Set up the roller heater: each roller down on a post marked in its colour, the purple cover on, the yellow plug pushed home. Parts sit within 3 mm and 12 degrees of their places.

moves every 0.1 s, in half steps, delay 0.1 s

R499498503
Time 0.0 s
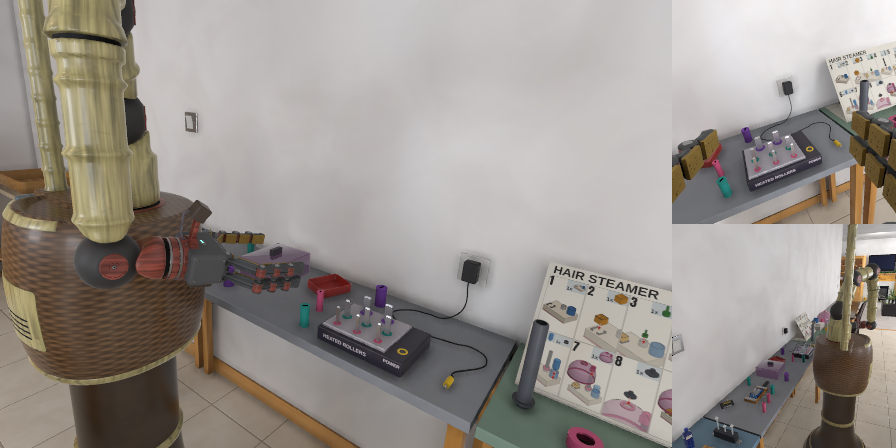C517 R480571419578516561559514421132e418457395

R500498504
R500496509497498499500
R502496517494492501500
R504494527491488500500
R505494538488484499500
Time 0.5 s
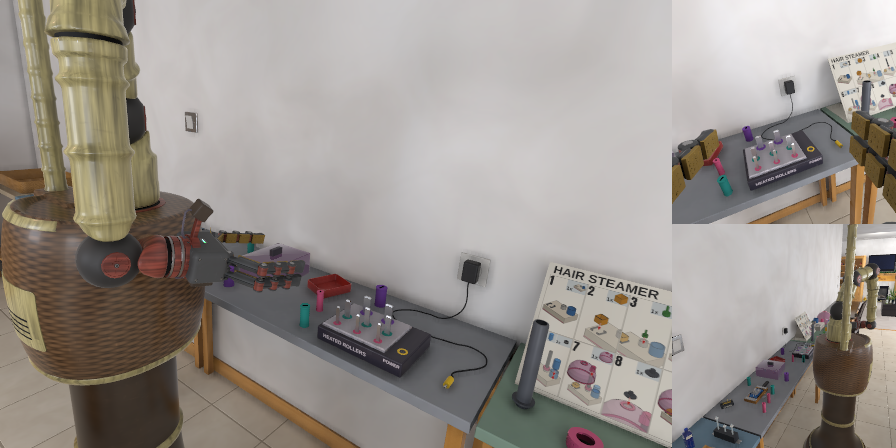C517 R481571420576517562561513422132e419456396

R505494547484480499500
R505494551479476499500
R503494556477470498500
R500492563474466497500
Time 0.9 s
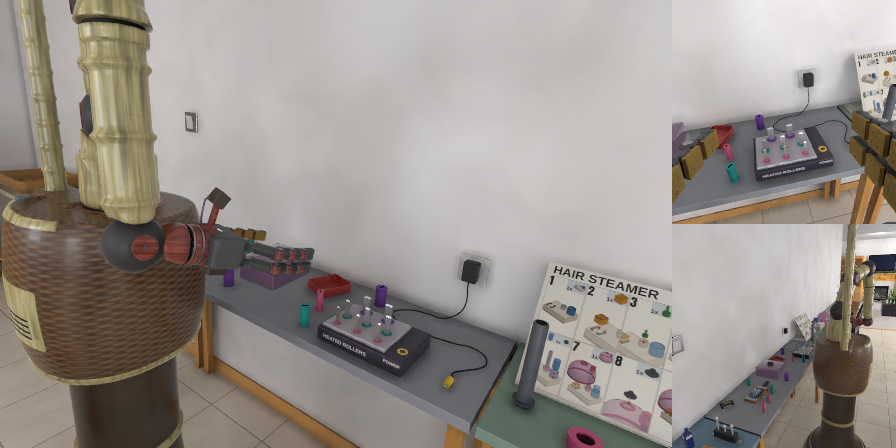C517 R482570429567524570572504431132e423451402

R498492568473462495500
R495492572470460493500
R492494571467456492500
R489492568466452490500
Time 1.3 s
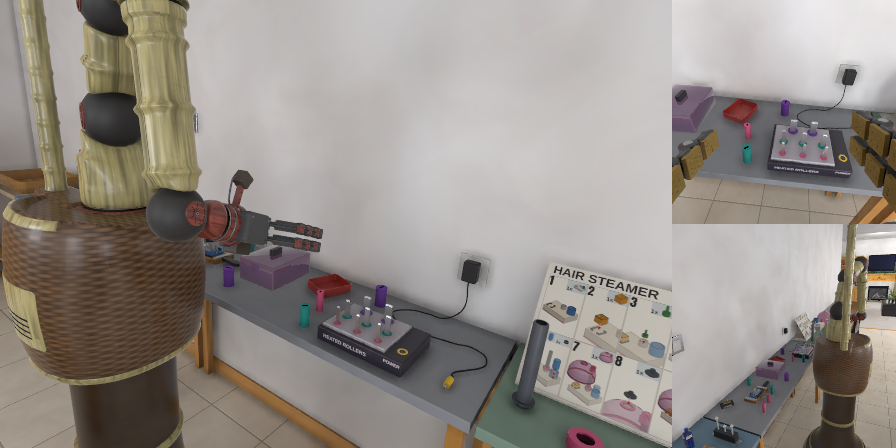C517 R482569443547537580588488454132e428443414

R487492564464450486500
R484492563463448483500
R484490559462446481500
R485488552461444479500
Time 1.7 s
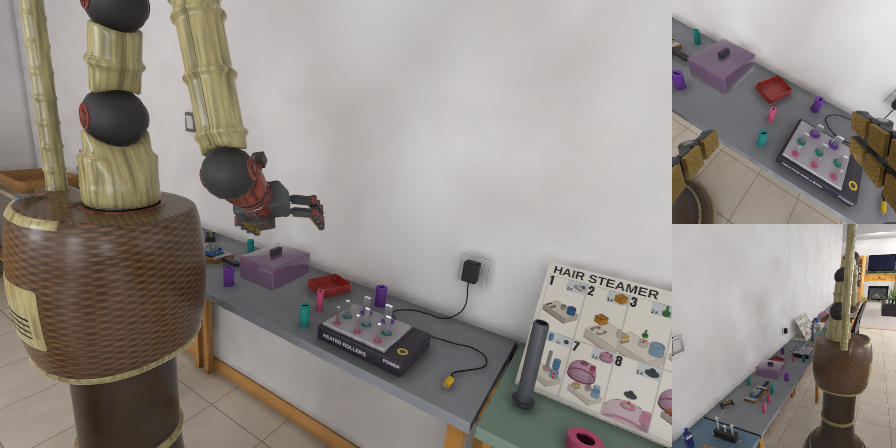C517 R479568457521556580596471495132e430434430

R487488546462444476500
R490484543464442473500
R493480539466442472500
R497478535466442472500
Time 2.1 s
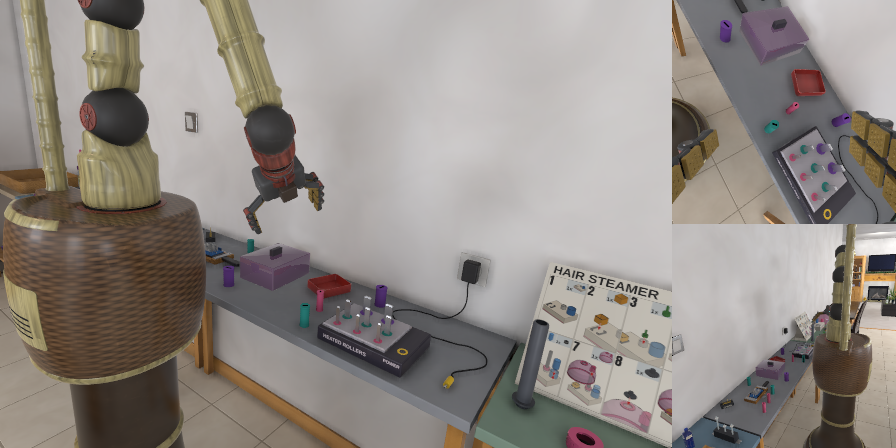C517 R477566468502576565581460544132e426425448

R502474532467442469500
R507470532471444468500
R510466533473446467500
R512464534473446469500e442482540
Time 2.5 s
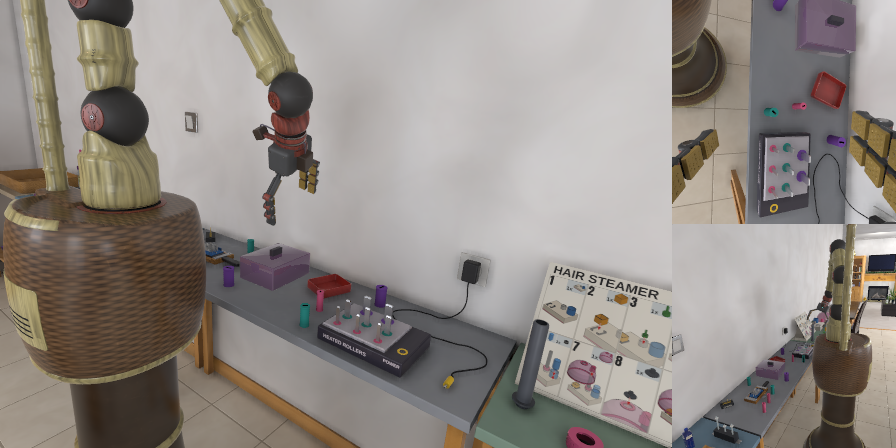C517 R478561476497590544543462582132e415418461

R518460536476450469500
R518458536481452469500
R516456537483454470500
R514458538484458472500
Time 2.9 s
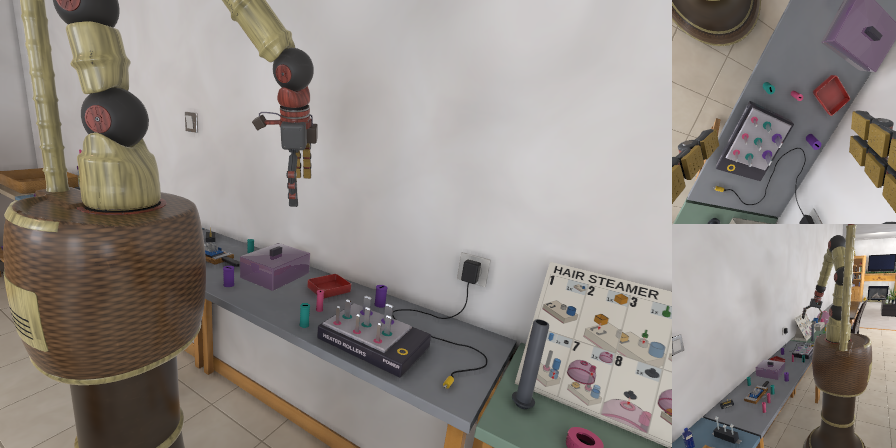C517 R482553484505596526499474596132e402414468

R514458538487462473500
R511460537488466475500
R509464531489470478500
R507468528493476481500
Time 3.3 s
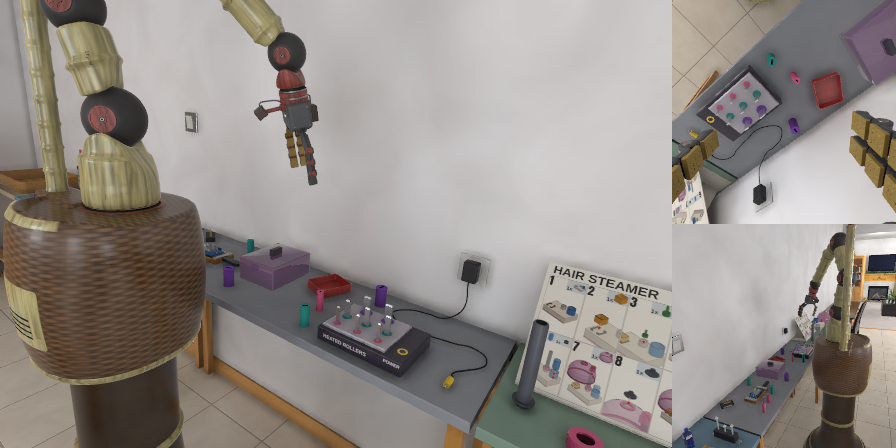C517 R486545492518597518466489593132e392412470

R505472524495480485500
R503476519497484488500
R502484513498488492500
R501490506498494496500
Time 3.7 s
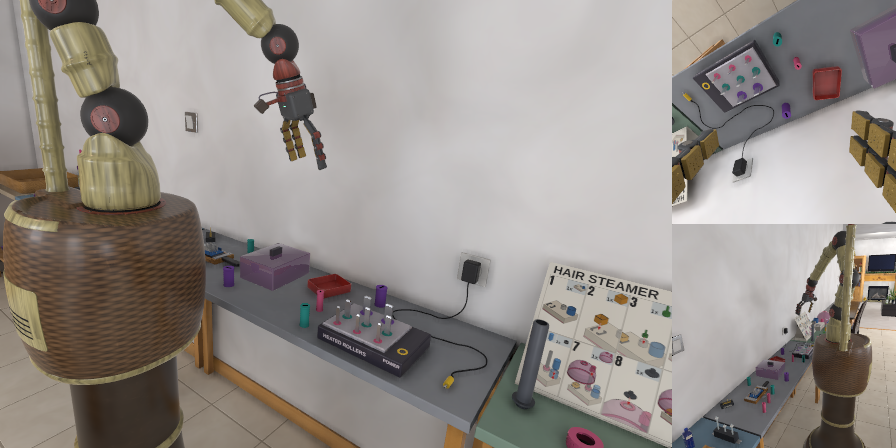C517 R487539498527595517450498587132e385412470

R499494503499498498500
hold
hold
hold
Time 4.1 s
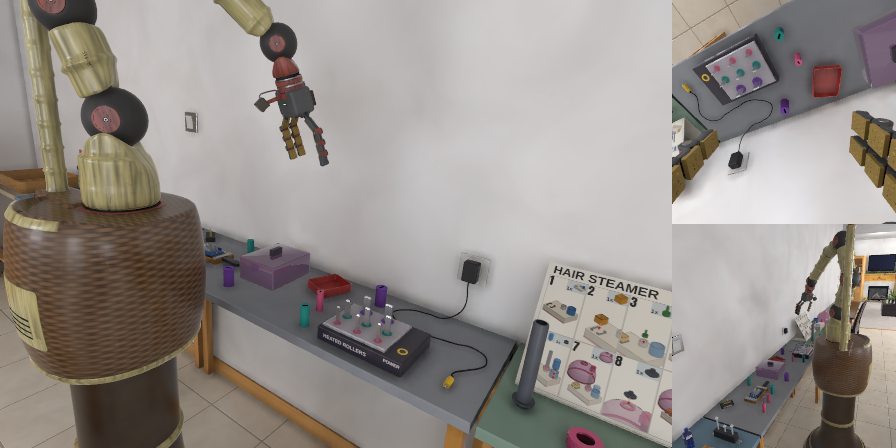C517 R487538499528594517448500585132e384412470

hold
hold
R496496497
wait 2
R498496496
hold
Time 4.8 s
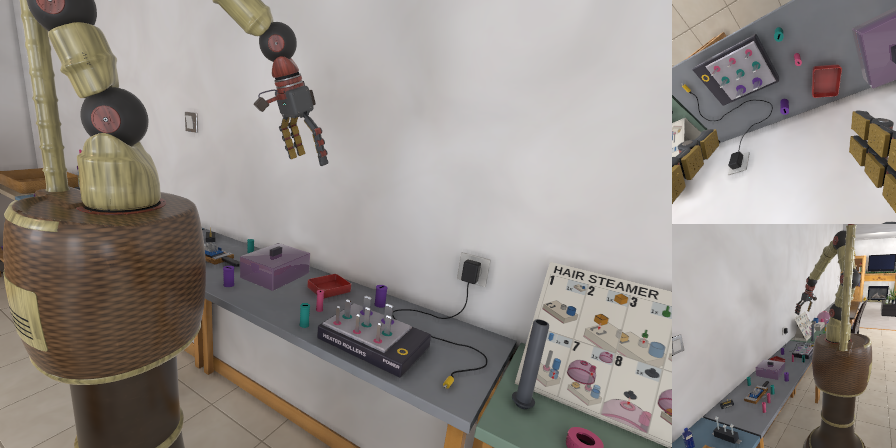C517 R487538499528594517448500585132e384412469

hold
R497500499
R497508499
R497516499e498524501
R499524498e496536500
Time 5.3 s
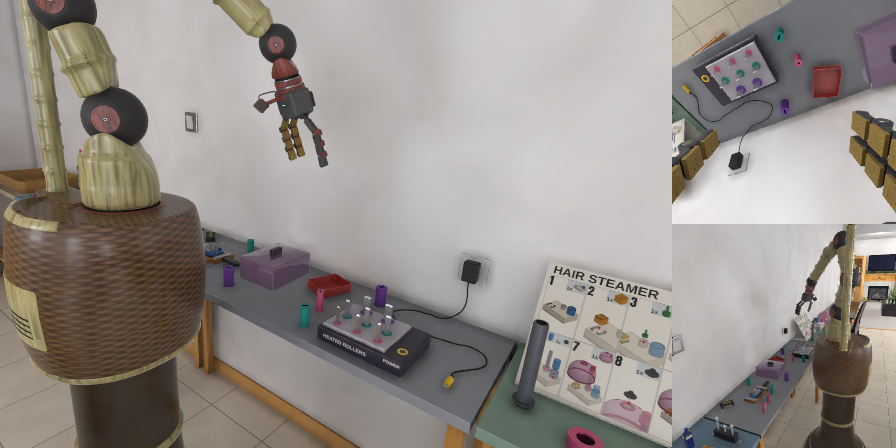C517 R487539499528594517448500585132e384412470

R496530497e497540499
R499532498e500540500
R499542498e500548500
R499548498e503550501
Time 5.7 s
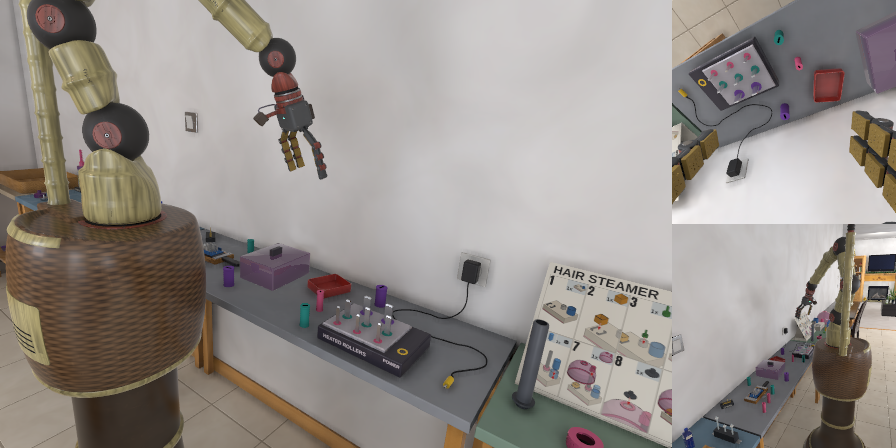C517 R487547498528594517448500585132e384420469

R497554499e507548501
R497554499e507548501
R499548498e505546502
R499538498e500544500
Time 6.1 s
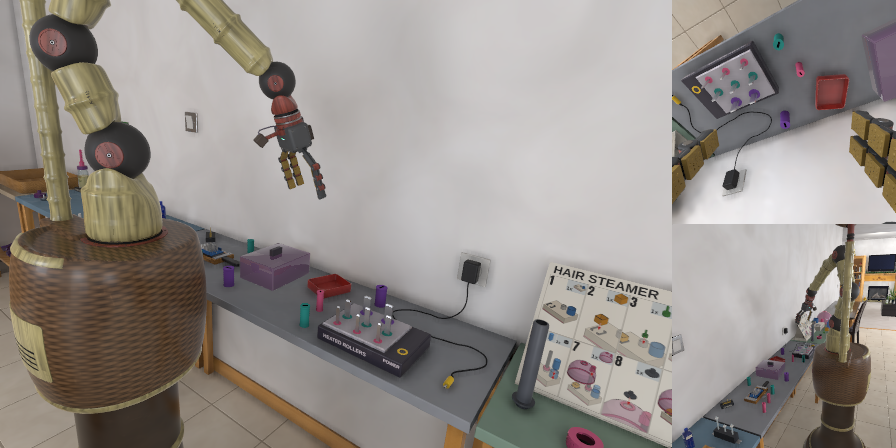C517 R487560499528594517448500585132e385431470

R496540497e500544500
R496542497e503544501
R497540499e503542501
R499536498e500542500
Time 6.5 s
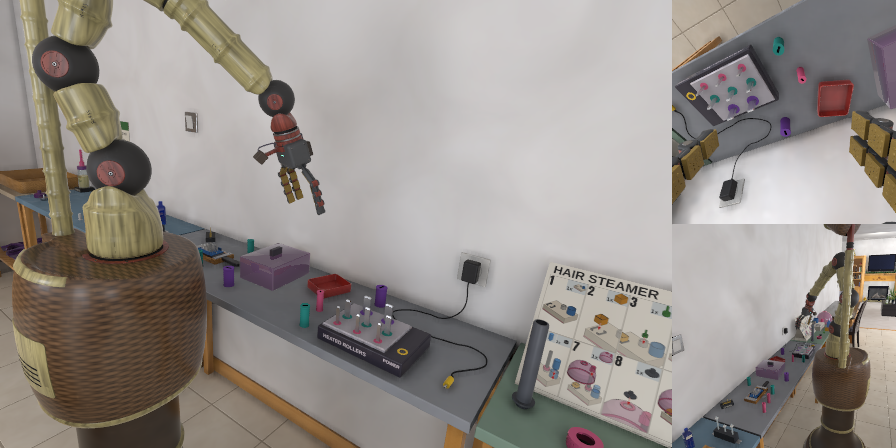C517 R487569498528594517448500585132e385440470

R499538498e500542500
R499542498e503544501
R497540499e502544499
R497540499e502542499
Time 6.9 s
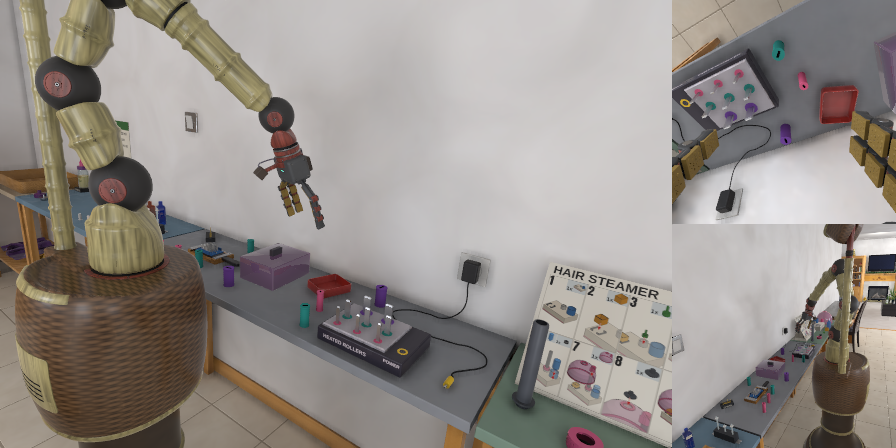C517 R487578498528594517448500585132e385450470

R497538499e503540501
R499536498e503540501
R499534498e500540500
R499538498e503542501
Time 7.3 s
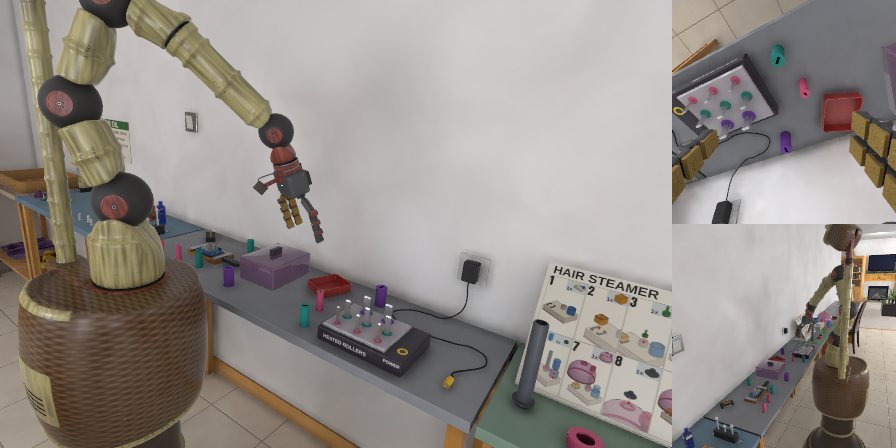C517 R487587499528594517448500585132e385459470

R497538499e502542499
R497538499e502542499
R499538498e503540501
R499536498e503540501
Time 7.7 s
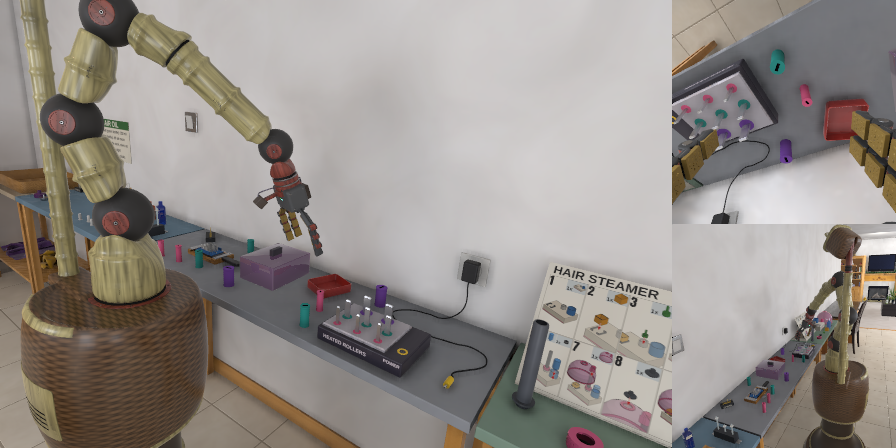C517 R487596499528594517448500585132e385468470

R499534498e500540500
R497538499e500540500
R497538499e503540501
R499536498e503538501
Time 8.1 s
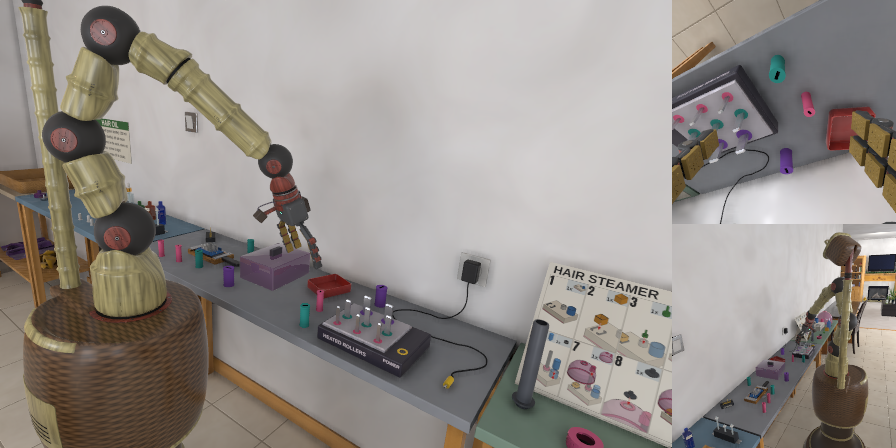C517 R487603499528594517448500585132e385476470

R499534498e502538499
R499536498e502538499
R497536499e500538500
R497534499e500538500
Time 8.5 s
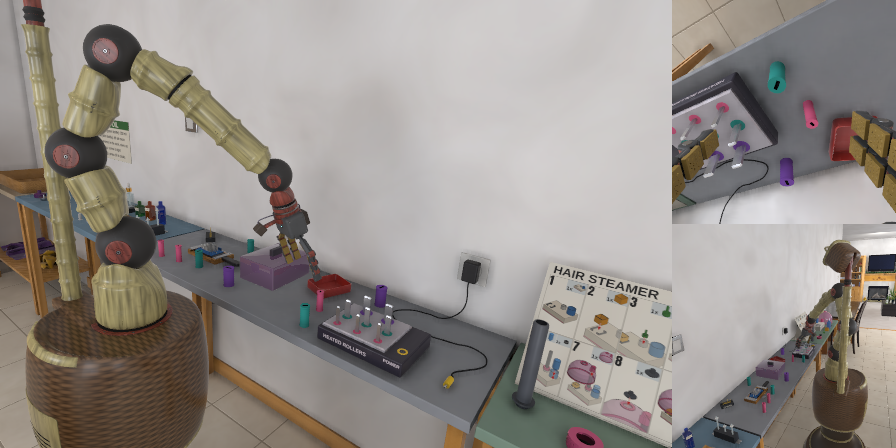C517 R487612499528594517448500585132e385485470

R499530498e498538501
R499522498e495538498
R499516498e496526500
R499508498e498514501
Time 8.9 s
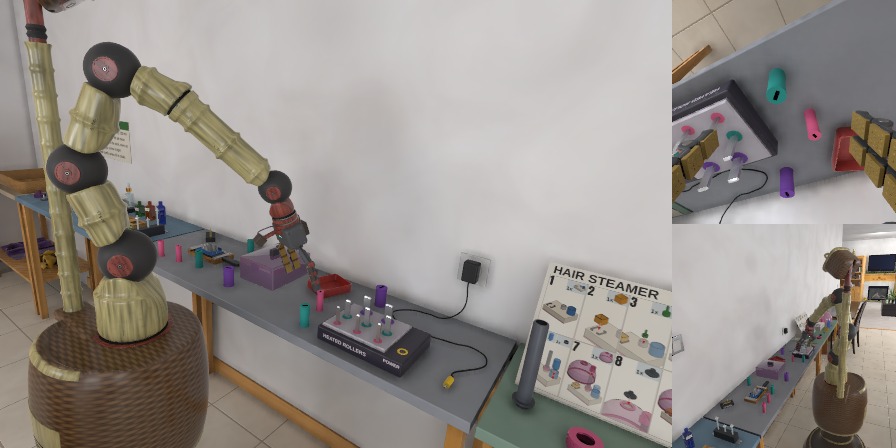C517 R487620498528594517448500585132e384493469

Re503504501
hold
hold
hold
R497498499500500500460
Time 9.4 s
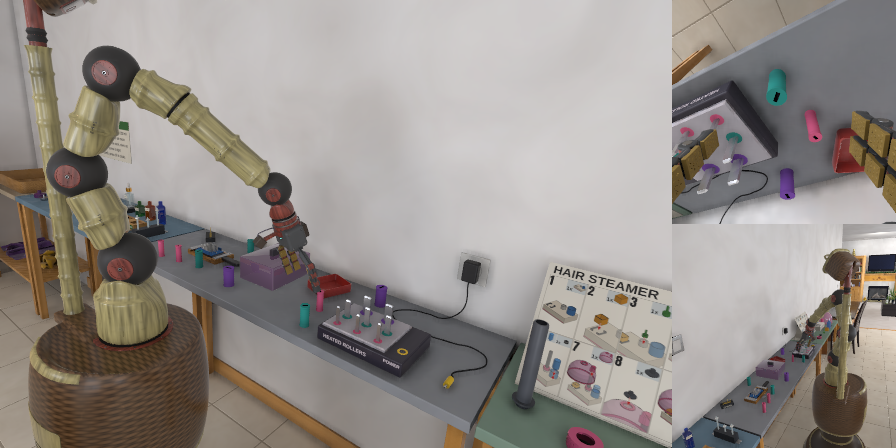C517 R487620498528594517448500585132e383495469

R497498499500500500460
R499498498500500500460
hold
R500498500500500500460
R498498501500500500460
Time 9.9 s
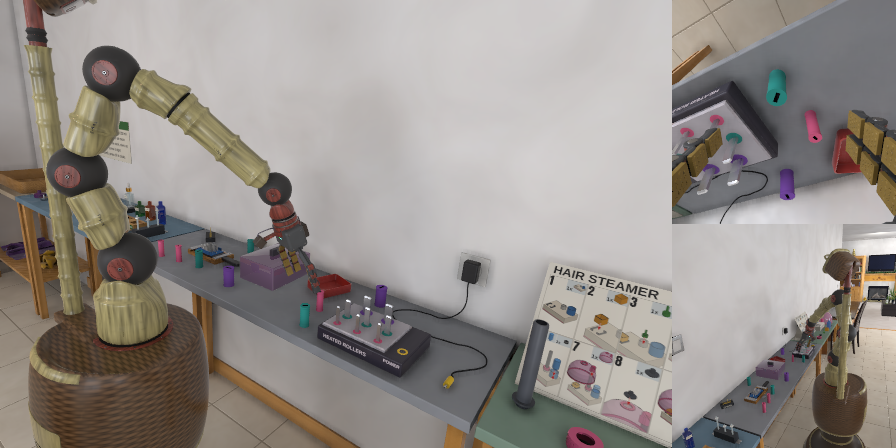C517 R487620498528594517448500585123e383495469

R497498499502500499460
R499496498502500499460
R499496498500500500460
R499498498500500500460
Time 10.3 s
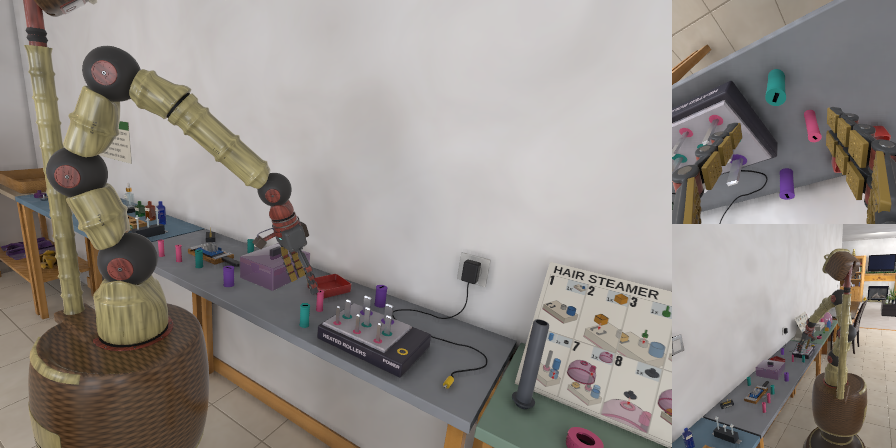C517 R487620499528594517448500585092e383495469

R499498498500500500466
hold
hold
hold
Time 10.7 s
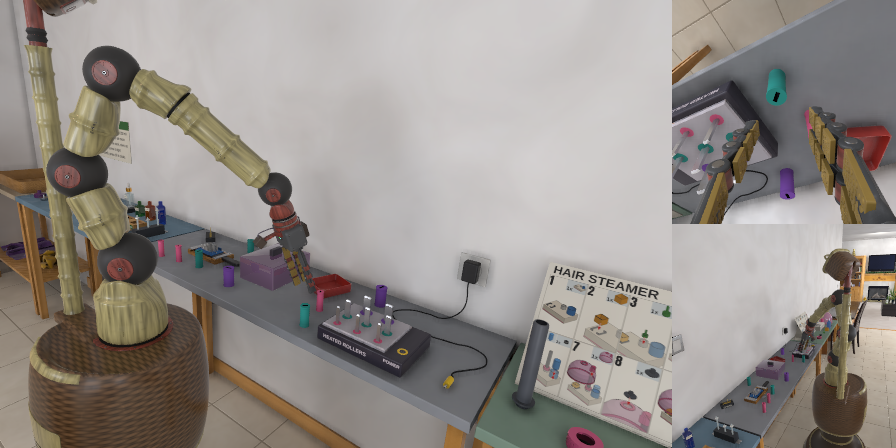C517 R487620498528594517448500585051e383495469

hold
hold
R498506496
R499526494
R501542488500502500500
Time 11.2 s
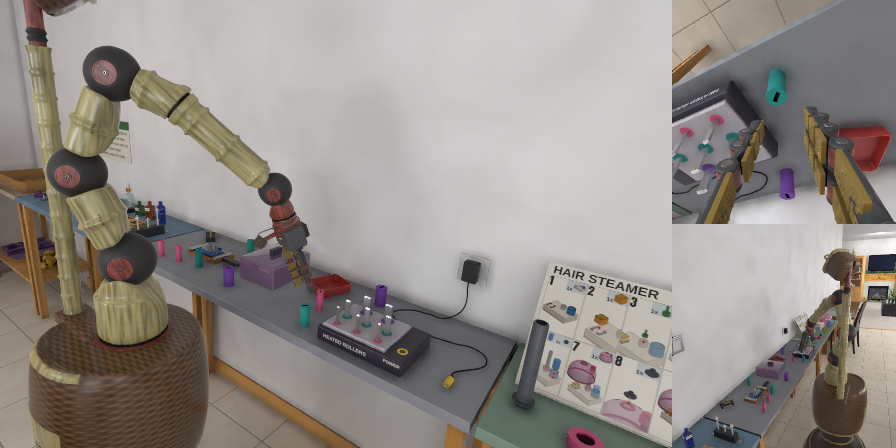C517 R487621498528594517448500585044e384495469

R501546488
R500544491500502500500
R499542494
R498540496
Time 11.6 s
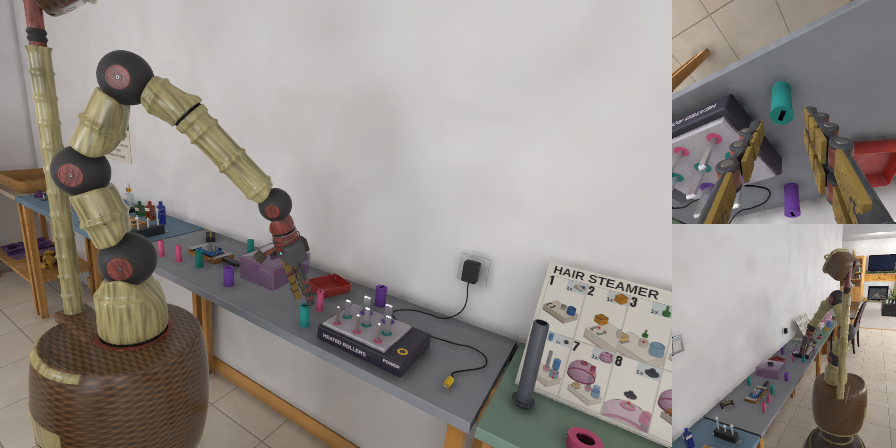C517 R488631497528595517449500586044e390497471

R499534498
R499526498
hold
R497500499
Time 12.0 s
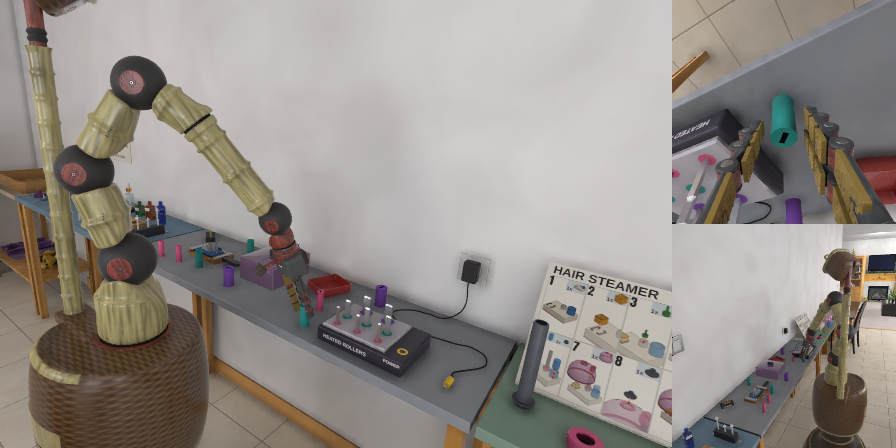C517 R488639496528595517449500586044e396499472

hold
hold
R499500498502500499476
R499502498
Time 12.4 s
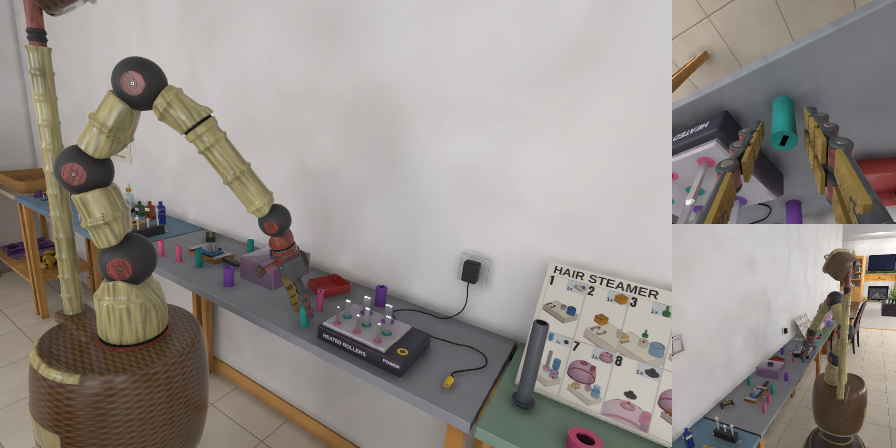C517 R488639496528594517449500586044e396499472

hold
R498498501
hold
hold
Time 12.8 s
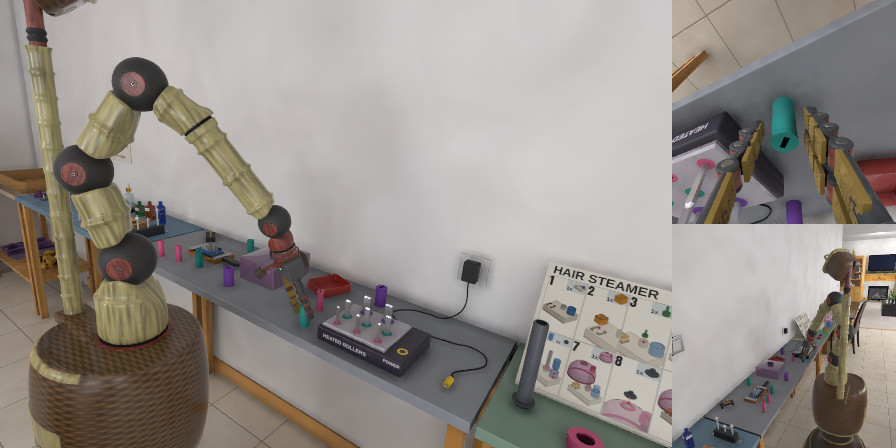C517 R488640496528594518449499586042e396499472

R499498498
hold
R499494498
R499488498
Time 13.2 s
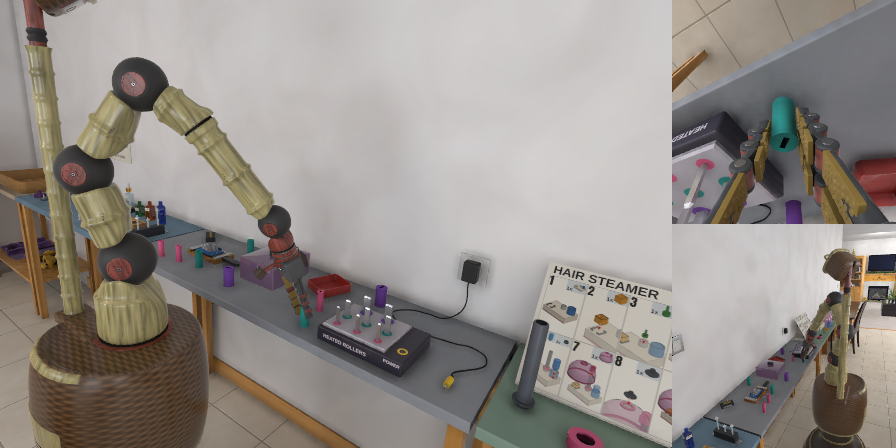C517 R488640496528594518449499586027e396499472

R499470498500500500490
R499452498500502500500
R505428496500504500500
R514412493500508500500
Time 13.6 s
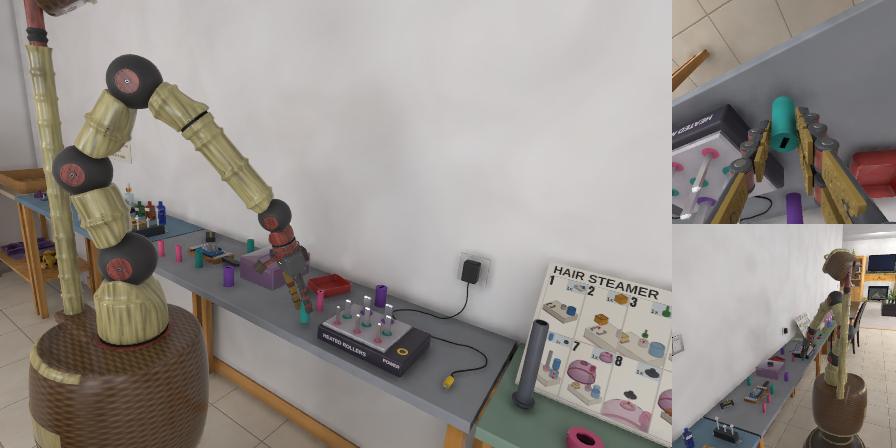C517 R488636496528594517449499586027e393497471

R532406484500514500500
R550412475500520500500
R567426469500528500500
R578440464500534500500
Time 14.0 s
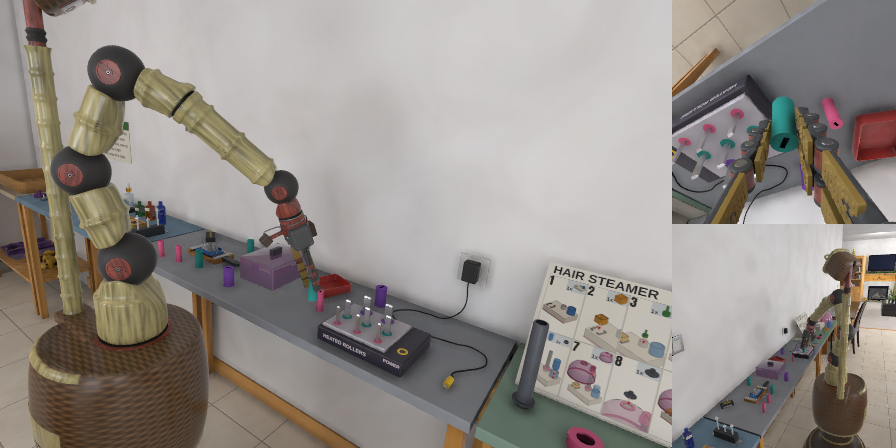C517 R494616493530594515458499591026e386494470

R582454462500536500500
R583466461500536500500
R583474461499538498500
R583480461499538498500
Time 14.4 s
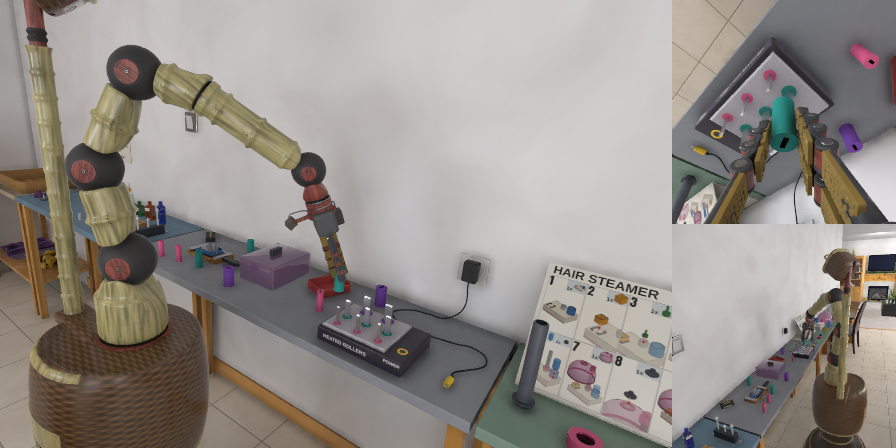C517 R512606485532595506483499599026e397494471

R582486462499536498500
R580492463499534498500
R573502467499532498500
R564510471501528497500
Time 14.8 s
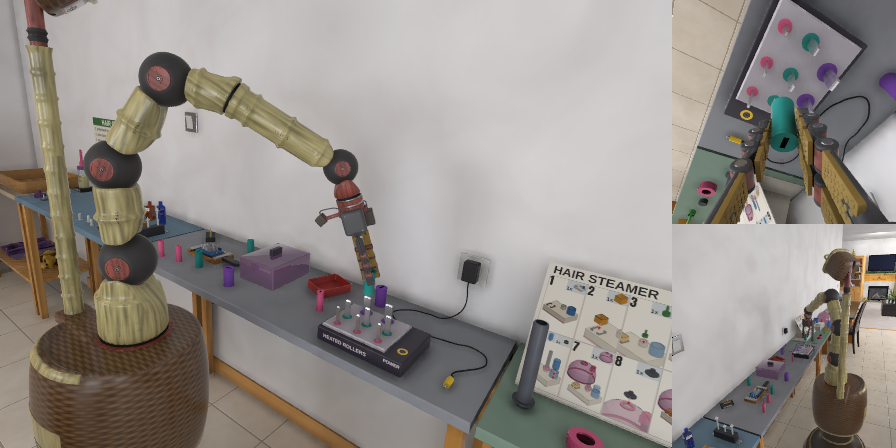C517 R531604477532595497511499599026e412496472

R542516482501520497500
R522518489498512496500
R505514497
R500510500
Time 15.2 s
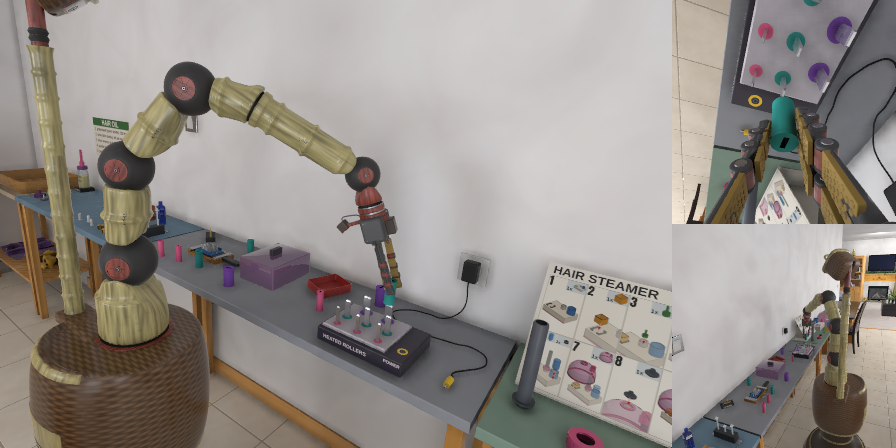C517 R542607472532594492527499596026e423500472

R497504499
R497502499
hold
hold
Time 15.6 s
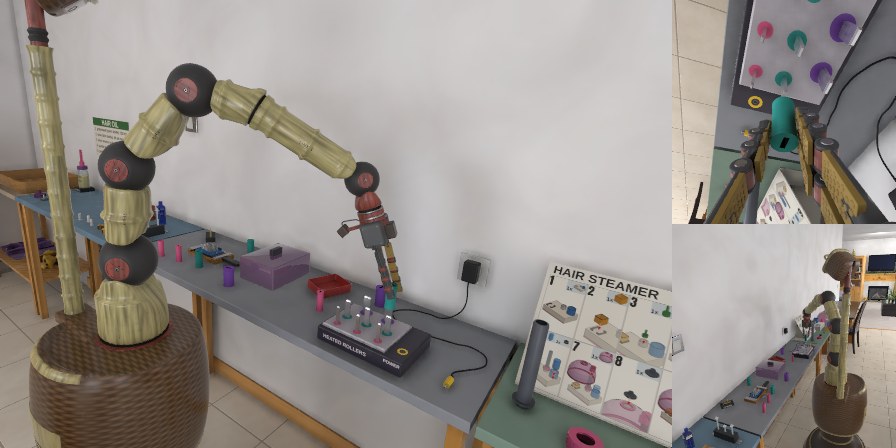C517 R542609472533594491527500596026e424500472

hold
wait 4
R498512501
R499526503
R499526503
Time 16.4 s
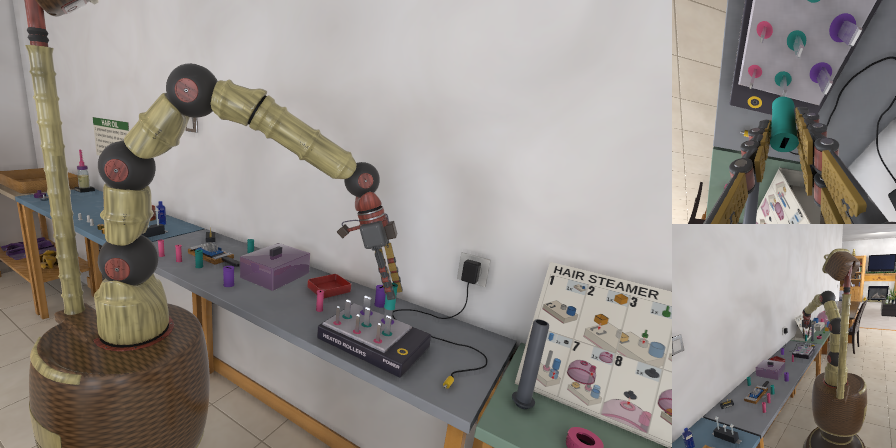C517 R542611473532594491527499596026e424500472

R498516501
R496512500
R496512500
R497514499
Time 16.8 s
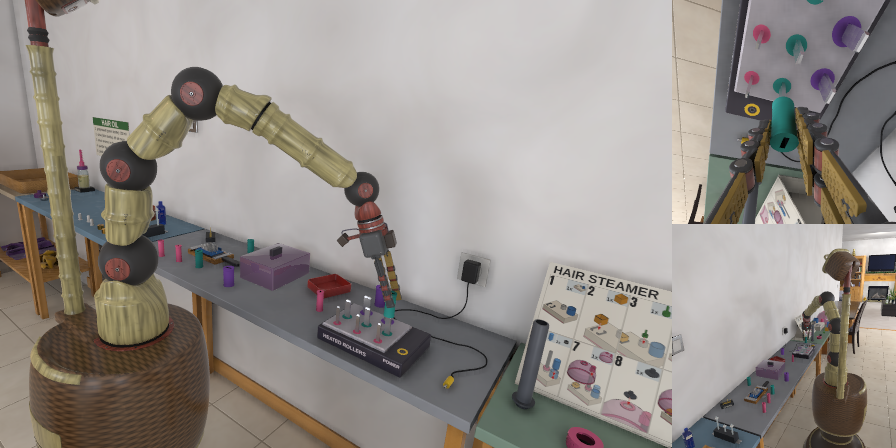C517 R542616473532594491527500596026e426502472

R497518499
R497526499
R497532499
R497532499
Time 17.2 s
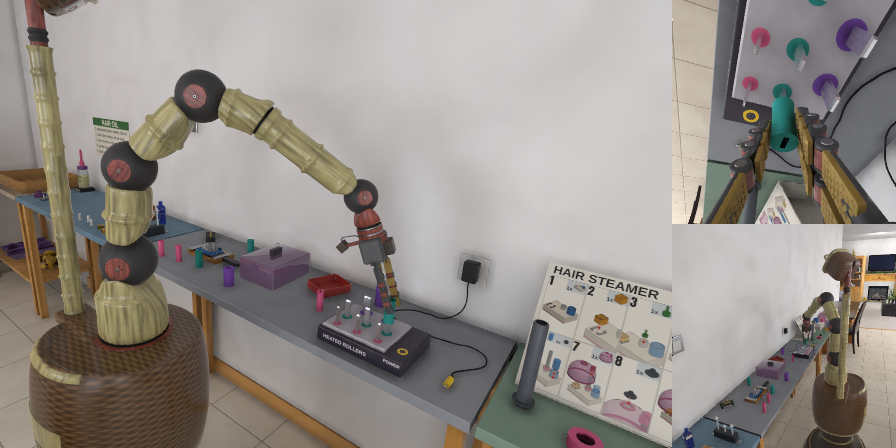C517 R542620473533594491527500596026e428503472

R498526501
R498516501
R496510500
R497504499
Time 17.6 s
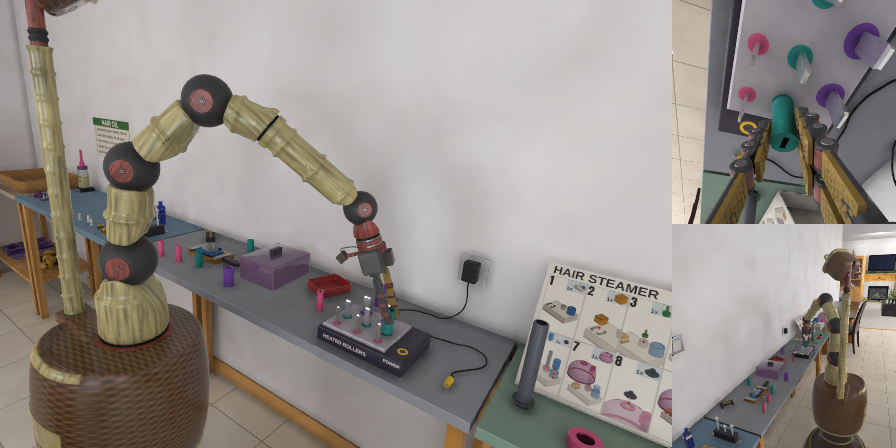C517 R542627473532594491527500596026e431505473

hold
hold
hold
R498496501500500500510
hold
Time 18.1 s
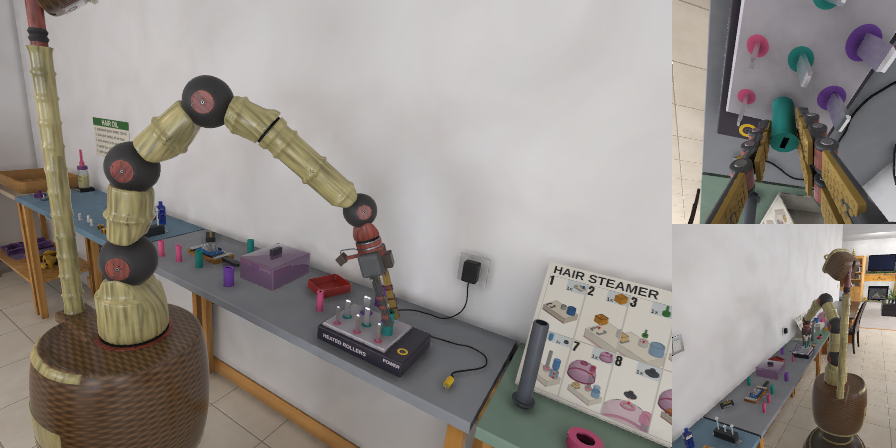C517 R542628473532594492527499596026e431505473

hold
hold
hold
hold
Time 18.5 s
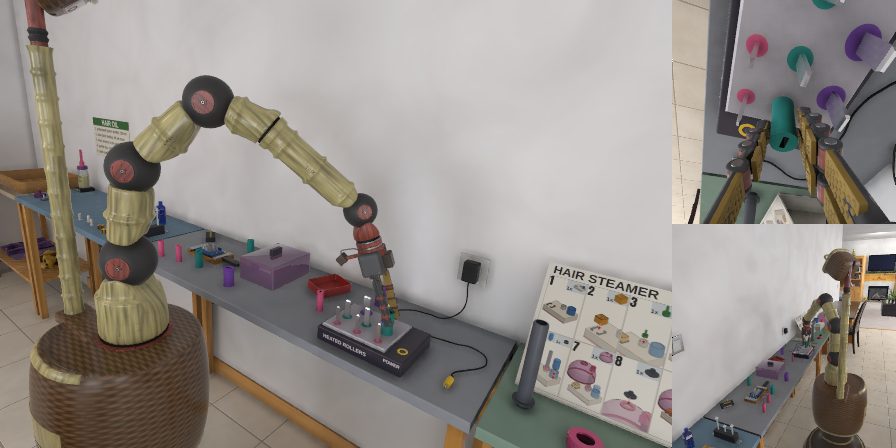C517 R542628473532594491527500596034e431505473

hold
hold
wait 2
R496484500
R496466500
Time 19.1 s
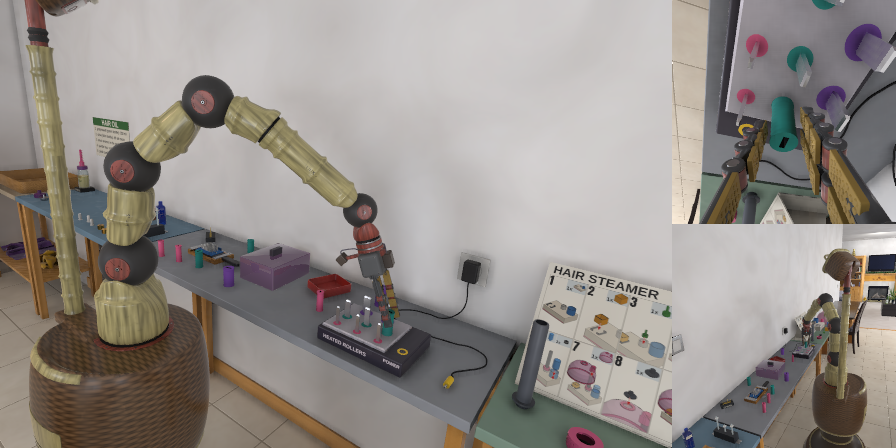C517 R542628473532594491527500596037e431505473

R497444499
R495432503500498500500
R478430524500492500500
R456440551500486500500
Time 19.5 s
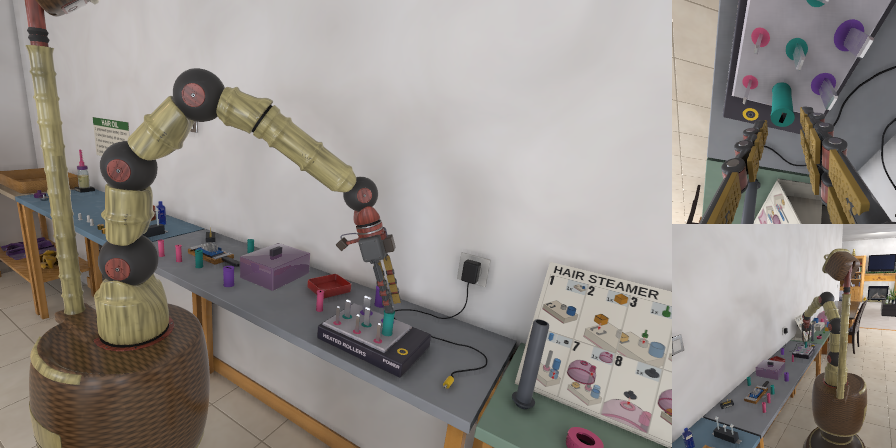C517 R541617474533594492525499597037e427502472

R441460571500482500500
R433478582500480500516
R431494585500478500500
R431498585503476501500
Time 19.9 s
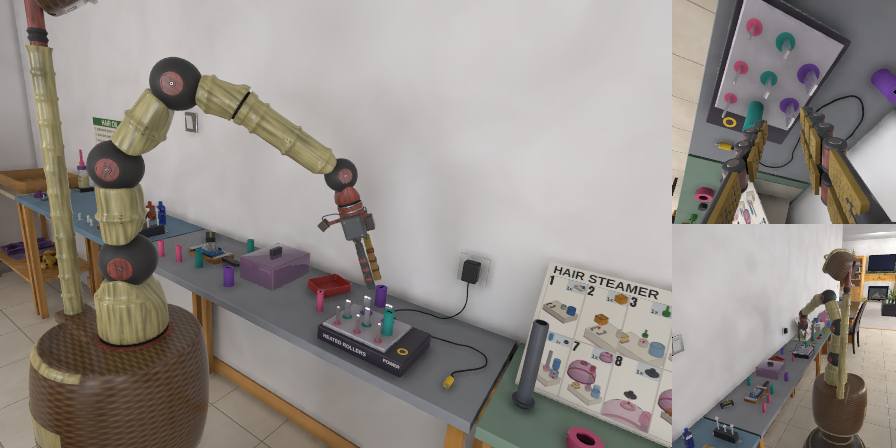C517 R529610490534594496512500599037e414497475

R429502586503476501500
R429504586503476501500
R429504586500476500500
R429504586500476500500
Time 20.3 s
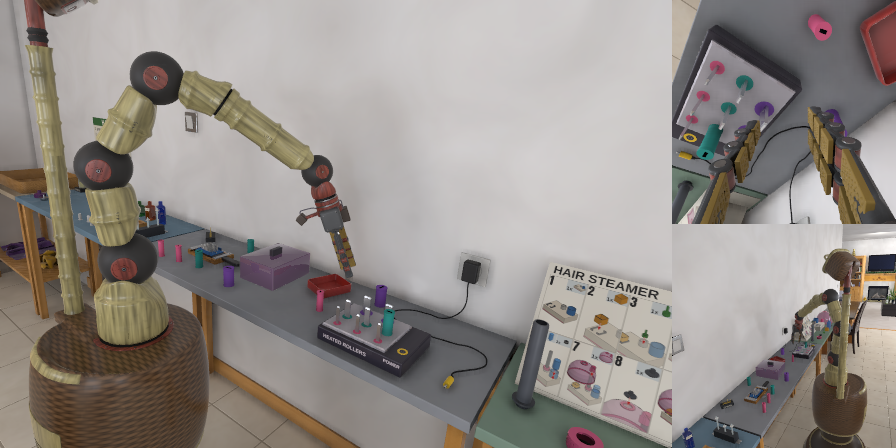C517 R514610508534594502494499600053e404495476

R429504586503476501500
R429504586503478501500
R431502585503478501500
R430504588501476502500
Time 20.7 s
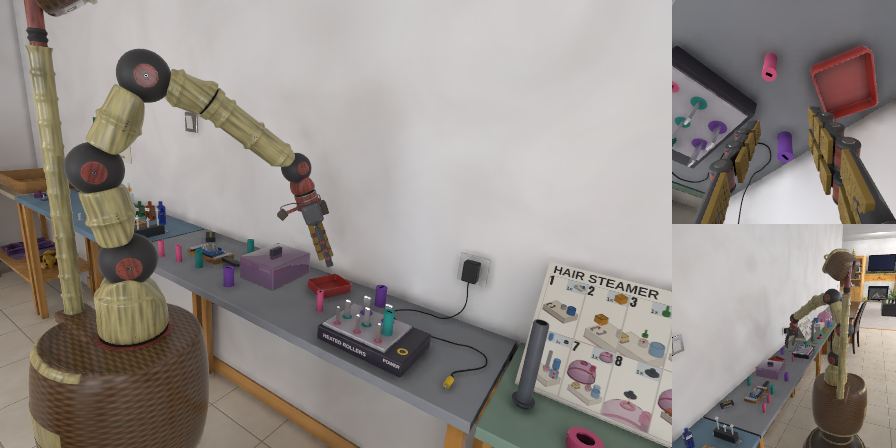C517 R501611525534594507480500598053e396494476

R431504587501476502500
R429506586503476501500
R429506586503476501500
R431504585503476501500
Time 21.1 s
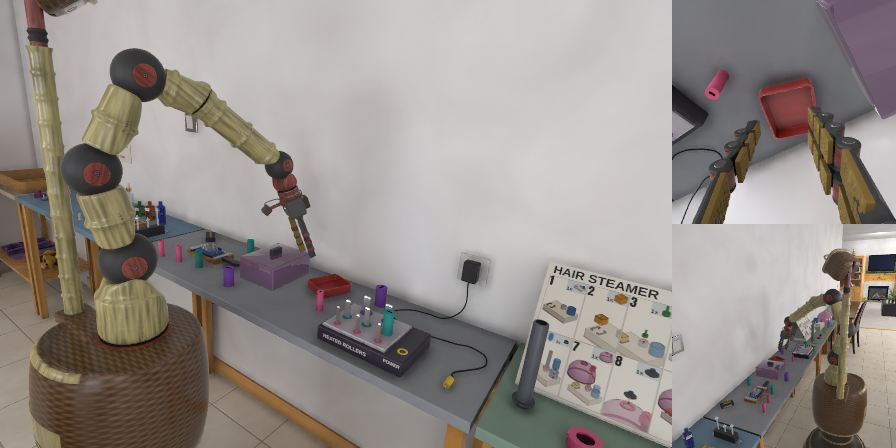C517 R484613546533594514461500592053e393494477

R431504585501476502500
R431504585501476502500
R431504585503476501500
R431504585503476501500
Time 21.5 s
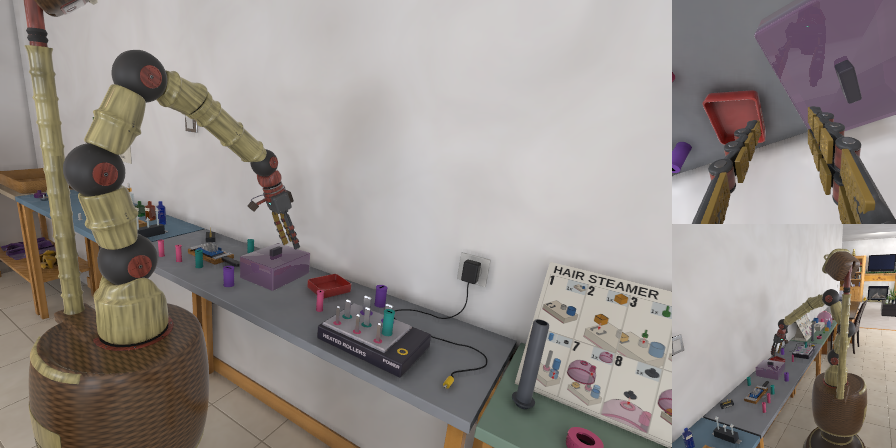C517 R469614565530594519446501584053e392495480

R431504585503476501500
R431504587503476501500
R431504585502476504500
R431502585502476504500
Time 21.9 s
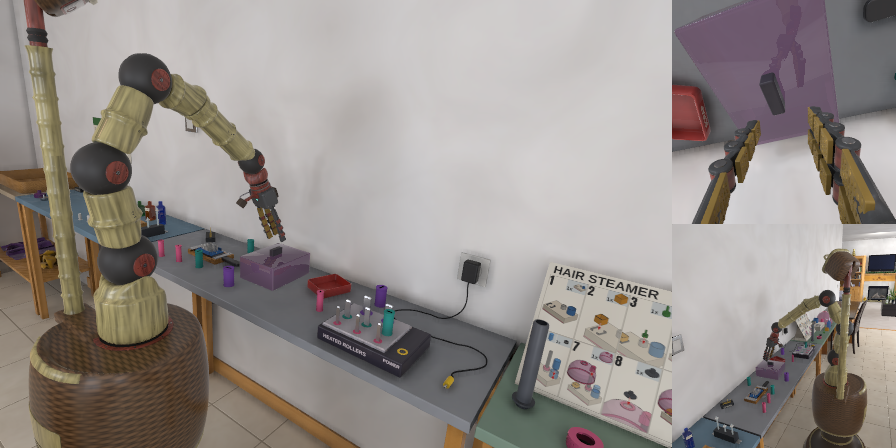C517 R455615581527593523434501575053e392496487

R432504584503476501500
R431504585503476501500
R431506585503476501500
R432508584501478502500
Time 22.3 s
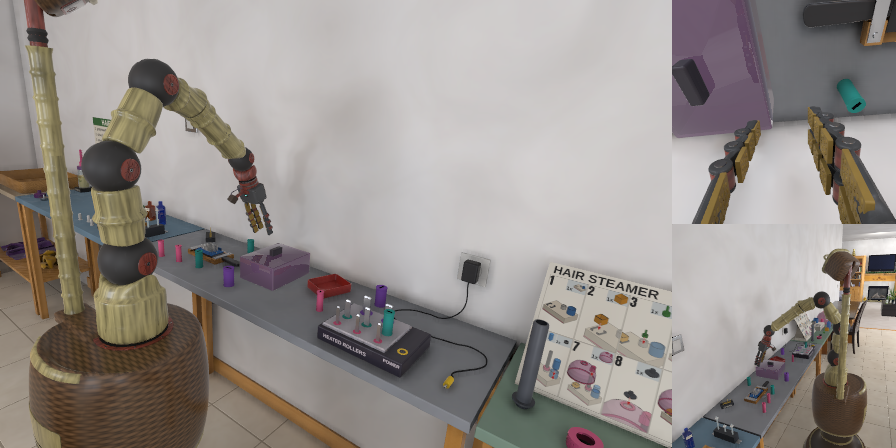C517 R438616602522594528420500560053e393497496

R438510577501478502500
R445510569503480501500
R459508549503486501500
R475508530503490501500
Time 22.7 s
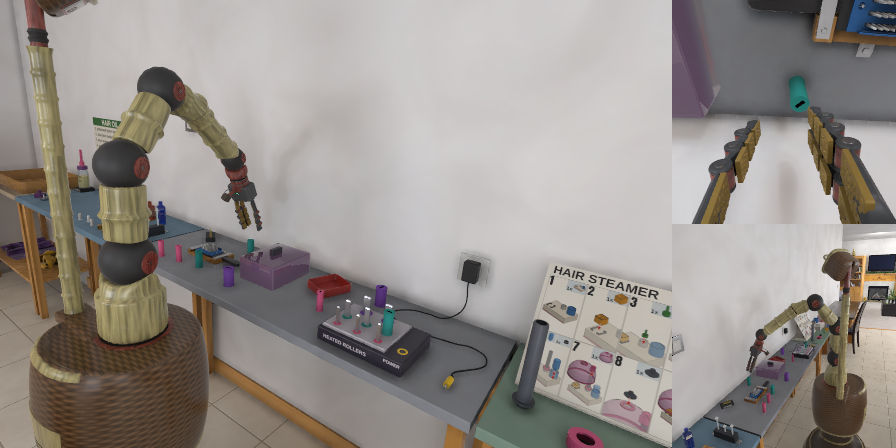C517 R426619617518594530413501549053e392501507

R488506517
R493504508
R495504504
R498502501500498500500
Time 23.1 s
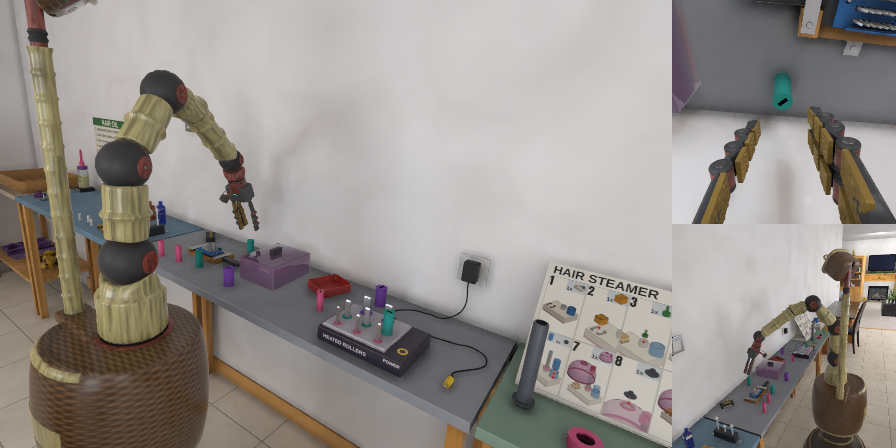C517 R422621622516593532411500545053e392502511

hold
hold
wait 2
R500498496
R504498494
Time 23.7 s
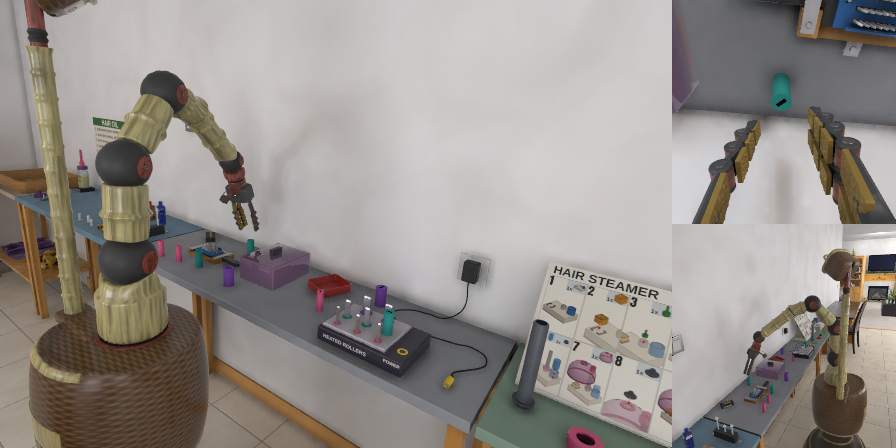C517 R422622622516594532410500544053e392502512

hold
hold
hold
R503516501500500500491
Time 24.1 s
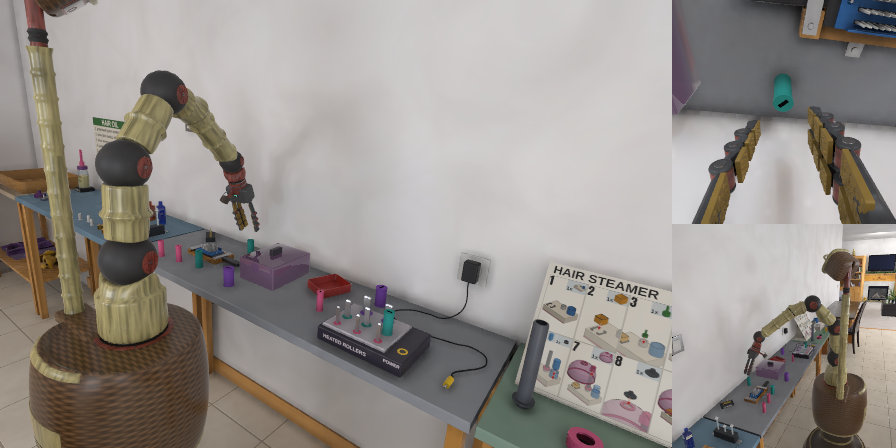C517 R423622622516594532410500544053e392502511

R504534505
R504544505
R504542503503502501500
R502540499
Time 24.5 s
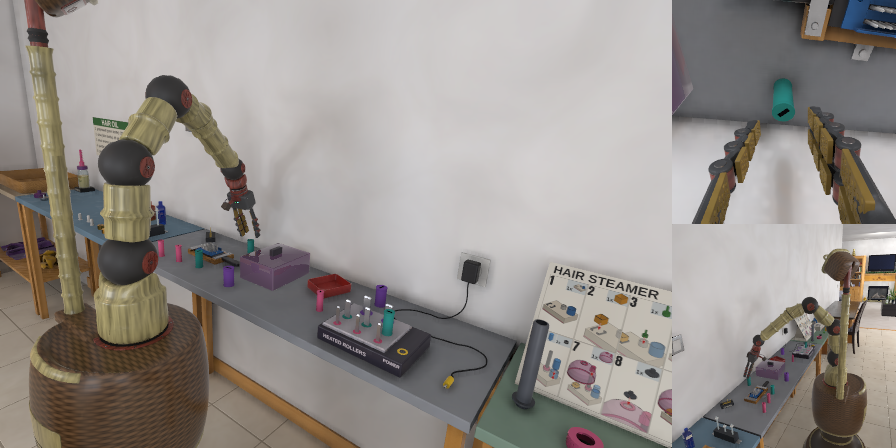C517 R423630623516594531410500545052e393505515

R501536497
R501532497
R501528497
R501514497
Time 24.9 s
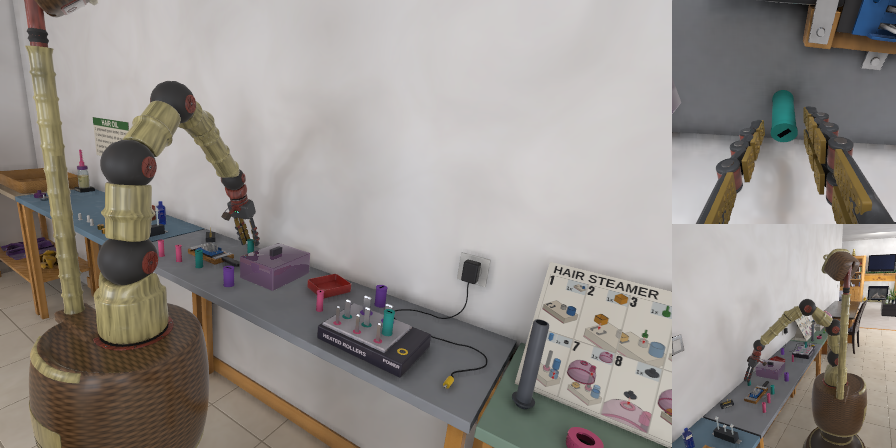C517 R423638623516593532411499545044e394508519

hold
hold
hold
R499500498500500500477
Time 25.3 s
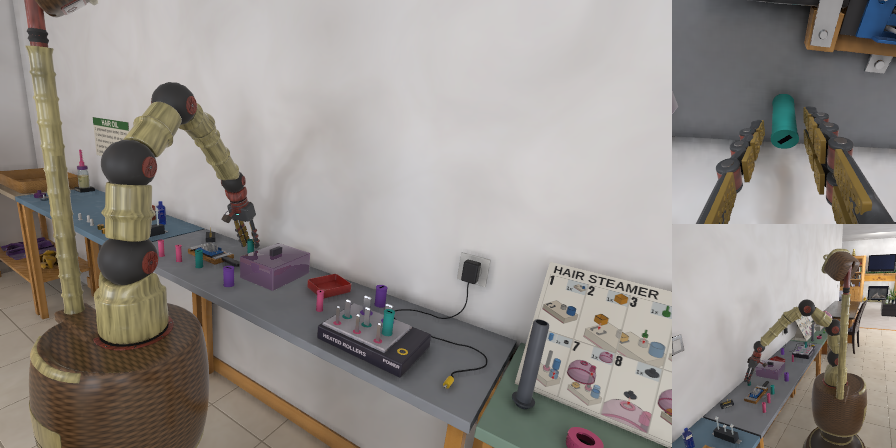C517 R424640623516593532411499545044e394509520

R499502498
hold
hold
hold
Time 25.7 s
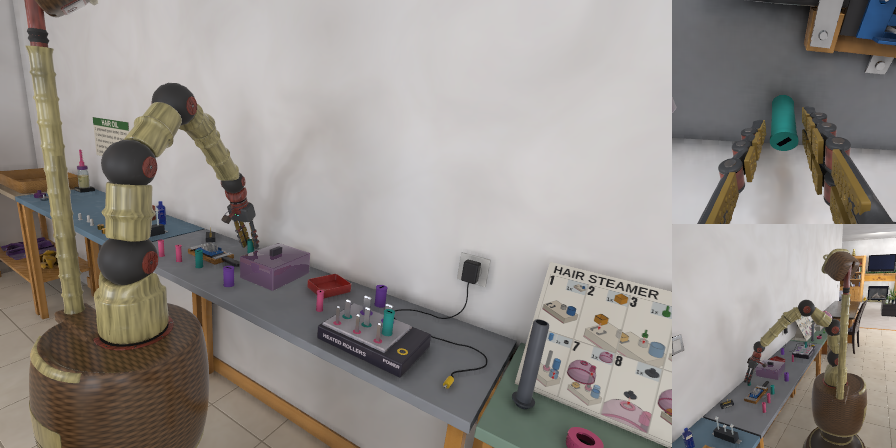C517 R423640623516593532411499545040e394509521

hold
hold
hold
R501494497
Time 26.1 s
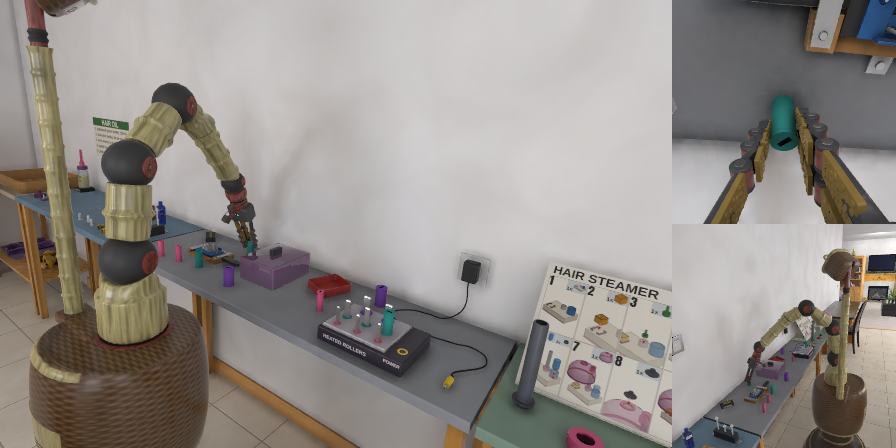C517 R423640623516593532411499545027e394509521

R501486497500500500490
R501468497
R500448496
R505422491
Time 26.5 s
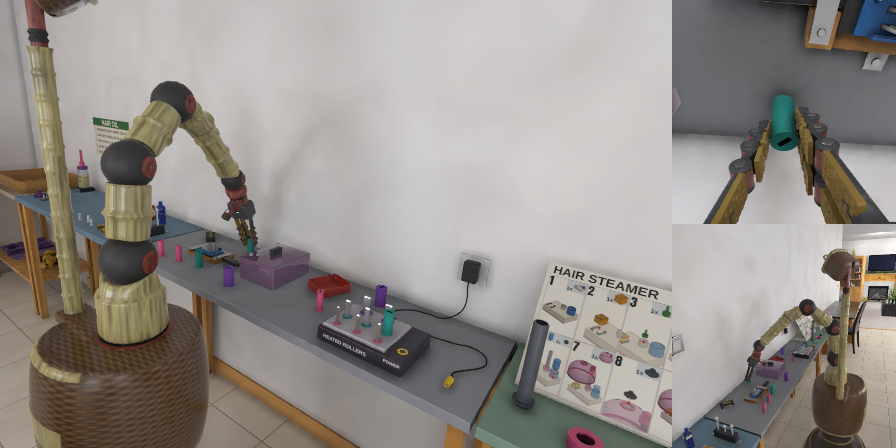C517 R423636623516593532411499545027e394508519

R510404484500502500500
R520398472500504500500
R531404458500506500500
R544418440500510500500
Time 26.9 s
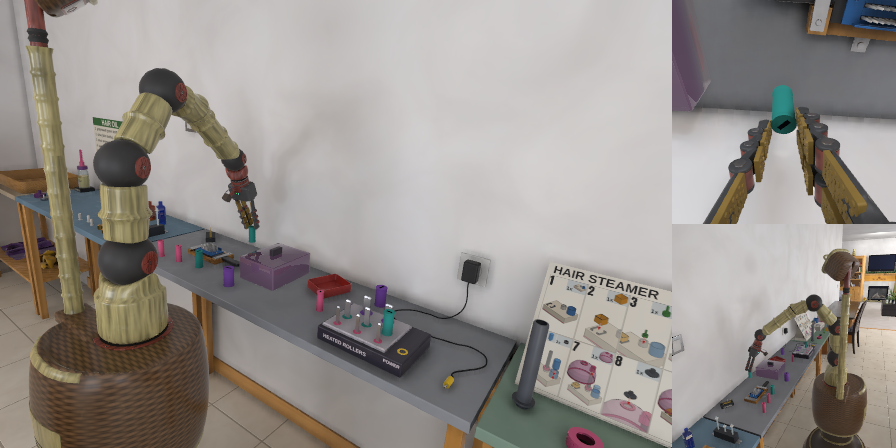C517 R426619620516593532411499546027e392501509

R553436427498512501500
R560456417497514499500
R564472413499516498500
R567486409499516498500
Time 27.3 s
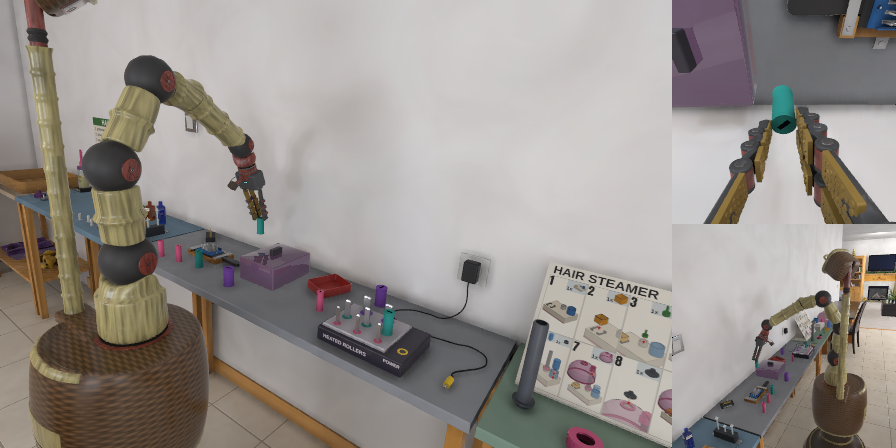C517 R438605603519593531416499555026e391496494

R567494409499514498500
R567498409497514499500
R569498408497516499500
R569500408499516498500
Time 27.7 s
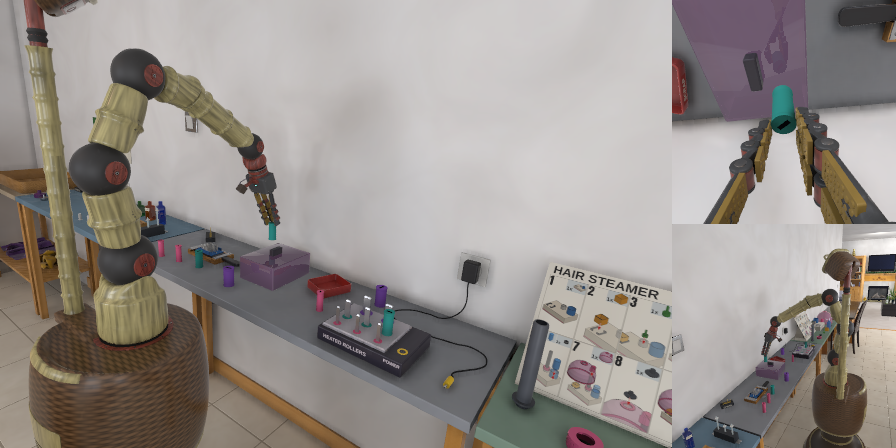C517 R452604584522593529422499563026e390494483

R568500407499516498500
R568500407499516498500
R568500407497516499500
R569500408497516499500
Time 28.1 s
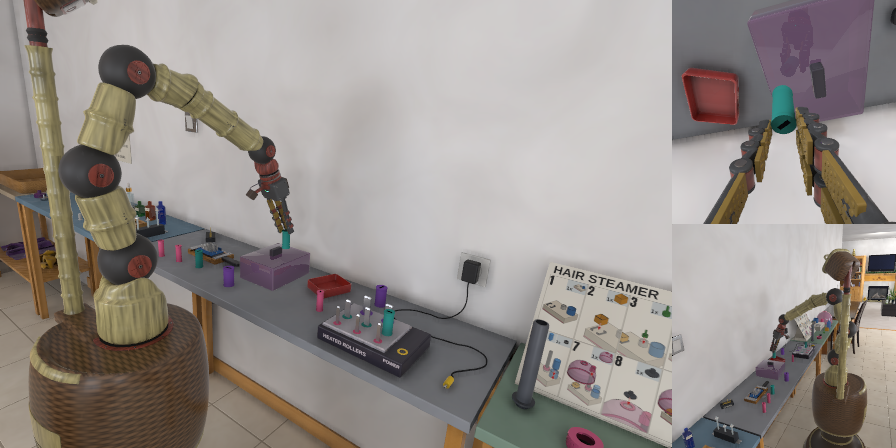C517 R465604567525593527429499570026e388493476

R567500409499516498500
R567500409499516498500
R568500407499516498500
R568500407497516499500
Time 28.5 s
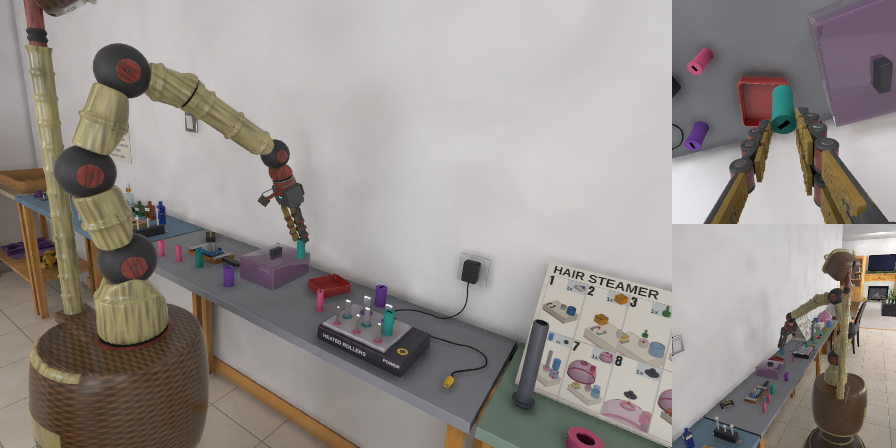C517 R481604546528593524438499579026e387493473

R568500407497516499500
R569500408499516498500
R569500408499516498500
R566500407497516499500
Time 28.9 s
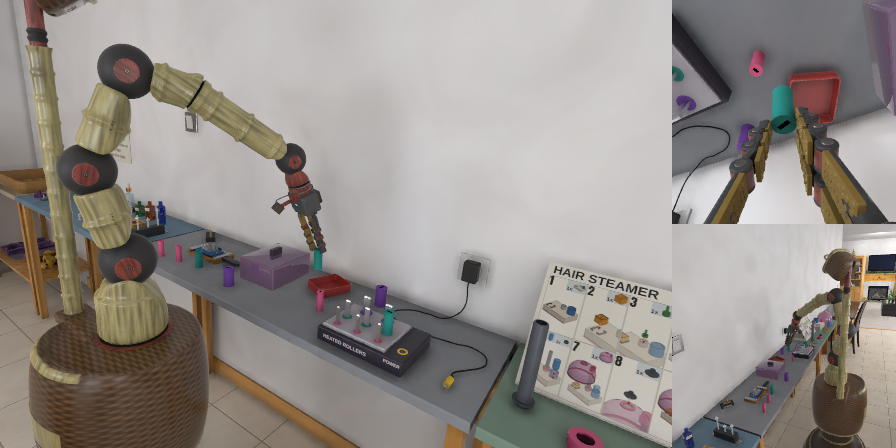C517 R496604526530593521448498585026e389493472

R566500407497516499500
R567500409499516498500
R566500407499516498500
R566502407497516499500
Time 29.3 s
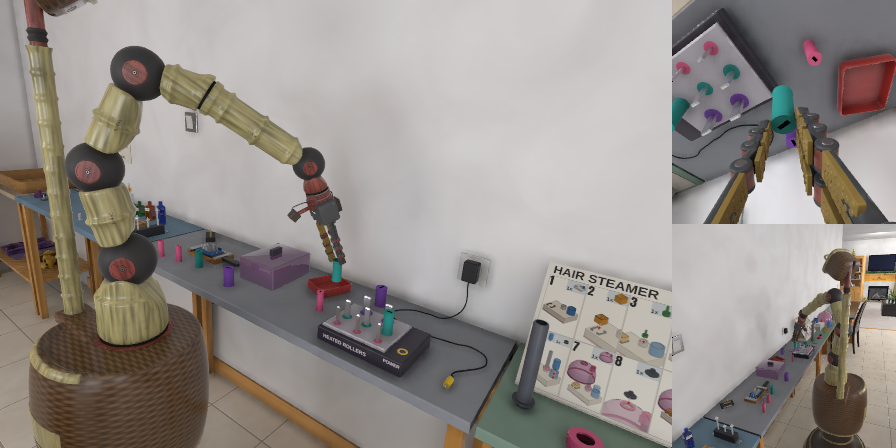C517 R511605507532593517457498590026e396494473

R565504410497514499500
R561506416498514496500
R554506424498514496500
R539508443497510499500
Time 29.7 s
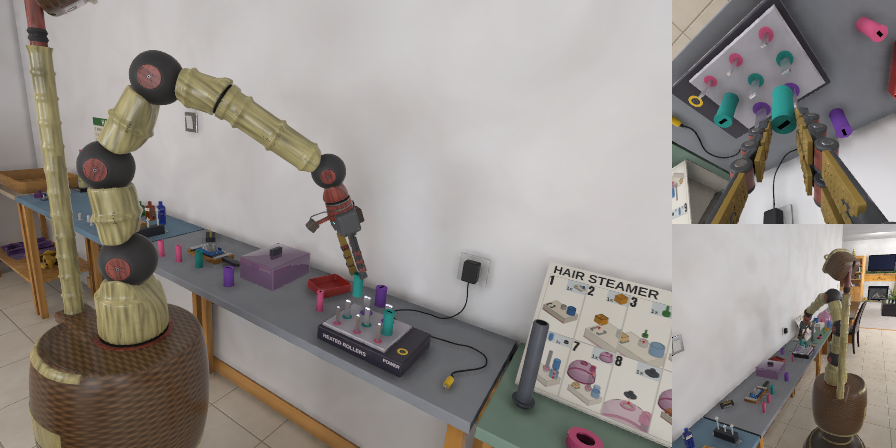C517 R524606489534593514467498594026e405495472

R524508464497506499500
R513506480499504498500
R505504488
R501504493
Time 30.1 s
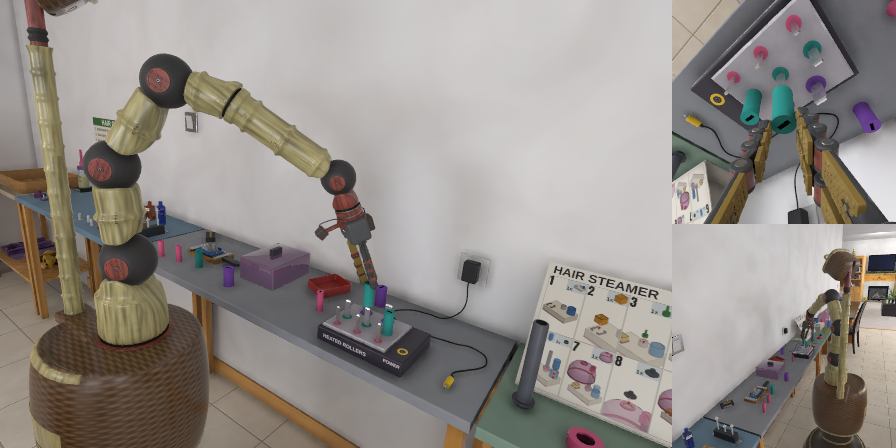C517 R530608482535593512471499596026e411496470

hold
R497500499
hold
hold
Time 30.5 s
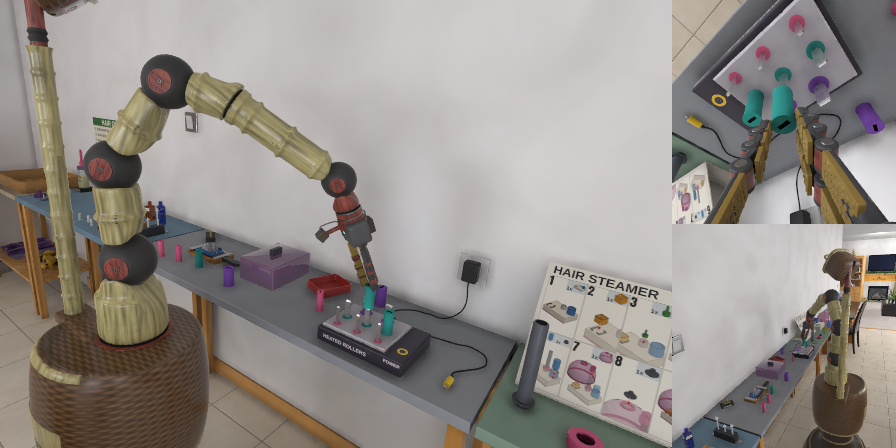C517 R530609481535593512471499596026e412497470

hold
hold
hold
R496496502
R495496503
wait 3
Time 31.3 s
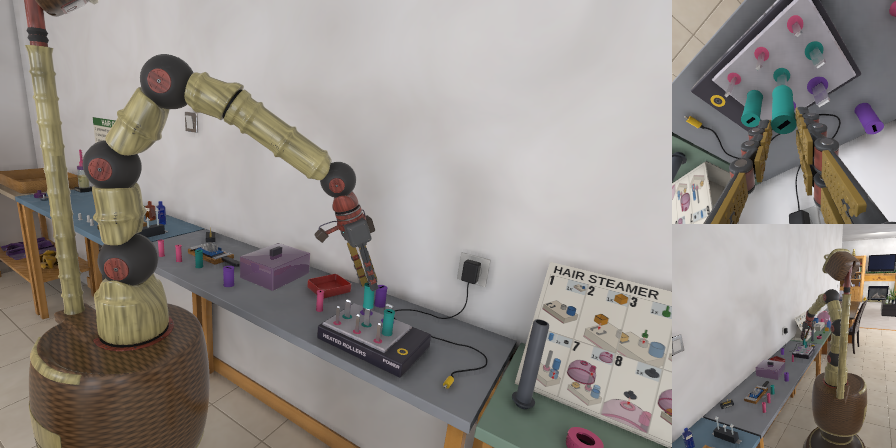C517 R530609482535593512471499596026e411497470

R499496498500506500500
R499496498499512503500
R498500501499510503500
R498504501
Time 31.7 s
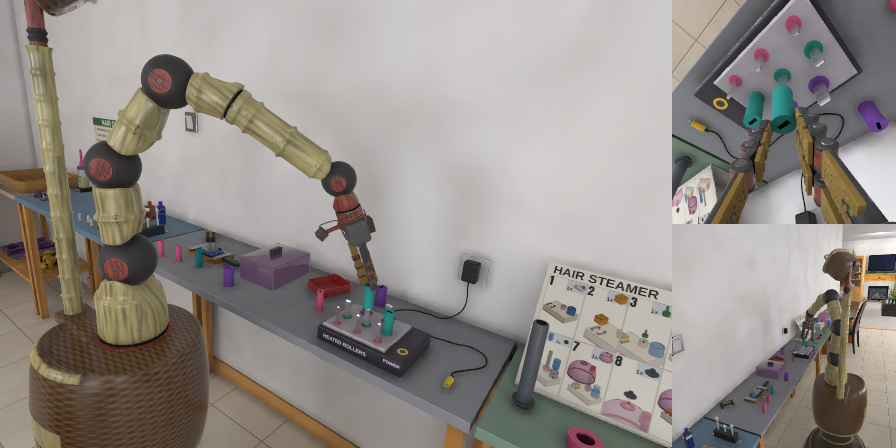C517 R530609481534593510475499597026e412497471

R497506499500502500500
R497508499
R497514499
R497522499
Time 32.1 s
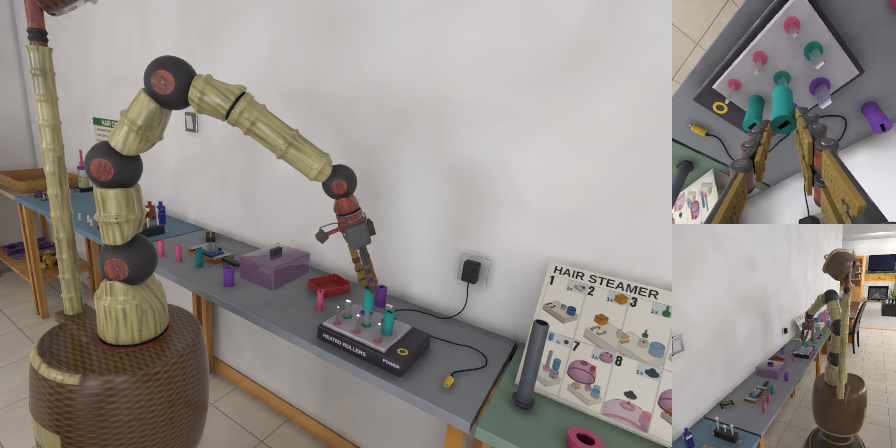C517 R530611482534594509477499597026e413497471

R497528499
R497530499
R497528499
R497524499
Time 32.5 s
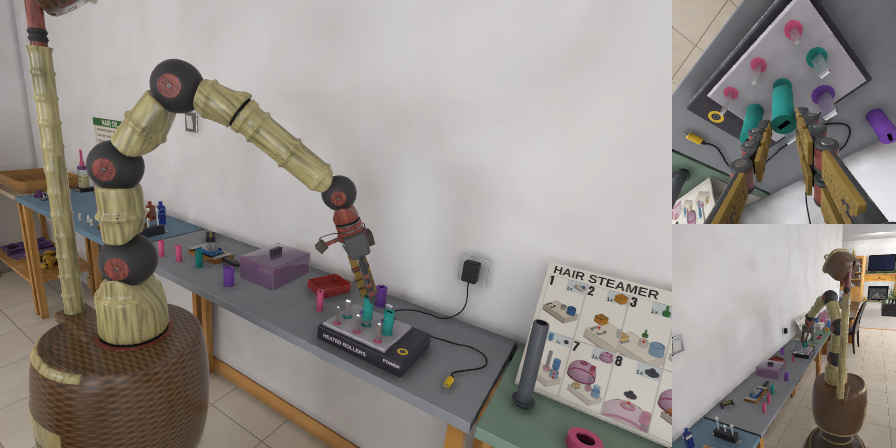C517 R530618482534594509477499597026e416499471

R497516499
R497510499
hold
hold
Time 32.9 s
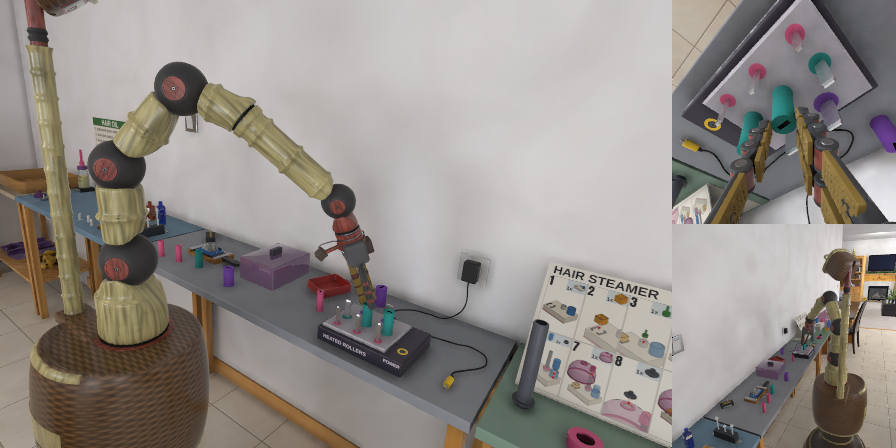C517 R530622482534594509477499597026e418500471

R497496499500500500510
hold
hold
hold
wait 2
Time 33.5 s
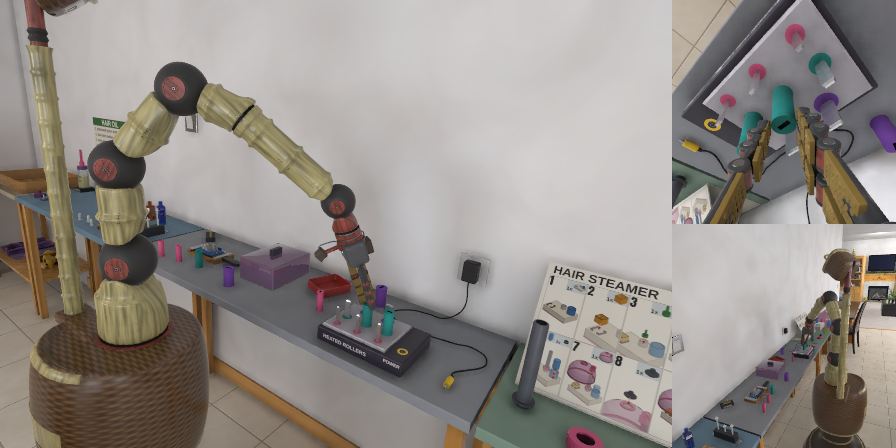C517 R530622482534594509477499597032e418500471

hold
hold
R497484499
R497468499
R497444499
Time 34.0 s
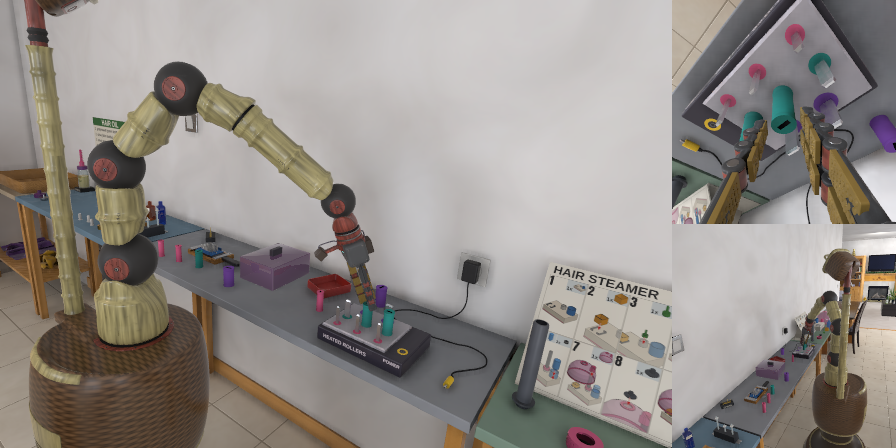C517 R530622482534594509477499597036e418500471

R491434504
R465446524500490500500
R435468545500480500500
R415486559500476500500
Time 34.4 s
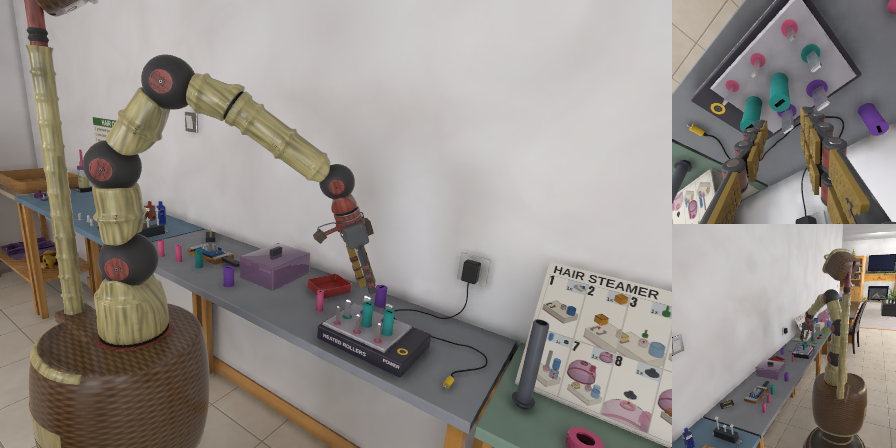C517 R527610484534594510475499597036e410496471

R411494564500474500516
R411502564498472501500
R411504564499472503500
R409504565501472502500
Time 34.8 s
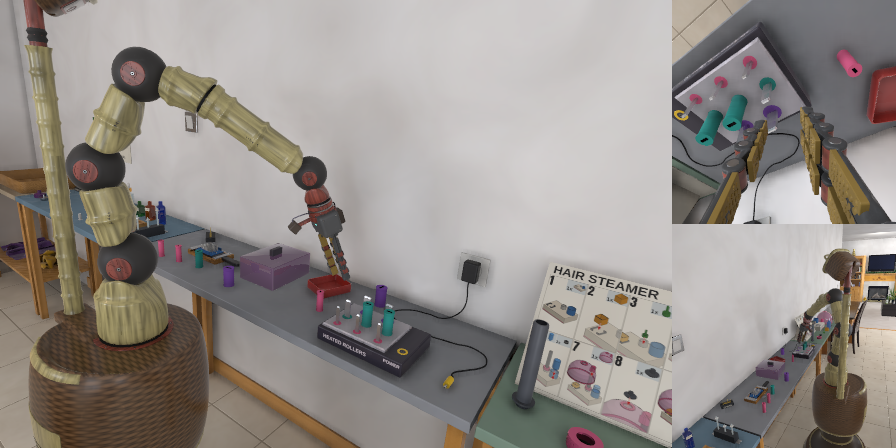C517 R509609497532593515457500590037e395494471

R409504565501472502500
R409506565501472502500
R409506565501472502500
R408506563501472502500
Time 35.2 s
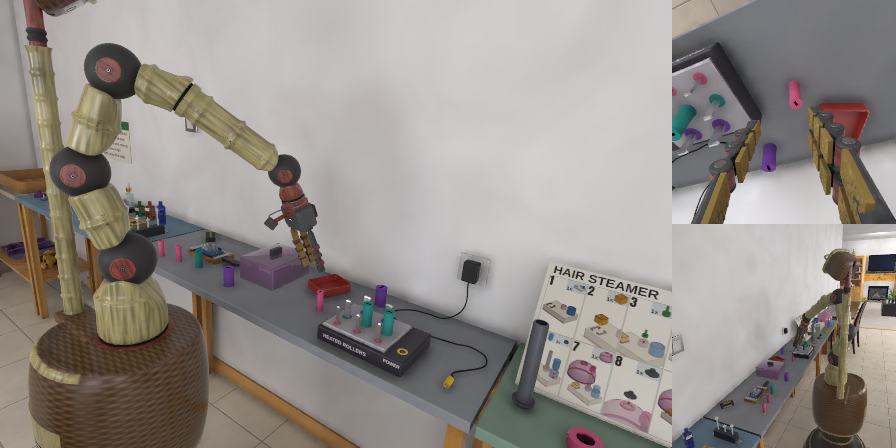C517 R490610511528594520440501580052e383493469

R410506562501472502500
R411506564502472504500
R411506564502472504500
R411506564501470502500
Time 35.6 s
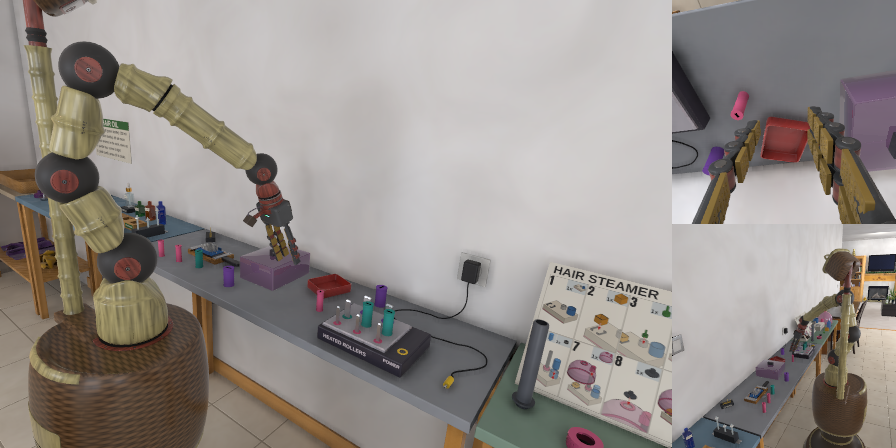C517 R470611525524594525425501566052e374494465

R409506565501470502500
R408506563501472502500
R411504564502472504500
R410504562502472504500
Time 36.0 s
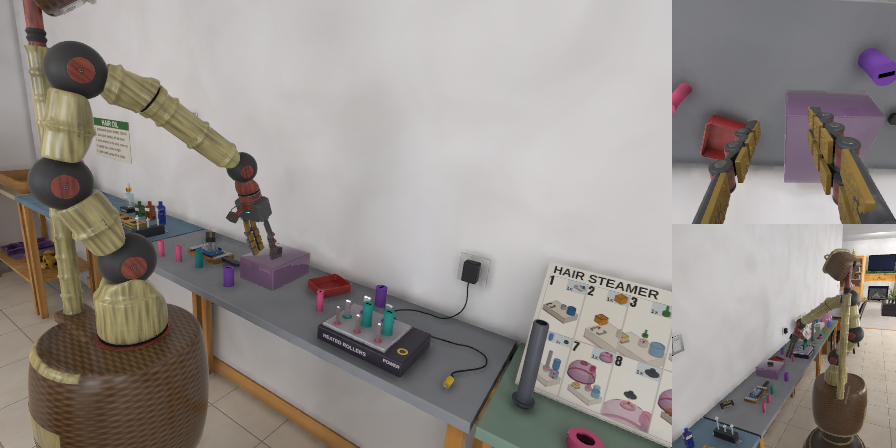C517 R451613539518594529413502549052e371495459

R411506564501472502500
R411506564501472502500
R410504562500472504500
R410504562500472504500
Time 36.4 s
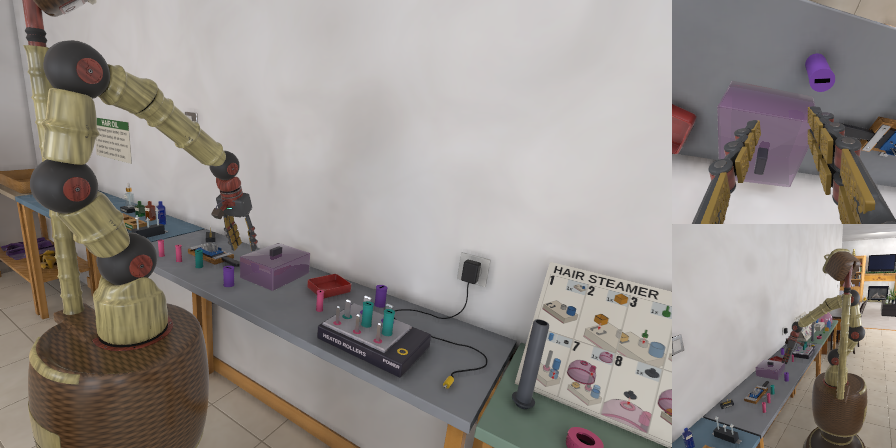C517 R432615552512594531405502530052e374495456

R411504564502470504500
R410506562502470504500
R410506562502472504500
R410506562502472504500
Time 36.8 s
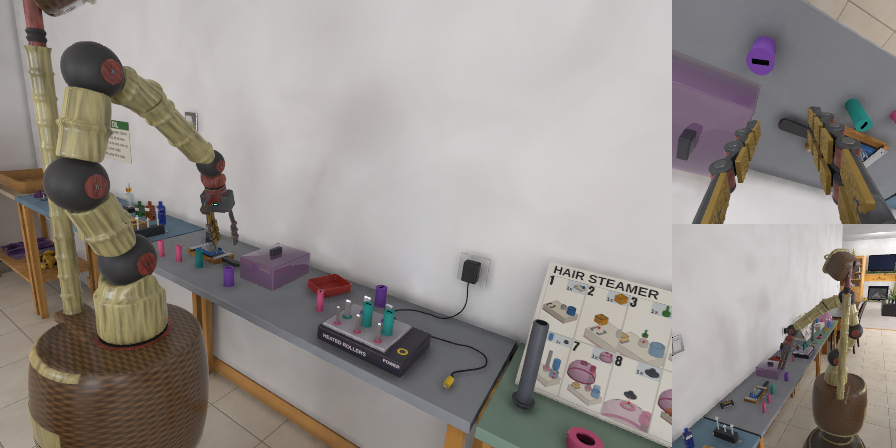C517 R412616566504595532400501510052e380494461

R413506563501472502500
R419510558501474502500
R430512548502478504500
R448510535502484504500
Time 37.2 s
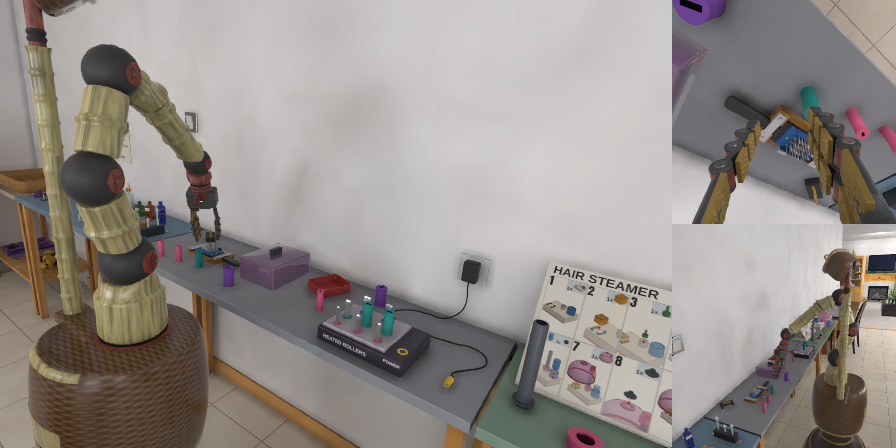C517 R394619579498595531400501490052e383494471

R466508521502490504500
R481506511501494502500
R491506504501496502500
R496502502
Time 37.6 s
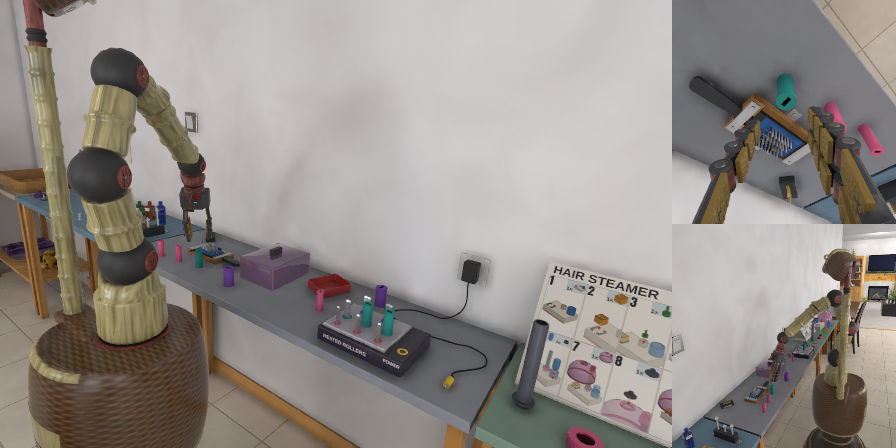C517 R386621585495595531402500482052e383495478

R498502501
hold
hold
R501496497
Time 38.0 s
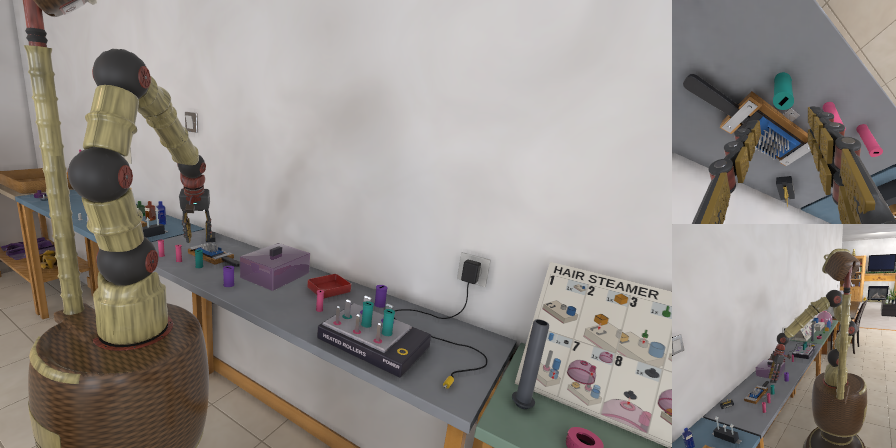C517 R385622586494595531402500481052e383495479

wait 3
R503496496
hold
hold
R501498497
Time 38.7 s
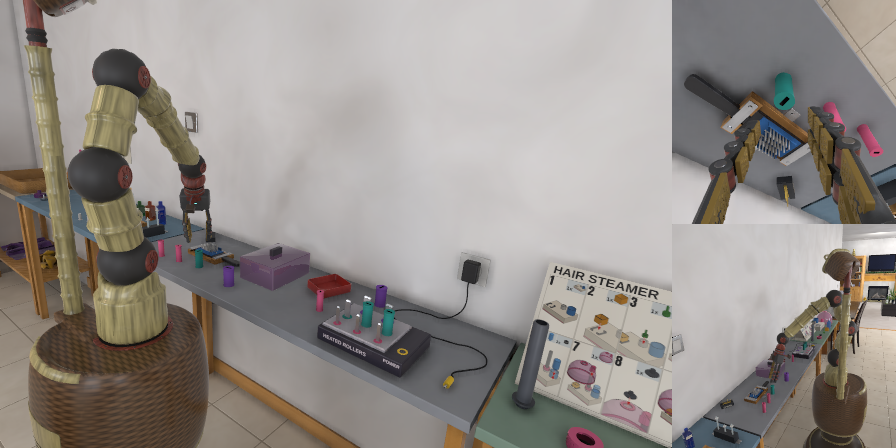C517 R385622586494595531402500481052e383495479

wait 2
R500514496502504499492
R500532496502506499500
R498542496500508500500
R498542496500506500500
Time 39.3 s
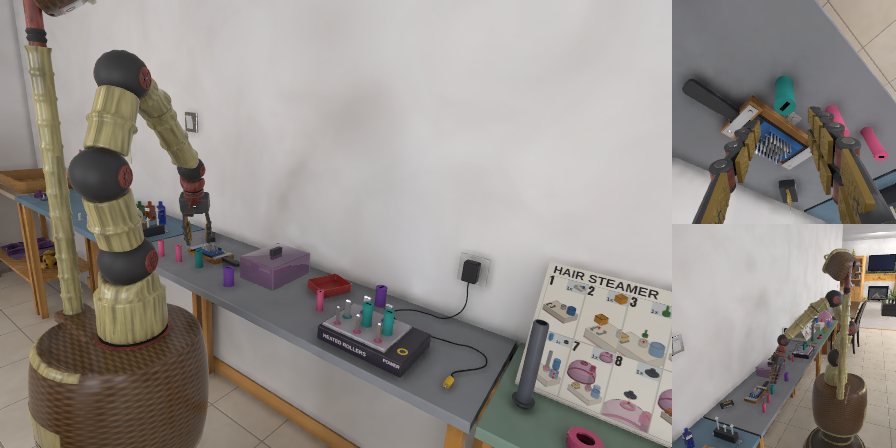C517 R385626585495595532401500483052e383495481

R498540496502504499500
R500536496
R500530496
R501524497
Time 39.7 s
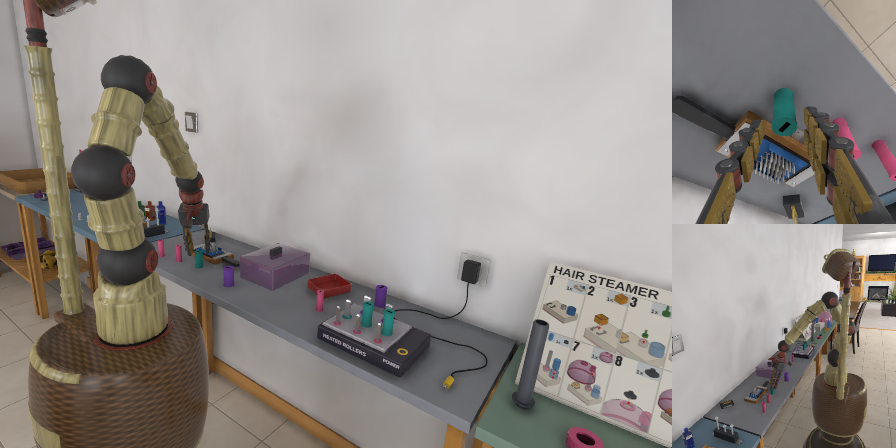C517 R385636585496595532401501487044e384497487

R501514497
hold
hold
hold
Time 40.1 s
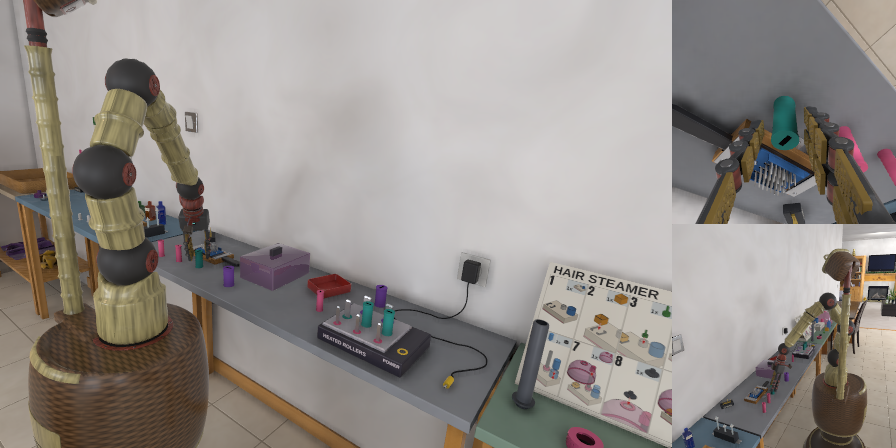C517 R385639585496595532401501487044e384499489

R499500498500500500476
R499502498
hold
R501498497
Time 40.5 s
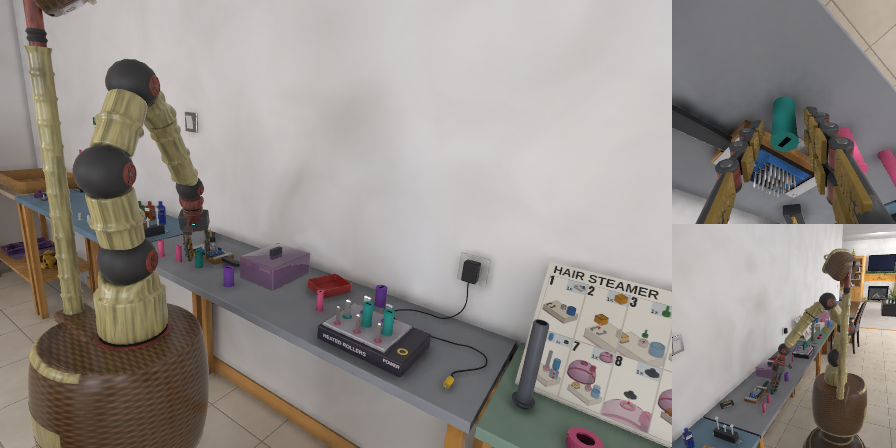C517 R385640585496595532401501487044e384499490

hold
hold
hold
R501496497
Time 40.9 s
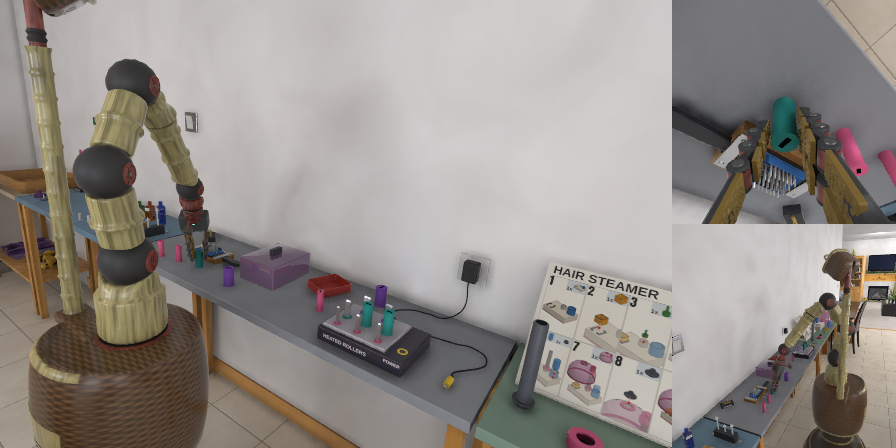C517 R385640585496595532401501487027e384499490

R501492497
R501486497
R501470497
R505452496500502500490
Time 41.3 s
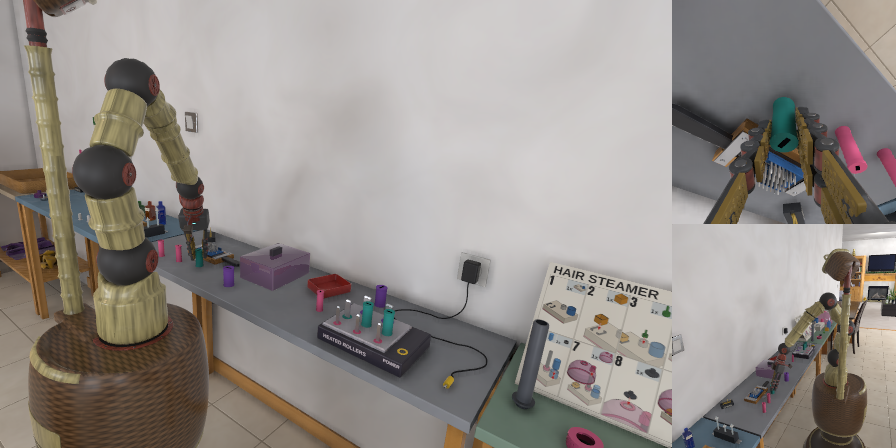C517 R385639585496595532401500487027e384498489

R517430485500508500500
R535418472500514500500
R557426457500520500500
R574442446500526500500
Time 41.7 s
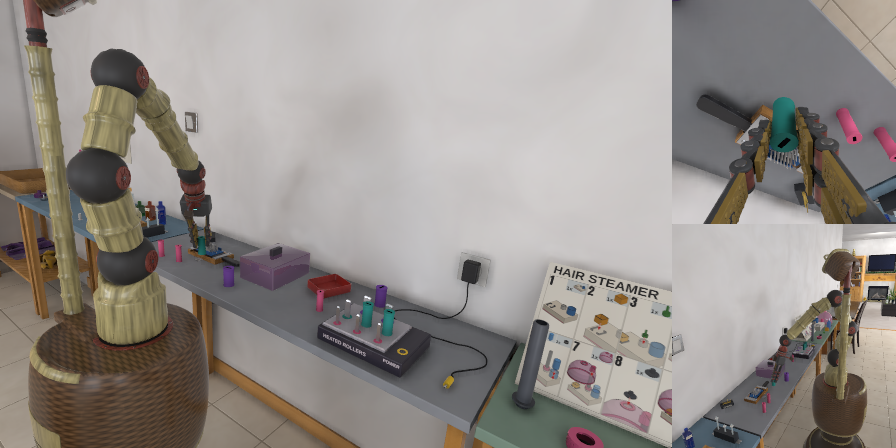C517 R390624581498594533400500494026e383495477

R584460439499530498500
R586472435497532499500
R590482434497532499500
R592486433499532498500
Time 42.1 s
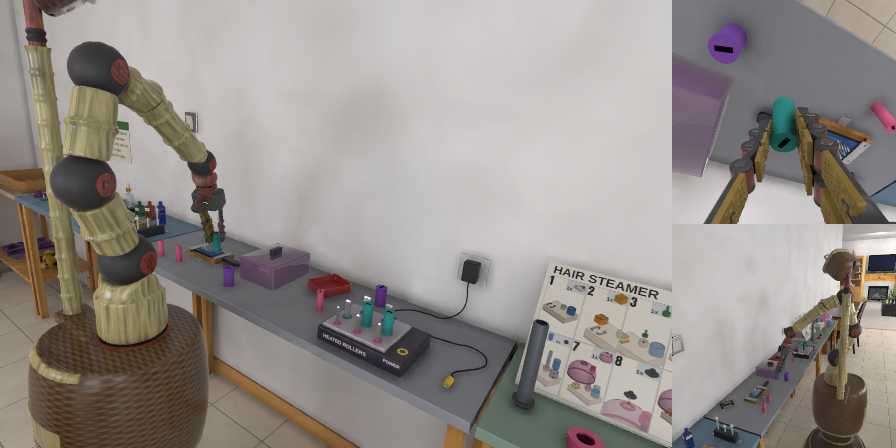C517 R408616568504594533401499515026e381494462

R592490433499534498500
R592490433498534496500
R592490433496534497500
R592490433499534498500
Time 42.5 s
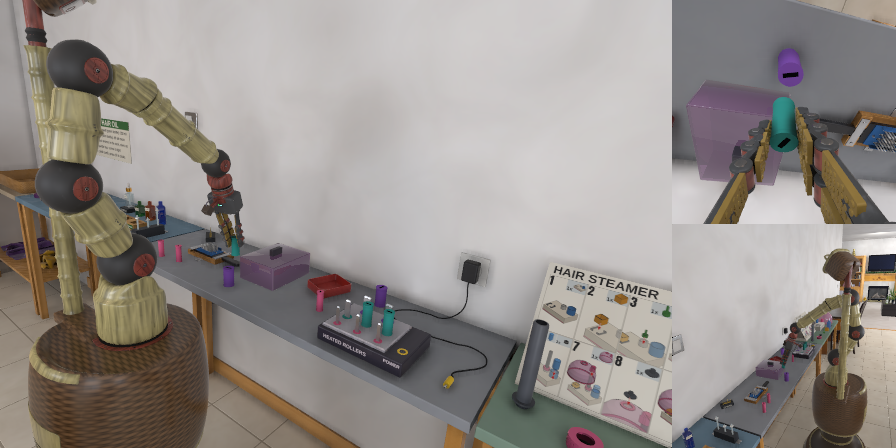C517 R428614555512594531408500538026e375494456

R591490431499534498500
R591490431498534496500
R591490431496534497500
R591492431497534499500
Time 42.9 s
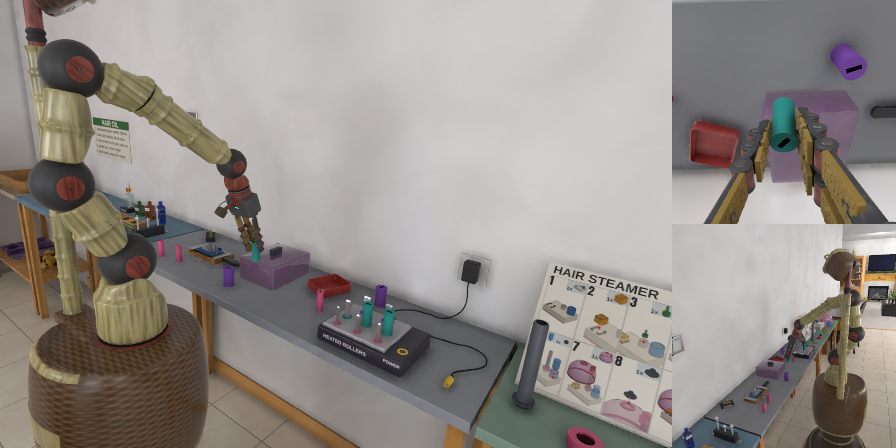C517 R445612542518594527418499557026e371494456

R592490433499534498500
R591490431499534498500
R591490431497532499500
R591490431497532499500
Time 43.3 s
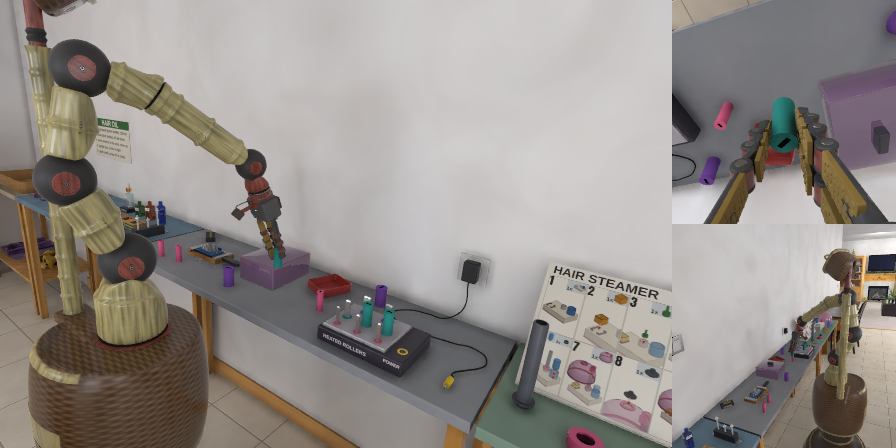C517 R466610527525595521436499577026e372494462

R591490431498534496500
R591490431498534496500
R589490432499534498500
R589492432499534498500
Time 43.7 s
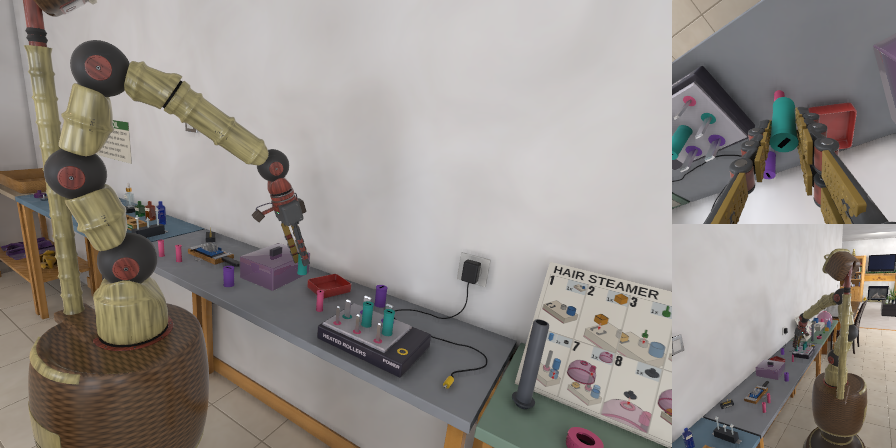C517 R486608512529595515456500590026e379493468

R591492431497534499500
R589492432497532499500
R581496438499530498500
R571500445498526496500
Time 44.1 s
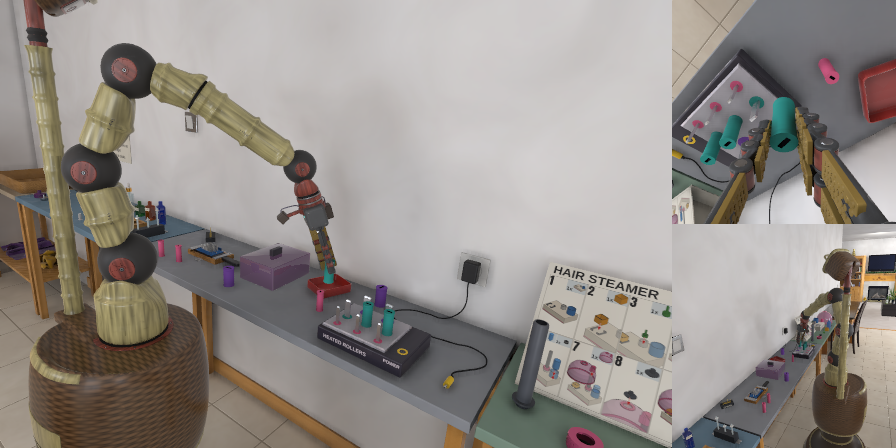C517 R505607498531595507479500598026e391493471

R553502458498520496500
R533504473499514498500
R517504485499508498500
R509504491499504498500
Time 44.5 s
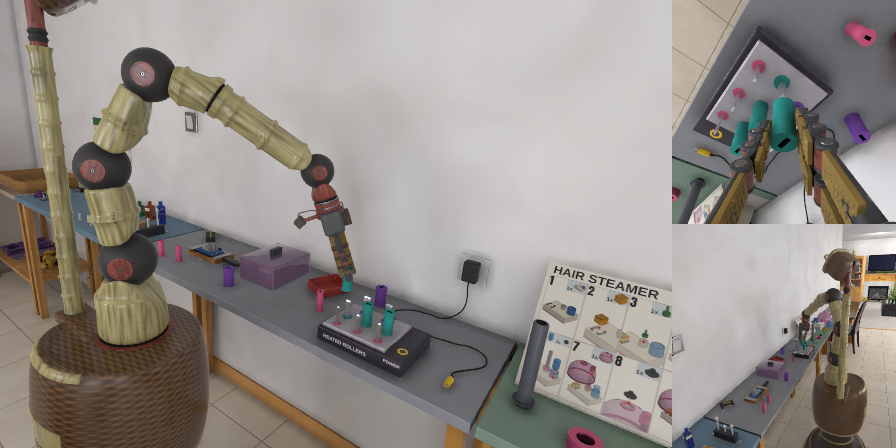C517 R516608491532595502492500600026e401494473

R505502496
R499500498500502500500
R497498499
hold
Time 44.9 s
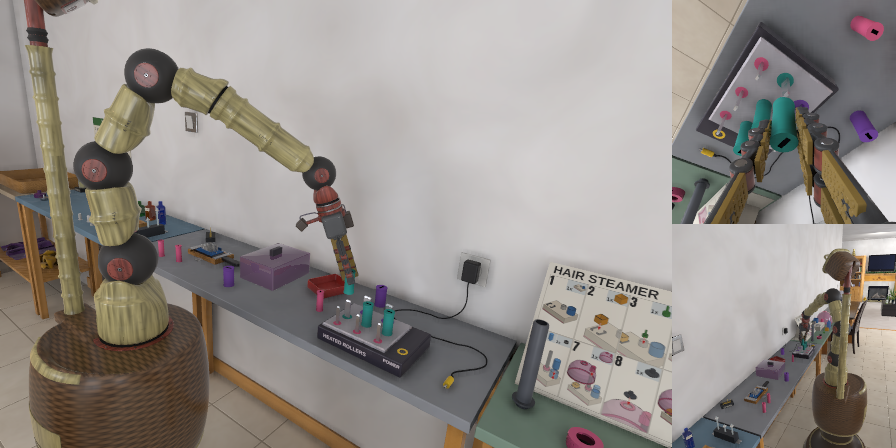C517 R517610490533595501494501600026e402494473

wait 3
R496496502
hold
R496496500
hold
hold
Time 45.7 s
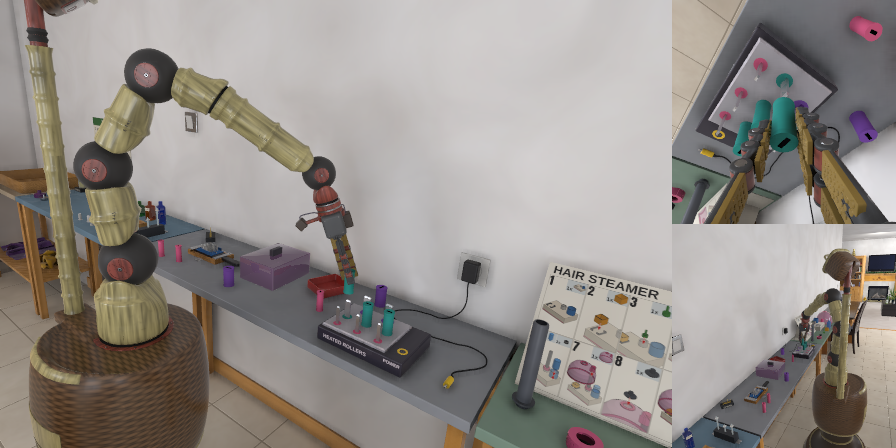C517 R516609490533595501494501600026e402494473

R499512503
R500526504
R501526502
R498518501
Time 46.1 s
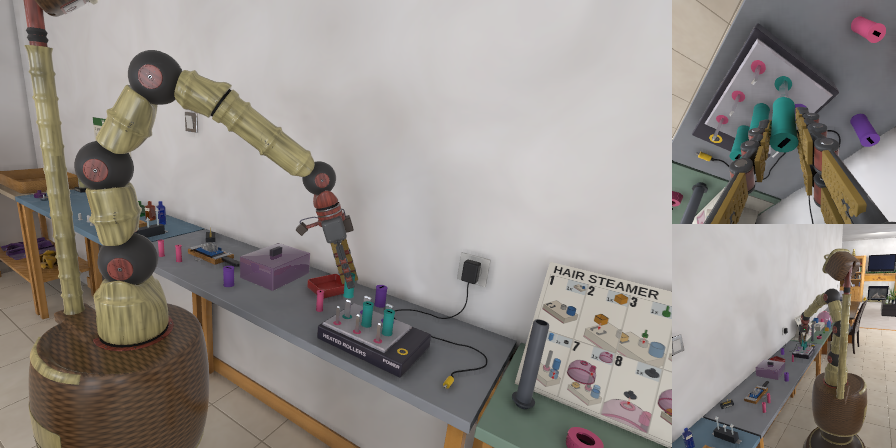C517 R517613491533595501494501600026e404495473

R497512499
R497510499
R497514499
R497518499
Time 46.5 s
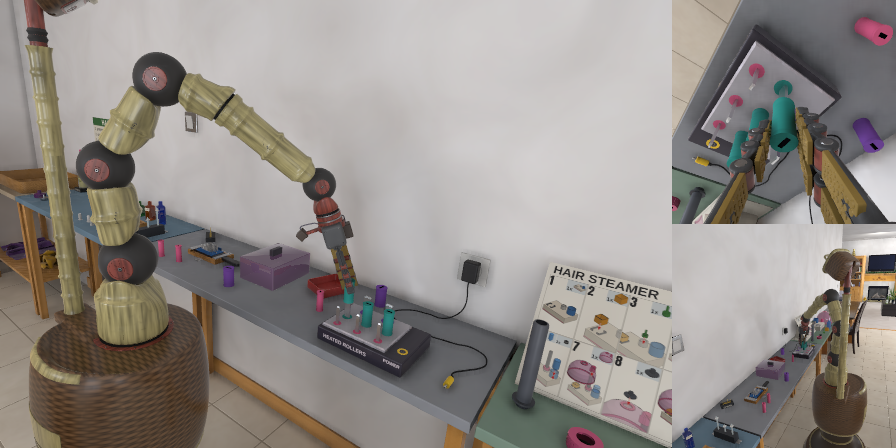C517 R517617491533595502494501600026e406496474

R497526499
R497532499
R497532499
R497526499
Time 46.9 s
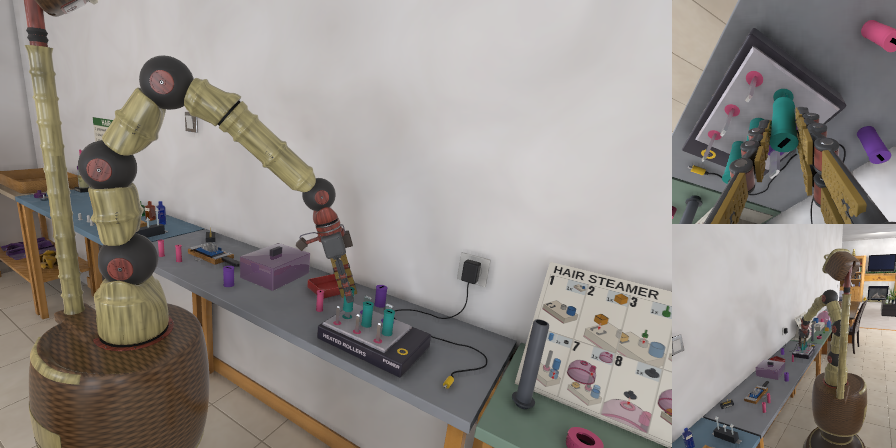C517 R517624491533595502493501600026e409497474

R498518501499500498500
R497510499
R497504499
hold
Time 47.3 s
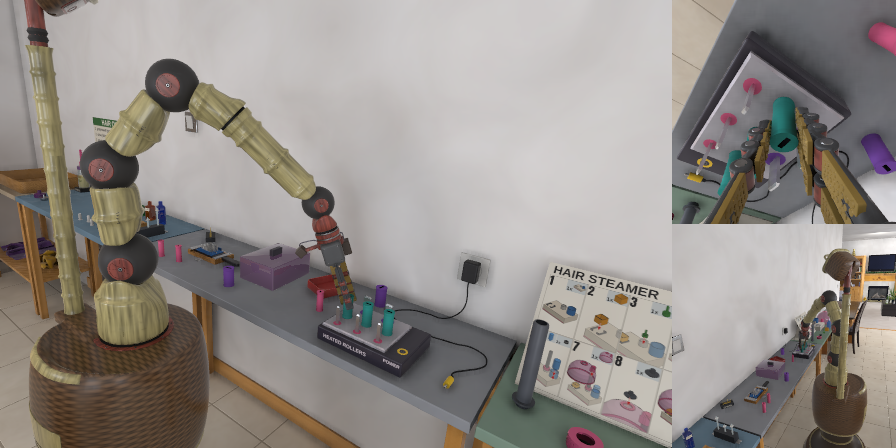C517 R517628491533594501493501600026e412498475

hold
R498498501500500500510
hold
hold
hold
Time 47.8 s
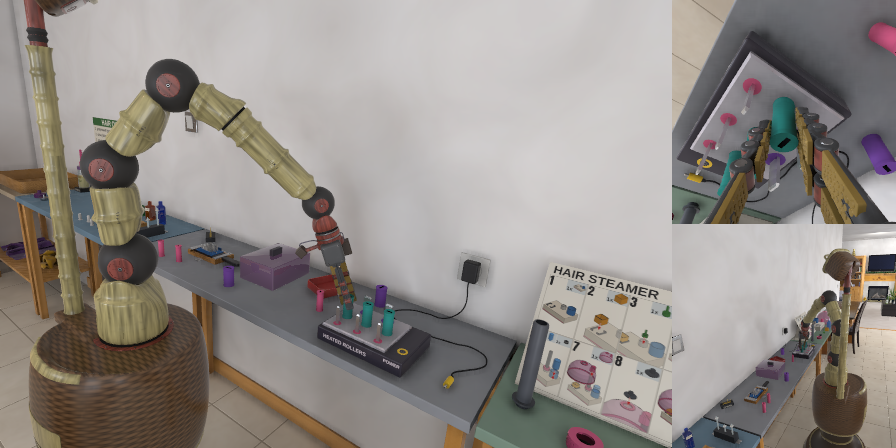C517 R517628491533594501494501600027e412498475

R497496499
hold
hold
hold
R497482499
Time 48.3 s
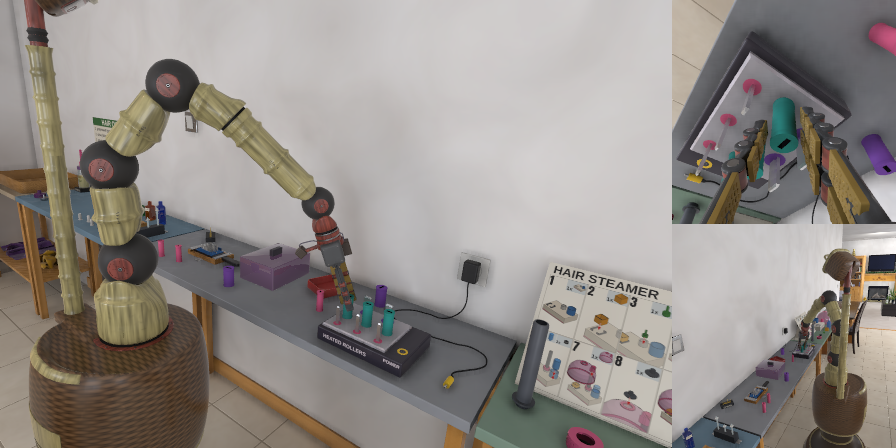C517 R517628491533594501493501600036e412499475

R497466499
R497446499
R494436505
R477450534500512500500
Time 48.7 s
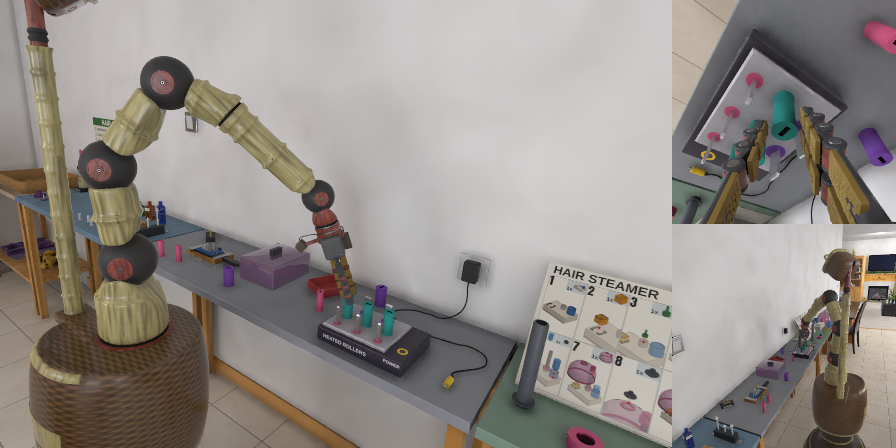C517 R517624491533594501493501600036e409497474

R456476564501528502500
R442500582501536502500
R439514585501536502510
R442522577503534501500
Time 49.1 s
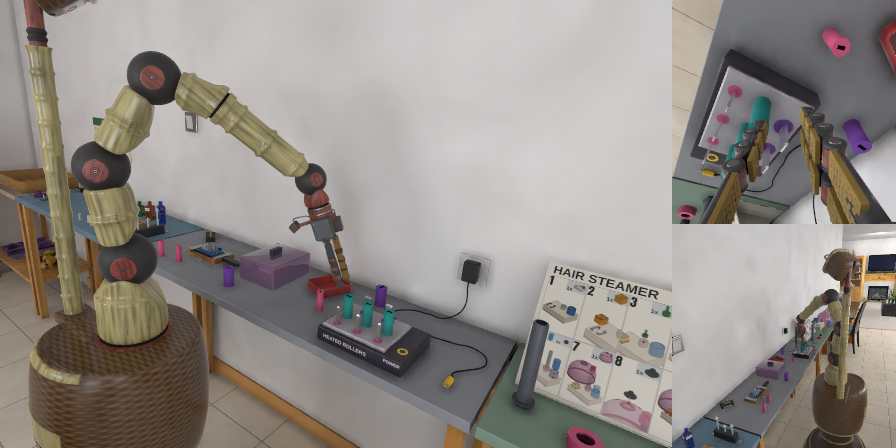C517 R511616500533594497507501600036e402495476

R450524567503530501500
R464522549503522501500
R477520531504514503500
R487514515
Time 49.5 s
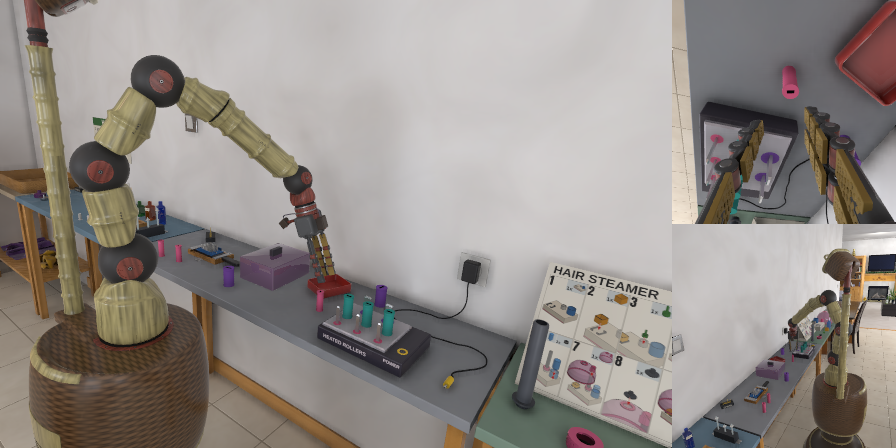C517 R499621517531594489532501595046e402497481

R492508506503502501500
R496504502
R497502499
R499500498500500500500
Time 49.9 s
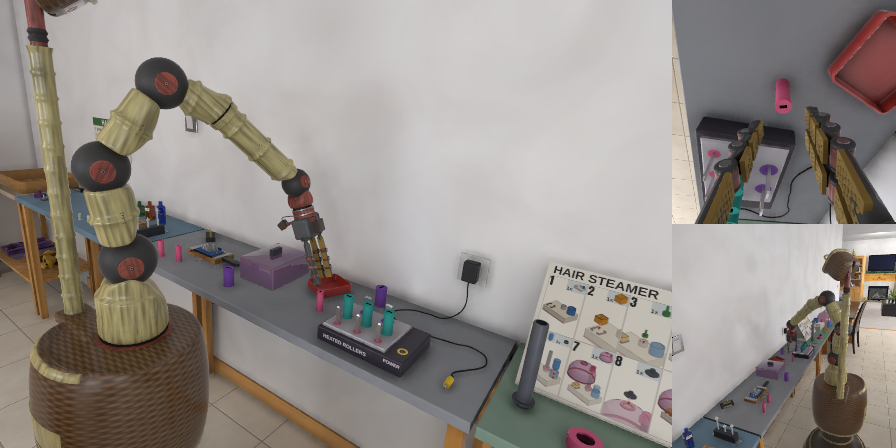C517 R497624520530595489535500594046e403497482

hold
hold
hold
R499512498500502500492
R501528497
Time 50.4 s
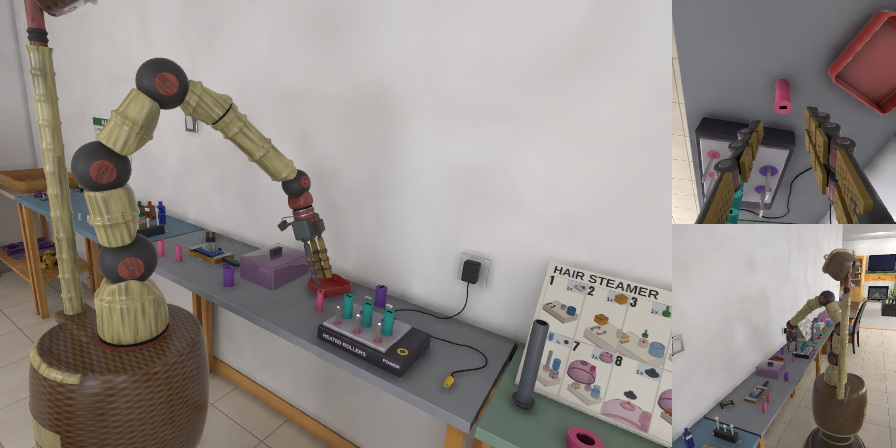C517 R497624520530595489535500594046e403498482

R501536497
R502534499
R499532498
R499532498
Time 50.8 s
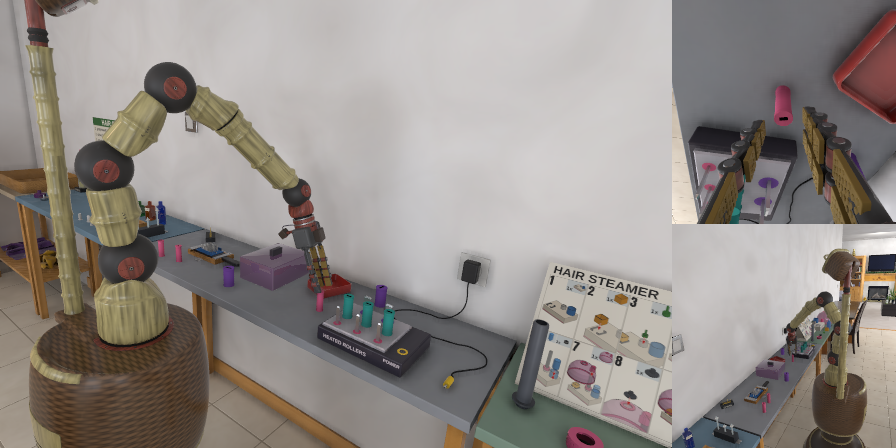C517 R497631520530595488536500593041e407500485

R499528498
R497522499
R497510499
hold
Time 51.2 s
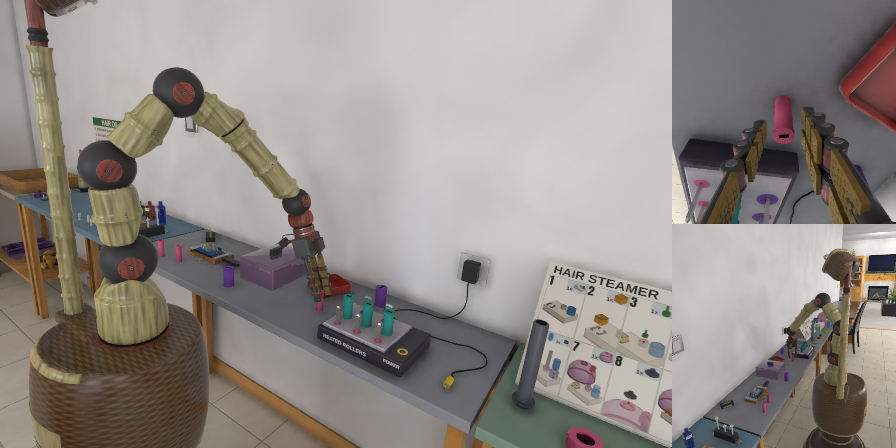C517 R497639519530595488536500593038e411502487

R499496498
hold
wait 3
R500498500
hold
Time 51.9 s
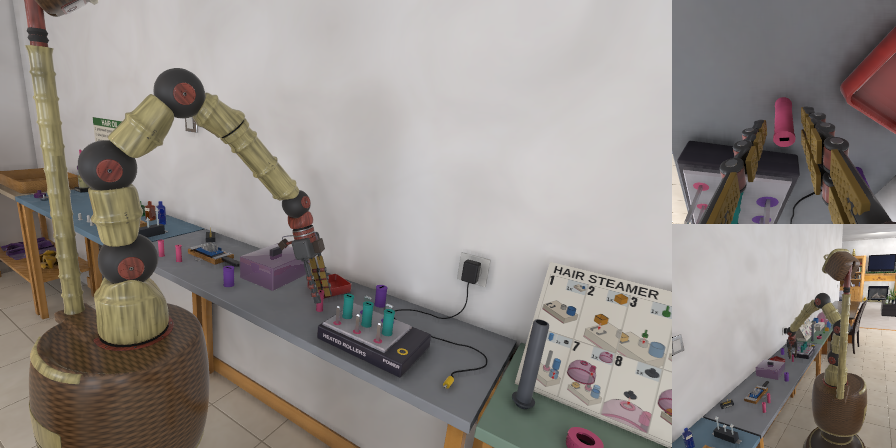C517 R497639519530595489536500593038e411502487

R499498498
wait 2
R499498498500500500476
R499502498
hold
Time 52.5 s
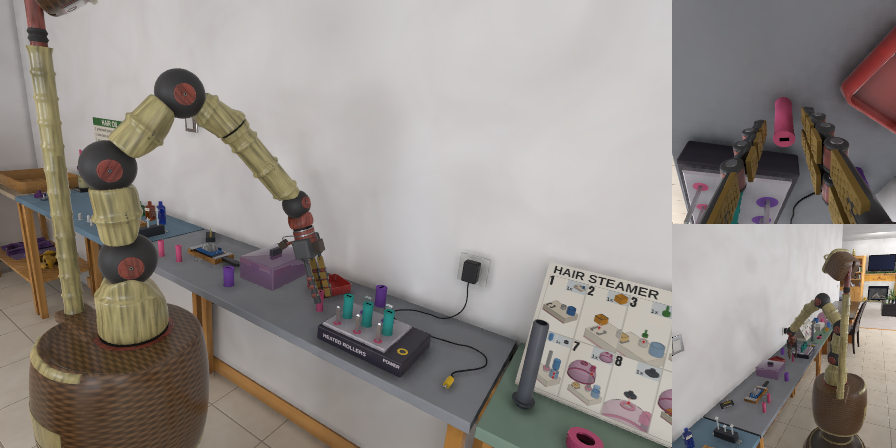C517 R498639519530595488536500593038e411502487

hold
hold
hold
hold
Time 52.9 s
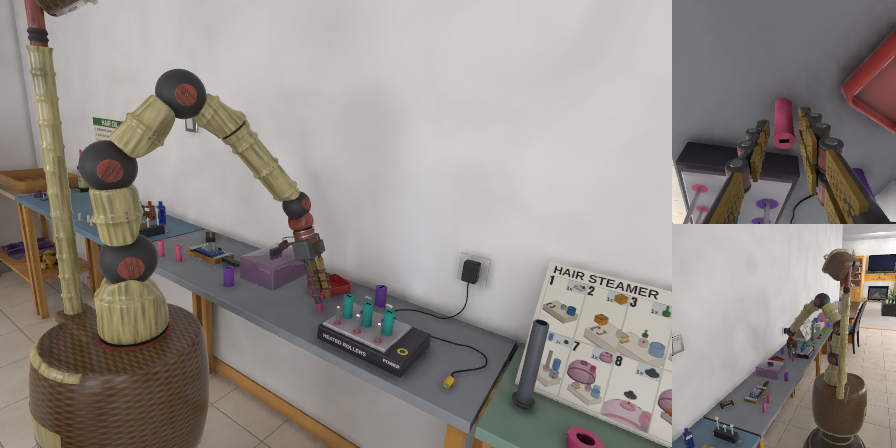C517 R498640519530595488536500593032e411502487

hold
R498494501
R497486499
R499468498500500500490
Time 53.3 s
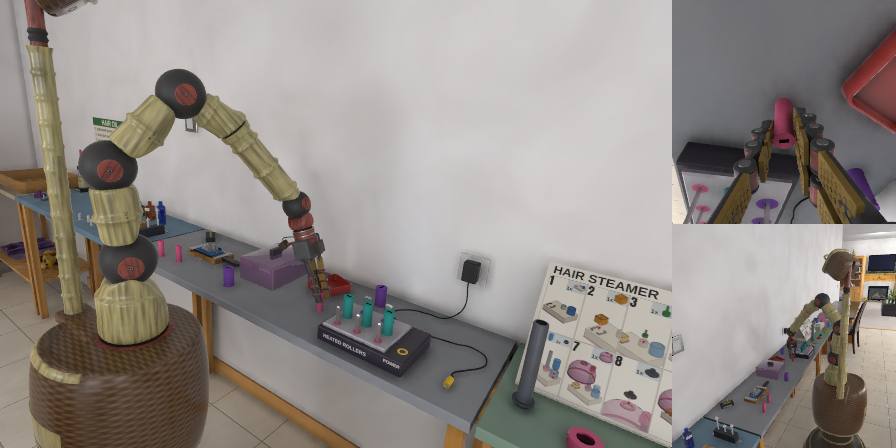C517 R498640519530595488536500593021e411502487

R498450496500498500500
R503428487500490500500
R506414477500478500500
R508418467500470500500
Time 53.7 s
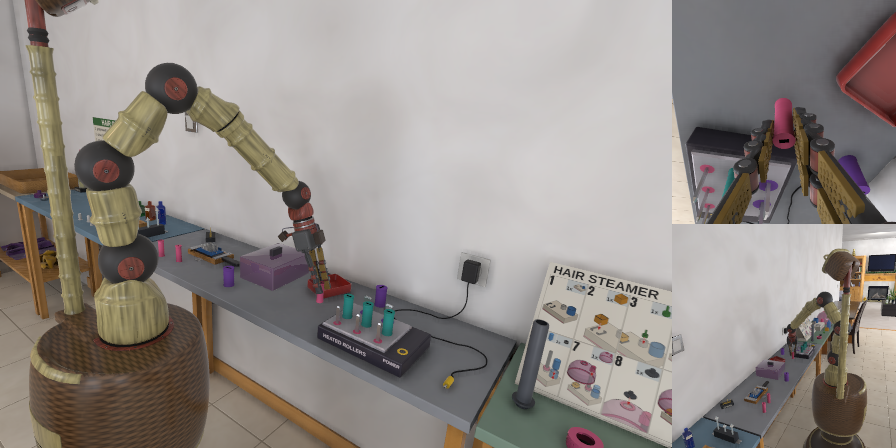C517 R498630518530595489532500595021e406499483

R512436461500466500500
R514452460500462500500
R514460460500462500500
R513466458499462498500
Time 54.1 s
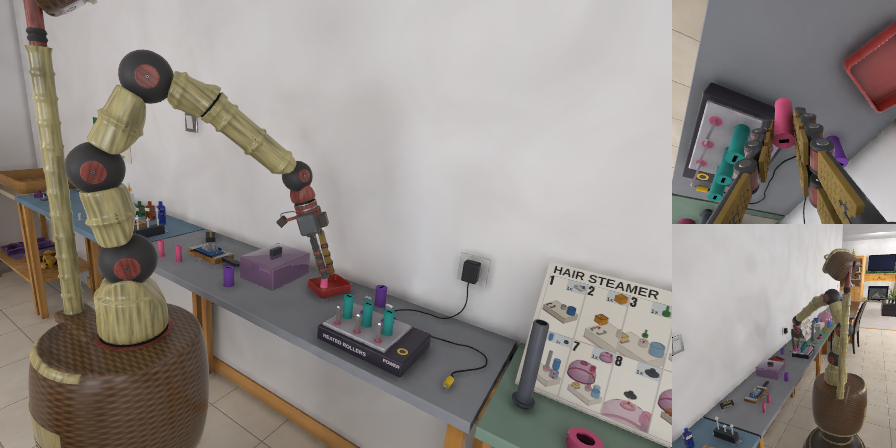C517 R501616511532595498508499600021e397494476

R513468458497462499500
R511474459497462499500
R512476461497462499500
R511478459499462498500
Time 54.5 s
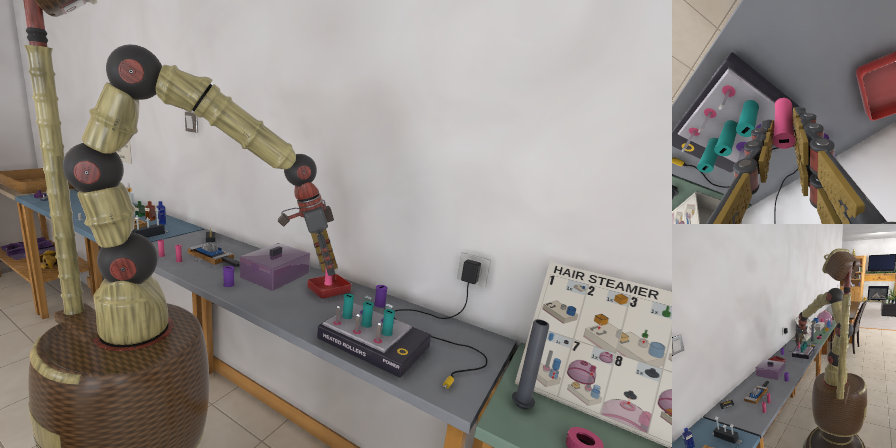C517 R504610502531595507479499598021e393493472

R511480459500462500500
R511482459498462501500
R511484459497462499500
R512488461499462498500
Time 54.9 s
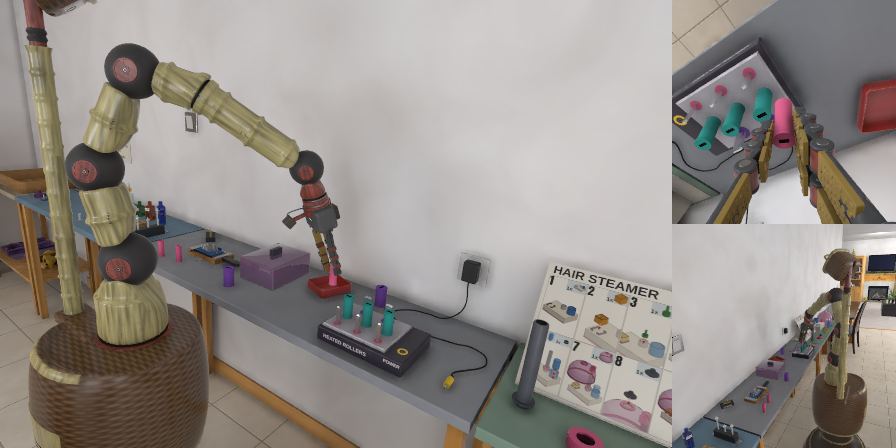C517 R506606493527595516452499588021e394493471

R512490461499462498500
R508498462500464500500
R507504465500468500500
R506512475497476499500
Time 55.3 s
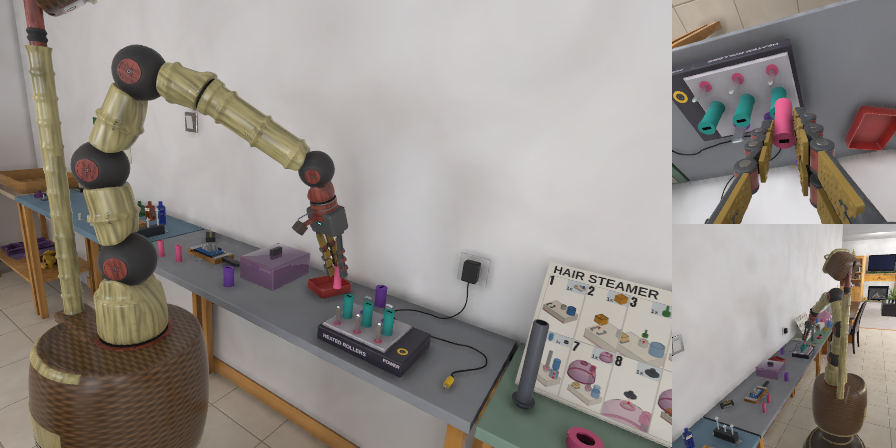C517 R509604485522595523430499571021e399493469

R502516486497486499500
R498514492499492498500
R497508495
R499506498
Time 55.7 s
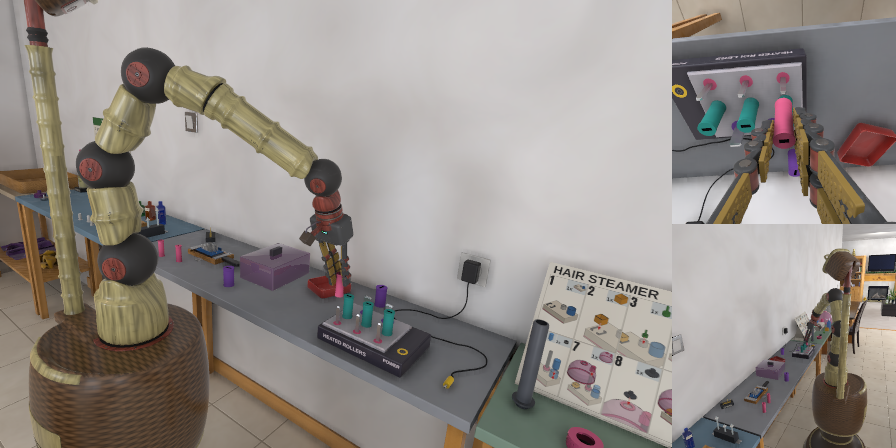C517 R511608481519595525421500562021e403495468

R498502501
R498500501
R497498499500500500500
hold
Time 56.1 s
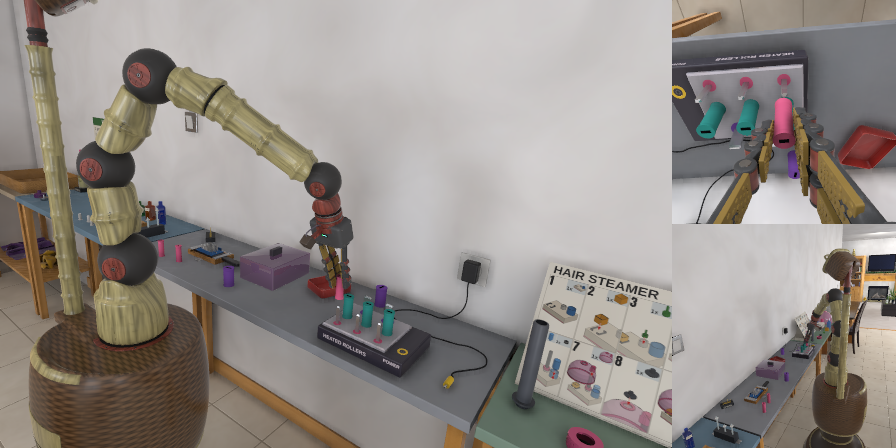C517 R511610481519595525421500561021e404495468

R497496499
hold
hold
R496496500
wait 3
R499512503
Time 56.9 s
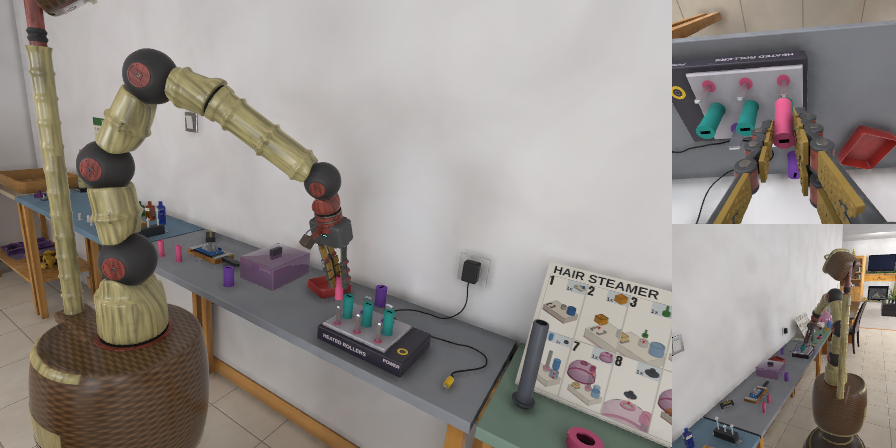C517 R510609481519595525421500561021e404495468

R497526504
R497526504500502500500
R498516501
R497510499
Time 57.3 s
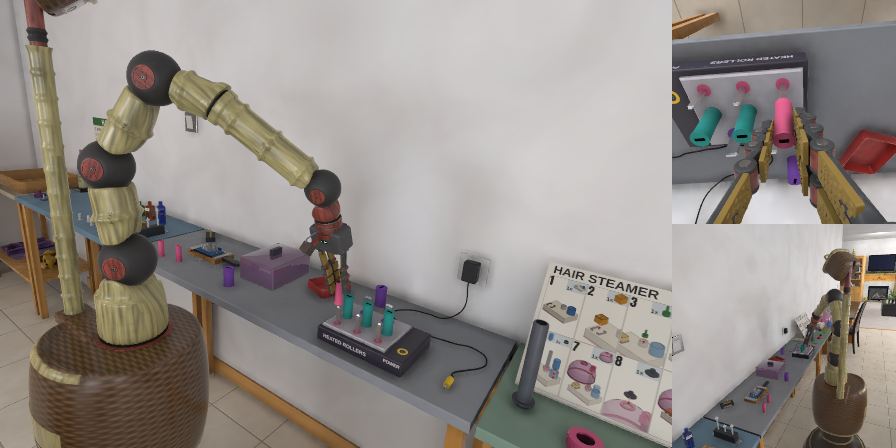C517 R511614481519595525421500562021e406496468

R497510499
R497514499
R497518499
R497526499
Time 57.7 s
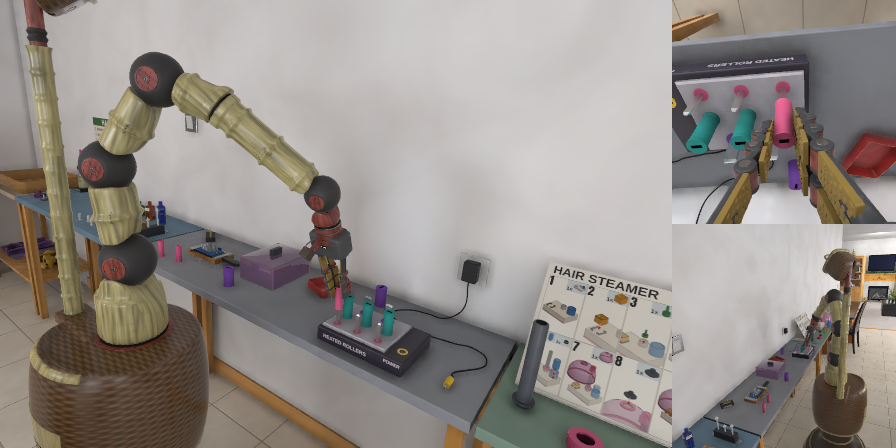C517 R511618481519595525421500562021e408496468

R497532499
R498532501
R498526501
R497518499
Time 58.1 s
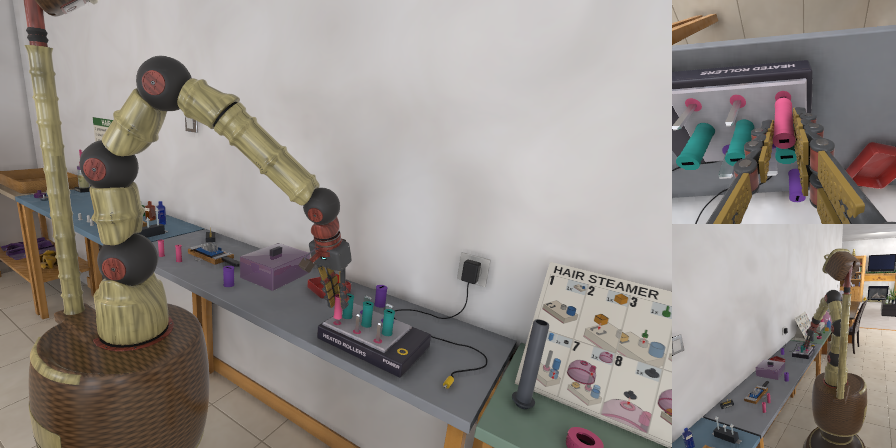C517 R511625481519595525421500562021e411498468

R497512499
hold
hold
hold
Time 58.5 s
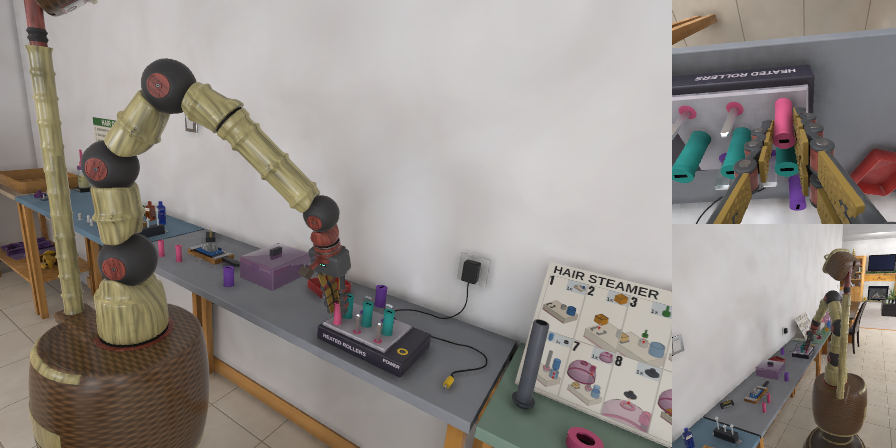C517 R511628481519595525421500562021e413499468

R497498499500500500510
R497498499500500500509
hold
hold
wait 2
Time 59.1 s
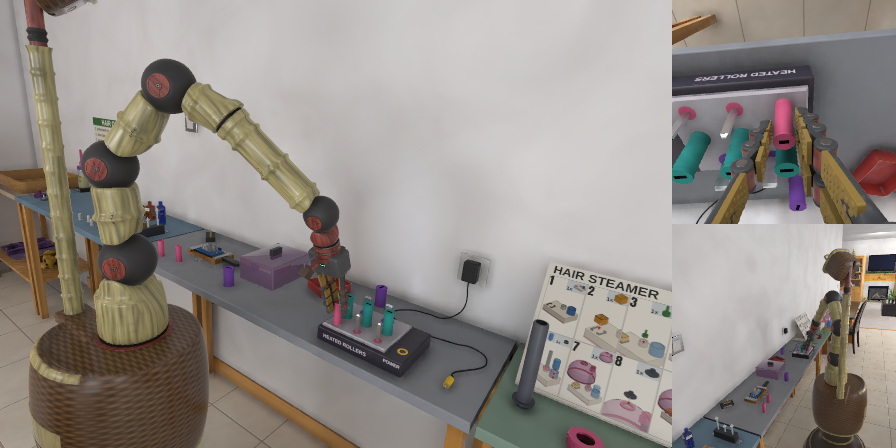C517 R510628481519595525421500562029e413499468

hold
hold
R498482501
R498466501
R497444499
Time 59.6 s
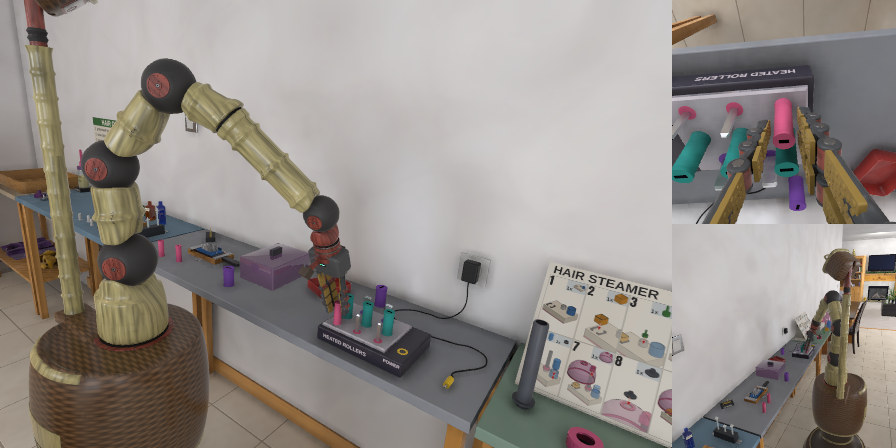C517 R511627482519595525421500562030e413499468

R500436504
R521448534
R544472567502498499500
R557496588
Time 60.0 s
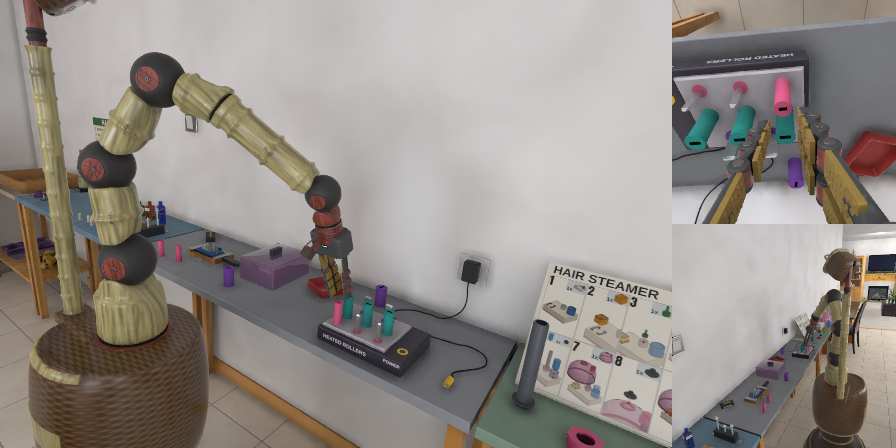C517 R512616484520595525422500562030e409496469

R558504592504498498530
R558508592505498496500
R557510590505498496500
R557512590505498496500
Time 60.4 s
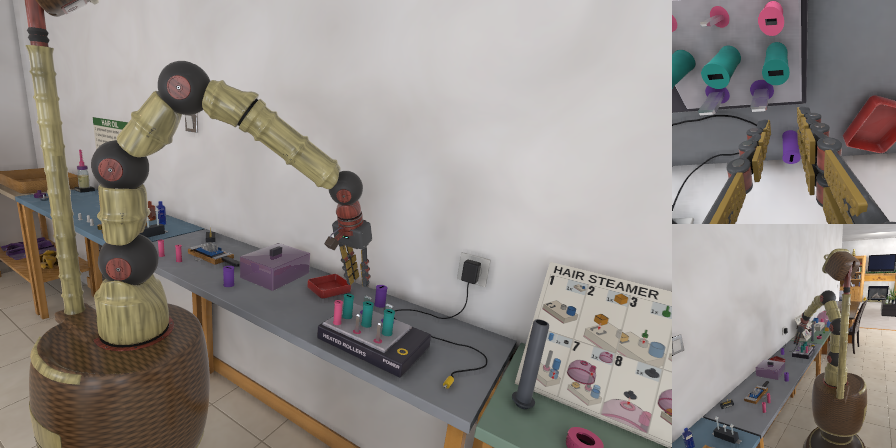C517 R526617504520594527421500561030e420500474

R559514589
R555516584505500496500
R549518576
R534516555504498498500
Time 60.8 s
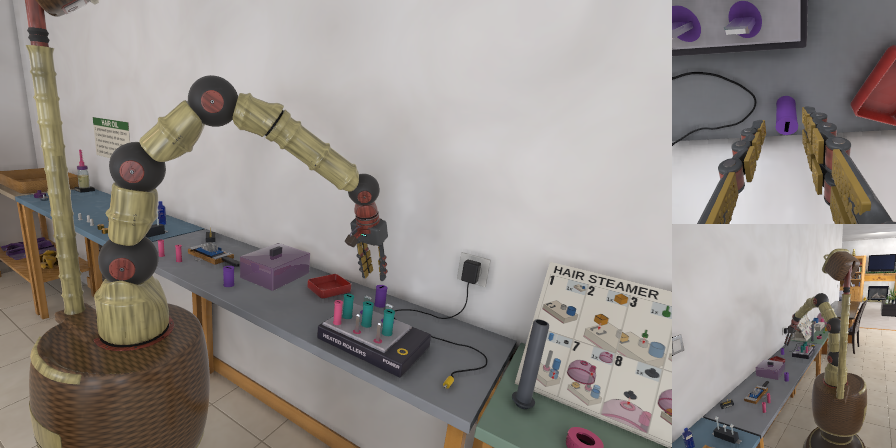C517 R537620521521594528420500560041e433506482

R522512536504498498500
R511508519
R504504509
R499504503
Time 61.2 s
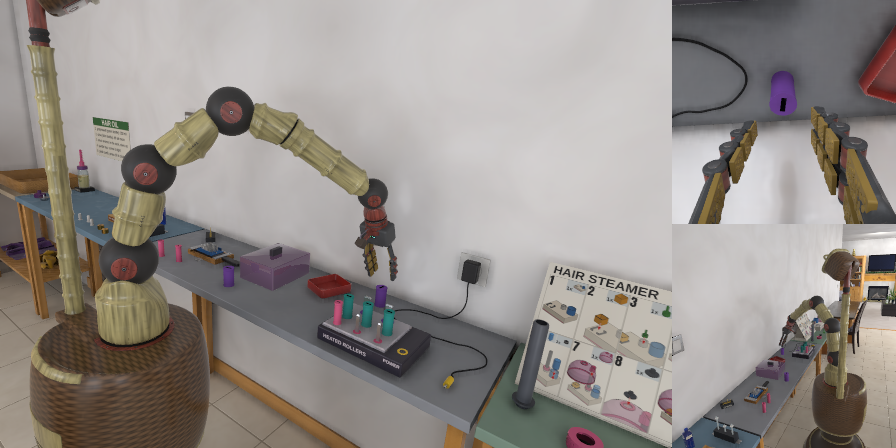C517 R544624532521593530420499559060e440510486

R498502501
hold
hold
R497498499
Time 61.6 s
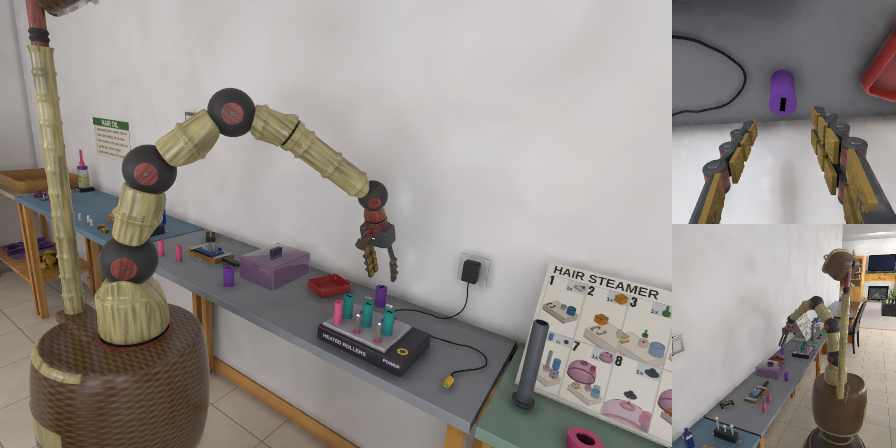C517 R545625533522593530420500559060e440511486

hold
hold
hold
R497510499499500498492
R497526499
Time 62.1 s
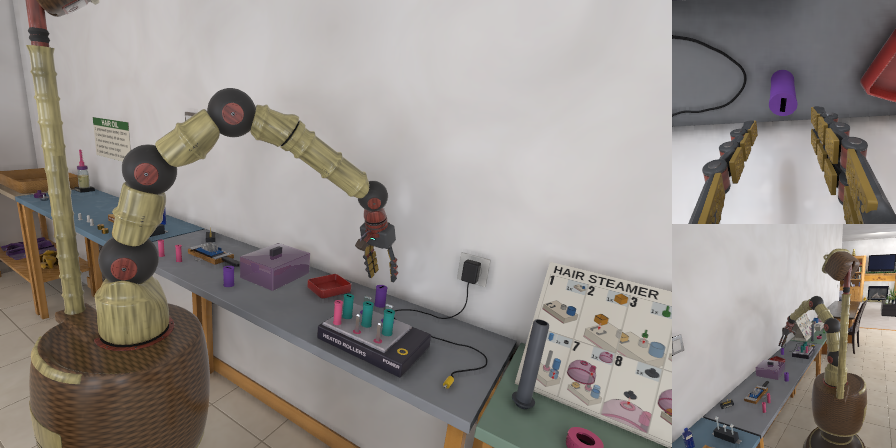C517 R545626533522593530420500559060e440511486

R497534499
R497532499
R497530499
R497530499
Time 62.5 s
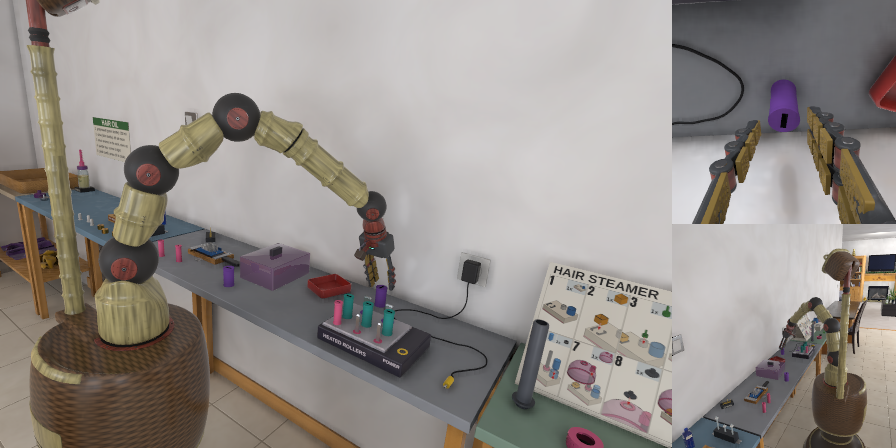C517 R545633533522593530420500559052e443513487

R497526499
R497522499
R497510499
hold
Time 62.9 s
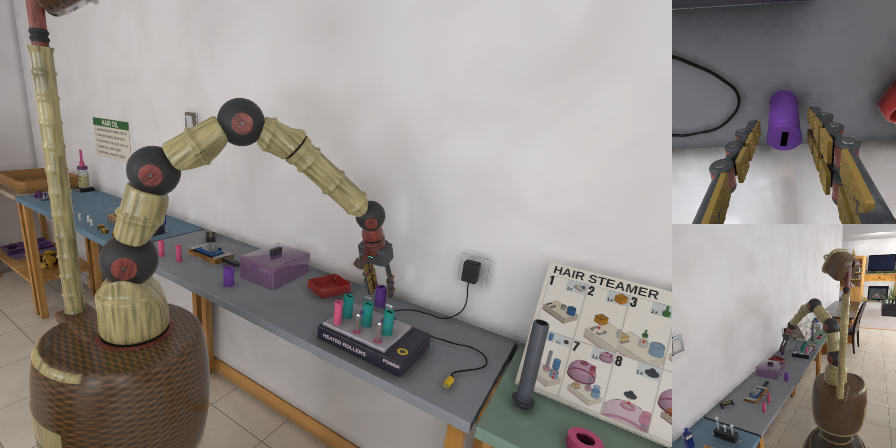C517 R545640533522593530420500559052e445516488

hold
hold
R498500501500500500476
R498502501
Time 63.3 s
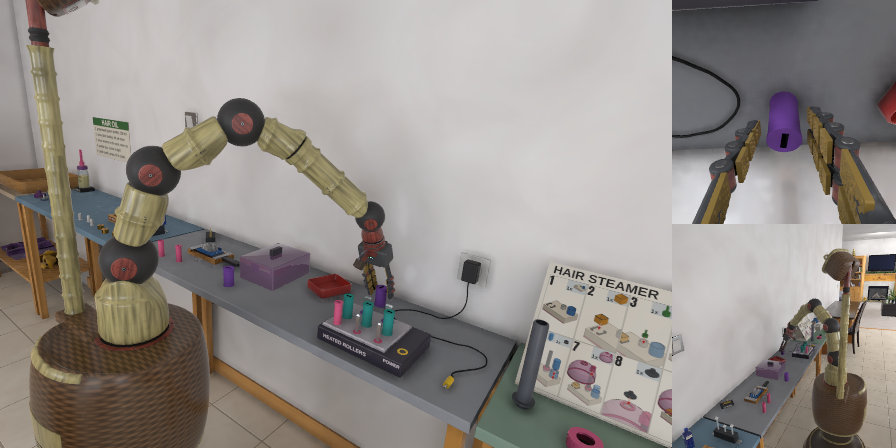C517 R545640533522593530420500559052e445516488

hold
hold
hold
hold
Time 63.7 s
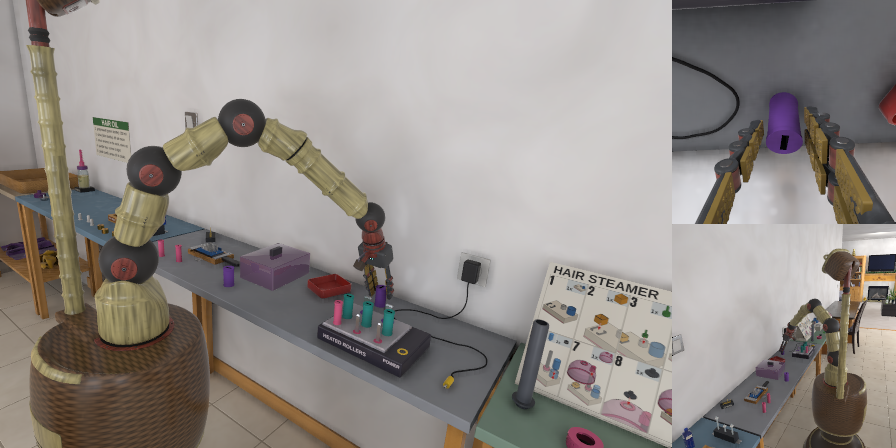C517 R545640533522593530420500559042e445516488

hold
hold
R497492499
R497486499
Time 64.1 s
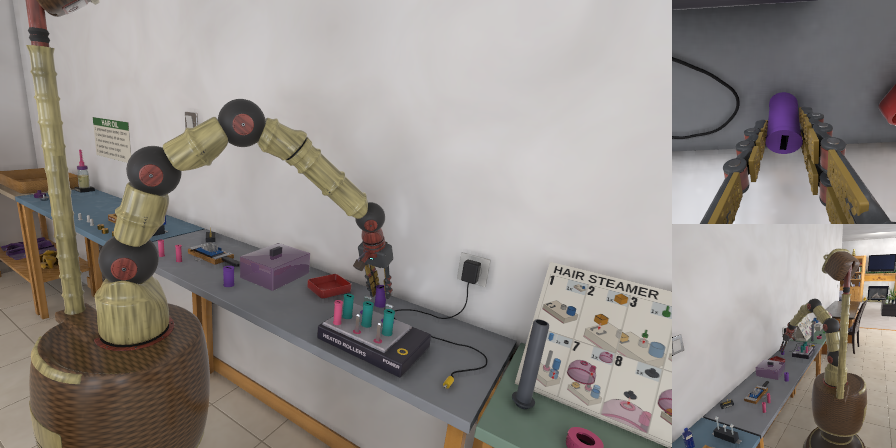C517 R545640533522593530420500559034e445516488

R497470499502500499490
R498452496502502499500
R497428486500512500500
R497414475500522500500
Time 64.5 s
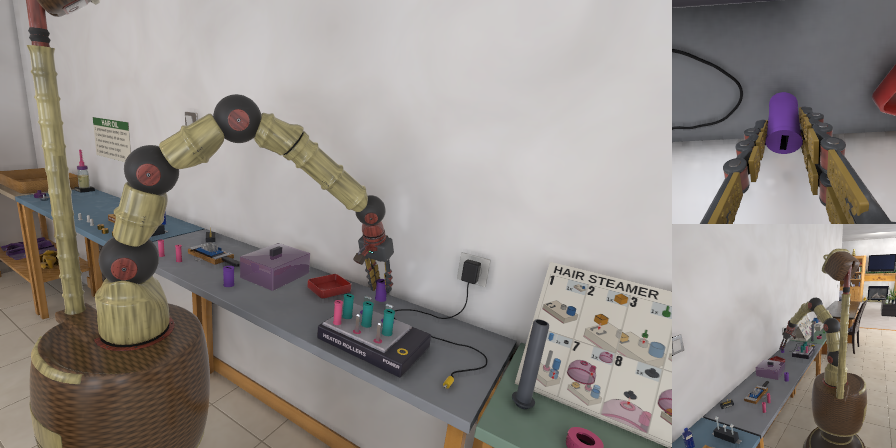C517 R545633532523592530421500561034e443514487

R497424466500530500500
R497444462498536501500
R498460459498538501500
R498468459500536500500
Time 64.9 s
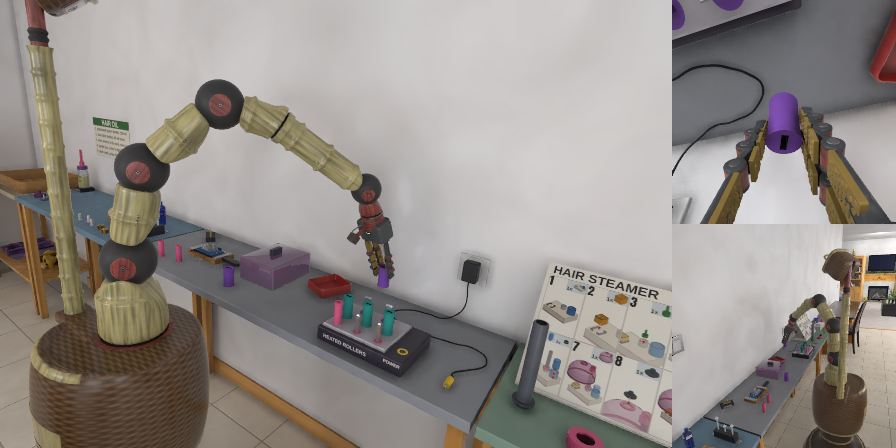C517 R545619525530593524437500578034e435507484

R498472459500536500500
R498476459500538500500
R496480460500538500500
R496482460500538500500
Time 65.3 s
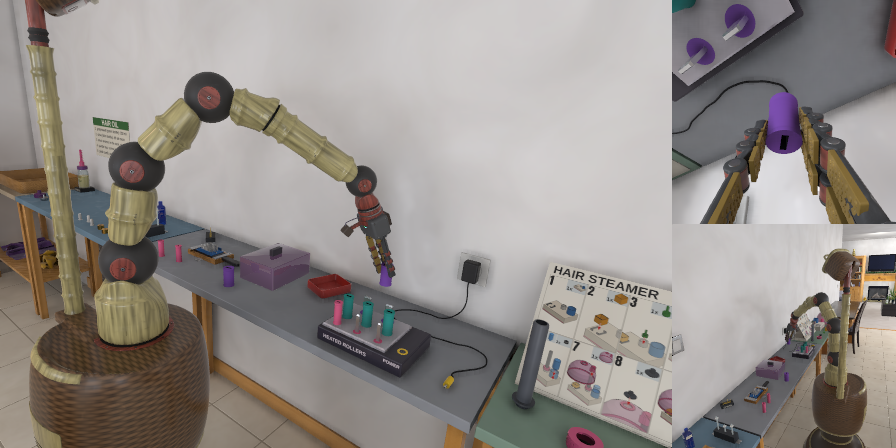C517 R545615517534593516458500591034e429503482

R495484458498538501500
R495486458498536501500
R496484460500536500500
R498484459500538500500
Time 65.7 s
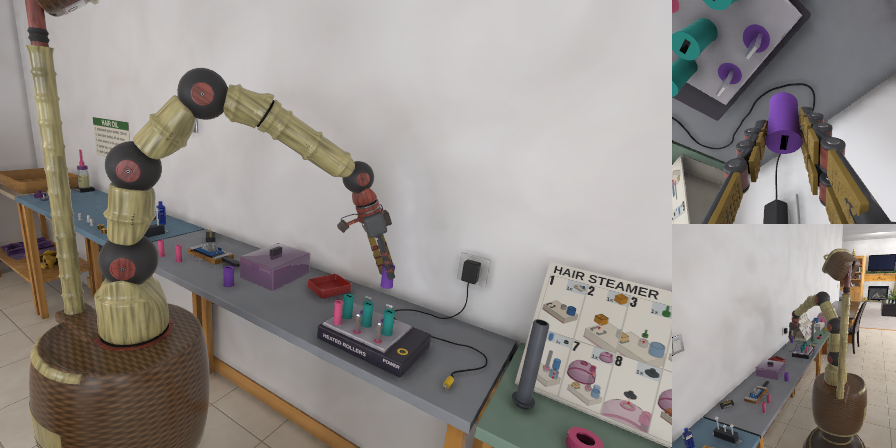C517 R544611507537593504488500599034e426501480

R497486457500538500500
R495488458500538500500
R496490460500538500500
R496490460500536500500
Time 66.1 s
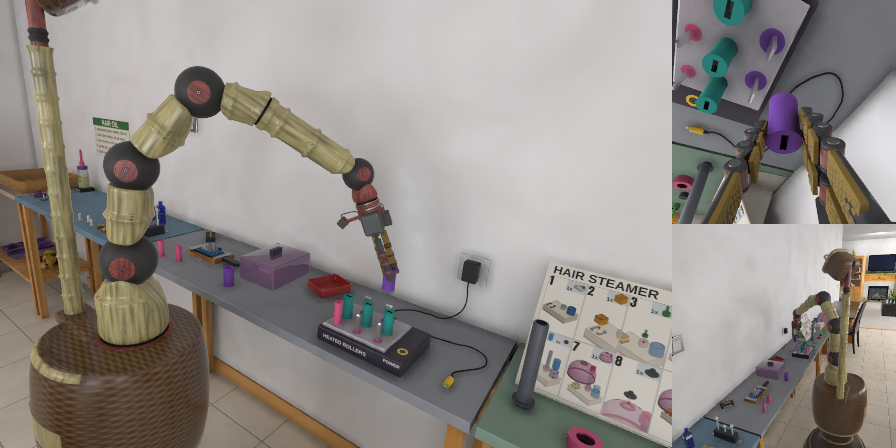C517 R544609498537593494517500599034e425501480

R495492462497534499500
R495494467497530499500
R496498478500522500500
R497500486500514500500
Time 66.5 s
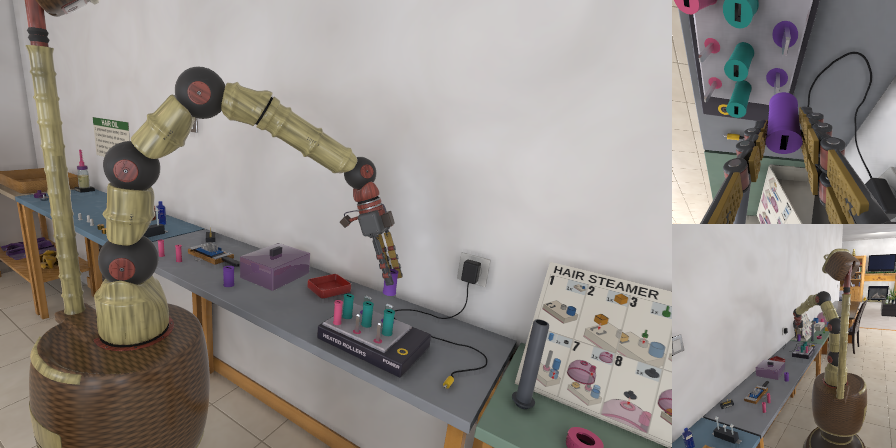C517 R544608490535592485540500592034e425501479

R497500490500508500500
R497500495500504500500
R496500497500502500500
R497500499
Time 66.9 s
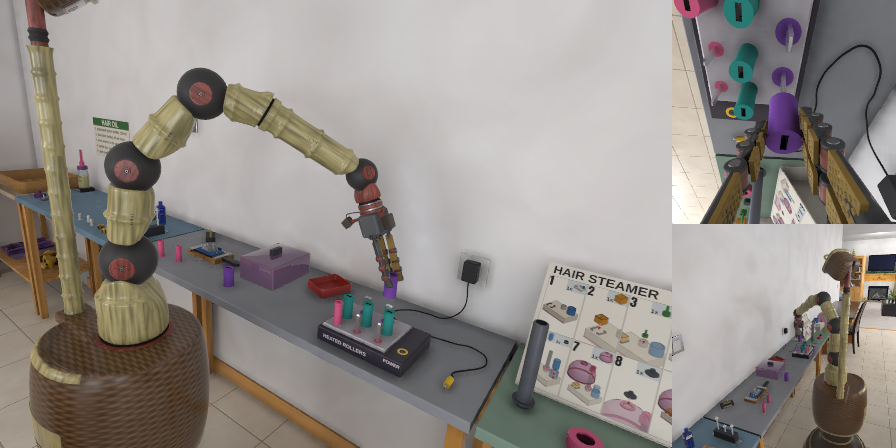C517 R544609488534593483545500589034e426501479

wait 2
R497496499
hold
R497498499
R500512500500502500500
R502524499
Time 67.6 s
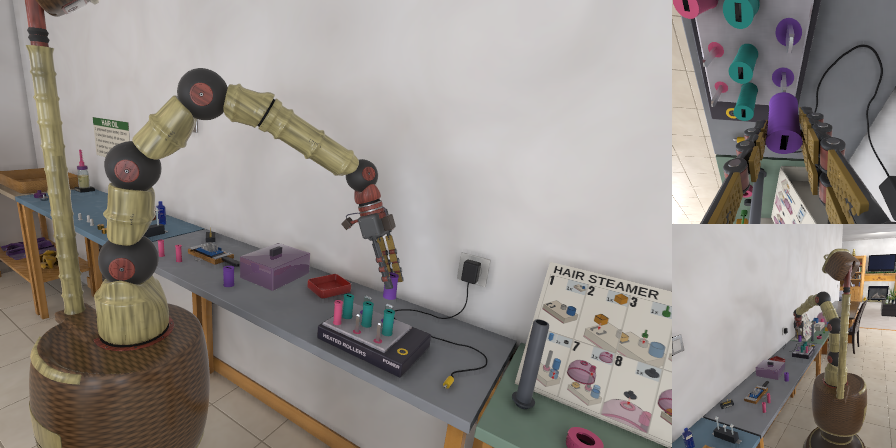C517 R544610488534593483545500589034e427502479

R502524499
R499514498499500498500
R495510498
R496508500
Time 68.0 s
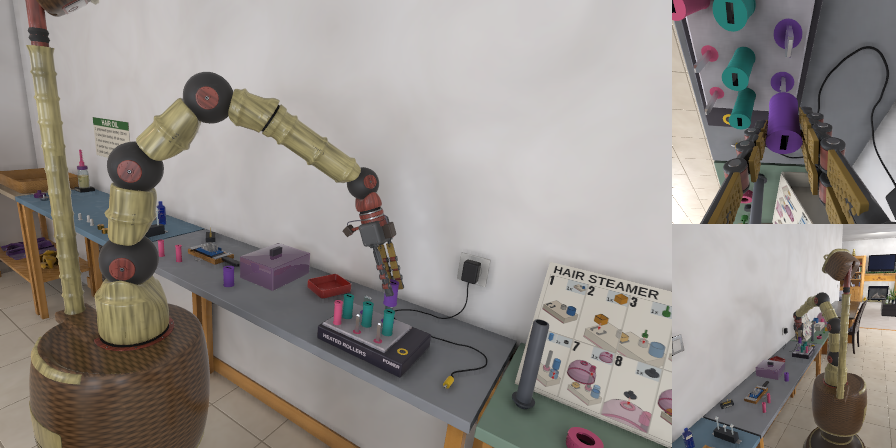C517 R545615488533593482546501589034e429503480

R498512501
R498520501
R497528499
R497532499
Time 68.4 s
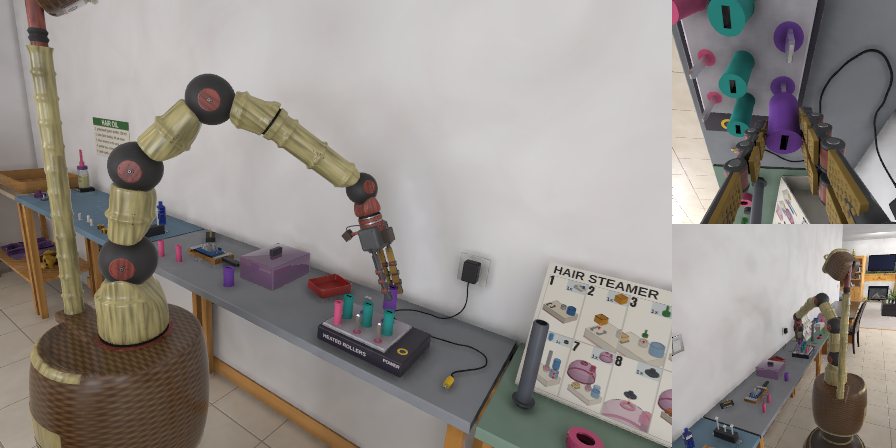C517 R544619488534592482546501589034e431504480

R497530499
R497526499
R497518499
R497510499
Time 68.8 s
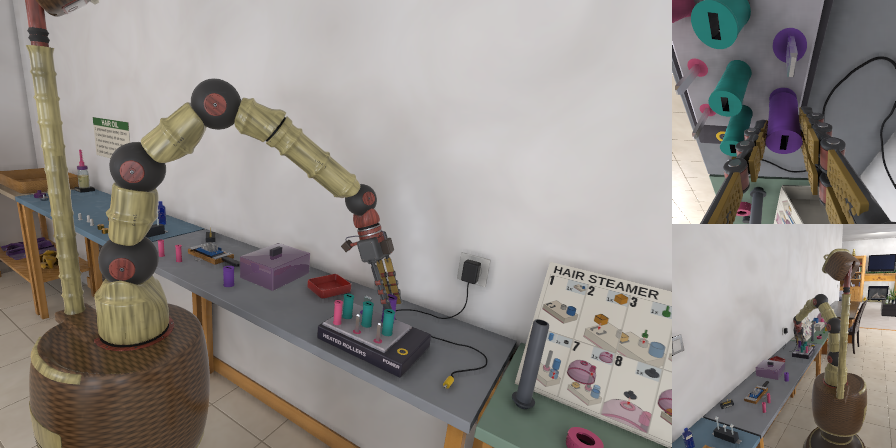C517 R544626488534592482546501589034e433507481

R497502499
hold
hold
R498498501500500500510
hold
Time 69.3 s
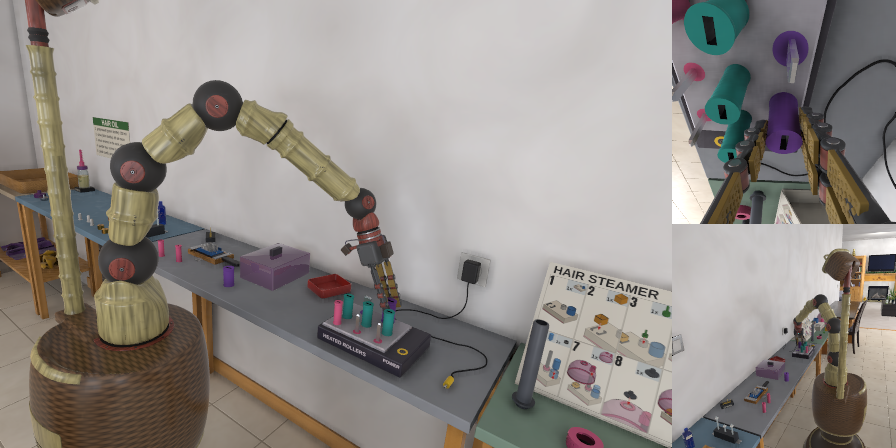C517 R544628488534592482546501589034e434507481

hold
R497498499
hold
hold
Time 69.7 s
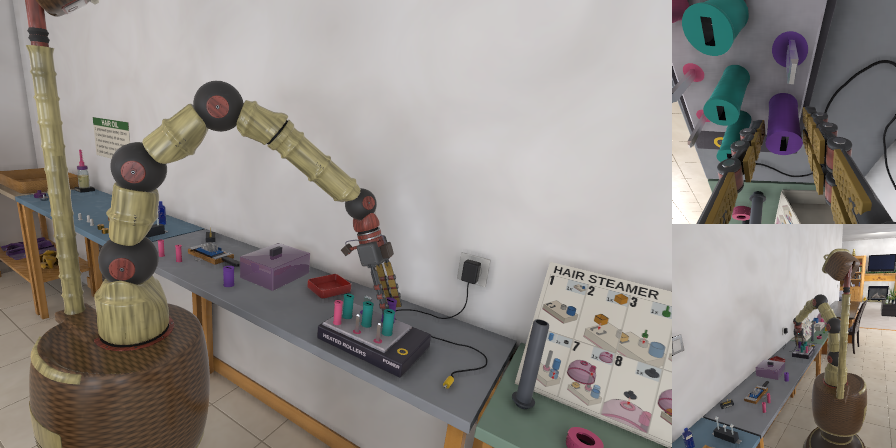C517 R544629488533592482546501589044e434507481

hold
hold
R497482499
R497466499
R497444499
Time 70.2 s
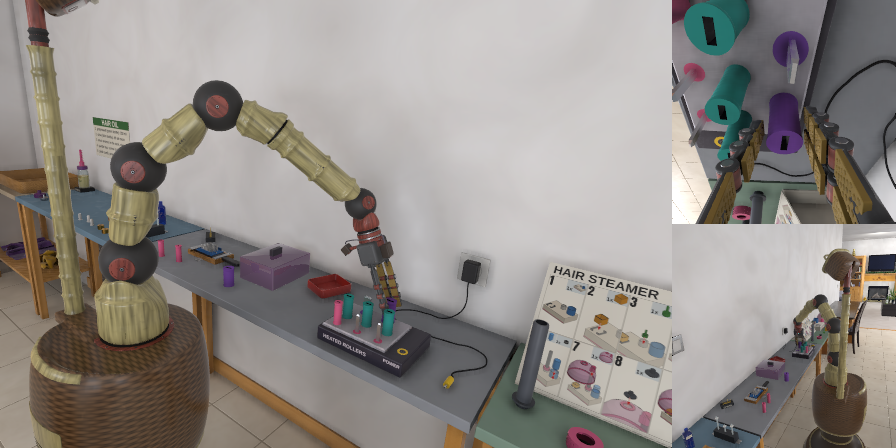C517 R544628488533592482546501589044e434507481

R490434503500498500500
R462444519500490500500
R431464536499480503500
R411482546499474503500
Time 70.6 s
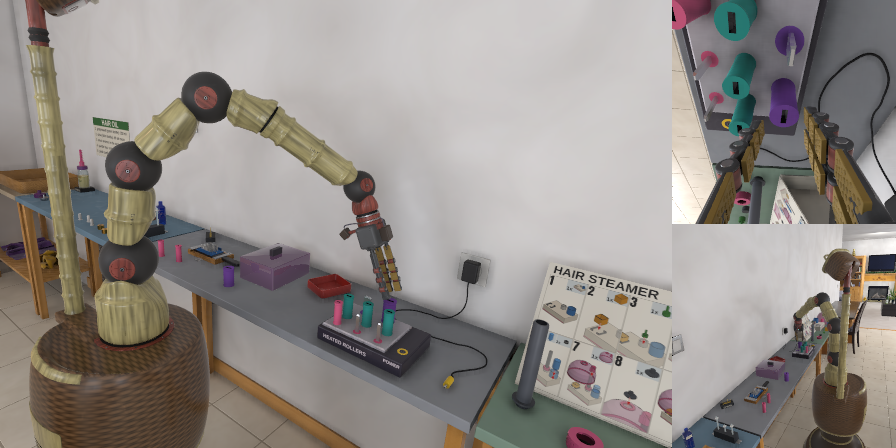C517 R543617489534592483545500590044e426502480

R406492549501470502516
R403498548501470502500
R404500549499470503500
R402504550500470504500
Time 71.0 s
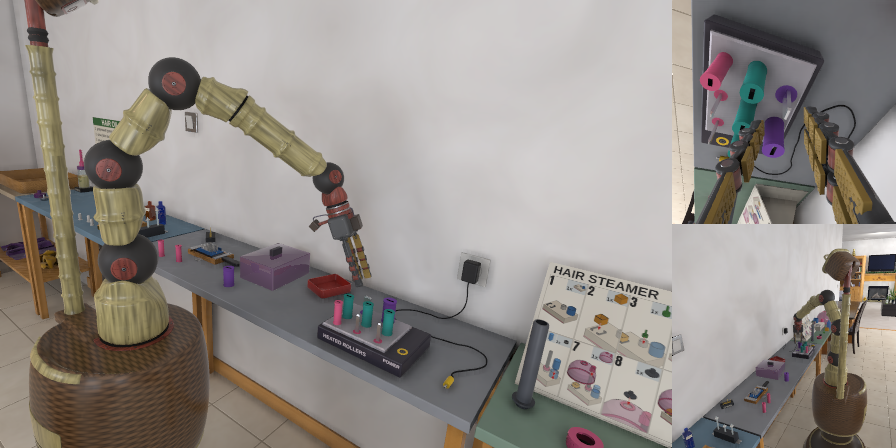C517 R524614499536593489526501597044e410497478

R402504550500470504500
R403502548502470504500
R404502549502470504500
R404502549500470504500
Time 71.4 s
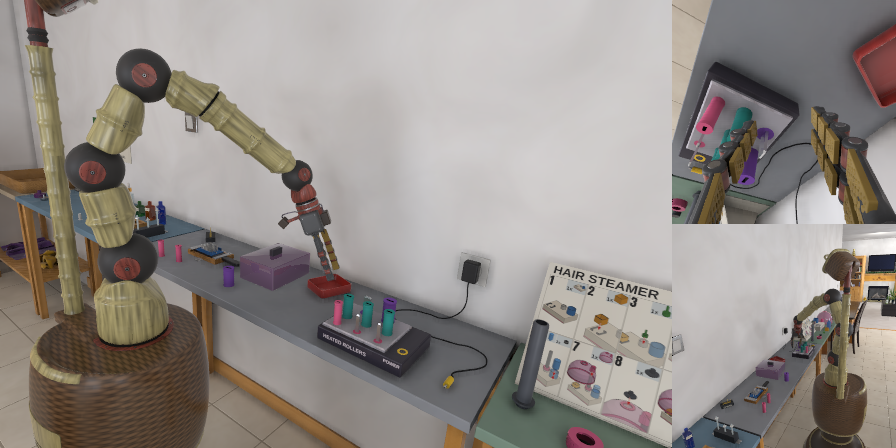C517 R504615509536593496503502600060e395494475

R402504550500470504500
R402504550502470504500
R403502548502470504500
R403502548502470504500
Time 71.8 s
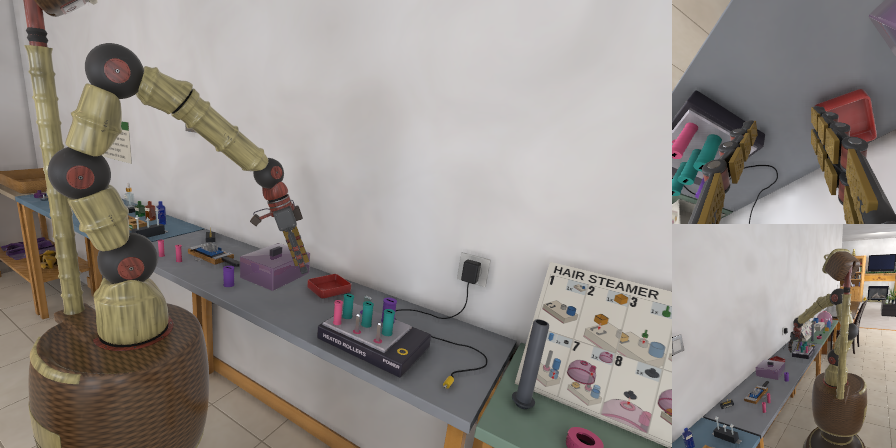C517 R483616520535594504481503598060e383493469

R404504549502470504500
R405504551500470504500
R404502549500470504500
R404504549503470505500
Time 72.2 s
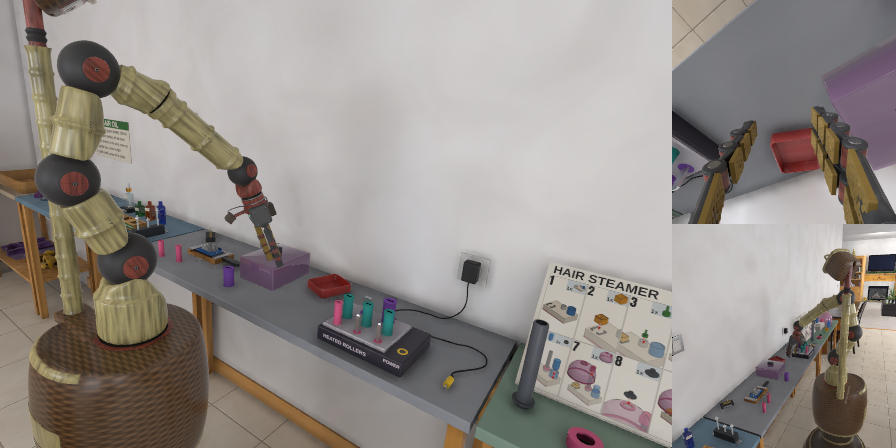C517 R459616532532594512458503591060e375494462

R404504549503468505500
R403504548501468506500
R406504549500470504500
R414508542502474504500
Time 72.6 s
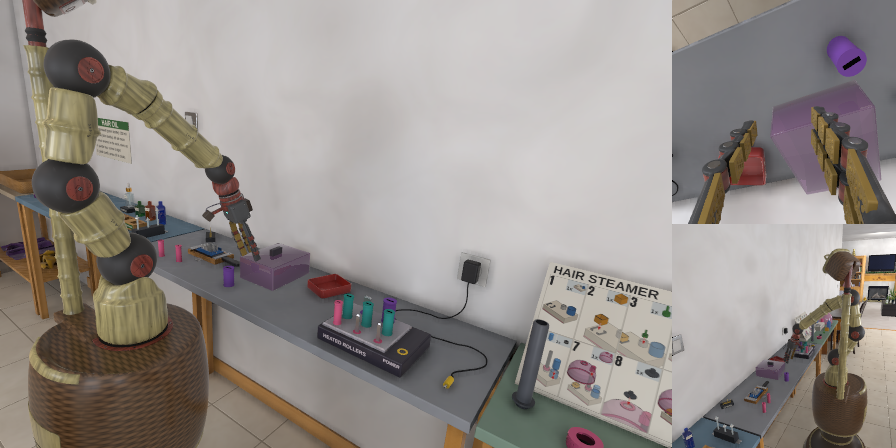C517 R441617541528594518440502580060e374494455

R426510536502476504500
R446510526502482504500
R464510518502488504500
R480508510502494504500
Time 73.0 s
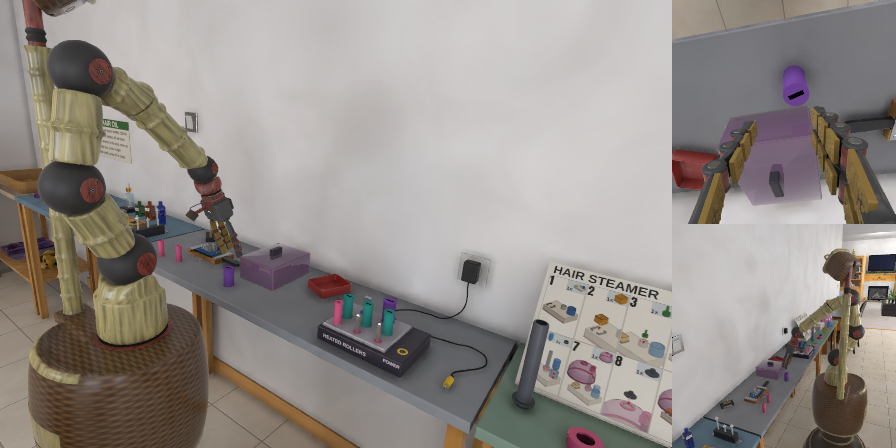C517 R423620551523595523426502567060e377495454

R490506503502496504500
R496504500
hold
R500498500500500500500
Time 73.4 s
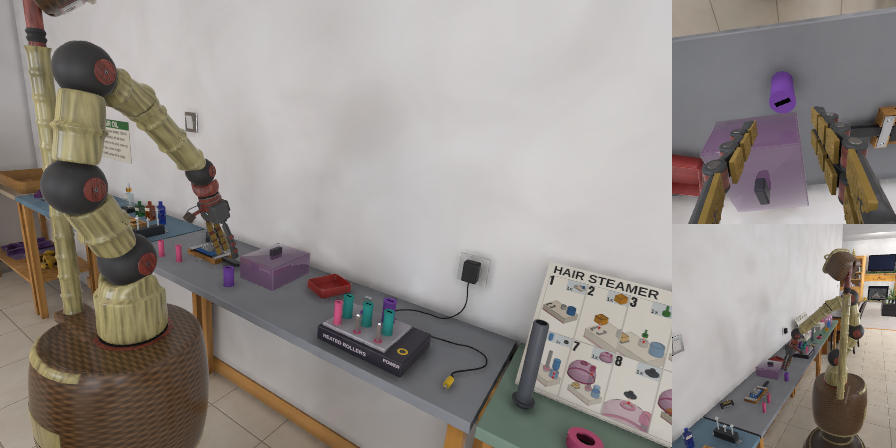C517 R420622552520595524424500565060e378495455

hold
hold
hold
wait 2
R502498495
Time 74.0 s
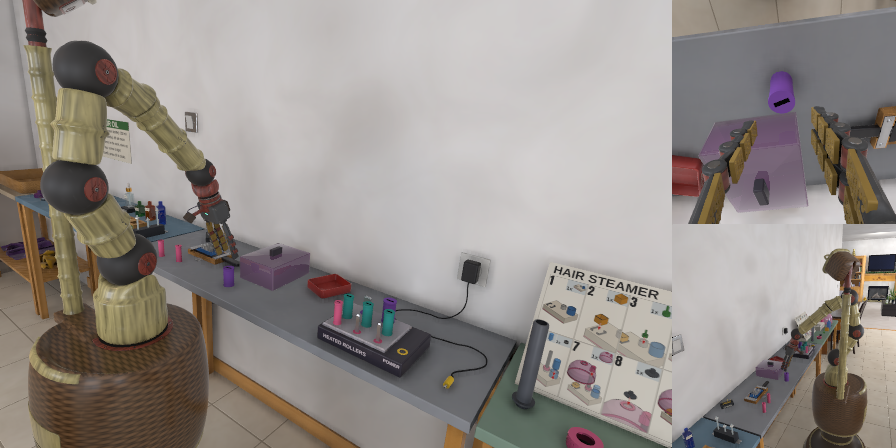C517 R420622553520595524424500565060e378495456

R504498494
hold
hold
hold
R500516500500500500492
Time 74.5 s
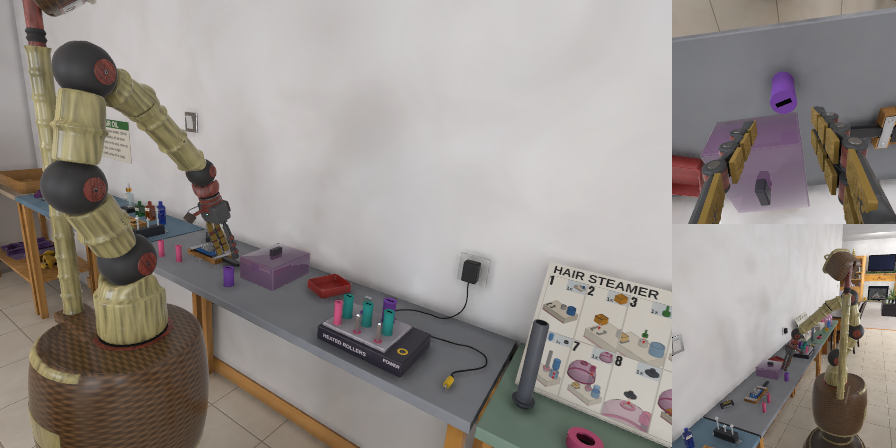C517 R420622552520595524424500565060e378495456

R500534500
R501542497
R501540497
R501538497
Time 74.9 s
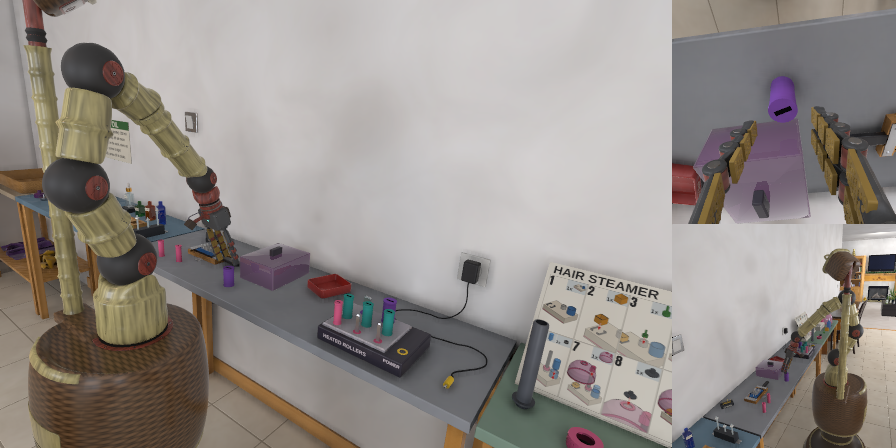C517 R420629552520595523424500565060e380495461

R500536496
R501532497
R499526498
R499514498
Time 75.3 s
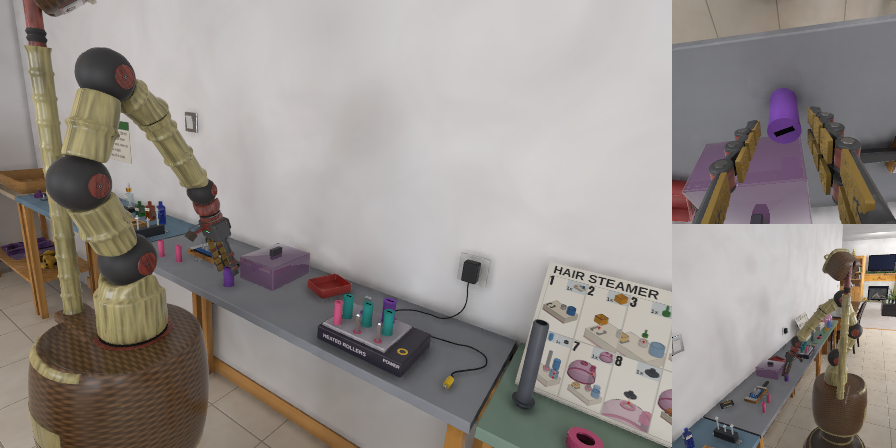C517 R420637552520595524424500565052e382496467

hold
hold
hold
R502500499500500500476
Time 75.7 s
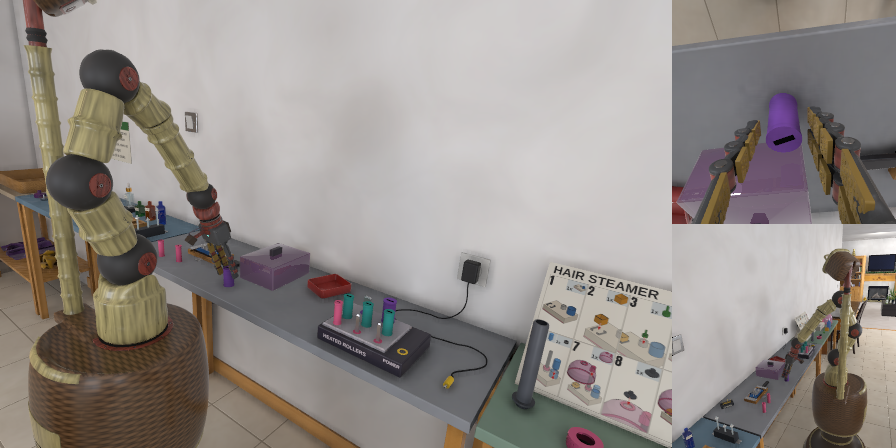C517 R420639552520595524424500565052e382497468

R502502499
hold
hold
hold
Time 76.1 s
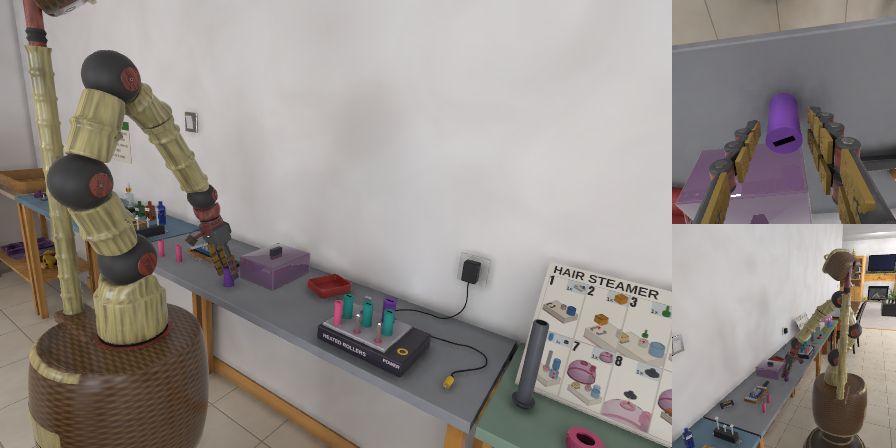C517 R420640552520595524424500565052e383497469

hold
hold
hold
R499494498
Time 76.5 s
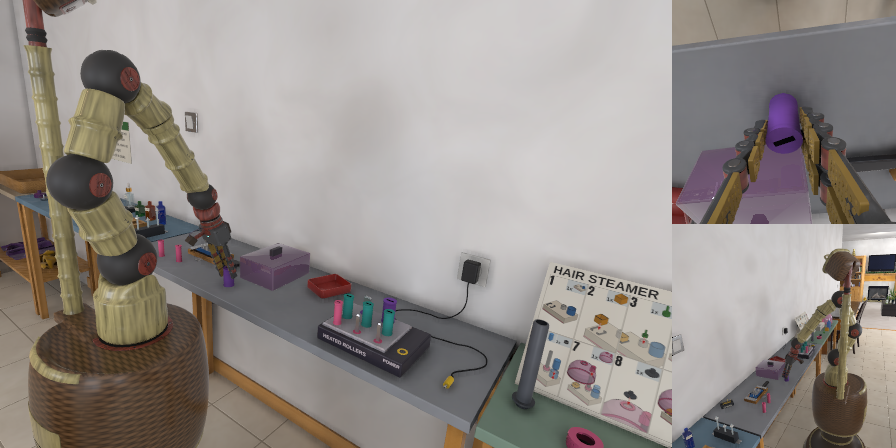C517 R420640552520595524424500565035e383497469

R499488498
R500470496500500500490
R504450494
R521430488500502500500
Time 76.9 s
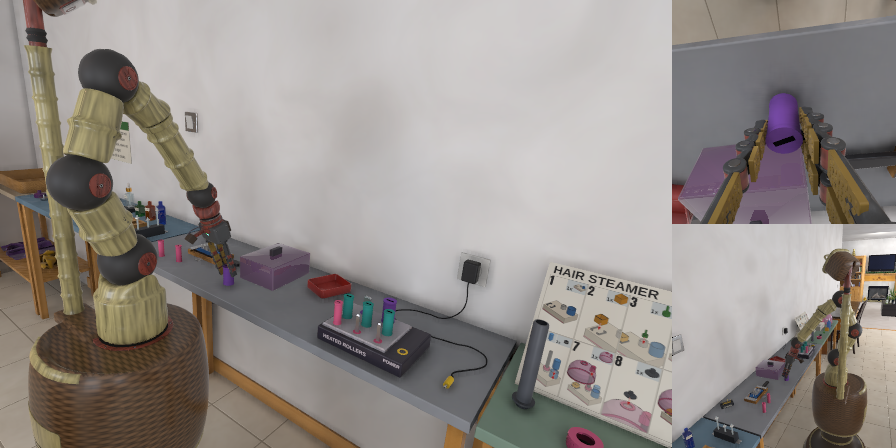C517 R420637552520595524424500565034e382496467

R539418479500504500500
R561422466500506500500
R579436457500506500500
R591452453499508498500
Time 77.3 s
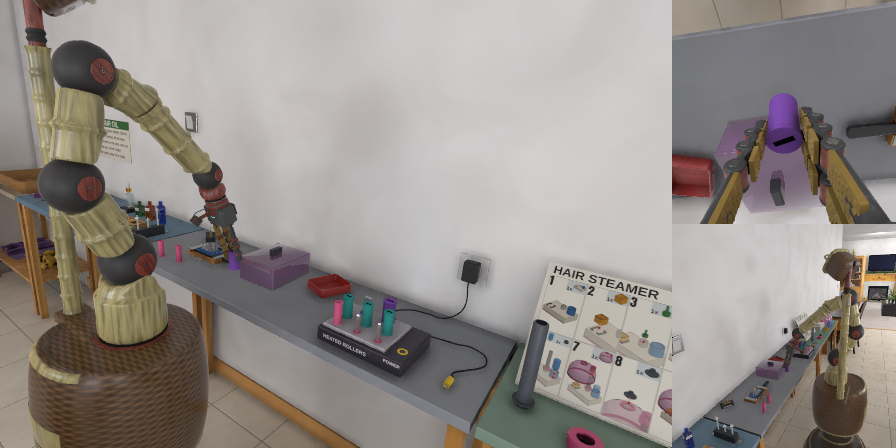C517 R428621548520595524425499566034e376494456

R596464451499510498500
R600474449499510498500
R601478446498510496500
R601480446498510496500
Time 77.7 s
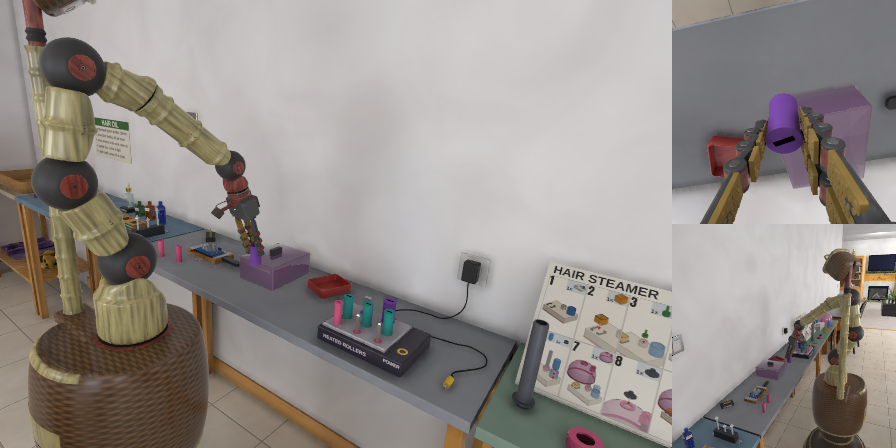C517 R448613539521595524429498570034e371493458

R601482446496508497500
R601482446497508499500
R601482446499510498500
R601482446498510496500
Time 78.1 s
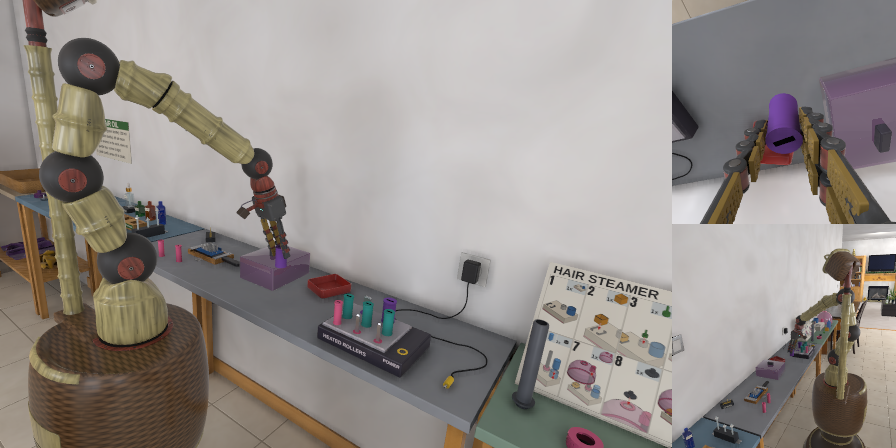C517 R469610528522595522433499574034e376492465

R600482444498510496500
R601482446499510498500
R599482447499510498500
R599484447499508498500
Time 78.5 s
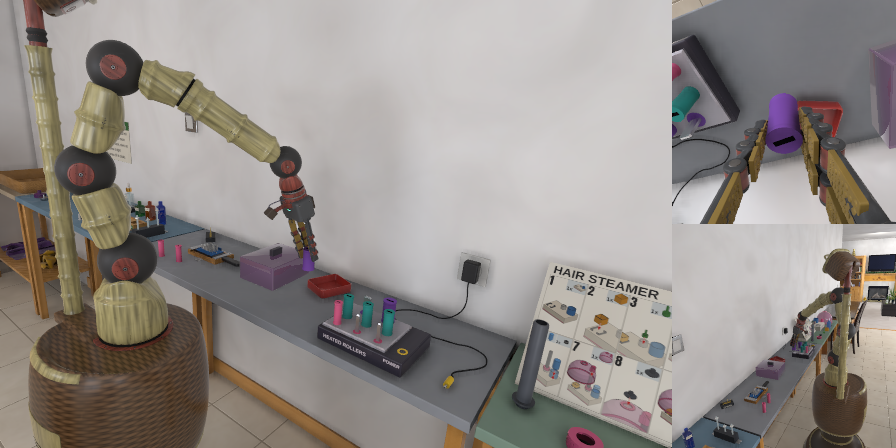C517 R491606517524595521438498578034e387492471

R599486447499508498500
R599490447499510498500
R597494448499510498500
R590502451499508498500
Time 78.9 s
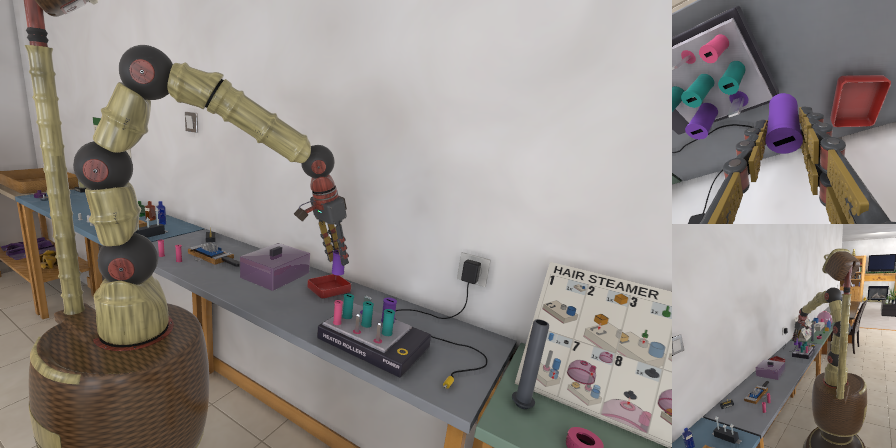C517 R512603506525595519443498582034e402493473

R579510457498508496500
R557518470
R531522482499504498500
R512518492
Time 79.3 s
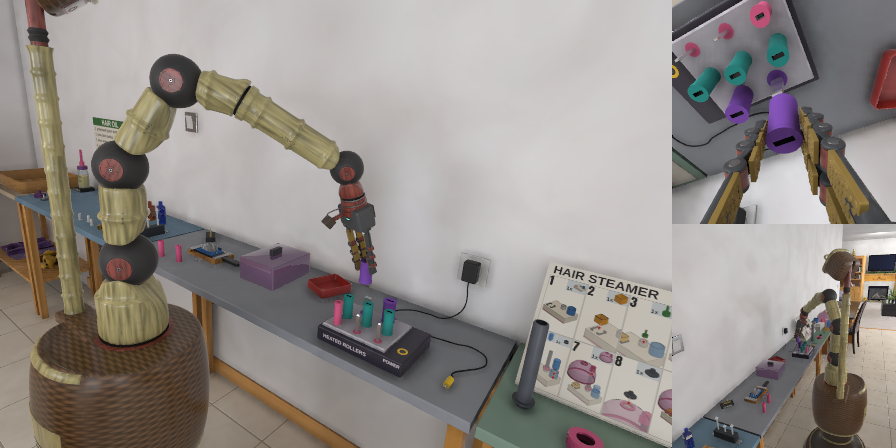C517 R529606498526595518447499585034e416496473

R503512496
R499506498
R499504498
hold
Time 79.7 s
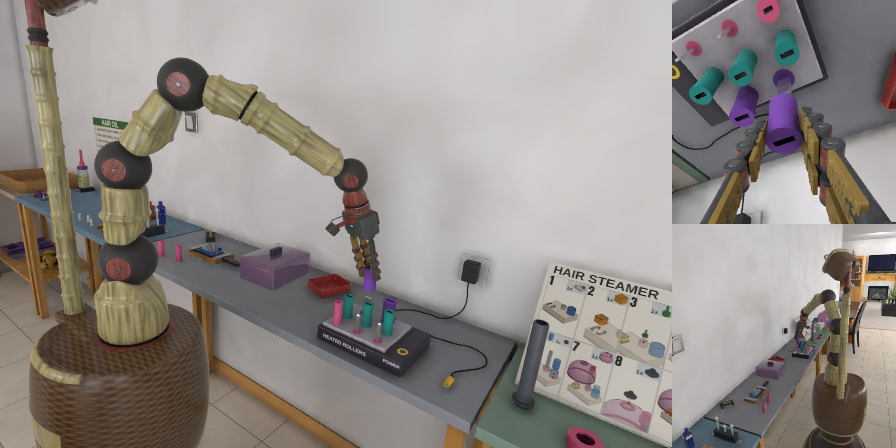C517 R531609497526595517448499585034e419498474

hold
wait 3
R496496500
R494496501
hold
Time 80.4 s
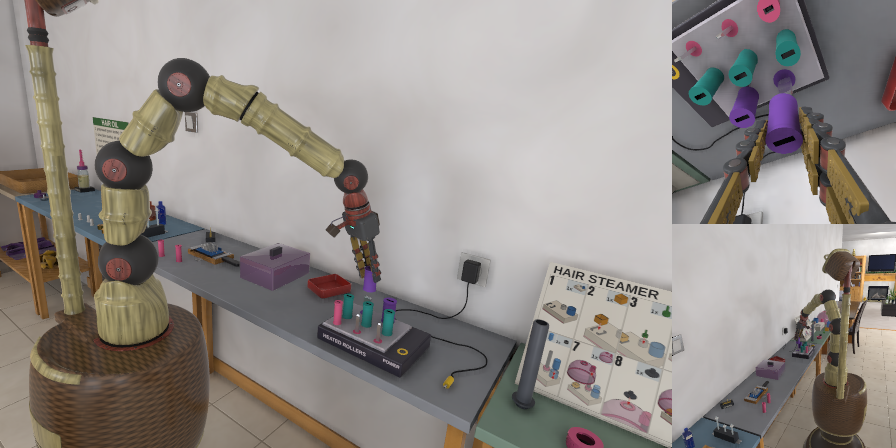C517 R531610497526595517448499585034e419498474

hold
hold
R496510502498500501500
R497524504
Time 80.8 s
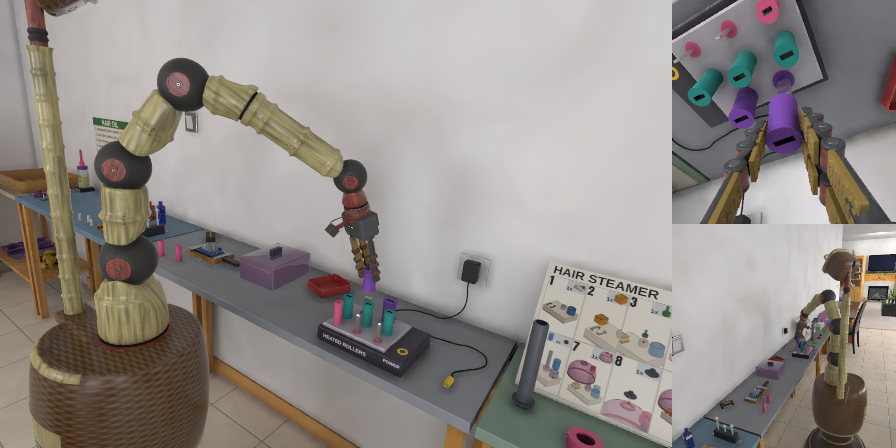C517 R531610497526595517448499585034e419498474

R497526504497500499500
R496516502
R496510500
R497510499
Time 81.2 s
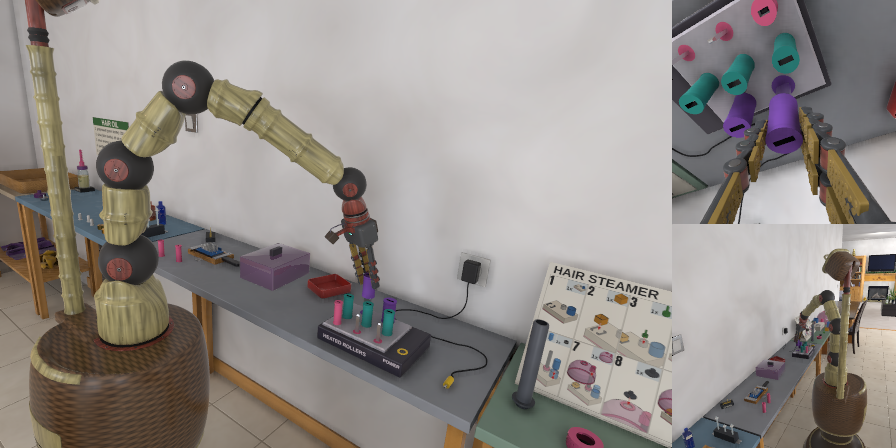C517 R531615498527595516448501585034e421499474

R497514499
R497520499
R497526499
R497532499
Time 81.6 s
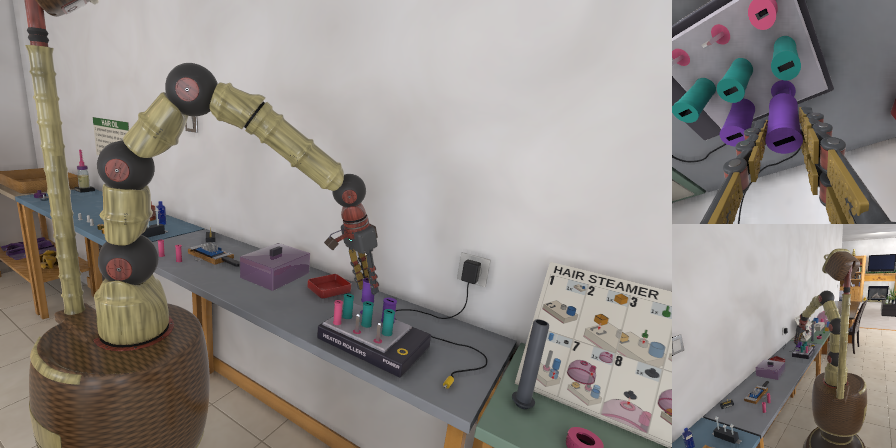C517 R531619498526595516448500585034e422500475

R497530499
R497526499
R497518499
R497510499
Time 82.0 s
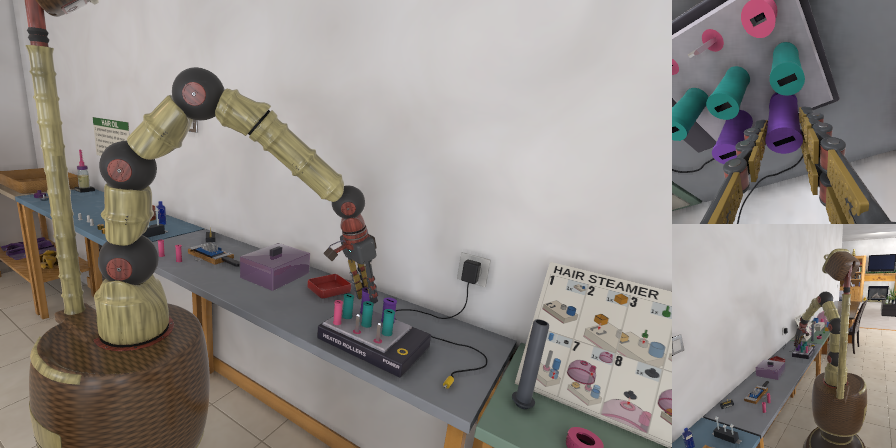C517 R531626498526595516448500585034e425502475

R497502499
hold
hold
R498496501500500500510
hold
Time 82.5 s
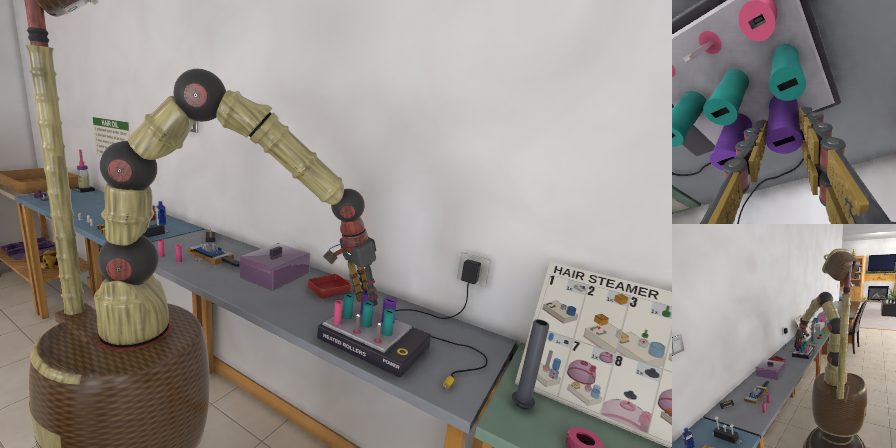C517 R531628498526595516448500585034e426502475

hold
hold
hold
hold
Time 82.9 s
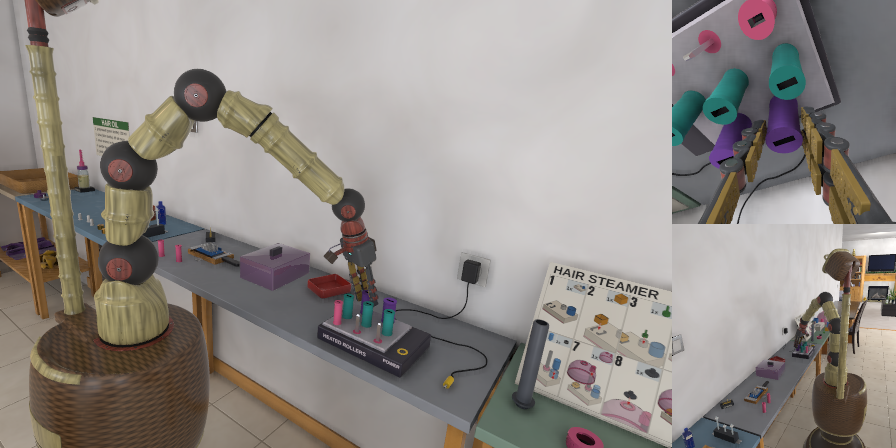C517 R531628498526595516448500585039e426502475

hold
hold
R497484499
R497468499
R497446499
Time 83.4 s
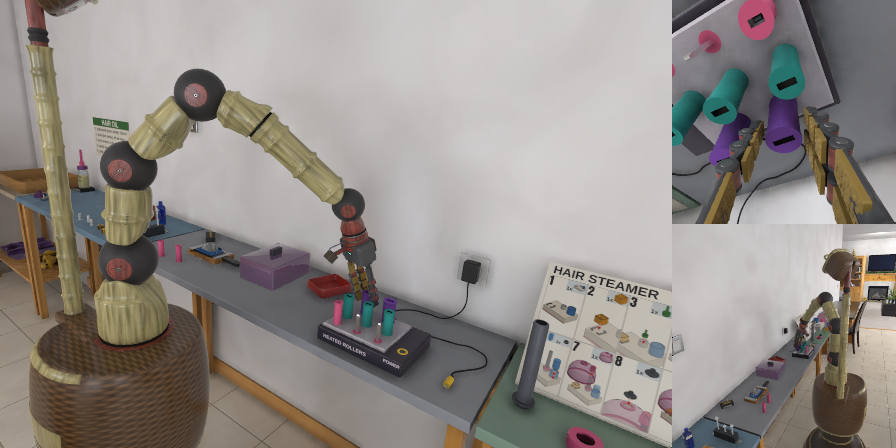C517 R531627498526595516448500585044e426502475

R490432503
R461442519
R428464540500498500500
R409482551
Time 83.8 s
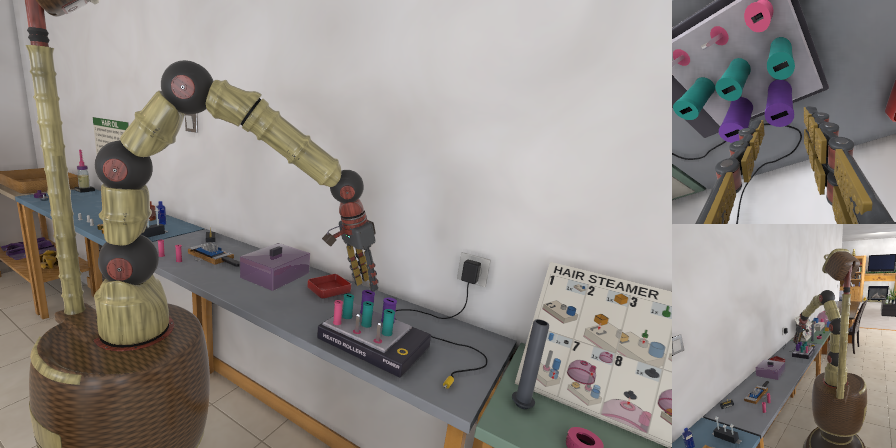C517 R528616499526595516448500585044e418498475

R405492556502496499500
R402498555
R402498555501498502500
R400500556501498502500
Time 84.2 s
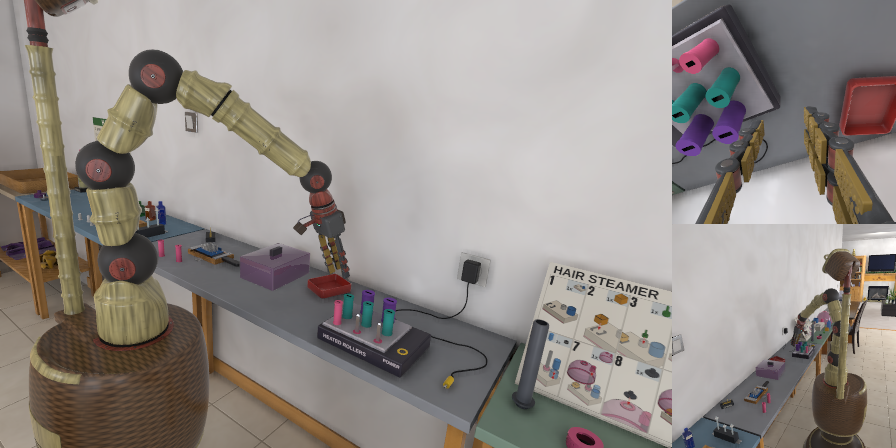C517 R508614511527595516446501584044e402494475

R403502557501496502500
R402502555
R402502555
R403500557503496501500
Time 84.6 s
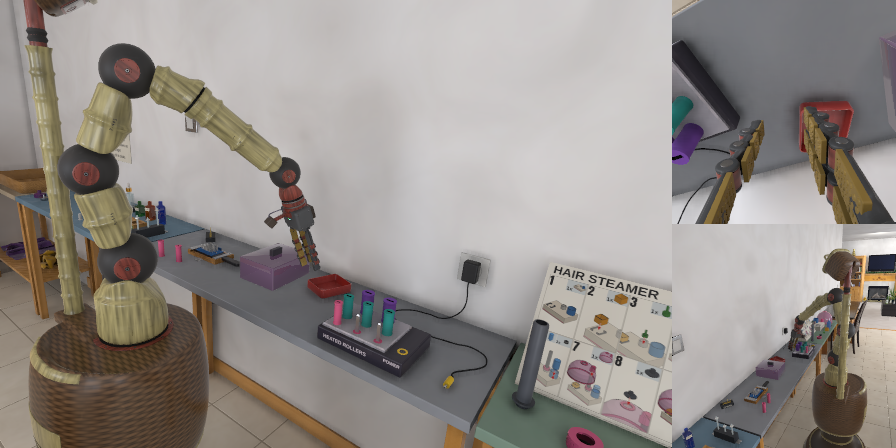C517 R487614523527595516445501583044e388493472

R403500557
R402502555
R402502555502498504500
R403502557502496504500
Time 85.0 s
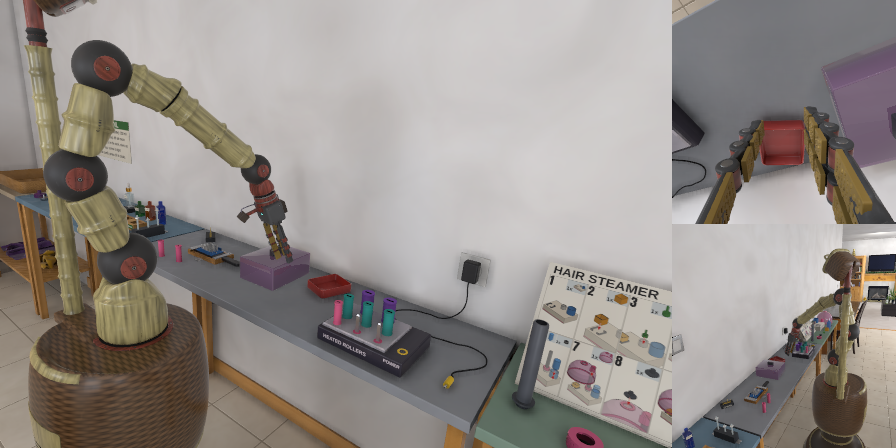C517 R468615534528595517444501583044e379493466

R403502557
R403500557502496504500
R402502555
R402502555504496503500
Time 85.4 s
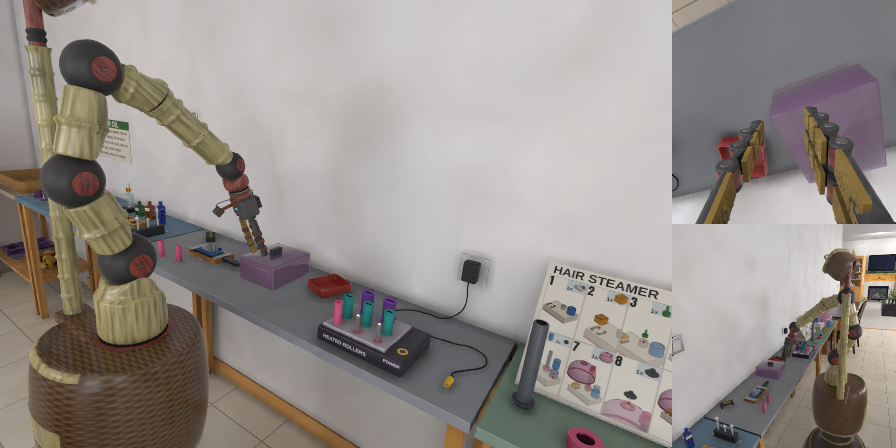C517 R445615547527595518442501582044e377493461

R405502556
R404500554
R403502557501496502500
R403502557
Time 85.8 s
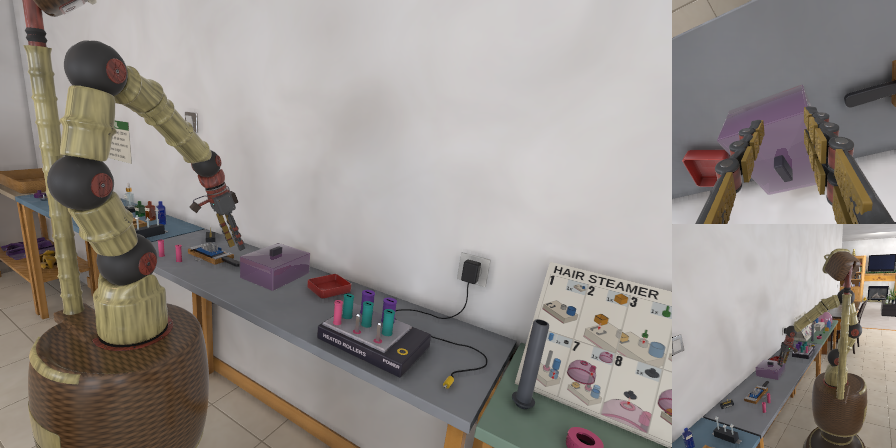C517 R424616559527594519441501581044e380494462

R402502555
R402500555502496504500
R403500557
R405502556
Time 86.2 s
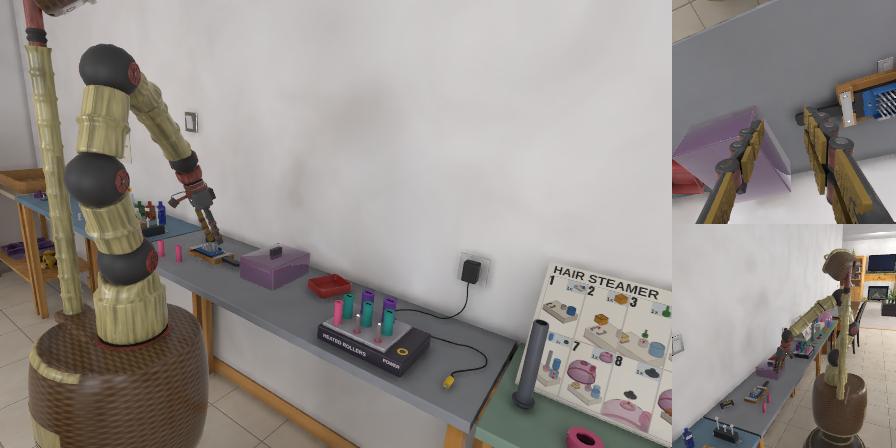C517 R402617572528594520439501579044e383494470

R403502557502498504500
R402502555502496504500
R404504554
R411508550499496503500
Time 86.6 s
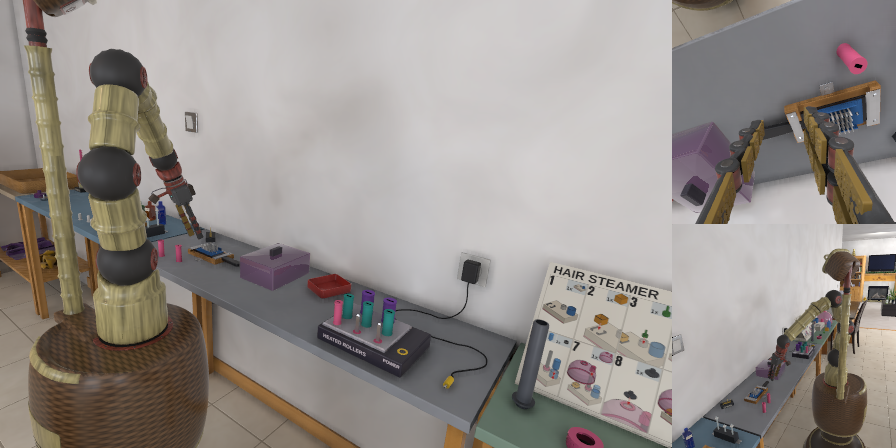C517 R381618584527594521438500578044e380495483

R422510545
R441508534501498502500
R461508521
R478506511
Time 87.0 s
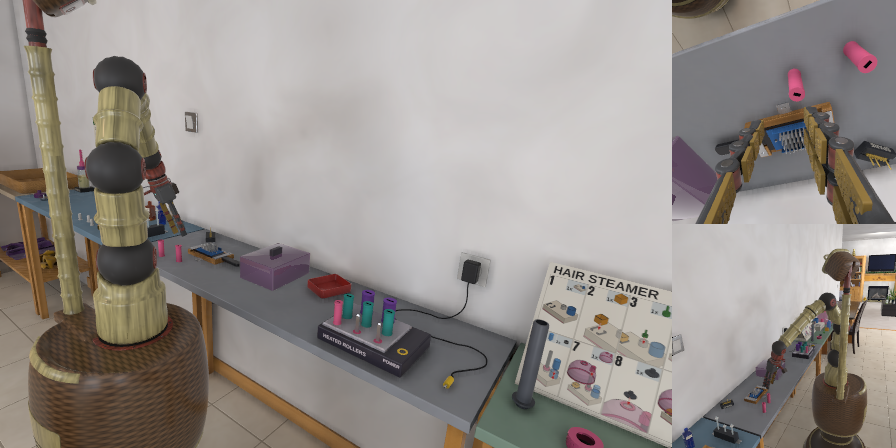C517 R365620594527594520437501577044e374497495

R489506505
R496504502
hold
R499498498
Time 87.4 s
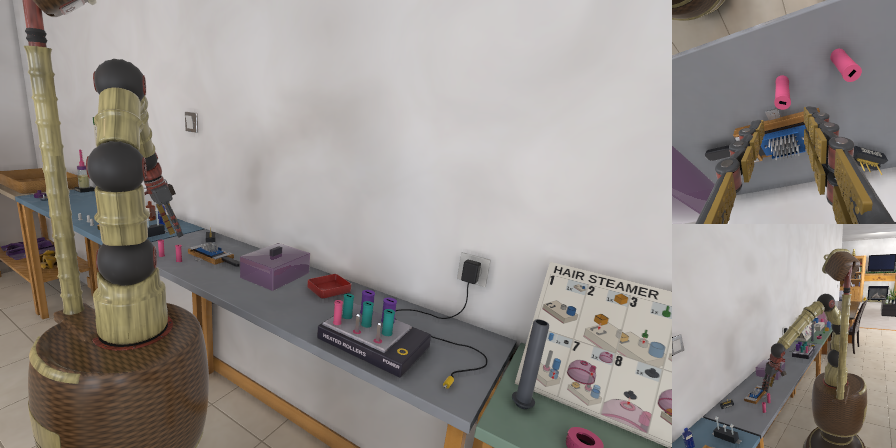C517 R361622595526594521437500577044e373499498

hold
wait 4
R505496496
hold
hold
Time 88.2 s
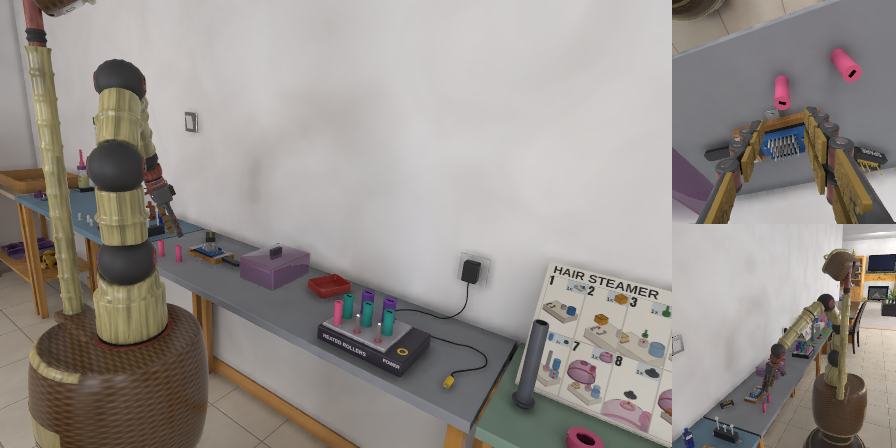C517 R362622595526594521436500577044e373499497

hold
R501516497500504500494
R502534499500508500500
R502542499500510500500
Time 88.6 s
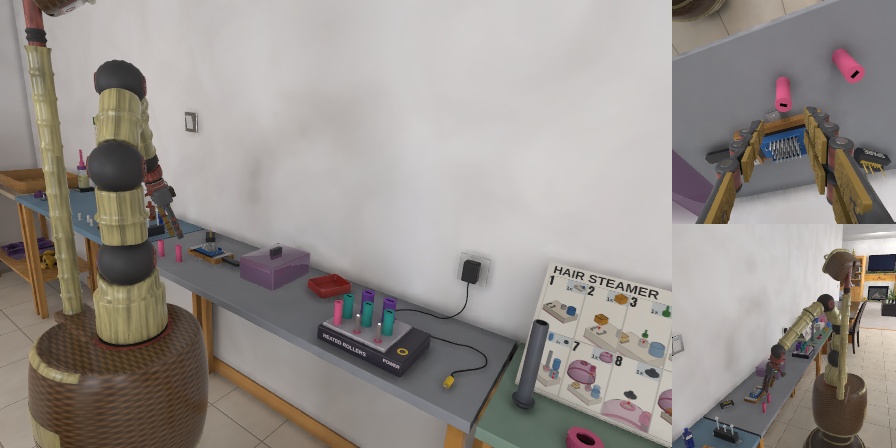C517 R362625595526594520438500579044e372499498

R502540499500508500500
R501538497
R501536497503502501500
R501532497
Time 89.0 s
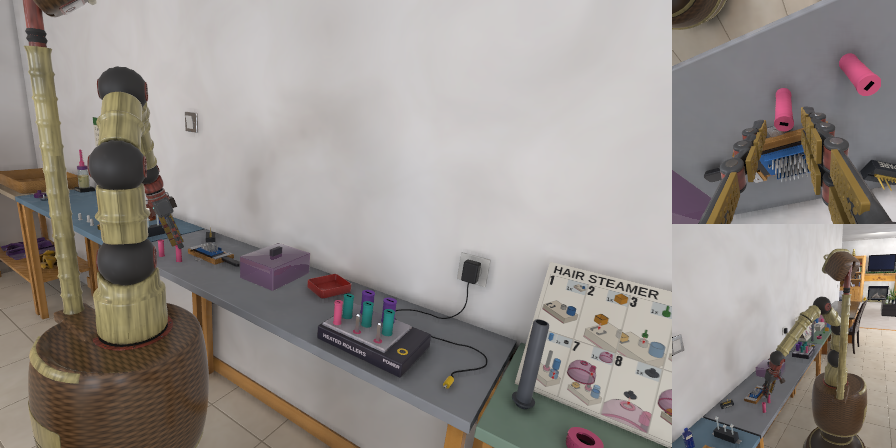C517 R362633596527594519442501581038e370502504

R501526497
R499512498500500500500
hold
hold
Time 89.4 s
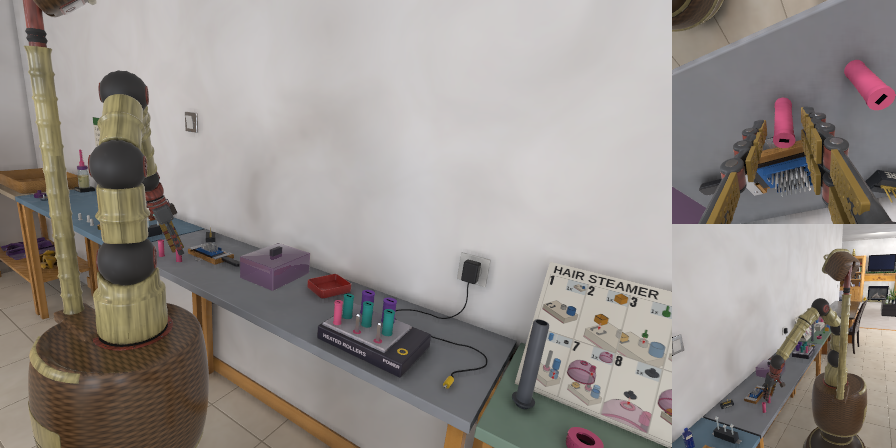C517 R362640596527594519442500582038e369504507

hold
R501498497500500500476
R502502499
hold
hold
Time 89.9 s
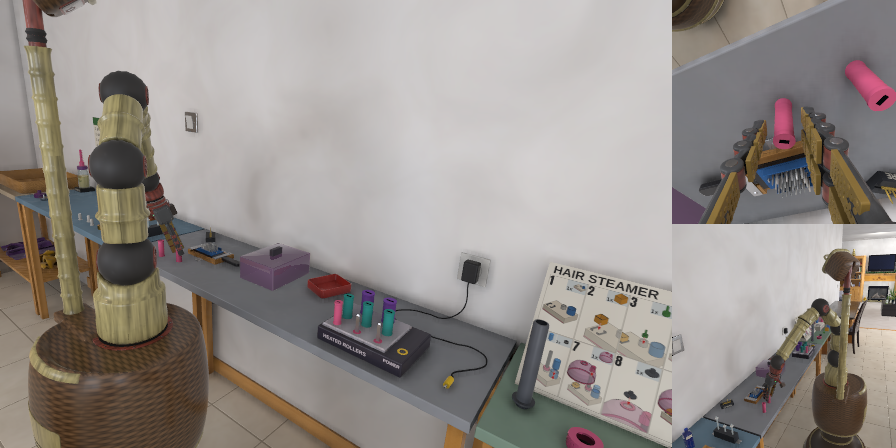C517 R362640596527594519442500582038e369504508

hold
hold
hold
hold
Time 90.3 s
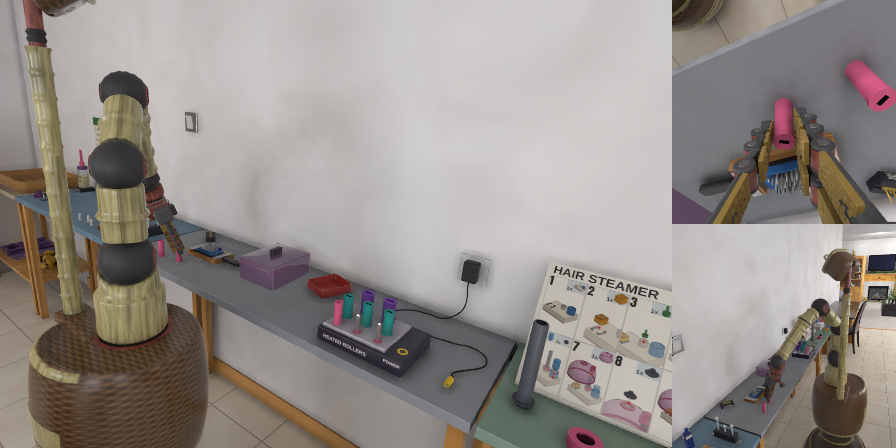C517 R362640596527594519442500582022e369504508

R499494498
R499486498
R501470497500500500490
R505450493
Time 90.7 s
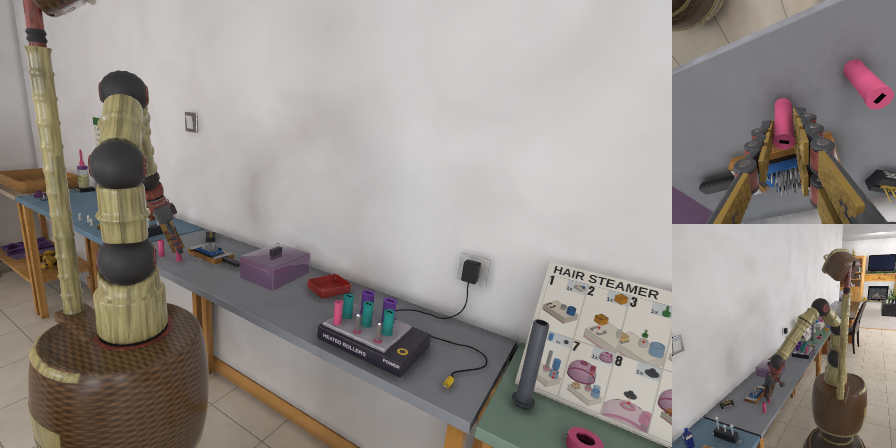C517 R362639596527594519442500582021e369504507

R520430486500498500500
R538418477500496500500
R560426464500496500500
R575440454500494500500
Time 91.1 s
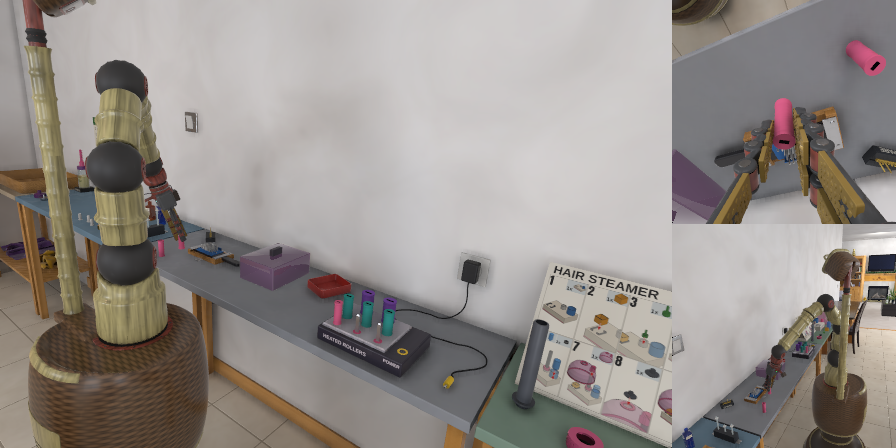C517 R368624593526594520440499580021e374499497

R586458449500494500500
R591468449499494498500
R593480445498492496500
R593486445501492497500
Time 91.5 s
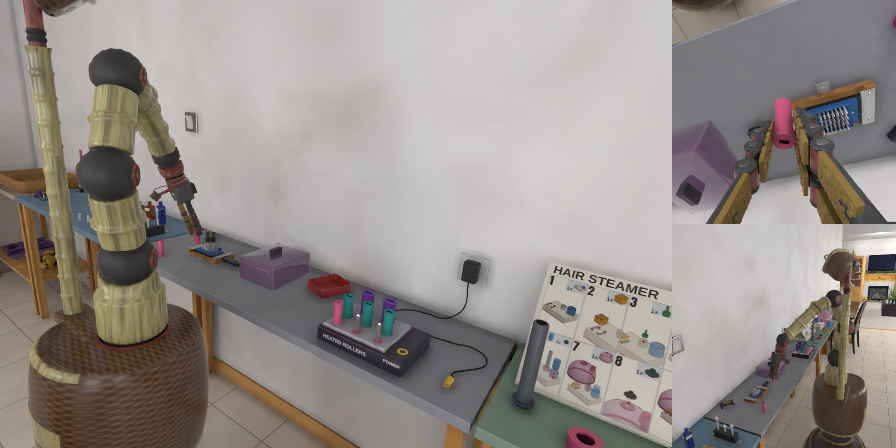C517 R384616583524595521437499578021e381495480

R595486444501492497500
R595486444499492498500
R595488444498492496500
R594490443498492496500
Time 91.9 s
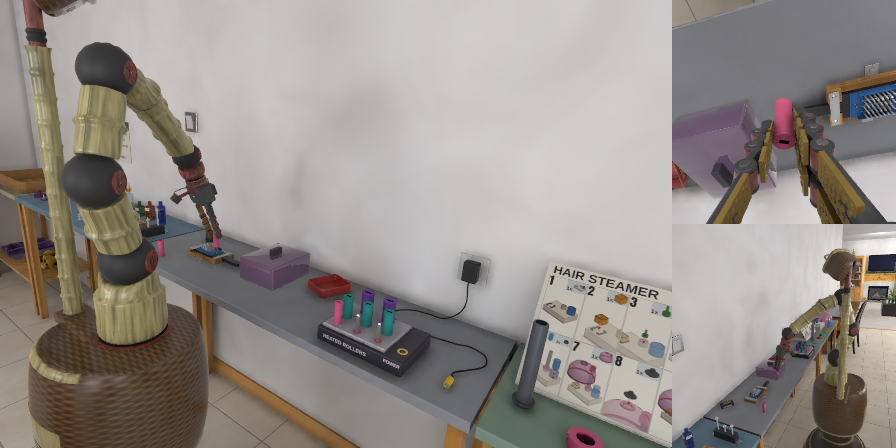C517 R407613570523595523431499573021e382493466

R592488442499494498500
R593488439499494498500
R592488437498492496500
R591488435498492496500
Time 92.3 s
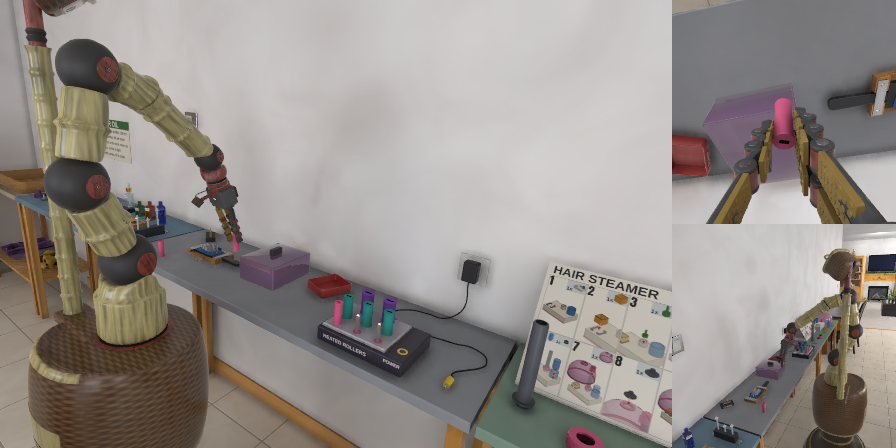C517 R427611558521595525427499568021e378493457

R590488434499494498500
R589488432499494498500
R588488430498492496500
R586488431498492496500
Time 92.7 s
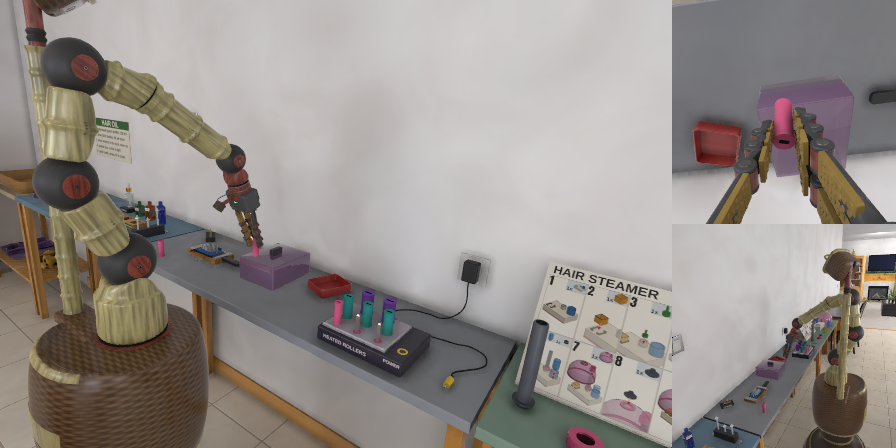C517 R444609546520594526424498564021e372493456

R585490429498492496500
R585490427497492499500
R583490424497494499500
R583490424499494498500
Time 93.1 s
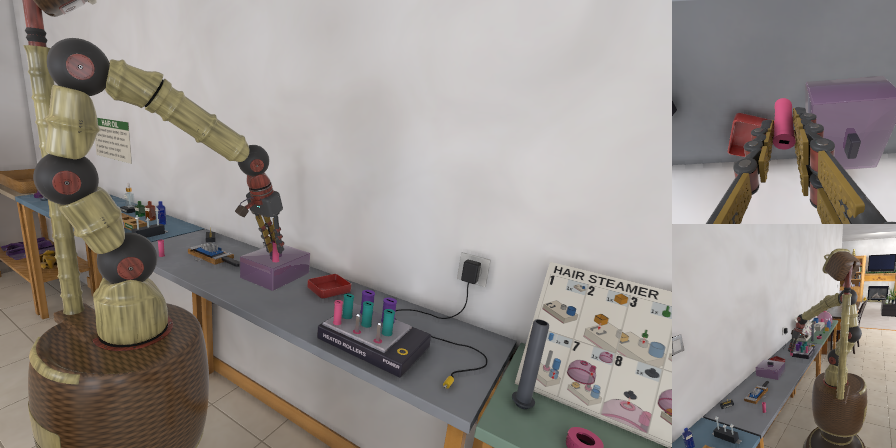C517 R464607529518594528419498558021e371493462

R580488423498492496500
R579488421496492497500
R578490419497494499500
R578490419497494499500
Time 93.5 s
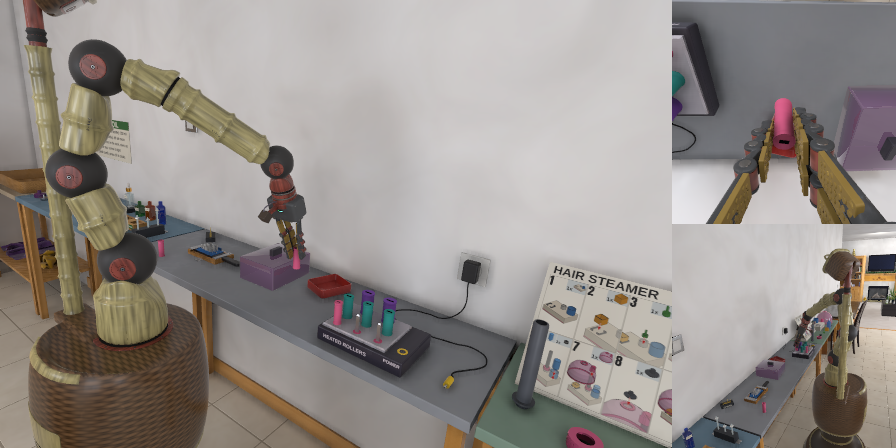C517 R482605513517594529415499553021e378492468

R579490421497492499500
R577490422497492499500
R577490422499492498500
R577492420499492498500
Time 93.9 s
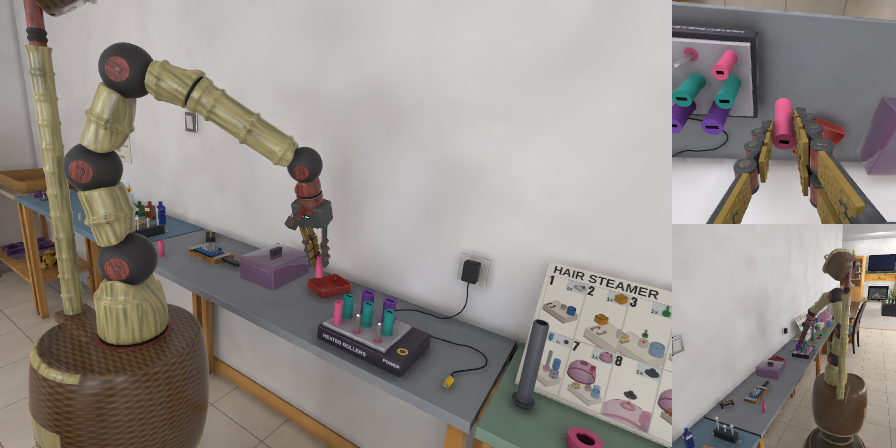C517 R498603496515594530412499548021e391493470

R577496420497492499500
R576502423497494499500
R568510431499494498500
R557518439499494498500
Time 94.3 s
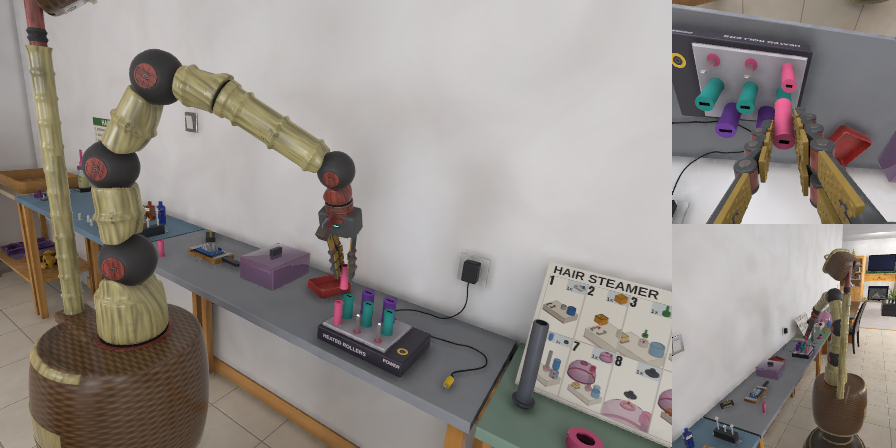C517 R515603479513594531410499543021e408495467

R539522456499496498500
R522524476
R509518491
R501512497
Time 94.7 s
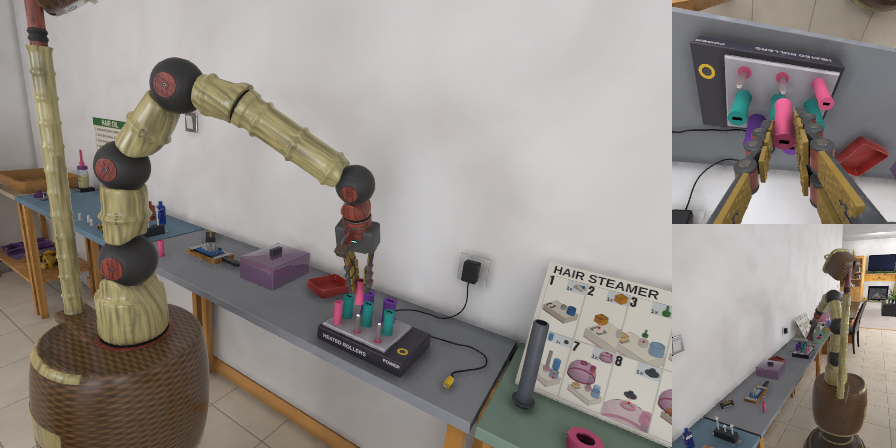C517 R523608471513594531408499540021e419498464

R497504499
R497502499
hold
hold
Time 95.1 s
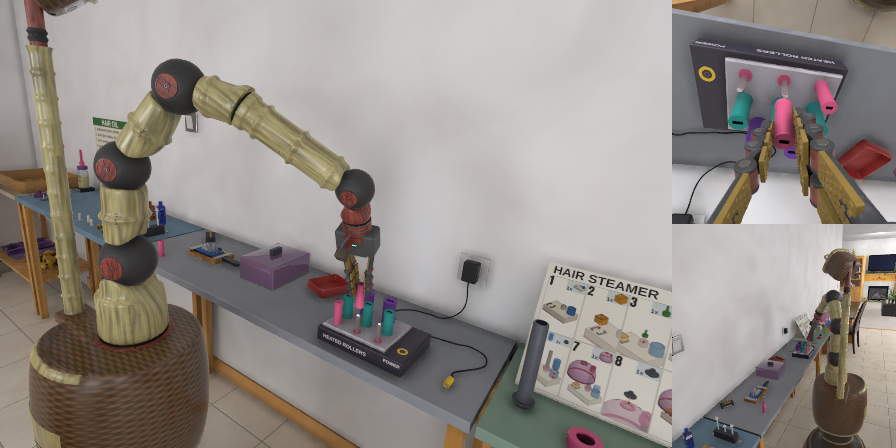C517 R523610471513594531409499540021e420499464

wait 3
R496498502
R495498503
hold
hold
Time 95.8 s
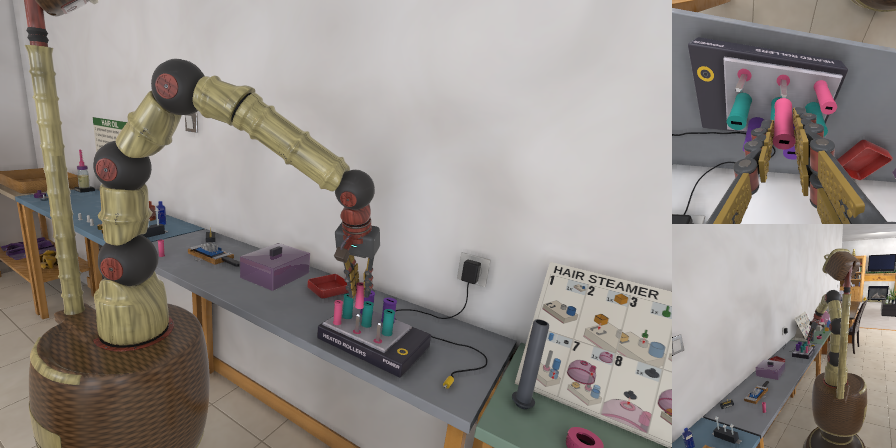C517 R523610471513594531409499540021e420499464

hold
R498510501
R497524504498500501500
R497524504
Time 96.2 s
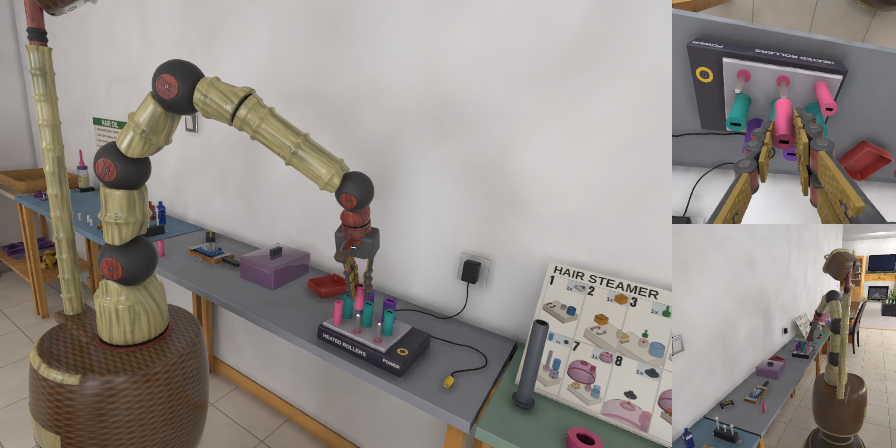C517 R523612472513594531409499540021e420499464

R498514501
R496510497
R496510497
R497514499
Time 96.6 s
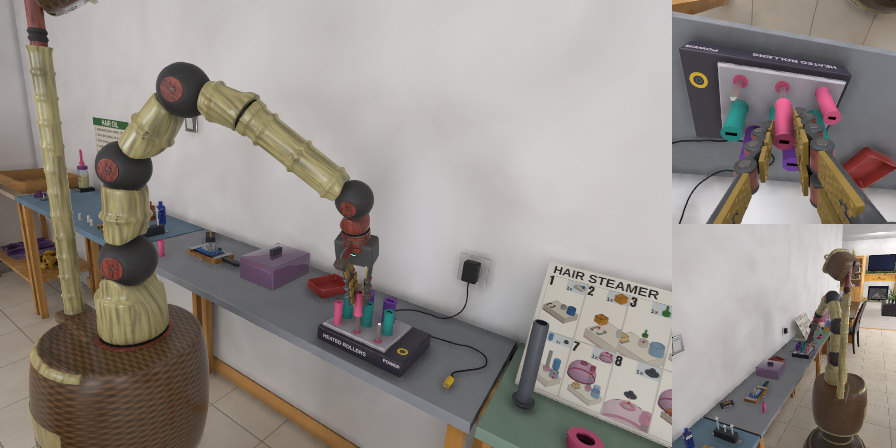C517 R523616472512595530409499540021e422500464

R497520499
R497528499
R497532499500502500500
R497530499
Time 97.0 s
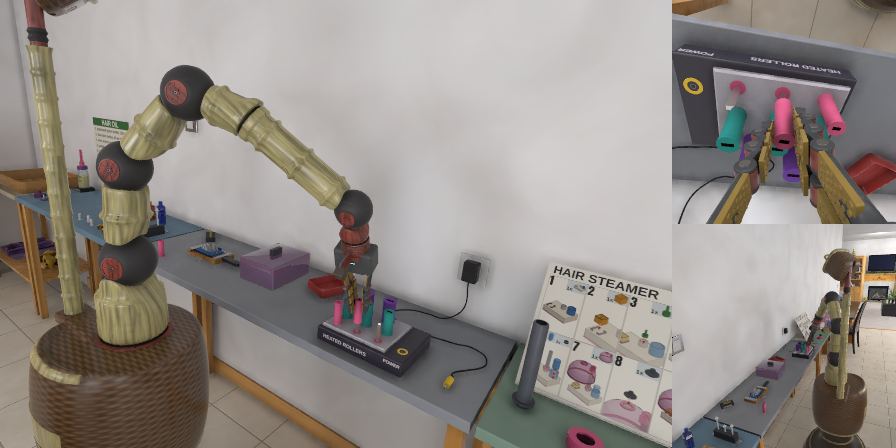C517 R523622472513594530409499541021e424502463

R497524499
R497518499
R497512499
hold
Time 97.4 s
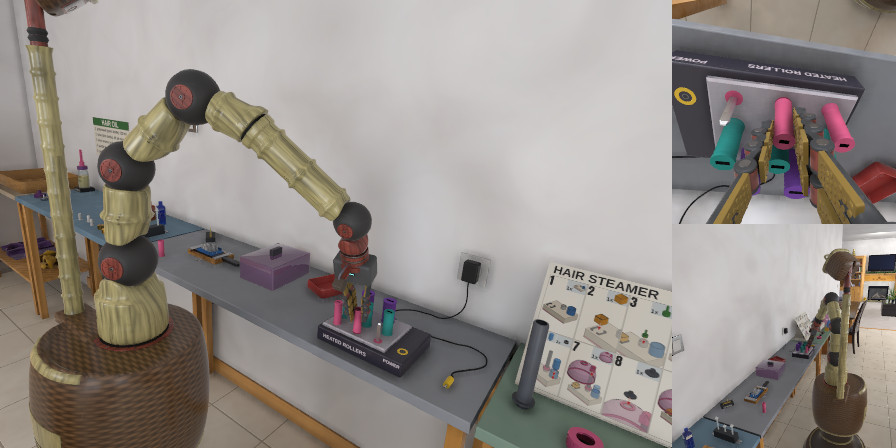C517 R523628472513594530409499541021e427504463

hold
hold
R497496499500500500510
R497496499500500500509
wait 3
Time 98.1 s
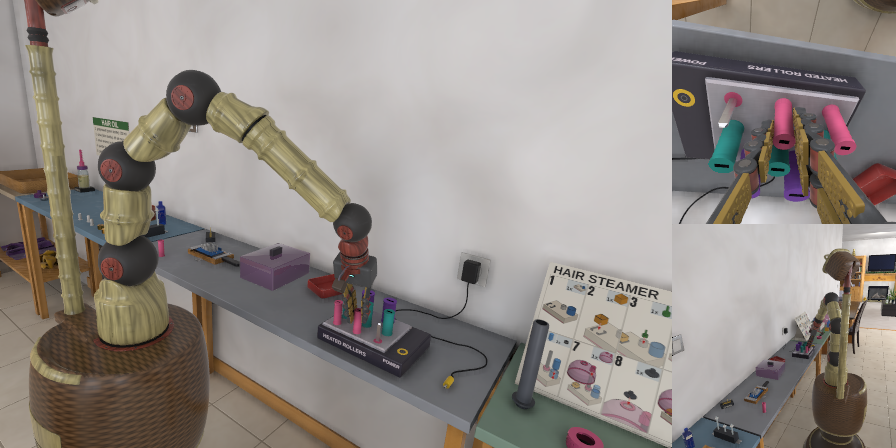C517 R523628472513594530409499541022e428504463

hold
hold
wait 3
R497484499
R497468499
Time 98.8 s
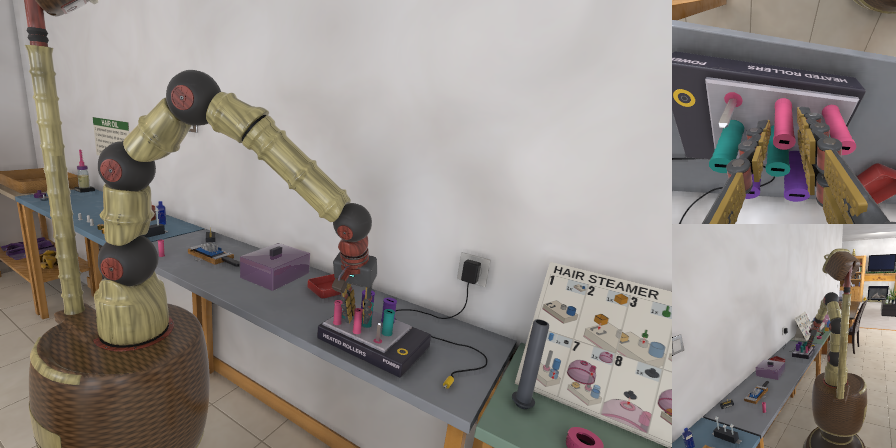C517 R523628472513594530409499541030e428504463

R497444499
R491432504
R469440528500498500500
R444462554500496500500
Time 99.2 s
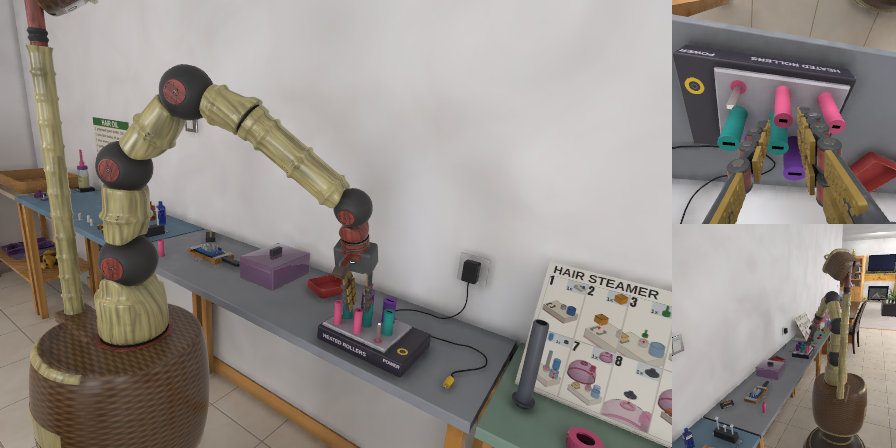C517 R523620472513594530409499541030e422501464

R427482569500496500500
R423494574500496500516
R421500575503496501500
R422502576503494501500
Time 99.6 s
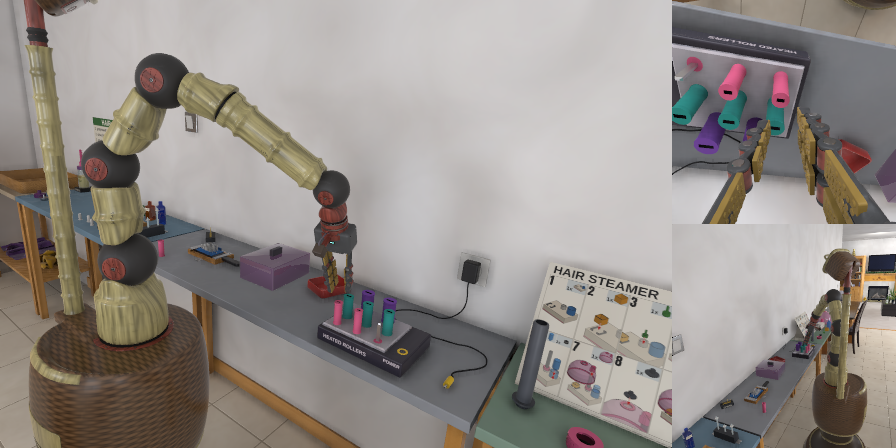C517 R509614486513595530408500539030e408496468

R422502576
R419502575501496502500
R419500575501494502500e449488505
R419500575503494501500
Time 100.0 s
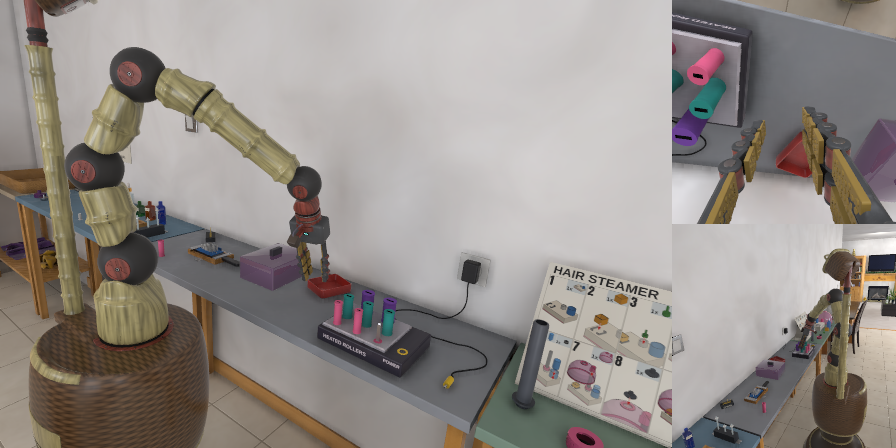C517 R494614501512594530407500537041e395494471

R420500577503496501500
R419502575503496501500
R419502575503494501500
R418502574503494501500
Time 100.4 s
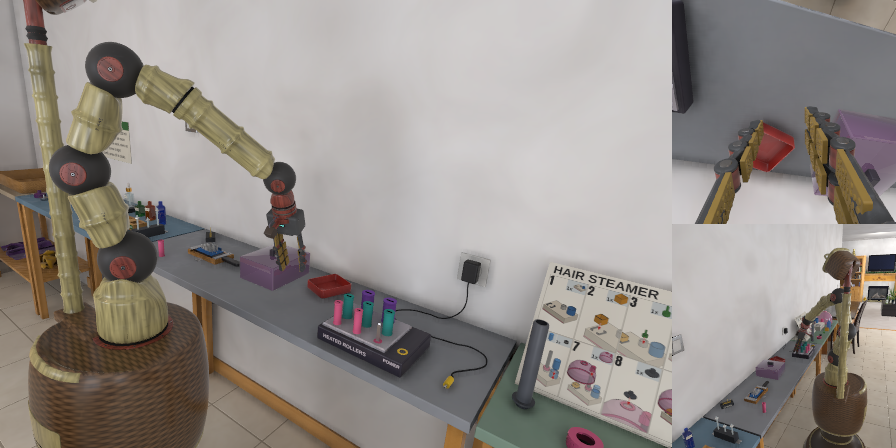C517 R477615517511595531406500534046e383493469

R419500571
R416500570503496501500
R416500570504494503500
R415500568502494504500
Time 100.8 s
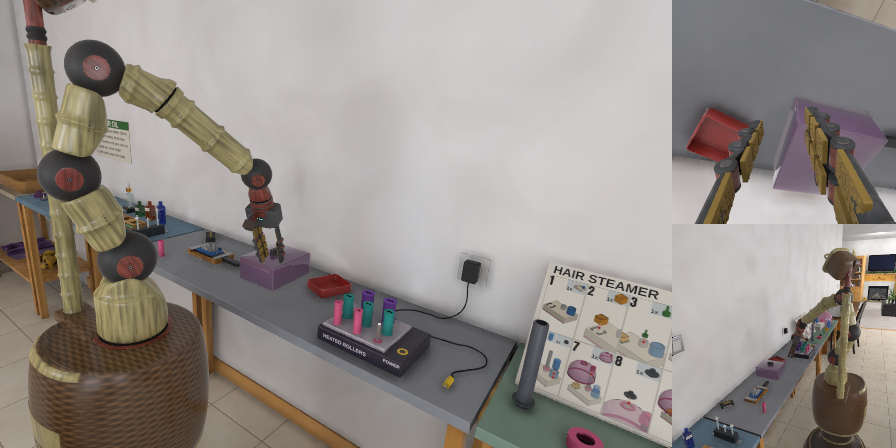C517 R457616535511594531405501530046e376493465

R413500567501494502500
R411502564503494501500
R410500562504494503500
R410500562
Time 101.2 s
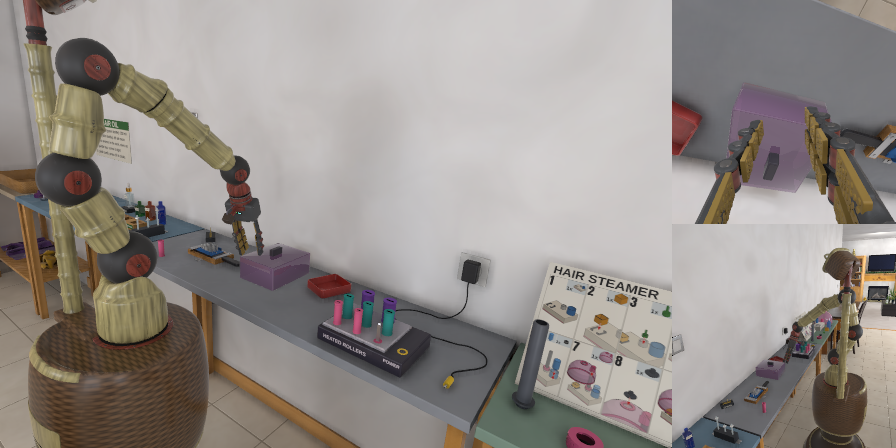C517 R438617550510594531404501527046e376493461

R407502561502496504500
R407502559502494504500
R407500557504494503500
R405500556504494503500
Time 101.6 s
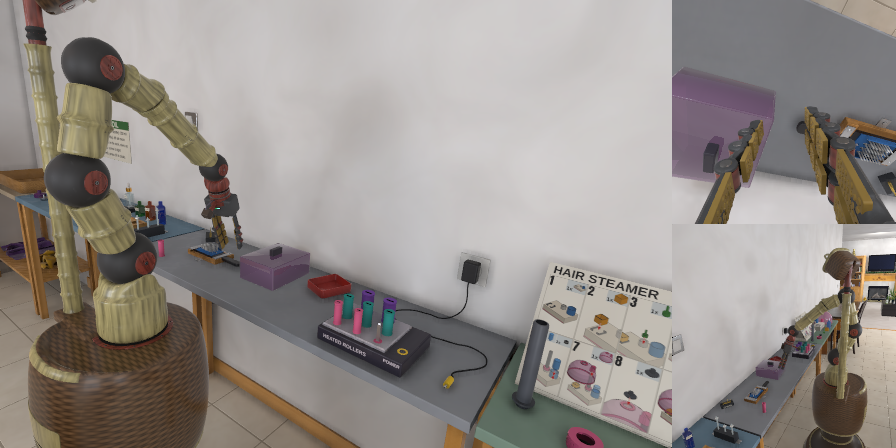C517 R418618563509594532403501524046e379492461

R404500554
R404500554501494502500
R403502552
R402502550502494504500
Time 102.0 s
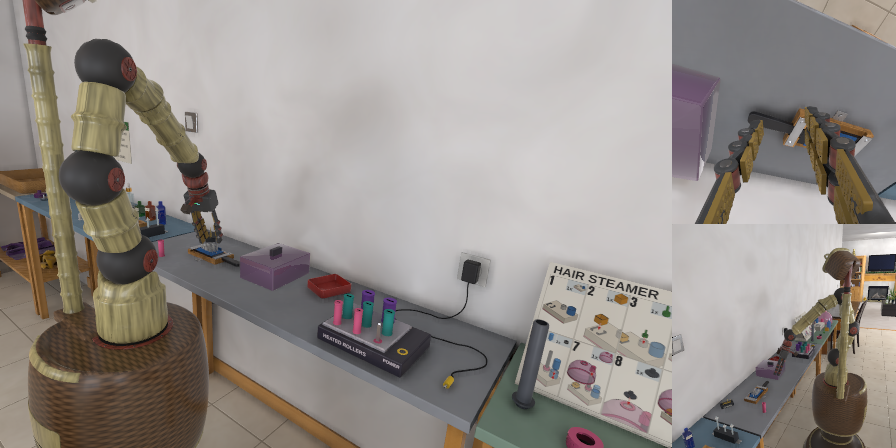C517 R397619575508594533402501521046e382492467

R402500550502494504500
R402500550
R403500552501496502500
R403500552501494502500
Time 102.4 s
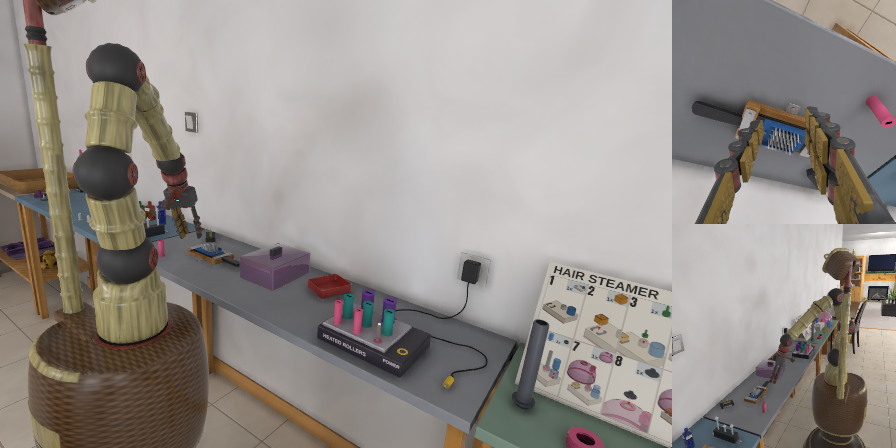C517 R376620586507594533402501518046e382493478

R403500552502494504500
R405502551502494504500
R412504548
R422506541501496502500
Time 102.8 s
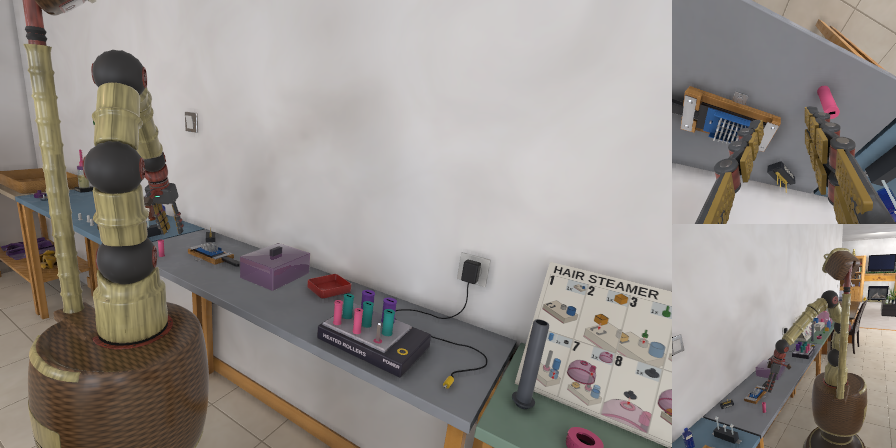C517 R355621597505594534401501514046e376495491

R443508530
R465508519
R482508509503498501500
R492506502
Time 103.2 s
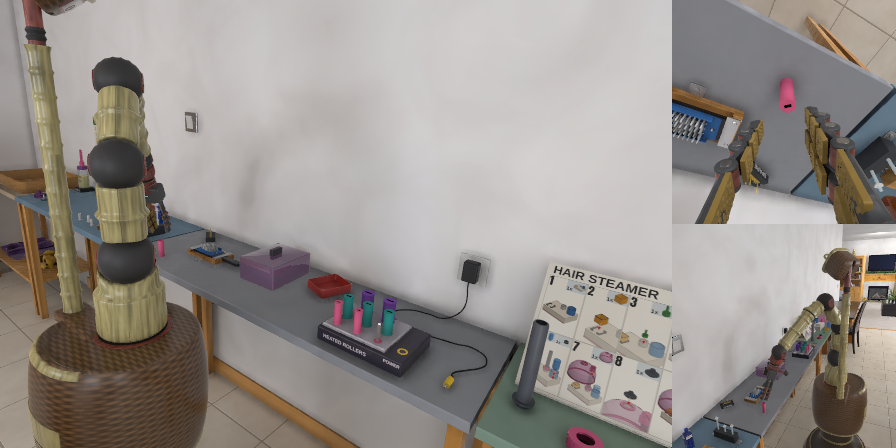C517 R342623604505594533401501513046e371497500

R496504500
hold
R502500499
hold
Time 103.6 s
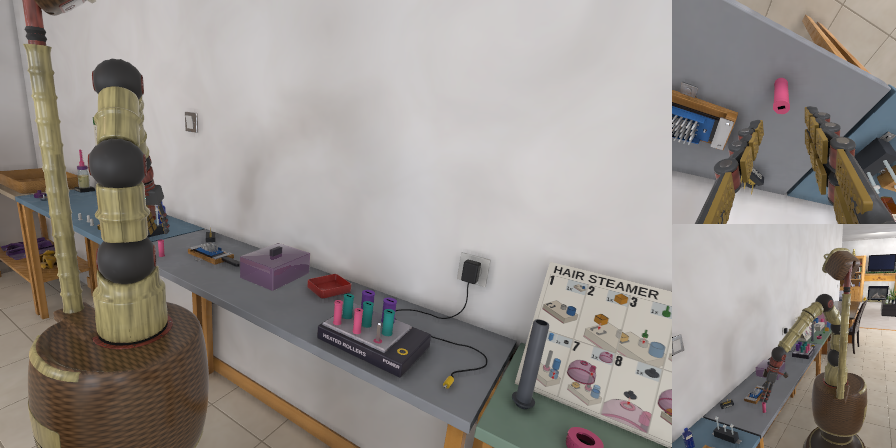C517 R341625605505594534401500512046e370498501

hold
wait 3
R502496495
hold
hold
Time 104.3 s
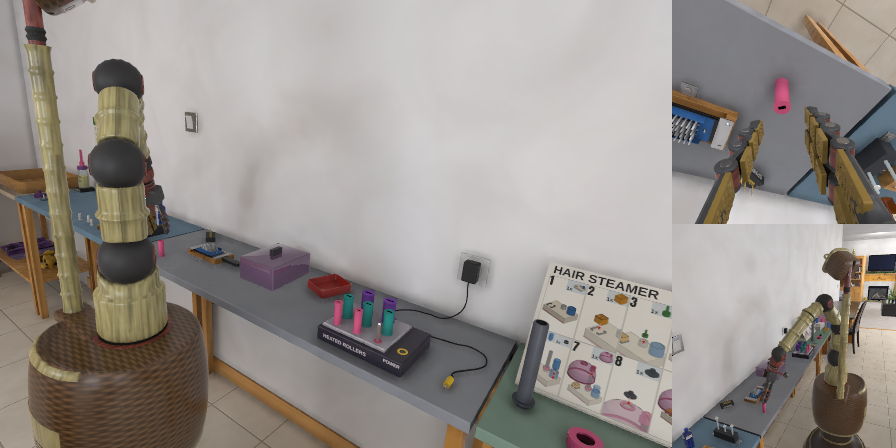C517 R341625605504594534401500512046e370498501

hold
R502512499500500500492
R504526503
R502534504
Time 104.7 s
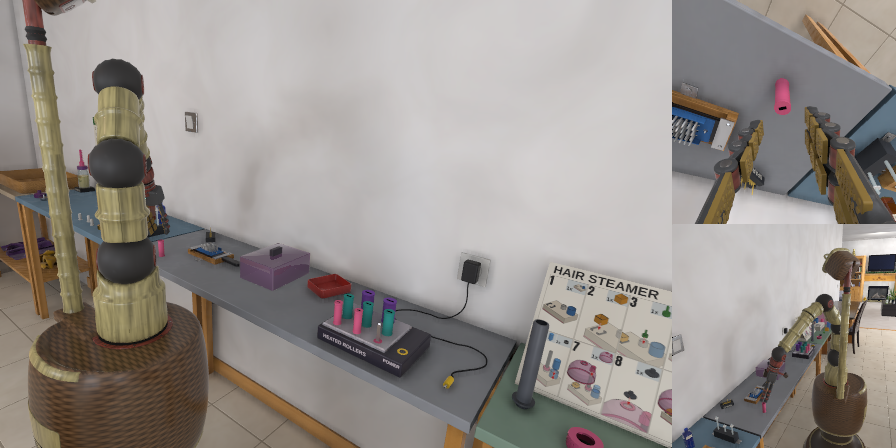C517 R341625605504594534401500512046e370498501

R501532502
R502532499
R501532497
R501528497
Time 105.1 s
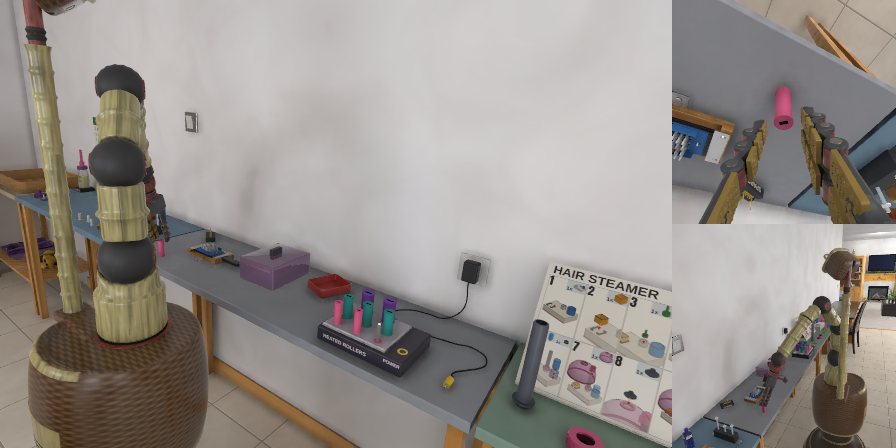C517 R342634606504594534401500512038e368501506

R501520497
R501510497
hold
hold
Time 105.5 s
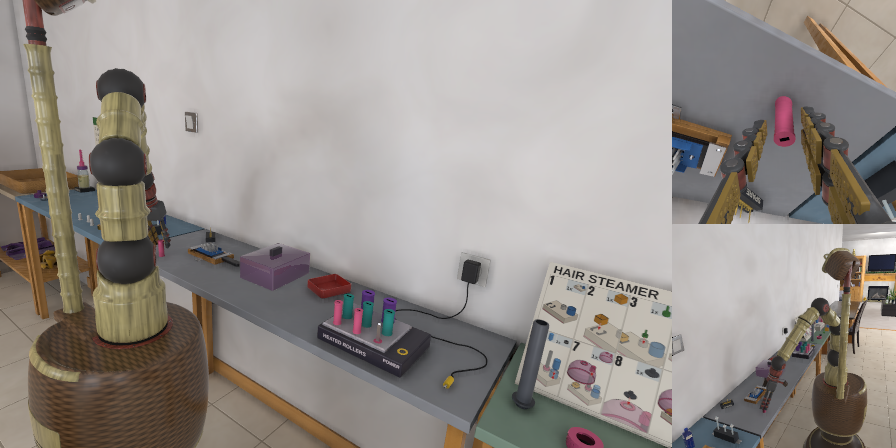C517 R342639606504594534401500512038e367503509

hold
R501500497500500500476
R501502497
hold
hold
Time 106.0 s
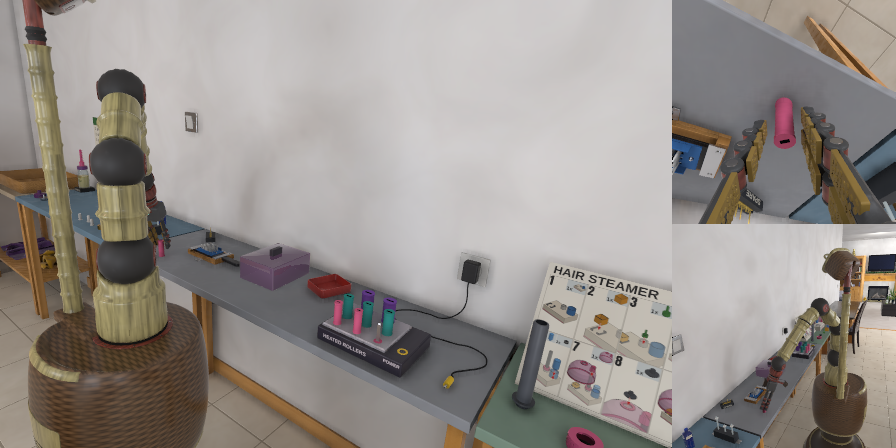C517 R342640605504594534401500512038e367503509

hold
hold
hold
hold
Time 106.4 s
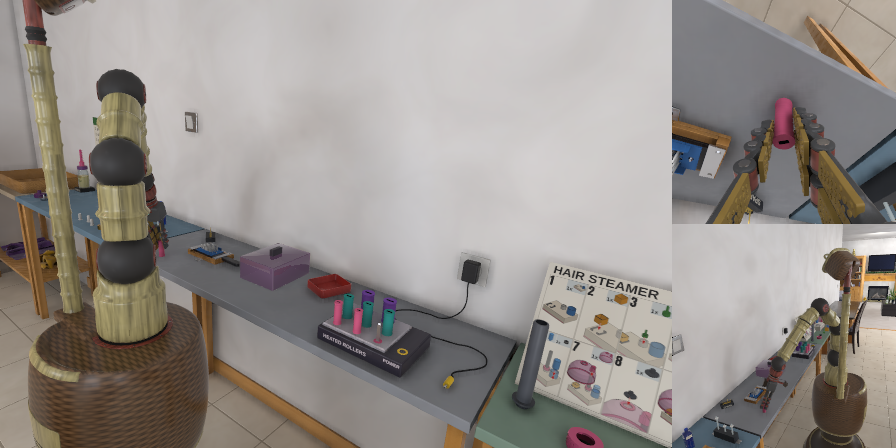C517 R342640605504594534401500512021e367503509

R499494498
R501486497501500502490
R501470497
R504452494500502500500
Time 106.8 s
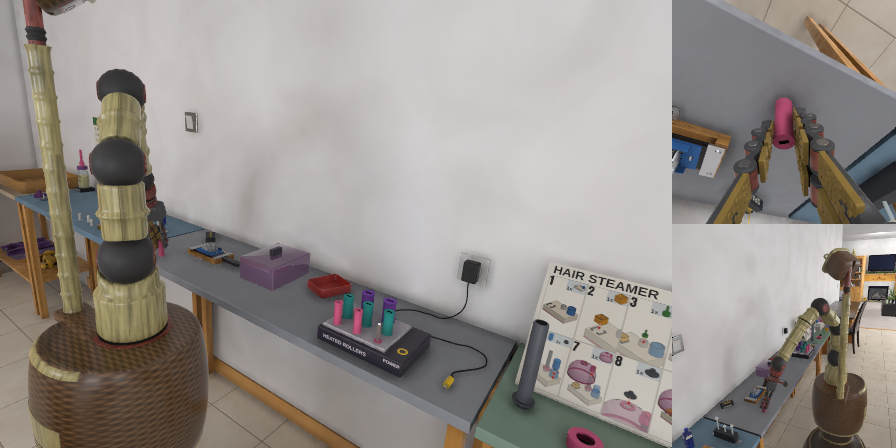C517 R342639606504594534401500512021e367503509

R520430486
R538418477500504500500
R562426463500506500500
R578442455500508500500
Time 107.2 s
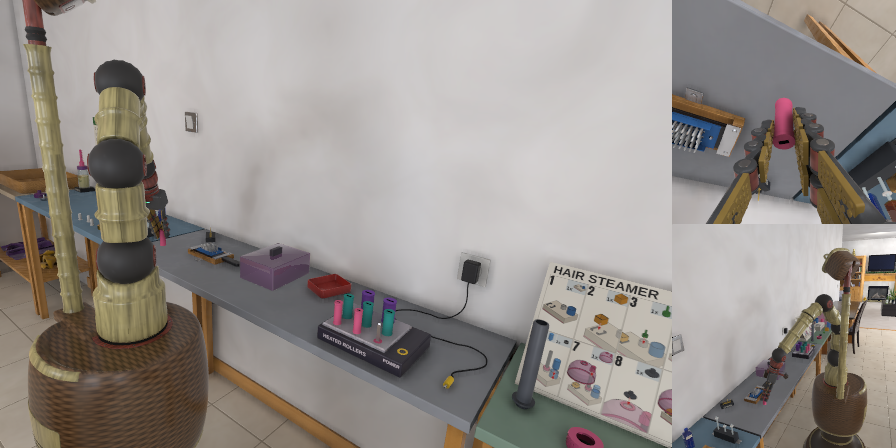C517 R345628604504594535401500513021e372498499

R589460450499508498500
R593472448499510498500
R594480447499510498500
R596486446499510498500
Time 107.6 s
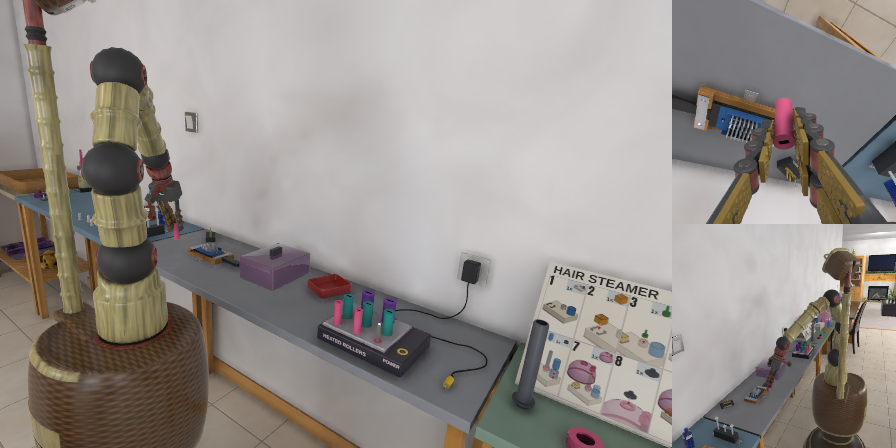C517 R364617593506594535402499519021e379493484

R598490445499510498500
R598490445499510498500
R596490446499510498500
R596490446498512496500
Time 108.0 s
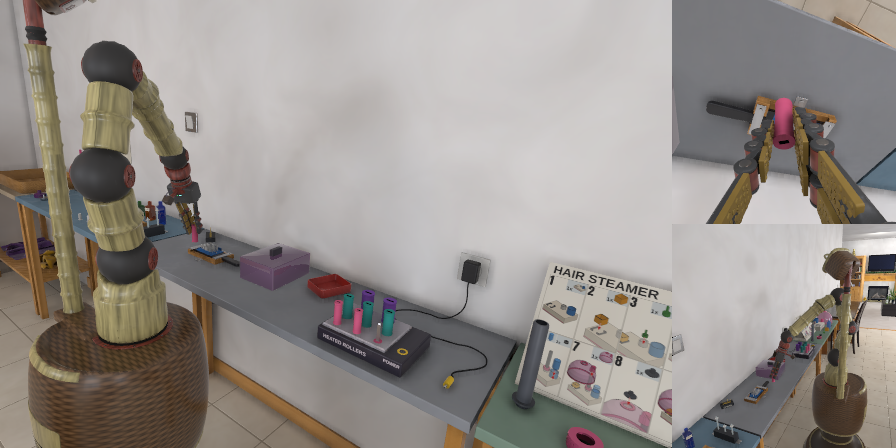C517 R383615583507594534403498525021e383492470

R598490445498512496500
R597490443499510498500
R596490442499510498500
R596490442501510497500
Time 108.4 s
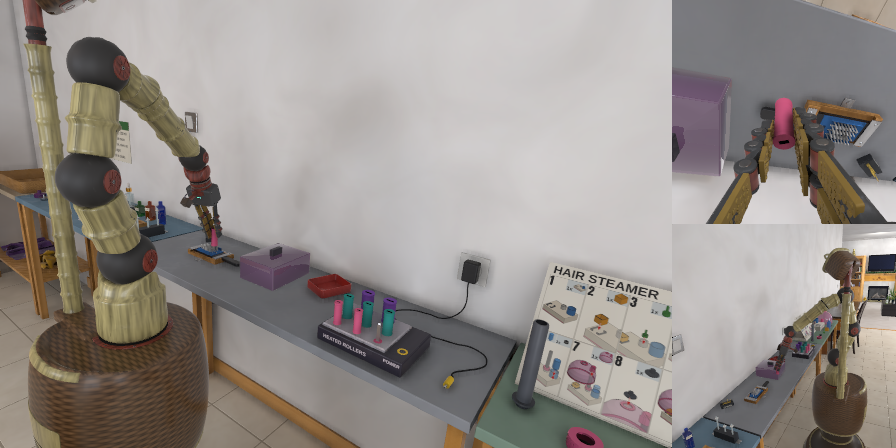C517 R403613572510594533405499532021e381492460

R595490440498510496500
R594490438498510496500
R593492436498512496500
R593492434499512498500
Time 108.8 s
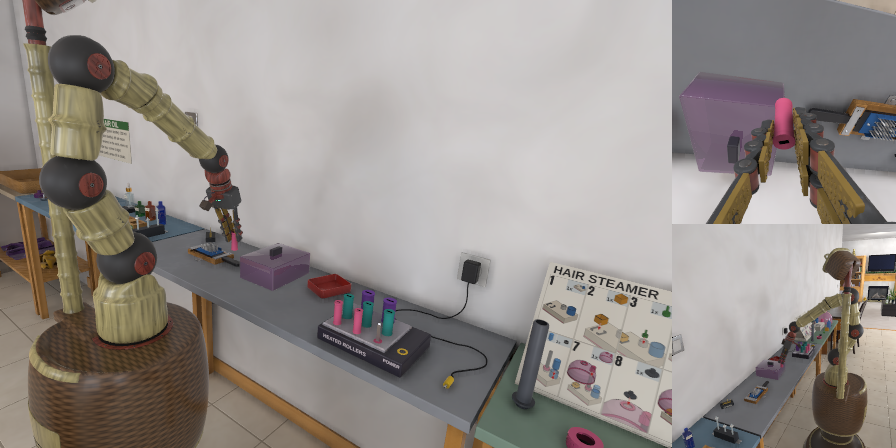C517 R426611558512594533408498539021e376492456

R592490433499510498500
R591490431496510497500
R590492429496512497500
R587492428499512498500
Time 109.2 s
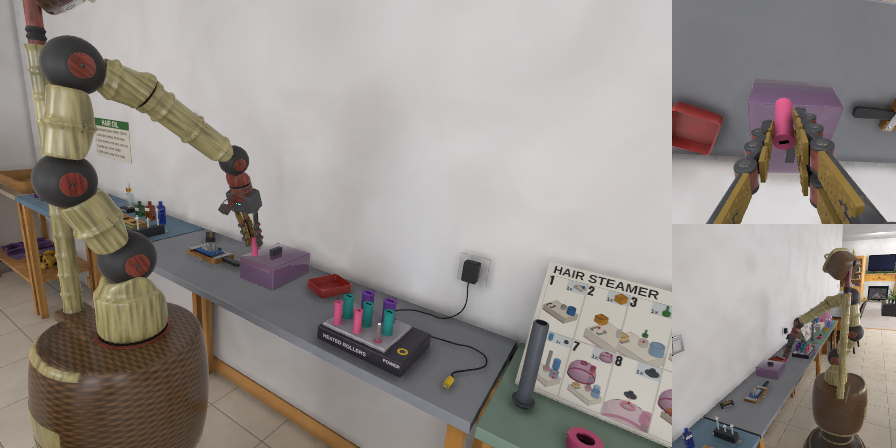C517 R445609545515594532411498545021e371492458

R587490428499510498500
R586490425496510497500
R586492425496510497500
R583492424497510499500
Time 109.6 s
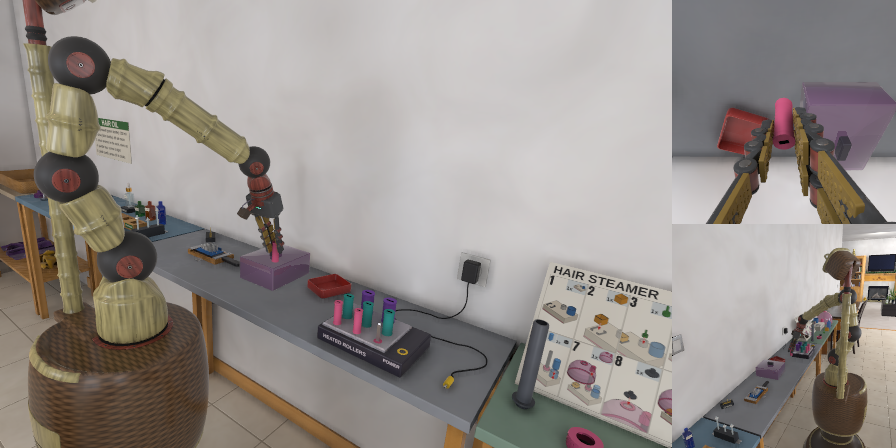C517 R464607530517594531414498552021e372492463

R582490422497510499500
R581490420499512498500
R581492420499512498500
R579492421497510499500
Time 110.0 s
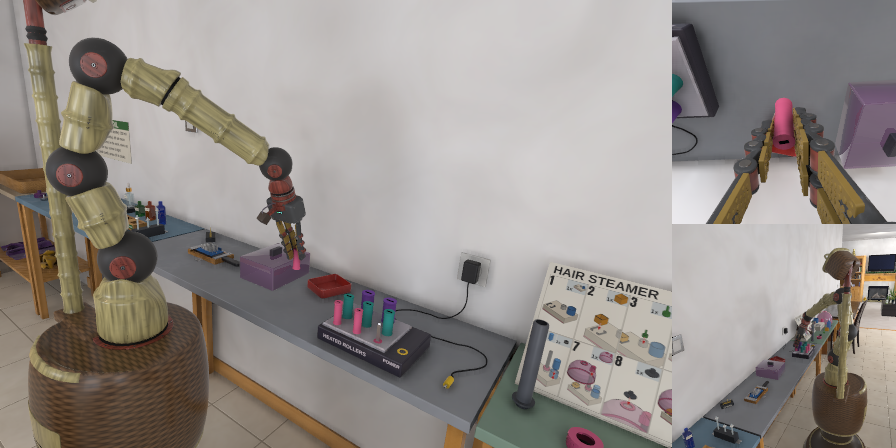C517 R482605513519594530418498558021e379491468

R579492421497510499500
R579490421496510497500
R579490421497510499500
R579490421499512498500
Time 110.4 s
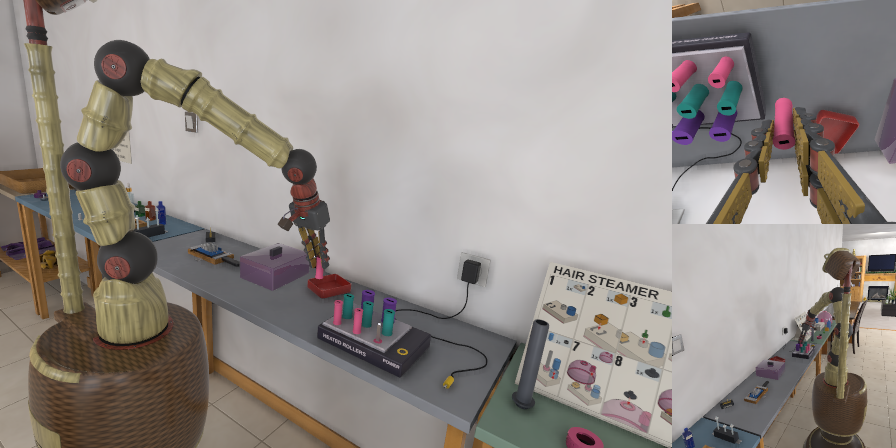C517 R499604497521594528422499563021e391492470

R579492421499510498500
R579494421499510498500
R577498422497510499500
R577502425497510499500
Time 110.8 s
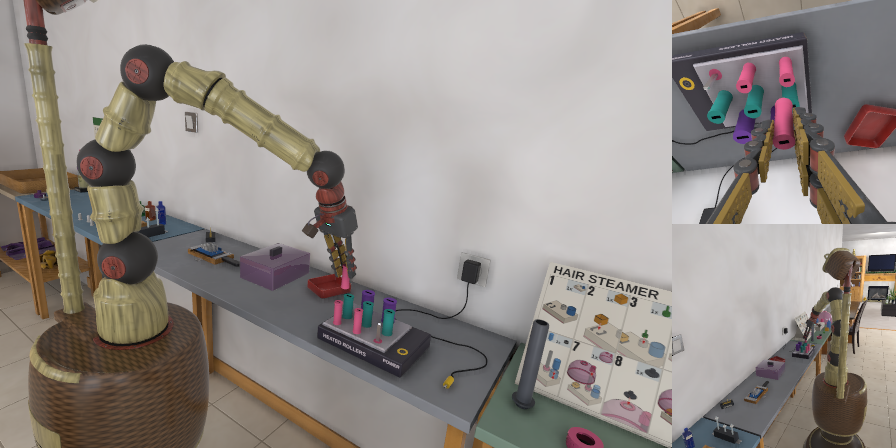C517 R516602480523594527427498568021e405493468

R570510430499510498500
R559520440499508498500
R540524458498506496500
R522522476
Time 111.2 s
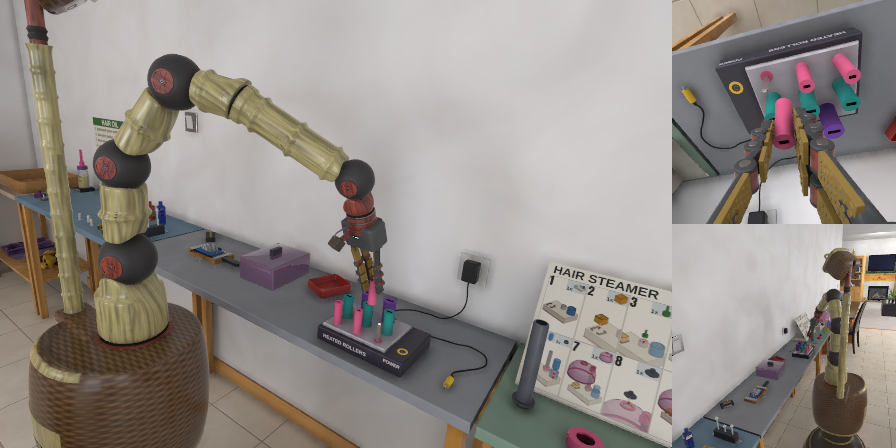C517 R530605467524594525431498572021e420497463

R506518490499502498500
R500512496
R499506498
R499502498
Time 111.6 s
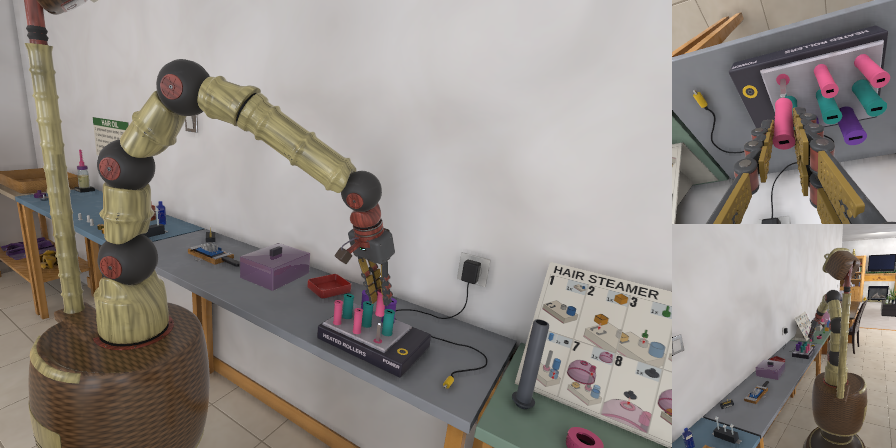C517 R535610462525594524433499574021e423499462

hold
hold
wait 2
R496498502
R495498503
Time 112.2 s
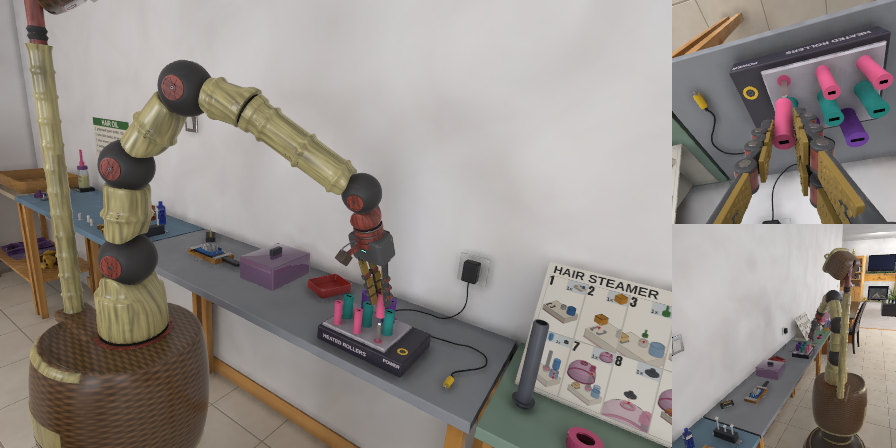C517 R535610462525594524433499574021e424500462

hold
hold
hold
R501510502
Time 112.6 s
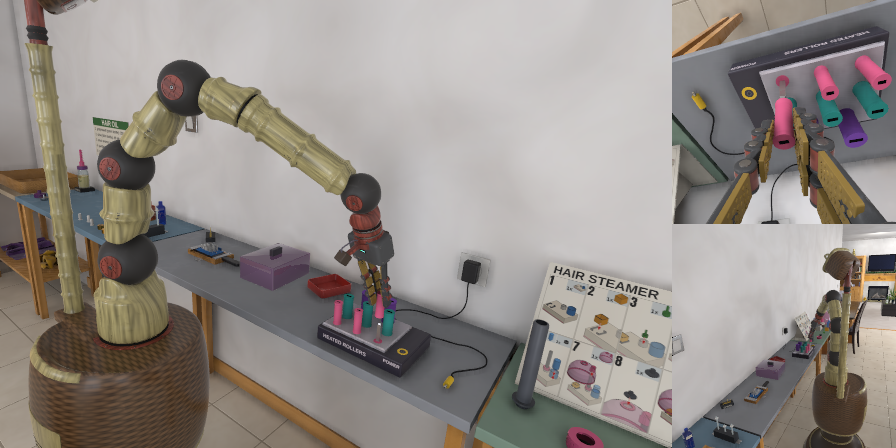C517 R535611462525594524433499574021e424499462

R502522504497500499500
R501522502
R498512501
R497508499
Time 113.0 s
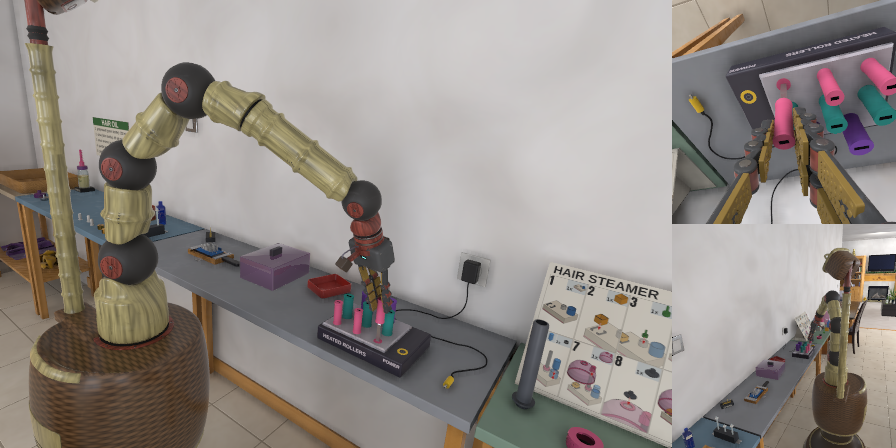C517 R535615463525594523433500574021e425501462

R497510499
R497514499
R497520499
R497526499
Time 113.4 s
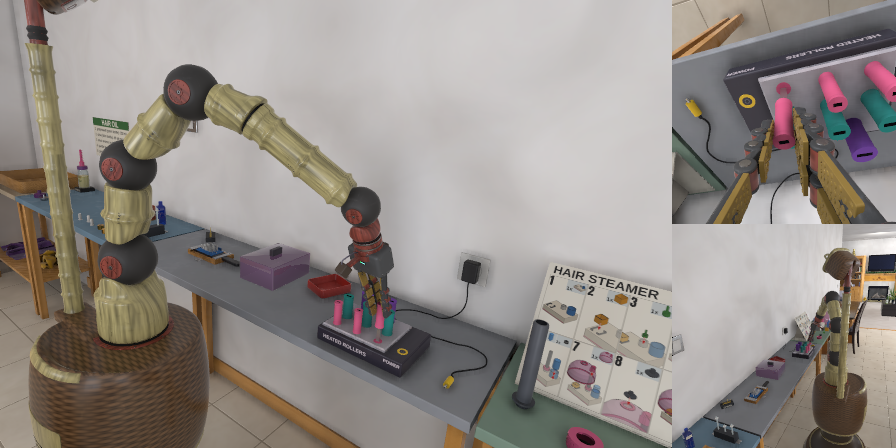C517 R535619463526594523432500574021e427501462

R497530499
R497528499
R497526499
R497518499
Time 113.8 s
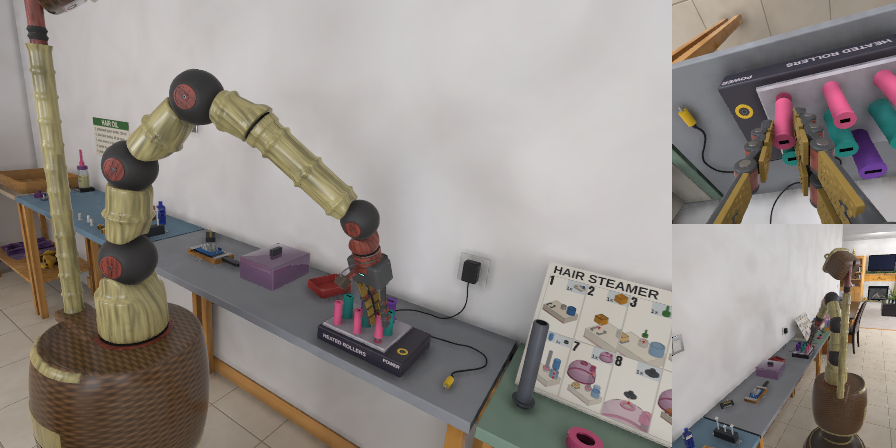C517 R535626463526594523433500574021e430503461

R497510499
R497502499
hold
hold
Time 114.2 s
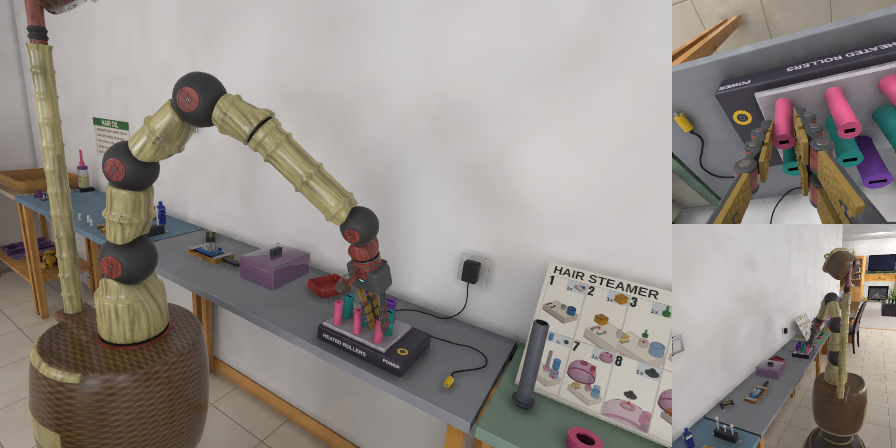C517 R535628463526594523433500574021e431504461

R497496499500500500510
R497496499500500500509
hold
hold
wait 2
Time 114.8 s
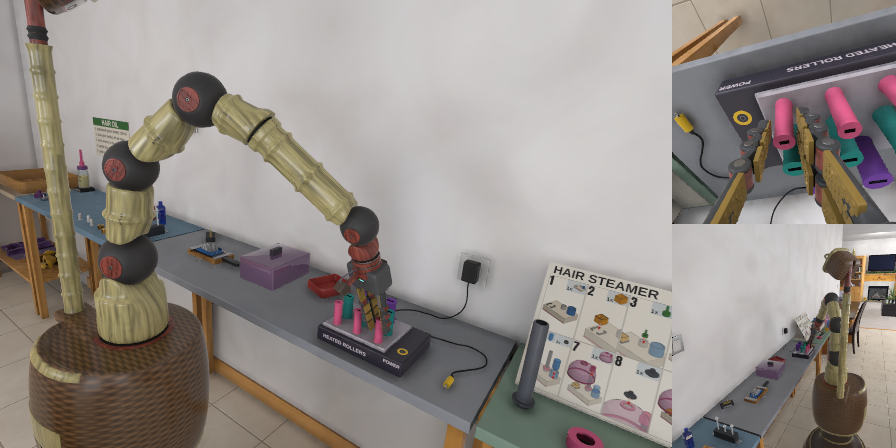C517 R535628463525594523433500574031e431505461

hold
hold
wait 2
R497484499
R497466499
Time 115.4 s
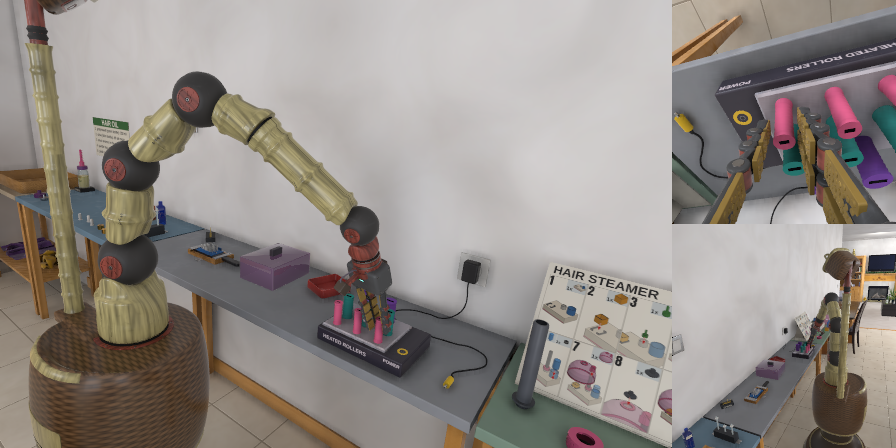C517 R535628463525594523433500574030e431505461

R496444502
R492434506
R475440530500498500500
R457456557500496500500
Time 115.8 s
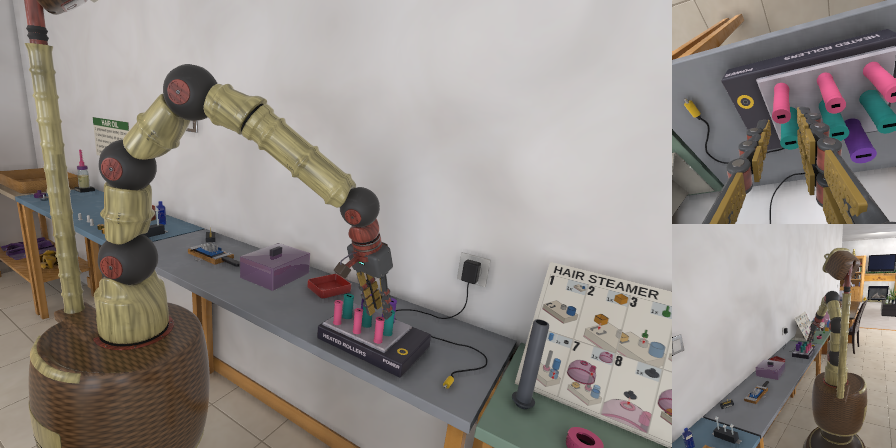C517 R534617464526594523433501574030e426501462

R442474577500494500500
R437486585500494500514
R435492585501496502500
R437494585501496502500
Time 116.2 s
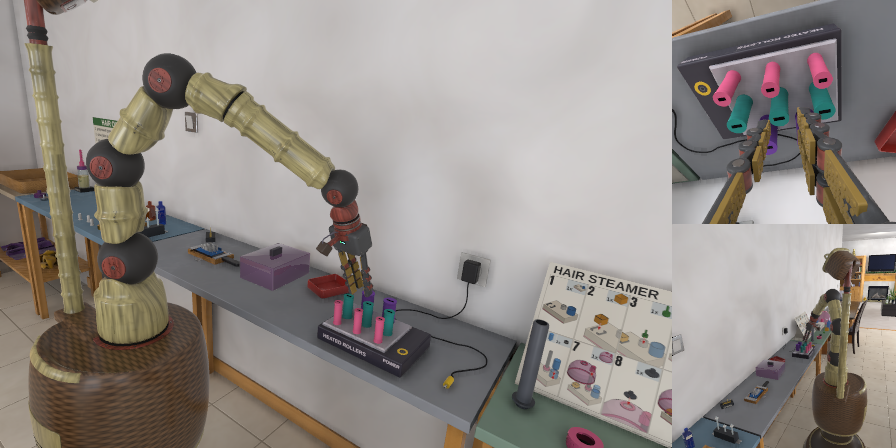C517 R522612481525594523430501571030e414497468

R437494585501494502500
R435494585501494502500
R433494586501494502500
R435494585501494502500
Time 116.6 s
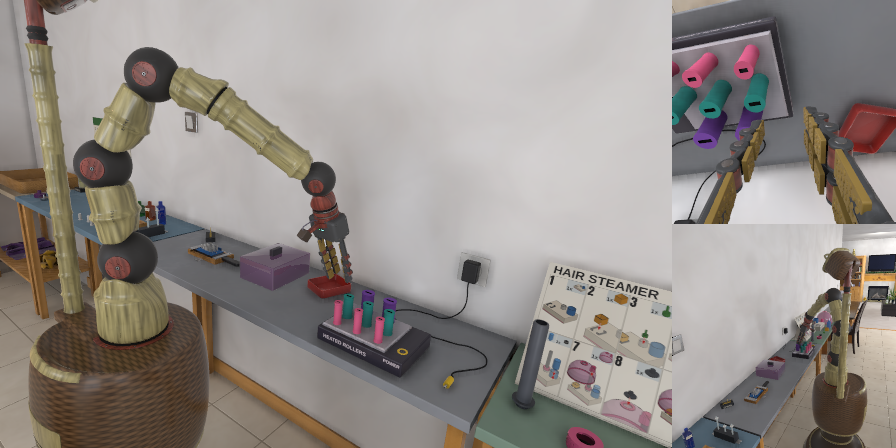C517 R511611497524594523428501569044e403494471

R435492585501494502500
R436492587501494502500
R436494587503494501500
R437494585503494501500
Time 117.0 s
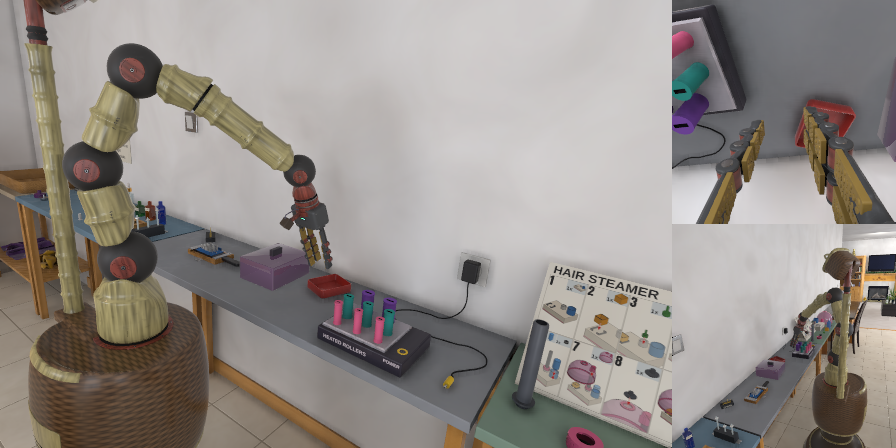C517 R495610518523594524425502566044e394492473

R435494585501494502500
R436492587501494502500
R438494586501494502500
R438492586501494502500
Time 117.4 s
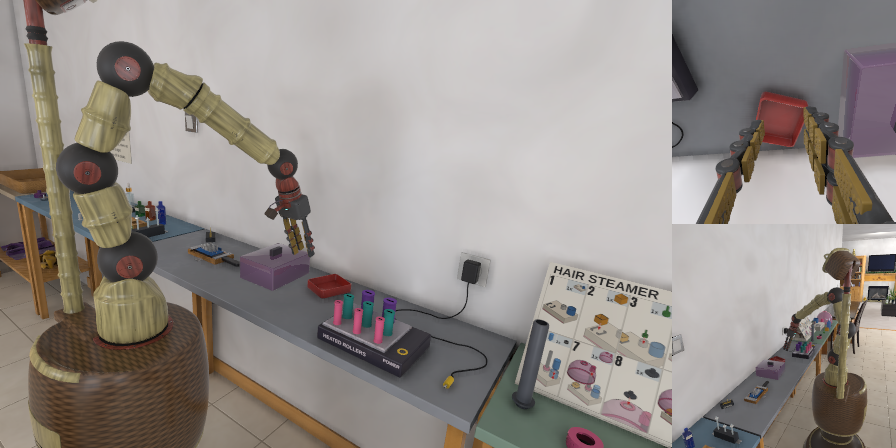C517 R483610535522595524423502563044e389492473

R438492586504494503500
R438492586504494503500
R437494585501494502500
R439494584501494502500
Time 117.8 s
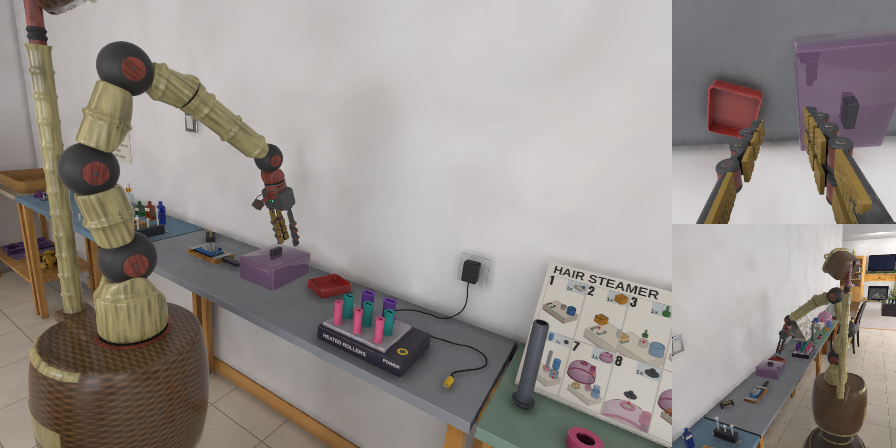C517 R468609556520595525420502560044e388492474

R444498577501494502500
R452502566
R467506547504496503500
R480508528
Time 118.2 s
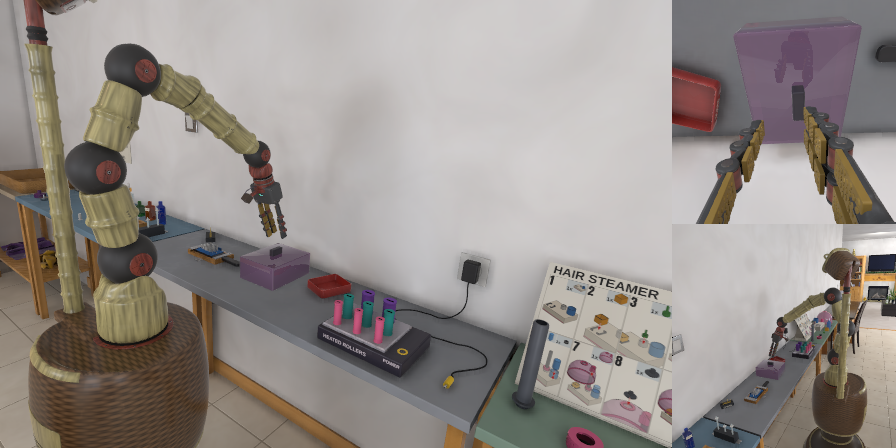C517 R457609570520595524418502558044e389492479

R489506514
R494506505
R498504501
R502502499
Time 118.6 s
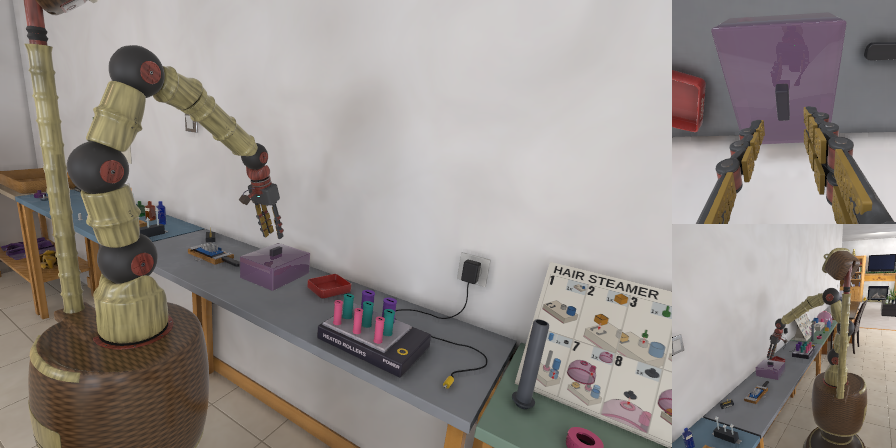C517 R454611575519595526418501557044e390492481

R501500497
R501498497
hold
hold
hold
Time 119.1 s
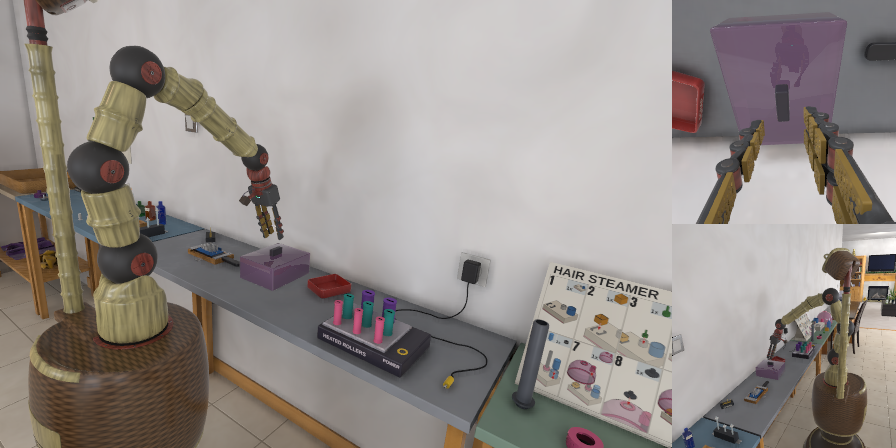C517 R454612575518595526418500557044e391492481

hold
R503498496
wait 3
R504512498500500500490
R504528500
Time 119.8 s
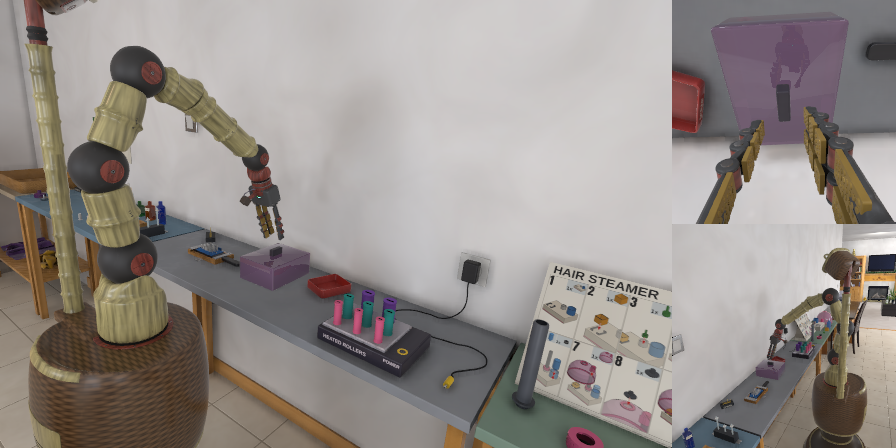C517 R454612575518595526418500557044e391493481

R505536502
R504532503
R502530499
R501528497
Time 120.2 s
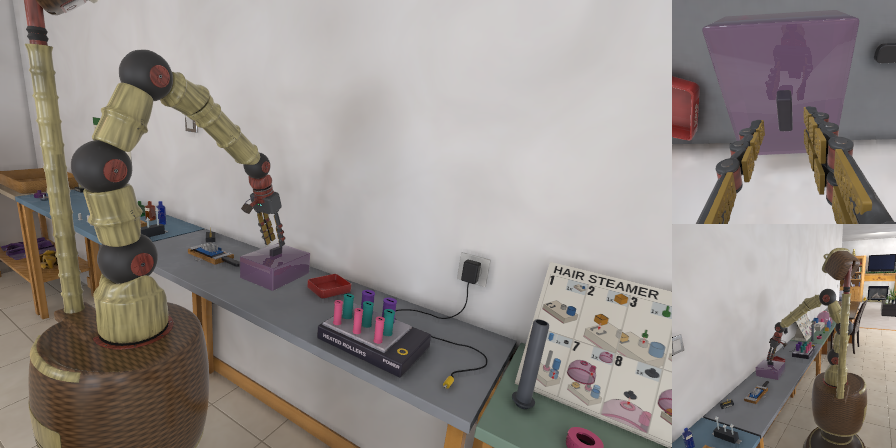C517 R455618576518595526418500557044e394494486

R501526497
R501522497
hold
R499500498
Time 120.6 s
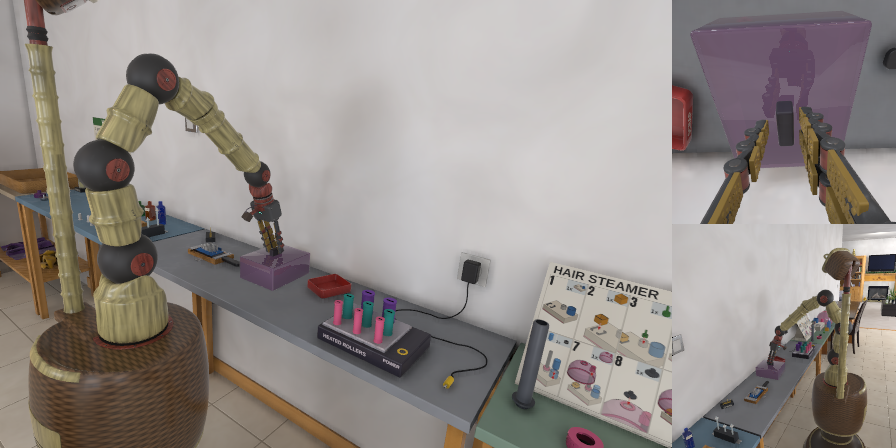C517 R455625576518595526418500557034e396495489

hold
R501498497
R501498497500500500475
hold
hold
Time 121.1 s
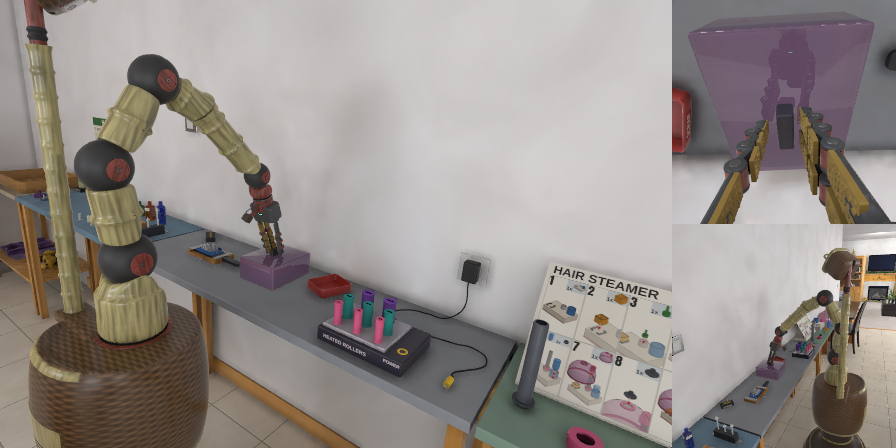C517 R455626576518595526418500557034e396495489

hold
hold
hold
hold
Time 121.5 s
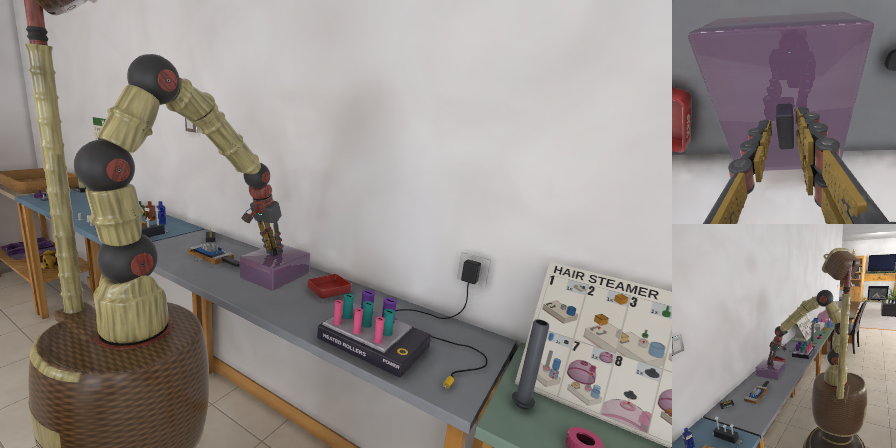C517 R455626576518595526418500557024e396495489

hold
hold
hold
R501494497
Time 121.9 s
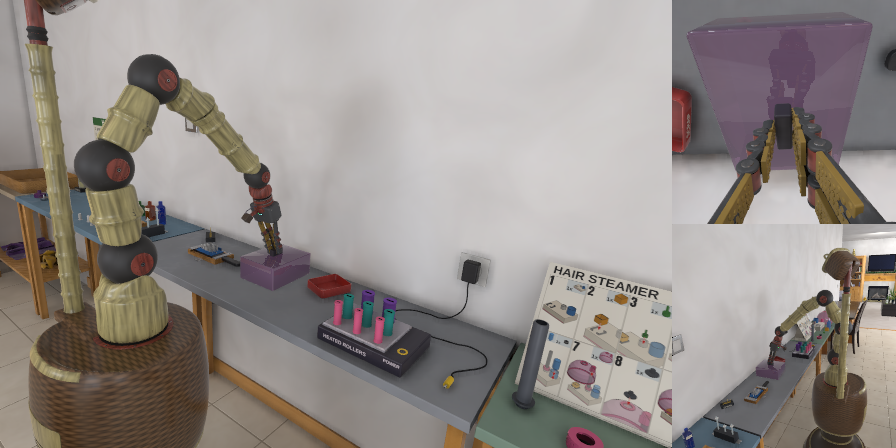C517 R455626576518595526418501557018e396495489

R501474497
R501448497
R506420490500502500500
R513404480500508500500
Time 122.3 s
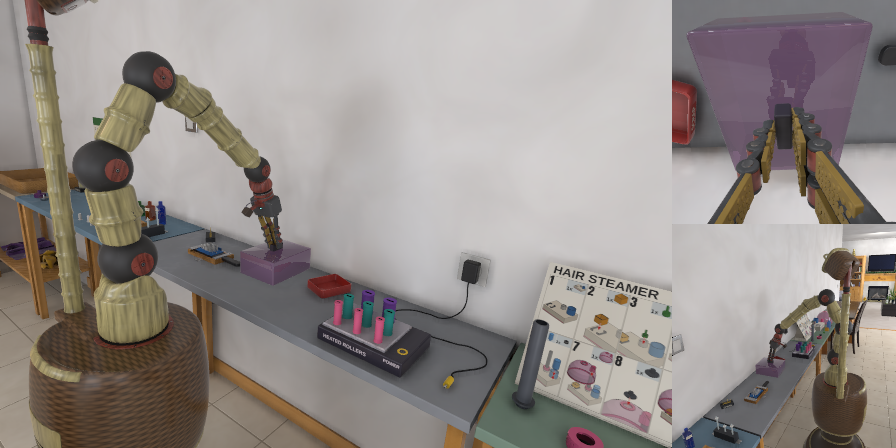C517 R455619576518595526418501557017e394494486

R528404462500518500500
R543414448502526499500
R554432433500532500500
R561446425500536500500
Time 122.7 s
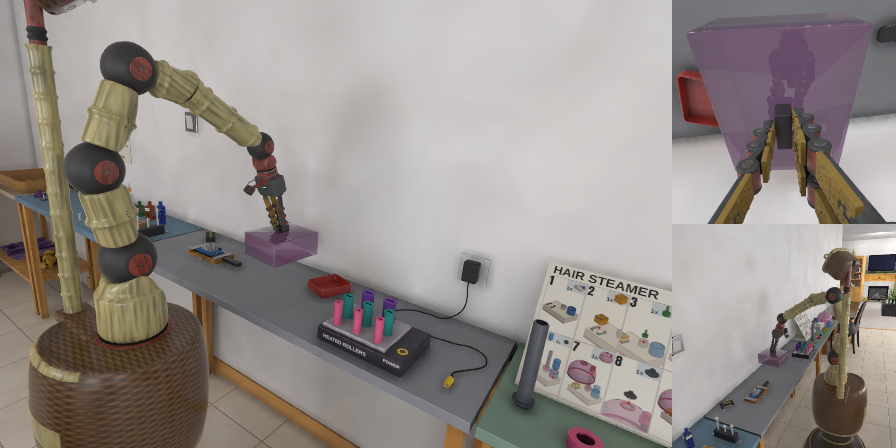C517 R461602569521595524425500566017e388491477

R564462422500538500500
R563472420499540498500
R563480420499540498500
R563484420499540498500
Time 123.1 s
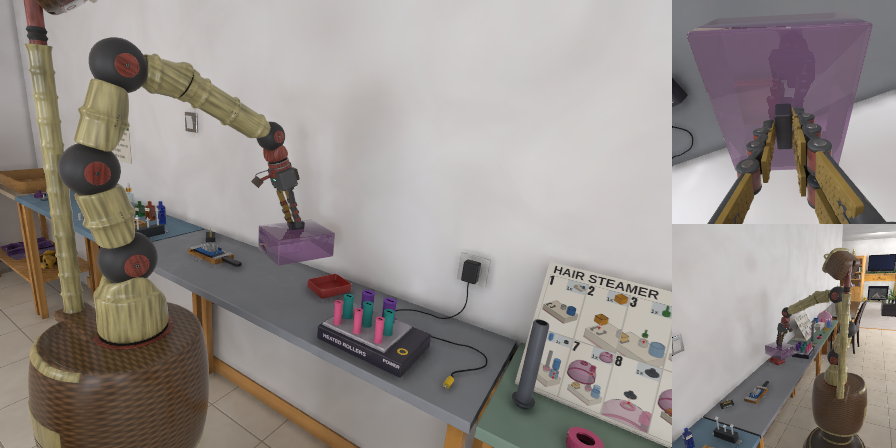C517 R476593551527595517449500586017e385490472

R564484422497538499500
R562484423497538499500
R562486423499540498500
R561486421499540498500
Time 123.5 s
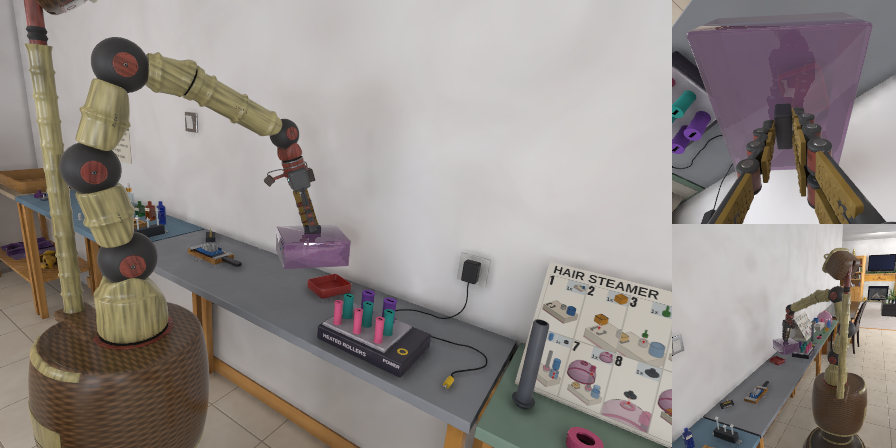C517 R489591535530595508475500597017e386490472

R561484421499538498500
R561484421499538498500
R561486421499540498500
R561486421499540498500
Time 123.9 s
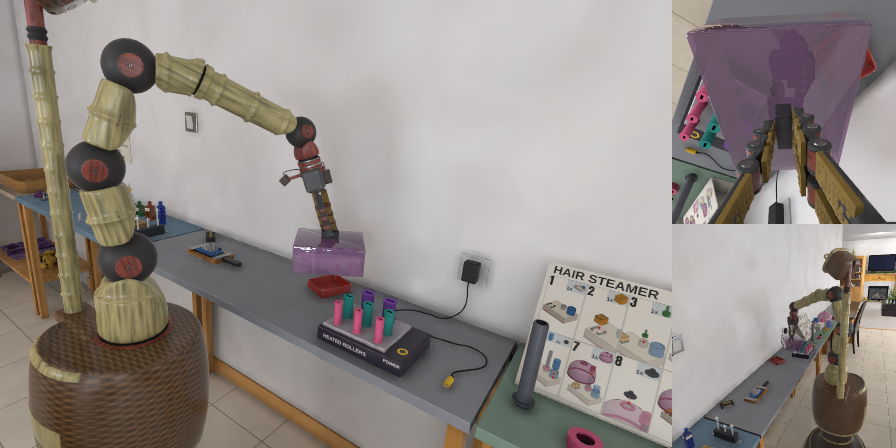C517 R503588518532595499504500600017e390490473

R561486421499538498500
R561488421499538498500
R561492421499538498500
R560496424497538499500
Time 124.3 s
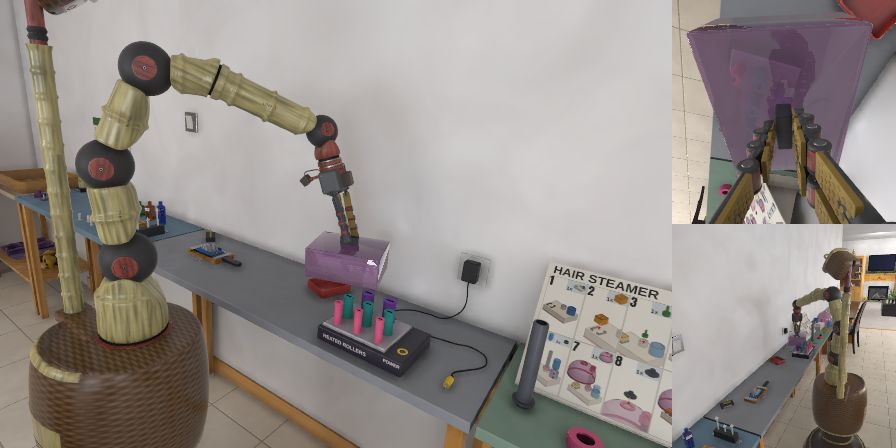C517 R516586501530595490532500595017e398491475

R556504428497536499500
R549512436499532498500
R533520455499524498500
R520520472499514498500
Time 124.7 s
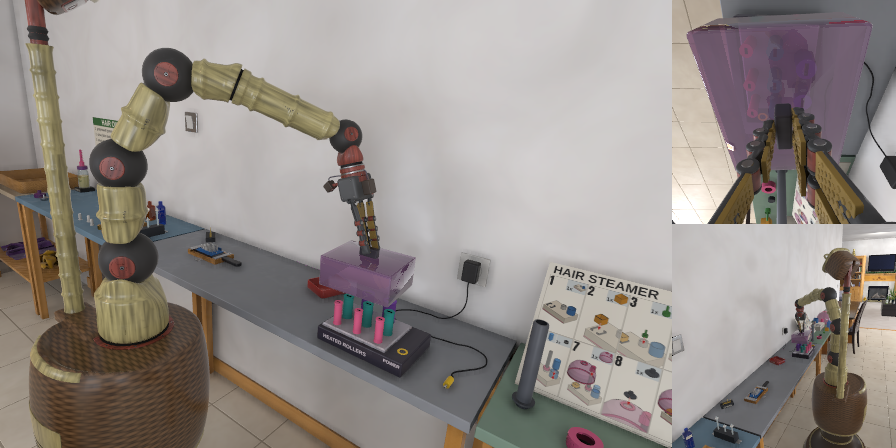C517 R528588487526595483555500584017e410493476

R507516488499506498500
R500510496
R496506497
hold
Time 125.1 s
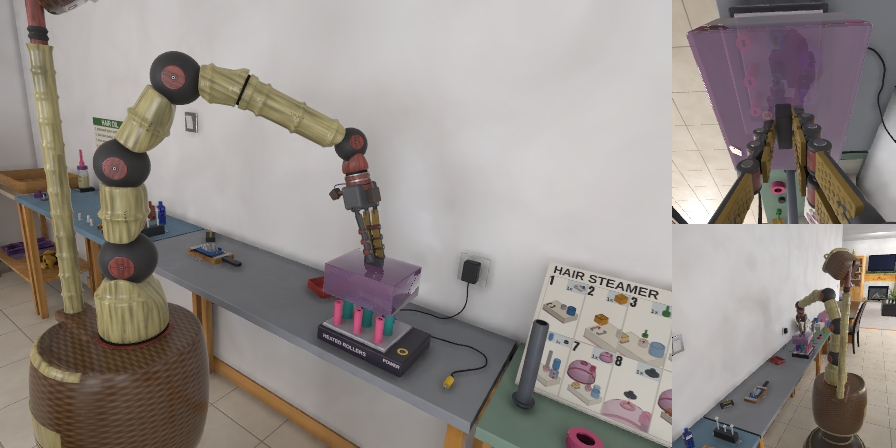C517 R530592485526595481558500581017e414494476

R497498499
hold
hold
R497496499
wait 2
R496494500
R494494501
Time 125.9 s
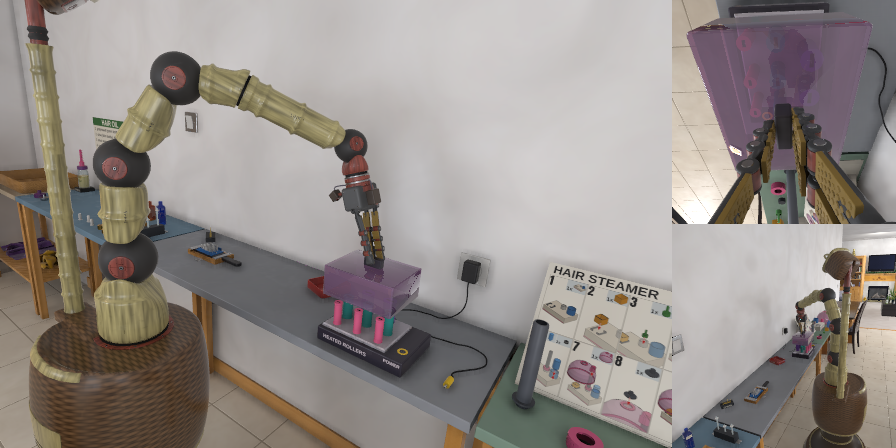C517 R530593484526595481558500581017e414495476

hold
hold
hold
R498510496499502498500
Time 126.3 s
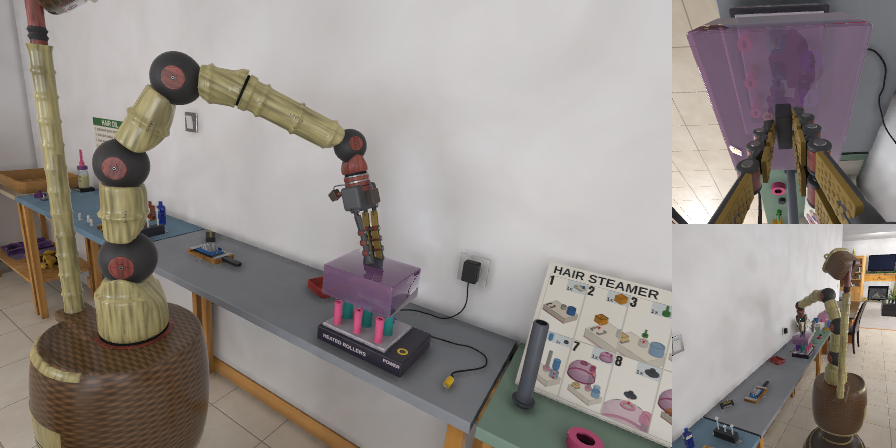C517 R530593484526595481558500581017e414494476

R497526495501502497500
R496540495
R496542497
R497546499500502500500
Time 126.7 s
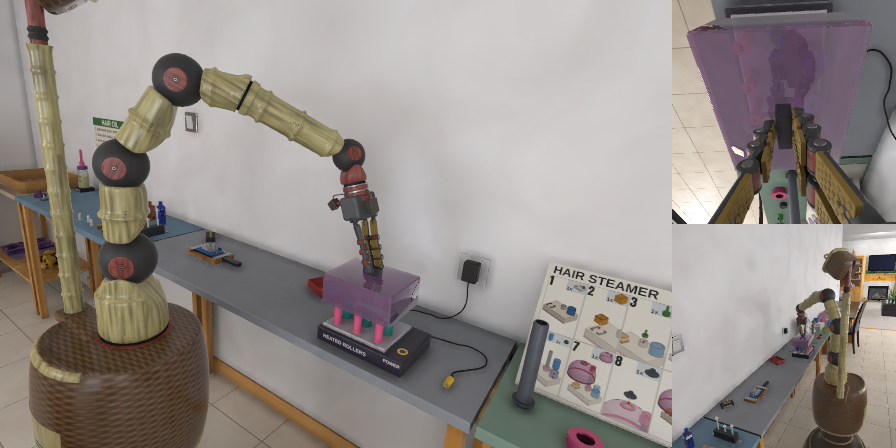C517 R530600484527594481559499581017e415495476

R498546501
R498542501
R497532499
R495520498
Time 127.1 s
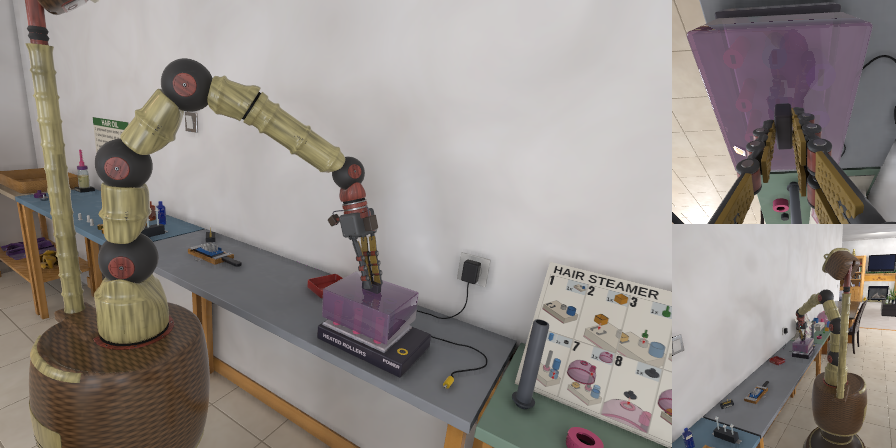C517 R530610484526595481559500580017e419498477

R496510500
R497506499
R497508499
R497508499
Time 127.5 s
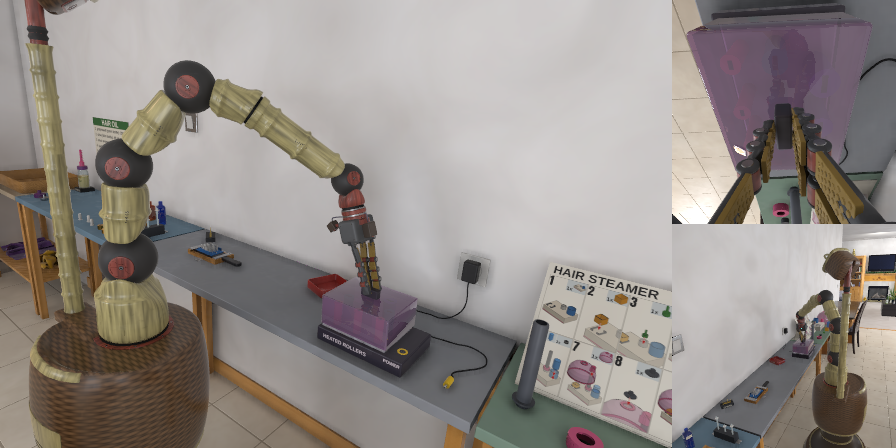C517 R530614484527595481559499580017e420498477

R498506501
R498502501
hold
hold
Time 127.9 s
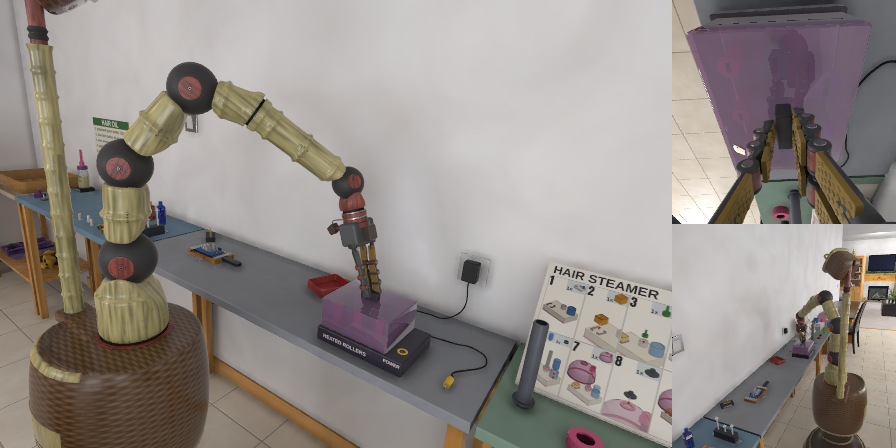C517 R530616484526595481559500581017e422499478

hold
R497498499501500497517
hold
hold
hold
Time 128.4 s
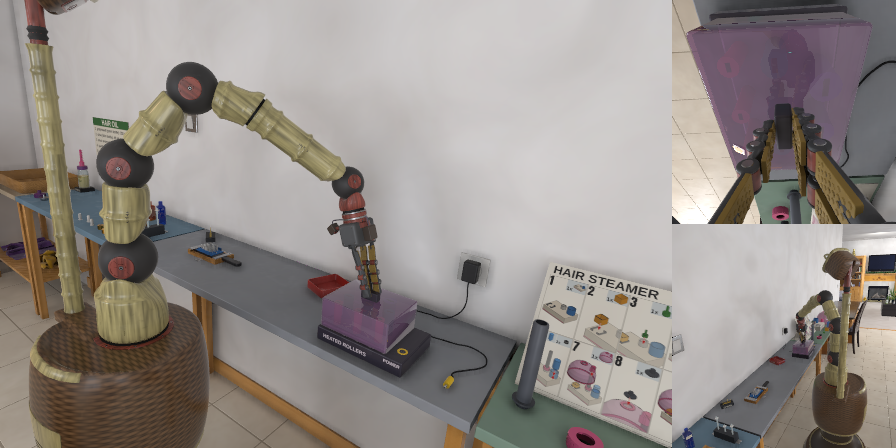C517 R530616484526595481559500581017e422499478

hold
hold
hold
R497496499500500500500
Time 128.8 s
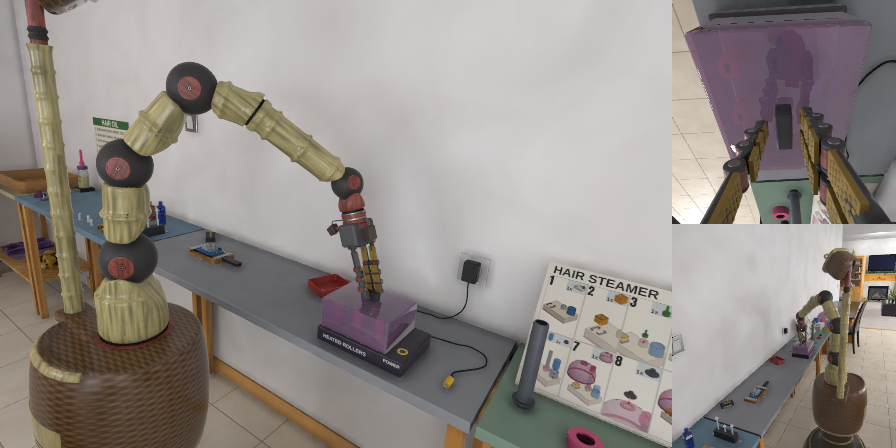C517 R530616484527595481559499581035e421499478

hold
R497496499
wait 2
R497486499
R497474499
R496458500
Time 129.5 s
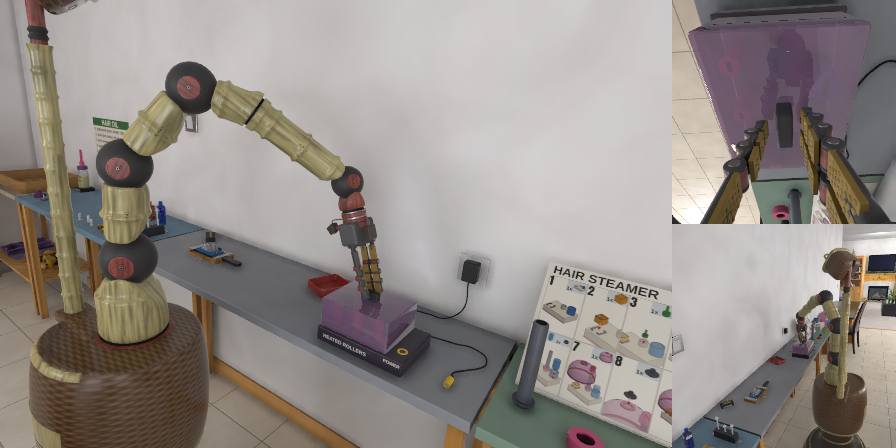C517 R530616484526595481559500581035e421499477

R497450499500502500500
R510450488503512501500
R523460478505522502500
R532478471507530501500
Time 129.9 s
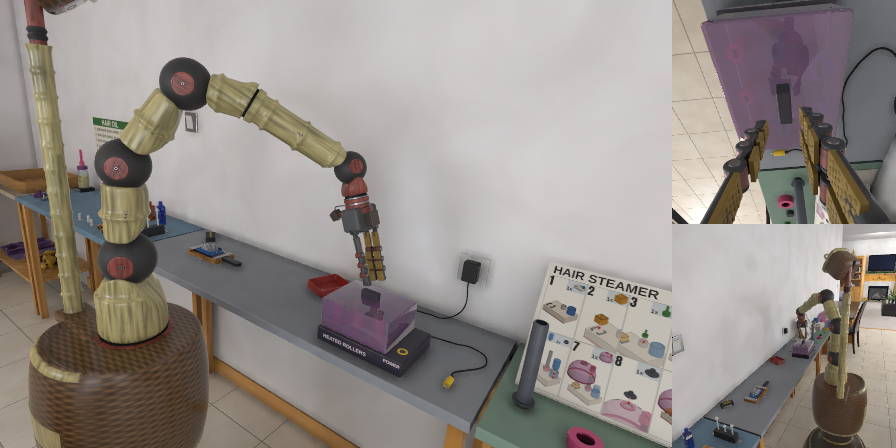C517 R531606483526595481562499578035e419497477

R535494467509536500500
R536502464509538500500
R537506466509538500500
R537508466509536500500
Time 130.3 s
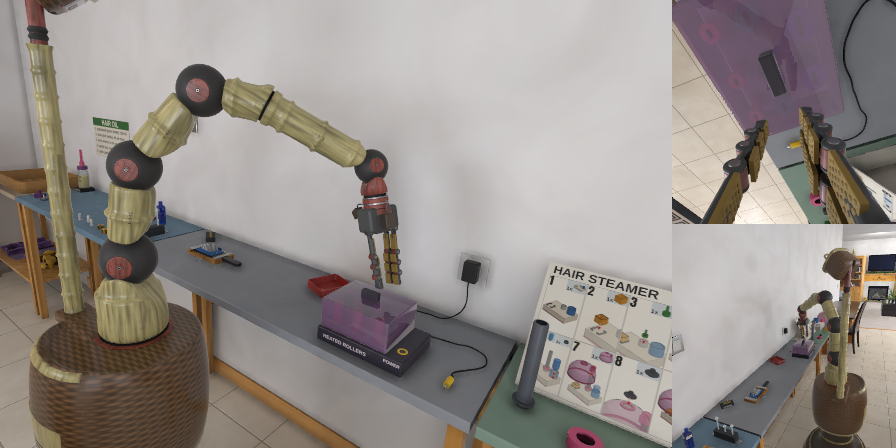C517 R539605476520596481580495560035e427500475

R537510466509536500500
R536510464507538501500
R537512466507538501500
R537514466509536500500
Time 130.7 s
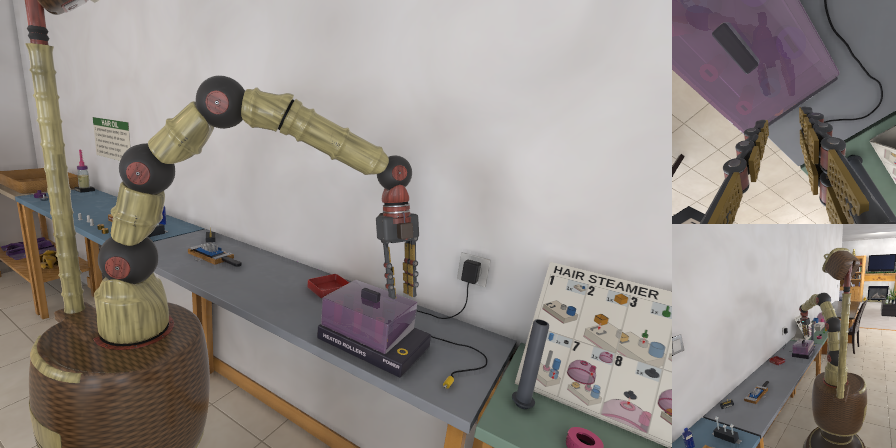C517 R548608468512598483595493531035e438505473

R537514466509536500500
R536516464509536500500
R537516466509536500500
R537518466509538500500
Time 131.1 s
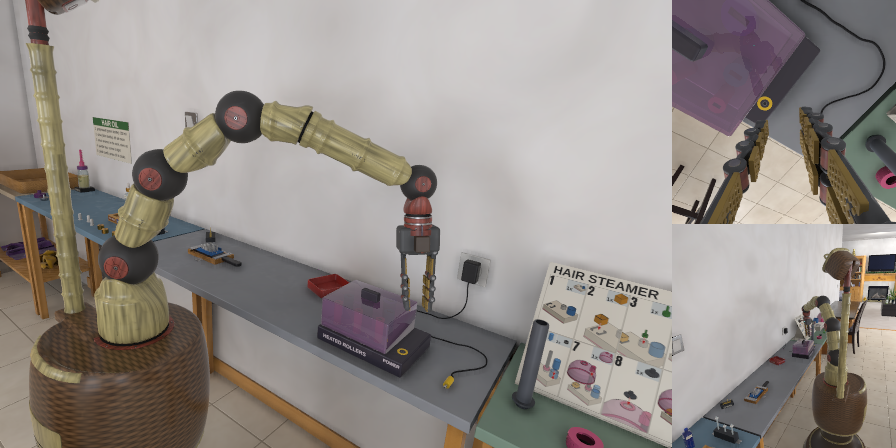C517 R557612460507599487600493503035e449512470

R537520466509538500500
R536524464509536500500
R537524466509536500500
R537528466509536500500
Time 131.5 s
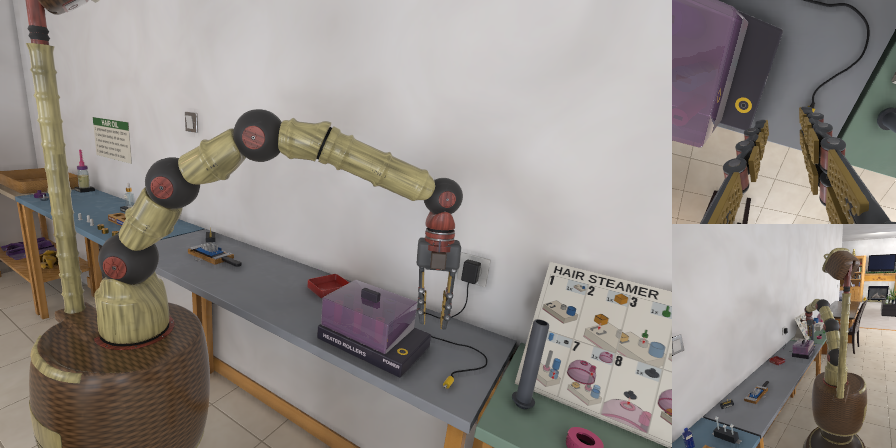C517 R566618453503600493597495475035e460521465

R537534466509536500500
R535540467506534499500
R529546472506532499500
R522542480504522500500
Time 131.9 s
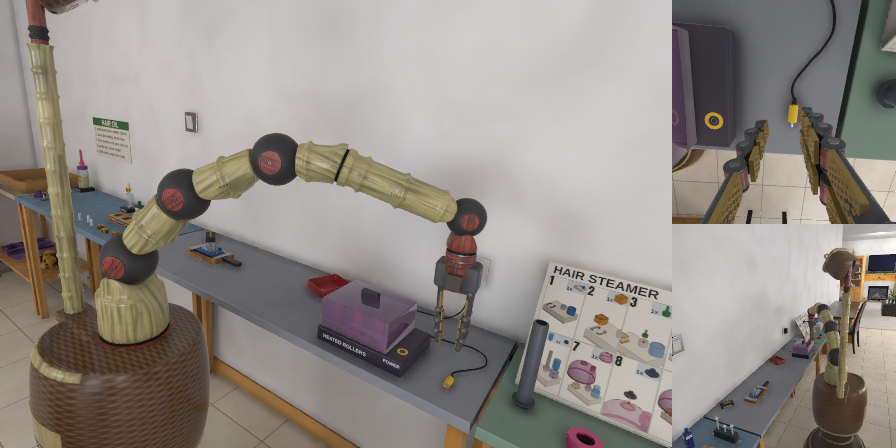C517 R573625447501600497588498452035e470532460

R512534488504512498500
R503522496501506497500
R497512499
R497504499
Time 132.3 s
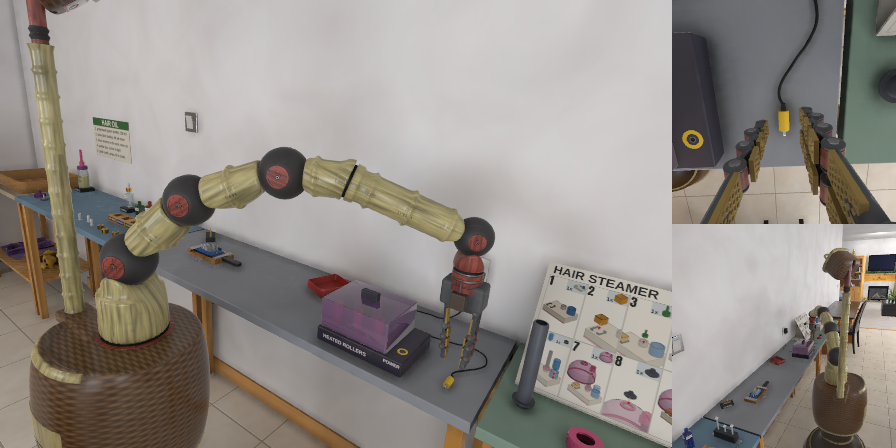C517 R577634444501600500581500442035e475538457

R497502499500500500500
hold
hold
hold
hold
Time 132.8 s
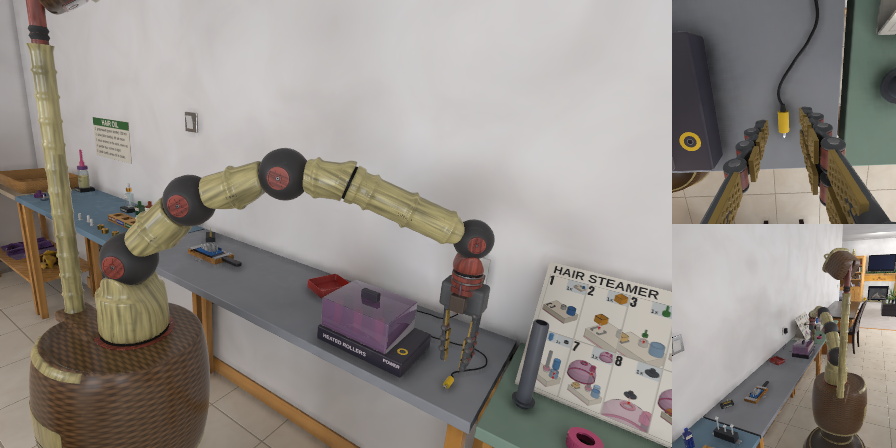C517 R577635444501600500581499442035e475539457

R497516499500500500495
R496536497
R495542498501502502500
R496532500
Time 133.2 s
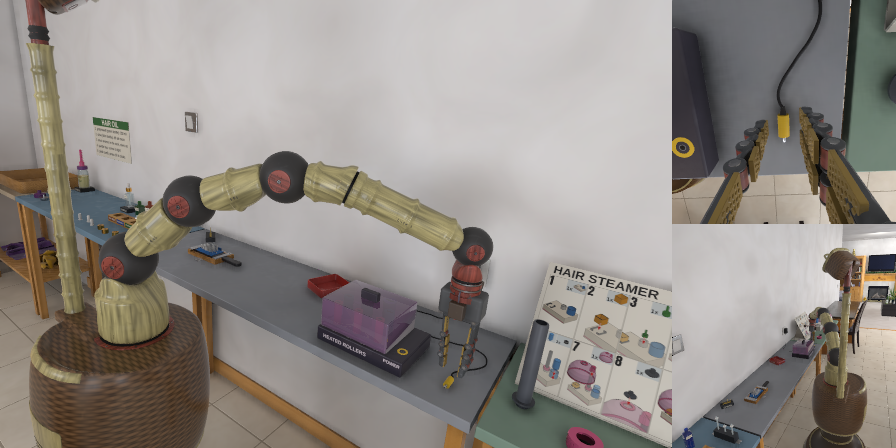C517 R577640443500600500581500442035e476540457

R496524500
R497520499
R497514499
R497510499
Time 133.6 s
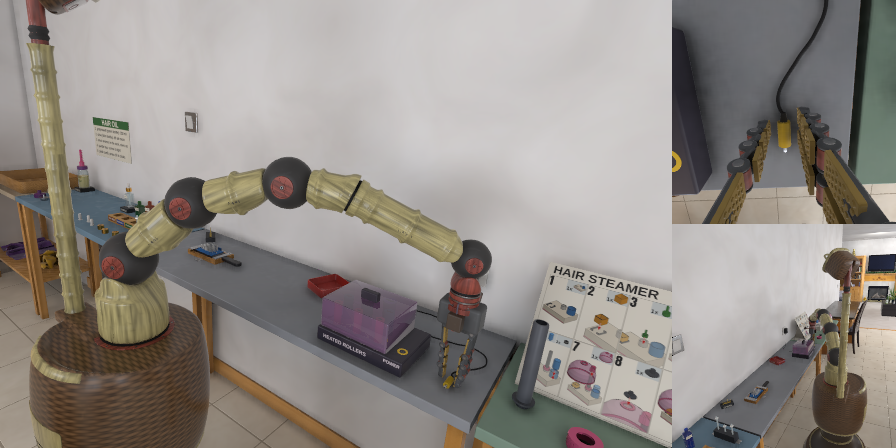C517 R577647443500600500581500441030e477543457

R497504499
hold
R497498499
hold
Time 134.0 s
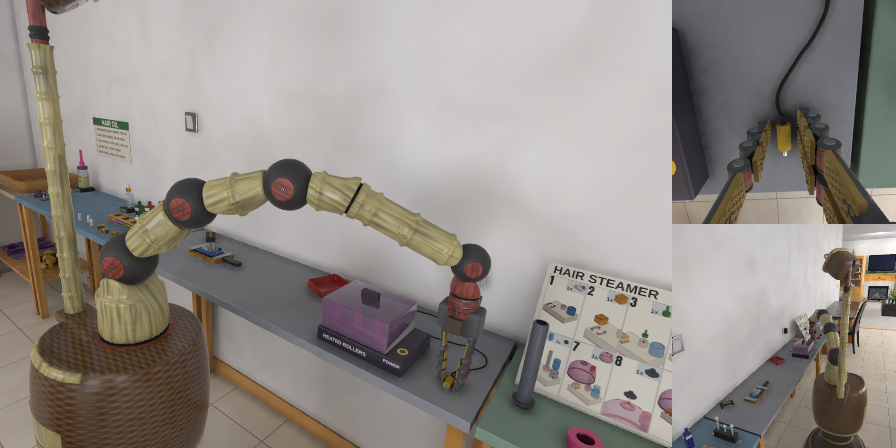C517 R577648443500600500581500441030e478544457

hold
hold
R498496501500500500470
hold
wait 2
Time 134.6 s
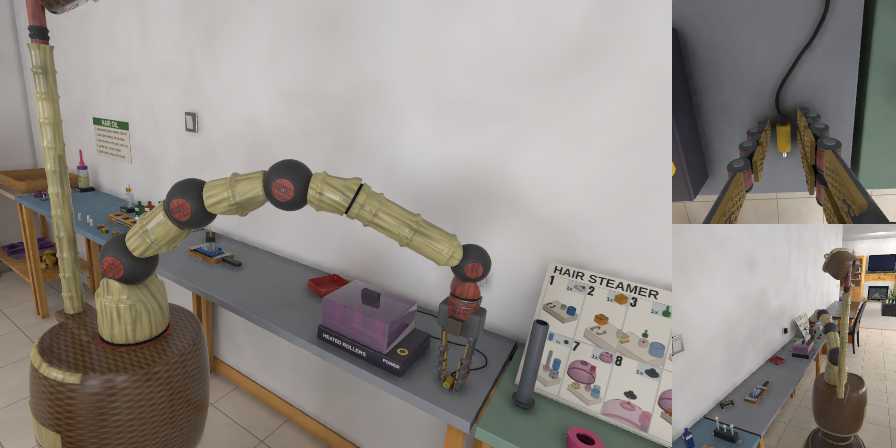C517 R577648443500600500581500441030e478544457

hold
hold
hold
hold
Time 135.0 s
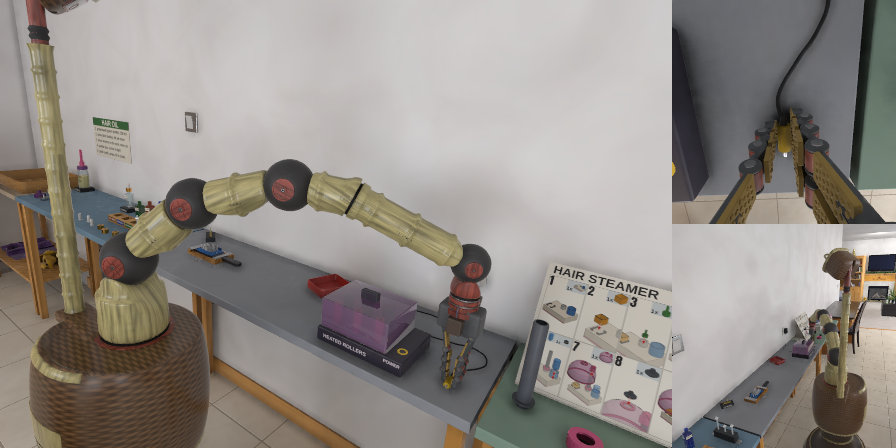C517 R577648443500600500581500441014e478544457

hold
hold
R496484500
R496462500502500499500
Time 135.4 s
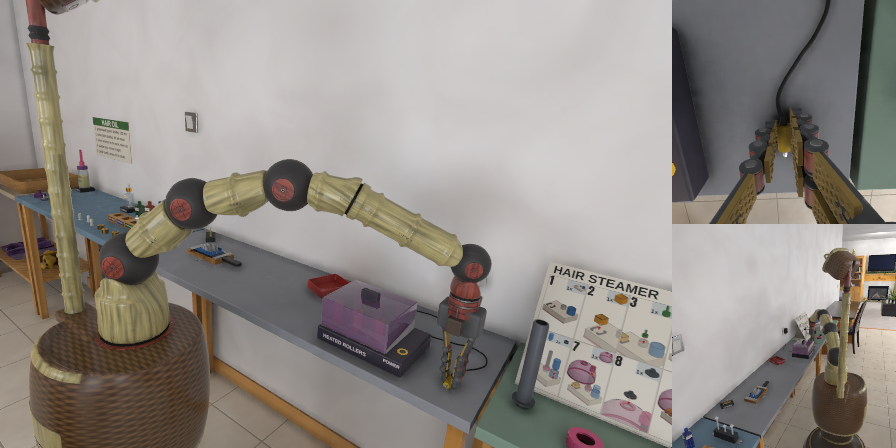C517 R577648443500600500581500441013e478544457

R491444500510498493500
R485438501521498488500
R480446501530498483500
R480460501533496481500
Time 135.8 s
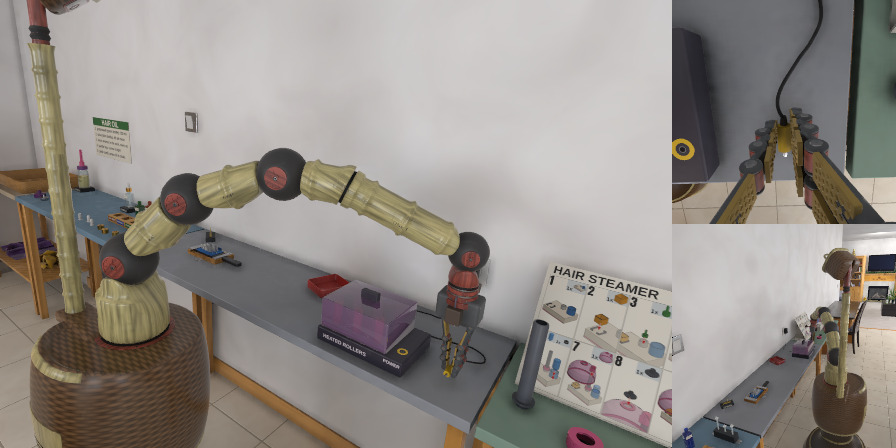C517 R575639444504600507581501442013e473537455

R480476501533496481500
R481482503533496481500
R479486503532496480500
R479486502532496480500
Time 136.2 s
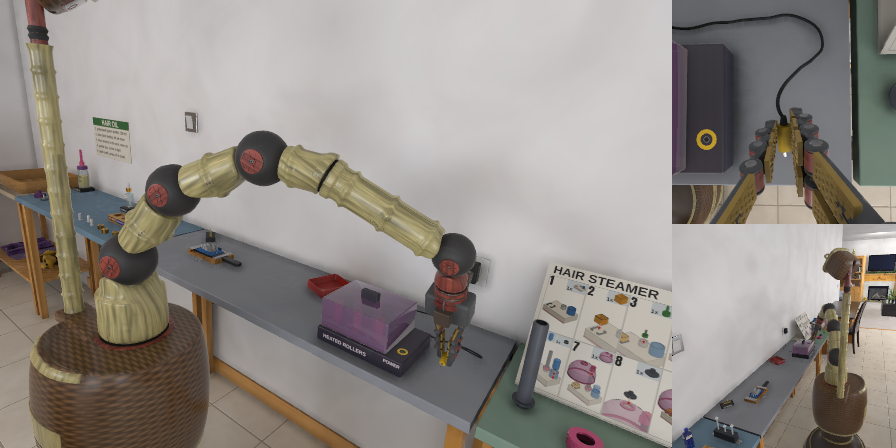C517 R572633444517593531583503445013e464530448

R479488502533494481500
R479492502533494481500
R479494502535496481500
R479492502535496481500
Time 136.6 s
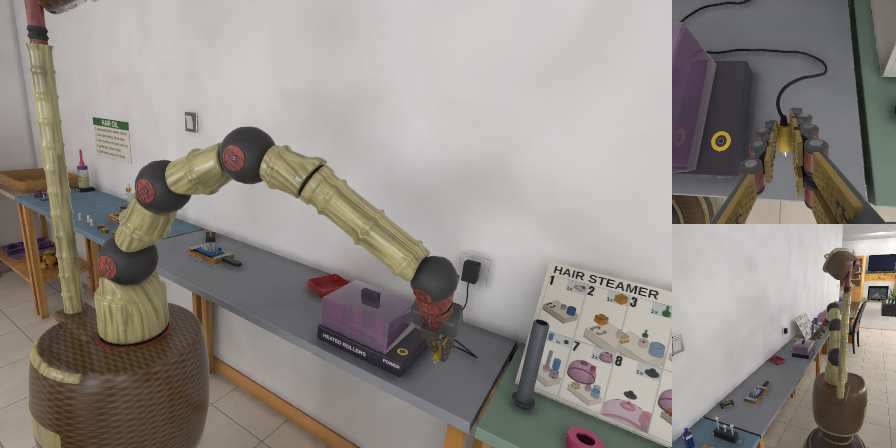C517 R568631445527582551585504448013e459528441

R479492502533496481500
R480492501532496480500
R479494502532496480500
R479494502533496481500
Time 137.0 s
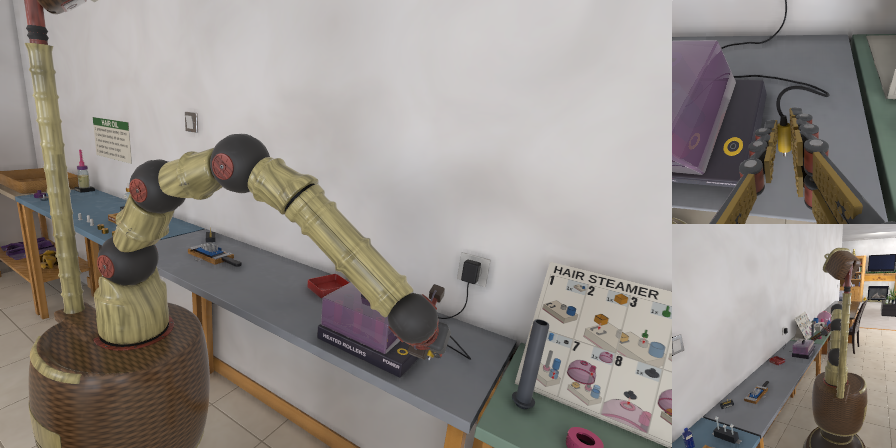C517 R564630445537560571588504452013e458532434

R479494502533496481500
R478494504533494481500
R476494505533496481500
R472496507533496481500
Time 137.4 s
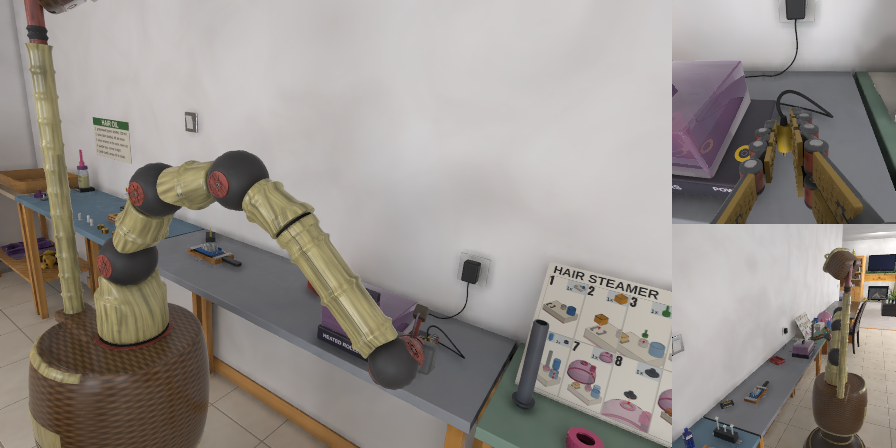C517 R560629446541535584589503455013e459539427

R470498511533496481500
R469502515530494483500
R471504519522496487500
R476506519515498490500
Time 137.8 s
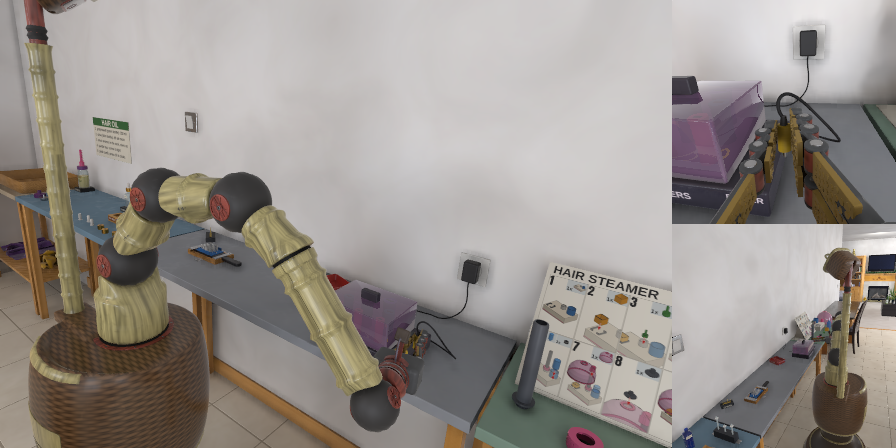C517 R555629447542512590590501457013e461548423

R478506518509498496500
R485504514504498498500
R491500509
R494500505
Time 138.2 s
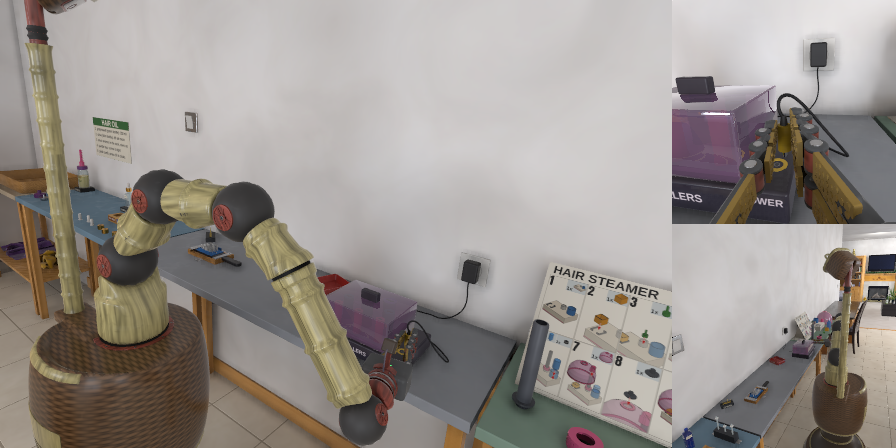C517 R550631451541500591591500459013e462551423

hold
hold
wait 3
R495502504
R494508510
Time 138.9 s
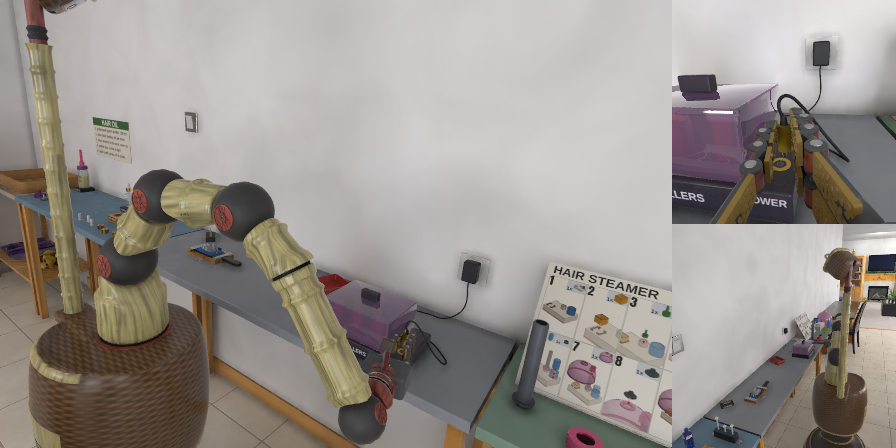C517 R549632452541500591591500459013e462551423

R494510510
R495508507
R495506504
R496506502
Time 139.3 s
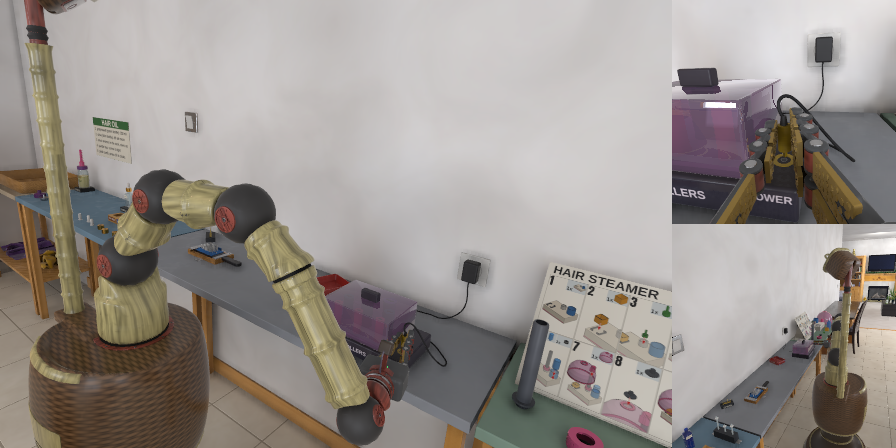C517 R549634454541500591591500459013e462552424

R497504499
R497504499
R497508499
R497512499
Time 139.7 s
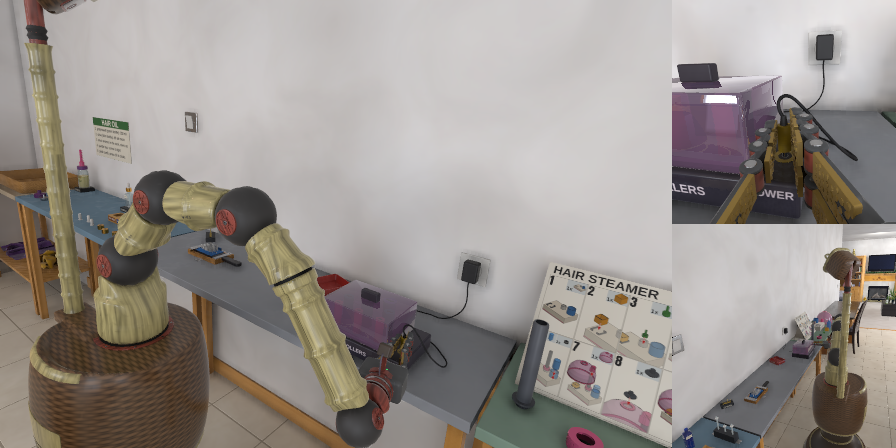C517 R549636454541500591591500459013e463554424

R498514501
R498516501
R498518501
R499520503
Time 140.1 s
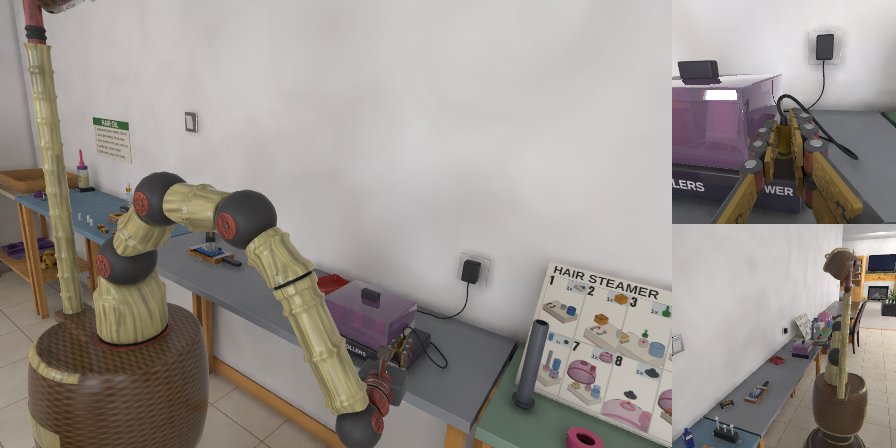C517 R549637454541499591591499459013e464555423

R498514501
hold
hold
R499510503
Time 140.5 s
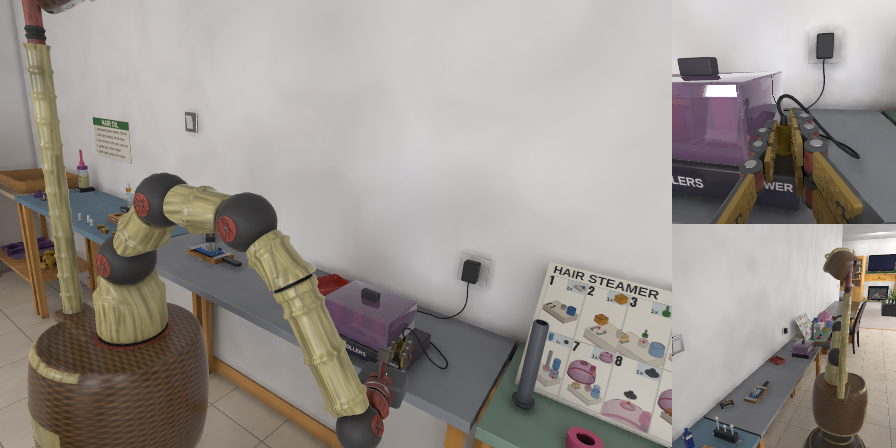C517 R549638454540498591591499460013e464556423

R499506503
R499500503
R499496503
hold
hold
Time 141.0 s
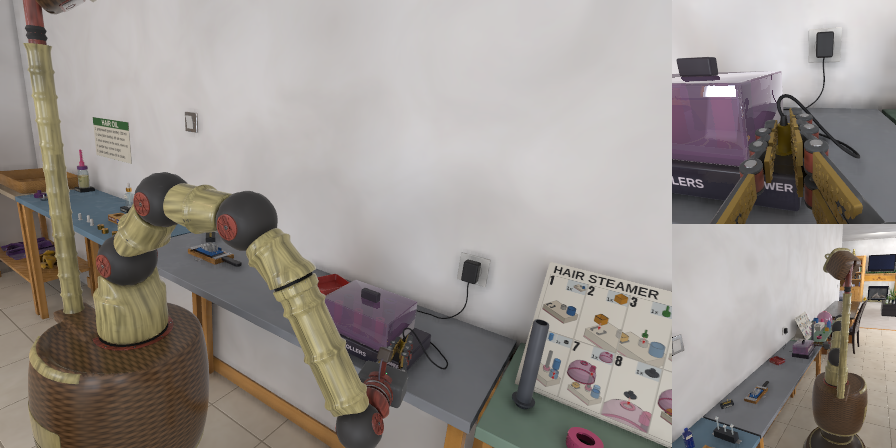C517 R549637454541499591591500459013e464555423

hold
R498496501
hold
hold
hold
R497496499
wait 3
R497496499500500500510
R497496499500500500508
hold
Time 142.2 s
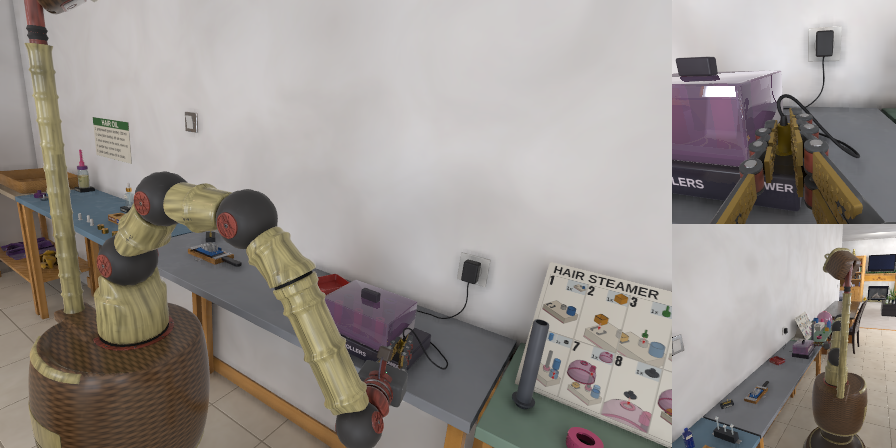C517 R549637454541500591591500459013e463555423

hold
hold
hold
R496496497
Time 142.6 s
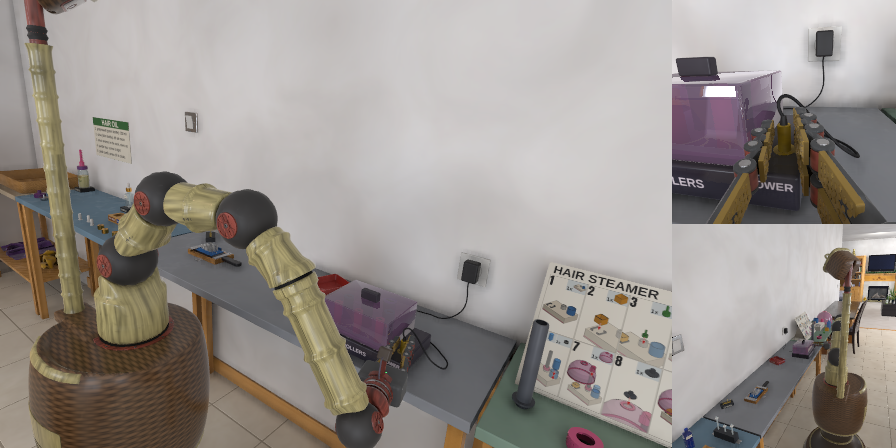C517 R549637454541500591591500459021e463555423

R491496487
R485496474500500500524
R483494466
R483490461
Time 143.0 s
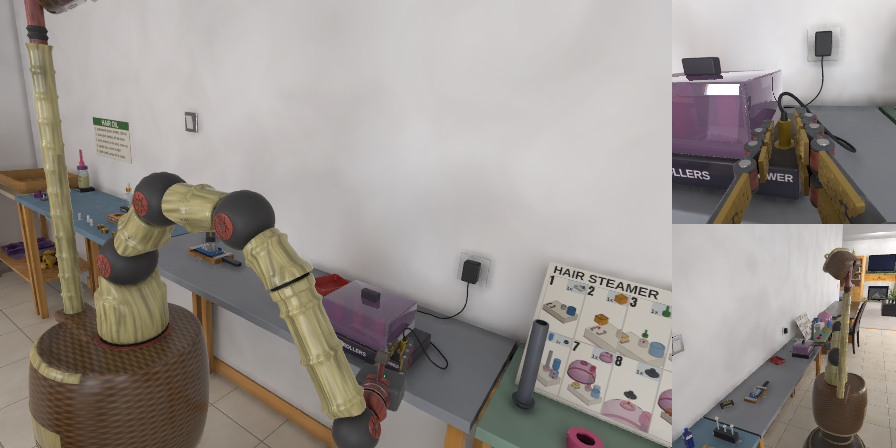C517 R547637450541500591591500459021e462555422

R482480453
R480470445
R479462439
R479460439
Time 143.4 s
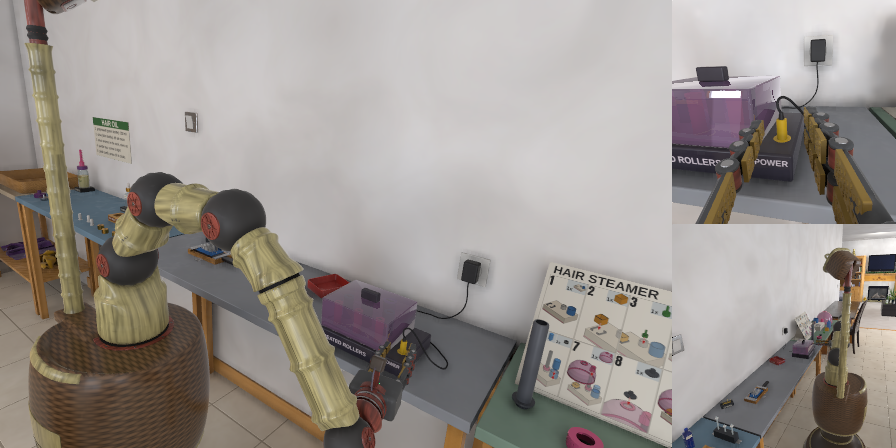C517 R544634441541500591591500459044e459553417

R483464452
R488476470
R494488487
hold
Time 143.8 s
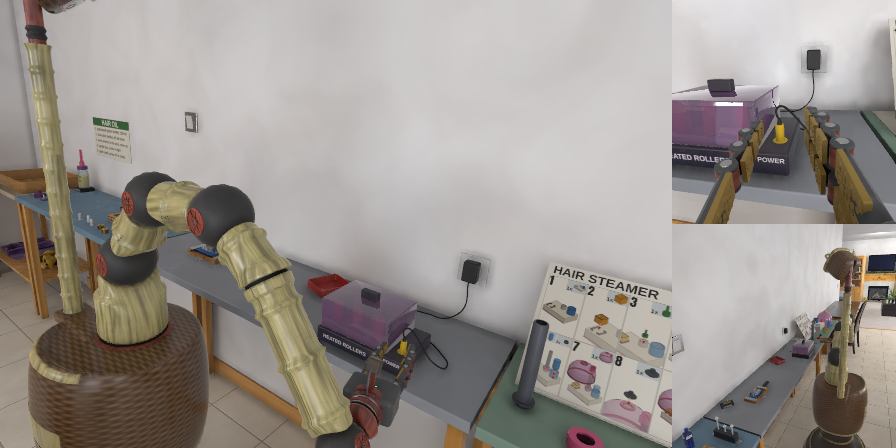C517 R540627430541500591591500459045e455551412

hold
hold
hold
hold
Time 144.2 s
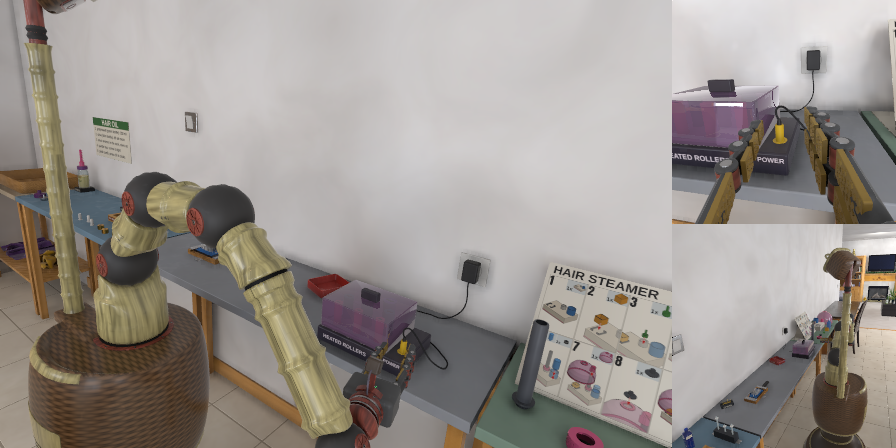C517 R540627430541500591591500459045e455551412

hold
hold
hold
hold
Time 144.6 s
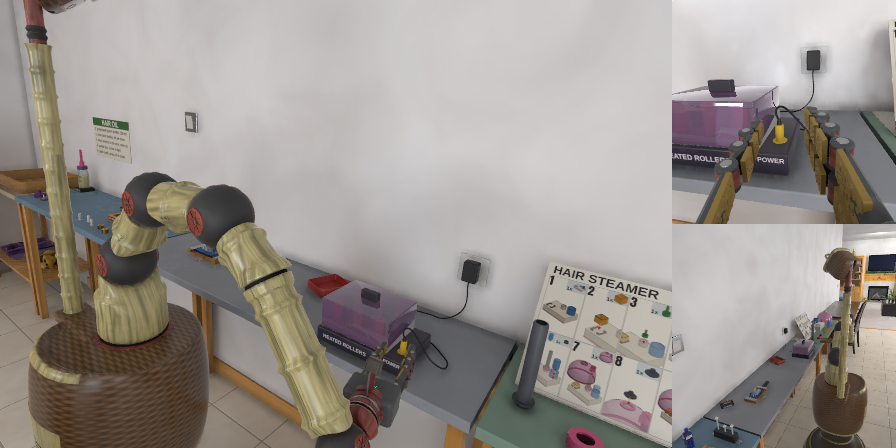C517 R540627430541500591591500459045e455551412

done
